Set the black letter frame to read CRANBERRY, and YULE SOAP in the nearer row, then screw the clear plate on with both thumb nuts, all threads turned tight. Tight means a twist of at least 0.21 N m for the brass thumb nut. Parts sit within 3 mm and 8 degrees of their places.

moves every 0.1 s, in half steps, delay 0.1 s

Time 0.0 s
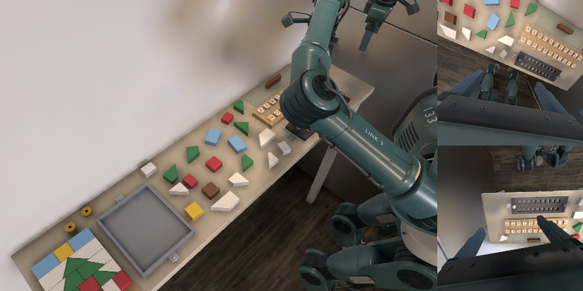C551 R622656487501600500444501417110e690577467 L561647430500600501555499583110e541602359

hold
B501502498
B502507495
B504514489
B505521484
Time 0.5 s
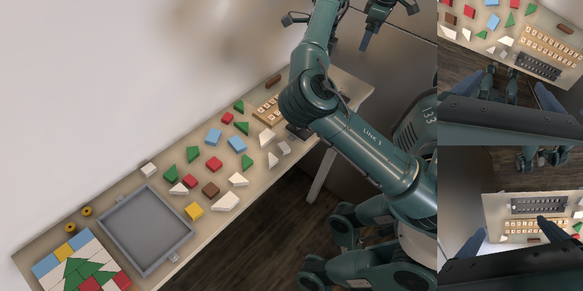C551 R622656485501600500443501418110e690577465 L560647430500600501557500582110e538602359

B507526480
B509530477
B510533474
B510535473
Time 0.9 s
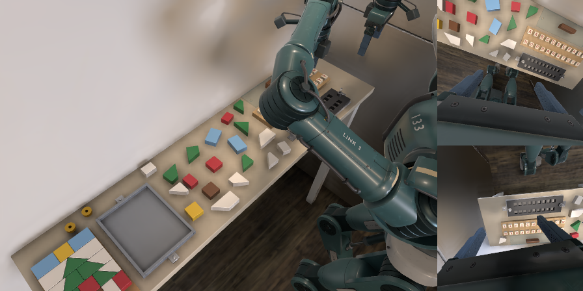C551 R619656478501600500437501422110e686577454 L555647427500600501562499578110e528602358

B510534473
B509532475
B508529477
B507524481
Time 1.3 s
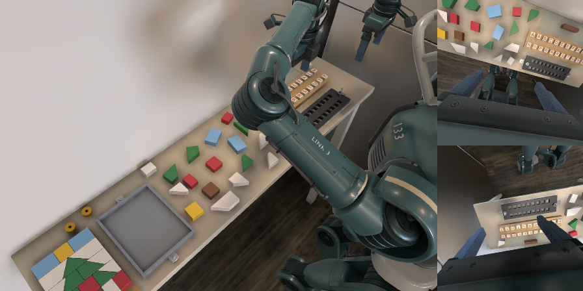C551 R616656471501600500432501427110e681577441 L548647425500600501568499573110e516602358

B505518486
B503511491
hold
hold
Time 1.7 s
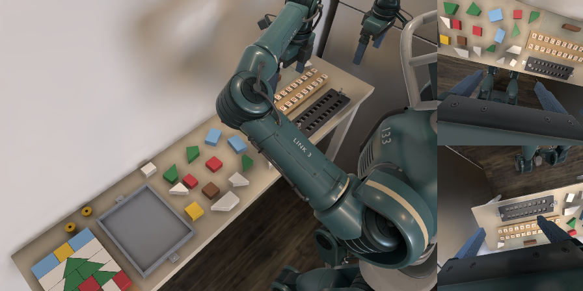C551 R615656468501600500429501429110e679577436 L545647424500600501570499571110e512602358

hold
hold
hold
hold
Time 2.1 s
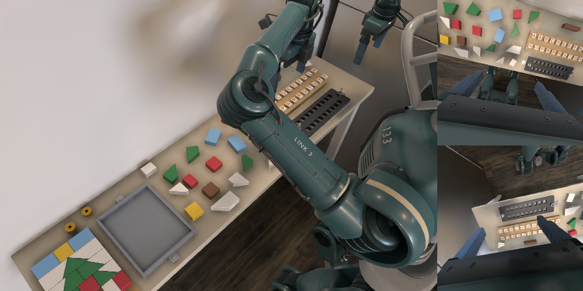C551 R615656468501600500429501429110e679577436 L546647424500600501570499571110e512602358

R502500501
R504500505498500504500
R506498510499502506500
R511498514497504510500
R514500516496504512500
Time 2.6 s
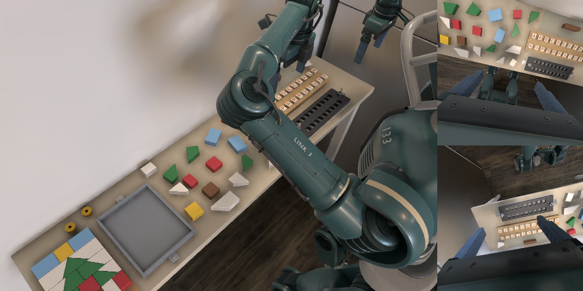C551 R616655469498600499429498430110e683579437 L546647424500600501570499571110e512602358

R517500520496502516500
R519504524495502518500e554548510
R518510525493502521500e556560513
R515516523493502523500e553566514
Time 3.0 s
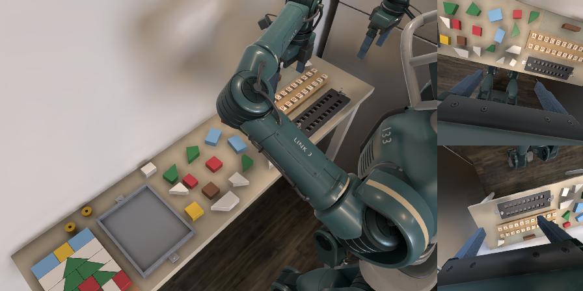C551 R620656474485599496428487432110e693589439 L546647424500600501570499571110e512602358

R510520521492498525500e550574517
R504528518489496526500e544584523
R494536515488492528500e535592527
R483540511488490528500e525598531
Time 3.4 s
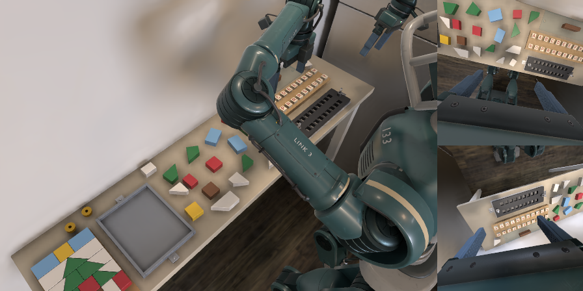C551 R622661478467594488434468432110e703606443 L546647424500600501570499571110e512602358

R468544506488486528500e511602535
R452546498491480527500e498604539
R438546488492476525500e482602544
R424542481492472525500
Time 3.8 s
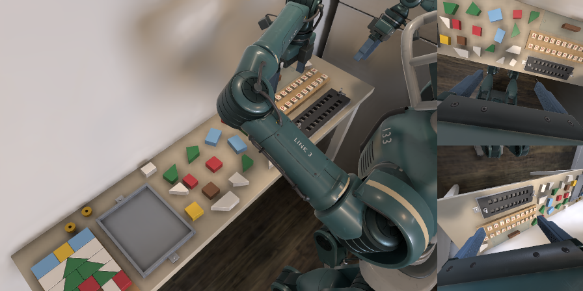C551 R614671479451584475451450429110e703628452 L546647424500600501570499571110e512602358

R413538473494466524500e448590552
R406534465499462520500e433580551
R403532461505458516500e421566549
R407536461515452510500e410548548
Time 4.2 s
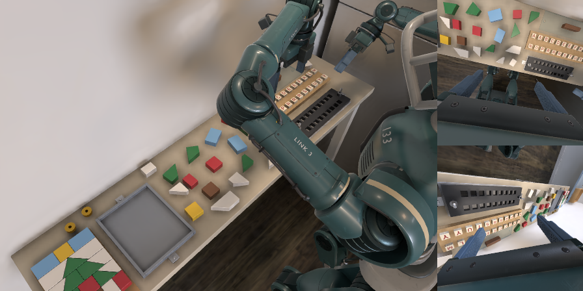C551 R595679472447574459479442421110e689646462 L546647424500600501570499571110e512602358

R419542469528446503500e403530544
R431542478537442499500e401514539
R442538486541442494500e402500533
R449532494543444491500e405486527
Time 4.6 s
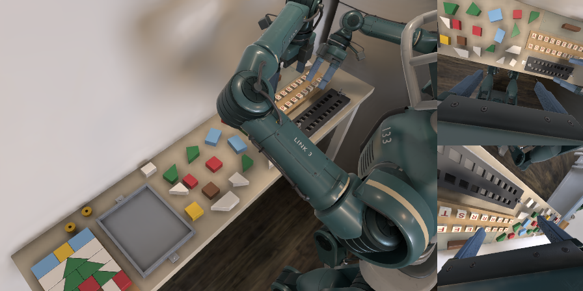C551 R579688466464582456516459410110e668650471 L546647424500600501570499571110e512602358

R454524501542448488500e410476521
R458514508542452488500e416470515
R464506513540456489500e426468509
R469500516535460489500e435468505
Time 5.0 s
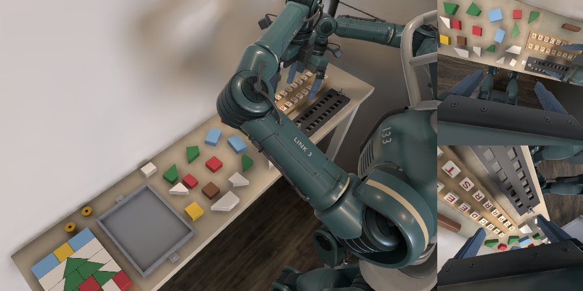C551 R569692467485595474548484414110e650644474 L546647424500600501570499571110e512602358

R476496517531466487500e445468501
R481492515528474490500e455472499
R484490514522480491500e467472499
R489492512517486493500
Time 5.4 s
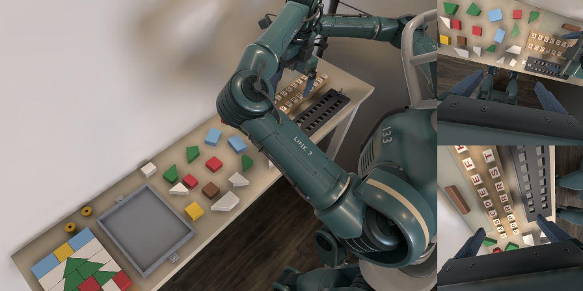C551 R564691470497600493567497425110e639638474 L545647424500600501570499571110e512602358

R492494507511492497500
R496498503505496498500
hold
hold
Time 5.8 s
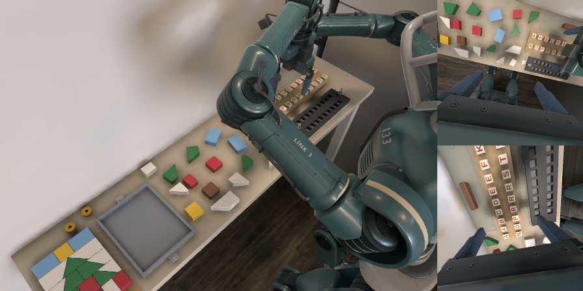C551 R563690471500600500571500429110e637636474 L546647424500600501570499571110e512602358

R495500504499500502460 L491500491
R490502511499500502460 L479500480
R480508521500500500460 L463500463
R472516528500500500460 L451500452
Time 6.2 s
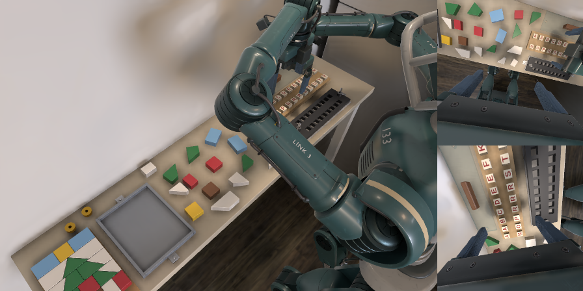C551 R561691473500600500571500429093e635637473 L543647421500600501570499571110e509602353

R471528526500500500460 L449500451
R478538520500500500460 L457500457
R487540511500500500460 L470500471
R495532506 L481500484
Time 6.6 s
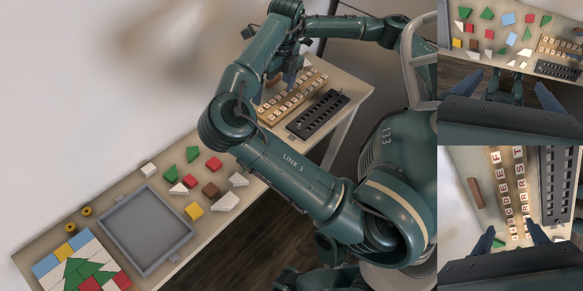C551 R556697478500600500571500430057e630640472 L533647411500600501570499571110e502604344

R498522504 L493500492
R499514502
R500506500
hold
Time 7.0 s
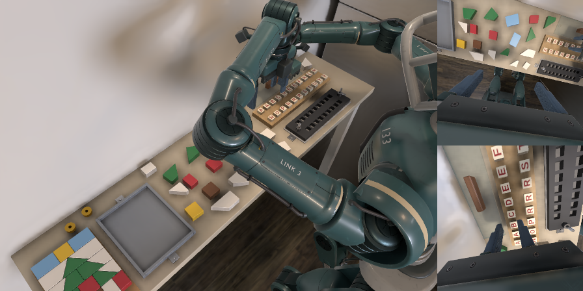C551 R556702479500600500571500430030e630642472 L532647410500600501570499571110e502605342

hold
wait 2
R503510499
R506522501501502498500
R510536503e504506500
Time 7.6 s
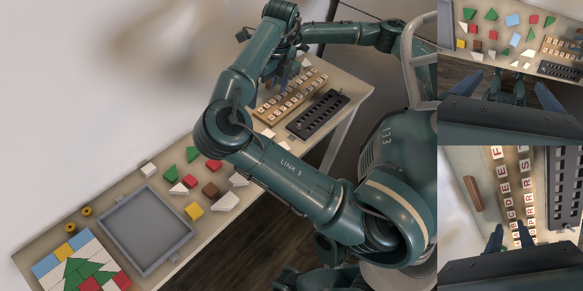C551 R556703478500600500571500429030e630643472 L532647410500600501570499571110e502604342

R509544505501502498500
R507542504
R504534500
R503522499
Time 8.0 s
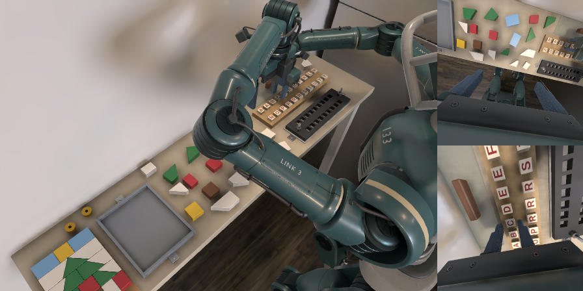C551 R558711479501600500570499429030e631645472 L532647410500600501570499571110e502604343

R502514501
hold
hold
R498500499500500500484
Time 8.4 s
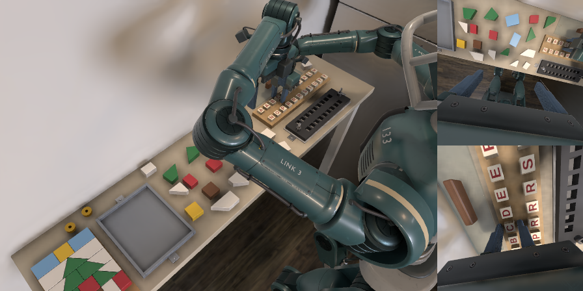C551 R558714479501600500570499429030e631646472 L532647410500600501570499571110e502604342

hold
R500500500
hold
R502498501
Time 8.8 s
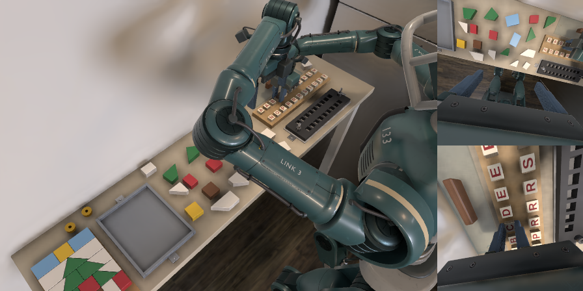C551 R558714479501600500570499429019e631646472 L532647410500600501570499571110e502604342

R500488500500500500493
R500476500500500500504
R501460498
R505450491
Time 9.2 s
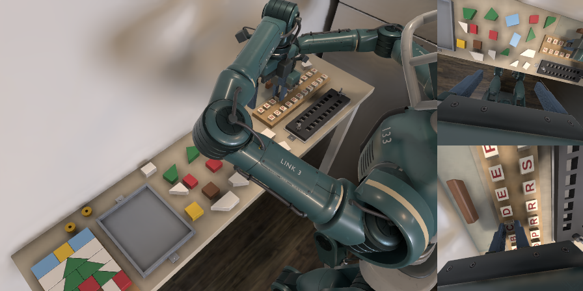C551 R558711479501600500570499429019e631644472 L531647410500600501570499571110e502604342

R516458470
R529474448
R539488428e535488507
R543496416
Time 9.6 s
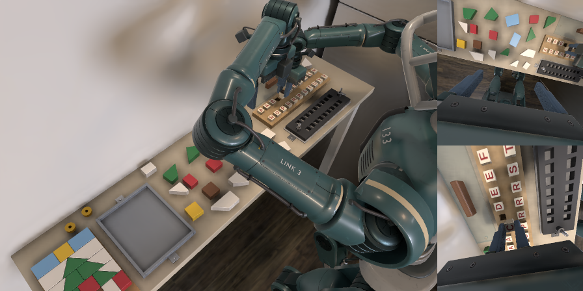C551 R562703471501600501570500429019e637641474 L532647410500600501570499571110e502604342

R544504415
R539508424
R529518443
R520526461
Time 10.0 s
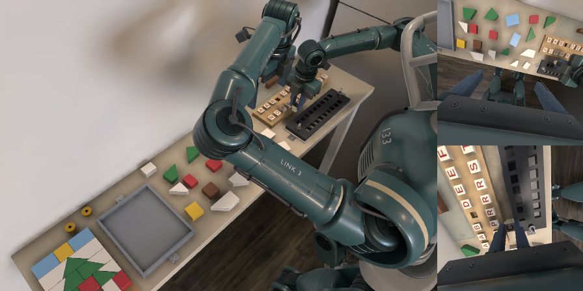C551 R571704454501600501570500429019e642642474 L532647410500600501570499571110e502604342

R510524480
R503520495
R500514500
R499508502
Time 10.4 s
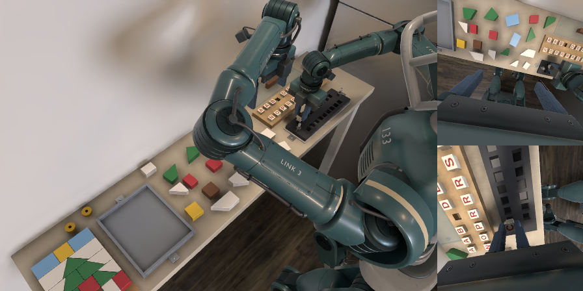C551 R573708451501600500570499429019e643644474 L532647410500600501570499571110e502604342

hold
R500502500
hold
hold
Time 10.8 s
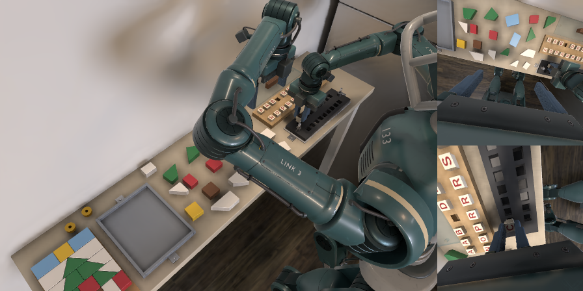C551 R573709451501600500570499429019e643645474 L532647410500600501570499571110e502604342

R498502499
R498508499
R498516499
R500522500
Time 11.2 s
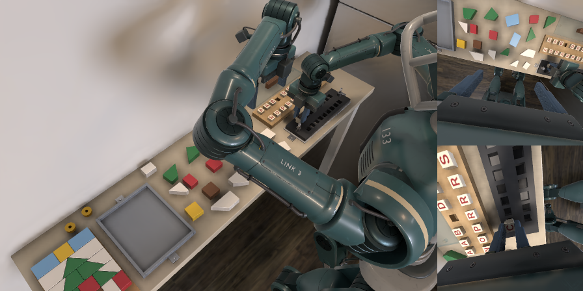C551 R572711451501600500570499429019e642645474 L532647410500600501570499571110e502604342

R500518500
R500512500
hold
R500502500
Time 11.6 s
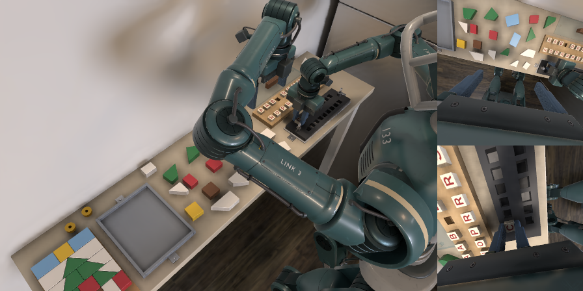C551 R572714451501600500570500429019e642647474 L532647410500600501570499571110e502604342

hold
hold
R500500500500500500511
hold
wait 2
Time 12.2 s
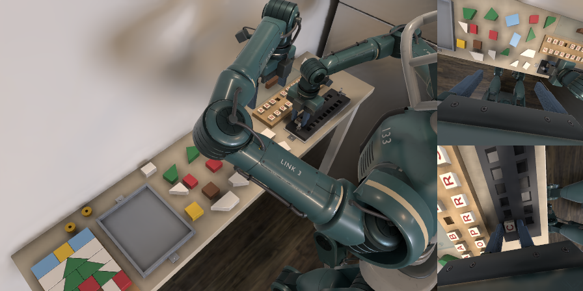C551 R572714451501600500570500429030e642647474 L532647410500600501570499571110e502604342

R500494500
R500482500
R497468510
R492456528
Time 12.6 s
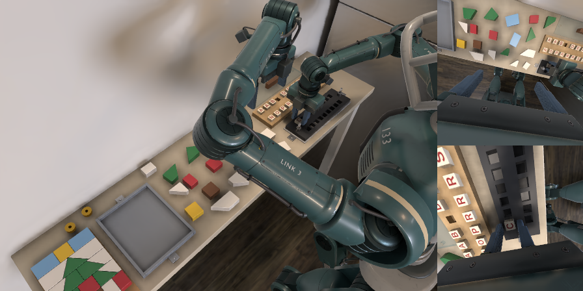C551 R572710451501600500570500429030e642645474 L532647410500600501570499571110e502604342

R485462551
R476480573e493482501
R475498579
R479512568
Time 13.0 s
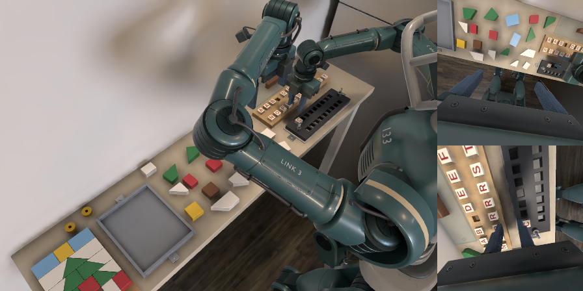C551 R568705465501600500570499429030e641642474 L532647410500600501570499571110e502604343

R487520543
R493520519
R498518504
R500512500
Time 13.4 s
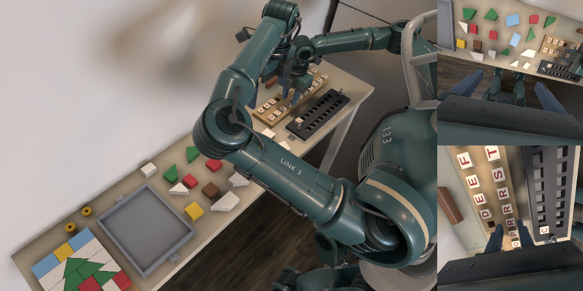C551 R566709471501600500570499429030e639644474 L532647410500600501570499571110e502604342

R500506500
hold
hold
hold
R502512501
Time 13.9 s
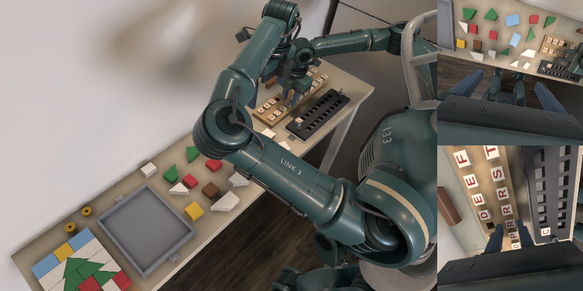C551 R566710471501600500570499429030e639644474 L532647410500600501570499571110e502604342

R502522501
R502520501
R500512500
hold
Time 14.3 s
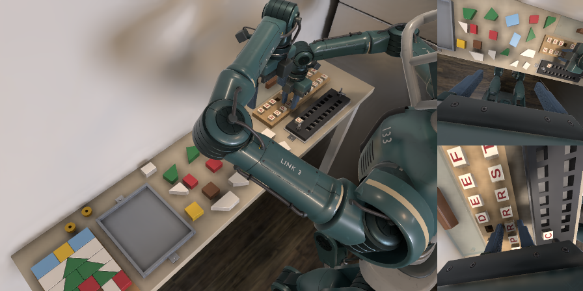C551 R566714471501600500570499429030e639646473 L532647410500600501570499571110e502604342

hold
R500500500500502500484
hold
hold
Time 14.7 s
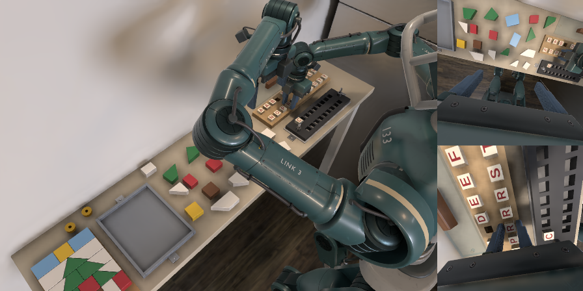C551 R566714471501600500569499428019e639646473 L532647410500600501570499571110e502604342

hold
R500498500
R500490500500498500493
R500478500500498500504
R501462498
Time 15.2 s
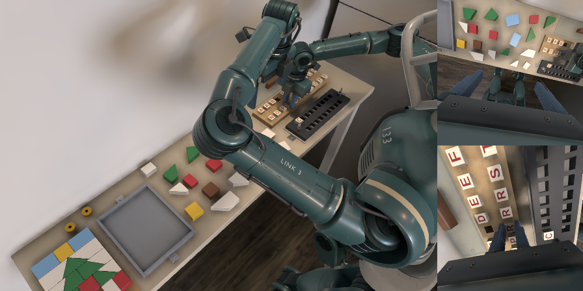C551 R566712471501600500570499429019e640645473 L532647410500600501570499571110e502604342

R505452494
R516456477
R529472457
R538490443e526490502
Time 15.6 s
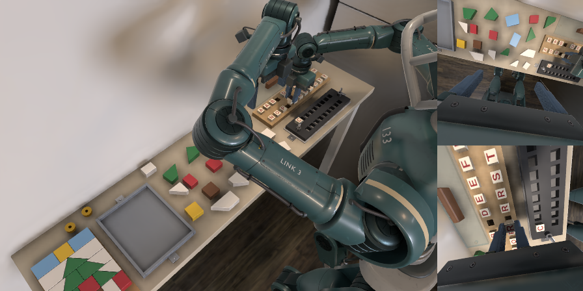C551 R569704467501600501570500429019e643642474 L531647410500600501570499571110e502604342

R540502440
R534516452
R524526467
R511526483
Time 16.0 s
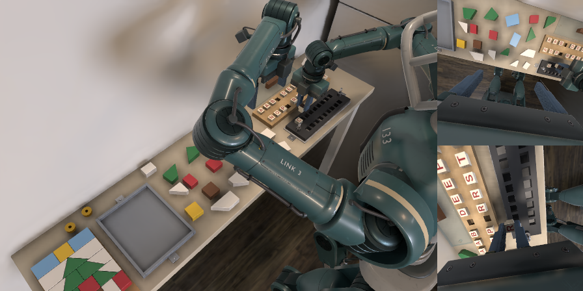C551 R576705456501600501570500429019e648642474 L532647410500600501570499571110e502604342

R503520495
R498512499
R497508501
hold
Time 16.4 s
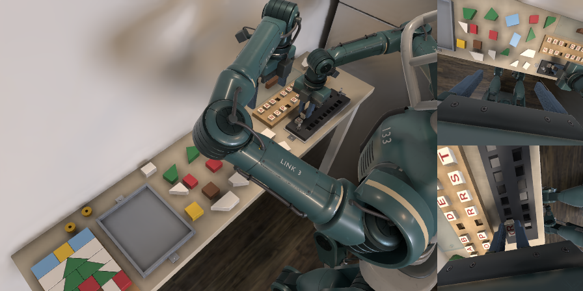C551 R577709455501600500570499429019e648644474 L532647410500600501570499571110e502604342

hold
hold
R502504501
R502510501
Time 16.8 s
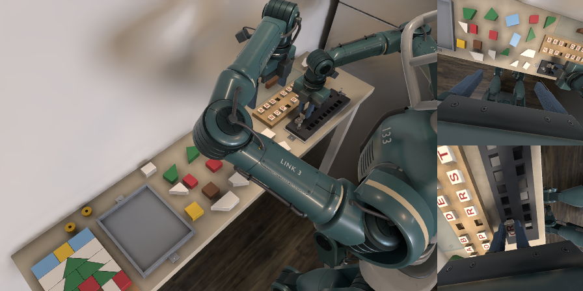C551 R577709455501600500570499429019e648644474 L532647410500600501570499571110e502604342

R500518500
R500522500
R500518500
R499512502
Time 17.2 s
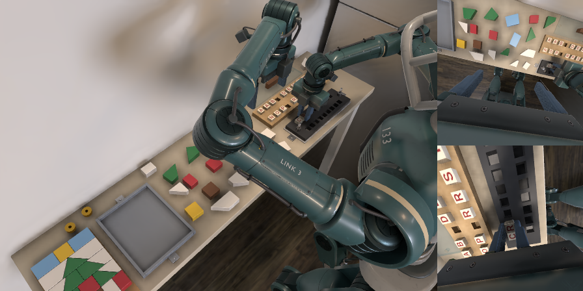C551 R577713455501600500570499429019e648646474 L532647410500600501570499571110e502604342

hold
R500502500
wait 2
R500502500500500500511
hold
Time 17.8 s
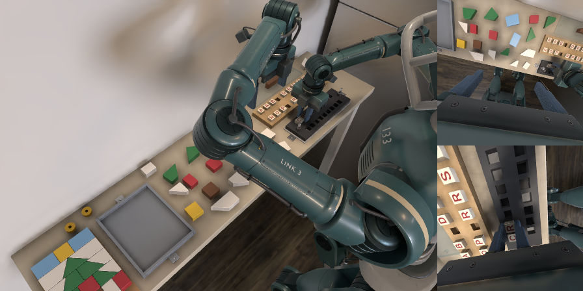C551 R577714455501600500570499429022e647646474 L532647410500600501570499571110e502604342

hold
hold
R500494500
R501484498
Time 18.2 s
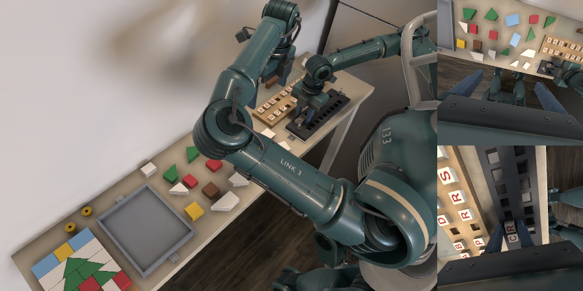C551 R577714455501600500570499429030e647646474 L532647410500600501570499571110e502604342

R495470502
R482456504
R458458508
R433476513e438484497
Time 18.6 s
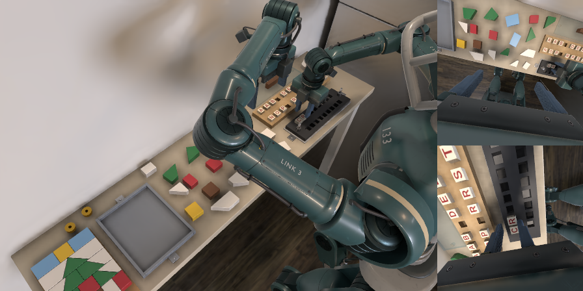C551 R573706456501600500570499429030e644643474 L532647410500600501570499571110e502604342

R412490518
R404496520
R408500518
R413502516
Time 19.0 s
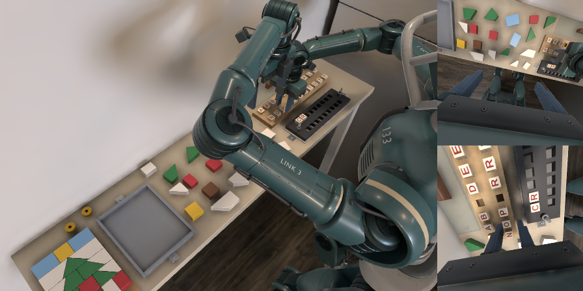C551 R554705460502600500570499429030e626643471 L531647410500600501570499571110e502604343

R426506513
R443514511
R466520509
R487520504
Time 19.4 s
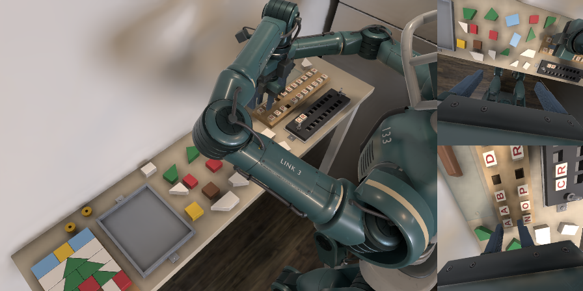C551 R541707462502600500570499429030e615644466 L531647410500600501570499571110e502604342

R497516501
R500512500
R500508500
hold
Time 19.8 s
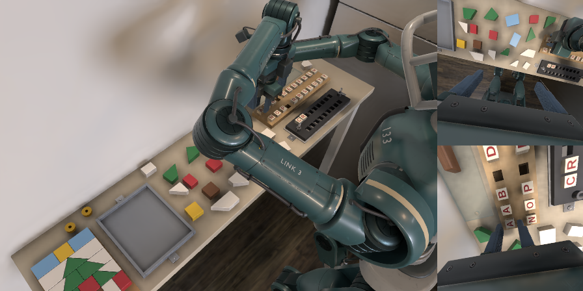C551 R541710462501600500570499429030e614646466 L532647410500600501570499571110e502604342

hold
hold
R499510502
R499518502
R500518500
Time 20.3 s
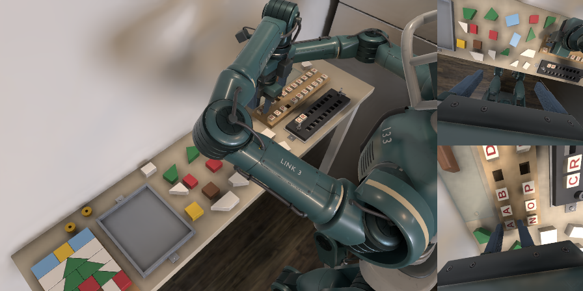C551 R541712463501600501570499429030e614647466 L532647410500600501570499571110e502604342

R500512500
hold
hold
R500500500500502500484
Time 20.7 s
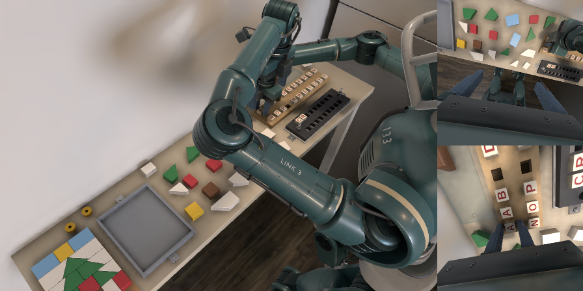C551 R541714463501600501570499429030e614648466 L532647410500600501570499571110e502604342

hold
R500500500500500500500
hold
R500498500
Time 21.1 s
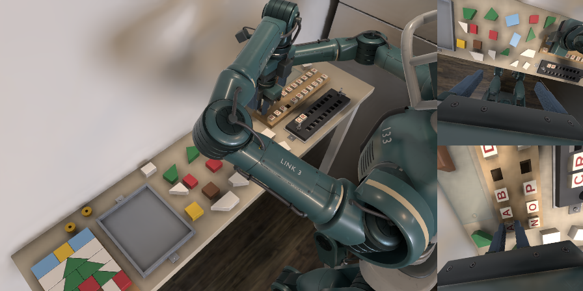C551 R541714463501600501570499428019e614648466 L532647410500600501570499571110e502604342

R500488500
R500472500500500500494
R507456499e505474507
R519448498e520470513
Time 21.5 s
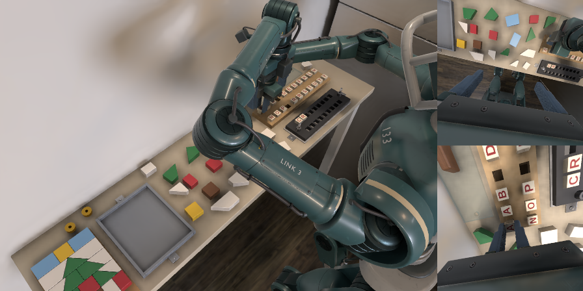C551 R541708462501600501570499428019e615645466 L531647410500600501570499571110e502604342

R549460496e549474523
R581478495e579488530
R603494492e595498529
R608498491e603496524
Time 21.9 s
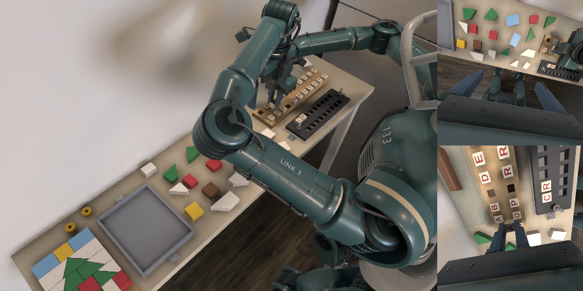C551 R556702461501600501570500428019e630641472 L532647410500600501570499571110e502604342

R608504491
R601506491
R584516494
R561524495
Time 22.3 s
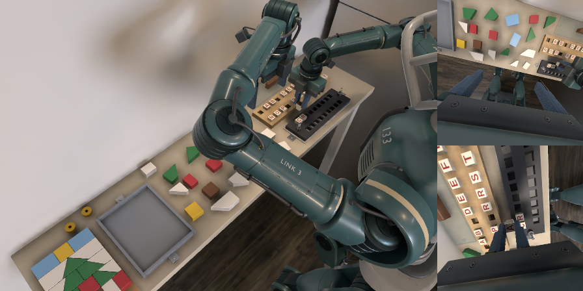C551 R577704460501600501570500428019e650641474 L532647410500600501570499571110e502604342

R530526498
R509524500
R500518500
R500510500
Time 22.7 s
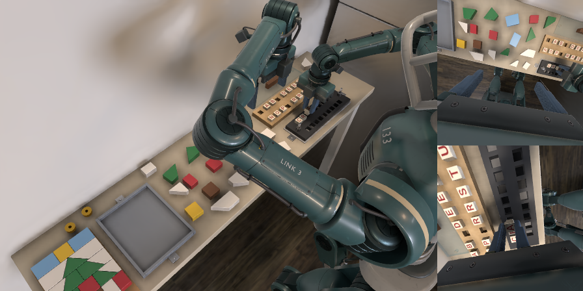C551 R581708459501600500570499428019e653643474 L531647410500600501570499571110e502604342

hold
hold
hold
R499504502
R499510502
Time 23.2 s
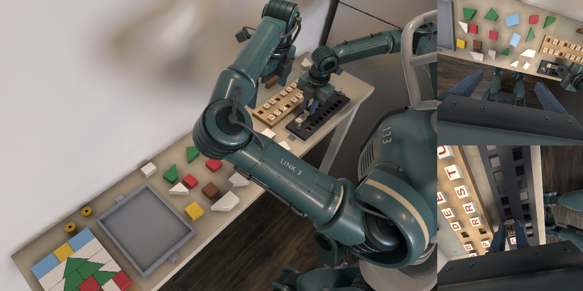C551 R581709459501600500570499428019e653644474 L532647410500600501570499571110e502604342

R500518500
R498522499
R498522499
R500514500
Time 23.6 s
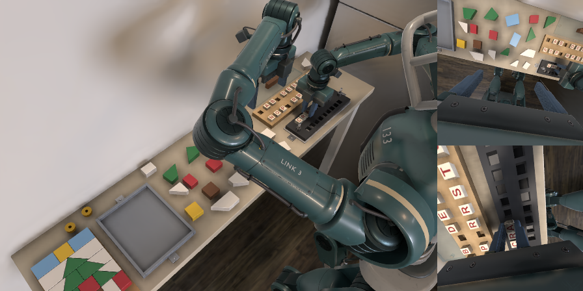C551 R581713459502600500570499428019e652645474 L532647410500600501570499571110e502604342

hold
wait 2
R500504500499500502511
hold
hold
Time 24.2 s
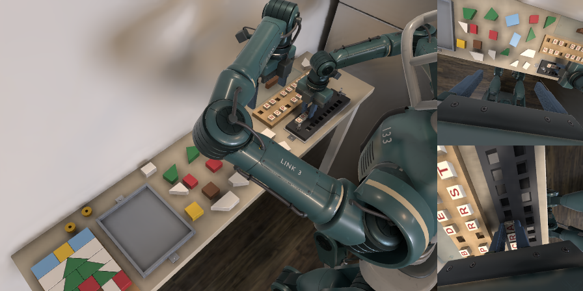C551 R581713459501600500570500428019e653645474 L532647410500600501570499571110e502604342

hold
hold
hold
hold
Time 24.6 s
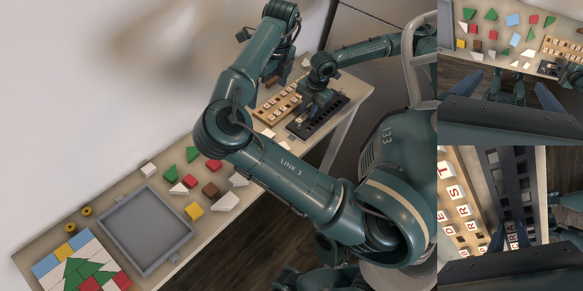C551 R581714459501600500570499428030e653646474 L532647410500600501570499571110e502604342

R500498500500500500500
R500492500
R500480500
R489466499
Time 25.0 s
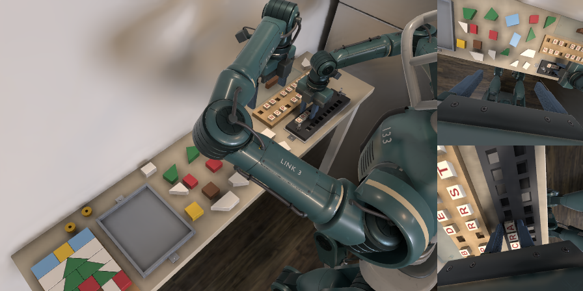C551 R581712459501600500570499428030e653645474 L531647410500600501570499571110e502604342

R471456494
R445462489
R417480486e413490498
R401492483
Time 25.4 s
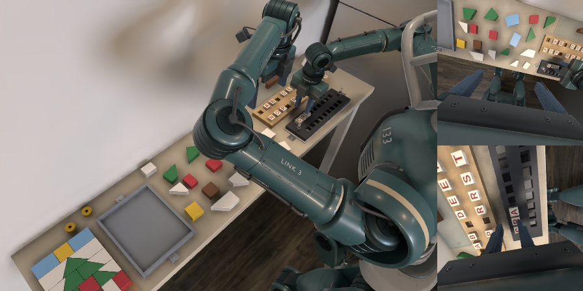C551 R570705458501600500570499428030e642643474 L532647410500600501570499571110e502604342

R399498482
R413506485
R431514489
R454520492
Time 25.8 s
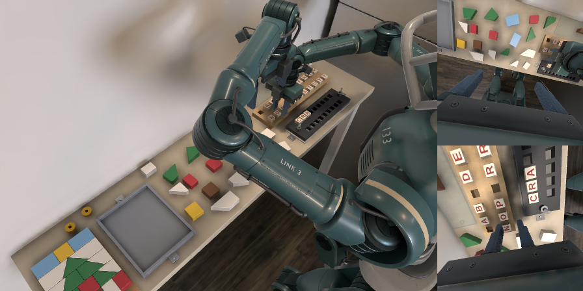C551 R552706454501600500570499428030e624644470 L531647410500600501570499571110e502604342

R479520496
R496518500
R501512503
R502506501
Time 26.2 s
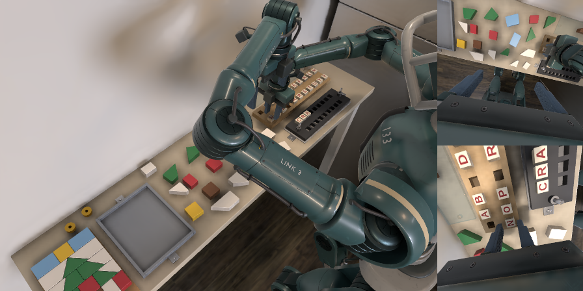C551 R549710454501600500570499428030e621646469 L532647410500600501570499571110e502604342

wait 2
R500500500
hold
R500506500
R500516500
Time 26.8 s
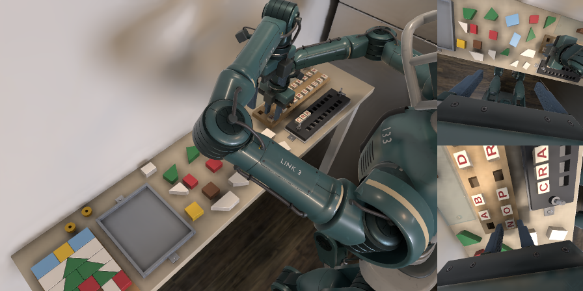C551 R549710454501600500570500428030e621646469 L532647410500600501570499571110e502604342

R500522500
R500518500
R500510500
hold
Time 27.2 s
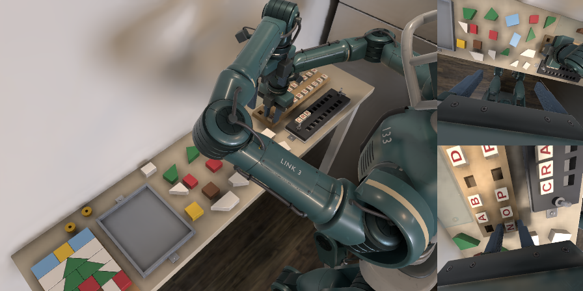C551 R549714454501600500570500428030e621648469 L532647410500600501570499571110e502604342

hold
R500500500500500500484
hold
hold
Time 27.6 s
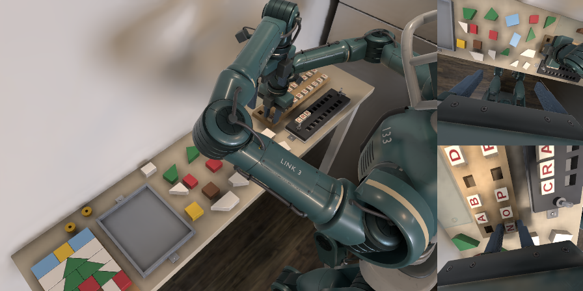C551 R549714454501600500570500428021e621648469 L532647410500600501570499571110e502604342

hold
R500496500
R500486500500500500494
R500474500
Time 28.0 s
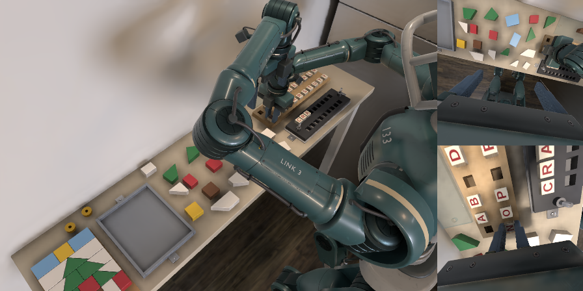C551 R549714454501600500570500428019e621647469 L532647410500600501570499571110e502604342

R506458501e506476505
R516448504e513468509
R542458510
R571478519
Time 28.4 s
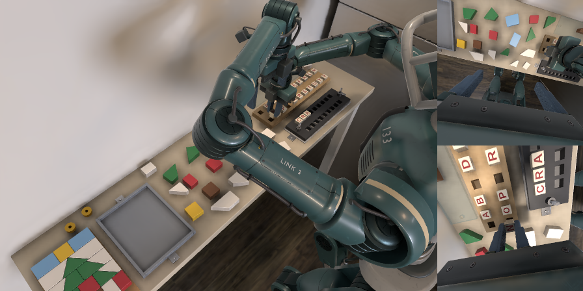C551 R551704454501600501570500429019e625642471 L531647410500600501570499571110e502604342

R593492525
R601498527
R599502526
R593506525
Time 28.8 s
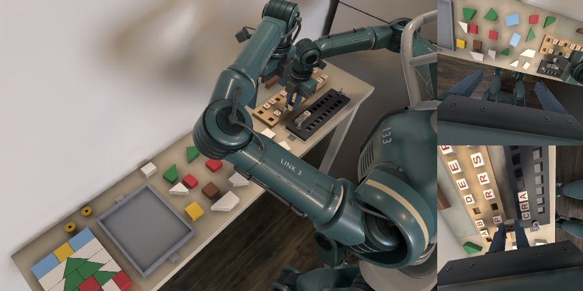C551 R571703460500600500570500428019e647642474 L532647410500600501570499571110e502604342

R573516520
R552524513
R526526507e520502497
R508522502e503498499
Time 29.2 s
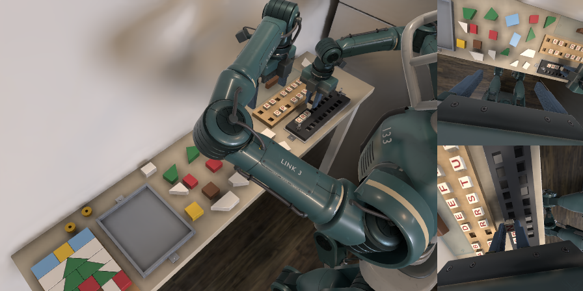C551 R585706463501600500570499428019e658642474 L532647410500600501570499571110e502604342

R499514502e496502500
R499508502
R500504500
hold
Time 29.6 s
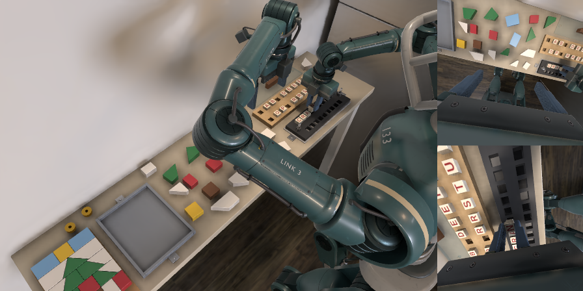C551 R585709464501600500570499428019e658643474 L532647410500600501570499571110e502604342

R500500500
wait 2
R500504500
R500510500
R500518500
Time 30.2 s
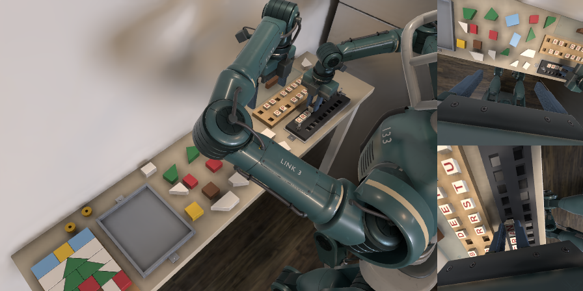C551 R585710464501600500570499428019e658643473 L532647410500600501570499571110e502604342

R501522498
R501520498
R497516501
hold
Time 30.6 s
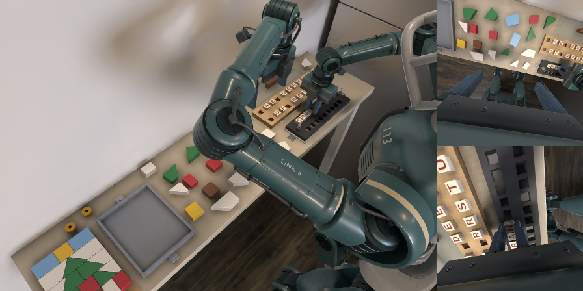C551 R586714463501600500570499428019e658645473 L532647410500600501570499571110e502604342

R500500500
hold
hold
R500500500500500500511
hold
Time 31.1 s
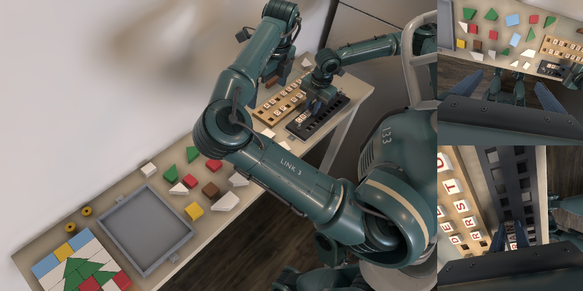C551 R585714463501600500570499428019e658645473 L532647410500600501570499571110e502604342

hold
hold
R500492500
R500480500
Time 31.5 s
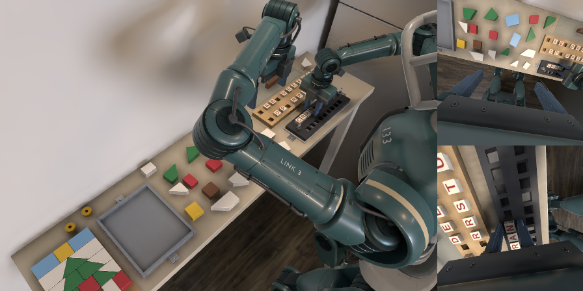C551 R585714463501600500570499428030e658645473 L532647410500600501570499571110e502604342

R489466503
R470456509
R442462517
R415480526
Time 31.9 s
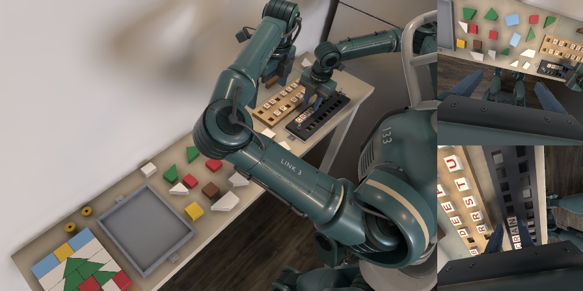C551 R581706465501600500570500428030e652642474 L532647410500600501570499571110e502604342

R399494531e402494499
R398500533501500498500
R409504527
R428512521
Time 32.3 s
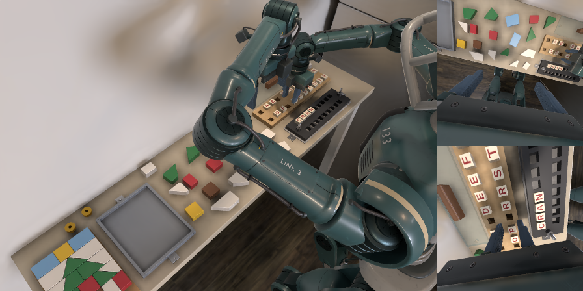C551 R560705471502600500570499428030e632642472 L531647410500600501570499571110e502604343

R452518514
R478522507
R494518503
R501514503 L500500500
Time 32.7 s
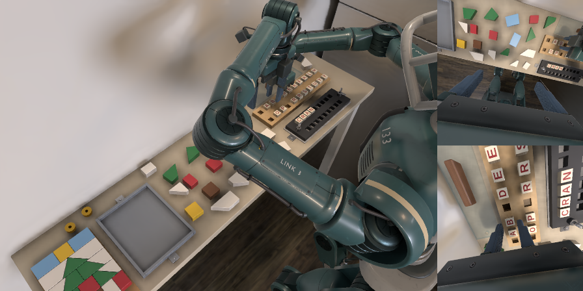C551 R552709474502600500570499428030e625644471 L531647410500600501570499571110e502604343

hold
hold
hold
R500512500
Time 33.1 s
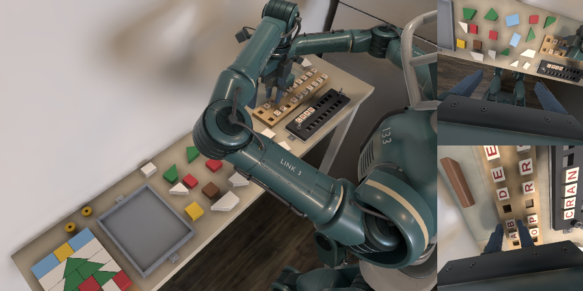C551 R552710474502600500570499428030e625645471 L531647410500600501570499571110e502604342

R501522498
R501520498
R500512500
hold
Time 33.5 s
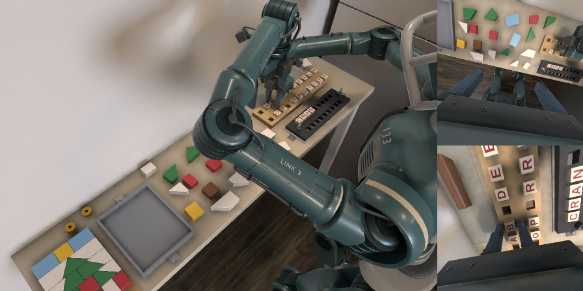C551 R552714474502600500570499428030e625647470 L531647410500600501570499571110e502604342

hold
R500500500499500502484
hold
R500500500500500500500
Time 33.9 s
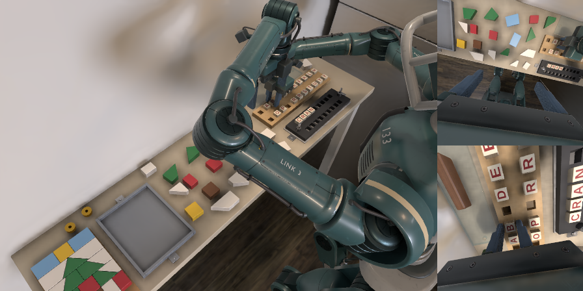C551 R552714474501600500570499428019e626647470 L531647410500600501570499571110e502604342

hold
R500498500
R500486500500500500494
R502472501
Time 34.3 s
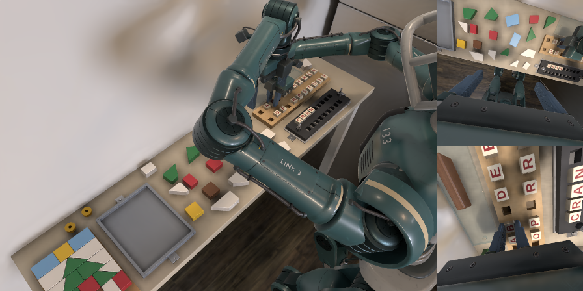C551 R552713474501600500570499429019e625646470 L531647410500600501570499571110e502604342

R504456500
R514450498
R544460493
R576478488e577482517
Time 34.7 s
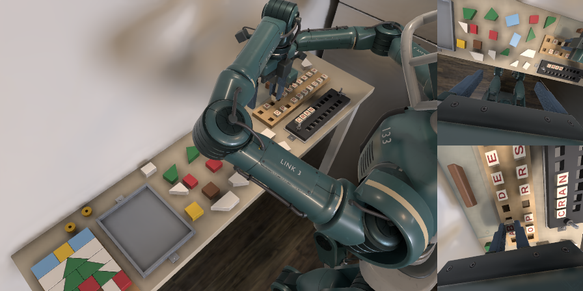C551 R556704473501600500570499428019e630643472 L531647410500600501570499571110e502604342

R596492484e594488515
R603498483e599492508
R603504483
R596508484
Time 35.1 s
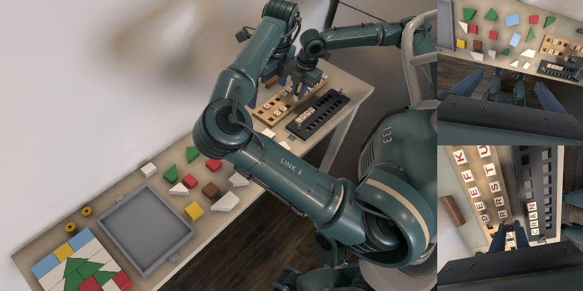C551 R577703470501600501570500428019e651641474 L531647410500600501570499571110e502604342

R577516486
R555524490
R530526495
R509522500
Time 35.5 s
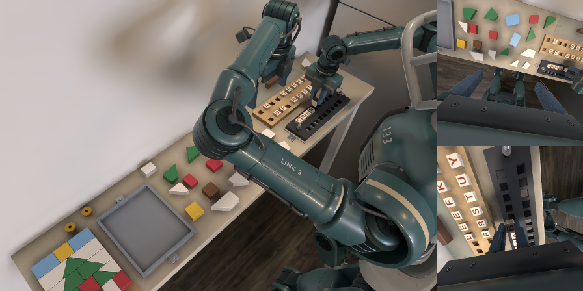C551 R590707467501600500570499428019e663642473 L532647410500600501570499571110e502604342

R500516500
R500510500
R500504500
hold
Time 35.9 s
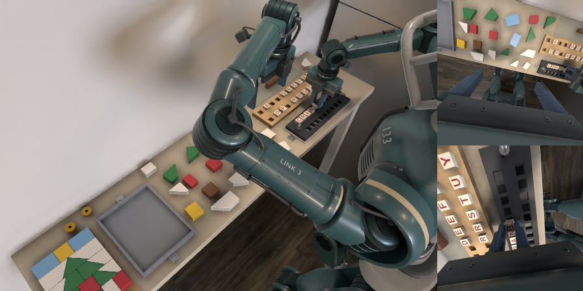C551 R590709468501600500570499428019e663643473 L531647410500600501570499571110e502604342

hold
R500504500
R499510502
R499518502
R500522500
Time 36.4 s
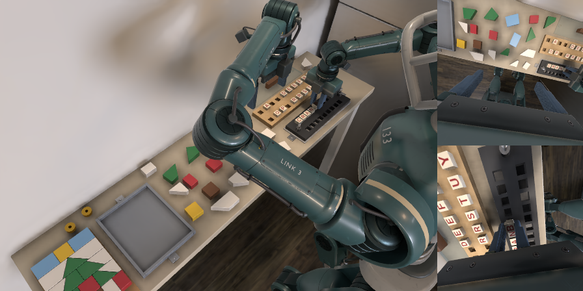C551 R590711468501600500570499429019e663643473 L531647410500600501570499571110e502604342

R500518500
R500512500
hold
hold
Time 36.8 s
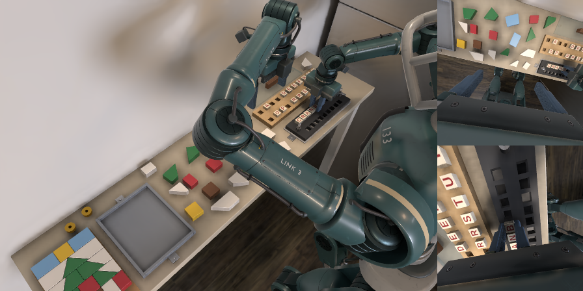C551 R590714468501600500570499429019e662644473 L531647410500600501570499571110e502604342

R500502500
hold
R500502500500500500511
hold
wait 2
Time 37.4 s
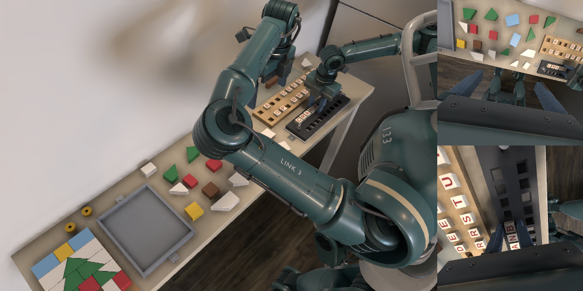C551 R590714468501600500570499429030e662644473 L531647410500600501570499571110e502604342

R500498500
R500486500
R498474504
R492462516
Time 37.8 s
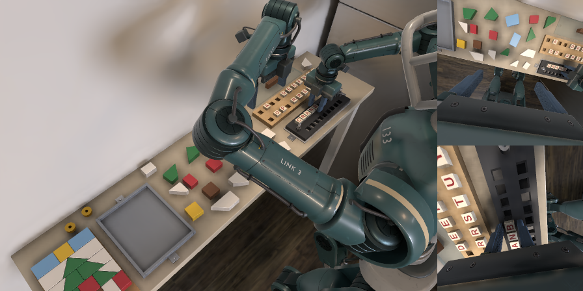C551 R590711468501600500570499429030e663644473 L531647410500600501570499571110e502604342

R483458534
R468468562e469482507
R456486581
R451496590
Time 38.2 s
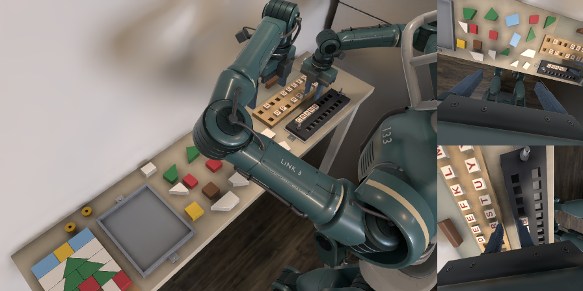C551 R583705480501600500570499428030e657641474 L531647410500600501570499571110e502604342

R456502585
R464510569
R473518552
R485520528
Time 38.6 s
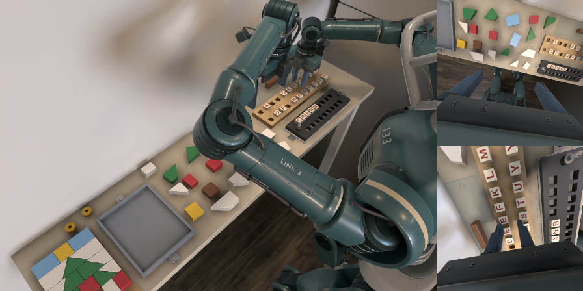C551 R576707495502600499570499429030e646642474 L531647410500600501570499571110e502604342

R494520511
R500516500
R500510500
R500504500
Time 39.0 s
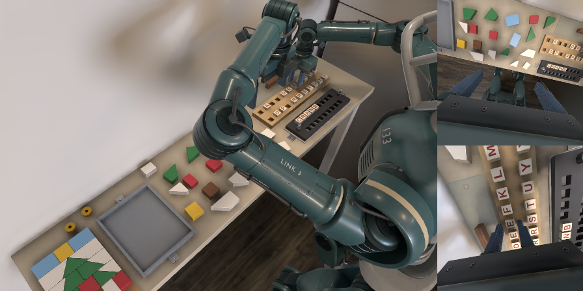C551 R575710496501600500570499429030e645644474 L531647410500600501570499571110e502604342

hold
hold
hold
R500510500
R500520500
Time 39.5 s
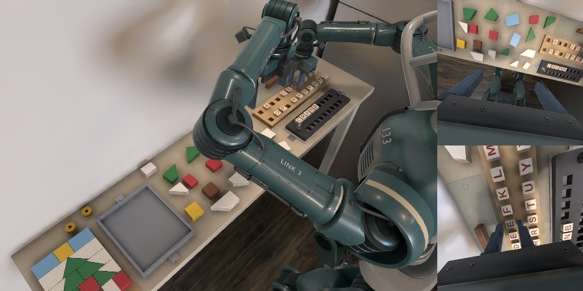C551 R575711496501600500570499428030e645644474 L531647410500600501570499571110e502604342

R501520498
R500512500
R500506500
hold
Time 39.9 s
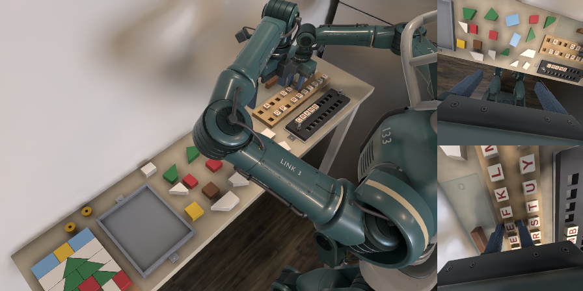C551 R575714496501600500570499429030e645645474 L531647410500600501570499571110e502604342

hold
R502498501502500501484
hold
R500500500500500500500
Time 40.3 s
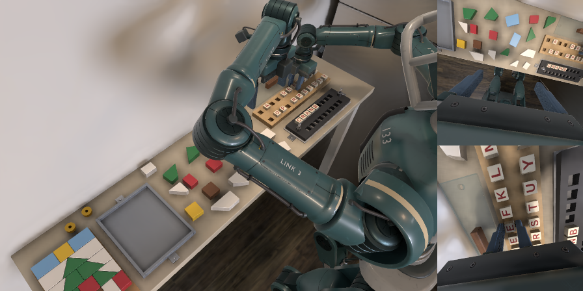C551 R575714496501600501570500429019e645645474 L531647410500600501570499571110e502604342

hold
R498498499
R500490500500500500494
R500478500
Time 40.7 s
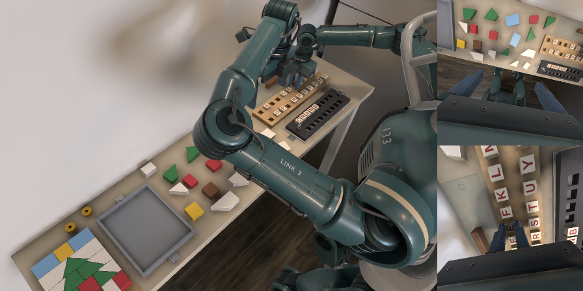C551 R575713496501600501570500429019e645645474 L531647410500600501570499571110e502604342

R501462498
R506450492e510474503
R519456476
R536474456
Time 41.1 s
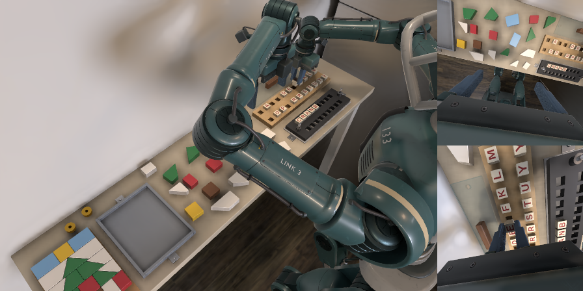C551 R577704494501600501570500428019e648641474 L531647410500600501570499571110e502604342

R550490438
R557498428
R558504427
R552508434
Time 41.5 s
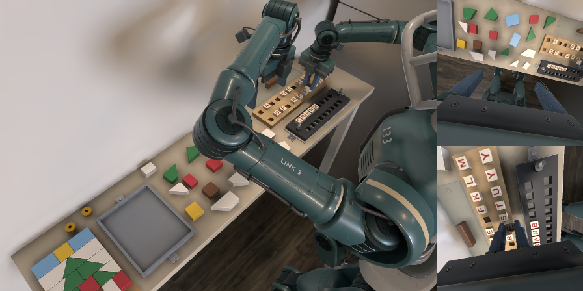C551 R588703480501600501570500429019e662641473 L531647410500600501570499571110e502604342

R539516450
R525526468
R513526484
R503520495e504498500
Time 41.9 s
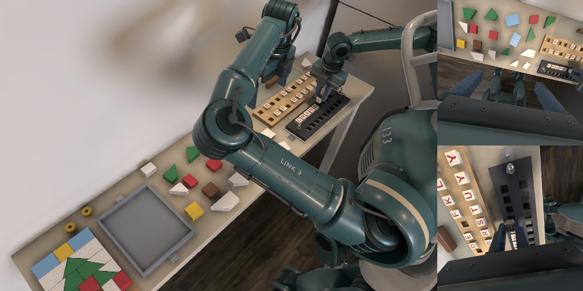C551 R594707472501600501570500428019e668642472 L531647410500600501570499571110e502604342

R500512500
R499506502
R500504500
hold
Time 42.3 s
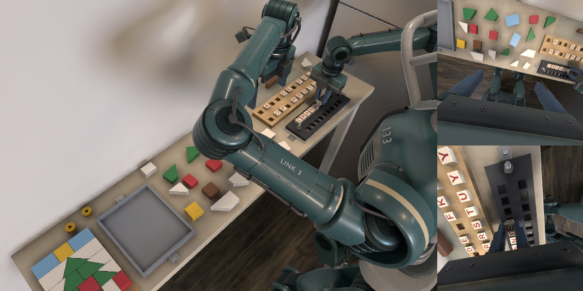C551 R594709472501600500570500428019e667642472 L531647410500600501570499571110e502604342

hold
hold
R500504500
R500510500
R499518502
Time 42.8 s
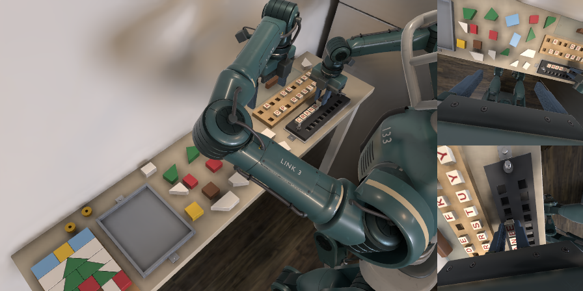C551 R594710472501600501570500429019e667642472 L531647410500600501570499571110e502604342

R499522502
R500518500
R500512500
R500506500
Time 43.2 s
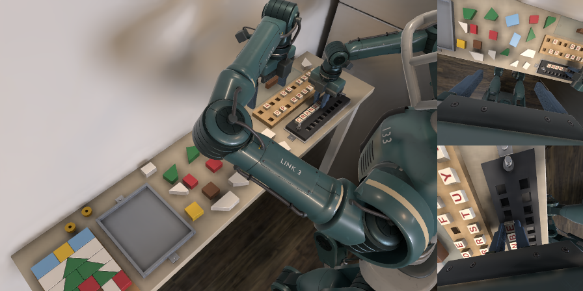C551 R594714472501600501570500429019e667643472 L531647410500600501570499571110e502604342

hold
hold
R500500500
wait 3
R500500500500500500511
hold
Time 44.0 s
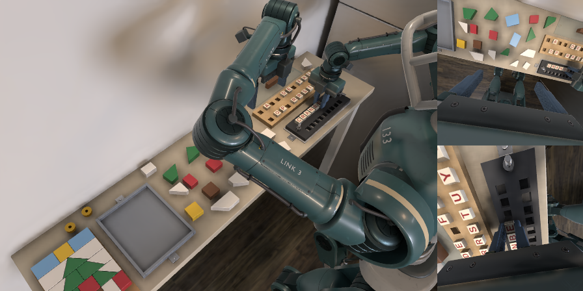C551 R594714472501600501570500429019e667643472 L531647410500600501570499571110e502604342

hold
hold
R500496500
R500484500
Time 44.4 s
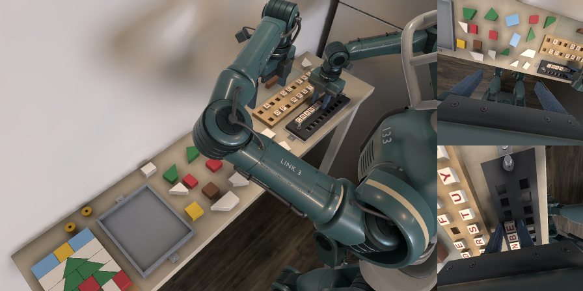C551 R594713472501600501570500429030e667643472 L531647410500600501570499571110e502604342

R493470501
R475460505
R450460510
R422476516
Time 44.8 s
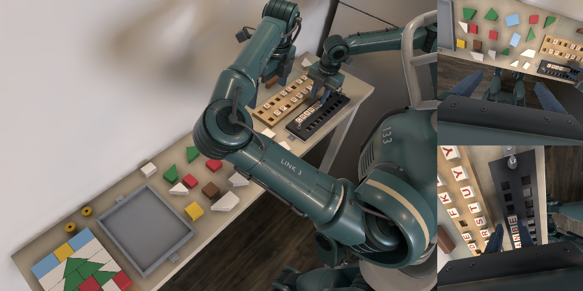C551 R589706473501600501570500428030e662641473 L532647410500600501570499571110e502604342

R410494517
R423510514
R447518511
R474522507
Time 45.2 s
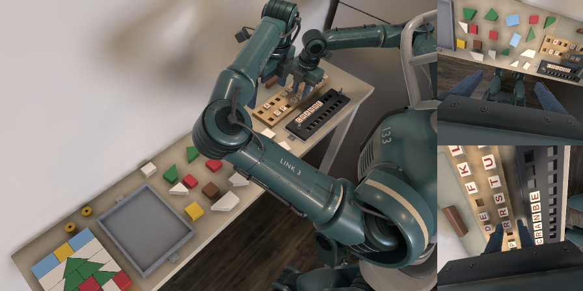C551 R573707476502600500570499429030e647643474 L531647410500600501570499571110e502604342

R492520503
R500514500
R501508498
hold
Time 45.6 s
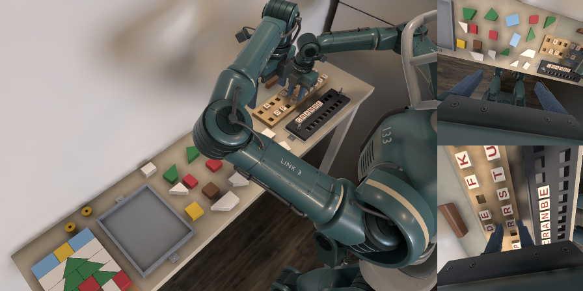C551 R572710476501600501570500429030e645645474 L531647410500600501570499571110e502604342

hold
hold
R500510500
R500520500e496500500
R500520500
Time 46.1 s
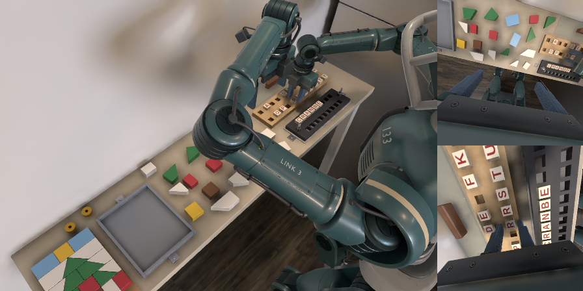C551 R572712476501600501570499429030e645645474 L531647410500600501570499571110e502604342

R500510500
hold
hold
R500500500498500499484
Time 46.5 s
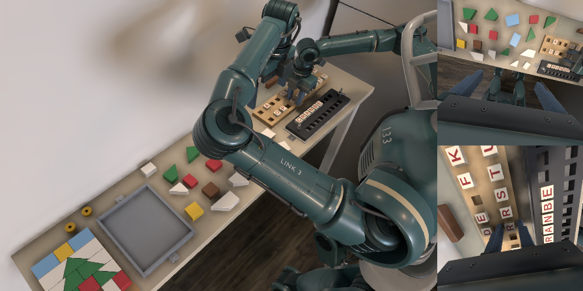C551 R572714476501600501570500429030e645645474 L531647410500600501570499571110e502604342

hold
hold
hold
R500498500
R500488500502500501494
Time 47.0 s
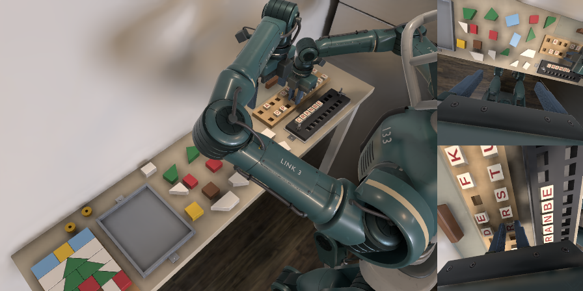C551 R572714476502600500570499429019e645645474 L531647410500600501570499571110e502604342

R502474501
R506456501
R516448499
R545460501
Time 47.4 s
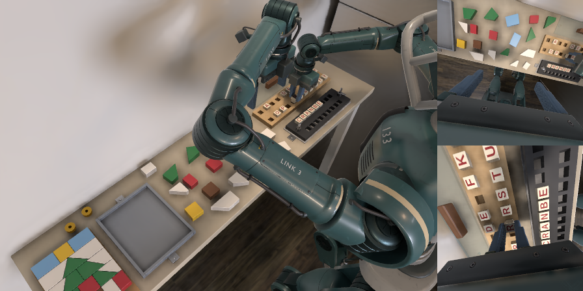C551 R573707476501600501570500429019e647642474 L531647410500600501570499571110e502604342

R574478500
R592492500
R593502499
R577516499
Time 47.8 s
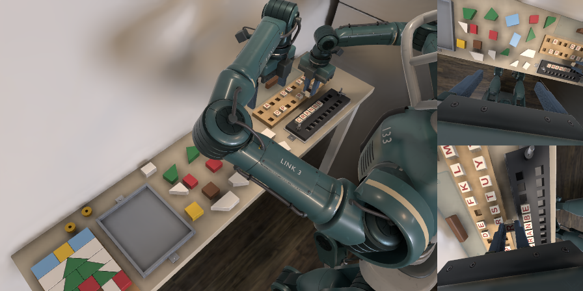C551 R589703476501600501570500428019e665640472 L532647410500600501570499571110e502604342

R554526501498500499500
R527528500
R509522500
R500514500
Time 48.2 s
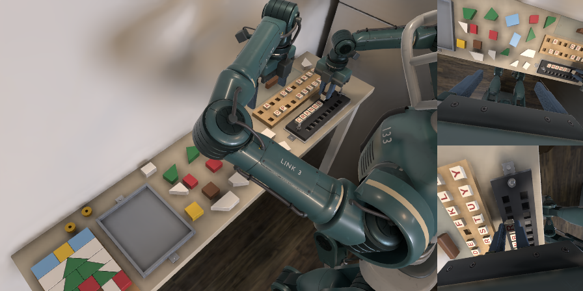C551 R599707476501600500570499428019e672642471 L531647410500600501570499571110e502604342

R498508499
R500504500
R500502500
hold
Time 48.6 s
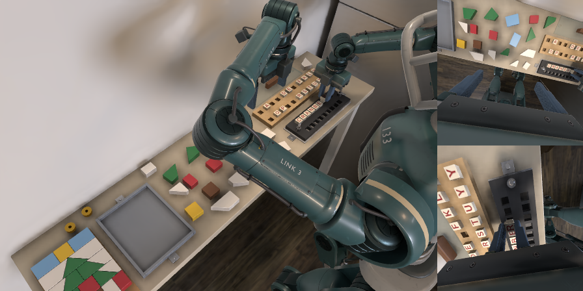C551 R599709476501600500570499428019e672642471 L531647410500600501570499571110e502604342

hold
R500504500
R498510499
R498518499
R500522500
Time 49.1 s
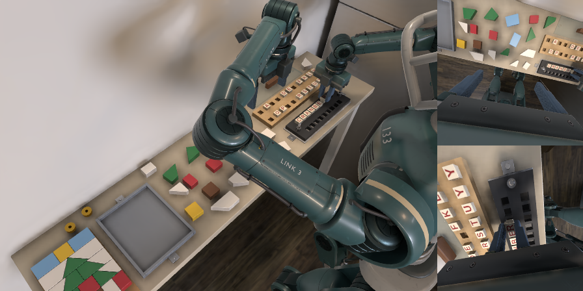C551 R598711476501600500570499428019e671643471 L531647410500600501570499571110e502604342

R500520500
R500512500
R500506500
hold
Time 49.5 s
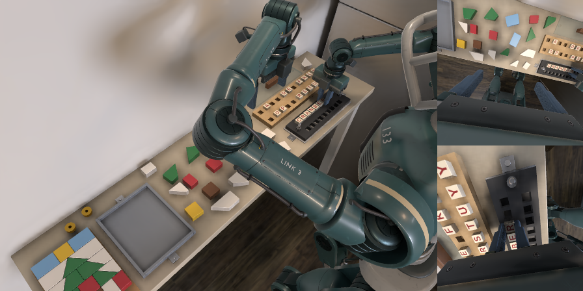C551 R598714476501600500570499429019e671644471 L531647410500600501570499571110e502604342

hold
R500500500
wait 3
R500500500500500500511
hold
hold
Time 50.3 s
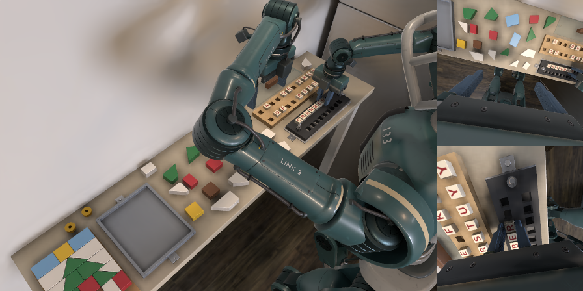C551 R598714476501600500570499429030e671644471 L531647410500600501570499571110e502604342

hold
R500496500
R500486500
R495472502
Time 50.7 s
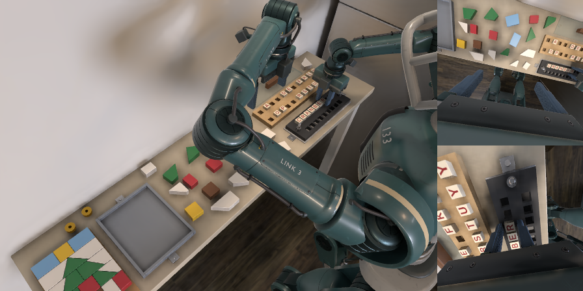C551 R598713476501600500570499429030e671643471 L531647410500600501570499571110e502604342

R477458506
R452458514
R426476521
R418494523
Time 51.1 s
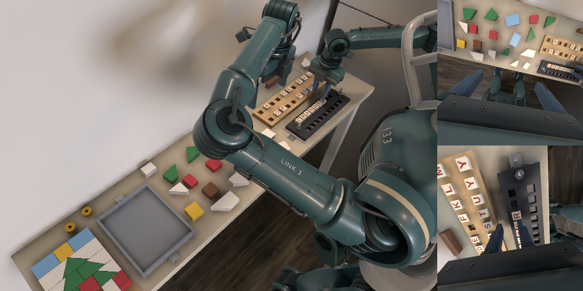C551 R589705479501600500570499428030e662642473 L532647410500600501570499571110e502604342

R427510519
R450518515
R476520508
R494518503
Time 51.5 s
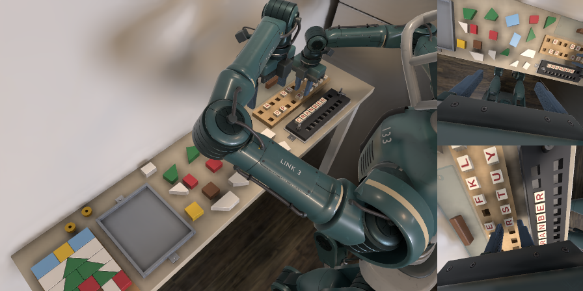C551 R578708482502600500570499428030e651644474 L531647410500600501570499571110e502604342

R500514500
R501508498
hold
hold
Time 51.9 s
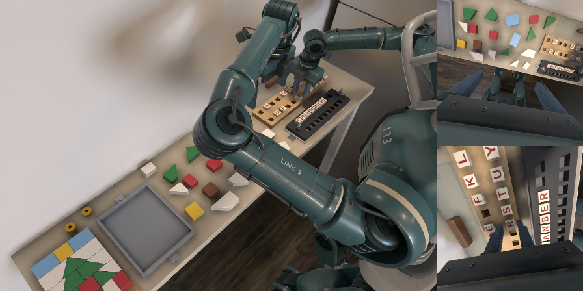C551 R578710482501600500570499429030e651645474 L531647410500600501570499571110e502604342

R500512500
R500522500
R500520500
R499512502
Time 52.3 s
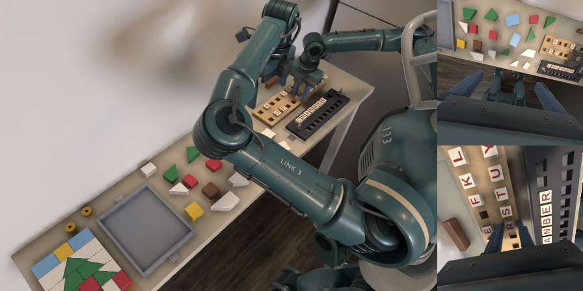C551 R578713482501600500570499428030e651646474 L531647410500600501570499571110e502604342

hold
hold
R500500500500500500484
Re502492501
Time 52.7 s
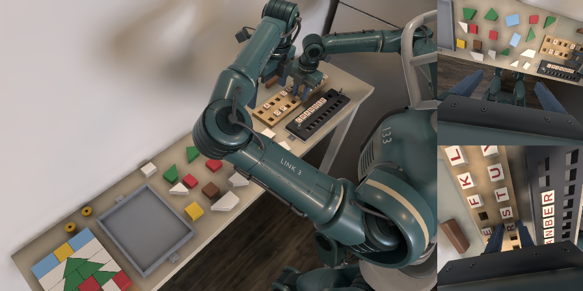C551 R578714482501600500570499429028e651647474 L531647410500600501570499571110e502604342

hold
hold
R500498500
R500488500500500500494
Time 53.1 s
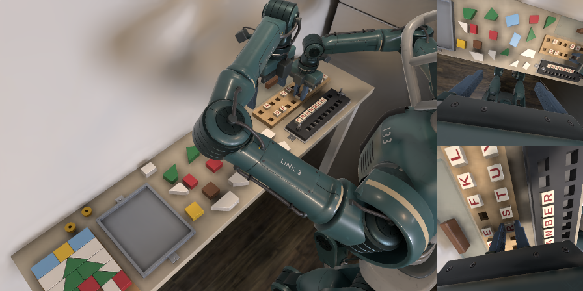C551 R578714482501600500570499429019e650646474 L531647410500600501570499571110e502604342

R500474500
R504458500
R514448498
R542458497
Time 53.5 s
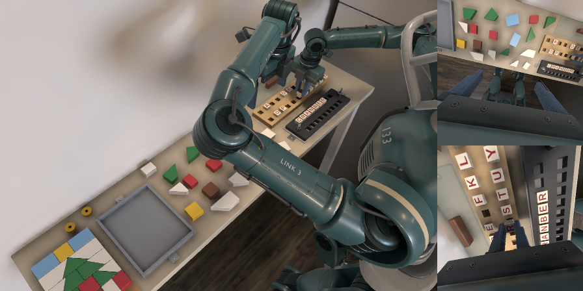C551 R579706482501600500570499429019e652643474 L531647410500600501570499571110e502604342

R572478496
R588494496
R590502495
R573514495
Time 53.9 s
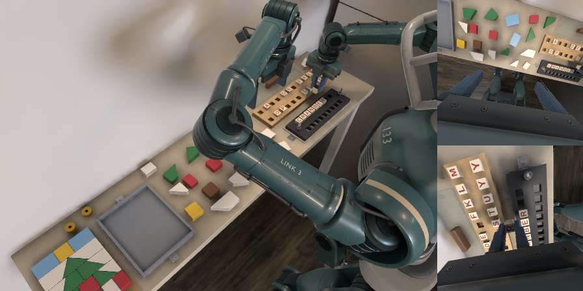C551 R596703481501600500570500428019e669641471 L532647410500600501570499571110e502604342

R552524495
R526526498
R509522500
R500516500
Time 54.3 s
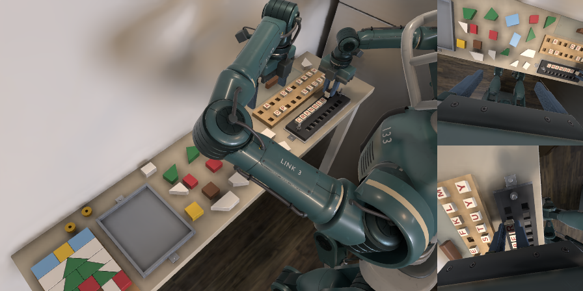C551 R603708480501600500570499429019e675642469 L531647410500600501570499571110e502604342

R499510502
hold
hold
hold
R500504500
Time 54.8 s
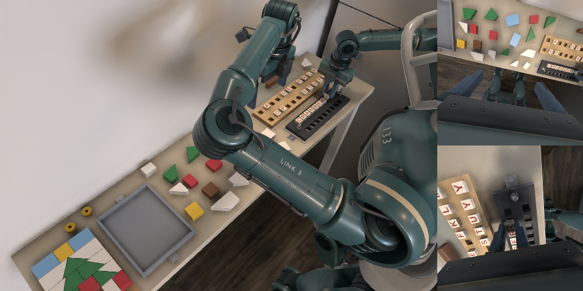C551 R603709480501600500570499429019e675642469 L531647410500600501570499571110e502604342

R500510500
R500518500
R498522499
R500520500
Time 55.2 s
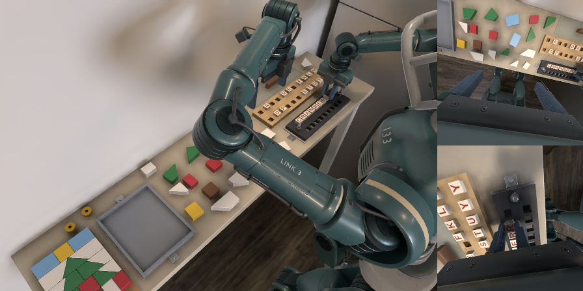C551 R603712480501600500570499428019e675643469 L531647410500600501570499571110e502604342

R500512500
hold
hold
hold
R500500500500500500511
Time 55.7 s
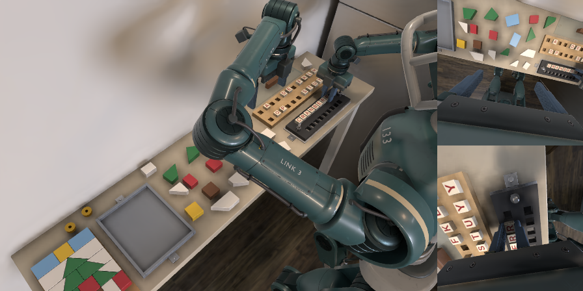C551 R603714480501600500570499428019e675644469 L531647410500600501570499571110e502604342

hold
hold
hold
R500494500
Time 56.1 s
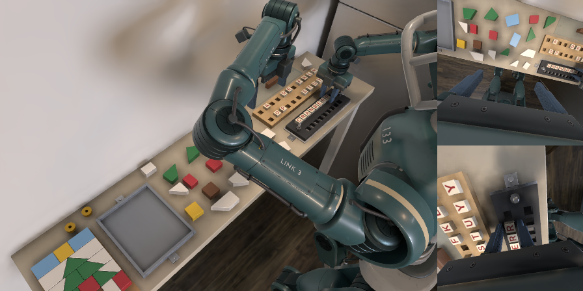C551 R603714480501600500570499428030e675644469 L531647410500600501570499571110e502604342

R500484500
R501468507e504484500
R503456524
R506460550
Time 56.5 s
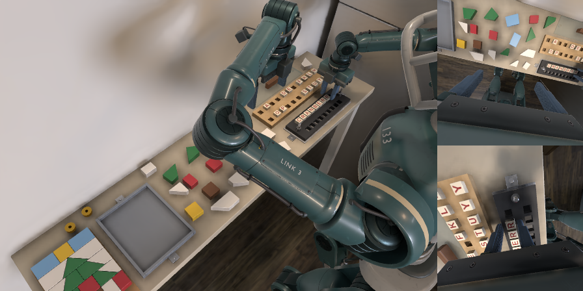C551 R603708483501600500570499428030e675641469 L531647410500600501570499571110e502604342

R510478577
R510492593
R512500594
R510506582
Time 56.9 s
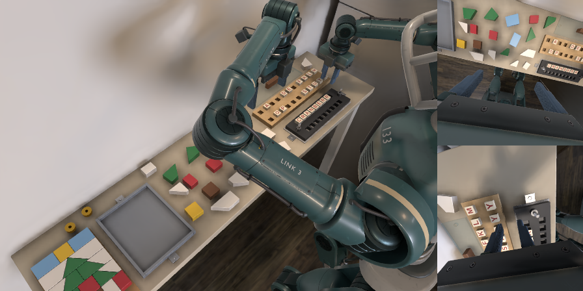C551 R605705500501600500570499428030e672641470 L531647410500600501570499571110e502604342

R507514564
R506520541502500501500
R502520519
R500516504
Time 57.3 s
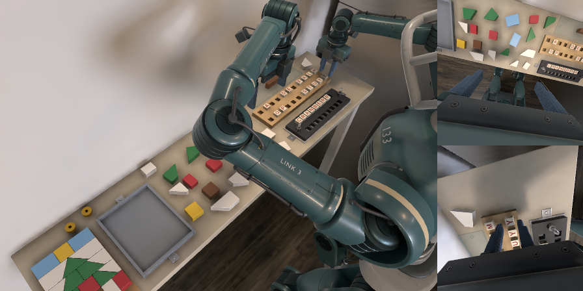C551 R607708510501600500570499428030e669642471 L531647410500600501570499571110e502604342

R500512500
R500508500
hold
hold
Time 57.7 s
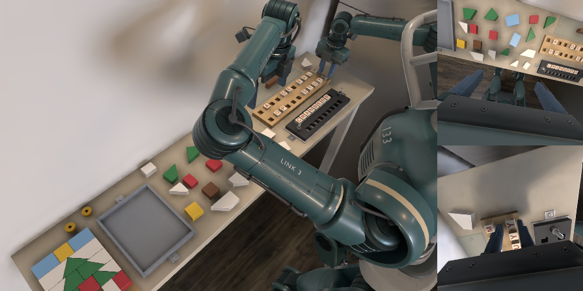C551 R607710510501600500570499428030e669643471 L531647410500600501570499571110e502604342

hold
R501510498
R499518497
R501520498
R500512500
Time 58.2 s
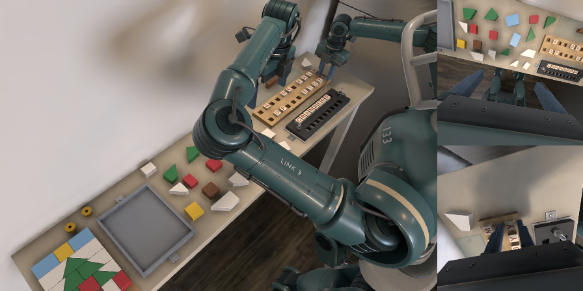C551 R607713510501600500570500428030e669644471 L531647410500600501570499571110e502604342

R500506500
hold
hold
R500500500500502500484
hold
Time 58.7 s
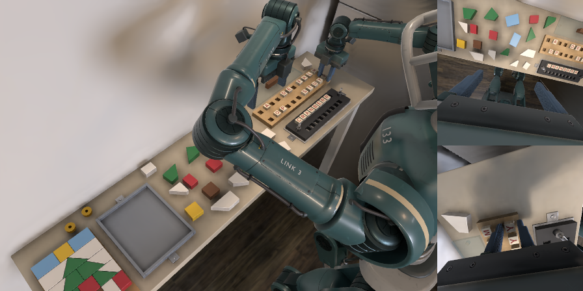C551 R607714510501600500570499428030e669644471 L531647410500600501570499571110e502604342

R500500500500500500500
hold
R500498500
R500488500500500500493
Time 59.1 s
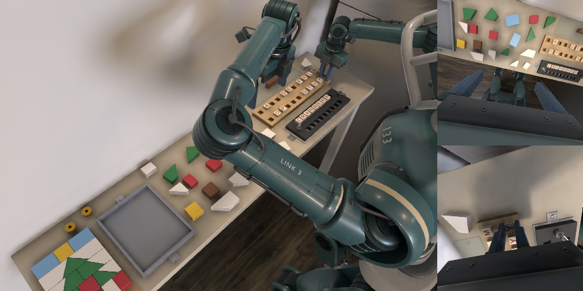C551 R607714510501600500569499428019e669644471 L531647410500600501570499571110e502604342

R500472500500500500504
R500456496e510480498
R501450485e515476497
R501460458
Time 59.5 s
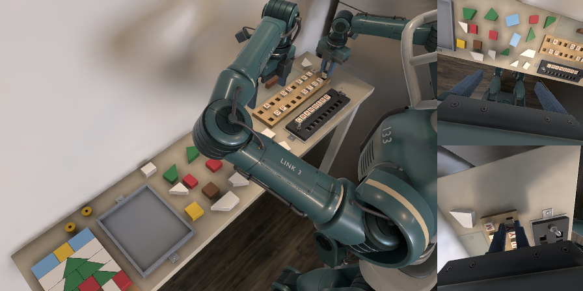C551 R607706508501600500569500428019e670641471 L531647410500600501570499571110e502604342

R503478429
R503492411
R504502410
R502516427
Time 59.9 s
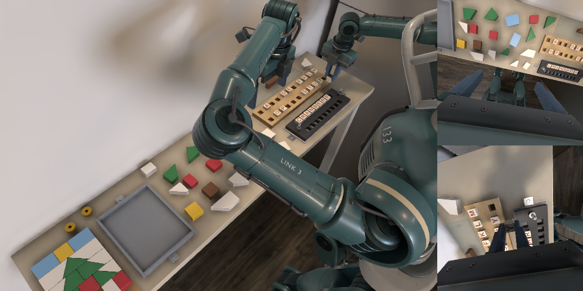C551 R607703492501600501569500428019e677640469 L531647410500600501570499571110e502604342

R500526448
R500526473
R500520491
R501514498
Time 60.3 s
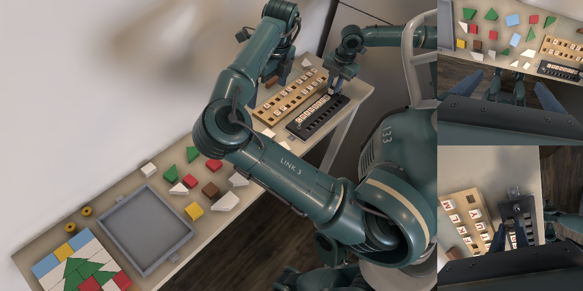C551 R607708484501600500569499428019e679641468 L531647410500600501570499571110e502604342

R500510500
hold
hold
hold
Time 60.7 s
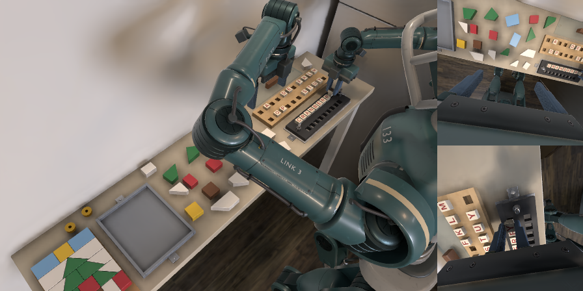C551 R607709484501600500569499428019e679641468 L531647410500600501570499571110e502604342

R500506500
R499512502
R500518500
R500520500
R500520500
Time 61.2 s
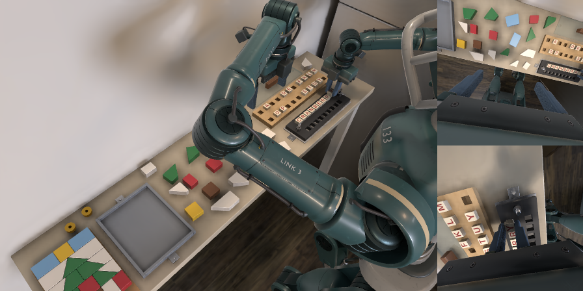C551 R607712484501600500570499428019e678642468 L531647410500600501570499571110e502604342

R499512502
R500506500
hold
hold
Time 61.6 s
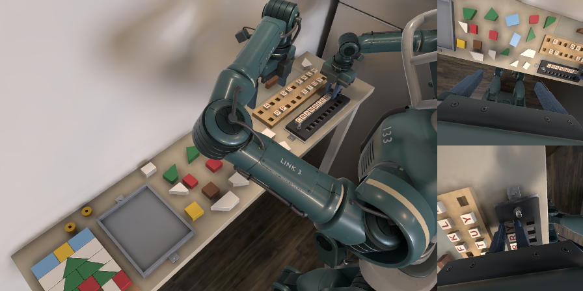C551 R607714485501600500570499428019e678643468 L531647410500600501570499571110e502604342

R500502500500500500511
hold
hold
hold
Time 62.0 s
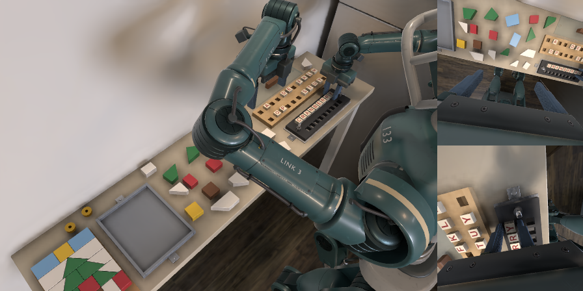C551 R607714485501600500570499428030e678643468 L531647410500600501570499571110e502604342

R500496500
R500486500
R499474502
R494462517
R488456537
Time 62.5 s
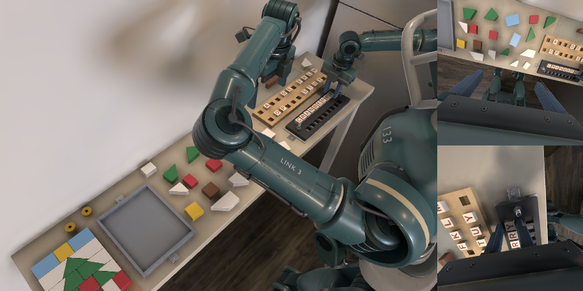C551 R607710485501600500570500428030e678642468 L531647410500600501570499571110e502604342

R480470561
R475488579e455494517
R476506573
R481514558
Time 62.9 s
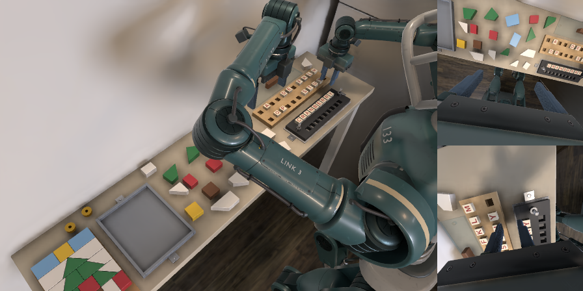C551 R603706499501600500569499428030e670641471 L531647410500600501570499571110e502605342

R492520529
R497520510
R499516502
R500510500
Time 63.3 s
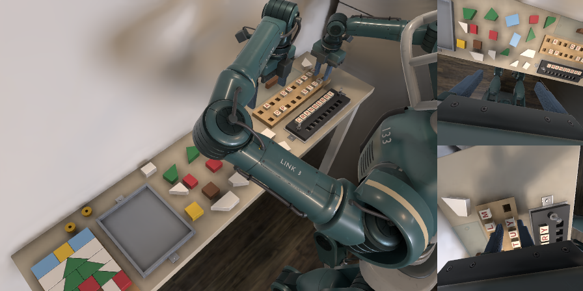C551 R601709504501600500570499428030e667642472 L531647410500600501570499571110e502604342

hold
hold
hold
R500512500
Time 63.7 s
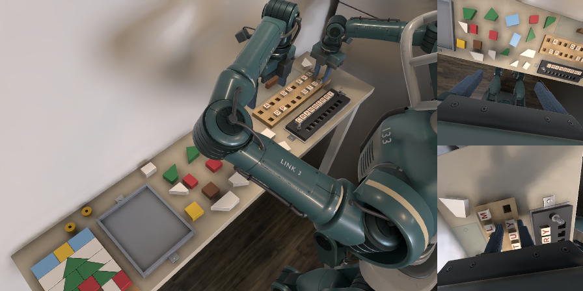C551 R601710504501600500570499428030e667642472 L531647410500600501570499571110e502604342

R500522500
R500520500
R500512500
hold
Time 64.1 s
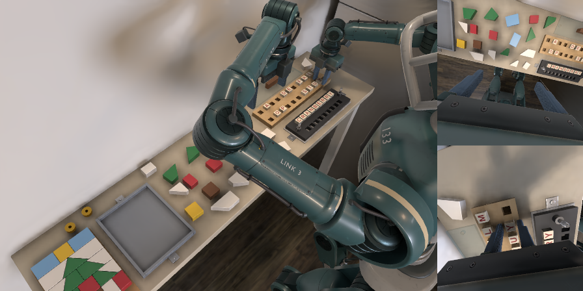C551 R601714504501600500569499428030e666644472 L531647410500600501570499571110e502604342

hold
R500500500500500500484
hold
hold
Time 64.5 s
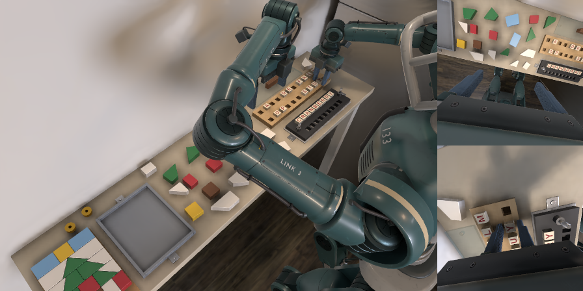C551 R601714504501600500570499428020e666644472 L531647410500600501570499571110e502604342

hold
R500498500
R500486500
R500472500500500500494
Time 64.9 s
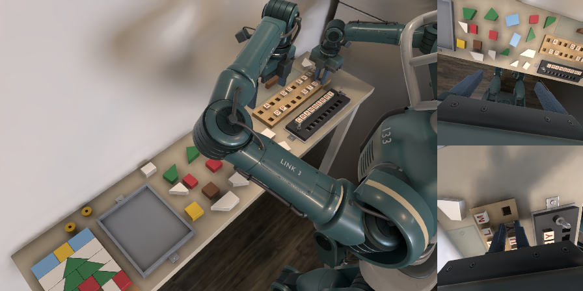C551 R601713504501600500570499428019e666643472 L531647410500600501570499571110e502604342

R498456495
R495448484
R484458453
R474478424
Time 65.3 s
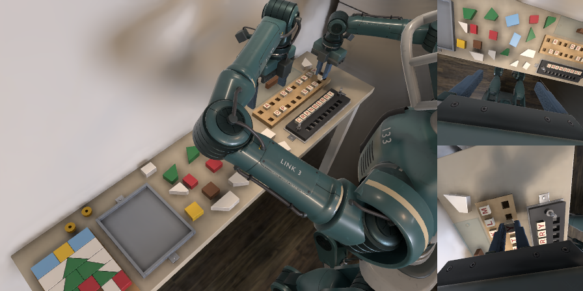C551 R599704500501600500569500428019e668641472 L531647410500600501570499571110e502604342

R468492405
R466498397e489494503
R465502394e479498505
R463502393e469502507
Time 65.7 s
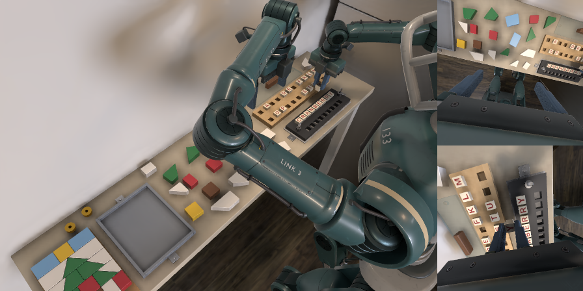C551 R592703478501600501569500428019e666641472 L531647410500600501570499571110e502604343

R463502393
R465500394
R467502398
R468504405
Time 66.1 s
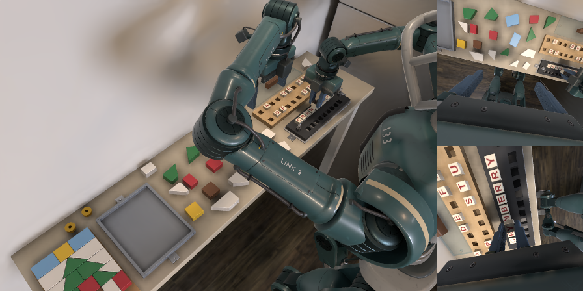C551 R584703456501600501569500428019e656642474 L531647410500600501570499571110e502604343

R472514423
R481522445
R491526470
R497522489
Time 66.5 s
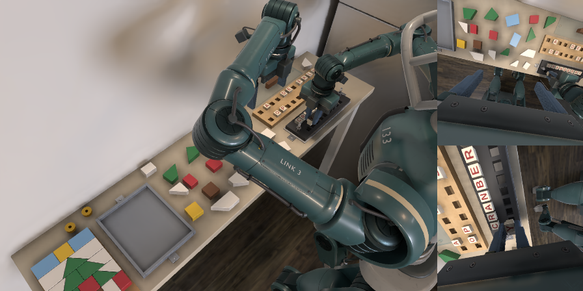C551 R580707443501600501569500428019e647646474 L531647410500600501570499571110e502604342

R500516500
R499510502500498500500
hold
R500500500
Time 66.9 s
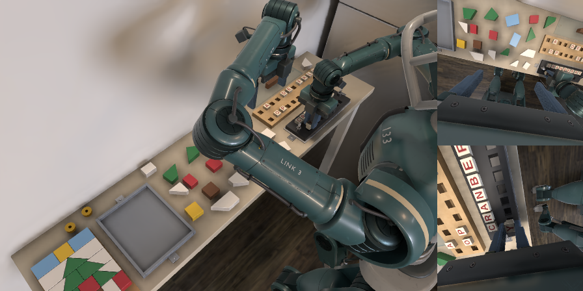C551 R580709443501600500570500429019e647647474 L531647410500600501570499571110e502604342

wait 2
R501504503
R501510503
R500518500
R500520500
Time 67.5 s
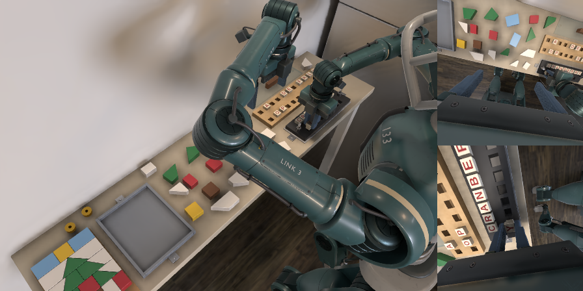C551 R580711444501600501570500429019e647648474 L531647410500600501570499571110e502604342

R500518500
R500512500
R500506500
hold
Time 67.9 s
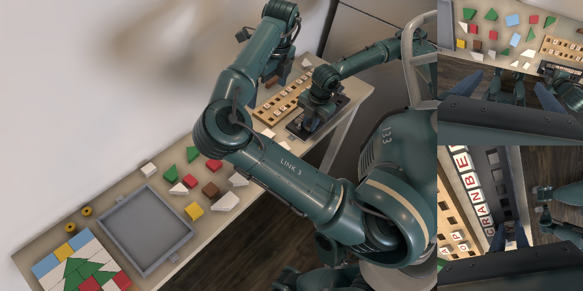C551 R580714444501600500570500429019e647649473 L531647410500600501570499571110e502604342

hold
R500500500500500500511
hold
hold
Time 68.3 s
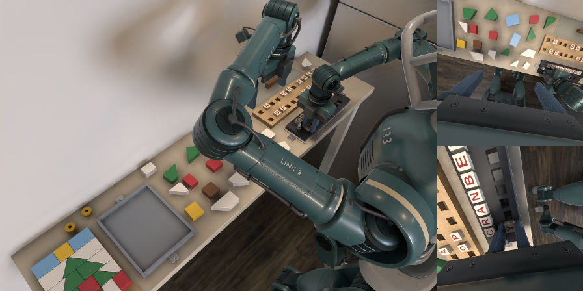C551 R580714444501600501570500429029e647649473 L531647410500600501570499571110e502604342

hold
R500498500
R500486500
R501472503
R506462519e516476504
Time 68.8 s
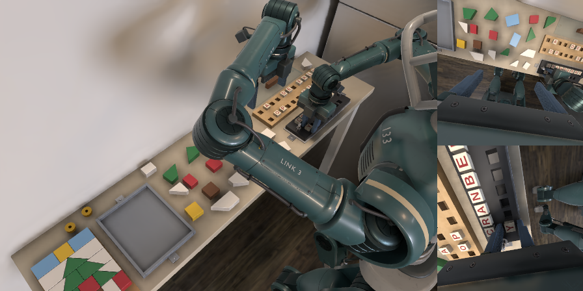C551 R580712444501600501570500429030e647648474 L531647410500600501570499571110e502604342

R511458540e529470504
R518470570
R526488594
R529498605
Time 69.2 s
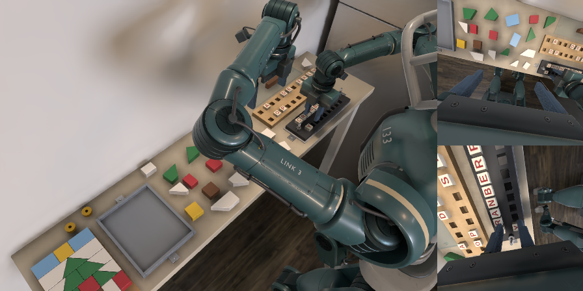C551 R583705454501600500570500429030e656643474 L531647410500600501570499571110e502604342

R528500607
R528500607
R528500607
R529500605
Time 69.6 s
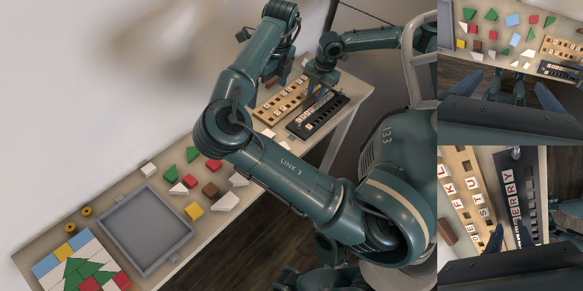C551 R589705477501600500570499429030e663642473 L531647410500600501570499571110e502604342

R526502597e507492499
R520510578
R515516557
R509520531
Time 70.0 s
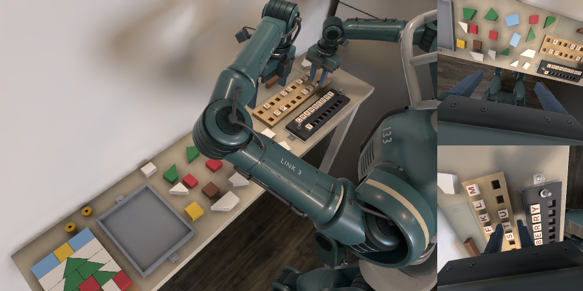C551 R595706496501600500570499429030e664642473 L531647410500600501570499571110e502604342

R503520513
R499516502
R498508499
R500504500500502500500
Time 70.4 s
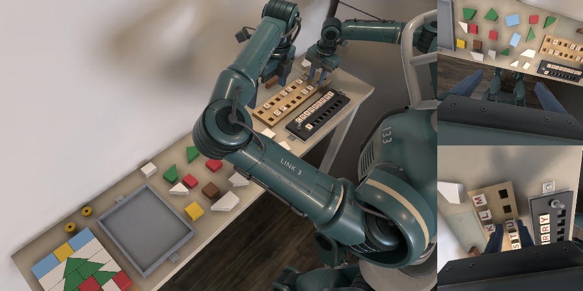C551 R595710499501600500570499429030e664643473 L531647410500600501570499571110e502604342

R501502498
hold
hold
R500510500
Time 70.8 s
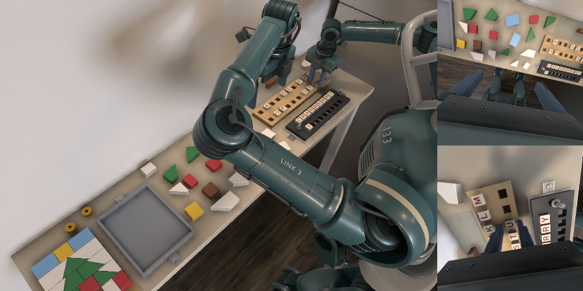C551 R595710499501600500570499428030e664643473 L531647410500600501570499571110e502604342

R500518500
R498518499
R498512499
R500506500
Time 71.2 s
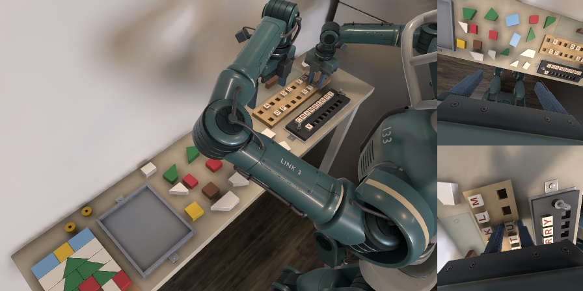C551 R595714498501600500570499428030e663644473 L531647410500600501570499571110e502604342

hold
hold
R500500500500500500484
hold
hold
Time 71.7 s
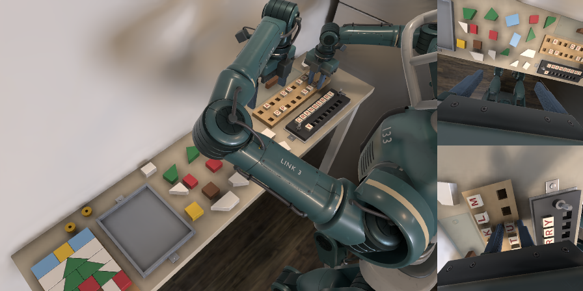C551 R595714499501600500570499428022e663644473 L531647410500600501570499571110e502604342

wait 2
R500500500500500500494
R500492500
R500480500
R499464497
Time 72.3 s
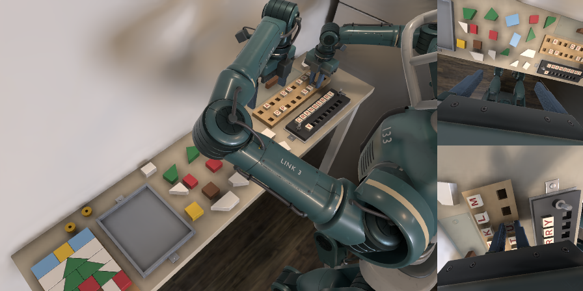C551 R595713499501600500570499428019e663644473 L531647410500600501570499571110e502604342

R498450490
R494452468
R487468437
R481488411
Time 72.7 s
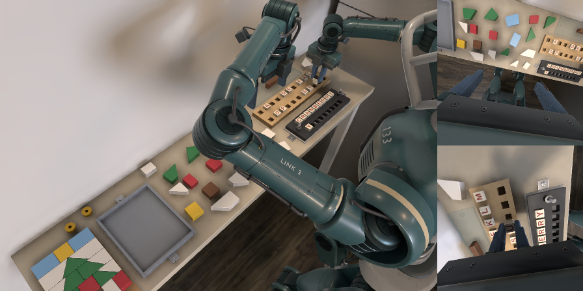C551 R594704494501600500569499428019e665641472 L531647410500600501570499571110e502604342

R479496397e495494502
R477500391
R476500389
R477502391
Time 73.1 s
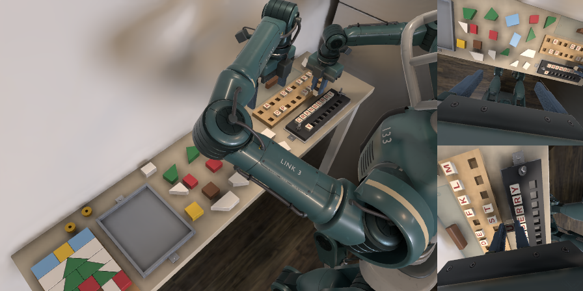C551 R589702472501600501569500428019e662641473 L531647410500600501570499571110e502604342

R479502397
R481508411
R486518432
R491526457
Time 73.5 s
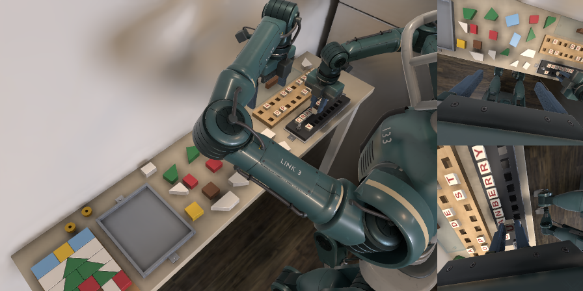C551 R585704451501600501570500428019e655644474 L531647410500600501570499571110e502604342

R497526480
R500518496
R500512500500498500500
R499506502
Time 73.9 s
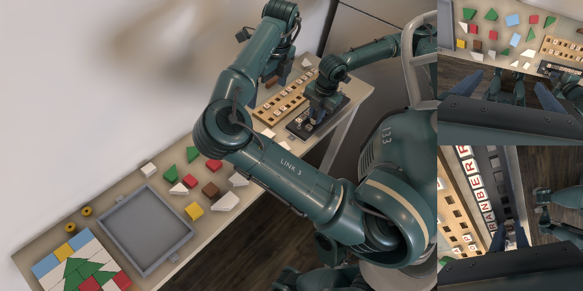C551 R584708448501600500570499428019e653646474 L531647410500600501570499571110e502604342

hold
R500500500
hold
hold
R500506500
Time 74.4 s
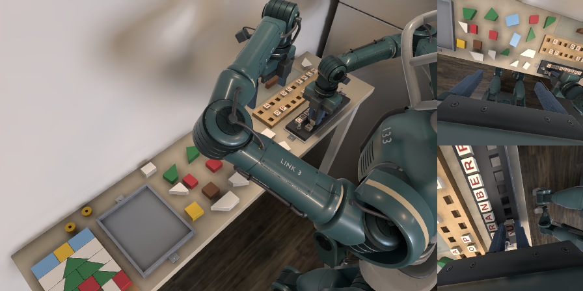C551 R584709448501600500570499429019e653646474 L531647410500600501570499571110e502604342

R500512500
R500518500
R500522500
R500518500e500502500
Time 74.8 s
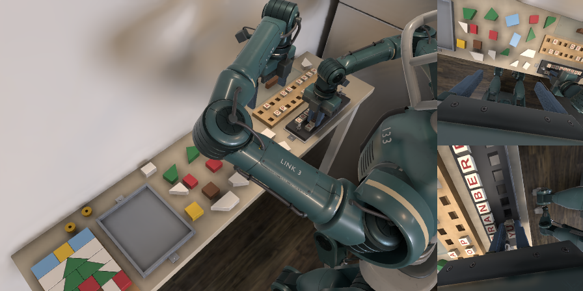C551 R584712448501600500570499429019e653647473 L531647410500600501570499571110e502604342

R500512500e502500501
Re502498501
hold
hold
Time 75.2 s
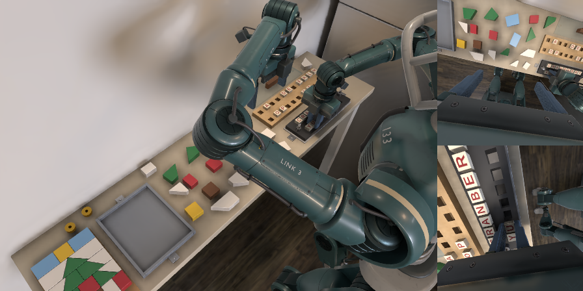C551 R584714448501600500570499429019e653647473 L531647410500600501570499571110e502604342

hold
R500502500500500500511
hold
hold
hold
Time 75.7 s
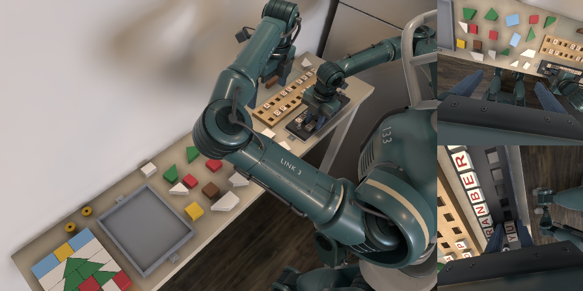C551 R584714448501600500570499429030e653647473 L531647410500600501570499571110e502604342

R500492500
R500480500
R502468510
R502458526
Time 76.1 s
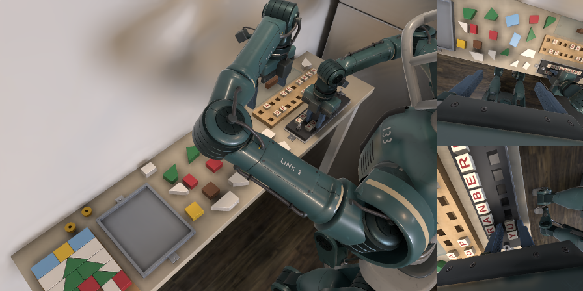C551 R584710448501600500570500429030e653646474 L531647410500600501570499571110e502604342

R506462553
R511478580
R512492599
R513498606
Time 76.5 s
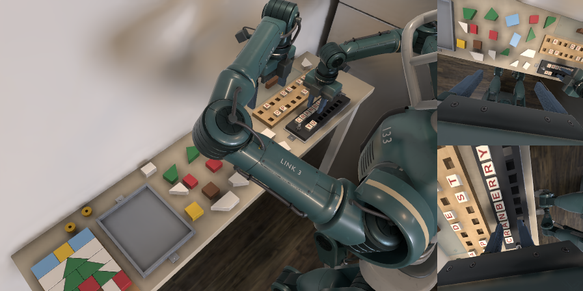C551 R586705464501600500570499429030e659643473 L532647410500600501570499571110e502604342

R515500607
R515500607
R513500606e502490501
R513500606
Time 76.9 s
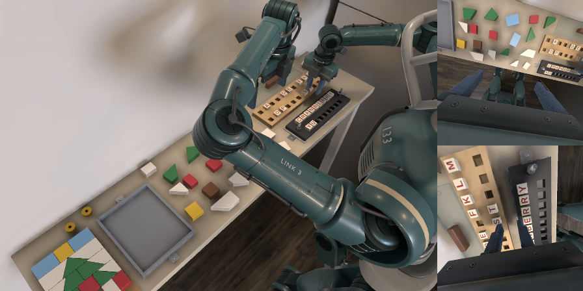C551 R589705486501600500570499429030e662642473 L531647410500600501570499571110e502604342

R511500605
R512500599
R510506586
R506514566
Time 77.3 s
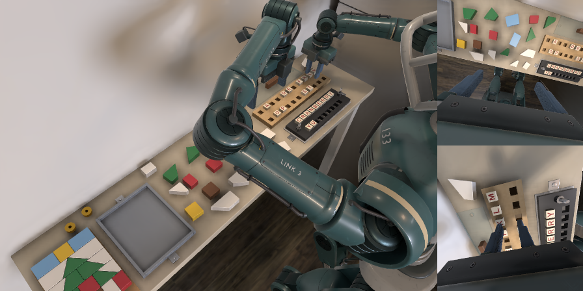C551 R592705507501600499570499429030e658642474 L531647410500600501570499571110e502605342

R503520542
R502520519
R500516504
R498512499
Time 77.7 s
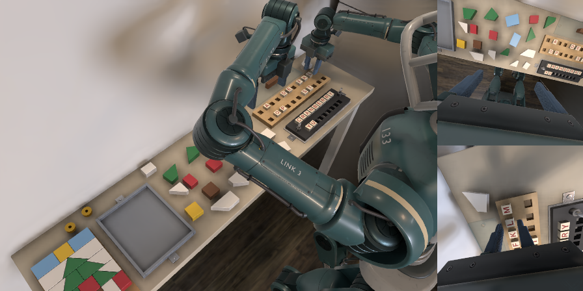C551 R593709513501600500570499429030e655644474 L531647410500600501570499571110e502605342

R498508499500502500500
hold
hold
hold
R501510498
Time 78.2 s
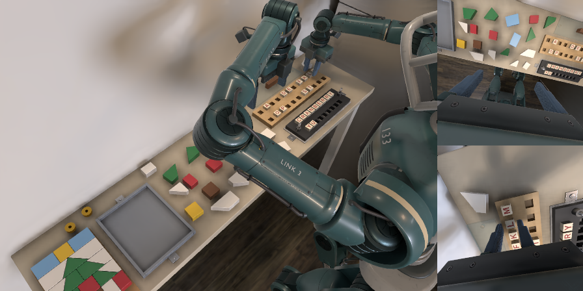C551 R592710513501600500570499428030e655644474 L531647410500600501570499571110e502605342

R501520498
R500520500
R499512502
hold
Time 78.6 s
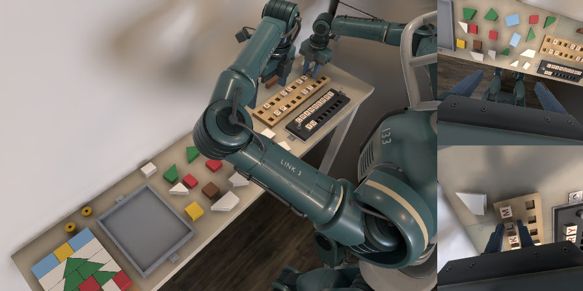C551 R593714513501600500570499428030e654645474 L531647410500600501570499571110e502605342

R500502500
R500500500500500500484
hold
hold
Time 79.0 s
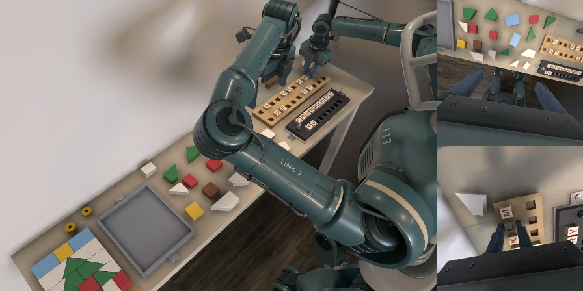C551 R593714513501600500570499428019e654645474 L531647410500600501570499571110e502605342

hold
R500498500
R500488500500500500494
R501474498
R501456494
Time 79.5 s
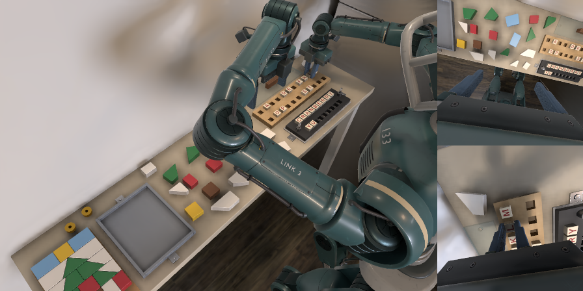C551 R593712513501600500570499428019e655645474 L531647410500600501570499571110e502605342

R499448484e513474500
R498460456
R496478426
R495492405
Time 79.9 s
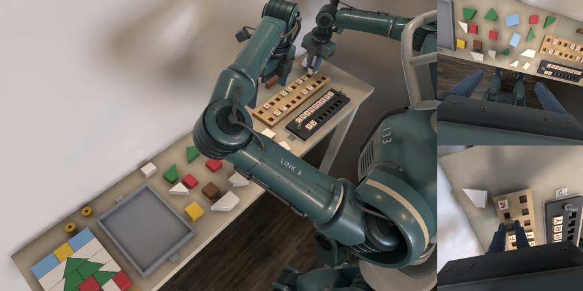C551 R592704506501600500570499428019e659641473 L531647410500600501570499571110e502604342

R495496396
R493500391
R493502391
R493502391
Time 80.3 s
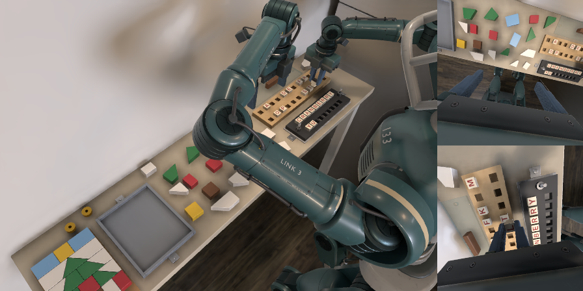C551 R591702484501600501570500428019e664641473 L531647410500600501570499571110e502604342

R493502391e495496502
R493502395
R493504404
R495514423
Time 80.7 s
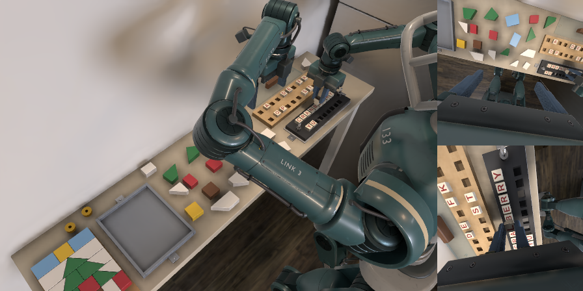C551 R589703461501600500570500428019e662641473 L531647410500600501570499571110e502605342

R496524446
R499526472
R498522490
R500516500
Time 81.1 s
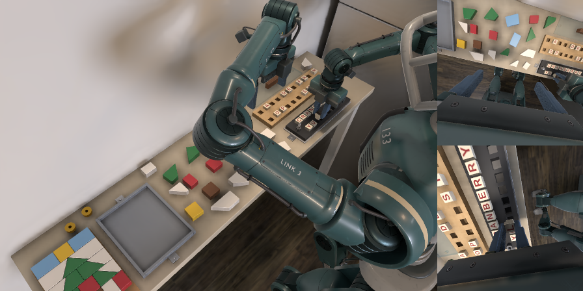C551 R589707452501600500570499428019e659644473 L531647410500600501570499571110e502604342

R499510502
hold
hold
hold
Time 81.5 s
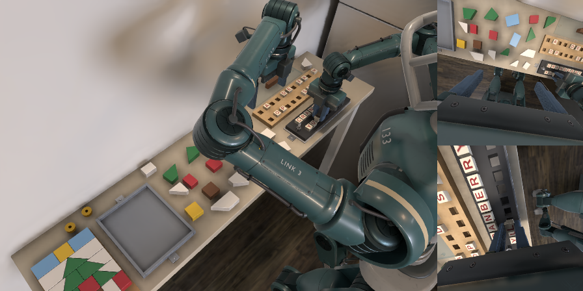C551 R588709452501600500570499428019e659644473 L531647410500600501570499571110e502604342

R500504500
R500510500
R500518500500498500500
R500522500
R500518500
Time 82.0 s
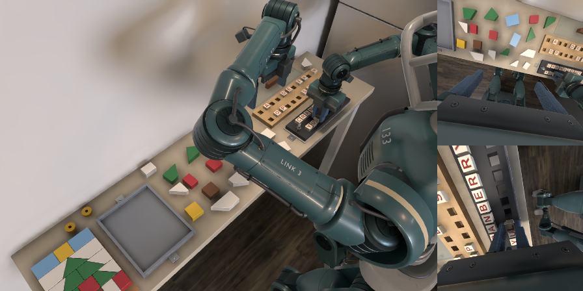C551 R589712452501600500570499429019e659646473 L531647410500600501570499571110e502604342

R500512500
hold
hold
hold
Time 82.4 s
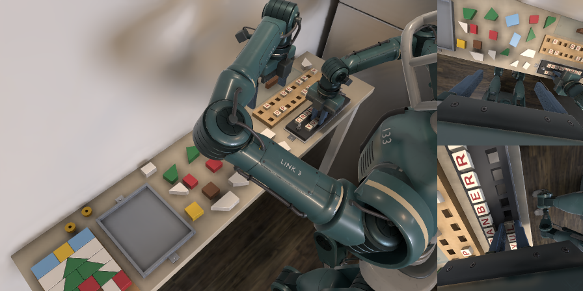C551 R589714452501600500570499429019e659646473 L531647410500600501570499571110e502604342

hold
R500502500500500500511
hold
hold
hold
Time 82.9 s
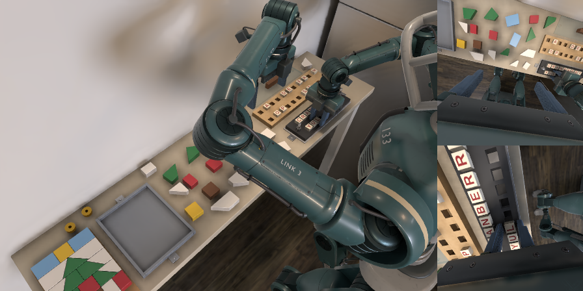C551 R589714452501600500570499429030e659646473 L531647410500600501570499571110e502605342

R500492500
R500480500
R495468509
R488458523
R478462547
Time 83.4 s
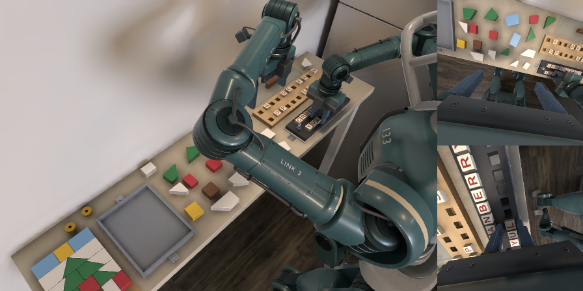C551 R588709453501600500570499429030e659644473 L531647410500600501570499571110e502604342

R464478574
R456492590e469490504
R451498594
R451498594
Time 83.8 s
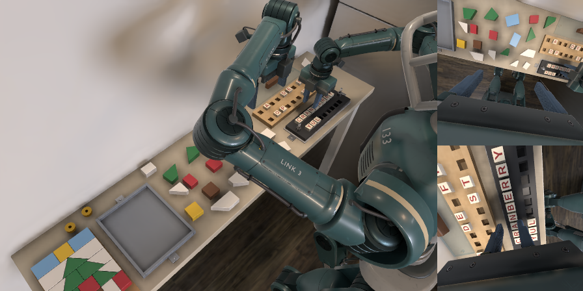C551 R580705469501600500570499429030e652642474 L531647410500600501570499571110e502604342

R455502592
R461506579
R469514560
R480520539
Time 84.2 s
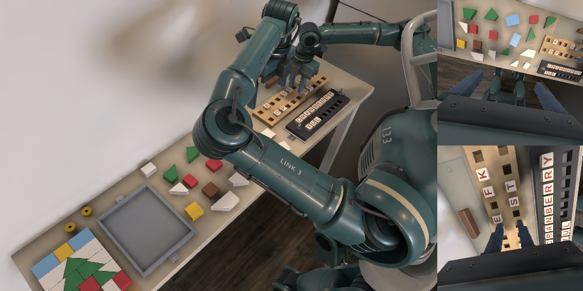C551 R571706487501600499570499429030e643643474 L531647410500600501570499571110e502604342

R491520518
R497516505
R500512500
R501508498
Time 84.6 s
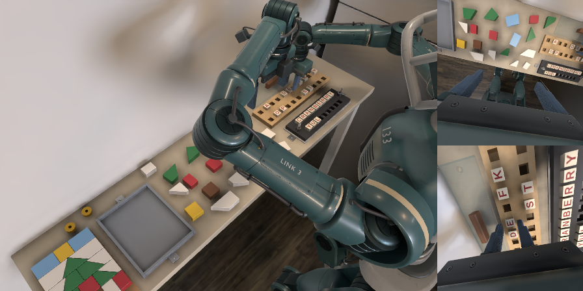C551 R569709490501600500570499429030e641645474 L531647410500600501570499571110e502604342

hold
hold
hold
R499510502
R499520502
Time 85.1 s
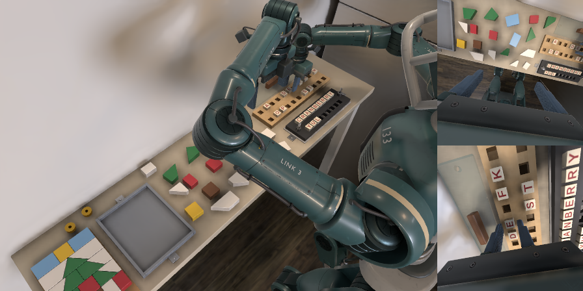C551 R570710490501600500570499429030e641645474 L531647410500600501570499571110e502604342

R500520500
R500512500
R500506500
hold
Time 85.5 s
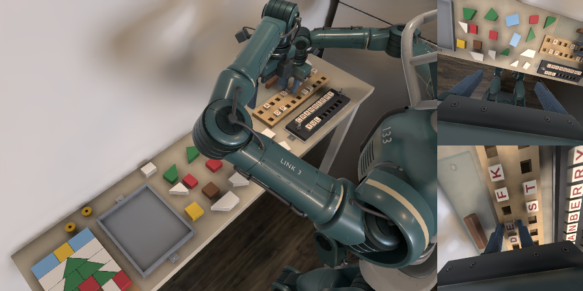C551 R570714490501600500570499429030e641647473 L531647410500600501570499571110e502604342

hold
R500500500500502500484
hold
hold
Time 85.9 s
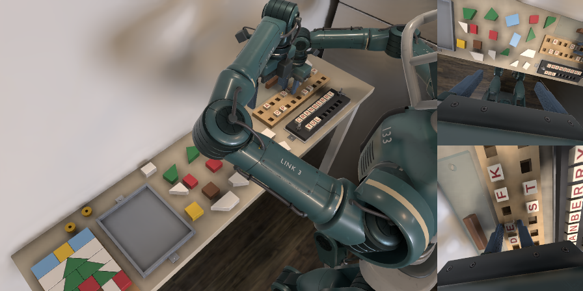C551 R570714490501600500570499428020e641647473 L531647410500600501570499571110e502604342

hold
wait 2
R500492500500500500494
R500480500
R504462497e507478504
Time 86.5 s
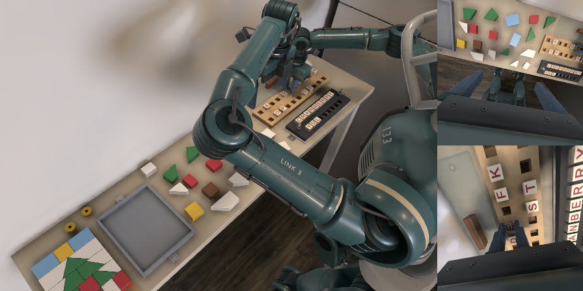C551 R570713490501600500570499428019e641646473 L531647410500600501570499571110e502604342

R507450490e509472505
R519452472
R538470443
R554488422
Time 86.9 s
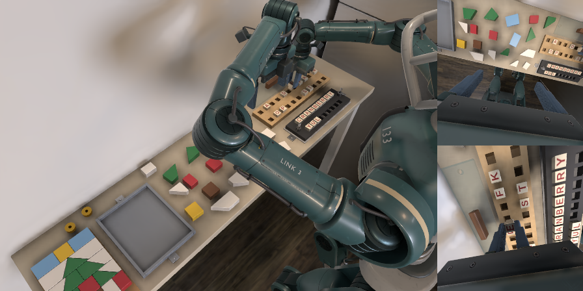C551 R572704486501600500570500428019e647642474 L531647410500600501570499571110e502604342

R562498410
R563502409
R562504410e557496494
R554510422e544496493
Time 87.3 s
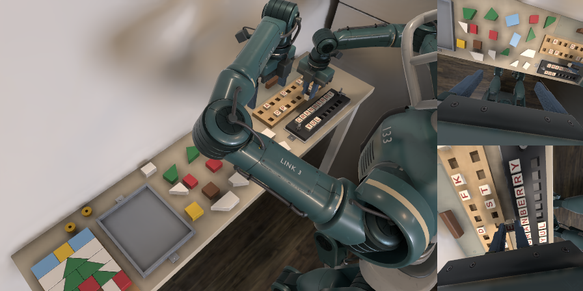C551 R585703468501600501570500428019e660642473 L531647410500600501570499571110e502604342

R541520438
R527526460
R511526483
R502520496
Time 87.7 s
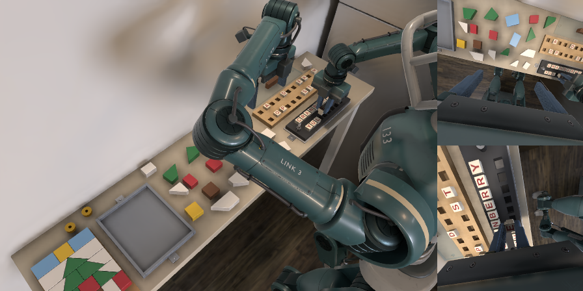C551 R593707456501600500570499428019e665643472 L531647410500600501570499571110e502604342

R500514500
hold
R500502500
hold
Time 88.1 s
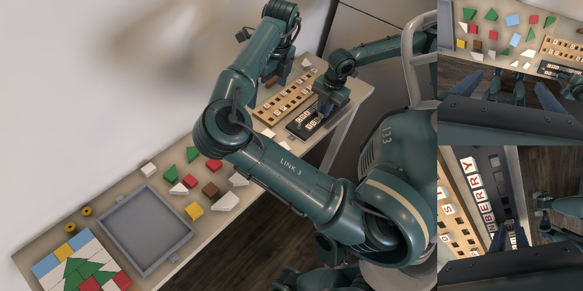C551 R593709456501600500570499428019e665643472 L531647410500600501570499571110e502604342

hold
R498506499
R498510499
R498518499
R500522500
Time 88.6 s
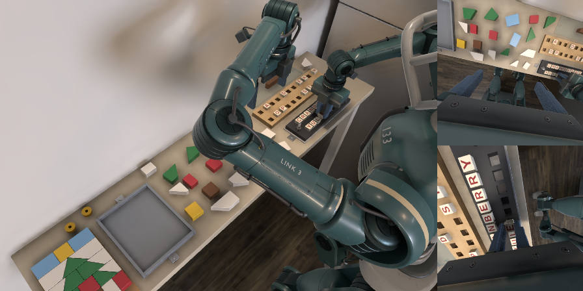C551 R593711456501600500570499428019e664644472 L531647410500600501570499571110e502604342

R500522500
R500526500
hold
hold
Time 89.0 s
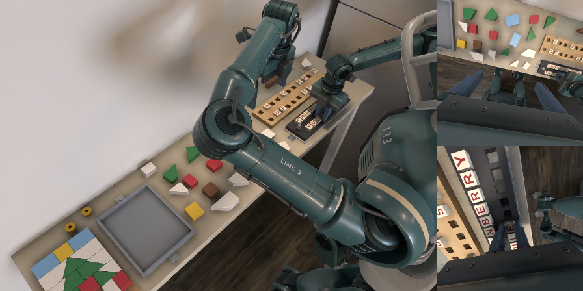C551 R593714456501600500570499428019e664645472 L531647410500600501570499571110e502604342

hold
hold
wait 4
R500500500500500500511
hold
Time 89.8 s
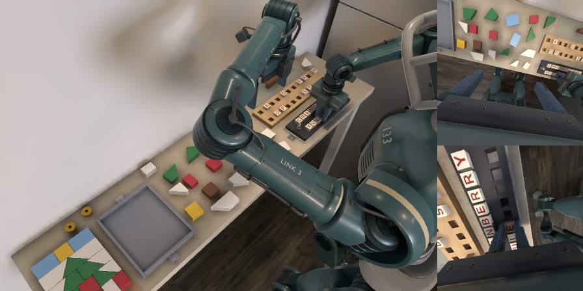C551 R593714456501600500570499428019e664645472 L531647410500600501570499571110e502604342

hold
hold
hold
R499490502
R499476502
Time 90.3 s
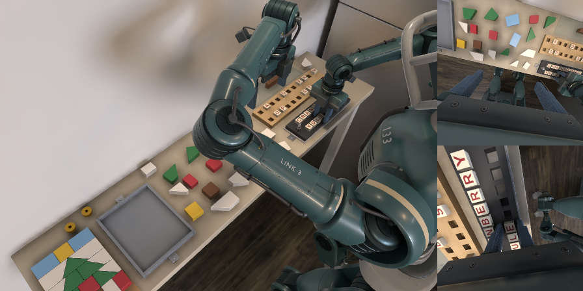C551 R593714456501600500570499428030e664645472 L531647410500600501570499571110e502604342

R497462514
R492456534
R481466562
R473484587
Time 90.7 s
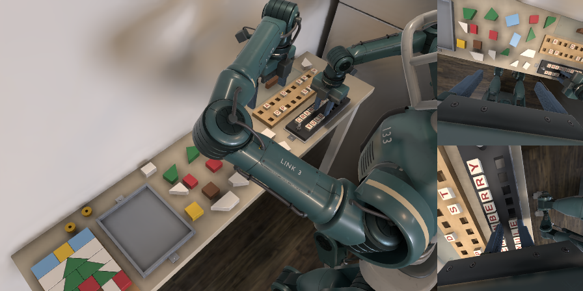C551 R591706461501600500570499428030e664642473 L532647410500600501570499571110e502604342

R470496597
R471502595
R477508580
R481516562
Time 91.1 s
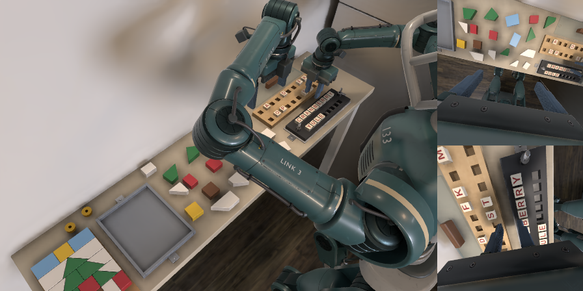C551 R585705481501600500570499428030e658643474 L531647410500600501570499571110e502604342

R490520537
R495520513e493500501
R499516502
R500510500
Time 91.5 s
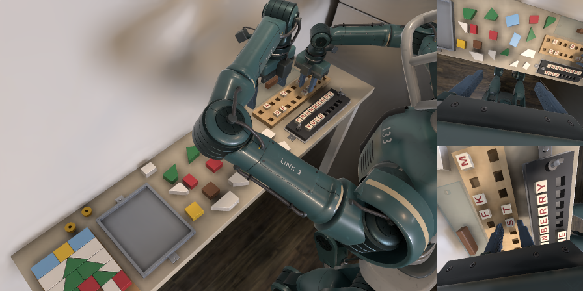C551 R584709487502600500570499428030e655643474 L531647410500600501570499571110e502604342

R500506500
hold
hold
R501512498
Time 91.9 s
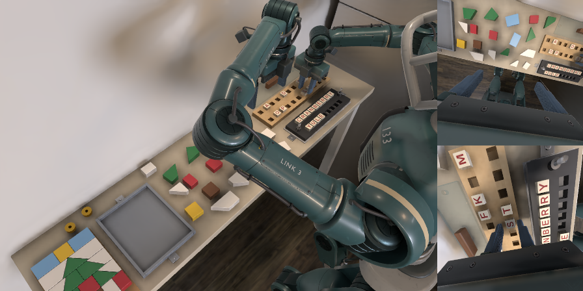C551 R584710487501600500570499428030e655644474 L531647410500600501570499571110e502604342

R501520498
R500520500
R500512500
hold
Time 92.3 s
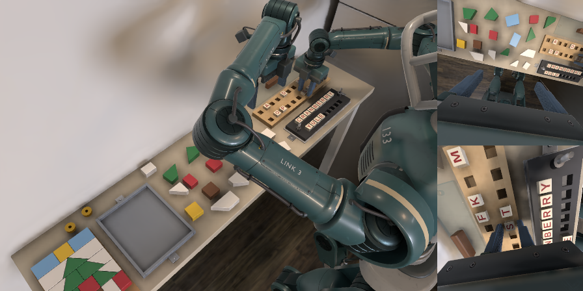C551 R584714487501600500570499428030e655645474 L531647410500600501570499571110e502604342

R500502500
R500500500500500500484
R500500500
hold
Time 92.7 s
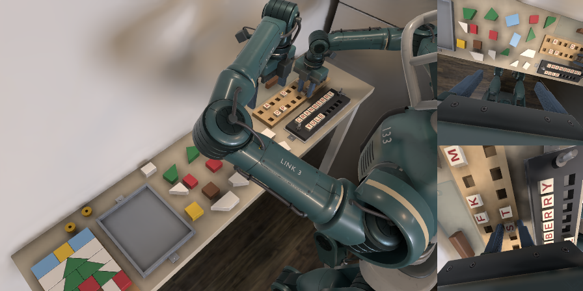C551 R584714487501600500570499428022e655645474 L531647410500600501570499571110e502604342

hold
R500498500
R500486500500500500494
R501472498
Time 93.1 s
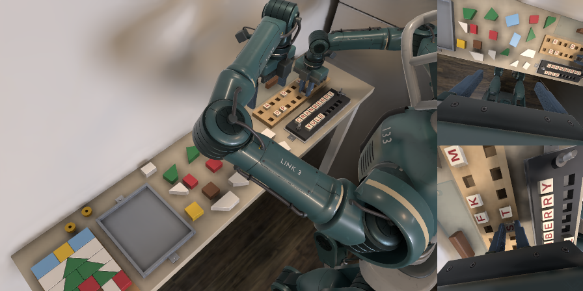C551 R584713487501600500570499428019e655645474 L531647410500600501570499571110e502604342

R505456494
R512448486
R531460462
R551480436
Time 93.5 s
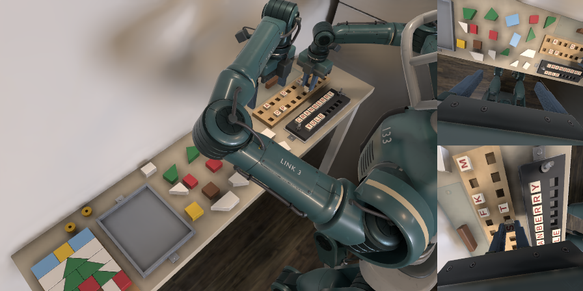C551 R587704483501600500570499428019e660642473 L531647410500600501570499571110e502604342

R563494422
R563502422
R552516434e550496485
R536526451e532498490
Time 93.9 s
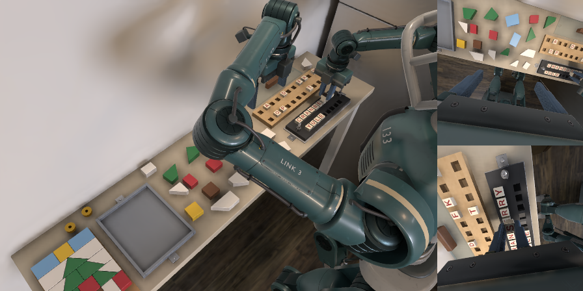C551 R599704468501600501570500428019e673641470 L532647410500600501570499571110e502604342

R518526473
R507524490
R501516498
R500510500
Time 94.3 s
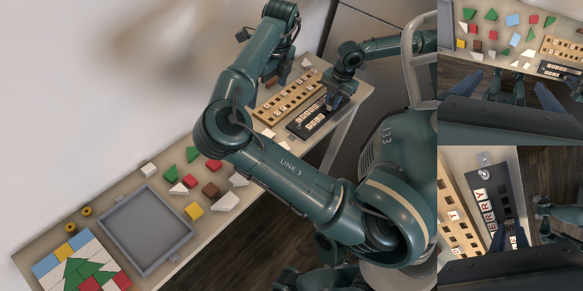C551 R602709464501600500570499428019e674642470 L531647410500600501570499571110e502604342

hold
hold
hold
R499504502
R497510501
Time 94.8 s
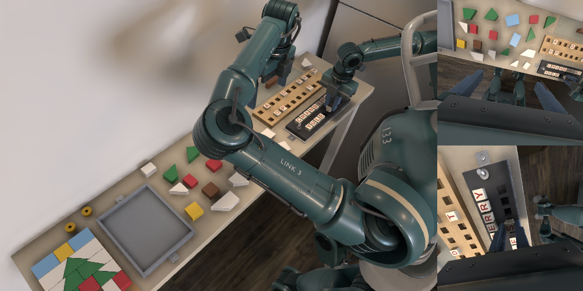C551 R602709464501600500570499428019e674642470 L531647410500600501570499571110e502604342

R498518499
R500522500
R500520500501500503500
R500512500
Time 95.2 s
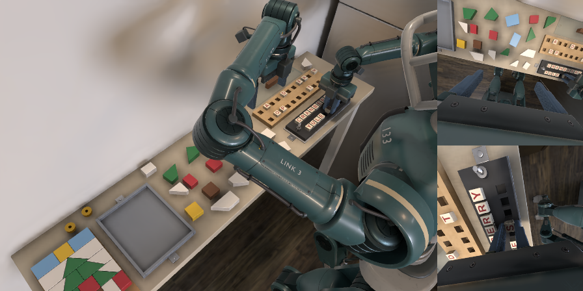C551 R601713464501600500570500428019e674644470 L531647410500600501570499571110e502604342

hold
hold
R500502500498500499511
hold
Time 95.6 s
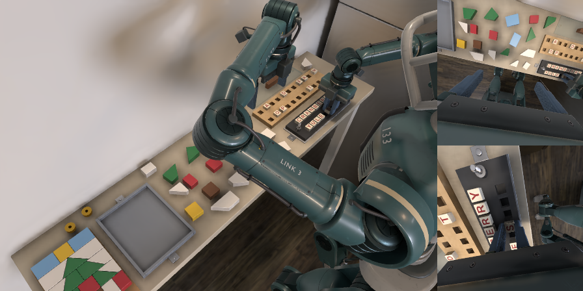C551 R601714464501600500570500428023e674644470 L531647410500600501570499571110e502604342

hold
hold
R500498500
R500486500
R497472501
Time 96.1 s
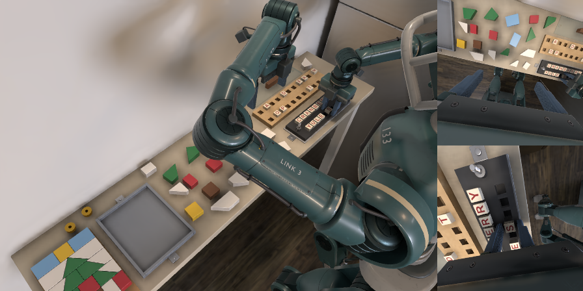C551 R601713464501600500570499428030e674643470 L531647410500600501570499571110e502604342

R480460499
R455458495
R425470493
R402488490501498498500
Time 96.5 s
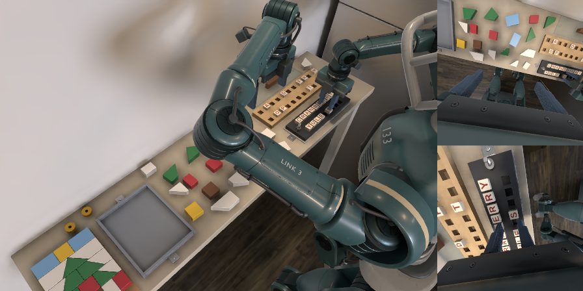C551 R592705464501600500570499428030e666643472 L532647410500600501570499571110e502604342

R389496488e384502516
R387498487
R392498487
R398502488
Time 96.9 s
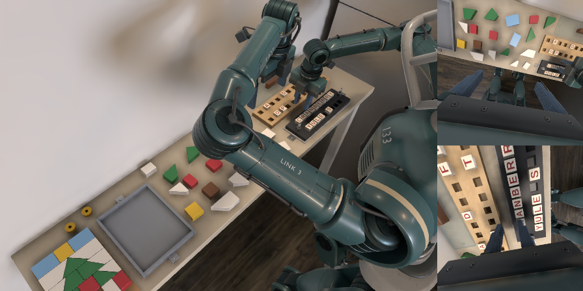C551 R569705461502600500570499429030e641644474 L531647410500600501570499571110e502604342

R415508490
R436516494
R465520498
R489520499
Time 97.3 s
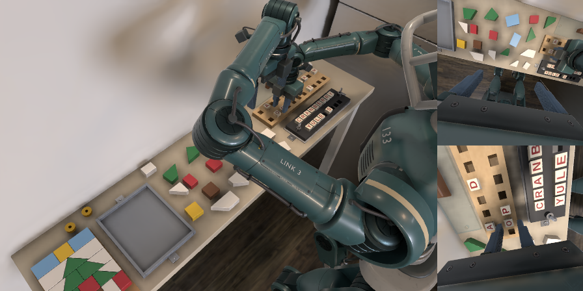C551 R555708459502600500570499429030e627646471 L531647410500600501570499571110e502604342

R502516501
R502510501
hold
R500502500
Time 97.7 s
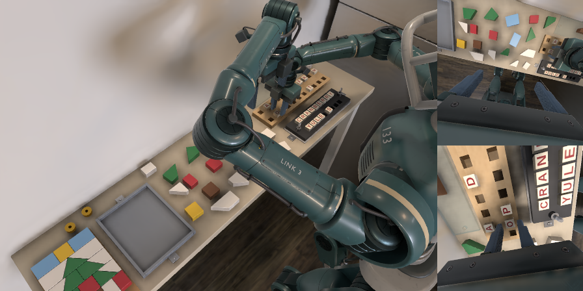C551 R555710459501600500570499429030e628647471 L531647410500600501570499571110e502604342

hold
hold
R499510502
R499520502
R500520500
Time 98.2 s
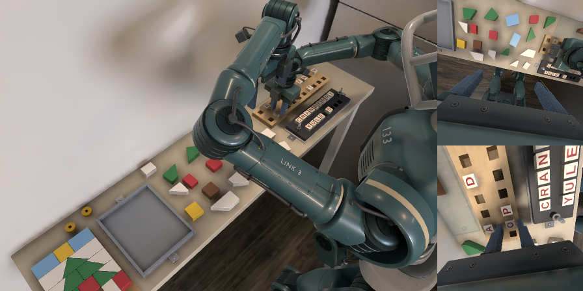C551 R555712460501600500570499429030e627648471 L531647410500600501570499571110e502604342

R500512500
hold
hold
R500500500500502500484
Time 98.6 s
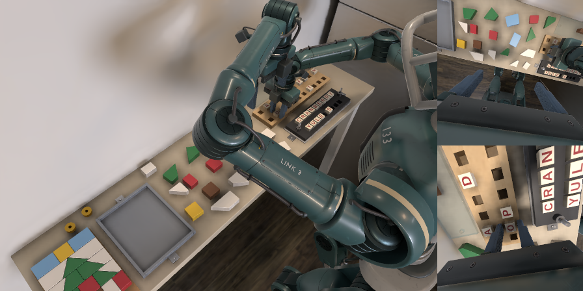C551 R555714460501600500570499429030e627649471 L531647410500600501570499571110e502604342

hold
R500500500500500500500
R500500500
R500498500
R500486500500500500494
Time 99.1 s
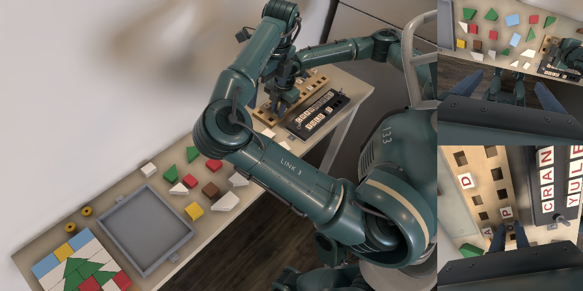C551 R555714460501600500570499429019e627649471 L531647410500600501570499571110e502604342

R502472501
R506456501e506476505
R517448502e522470509
R547460509e547478513
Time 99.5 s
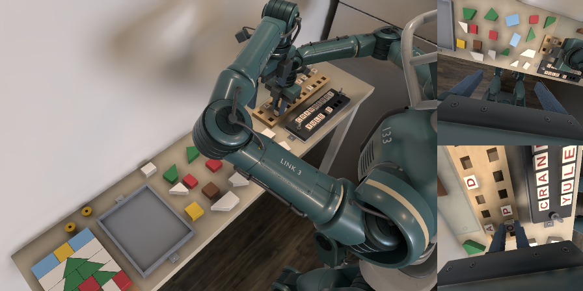C551 R556707460501600501570500429019e629644472 L531647410500600501570499571110e502604342

R579480514500500500500e576490514
R600494520e597492512
R607500519
R610502518
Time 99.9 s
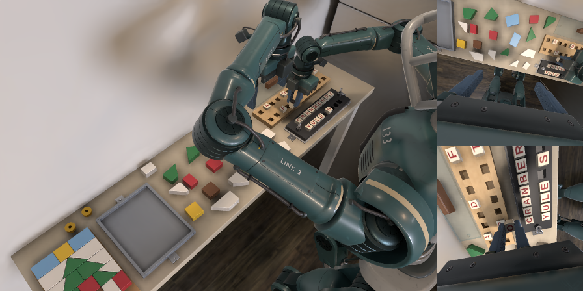C551 R573703463501600501570500429019e649642474 L532647410500600501570499571110e502604342

R609502520
R604502520
R598506519
R579514514
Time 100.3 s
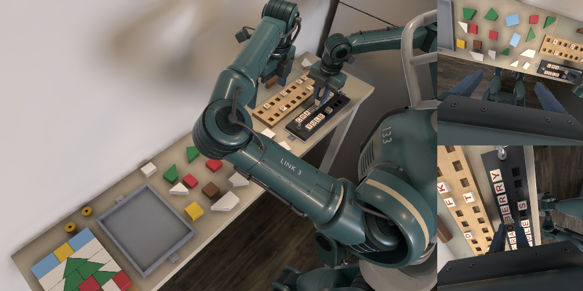C551 R596703467501600500570500429019e672641470 L532647410500600501570499571110e502604342

R556524509
R529526506500500500500
R510522503
R499514502
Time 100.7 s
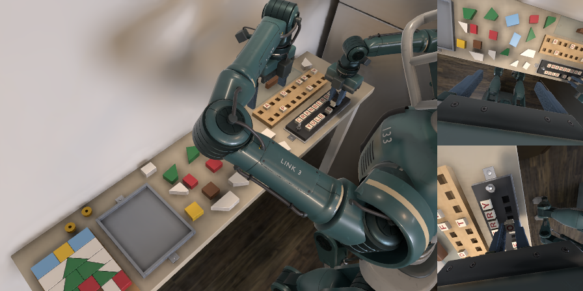C551 R606707469501600500570500429019e679641468 L531647410500600501570499571110e502604342

R498510499
hold
hold
hold
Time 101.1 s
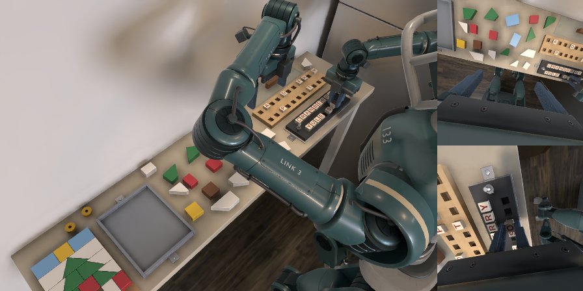C551 R606709469501600500570500428019e679642468 L531647410500600501570499571110e502604342

R500504500
R500508500
R500516500
R499522502
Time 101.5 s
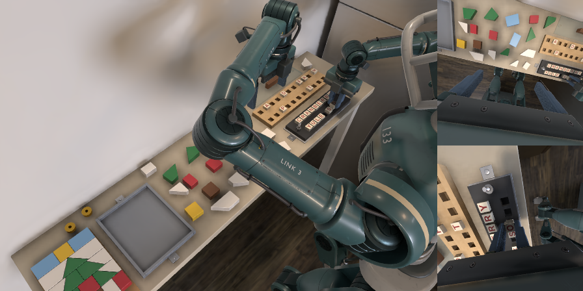C551 R606711469501600500570500429019e679642468 L531647410500600501570499571110e502604342

R500518500
R500512500
hold
hold
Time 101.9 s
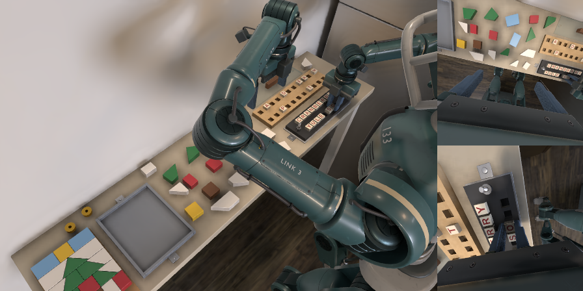C551 R606714469501600500570500429019e679643468 L531647410500600501570499571110e502604342

hold
R500500500
hold
hold
hold
R500500500500500500511
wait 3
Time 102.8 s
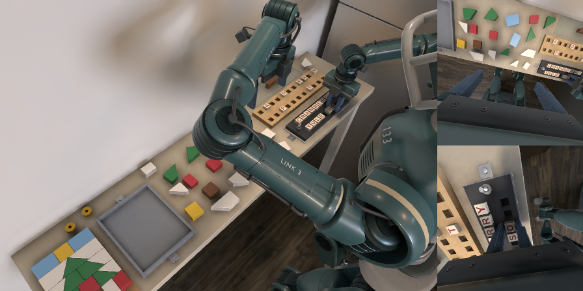C551 R606714469501600500570500429030e679643468 L531647410500600501570499571110e502604342

R500496500
R500484500
R491470500
R471460499
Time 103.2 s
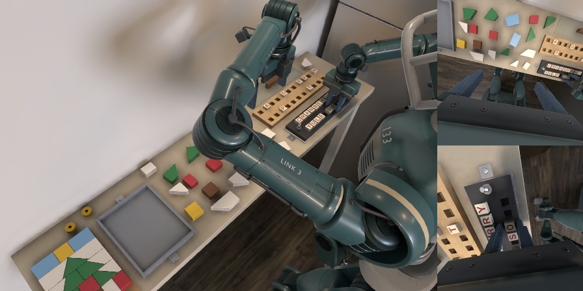C551 R606711469501600501570500428030e678642468 L531647410500600501570499571110e502604342

R445460498
R417476500
R396492500
R386498499
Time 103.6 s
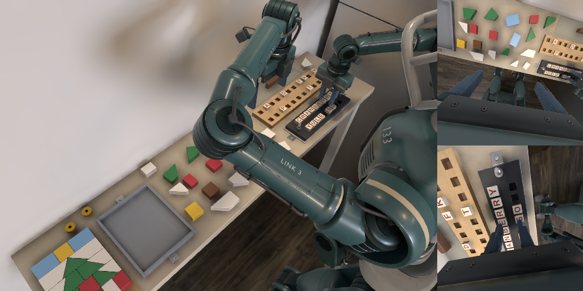C551 R592705469501600500570500429030e663644473 L532647410500600501570499571110e502604342

R386498498
R386498498e386502502
R388498499e388498494
R392500500
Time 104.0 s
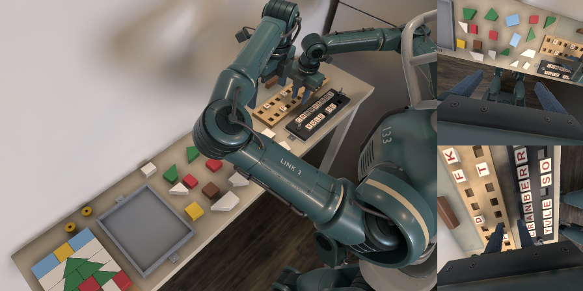C551 R567705468501600500570499428030e638644473 L531647410500600501570499571110e502604342

R402504499
R421510500
R445516501
R473522500
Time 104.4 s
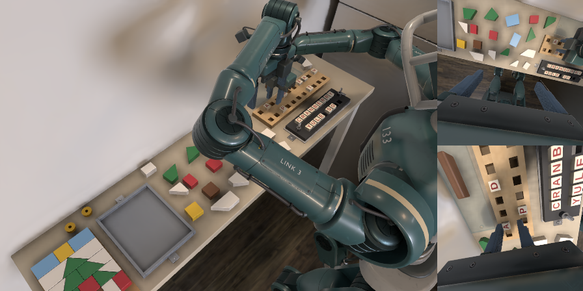C551 R548706468501600500570499428030e621646469 L531647410500600501570499571110e502604342

R493520501
R501514503
R501508503
R500504500
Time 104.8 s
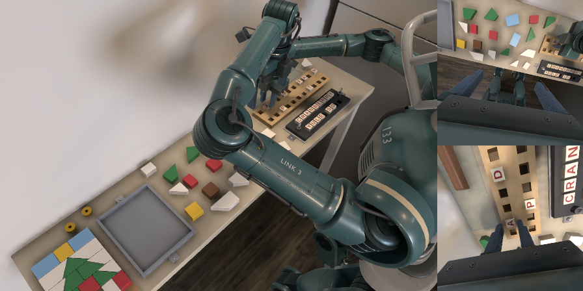C551 R546710468501600500570500429030e620648468 L532647410500600501570499571110e502604342

hold
hold
R500510500
R500520500
R501520498
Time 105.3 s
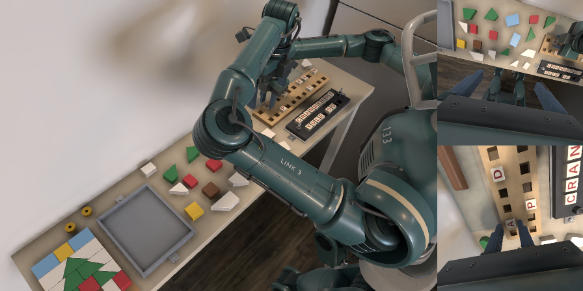C551 R546711468501600501570500429030e620649468 L531647410500600501570499571110e502604342

R501514498
hold
hold
R499500502500500500484
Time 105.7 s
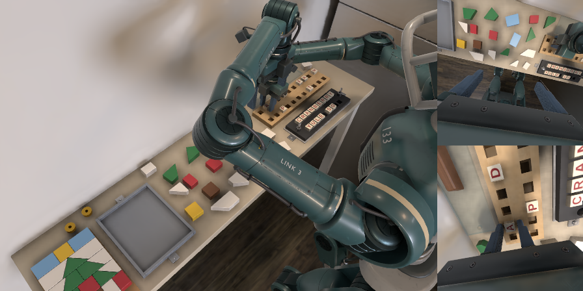C551 R547714468501600501570500429030e620650468 L531647410500600501570499571110e502604342

hold
hold
hold
R500496500
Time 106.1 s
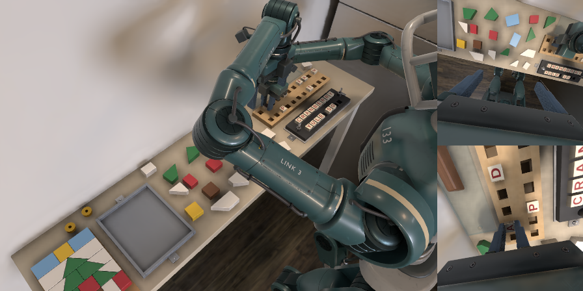C551 R547714468501600501570500428019e620650468 L531647410500600501570499571110e502604342

R500486500500500500494
R500472500
R507456499
R520448501e519470512
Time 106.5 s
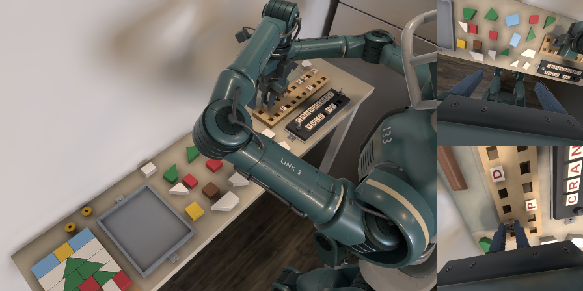C551 R547708468501600501570500428019e621647469 L531647410500600501570499571110e502604342

R549460505
R580480507
R600494507
R609500507
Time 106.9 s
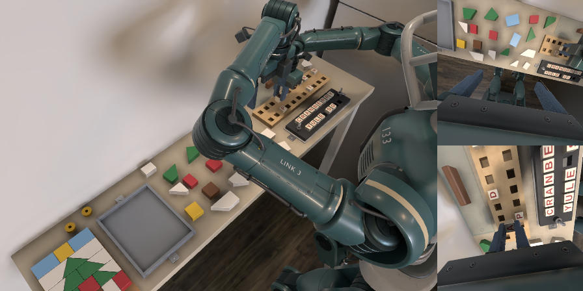C551 R562703469500600501570500428019e636644473 L531647410500600501570499571110e502604342

R611502508
R610502509
R613502509
R613502509
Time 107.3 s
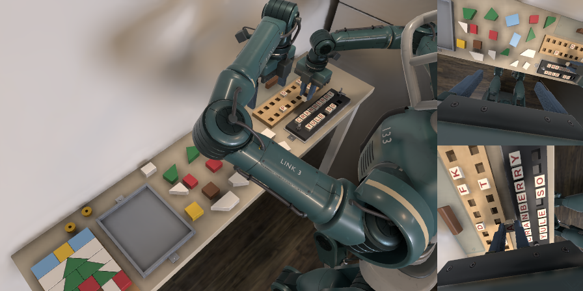C551 R586703471500600501570500428019e660643473 L531647410500600501570499571110e502604342

R608502509e601482475
R599504508
R578514506
R556526504
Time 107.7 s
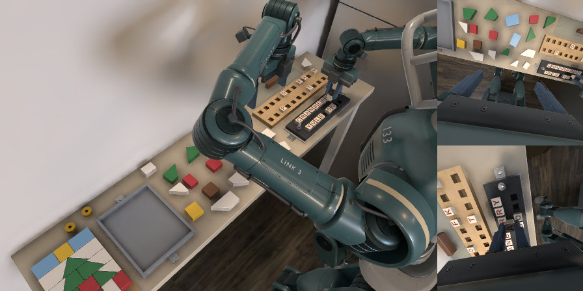C551 R606704473500600500570500428019e680640467 L532647410500600501570499571110e502604342

R530526502
R511522501
R500516500
R497510501
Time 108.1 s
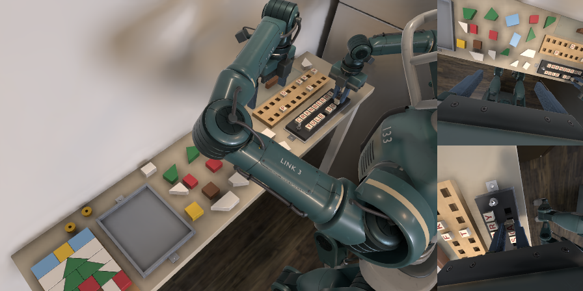C551 R610709473501600500570500429019e683641466 L531647410500600501570499571110e502604342

hold
hold
hold
R500504500
R500510500
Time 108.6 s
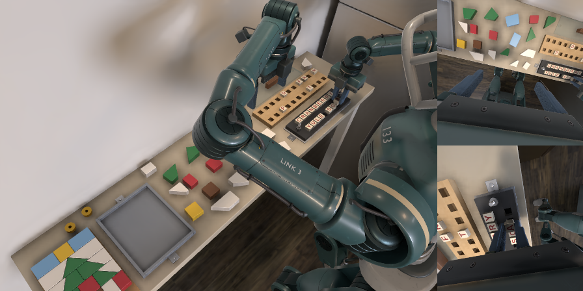C551 R610709473501600500570500428019e683641466 L531647410500600501570499571110e502604342

R500518500
R500522500
R500518500
R500510500
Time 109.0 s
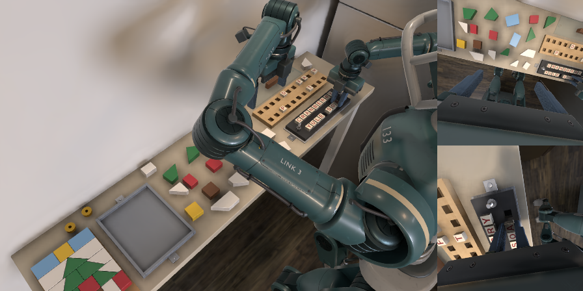C551 R610713473501600500570500429019e682642466 L531647410500600501570499571110e502604342

R500504500
R500504500
hold
hold
R500500500
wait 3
R500500500500500500511
hold
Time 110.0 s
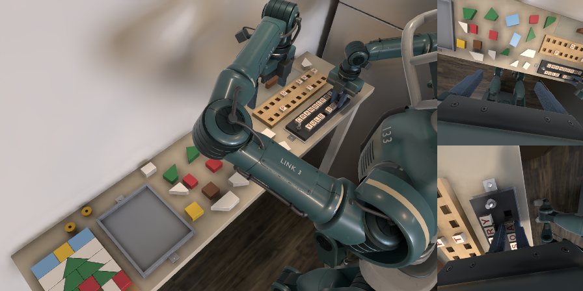C551 R610714473501600500570500428019e682642466 L531647410500600501570499571110e502604342

hold
hold
R500496500
R500488500
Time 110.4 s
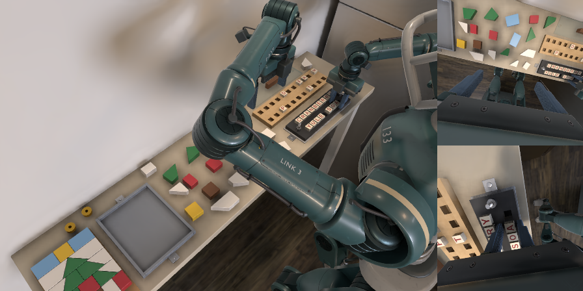C551 R610713473501600500570500428030e682642466 L531647410500600501570499571110e502604342

R496476500
R481462497
R461458493
R431472489
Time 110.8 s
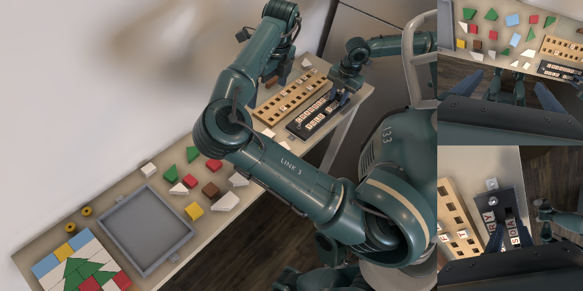C551 R607707472501600500570500428030e680642468 L532647410500600501570499571110e502604342

R411488485
R400496484
R400498484
R398500483e396508514
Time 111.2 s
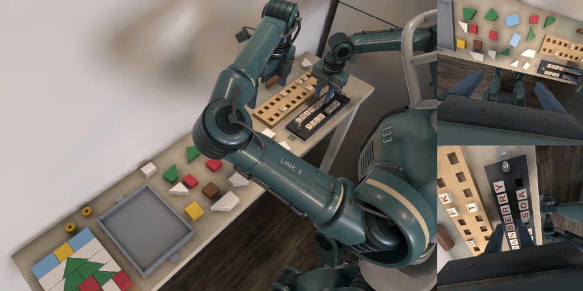C551 R589705470501600500570499429030e660645473 L531647410500600501570499571110e502604342

R401500483e402500508
R406500485
R419504487
R438512490
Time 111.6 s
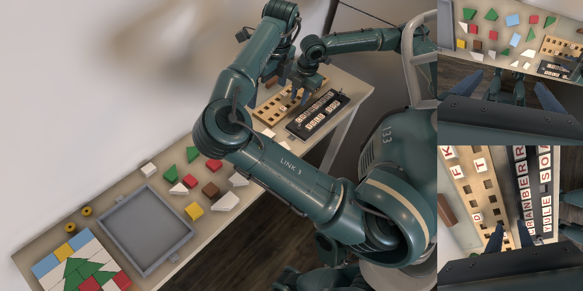C551 R568705466501600500570499428030e640645473 L531647410500600501570499571110e502604342

R459518492
R481520497
R496518500
R500514500
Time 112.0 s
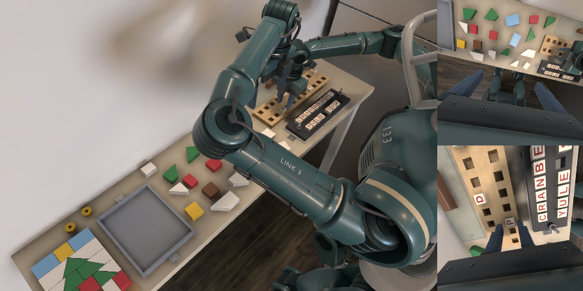C551 R561709465501600501570499428030e634647472 L531647410500600501570499571110e502604342

R500508500
hold
hold
R500510500
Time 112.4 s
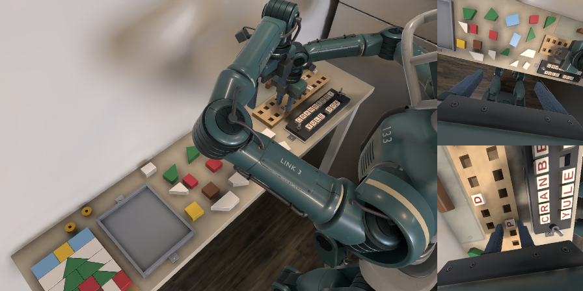C551 R561710465501600500570500428030e634648472 L531647410500600501570499571110e502604342

R500520500
R500520500
R500512500
hold
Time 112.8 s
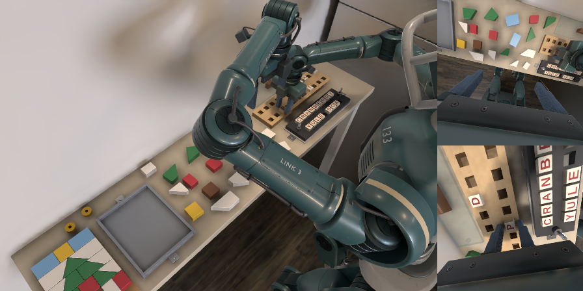C551 R561713465501600501570500428030e634649472 L531647410500600501570499571110e502604342

hold
R500500500500500500484
hold
hold
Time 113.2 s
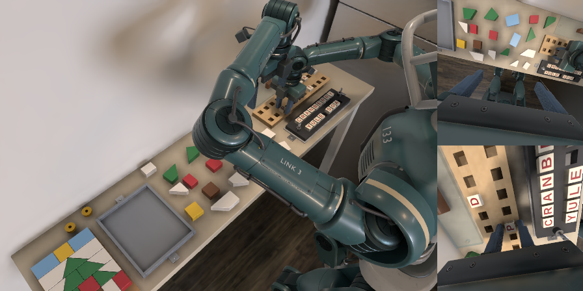C551 R561714465501600501570500429022e634650472 L531647410500600501570499571110e502604342

hold
R500498500
R500488500500500500494
R500476500
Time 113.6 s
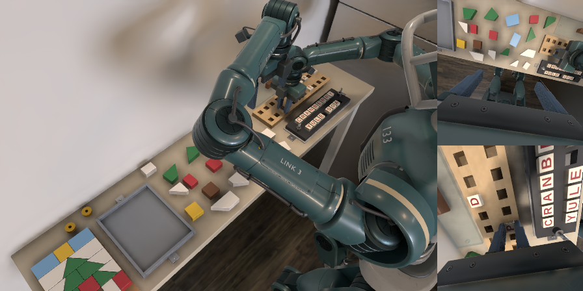C551 R561713465501600501570500429019e634649472 L531647410500600501570499571110e502604342

R504460502
R512450504
R534458508
R563474512
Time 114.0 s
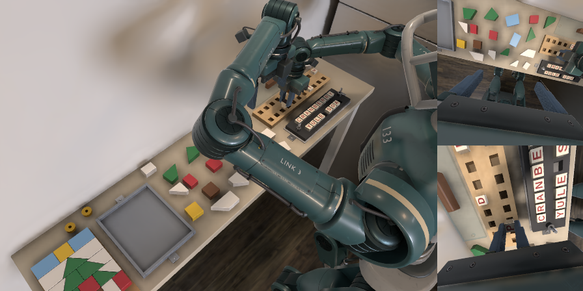C551 R564704466501600501570500428019e638646473 L531647410500600501570499571110e502604342

R585490519
R595498522e594490501
R599502522e595486495
R601500523
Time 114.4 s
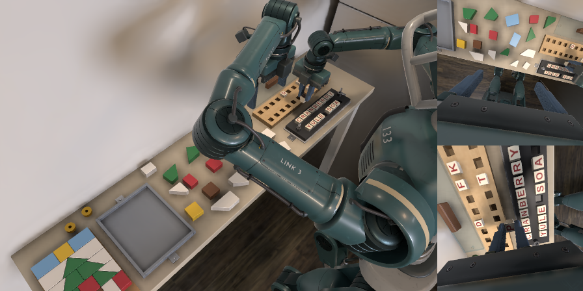C551 R583703470501600501570500428019e657643474 L531647410500600501570499571110e502604342

R601500523
R599502522
R593504521
R584506521
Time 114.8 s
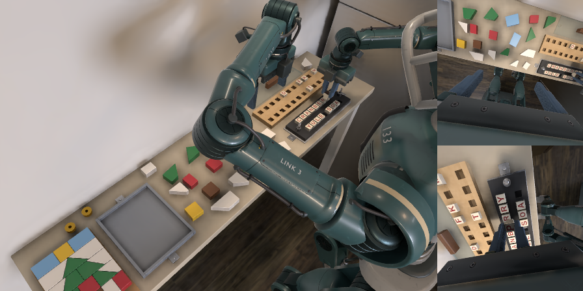C551 R604703475501600500570500428019e678641468 L532647410500600501570499571110e502604342

R564516515
R543526509
R522526505
R508520502
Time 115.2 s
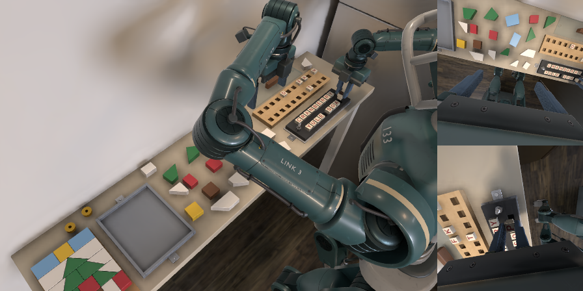C551 R614707477501600500570500429019e687640464 L531647410500600501570499571110e502604342

R499512502
R497508501
hold
hold
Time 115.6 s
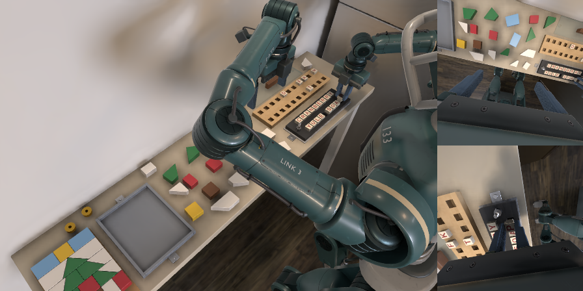C551 R614709477501600500570500429019e686641464 L531647410500600501570499571110e502604342

hold
R500506500
R500512500
R501520498498500499500
R499522497
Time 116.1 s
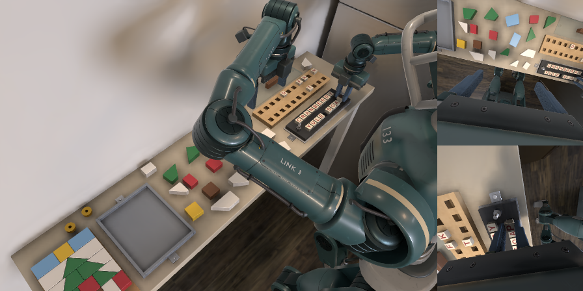C551 R614711477501600500570499428019e686641464 L531647410500600501570499571110e502604342

R498522499
R499512502
R500506500
hold
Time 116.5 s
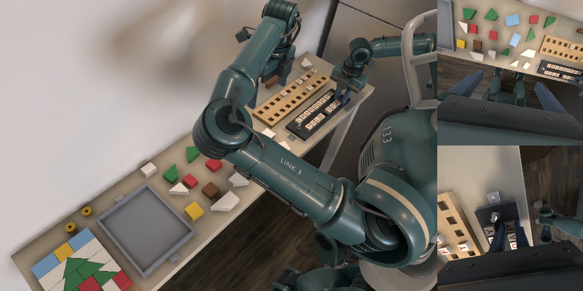C551 R614713477501600500570499428019e685642465 L532647410500600501570499571110e502604342

hold
R499502502
hold
hold
hold
R500500500
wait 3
R500500500500500500511
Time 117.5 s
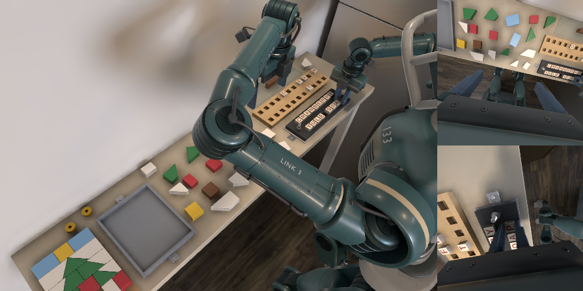C551 R614713477501600500570499429019e685642465 L531647410500600501570499571110e502604342

hold
hold
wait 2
R500494500
R500484500
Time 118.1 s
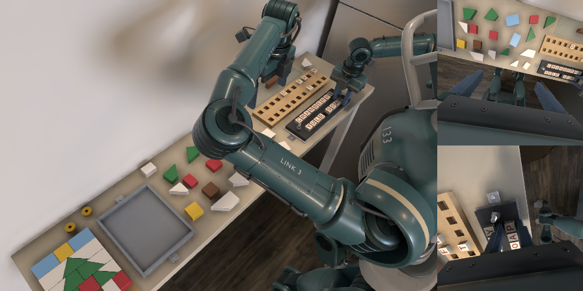C551 R614713477501600500570499429030e685642465 L531647410500600501570499571110e502604342

R500464500
R497448501
R491440504502496501500
R481446510504490497540
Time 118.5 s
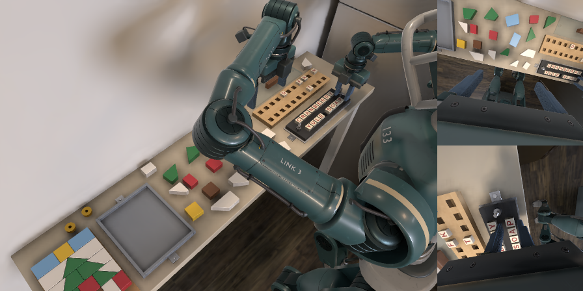C551 R614705477501600500570499429030e686640464 L531647410500600501570499571110e502604342

R459458522508474493540
R440472530513458489540
R426486534517446489540
R423496537522438489540
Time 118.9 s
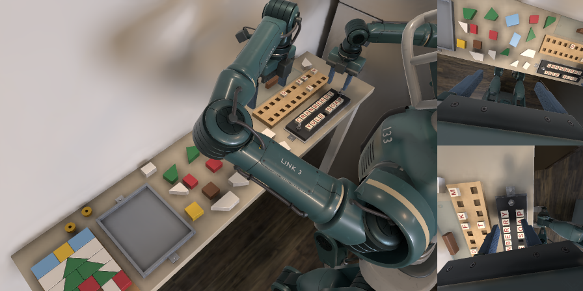C551 R604697482506600507585499447055e673641470 L531647410500600501570499571110e502604342

R422500538525434490538e426498521
R422498538526432493500
R422498538526432498500
R420500537527434500500
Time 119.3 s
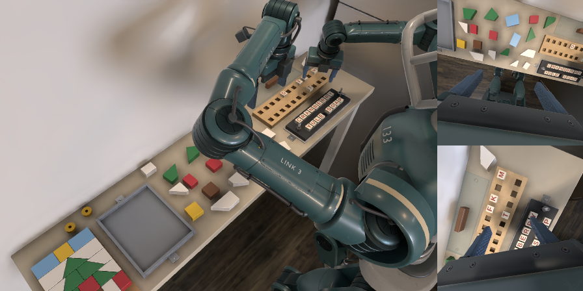C551 R587697490504596527600498493091e659641474 L531647410500600501570499571110e502604342

R419500539527434505500
R420500537525432508500
R423502537524434510500
R424504537523438512500
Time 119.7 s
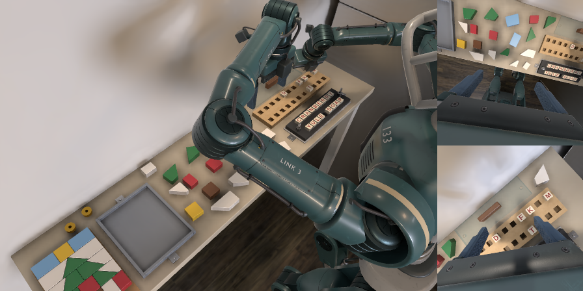C551 R570697498483590541591498541097e654642474 L531647410500600501570499571110e502604342

R433514533516450513500
R447524524511466510500
R468532515505482507500
R485532508
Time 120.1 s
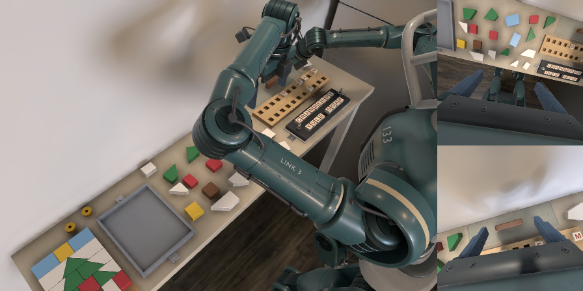C551 R557700504464583542574498567097e651645474 L531647410500600501570499571110e502604342

R494526503e491506500
R497518501e496502500
R500510500e500500500
R502508501
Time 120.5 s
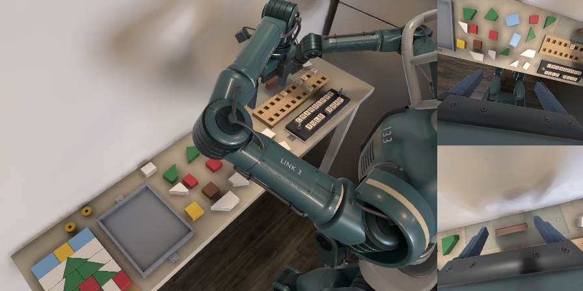C551 R556705505462583541573499568097e650646474 L531647410500600501570499571110e502604342

hold
hold
hold
R498512499
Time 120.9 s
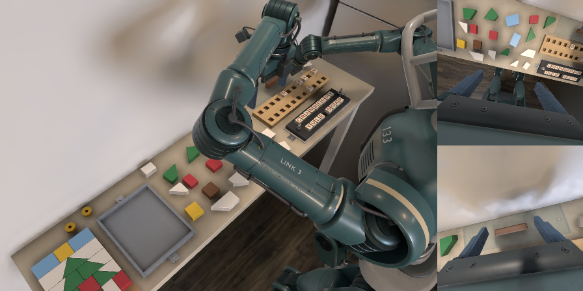C551 R556706505462583542573499568097e650646474 L531647410500600501570499571110e502604342

R496526500500498500500
R497536501
R498536499
R498528499
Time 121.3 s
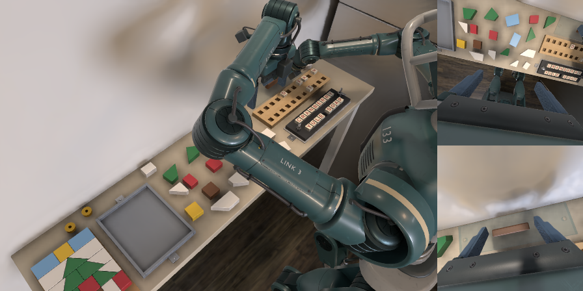C551 R555713505462583541572499569097e648649473 L531647410500600501570499571110e502604342

R501518498
R500508500
hold
hold
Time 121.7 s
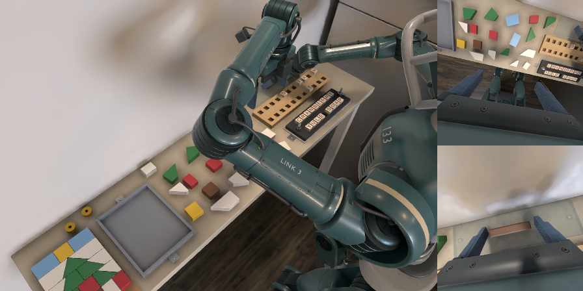C551 R555715505462583541572499569097e648650473 L531647410500600501570499571110e502604342

R500500500500500500470
hold
hold
hold
hold
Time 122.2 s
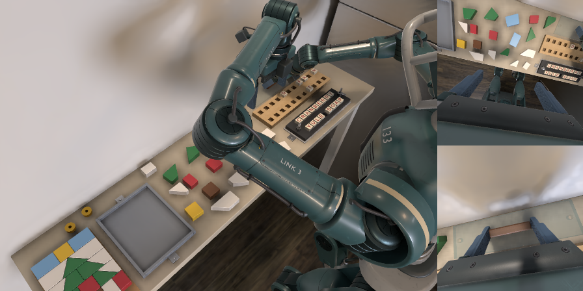C551 R555715505462583541572499569079e648650473 L531647410500600501570499571110e502604342

hold
R502496501
R502486501
R500468500
R498440499
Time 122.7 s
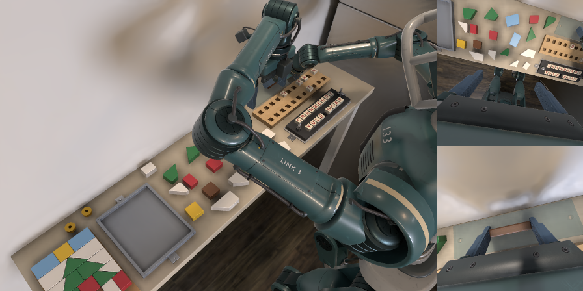C551 R556713505462583541572499569079e649649473 L531647410500600501570499571110e502604342

R502418496
R515414483
R533426467
R550452447
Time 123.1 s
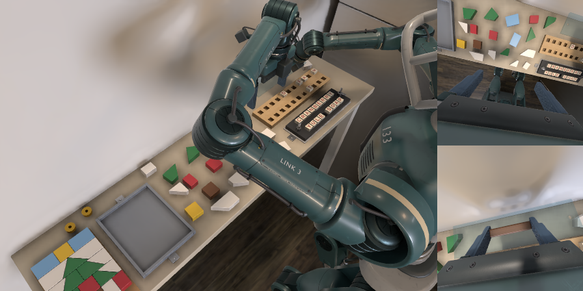C551 R558698503462583541572499569079e654643474 L531647410500600501570499571110e502604342

R562478433500498500500
R570494426
R571500424
R571502424
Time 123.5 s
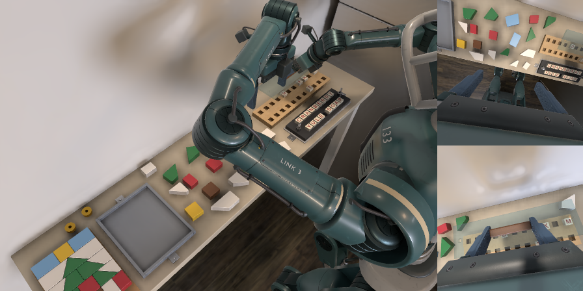C551 R571692489461583541572499570079e668641472 L531647410500600501570499571110e502604342

R571504424e558492480
R569506423e556490479
R564510427498498499500
R553520442
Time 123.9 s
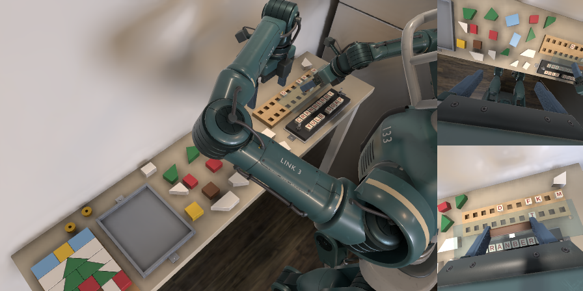C551 R585693473461583541572499570079e680640467 L531647410500600501570499571110e502604342

R540530458
R521530477
R506522492
R500514500
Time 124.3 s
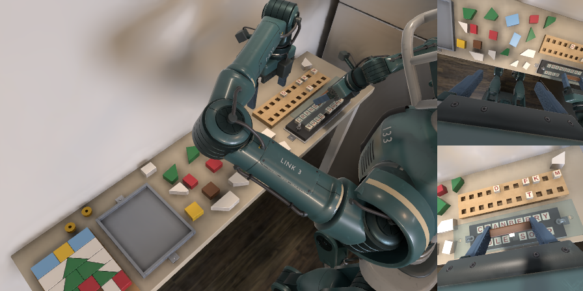C551 R592698465461583540571499570079e684641465 L531647410500600501570499571110e502604342

R500508500
hold
R498500499
hold
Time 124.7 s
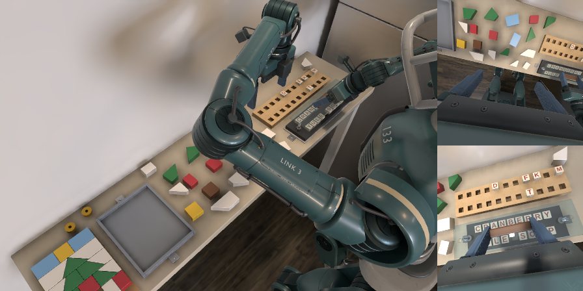C551 R592700465461583540571499570079e684642465 L531647410500600501570499571110e502604342

R500500500
hold
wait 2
R500500500500502500500
R500502500
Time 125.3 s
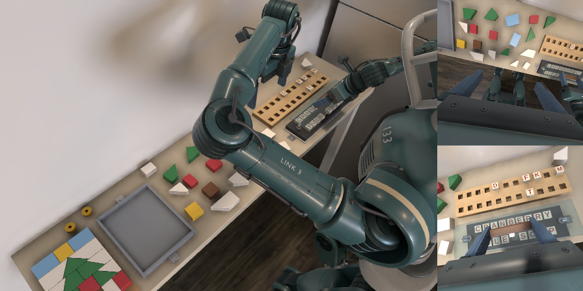C551 R592700465462583540571499570079e684642466 L531647410500600501570499571110e502604342

R500506500500502500500
R500510500500502500500
R500510500
R500510500
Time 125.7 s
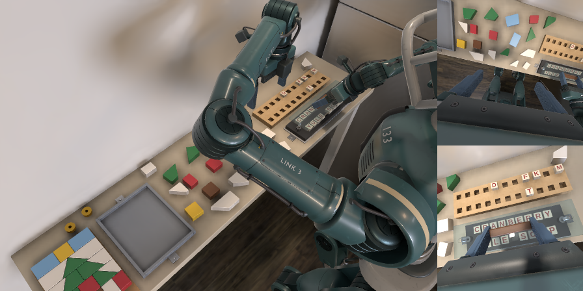C551 R592702466462583541572499569079e683643466 L531647410500600501570499571110e502604342

R500512500
R500512500
R500510500
R500510500
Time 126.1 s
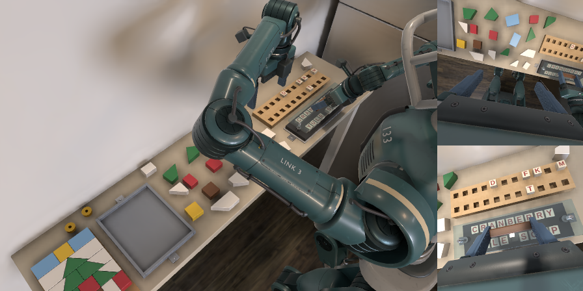C551 R592705466462583541573499569079e682643466 L531647410500600501570499571110e502604342

R500510500
R502512501
R502512501
R502512501
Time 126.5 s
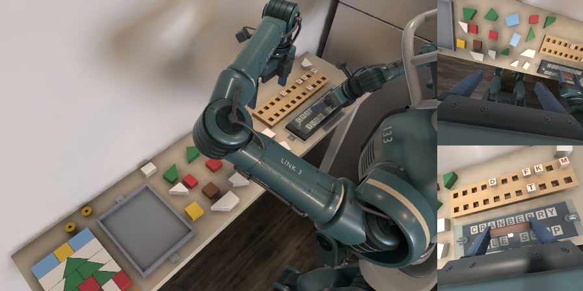C551 R592706466460583539573502569079e684643465 L532647410500600501570499571110e502604343

R502512501
R500500500501500498500
R500500500502500496500
hold
hold
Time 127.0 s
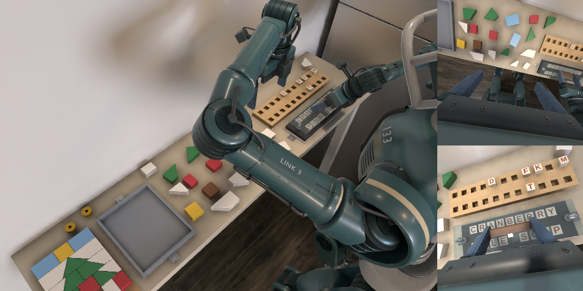C551 R592706465461583540572501569079e683644466 L531647410500600501570499571110e502604342

hold
hold
R502494501501500498500
R502492501
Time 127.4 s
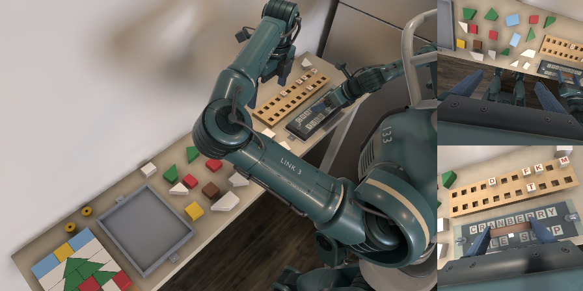C551 R592706466462583540573500569079e683644466 L531647410500600501570499571110e502604342

hold
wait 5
R499498497
R499500497
R499504497
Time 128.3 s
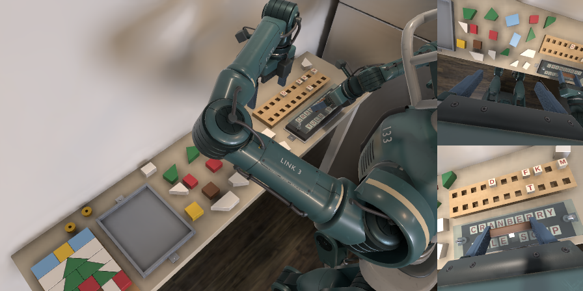C551 R592705465462583540573500569079e682644466 L531647410500600501570499571110e502604342

R500508500
R500508500
R500506500
R500506500
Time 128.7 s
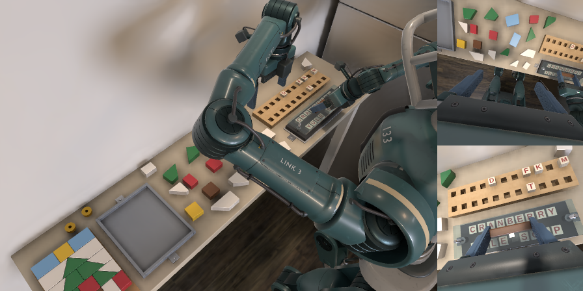C551 R592707465462583541573499569079e682644466 L531647410500600501570499571110e502604342

hold
hold
hold
R500500500500500500500
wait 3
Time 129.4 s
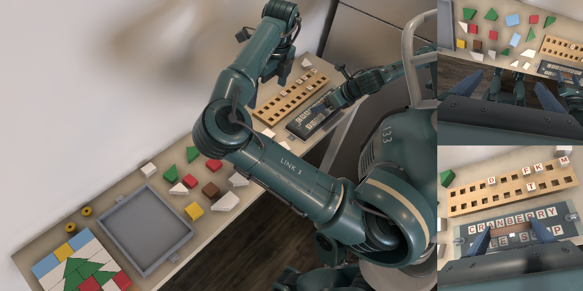C551 R592707465462583541572499569079e682644466 L531647410500600501570499571110e502604342

R500500500500500500518
hold
hold
hold
R500498500
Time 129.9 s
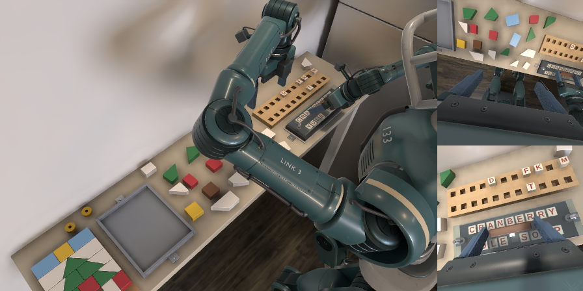C551 R592707465462583541572499569097e682644466 L531647410500600501570499571110e502604342

R500488500
R501470498
R501444498
R499424497
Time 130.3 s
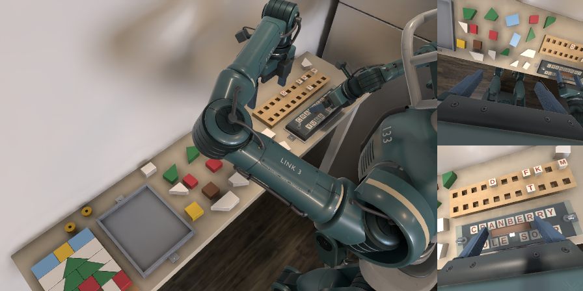C551 R592703465462583541572499569097e683642466 L531647410500600501570499571110e502604342

R493414492
R487418486
R481436479
R480456478
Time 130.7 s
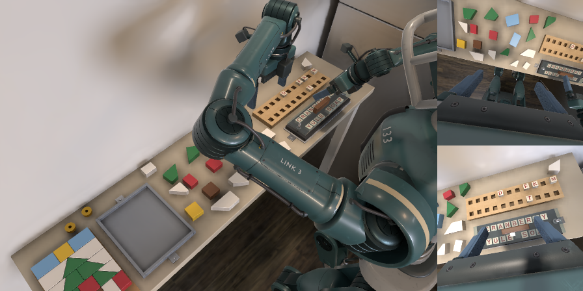C551 R590685463462583541573499569097e680638467 L531647410500600501570499571110e502604342

R483474485
R489488490
R496496495
hold
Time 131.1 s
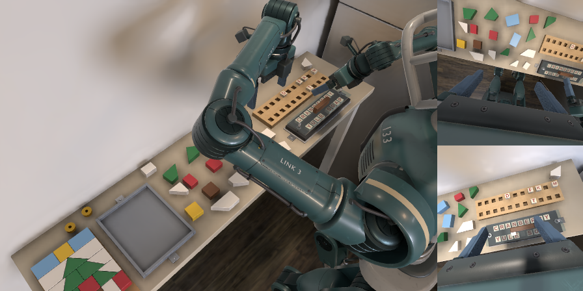C551 R587680460462583541573499569097e675638469 L531647410500600501570499571110e502604342

hold
hold
B500501500
B500503500
B501506500
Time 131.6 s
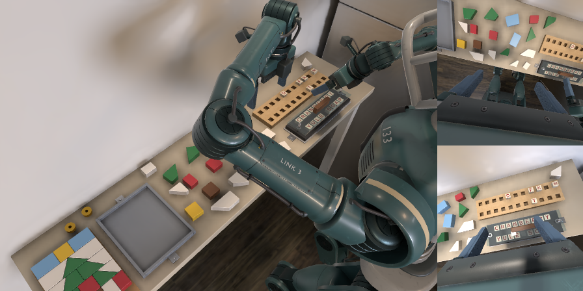C551 R587680460462583541573499569097e675638469 L531647410500600501570499571110e501604342

B501509500
B502512500
B502515500
B502518499
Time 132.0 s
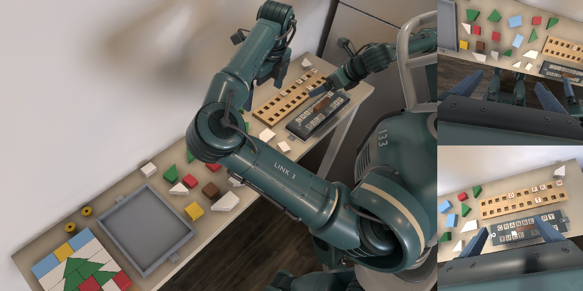C551 R583680457462583541573499569097e671638466 L527647407500600501570499571110e497604339

B502520499
B503522500
B503524500
B503527499
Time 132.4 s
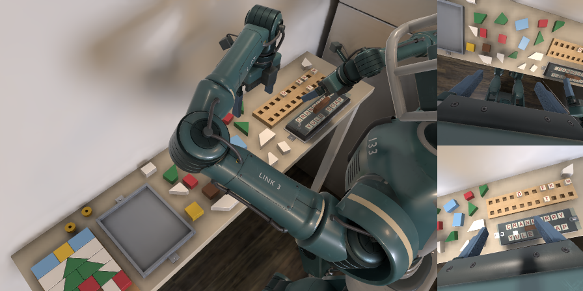C551 R576680451462583541573499569097e664638460 L520647401500600501570499571110e490604334

B503529499
B504531500
B504532500
B504534499
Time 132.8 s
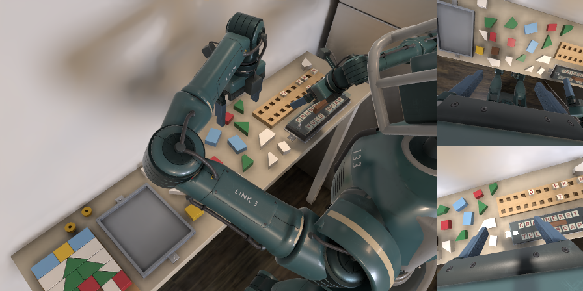C551 R565680443462583541573499569097e654638452 L510647393500600501570499571110e480604326

B504536499
B505537499
B505538499
B505539499
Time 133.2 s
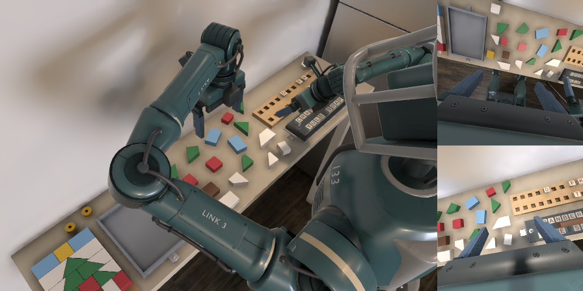C551 R553680433462583541573499568097e642638442 L497647383500600501570499571110e467604316

B505540500
B505540500
B505541499
B505541499
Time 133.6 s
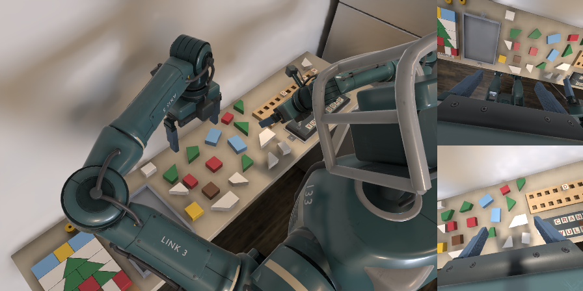C551 R540680423462583541573499568097e628638431 L484647373500600501571499571110e454604306

B505541499
B505540499
B505539499
B504539500
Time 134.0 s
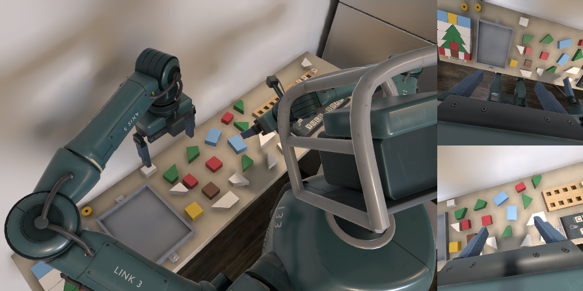C551 R526680412462583541573499568097e615638421 L470647362500600501571499571110e440604295

B504538500
B504537499
B505536499
B505535499
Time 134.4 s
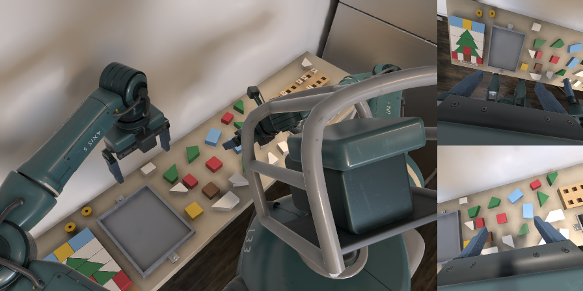C551 R514680402462583542573499568097e603638410 L458647353500600501571499571110e427604286

B504533500
B503531500
B503529499
B504527499
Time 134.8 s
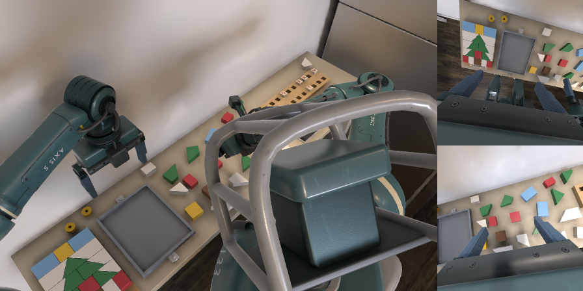C551 R503680394462583542574499568097e592638402 L447647344500600501571499570110e416604277

R499500502 B503525500
B503522500
B502520499
B502517499
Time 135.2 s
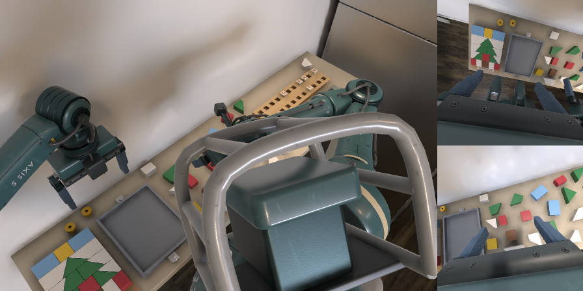C551 R495680388462583542574499568097e584638396 L439647339500600501571499570110e408604272

B502515500
B502512500
B501510500
B501507500
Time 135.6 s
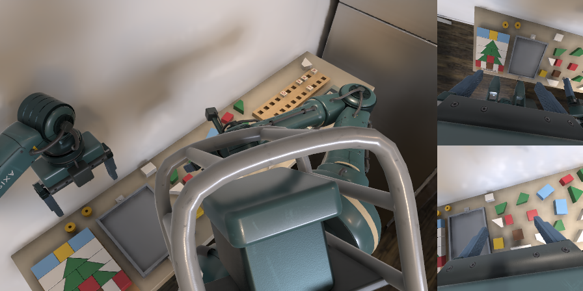C551 R491680385463583542574499568097e580638393 L435647335500600501571499570110e404604268

hold
hold
hold
hold
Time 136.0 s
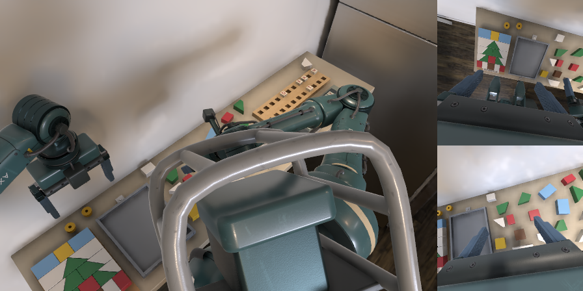C551 R490680384462583542574499568097e579638392 L434647335500600501571499570110e403604268

hold
L497502501498494499460
L496504503498488499460
L494508503497476496460
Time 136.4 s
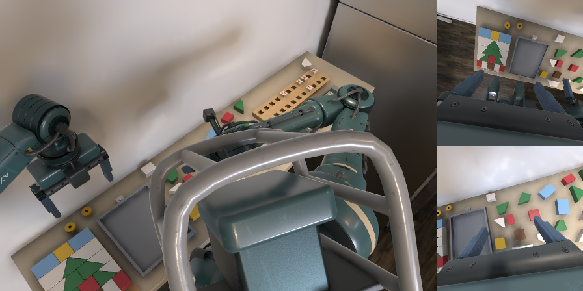C551 R490680384462583542574499568097e579638392 L434647335501600500568500573098e403604268

L490512506497464494460
L485518508494450490460
L483522511495438488460
L480526512496432487465
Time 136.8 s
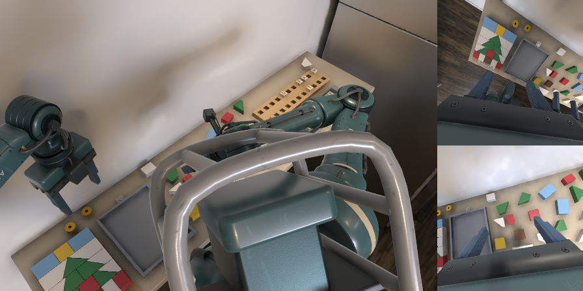C551 R490680384462583542574499568097e579638392 L431651337508600498539499592062e403606268

L475530514496430487500e490512488
L472532515498428486500
L471532517501428485500
L471534517504428484500
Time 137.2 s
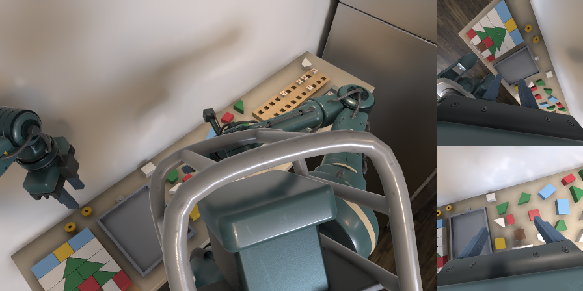C551 R490680384462583542574499568097e579638392 L426658340519598503487499599036e400610265

L471536517504428484500
L469536516505428487500
L469536516508428488500e486512466
L470534518510428489500e488508462
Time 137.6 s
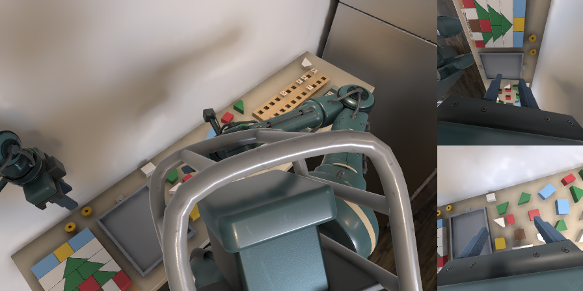C551 R490680384462583542574499568097e579638392 L419665343523595519438500579036e396614259

L470534518512428490500
L469536516514428491500
L469536516514428494500
L471536517513428496500
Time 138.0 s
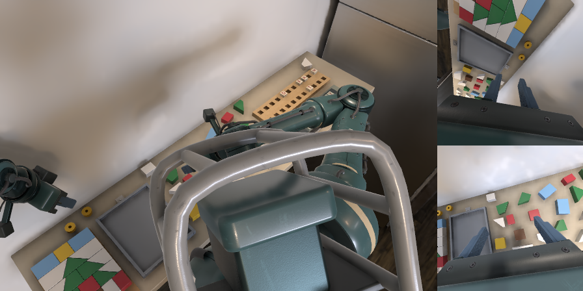C551 R490680384462583542574499568097e579638392 L413673347514591538407500536036e395616252

L471536517515428497500
L472538515516428499500
L473540513515428501500
L477540513514436503500
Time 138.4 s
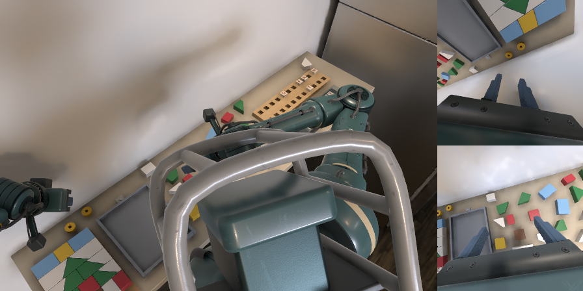C551 R490680384462583542574499568097e579638392 L407681350492586550401500485036e395615252

L478542511512448502500e505504530
L481544510510462503500
L482544509505472503500
L485542508502484501500
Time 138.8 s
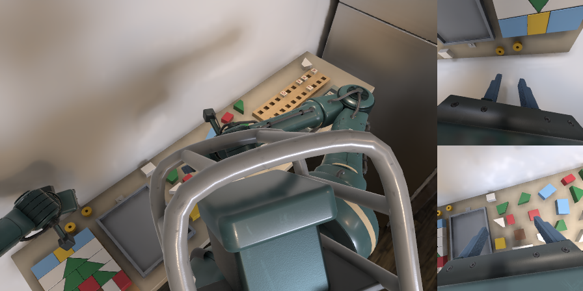C551 R490680384462583542574499568097e579638392 L404690352476583551410500457036e395618258

L487540507502494501500
L491540504
L494538503
L496532503
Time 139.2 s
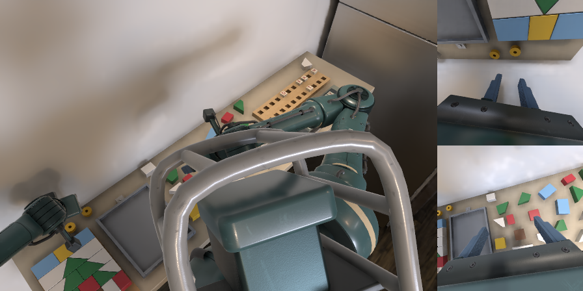C551 R490680384462583542574499568097e579638392 L402699353474582550411500454036e395623261

L497528501
L500524500
L500520500e501508507
L500516500e503500508
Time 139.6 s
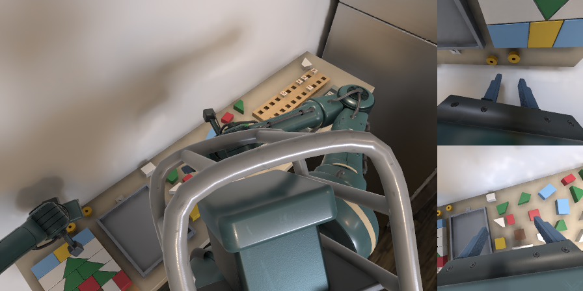C551 R490680384462583542574499568097e579638392 L401704353474582550411500454036e395626262

L500512500e502502505
L500508500e501504503
L500504500e500502500
L500506500e499508502
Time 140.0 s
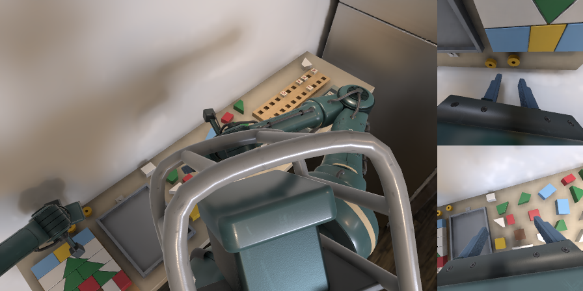C551 R490680384462583542574499568097e579638392 L401706353474582550411500454036e395626263

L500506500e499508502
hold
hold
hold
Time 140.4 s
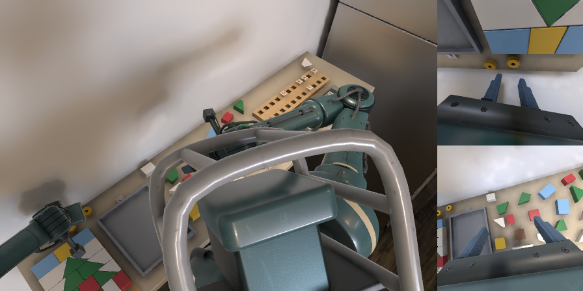C551 R490680384462583542574499568097e579638392 L401707353474582550411500454036e395627263

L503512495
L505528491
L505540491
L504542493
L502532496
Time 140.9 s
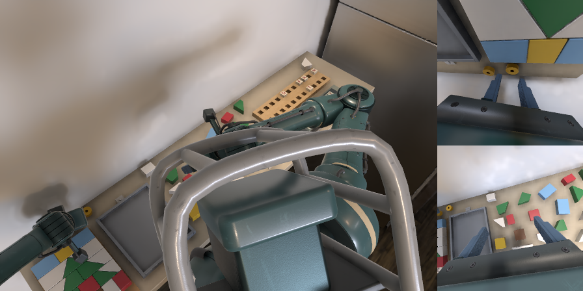C551 R490680384462583542574499568097e579638392 L402713352474582550411500454036e394632263

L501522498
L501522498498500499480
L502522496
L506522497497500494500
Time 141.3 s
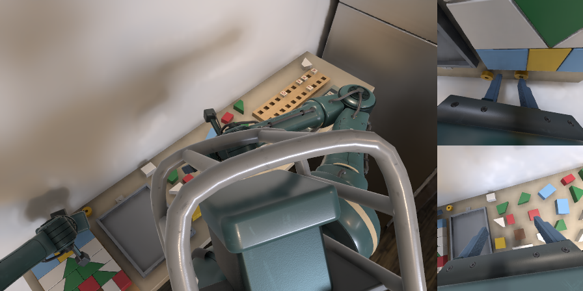C551 R491680384462583542574499568097e579637392 L402714352472581552411499454025e394633263

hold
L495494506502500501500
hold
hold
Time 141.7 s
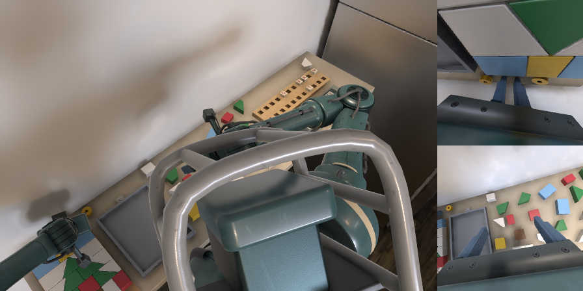C551 R490680384463583542574499568097e579638392 L402715352472581552411499455016e394634263

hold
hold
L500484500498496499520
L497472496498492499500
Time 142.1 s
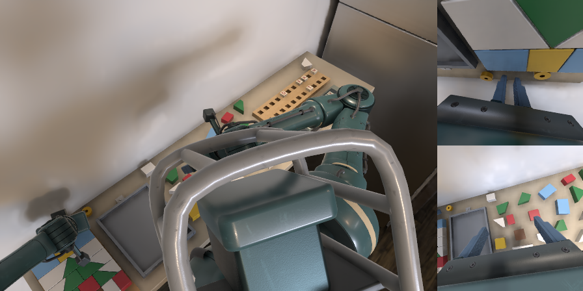C551 R490680384462583542574499568097e579638392 L402714352472581551411499454017e394633263

L490466481499484497500
L477470461499474497500
L469480450499470497500e493484469
L468494449499472497500
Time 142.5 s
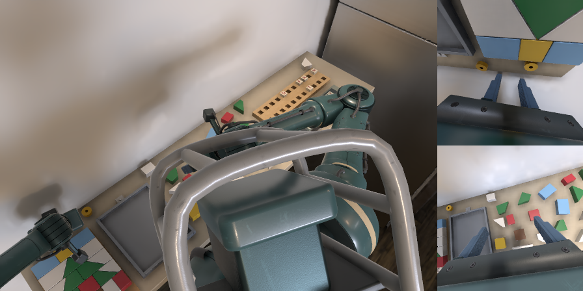C551 R490680384462583542574499568097e579638392 L398708346465582546420500440036e393629258

L475502460498478499500
L484502474498488499500
L493502487498494499500
hold
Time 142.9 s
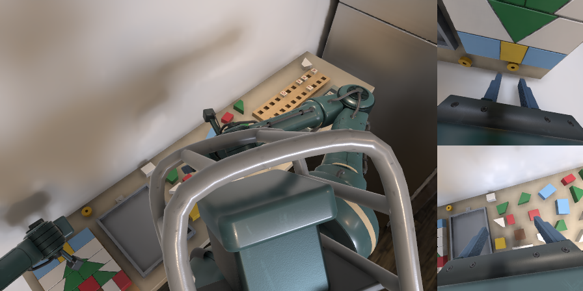C551 R490680384462583542574499568097e579638392 L394708339462583541427500431036e392629254

L499500502500500500500
hold
L500500500
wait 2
L500502500
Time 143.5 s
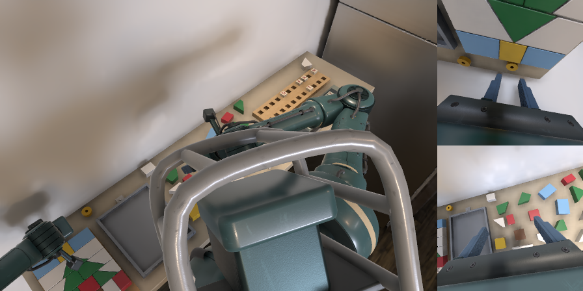C551 R490680384462583542574499568097e579638392 L394708340462583541427500431036e392629254

L501508503
L500510504
L500512504
L499512502
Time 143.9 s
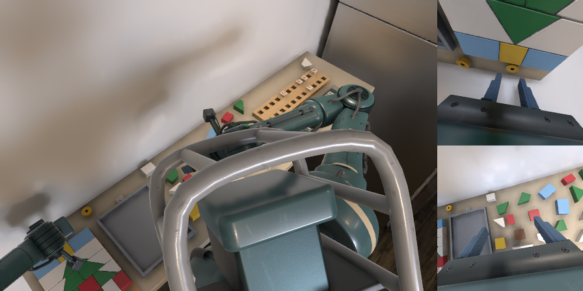C551 R490680384462583542574499568097e579638392 L394709340461583541427500431036e393631255

L500512500
L500512500
L500512500
L500510500
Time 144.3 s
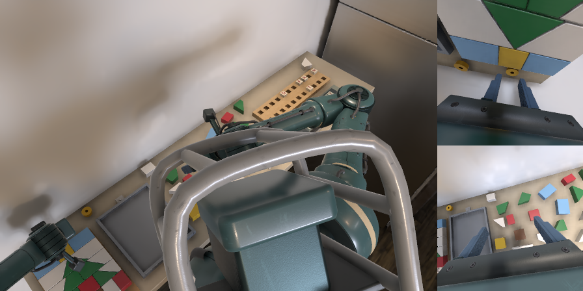C551 R490680384462583542574499568097e579638392 L394712340462583541427500431036e393632255

L500510500
L500512500
L500512500
L500512500
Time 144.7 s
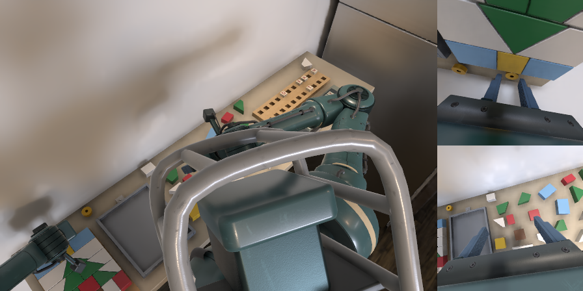C551 R490680384462583542574499568097e579638392 L394715340462583541427500431036e393634256

L500510500
L500508500
L500506500
hold
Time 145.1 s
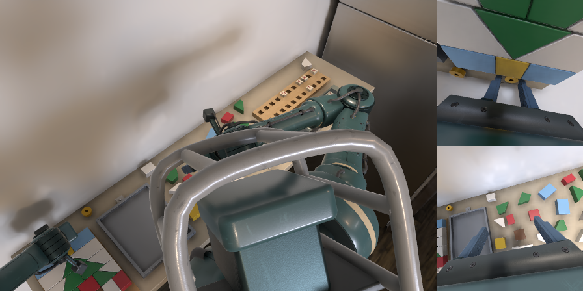C551 R490680384462583542574499568097e579638392 L394716340462583541427500431036e393635256

hold
L500500500500500500480
hold
hold
hold
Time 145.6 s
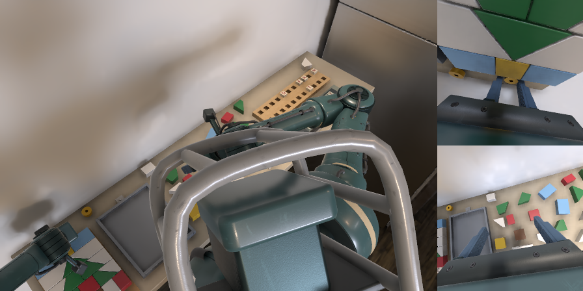C551 R490680384462583542574499568097e579638392 L394716340462583541427500431028e393635256

hold
L500492500
L500478500e499482497
L500452500e499464493
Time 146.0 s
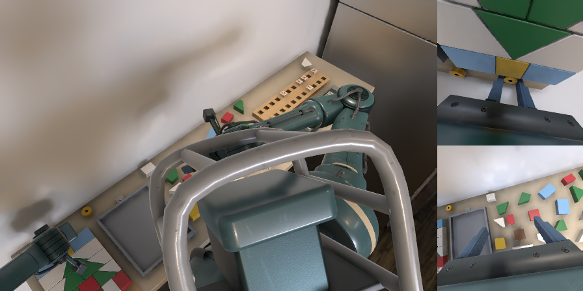C551 R490680384462583542574499568097e579637392 L394714340462583541427500431027e393634256

L501428498
L510418489
R500500500 L520416479
L536434460e500464462
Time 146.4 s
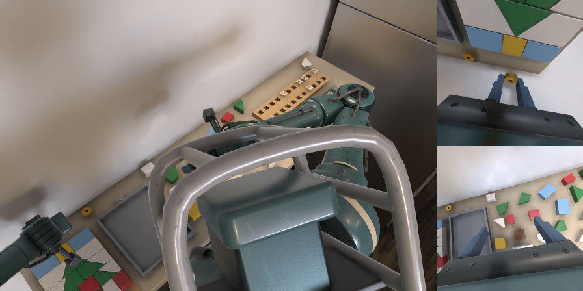C551 R490680384462583542574499568097e579637392 L396698338461583541427500431027e392625251

L552458443e501474460
L553478442e501484467
L545490451
L532496465
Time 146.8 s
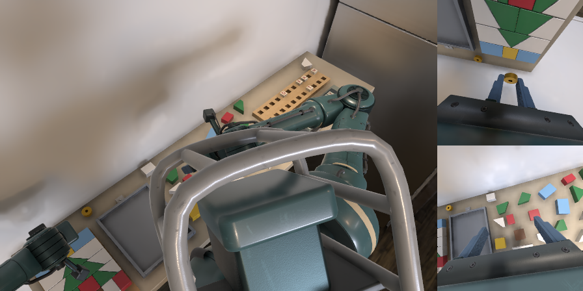C551 R490680384462583542574499568097e579638392 L406692327461583541427500431027e392621243

L521498477
L510498489
L504500497
hold
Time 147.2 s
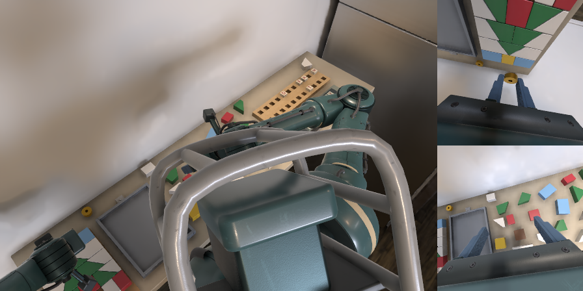C551 R490680384462583542574499568097e579638392 L409691324462583541427500431027e392621242

hold
R487500495500500500460 L491500491
R470502493500498500460 L481498481
R441504488500498500460 L463494463
R416508479500496500460 L451490452
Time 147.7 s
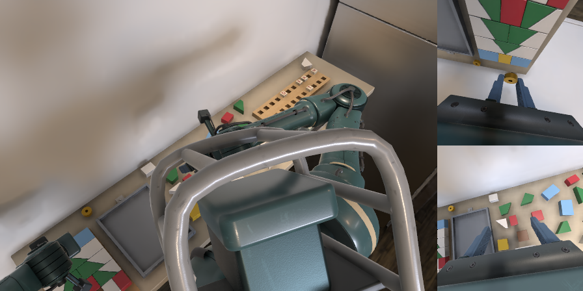C551 R484681383462583541573499568075e571639395 L405691320461583541427500431027e392622235

R398508475500496500461 L449490451e510504420
R392508474500494500500 L455492456e513502432
R392508474501494503500 L470494471
R390508473501494503500 L482498482
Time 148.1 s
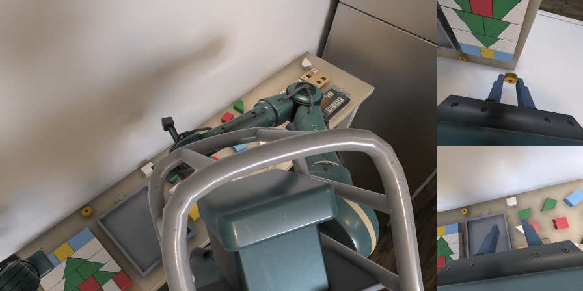C551 R462683377460583540570499571039e545641397 L396689311462583541427500432027e395623220

R389508474 L491498491
R389508474500494500500
R389506474
R391508475501494503500
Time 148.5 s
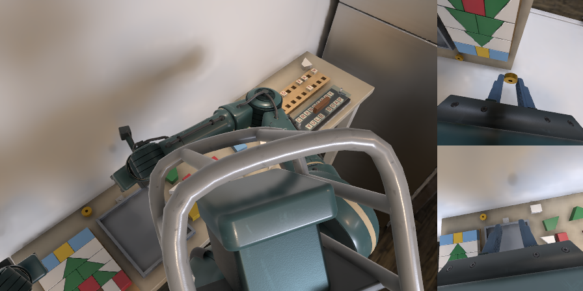C551 R438685372459583539568499573036e522642392 L395689310461583541427500431027e395623218

R392516474501494503500
R396528475499494502500
R411550481499494502500
R430568487
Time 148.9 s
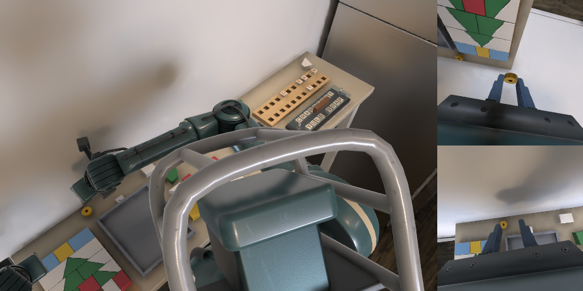C551 R416691367457583537565500576036e505645382 L395689310461583541427500431027e395623219

R459572492
R481564497
R495548502
R499530502
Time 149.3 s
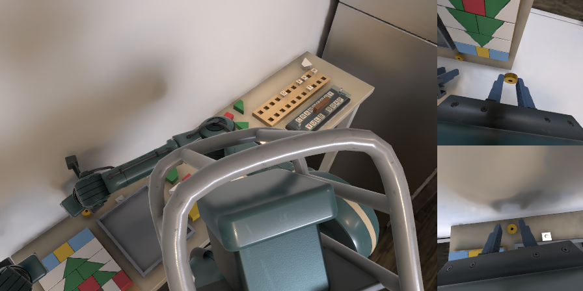C551 R411704365457582537565500576036e501652378 L395689310461583541427500431027e395623219

R500516500
R500508500
R500504500
hold
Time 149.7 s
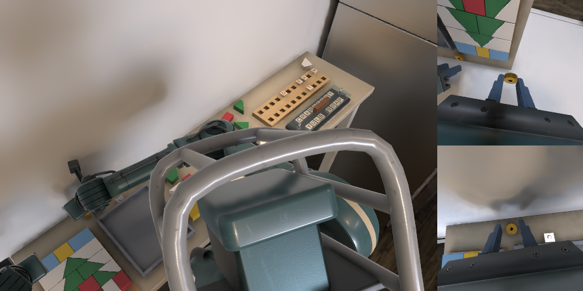C551 R411707365457582537565500576036e502653377 L395689310461583541427500431027e395623218

hold
R497514501
R495528502
R495538502
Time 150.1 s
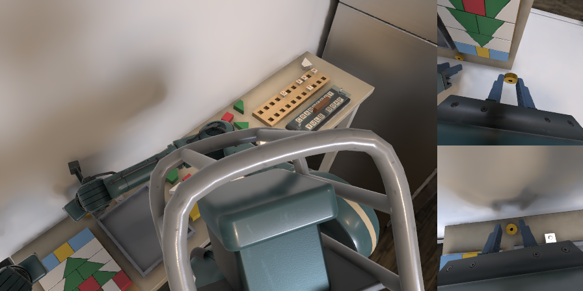C551 R410710366457582537565500576036e501655377 L395689310461583541427500431027e395623218

R497540501
R500532500
R500520500
R499508502
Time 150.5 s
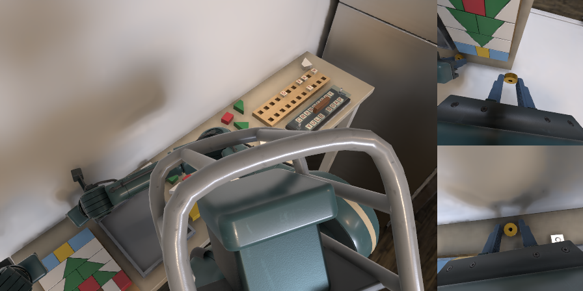C551 R410716366457582537564500576036e501658375 L395689310461583541427500431027e395623218

hold
R500500500
R500500500500500500479
hold
hold
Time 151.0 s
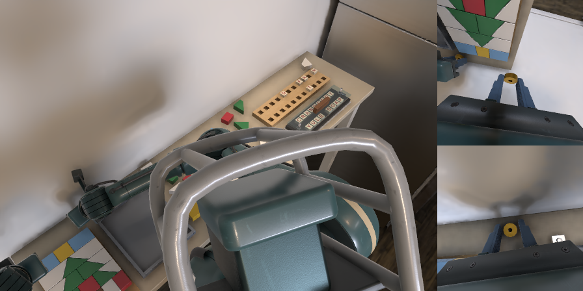C551 R410717366456582537564500576028e501658375 L395689310461583541427500431027e395623218

hold
R500498500
R500488500
R500470500
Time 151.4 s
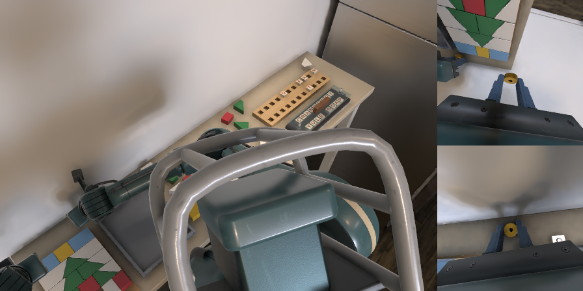C551 R410716366457582537564500576026e501658375 L395689310461583541427500431027e395623219

R501444498
R504422497e499456515
R515416488e504452518
R528420476
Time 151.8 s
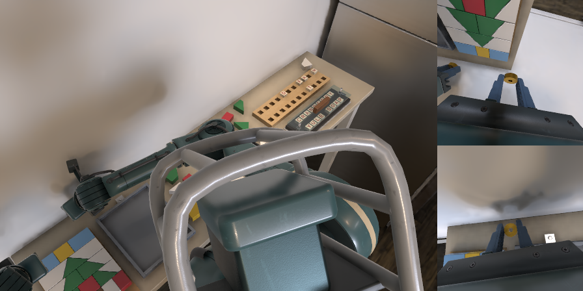C551 R411701365456582537564500576026e501650378 L395689310461583541427500431027e395623218

R548442459
R561468451
R559484452
R548492459
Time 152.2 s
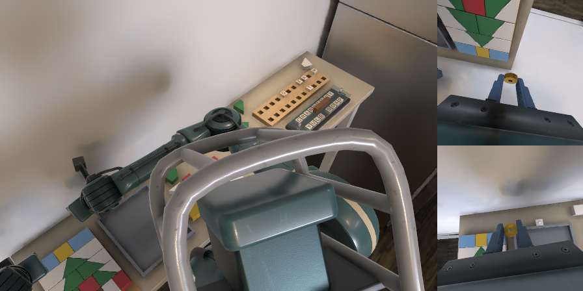C551 R422692355456582537564500576026e505647382 L395689310461583541427500431027e395623219

R533498472
R520500483
R510500494
hold
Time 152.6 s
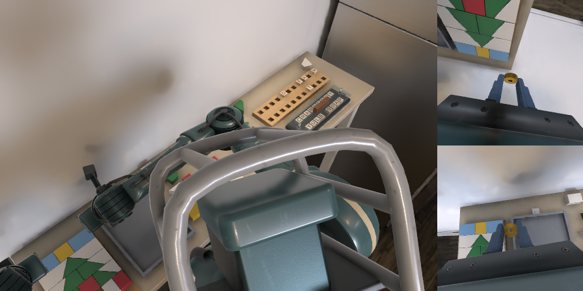C551 R427692351456582537565500576026e506647382 L395689310461583541427500431027e395623219

R500500500
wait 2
B500499500
B500496500
B499493500
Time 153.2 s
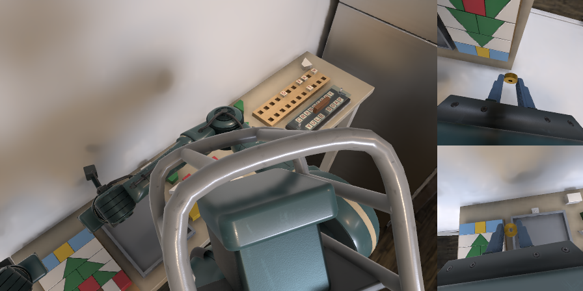C551 R427692351457582537565500576026e506647383 L395689310461583541427500431027e395623219

B499491500
B498488500
B498485500
B498483500
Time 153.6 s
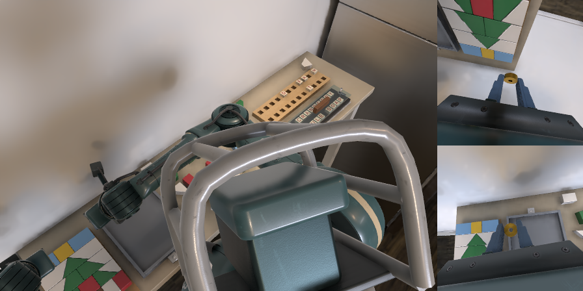C551 R431692354457582537565500576026e510647385 L399689313461583541427500431027e399623222

B498481500
B498478500
B497475500
B497473500
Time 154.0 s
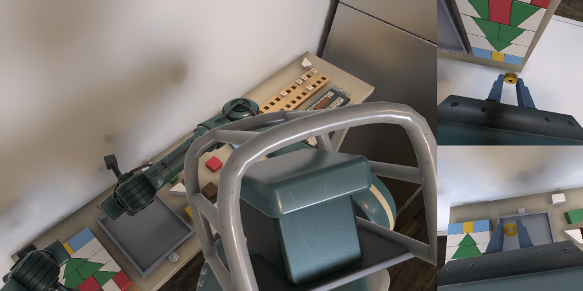C551 R439692360457582537565500576026e517647391 L406689319461583541427500431027e407623228

B497472500
B497470500
B496468500
B496466501
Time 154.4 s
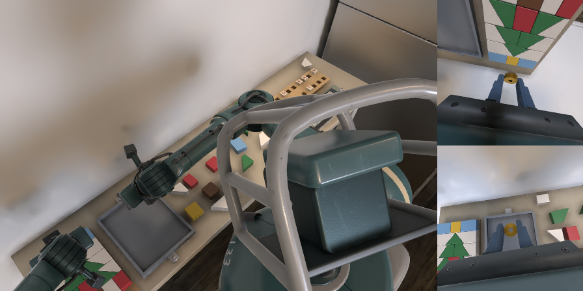C551 R449692368457582537565500576026e527647399 L417689327461583541427500431027e417623236

B496465501
B496464500
B495463500
B495461500
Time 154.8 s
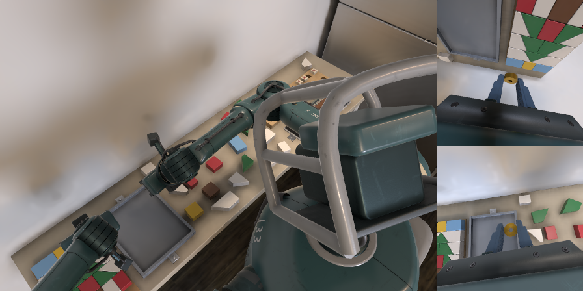C551 R461692377456582537564500576026e539647409 L429689336461583541427500431027e429623245

B495460500
B495460500
B495460500
B496459500
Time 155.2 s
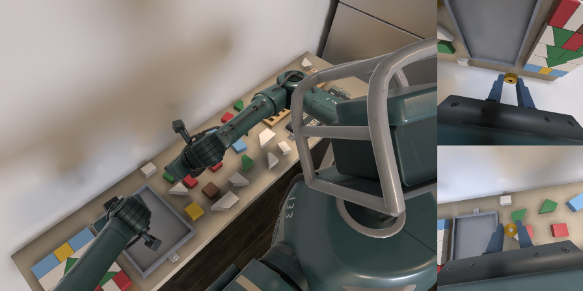C551 R475692388456582537564500576026e553647419 L443689347461583541427500431027e443623255

B496459500
B495460500
B495460500
B495460501
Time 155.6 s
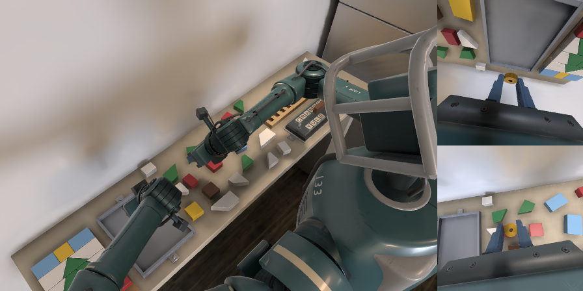C551 R489692399456582537564500576026e567647430 L456689357461583541427500431027e457623266

B496461501
B496462500
B496463500
B495464500
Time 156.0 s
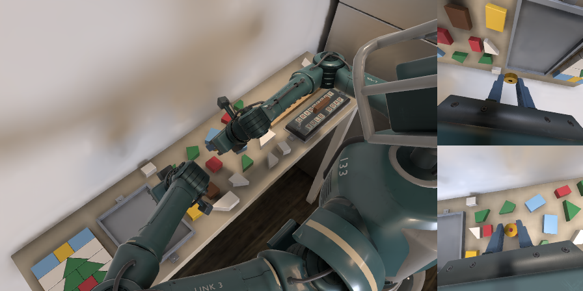C551 R501692409456582537564500577026e580647440 L469689367461583541427500431027e470623276

B496465500
B496467500
B496468500
B496470500
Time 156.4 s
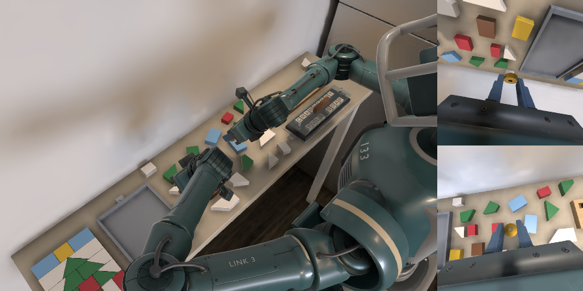C551 R513692418456582537564500577026e591647449 L481689376461583541427500431027e481623285

B497472500
B497475500
B497477500
B498479500
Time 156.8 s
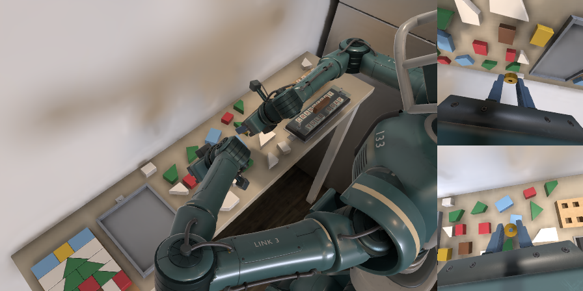C551 R522692424456582537564500577026e600647456 L490689383461583541427500431027e490623292

B498481500
B498484500
B498487500
B499489500
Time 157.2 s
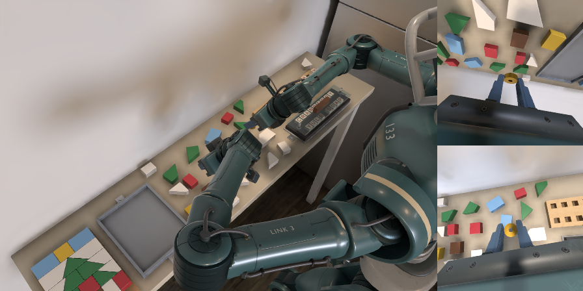C551 R528692429456582537564500577026e606647460 L496689387461583541427500431027e496623296

B499491500
B500494500
hold
hold
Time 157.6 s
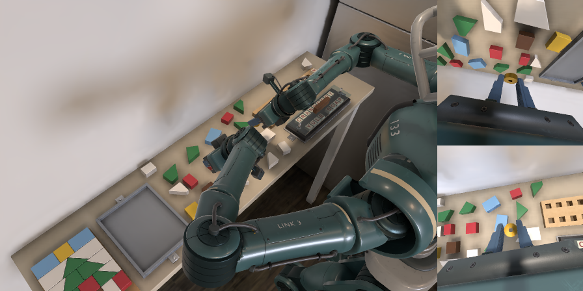C551 R530692431456582537564500577026e608647462 L498689389461583541427500431027e498623298

hold
hold
R504500502 L502500501
R512500508 L510500507
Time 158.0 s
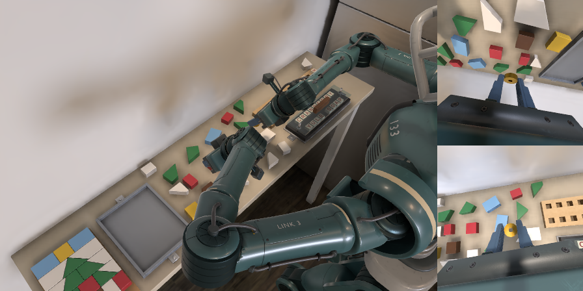C551 R530692431456582537564500577026e608647462 L497689389461583541427500431027e498623298

R525500517 L521500515
R549500532 L543498531
R573500547 L562500546
R588500557 L576500557e490482603
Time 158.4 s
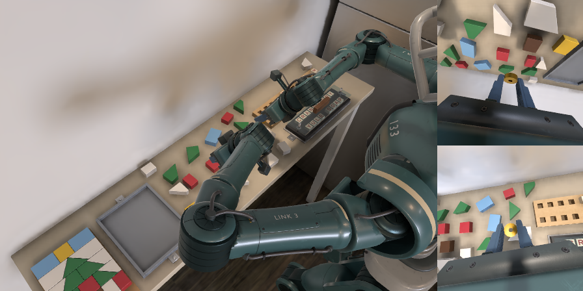C551 R539692437456582537564500577026e618647468 L506689395461583541427500431027e496622309

R592502561 L583500561500502500500e498480614
R594502562 L585500562500504500500e508486619
R594500562 L585500562500504500500e516492616
R594500562 L587498563502504501500e524494614
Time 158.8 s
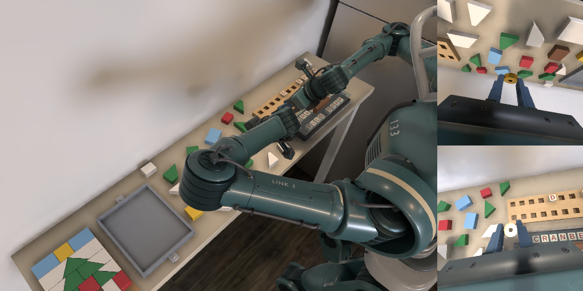C551 R559692450456582536564500577026e642645476 L523689408462583541426500433027e497618334

R596500563 L587500563502504501500e533498611
R596500563 L585500562500504500500e540500606
R594502562 L586500560500504500500e547504601
R594502562 L586500560501504498500e553506593
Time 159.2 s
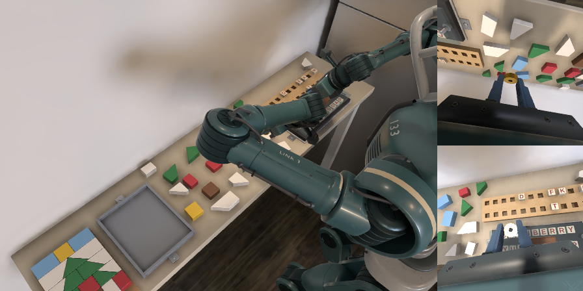C551 R580692463456582536564500577026e671642475 L541689422463583543424500435027e505618357

R595500560 L586500560501504498500e559508587
R595500560 L585502562500504500500e563510582
R594502562 L583506561500504500500e570516579
R591508563 L577518556e566522568
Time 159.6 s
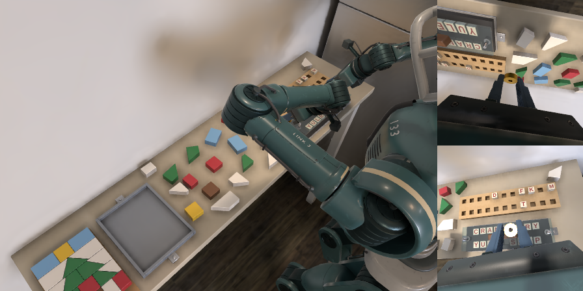C551 R600692476456582536564500577026e698637463 L559690435464583543423500436027e518621375

R585514557 L567530548503504499500e561528556
R566526543 L546540533e545530539
R543536529 L524544519
R519534515 L508536506500500500500
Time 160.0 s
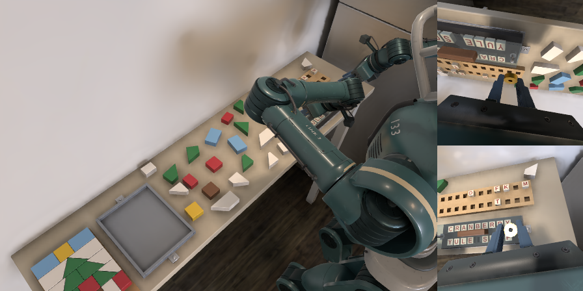C551 R614697486456582536564500577026e710634453 L570697443465582544422500438027e528627384

R506526505 L501524503
R500516500 L500514500
R500508500 L498508499
R500504500
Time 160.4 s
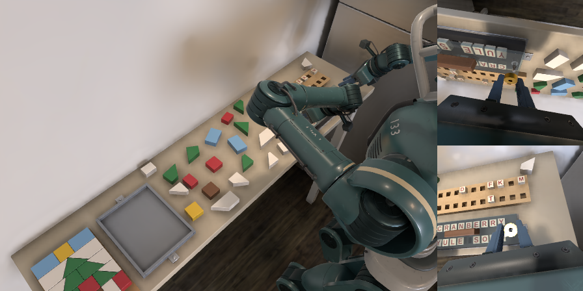C551 R615701487456582536564500577026e709634453 L570701443465582544422500438027e529629384

hold
L500500500
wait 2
R496500503 L497500496
R494502503 L497502494
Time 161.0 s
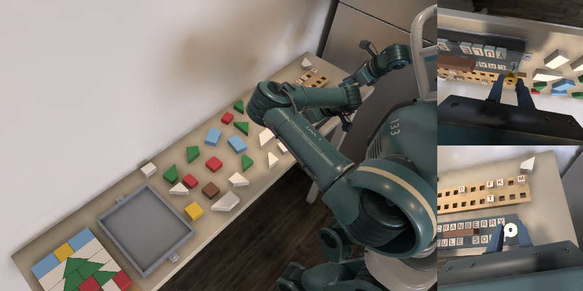C551 R615702487457582536564500577026e709634454 L570701443465583544422500438027e529629384

R495502504 L496502495
R499502502
R500504500 L500504500
R500508500 L500508500
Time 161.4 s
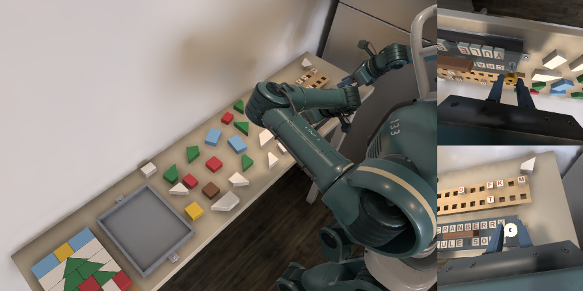C551 R614702487457582536564500577026e708634454 L569702442465582544422500437027e528629384

R500510500 L500510500
R500508500 L500510500
R500508500 L500510500
R500510500 L500510500
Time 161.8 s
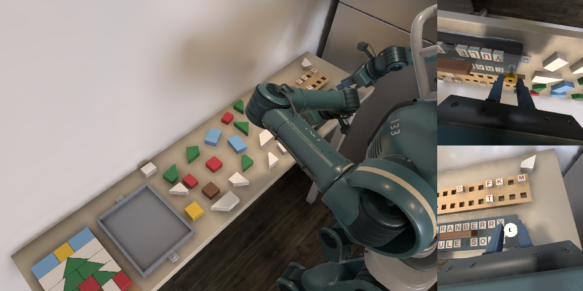C551 R614704487457582536564500577026e708635455 L569704442465583544422500438027e528631384

R500510500 L500510500
R500510500 L500508500
hold
L500504500
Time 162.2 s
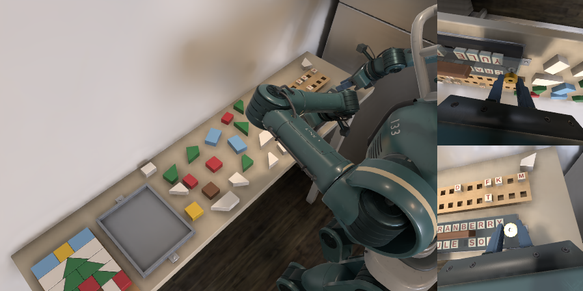C551 R615706487456582537564500577026e708635455 L569705442465582544422500438027e529631384

hold
hold
R500500500 L500500500
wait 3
R500500500500500500513 L500500500500500500513
hold
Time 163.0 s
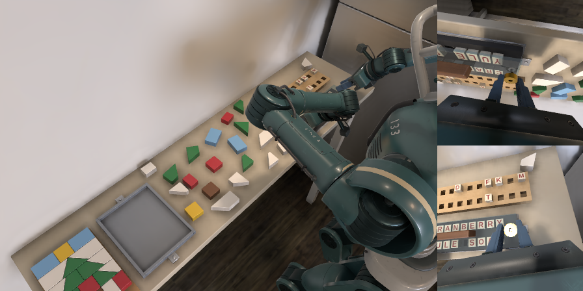C551 R615706487457582536564500577026e708635455 L569705442465582544422500438027e529631384

hold
hold
hold
hold
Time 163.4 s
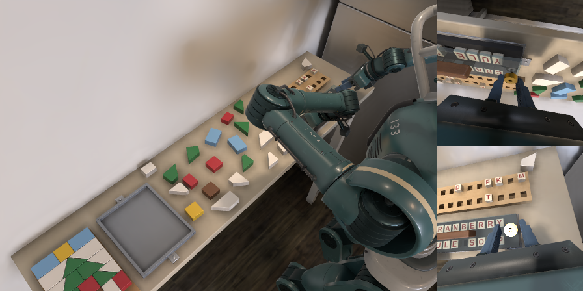C551 R614706487456582536564500577039e708635455 L569705442465582544422500438027e529631384

hold
hold
R500502500499500497500 L500500500500494496500
R500502500495500493500 L500502500499482484500
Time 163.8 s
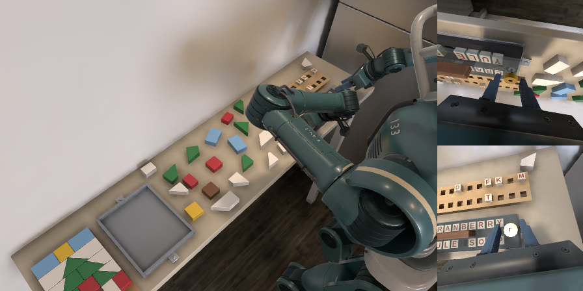C551 R615706487457582536564500577039e707635455 L569705442465582544422500437040e529632384

R501502498490498484500 L499502497497468471500
R502502496482494473500 L502502496492452460500
R502502496475492465500 L502500496486440452500
R504502497472492463500 L505502496481434450500
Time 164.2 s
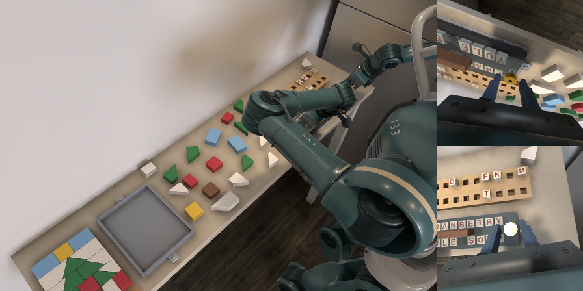C551 R615706487469591527562498578039e702637460 L570706442474591532444513418040e525638382

R505502496470494462500 L504504497476432454500
R505504496472494463500 L505504496474432459500
R502504496475492469500 L504504497476430467500
R502504496484492478500 L503504499484430478500
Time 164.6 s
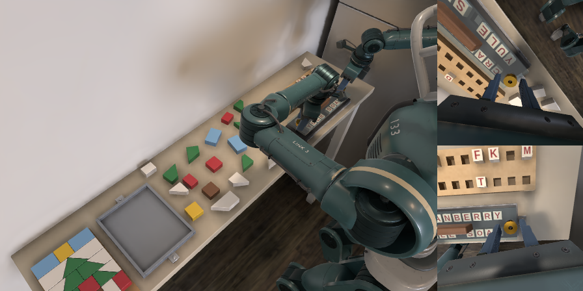C551 R616707486494600506558499582039e690639468 L570706441496600507496507400040e525645381

R503502499492492489500 L503502499491434491500
R503502499497494496500 L501500498496446498500
R502502501500496500500 L500500500498462499500
L500502500500482500500
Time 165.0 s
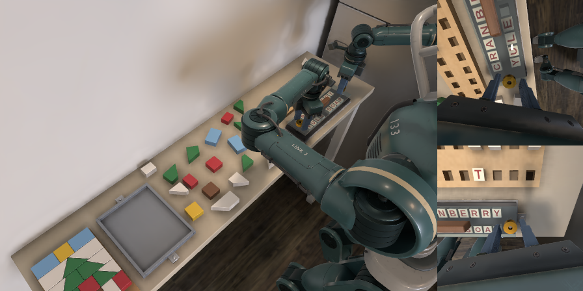C551 R616707486501600500553500585039e687639469 L570707441502600500539500408040e525647381

hold
L500500500
hold
hold
R500498500500500500480 L497500501500500500479
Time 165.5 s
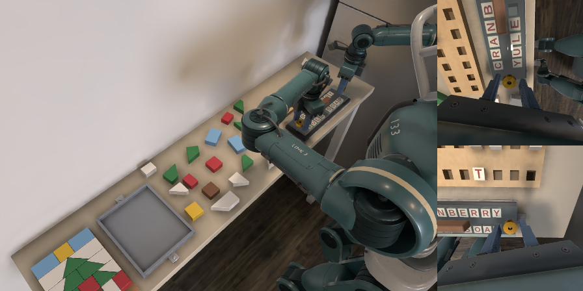C551 R616707486501600500553500585039e687639469 L570707441502600500543500410040e525647381

R500498500500508500500 L495498502500508500500
R498498499500544500500 L496498503502544501500
R500500500500584500500 L499500502502584501500
R498500499500606500500e499494502 L499500502502604501500
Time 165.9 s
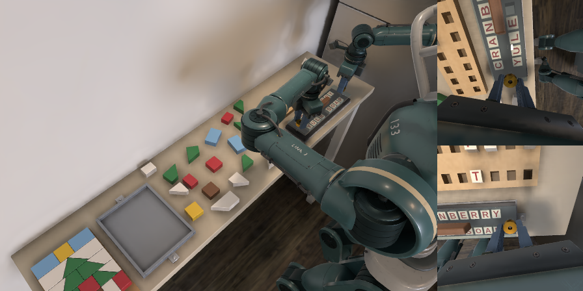C551 R616707486501600500570499572026e687640469 L570707441502600501523500403026e525646381

R498500499500610500500 L500500500502608501500
R498500499500610500500 L500500500502610501492
R500500500500604500490 L500500500502604501500
R500500500500580500500 L500500500500580500500
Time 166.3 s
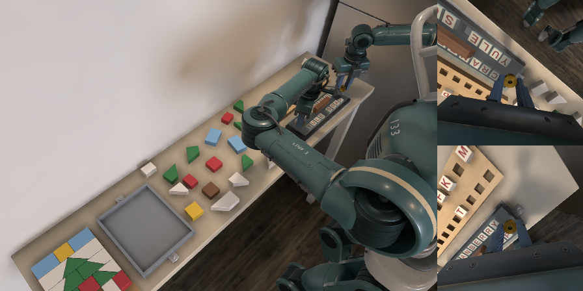C551 R616707486501600500600499500026e687639469 L570707441501600500447501415025e525644381

R500500500500552500500 L498500499500554500500
R498500499500538500500 L498500499500538500500
R498500499500536500500 L498500499500536500500
R500500500500536500500 L498500499500536500500
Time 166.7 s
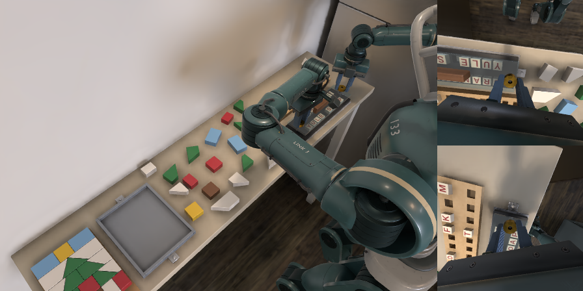C551 R616707486501600500592499461026e687640469 L570707441501600500418501442025e525644381

R500500500500542500500 L498500499500540500500
R500500500500566500500 L498500499500564500500
R500500500500592500500 L498500499500592500500
R500500500500606500500e500498500 L498500499501606498500
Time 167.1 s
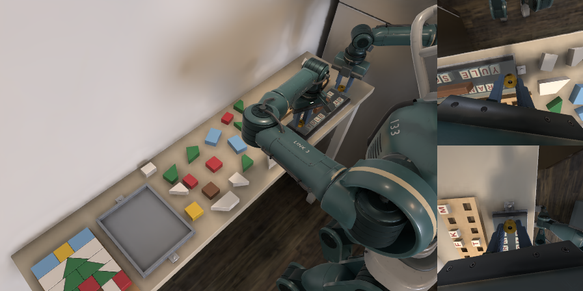C551 R616707486501600500569499428025e687640469 L570707441501600500402501479025e526643382

R500500500500610500500 L498500499501608498500
R500500500500610500500 L496500498500608500500
R500500500500610500500 L496500498500608500500
R501500498500610500500 L496500498500610500500
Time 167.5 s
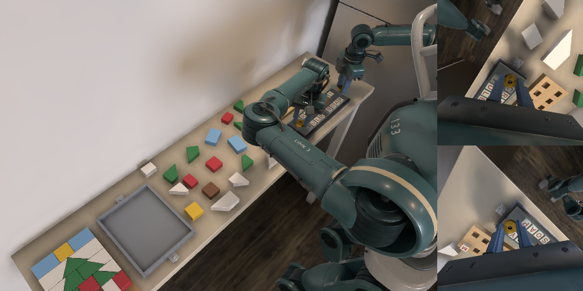C551 R616707486502600500496500400025e687640469 L570707441501600500417501555025e526642382

R501500498502610501500e503498499 L496500500502610501500
R501500498502608501500 L496500500502608501500
R501500498500608500500 L496500500500608500500
R501500498500610500500 L496500500500608500500
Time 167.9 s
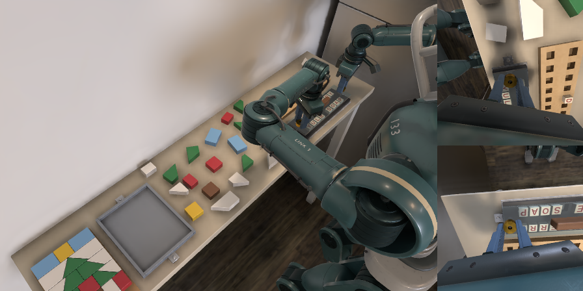C551 R616707486501600500426501433025e687640469 L570707441501600500482500598025e526641382

R499500497500606500500 L496500500502604501500
R499500497500580500500e502492501 L496500500502580501500
R499500497500552500500 L495500502500552500500
R499500497500538500500 L495500502500538500500
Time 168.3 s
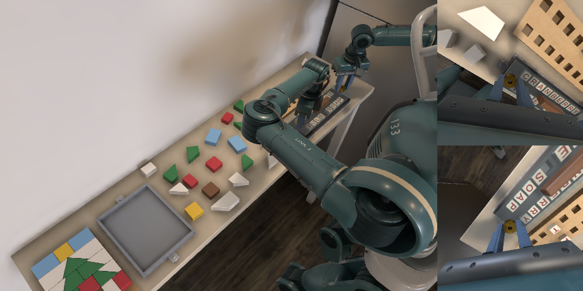C551 R616707486501600500400501493025e687640469 L570707441501600500546499589025e526641382

R499500497500536500500 L495500502502536501500
R499500497500536500500 L496500503502536501500
R499500497500540500500 L496500503502540501500
R499500497500566500500 L496500503503564499500
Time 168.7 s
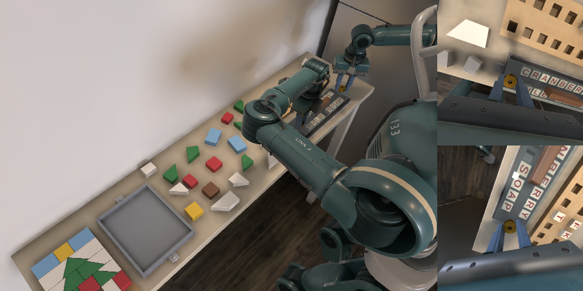C551 R616707486501600500402501520025e687640469 L570707441501600500568499573025e526640382

R499500497499592502500 L496500503503590499500
R499500497499606502500 L496500503503604499500
R499500497500608500500 L496500503502608501500
R498500499500608500500 L496500503502610501500
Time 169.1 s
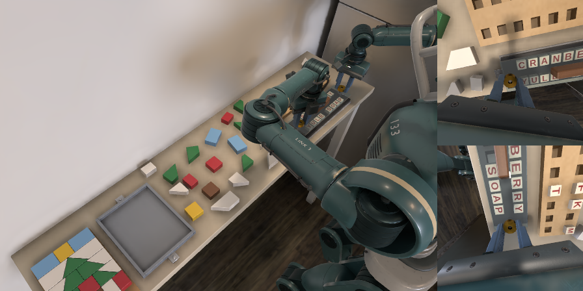C551 R616707486501600500436501577025e687641469 L570707441501600500599499516025e525640382

R498500499500602500500 L496500503503602499500
R498500499500566500500 L496500503503564499500
L496500503500524500500
R498500499500504500500
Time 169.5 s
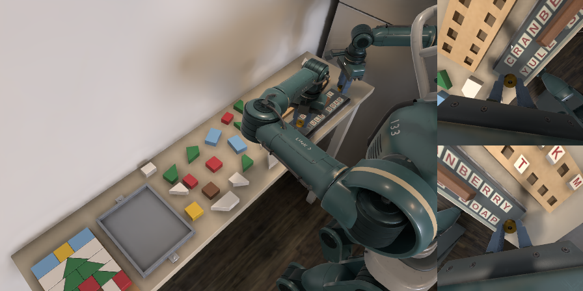C551 R616707486501600500489501599025e687641469 L570707441501600500591499459025e525640382

hold
hold
L500500500500500500500
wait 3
R498500499500454500510 L499500502500452500510
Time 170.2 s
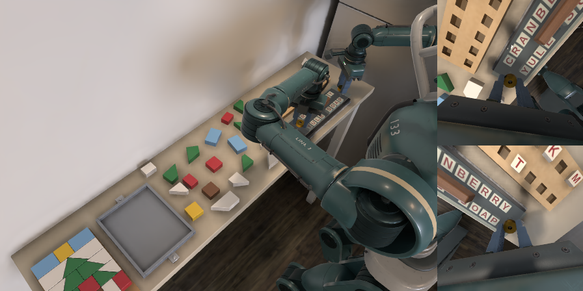C551 R616707486502600500490501599025e687641469 L570707441501600500591499458025e525640382

R498500499500408500500 L499500502500406500500
R498500499500388500500 L499500502500388500500
R500500500500388500500 L500500500500388500500
R500500500500388500500 L500500500500388500500
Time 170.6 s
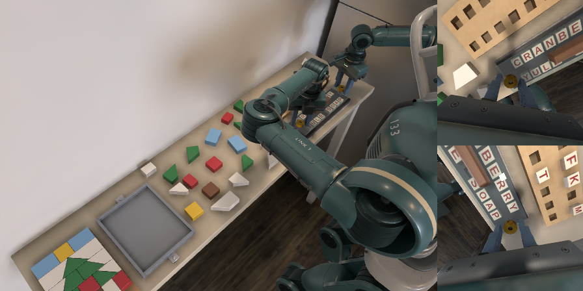C551 R616707486501600500433501574035e687642469 L570707441501600501598499520035e525640382

R502500501500386500500 L500500500500388500500
R502500501500386500500e500494500 L500500500500388500500
R500500500500388500500 L500500500500386500500
R500500500500388500500 L500500500498386499500
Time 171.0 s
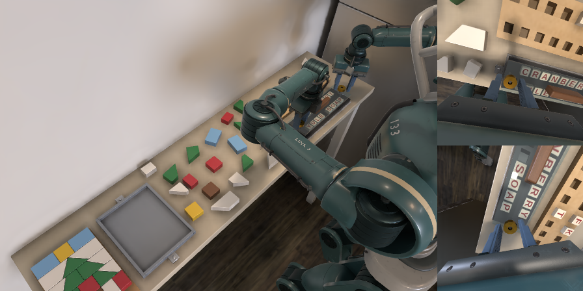C551 R616707486501600500400501500035e687641469 L570707441501600501552499586035e525640382

R500502500500388500500 L500502500498388499500
R500500500500388500500 L500500500500388500500
R500500500500386500500 L500500500500388500500
R500500500500386500500e499494502 L500500500500388500500
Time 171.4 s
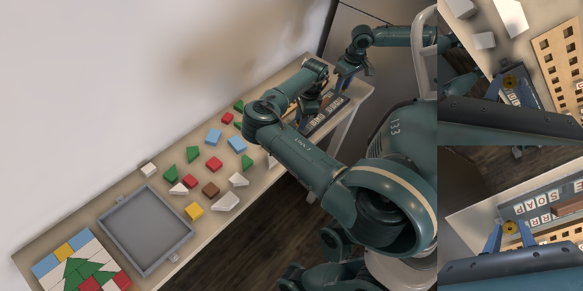C551 R616707486501600500432500427035e688641469 L570707441501600501472500596035e525641382

R500500500501388498500 L500500500500386500500
R500498500501388498500 L500500500500386500500
R500498500500388500500 L500500500498388499500
R500500500500386500500 L500500500498388499500
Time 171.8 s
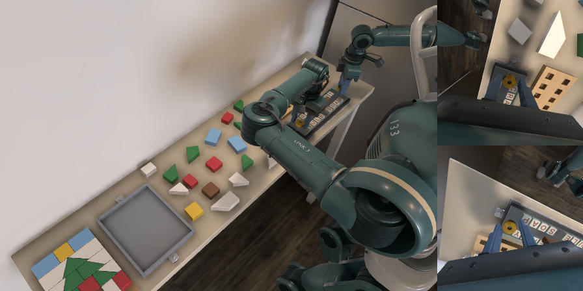C551 R616707486501600500508500400035e687641469 L570707441501600501410501544035e525642381

R500502500500386500500 L500500500500386500500
R500500500500388500500 L500500500499386502500
R500500500500388500500e497492501 L500500500500388500500e499514497
R500500500500388500500 L500500500500388500500
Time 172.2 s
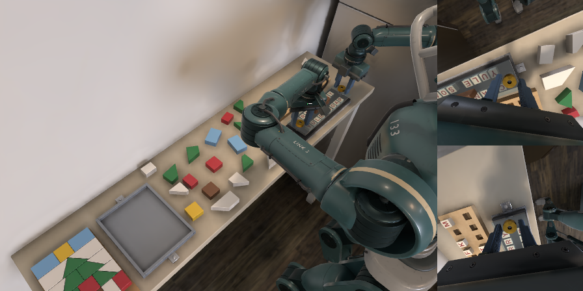C551 R616707486501600500578499438035e687640469 L570707441501600501407501464035e525644381

R500500500500388500500 L498500499498388499500
R500500500500386500500 L500500500498388499500
R500500500500386500500 L502500501500386500500
R500500500500388500500 L500500500499386502500
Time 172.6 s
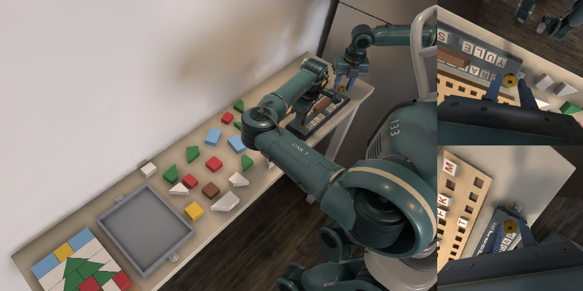C551 R616707486501600500599499516035e687640469 L570707441501600501463501407035e525646381

R500500500500388500500 L500500500498388499500
R500500500500388500500 L501500498498388499500
R500500500500394500484e499492502 L500500500500396500484
R500500500500434500500 L500500500500434500500
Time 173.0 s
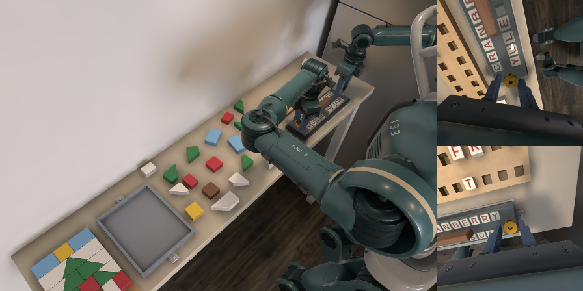C551 R616707486501600499556500583035e687640469 L570707441501600500543500410035e525648381

R500500500500484500500 L500500500500484500500
R498500499500542500500 L499500502500542500500
R498500499500588500500 L499500502500588500500
R500500500500610500491 L497500501502610501492
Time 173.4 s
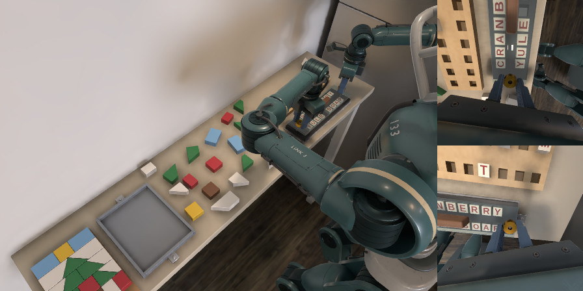C551 R616707486501600500558500582025e687640469 L570707441501600500541500409026e525647381

R500500500500614500500 L497500501502614501500
R500500500500614500500 L497500501502614501500
R500500500500612500500 L497500501502612501500
R500500500500612500500 L497500501502612501500
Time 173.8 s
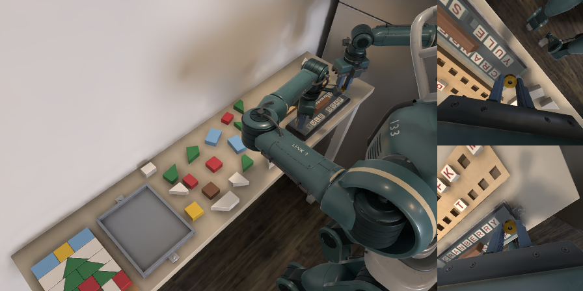C551 R616707486501600499599499513025e687641469 L570707441501600500460501408025e525645381

R498500499500614500500e500498500 L497500501502614501500
R498500499500614500500 L497500501503614499500
R498500499500612500500 L497500501503614499500
R500500500500612500500 L497500501502614501500
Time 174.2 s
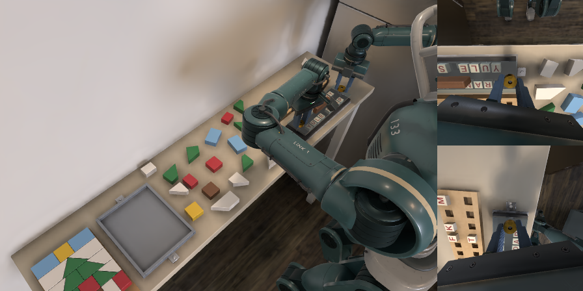C551 R616707486501600500576499435025e687641469 L570707441501600500406501467025e525644381

R500500500500612500500 L497500501500612500500
R500500500500614500500e497498501 L497500501500612500500
R498500499500614500500 L497500501502614501500
R498500499500614500500 L497500501503614499500
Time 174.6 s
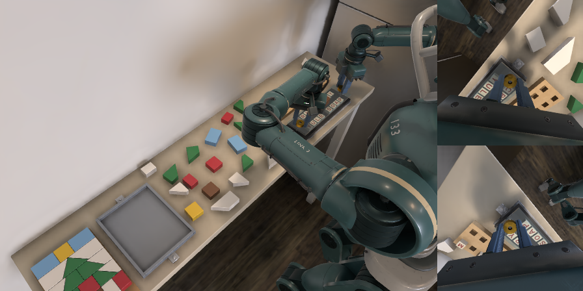C551 R616708486501600500504500400025e687641469 L570707441501600500412501547025e526642382

R498500499500612500500 L497500501501614498500
R498500499500612500500 L497500501500612500500
R500500500500612500500e499494502 L497500501502612501500
R500500500500614500500 L497500501502612501500
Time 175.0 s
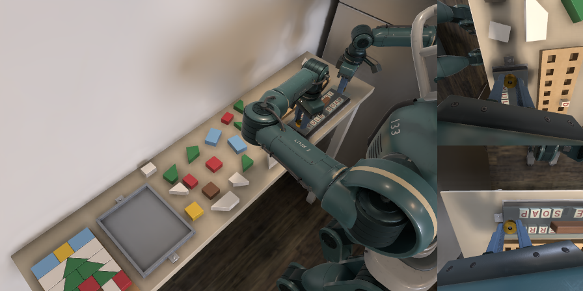C551 R616708486501600500430501429025e687641469 L570707441501600500475500597025e525642382

R498500499500614500500 L497500501502614501500
R498500499500614500500 L497500501502614501500
R498500499500612500500 L497500501502612501500
R498500499500612500500 L497500501503612499500
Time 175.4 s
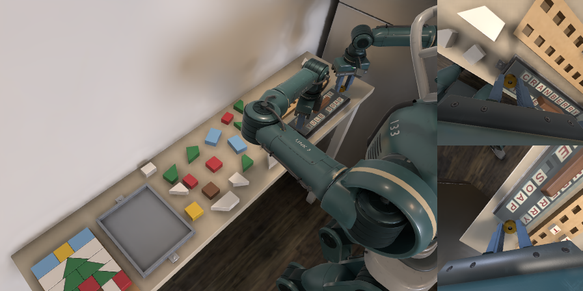C551 R616708486501600500400501504025e687641469 L570707441501600500555499584025e525641382

R500500500500612500500 L497500501503614499500
R498500499500614500500 L497500501500614500500
R498500499500614500500e500498500 L497500501500612500500
R498500499500612500500 L497500501502612501500
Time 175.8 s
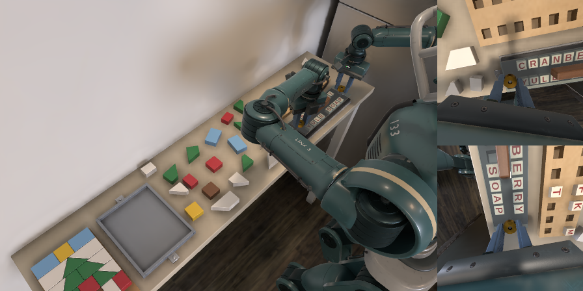C551 R616708486501600500436501576025e687642469 L570707441501600500599499516025e525640382

R498500499500604500500 L497500501502606501500
R498500499500568500500 L497500501500568500500
R498500499500526500500
hold
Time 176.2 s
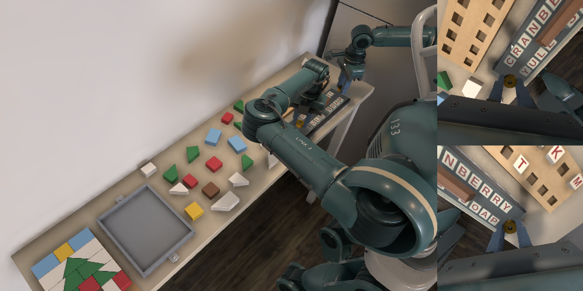C551 R616708486501600500490500600025e687642469 L570707441501600500591499457025e526640382

hold
R498500499500454500510 L497500501500454500510
R498500499500408500500 L497500501500408500500
R498500499500386500500 L500500500500388500500
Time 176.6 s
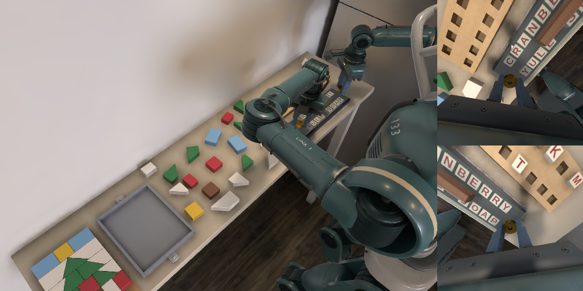C551 R616708486501600500470501595029e687642469 L570707441501600500597499478033e525640382

R502500501500386500500e502490501 L500500500500386500500
R502500501500386500500 L500500500500386500500
R500500500500386500500 L500500500500388500500
R501500498500388500500 L500500500500388500500
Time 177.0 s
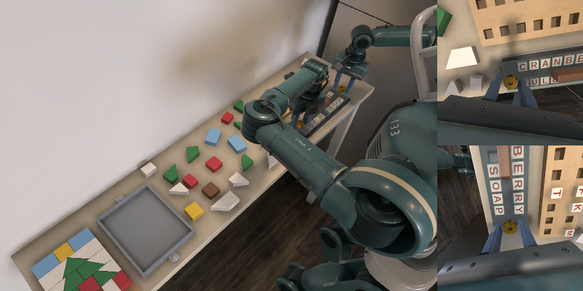C551 R616708486501600500409501542035e687641469 L569707441501600501582499557035e525641382

R500500500500388500500 L502500501500386500500
R502500501500388500500 L500500500500386500500
R500500500500386500500 L500500500500388500500
R500500500500386500500 L501502498498388499500
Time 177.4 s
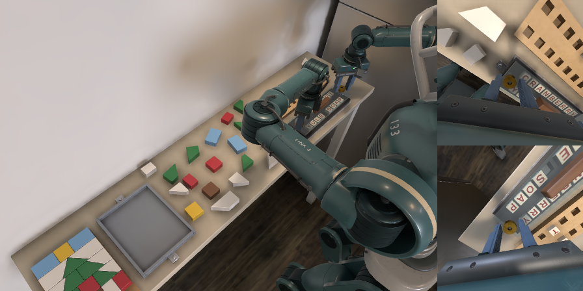C551 R616708486501600500408501462035e688641469 L569707441501600501514499599035e525641382

R500500500501386498500e496492503 L501502498498386499500
R500500500501388498500 L500500500500386500500
R500500500500388500500 L500500500500388500500
R500500500500388500500 L500500500500388500500
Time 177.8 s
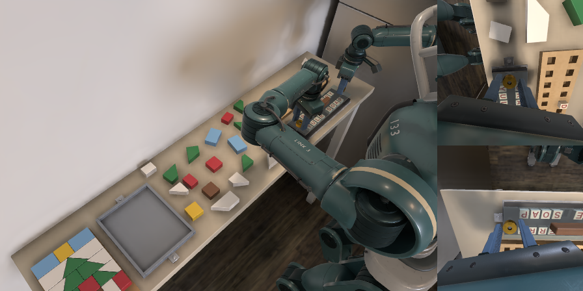C551 R616708486501600500466500406035e687641469 L570707441501600500436500577035e525642382

R499500502500386500500 L500500500500386500500
R500500500500386500500 L500500500500388500500
R500500500500388500500 L500500500500388500500
R500500500500388500500 L500500500500388500500
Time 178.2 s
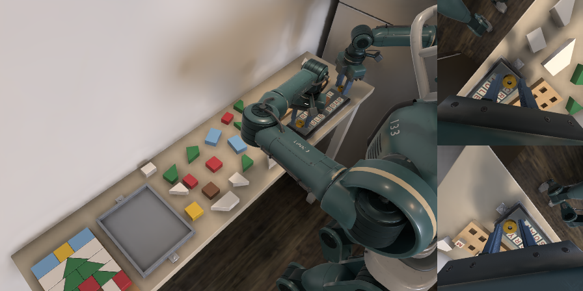C551 R616708486501600500547499412035e687641469 L570707441501600501400501506035e525643381

R500500500501386498500 L500500500498386499500
R500500500501386498500e499492502 L500500500498386499500
R500500500500386500500 L500500500499388502500
R500500500500388500500 L500500500499388502500e503514499
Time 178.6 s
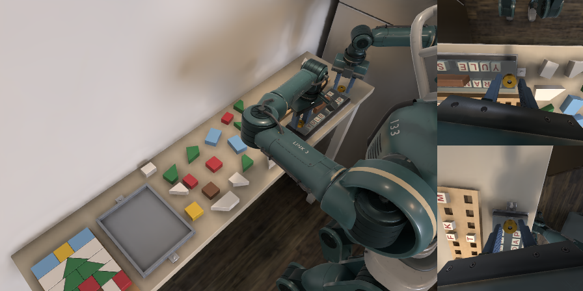C551 R616708486501600500597499475035e687640469 L569707441501600501429501430035e525644381

R500500500500388500500 L502500501500386500500
R500500500500388500500 L500500500498386499500
R500500500500386500500 L500500500498388499500
R500500500500386500500 L500500500500388500500
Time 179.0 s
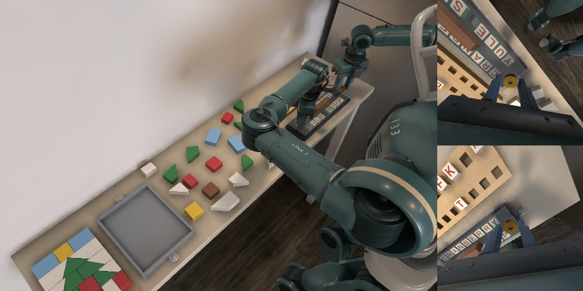C551 R616708486501600500584499554035e687640469 L570707441501600500504500400035e526647381

R500500500500394500484 L500500500500396500484
R500500500500434500500 L500500500500434500500
R500500500500484500500 L500500500500484500500
R500500500500544500500 L499500502500542500500
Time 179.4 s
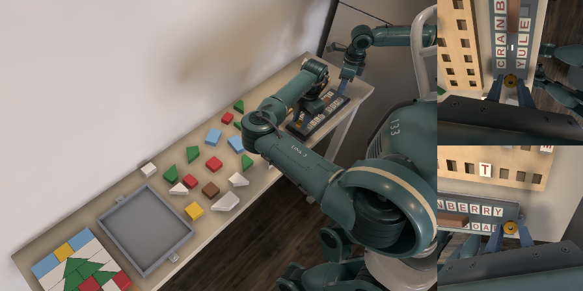C551 R616708486501600500539500592026e687640469 L570707441501600501559500419027e525648381

R500500500500588500500 L499500502500588500500
R500500500500608500491e499492502 L499500502502610501491
R500500500500612500500 L499500502502614501500
R498500499500614500500 L499500502502612501500
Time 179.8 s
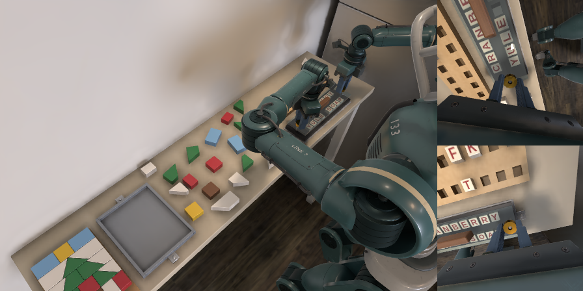C551 R616708486501600500585499552025e687640469 L570707441501600500500500400025e526646381

R498500499500614500500 L500500500503612499500
R498500499500612500500 L498500499503614499500
R498500499500612500500 L498500499503614499500
R500500500500614500500 L498500499500612500500
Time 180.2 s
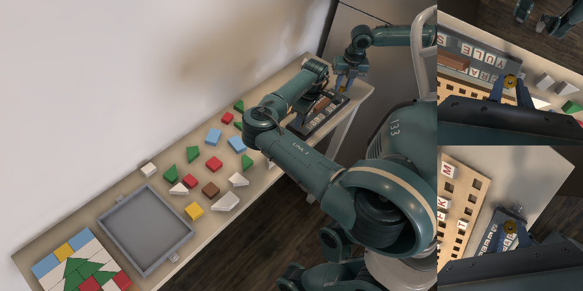C551 R616708486502600500596498472025e687641469 L570707441501600500426501433025e525645381

R500500500500614500500 L498500499500612500500
R500500500500612500500 L498500499501614498500
R498500499500612500500e500498500 L498500499500614500500
R498500499500614500500 L498500499500612500500
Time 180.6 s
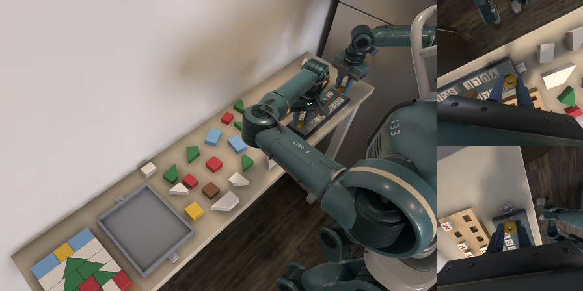C551 R616708486501600499545499411025e687641469 L570707441501600500400501509025e526643382

R498500499502614501500 L498500499500612500500
R498500499500612500500 L497500501500612500500
R498500499500612500500 L497500501501614498500
R498500499500612500500e502494501 L496500500503614499500
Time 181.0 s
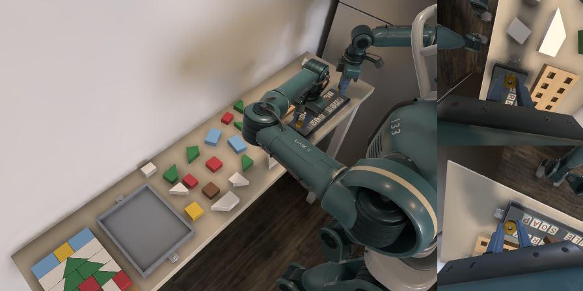C551 R616708486501600499464500407025e687642469 L570708441501600500439500579025e526642382

R498500499500612500500 L496500500502612501500
R498500499500614500500 L496500500502612501500
R500500500500614500500 L497500501502612501500
R500500500500612500500 L497500501502612501500
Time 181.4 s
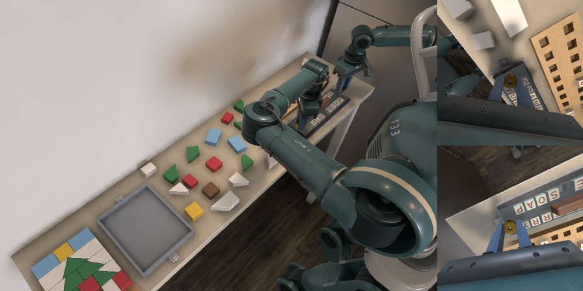C551 R616708486501600499407501463025e687641469 L570708441501600500517499599025e525641382

R500500500500612500500 L497500501502612501500
R498500499500614500500 L496500503502614501500
R498500499500614500500 L496500503502614501500
R498500499500612500500e497498501 L496500503503612499500
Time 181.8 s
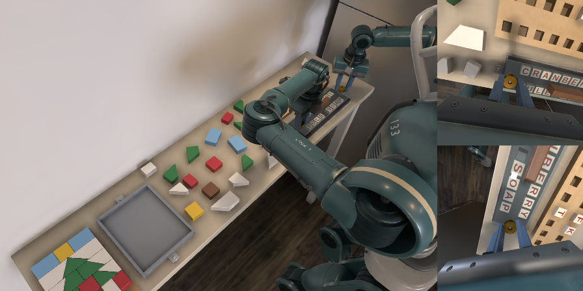C551 R616708486501600500410501544025e687642469 L570708441501600500584499554025e526641382

R498500499500612500500 L496500503503612499500
R500500500500612500500 L496500503503612499500
R500500500500606500500 L496500503502606501500
R500500500500568500500 L496500503500568500500
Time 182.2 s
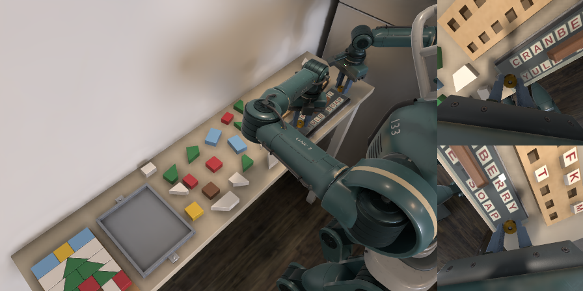C551 R616708486501600500470501595025e687642469 L570708441501600500597499476025e525640382

R498500499500526500500
hold
hold
L500500500500500500500
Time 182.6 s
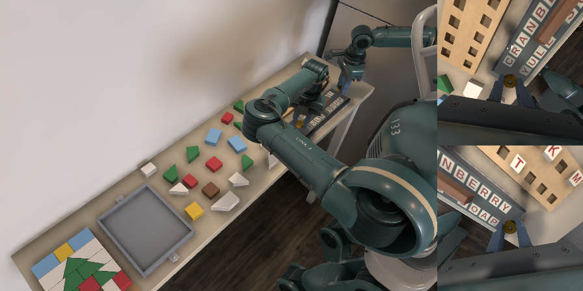C551 R616708486501600500491500600025e687642469 L570708441501600500590499456025e526640382

hold
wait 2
R500500500500454500510 L499500502500452500510
R500500500500408500500 L497500501500406500500
R500500500500388500500 L497500501500388500500
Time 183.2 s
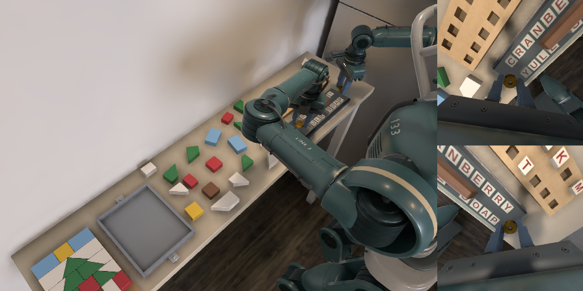C551 R616708486501600500459501591035e688642469 L570708441501600500599499488035e525640382

R500500500500386500500 L500500500500388500500
R500500500500386500500 L502500501500388500500
R500500500500388500500 L500500500500386500500
R500500500500388500500e499492502 L500500500498386499500
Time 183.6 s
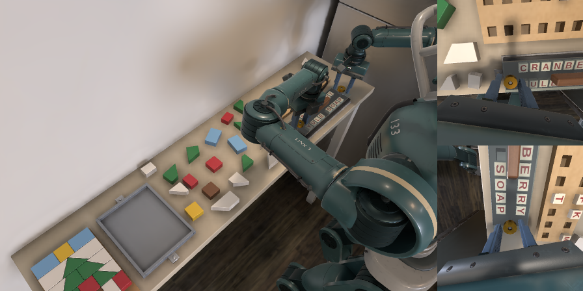C551 R616708486501600500405501532035e688643469 L570708441501600501576499565035e525640382

R500500500500386500500 L500500500498386499500
R500500500500386500500 L500500500500388500500
R500500500500388500500 L500500500500388500500
R500500500500388500500 L501502498500388500500
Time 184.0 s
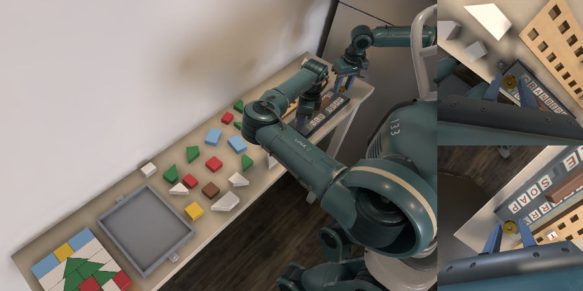C551 R616708486501600499412500452035e687642469 L570708441501600501504499600035e525641382

R500500500500386500500 L500502500500386500500
R500500500500386500500 L500500500500386500500
R500500500500388500500 L500500500498386499500
R500500500500388500500e499492502 L500500500498388499500
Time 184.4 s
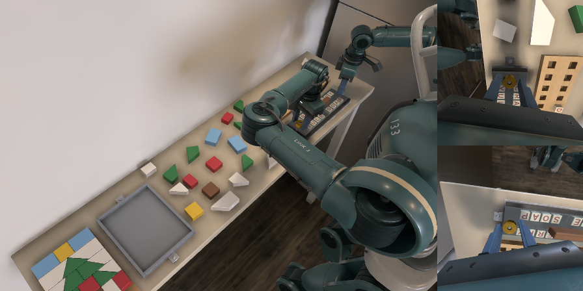C551 R616708486501600499477499403035e687642469 L570708441501600501429501570035e525642381

R500500500502388501500 L500500500500388500500
R502500501502386501500 L500500500499388502500
R500500500500386500500 L500500500500386500500
R500500500500388500500 L502500501500386500500e501514498
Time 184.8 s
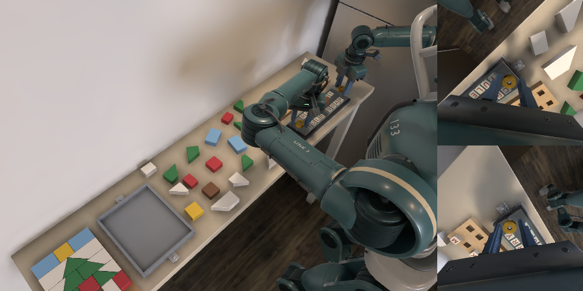C551 R616708486501600500556499417035e687641469 L570708441501600501400501495035e525643381

R500500500501388498500 L500500500500388500500
R500500500501386498500 L500500500498388499500
R500500500500386500500 L500500500498386499500
R500500500500388500500 L500500500500386500500
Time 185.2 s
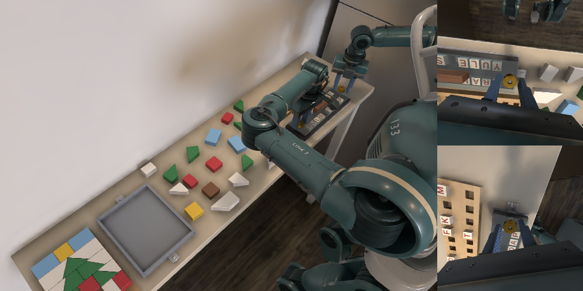C551 R616708486501600500599499485035e687641469 L570708441502600501436501423035e525646381

R500500500500388500500e500496500 L500500500499388502500
R500500500500386500500 L500500500498388499500
R500500500500386500500 L500500500498386499500
R500502500500386500500 L500500500499386502500
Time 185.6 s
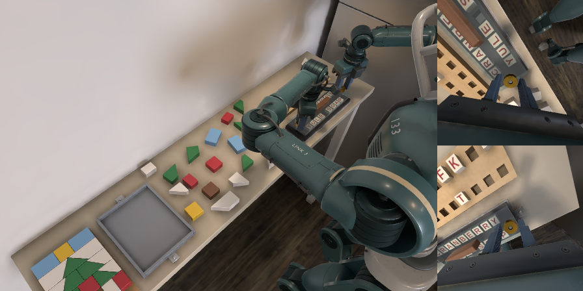C551 R616708486501600500578499563035e687641469 L570708441502600500514500401035e526647381

R500500500500396500484 L500500500499396502484
R500500500500434500500 L501500498500434500500
R500500500500484500500 L500500500500484500500
R498500499500544500500e499494502 L499500502500544500500
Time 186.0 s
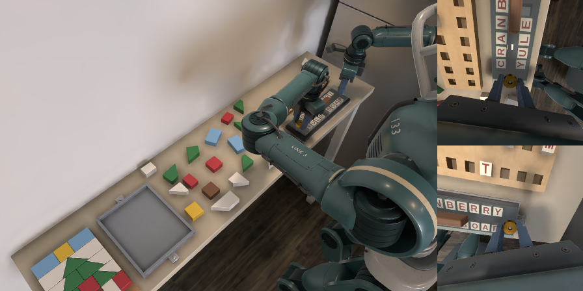C551 R616708486501600500540499592026e687641469 L570708441501600500558500418027e526648381

R500500500500588500500 L499500502500588500500
R501500498500608500500 L497500501501608498500
R501500498500612500492 L497500501503614499492
R501500498499614502500 L497500501502614501500
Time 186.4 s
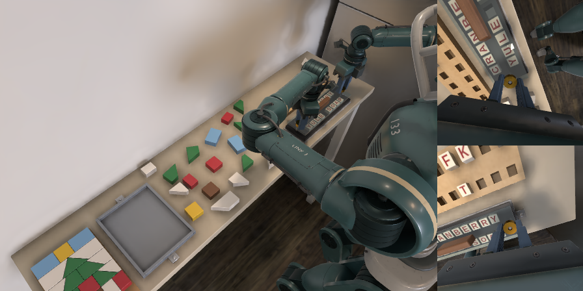C551 R616708486501600500590499543025e687641469 L570708441502600500490500400025e526647381

R499500497499614502500 L497500501502614501500
R499500497500612500500 L497500501502612501500
R499500497500612500500e499494502 L497500501502612501500
R499500497500614500500 L497500501503614499500
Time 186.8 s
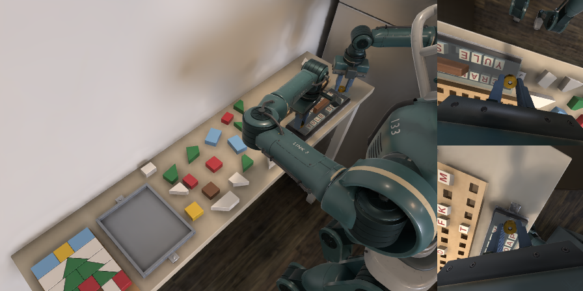C551 R616708486501600500593499462025e687641469 L570708441501600500420501440025e526645381

R498500499500614500500 L497500501503614499500
R498500499500612500500 L497500501503612499500
R498500499500612500500 L497500501503612499500
R498500499500612500500 L497500501503612499500
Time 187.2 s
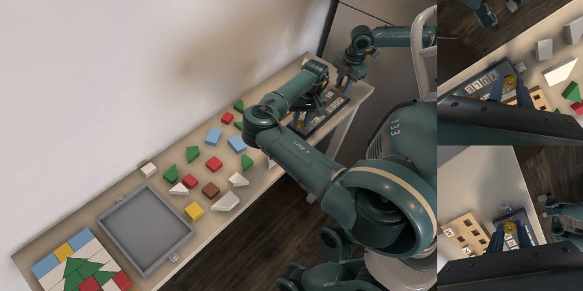C551 R616708486502600500535499406025e687642469 L570708441501600500402501518025e525644381

R498500499500614500500 L497500501500612500500
R498500499500614500500 L497500501500612500500
R498500499502612501500 L497500501502614501500
R498500499502612501500e500494500 L497500501502614501500
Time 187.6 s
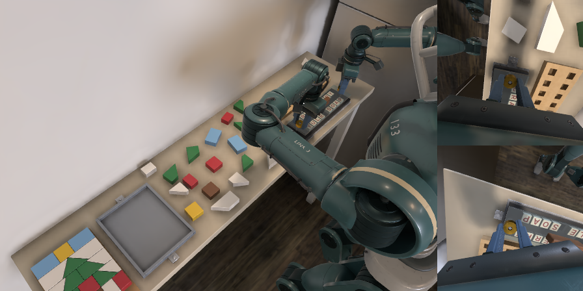C551 R616708486501600500455500411025e687642469 L570708441501600500447500585025e526643382

R498500499500612500500 L497500501502612501500
R498500499500614500500 L497500501502612501500
R498500499500614500500 L497500501503614499500
R498500499500612500500 L497500501501614498500
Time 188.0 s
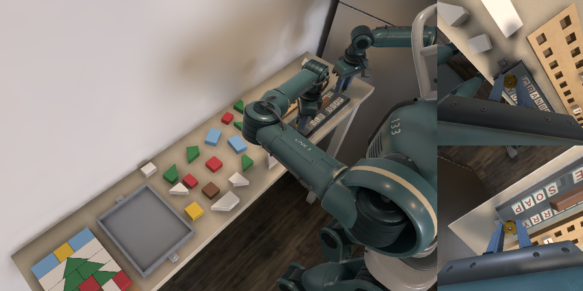C551 R616708486501600500404501473025e687642469 L570708441501600500526499596025e526641382

R500500500500612500500 L497500501502612501500
R500500500500614500500 L497500501502612501500
R500500500500614500500 L497500501502612501500
R500500500500614500500e500498500 L497500501500612500500
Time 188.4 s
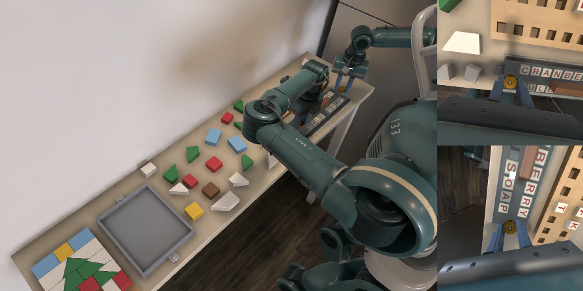C551 R616708486501600500415501553025e687643469 L570708441501600500589499546025e526640382

R500500500500612500500 L497500501500614500500
R500500500500612500500 L497500501503614499500
R500500500500606500500 L497500501503606499500
R500500500500568500500 L497500501500566500500
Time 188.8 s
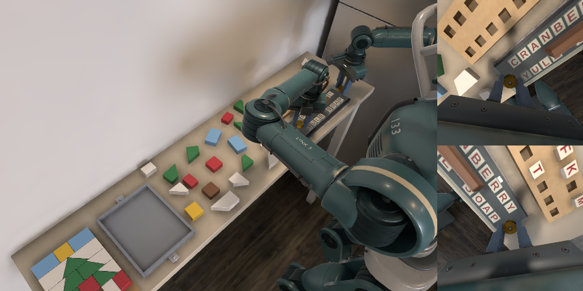C551 R616708486501600499479501598025e687643469 L570708441501600501595499467025e525640382

R500500500500526500500 L497500501500524500500
hold
hold
R500500500500454500510 L497500501500454500510
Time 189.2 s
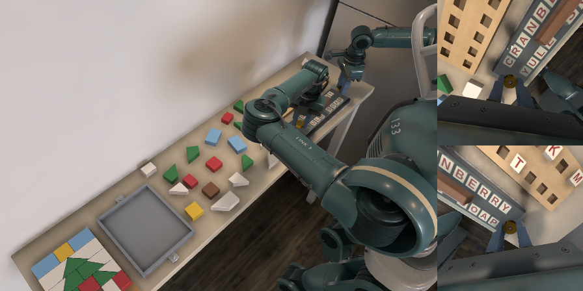C551 R616708486501600499491501600025e687643469 L570708441501600500590499457025e526640382

R500500500500408500500e499492502 L497500501500408500500
R500500500500388500500 L497500501500386500500
R500498500500388500500 L500500500500386500500
R501500498500388500500 L500500500498388499500
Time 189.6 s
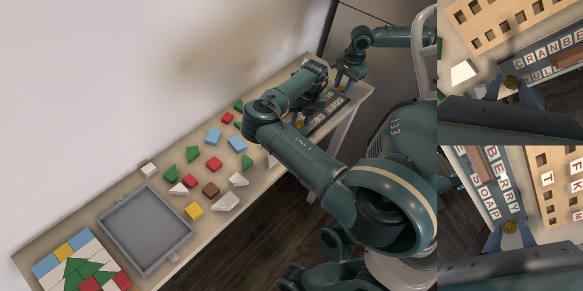C551 R616708486501600500426501568035e687642469 L569708441501600501596499529035e525640382

R500500500500388500500 L500500500498388499500
R500500500500388500500 L501500498500388500500
R498500499500388500500 L503500499500388500500
R500500500500388500500 L502500501500386500500
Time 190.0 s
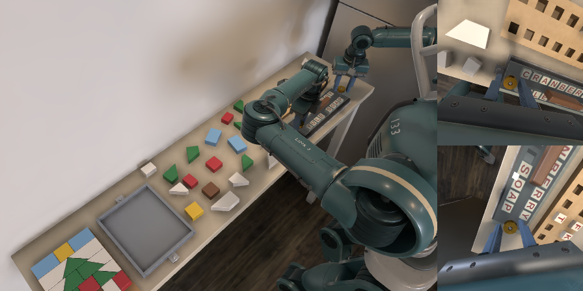C551 R616708486501600500400501492035e687643469 L570708441501600501544499590035e525641382

R500500500500388500500e499492502 L500500500498386499500
R500500500500388500500 L500500500498388499500
R500500500500388500500 L500500500500388500500
R500500500500388500500 L500500500500388500500
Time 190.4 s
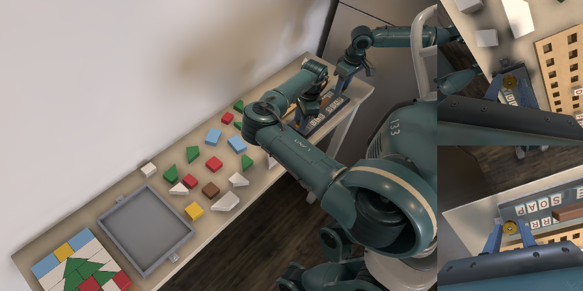C551 R616708486501600500438500422035e687642469 L570708441501600500463500593035e525642382

R500500500500388500500 L500500500500386500500
R500500500500388500500 L500500500500386500500
R500500500501388498500 L500500500500388500500
R500500500501388498500e499492502 L500500500498388499500
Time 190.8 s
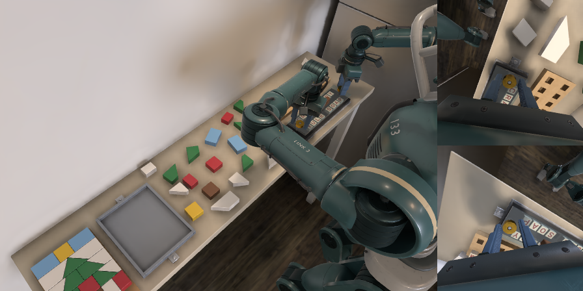C551 R616708486501600500515500401035e687642469 L570708441501600501407501536035e525643381

R500500500500388500500 L500500500498388499500
R499500502500388500500 L500500500499386502500e501512498
R500500500500388500500 L500500500499388502500
R500500500500388500500 L500500500500388500500
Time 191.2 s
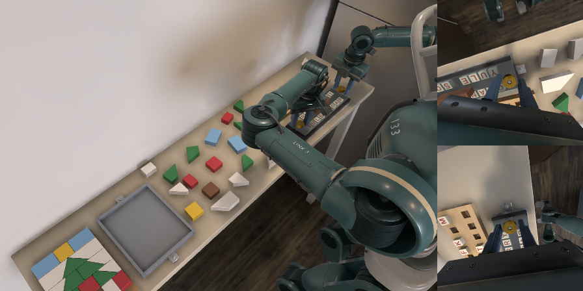C551 R616708486501600500583499444035e687641469 L570708441501600501410501456035e525645381

R500500500500388500500 L500500500500388500500
R500500500500388500500 L501502498498386499500
R500500500500388500500 L500500500498388499500
R500500500500388500500e497496501 L500500500500388500500
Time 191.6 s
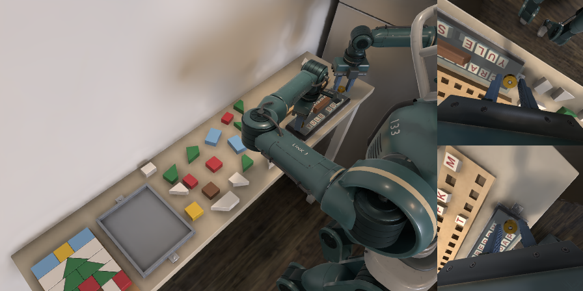C551 R616708486501600500598499522035e687642469 L570708441501600500472501404035e525647381

R500500500500396500484 L500500500500394500484
R500500500500434500500 L500500500500434500500
R500502500500484500500 L500500500499484502500
R498500499500542500500 L500500500500542500500
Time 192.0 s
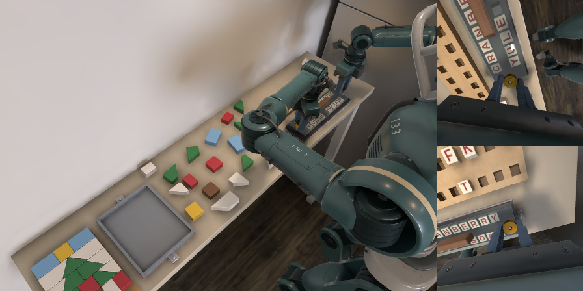C551 R616708486501600500576499565027e687641469 L570708441501600501520501402027e526647381

R498500499500584500500 L500500500500586500500
R498500499500604500500 L500500500500606500500
R500500500500608500490e502494501 L500500500500608500490
R500500500500608500500 L500500500500608500500
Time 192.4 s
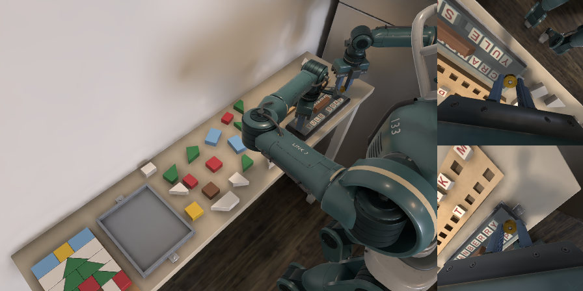C551 R616708486501600500600499501026e687641469 L570708441501600501452501412027e526646381

R500500500500608500500 L500500500500608500500
R500500500500608500500 L500500500500608500500
R500500500500608500500 L498500499500608500500
R500500500500608500500 L498500499501608498500
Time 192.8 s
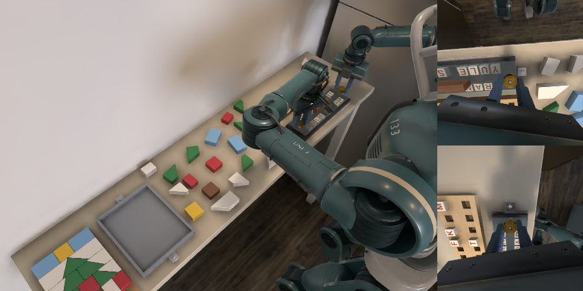C551 R616708486501600499571499430026e687641469 L570708441501600500404501472027e526644382

R500500500500604500500 L498500499501606498500
R500500500500586500500 L498500499500586500500
R500500500500566500500 L496500498500566500500
R500500500500556500500 L496500498500556500500
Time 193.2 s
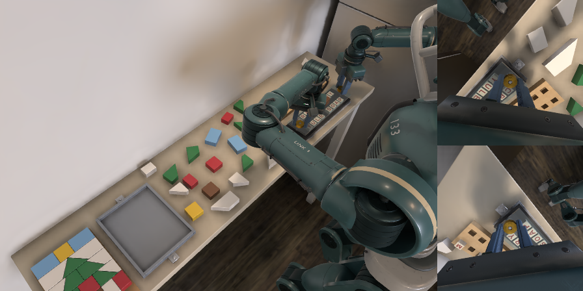C551 R616708486501600499516499401026e687642469 L570708441501600500406501535027e526644382

R500500500500554500500 L496500498500554500500
R500500500500554500500e500496500 L496500498500554500500
R501500498500554500500 L496500498500554500500
R501500498500554500500 L496500500500554500500
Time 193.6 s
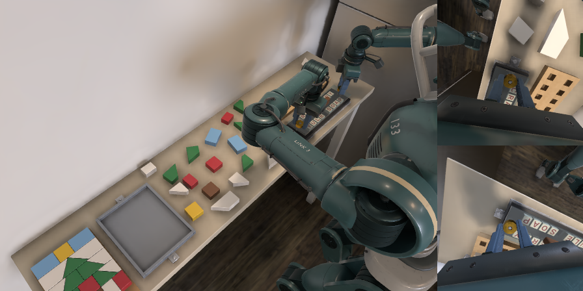C551 R616708486501600499476500403026e687642469 L570708441501600500428501569027e526643382

R501500498500554500500 L496500500500552500500
R501500498500552500500 L496500500502552501500
R501500498500552500500 L496500500502554501500
R501500498500554500500 L496500500502554501500
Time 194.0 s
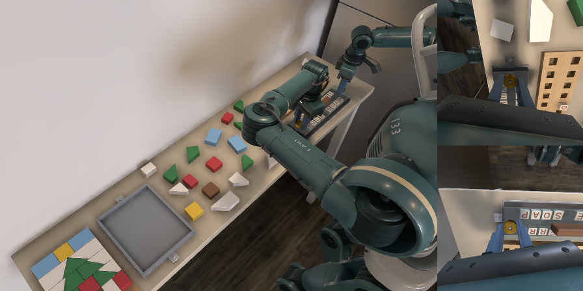C551 R616708486501600500441500419026e688642469 L570708441502600501460500592027e525642382

R501500498500554500500 L496500500501554503500
R499500497500556500500 L496500500501554503500
R498500499498552499500 L496500500500550500500
R498500499498540499500 L496500500500538500500
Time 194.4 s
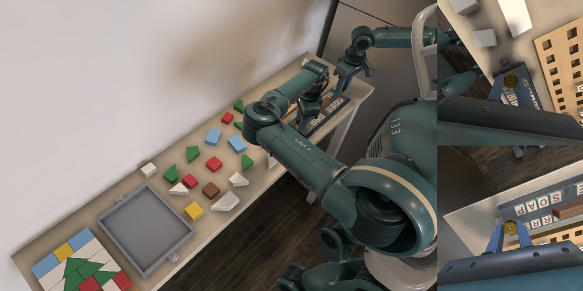C551 R616708486501600500415501447027e688643469 L570708441501600500497500600027e526642382

R497500501500528500500 L495500502502526501500
R500500500500520500500e499492502 L496500500502522501500
R500500500500518500500 L497500501500520500500
R498500499500518500500 L497500501499518502500
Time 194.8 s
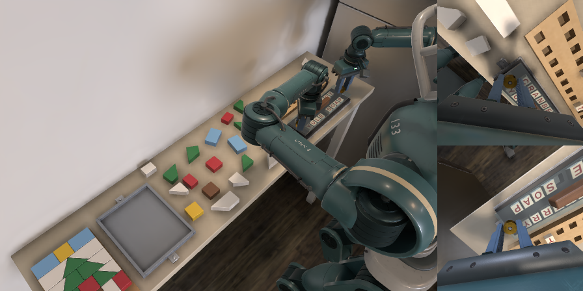C551 R616709486501600499407501463026e687642469 L570708441502600501514499599027e525642382

R498500499500518500500 L499500502499518502500
R498500499500518500500 L499500502500520500500
R500500500500516500500 L500500500501520498500
R500500500500516500500 L500500500503518499500
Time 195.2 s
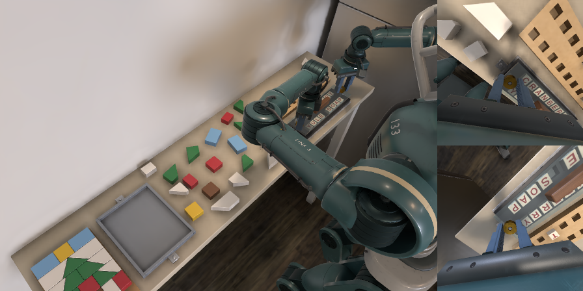C551 R616709486502600500403501476025e687642469 L570708441501600500527499596027e525642382

R500500500500516500500 L500500500500518500500
R500500500500520500500 L500500500500518500500
R500500500500520500500 L500500500500518500500
R500500500500498500500 L500500500500498500500
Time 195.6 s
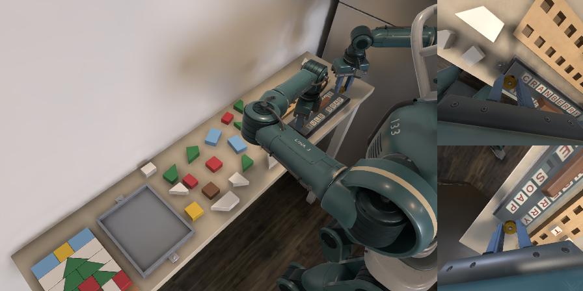C551 R616709486501600500401501487025e687642469 L570708441501600501540499592026e525641382

hold
hold
hold
hold
R500500500500516500500 L500500500500518500500
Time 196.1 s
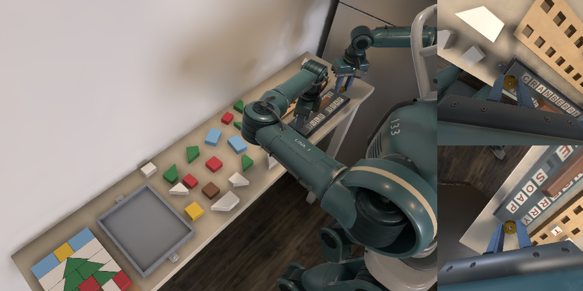C551 R616709486501600500401501484025e687642469 L570708441501600501536499593026e525641382

R500500500500532500500 L500500500500534500500
R500500500500528500500 L500500500500526500500
hold
hold
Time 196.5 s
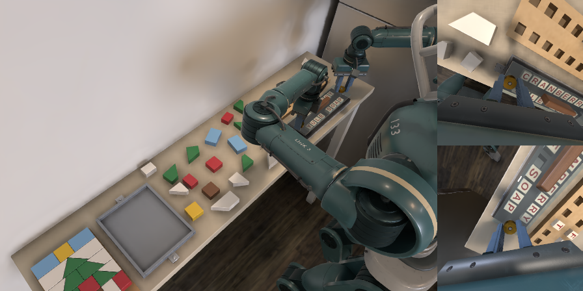C551 R616709486501600499400501498025e687642469 L570708441501600500550499586025e525641382

L500500500500514500500
L500500500500522500500
L500500500500518500500
hold
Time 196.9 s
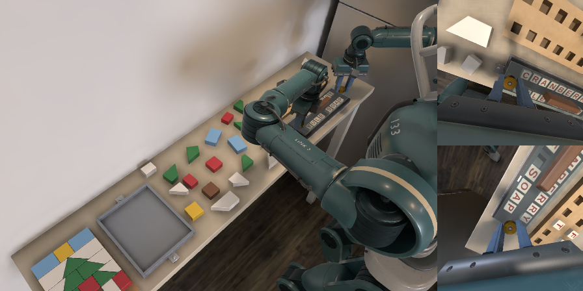C551 R616709486501600499400501498025e687642469 L570708441501600500558499581025e525641382

hold
R500500500500504500517 L501500498500502500517
hold
hold
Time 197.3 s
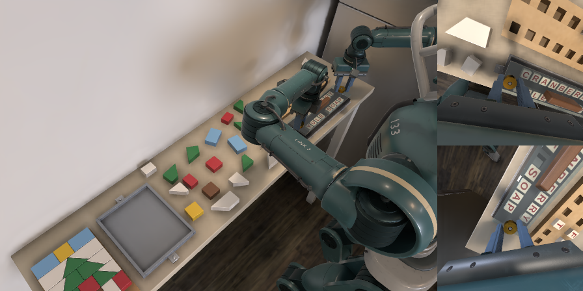C551 R616709486501600499400501500037e687642469 L570708441501600500559499581037e525641382

hold
R500498500 L499498502
R500488500 L499488502
R500474500 L500474500
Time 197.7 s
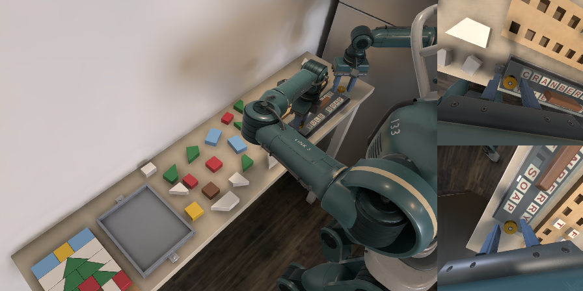C551 R616708486501600499400501500042e687642469 L570707441501600500559499580042e525641382

R500450500 L501450498
R505430498 L500428496
R518414496 L505414482
R536414492 L510414467
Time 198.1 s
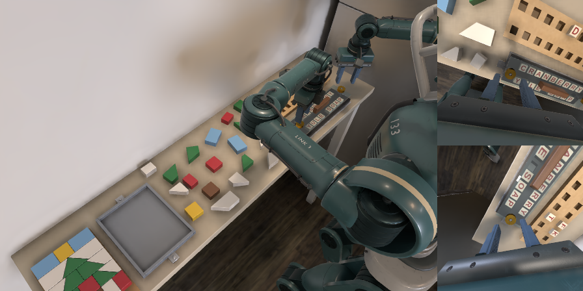C551 R618694486501600500400501500042e690639468 L570693440501600501559499580042e524633381

R555432485 L516432447
R568454481 L519454433
R565472484 L518472435
R552484486 L514484447
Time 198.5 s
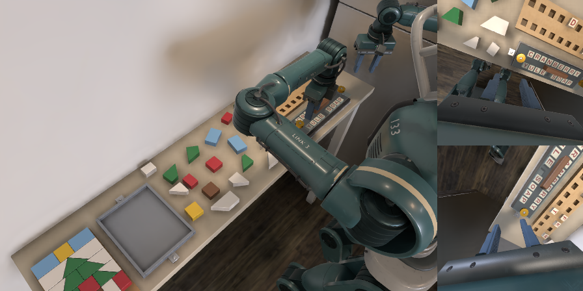C551 R630682482501600500400501500042e701634461 L574682427501600501559498581042e519627376

R536492492 L509492464
R522496496 L505494478
R511498497 L503498490
hold
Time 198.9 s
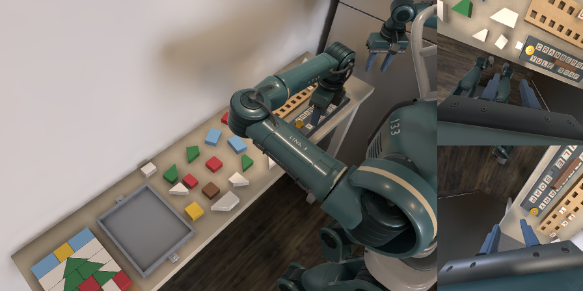C551 R636681481501600499400501500042e706633457 L575681422501600501559498581042e517626374

hold
hold
hold
hold
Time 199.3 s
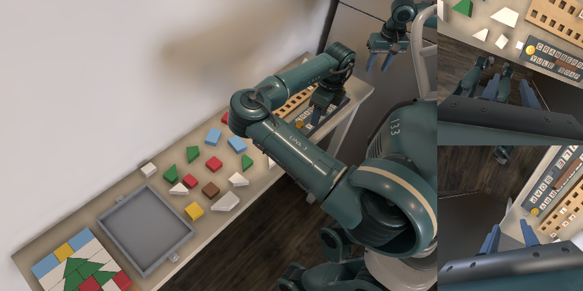C551 R636681481501600499400501500042e706633457 L575681422501600501559499581042e517626374

hold
hold
hold
hold
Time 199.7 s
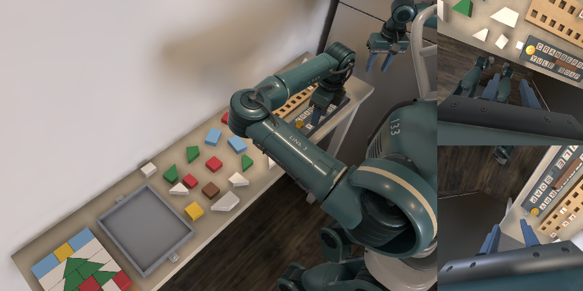C551 R636681481501600499400501500042e706633457 L575681422502600501559499581042e517626374

done
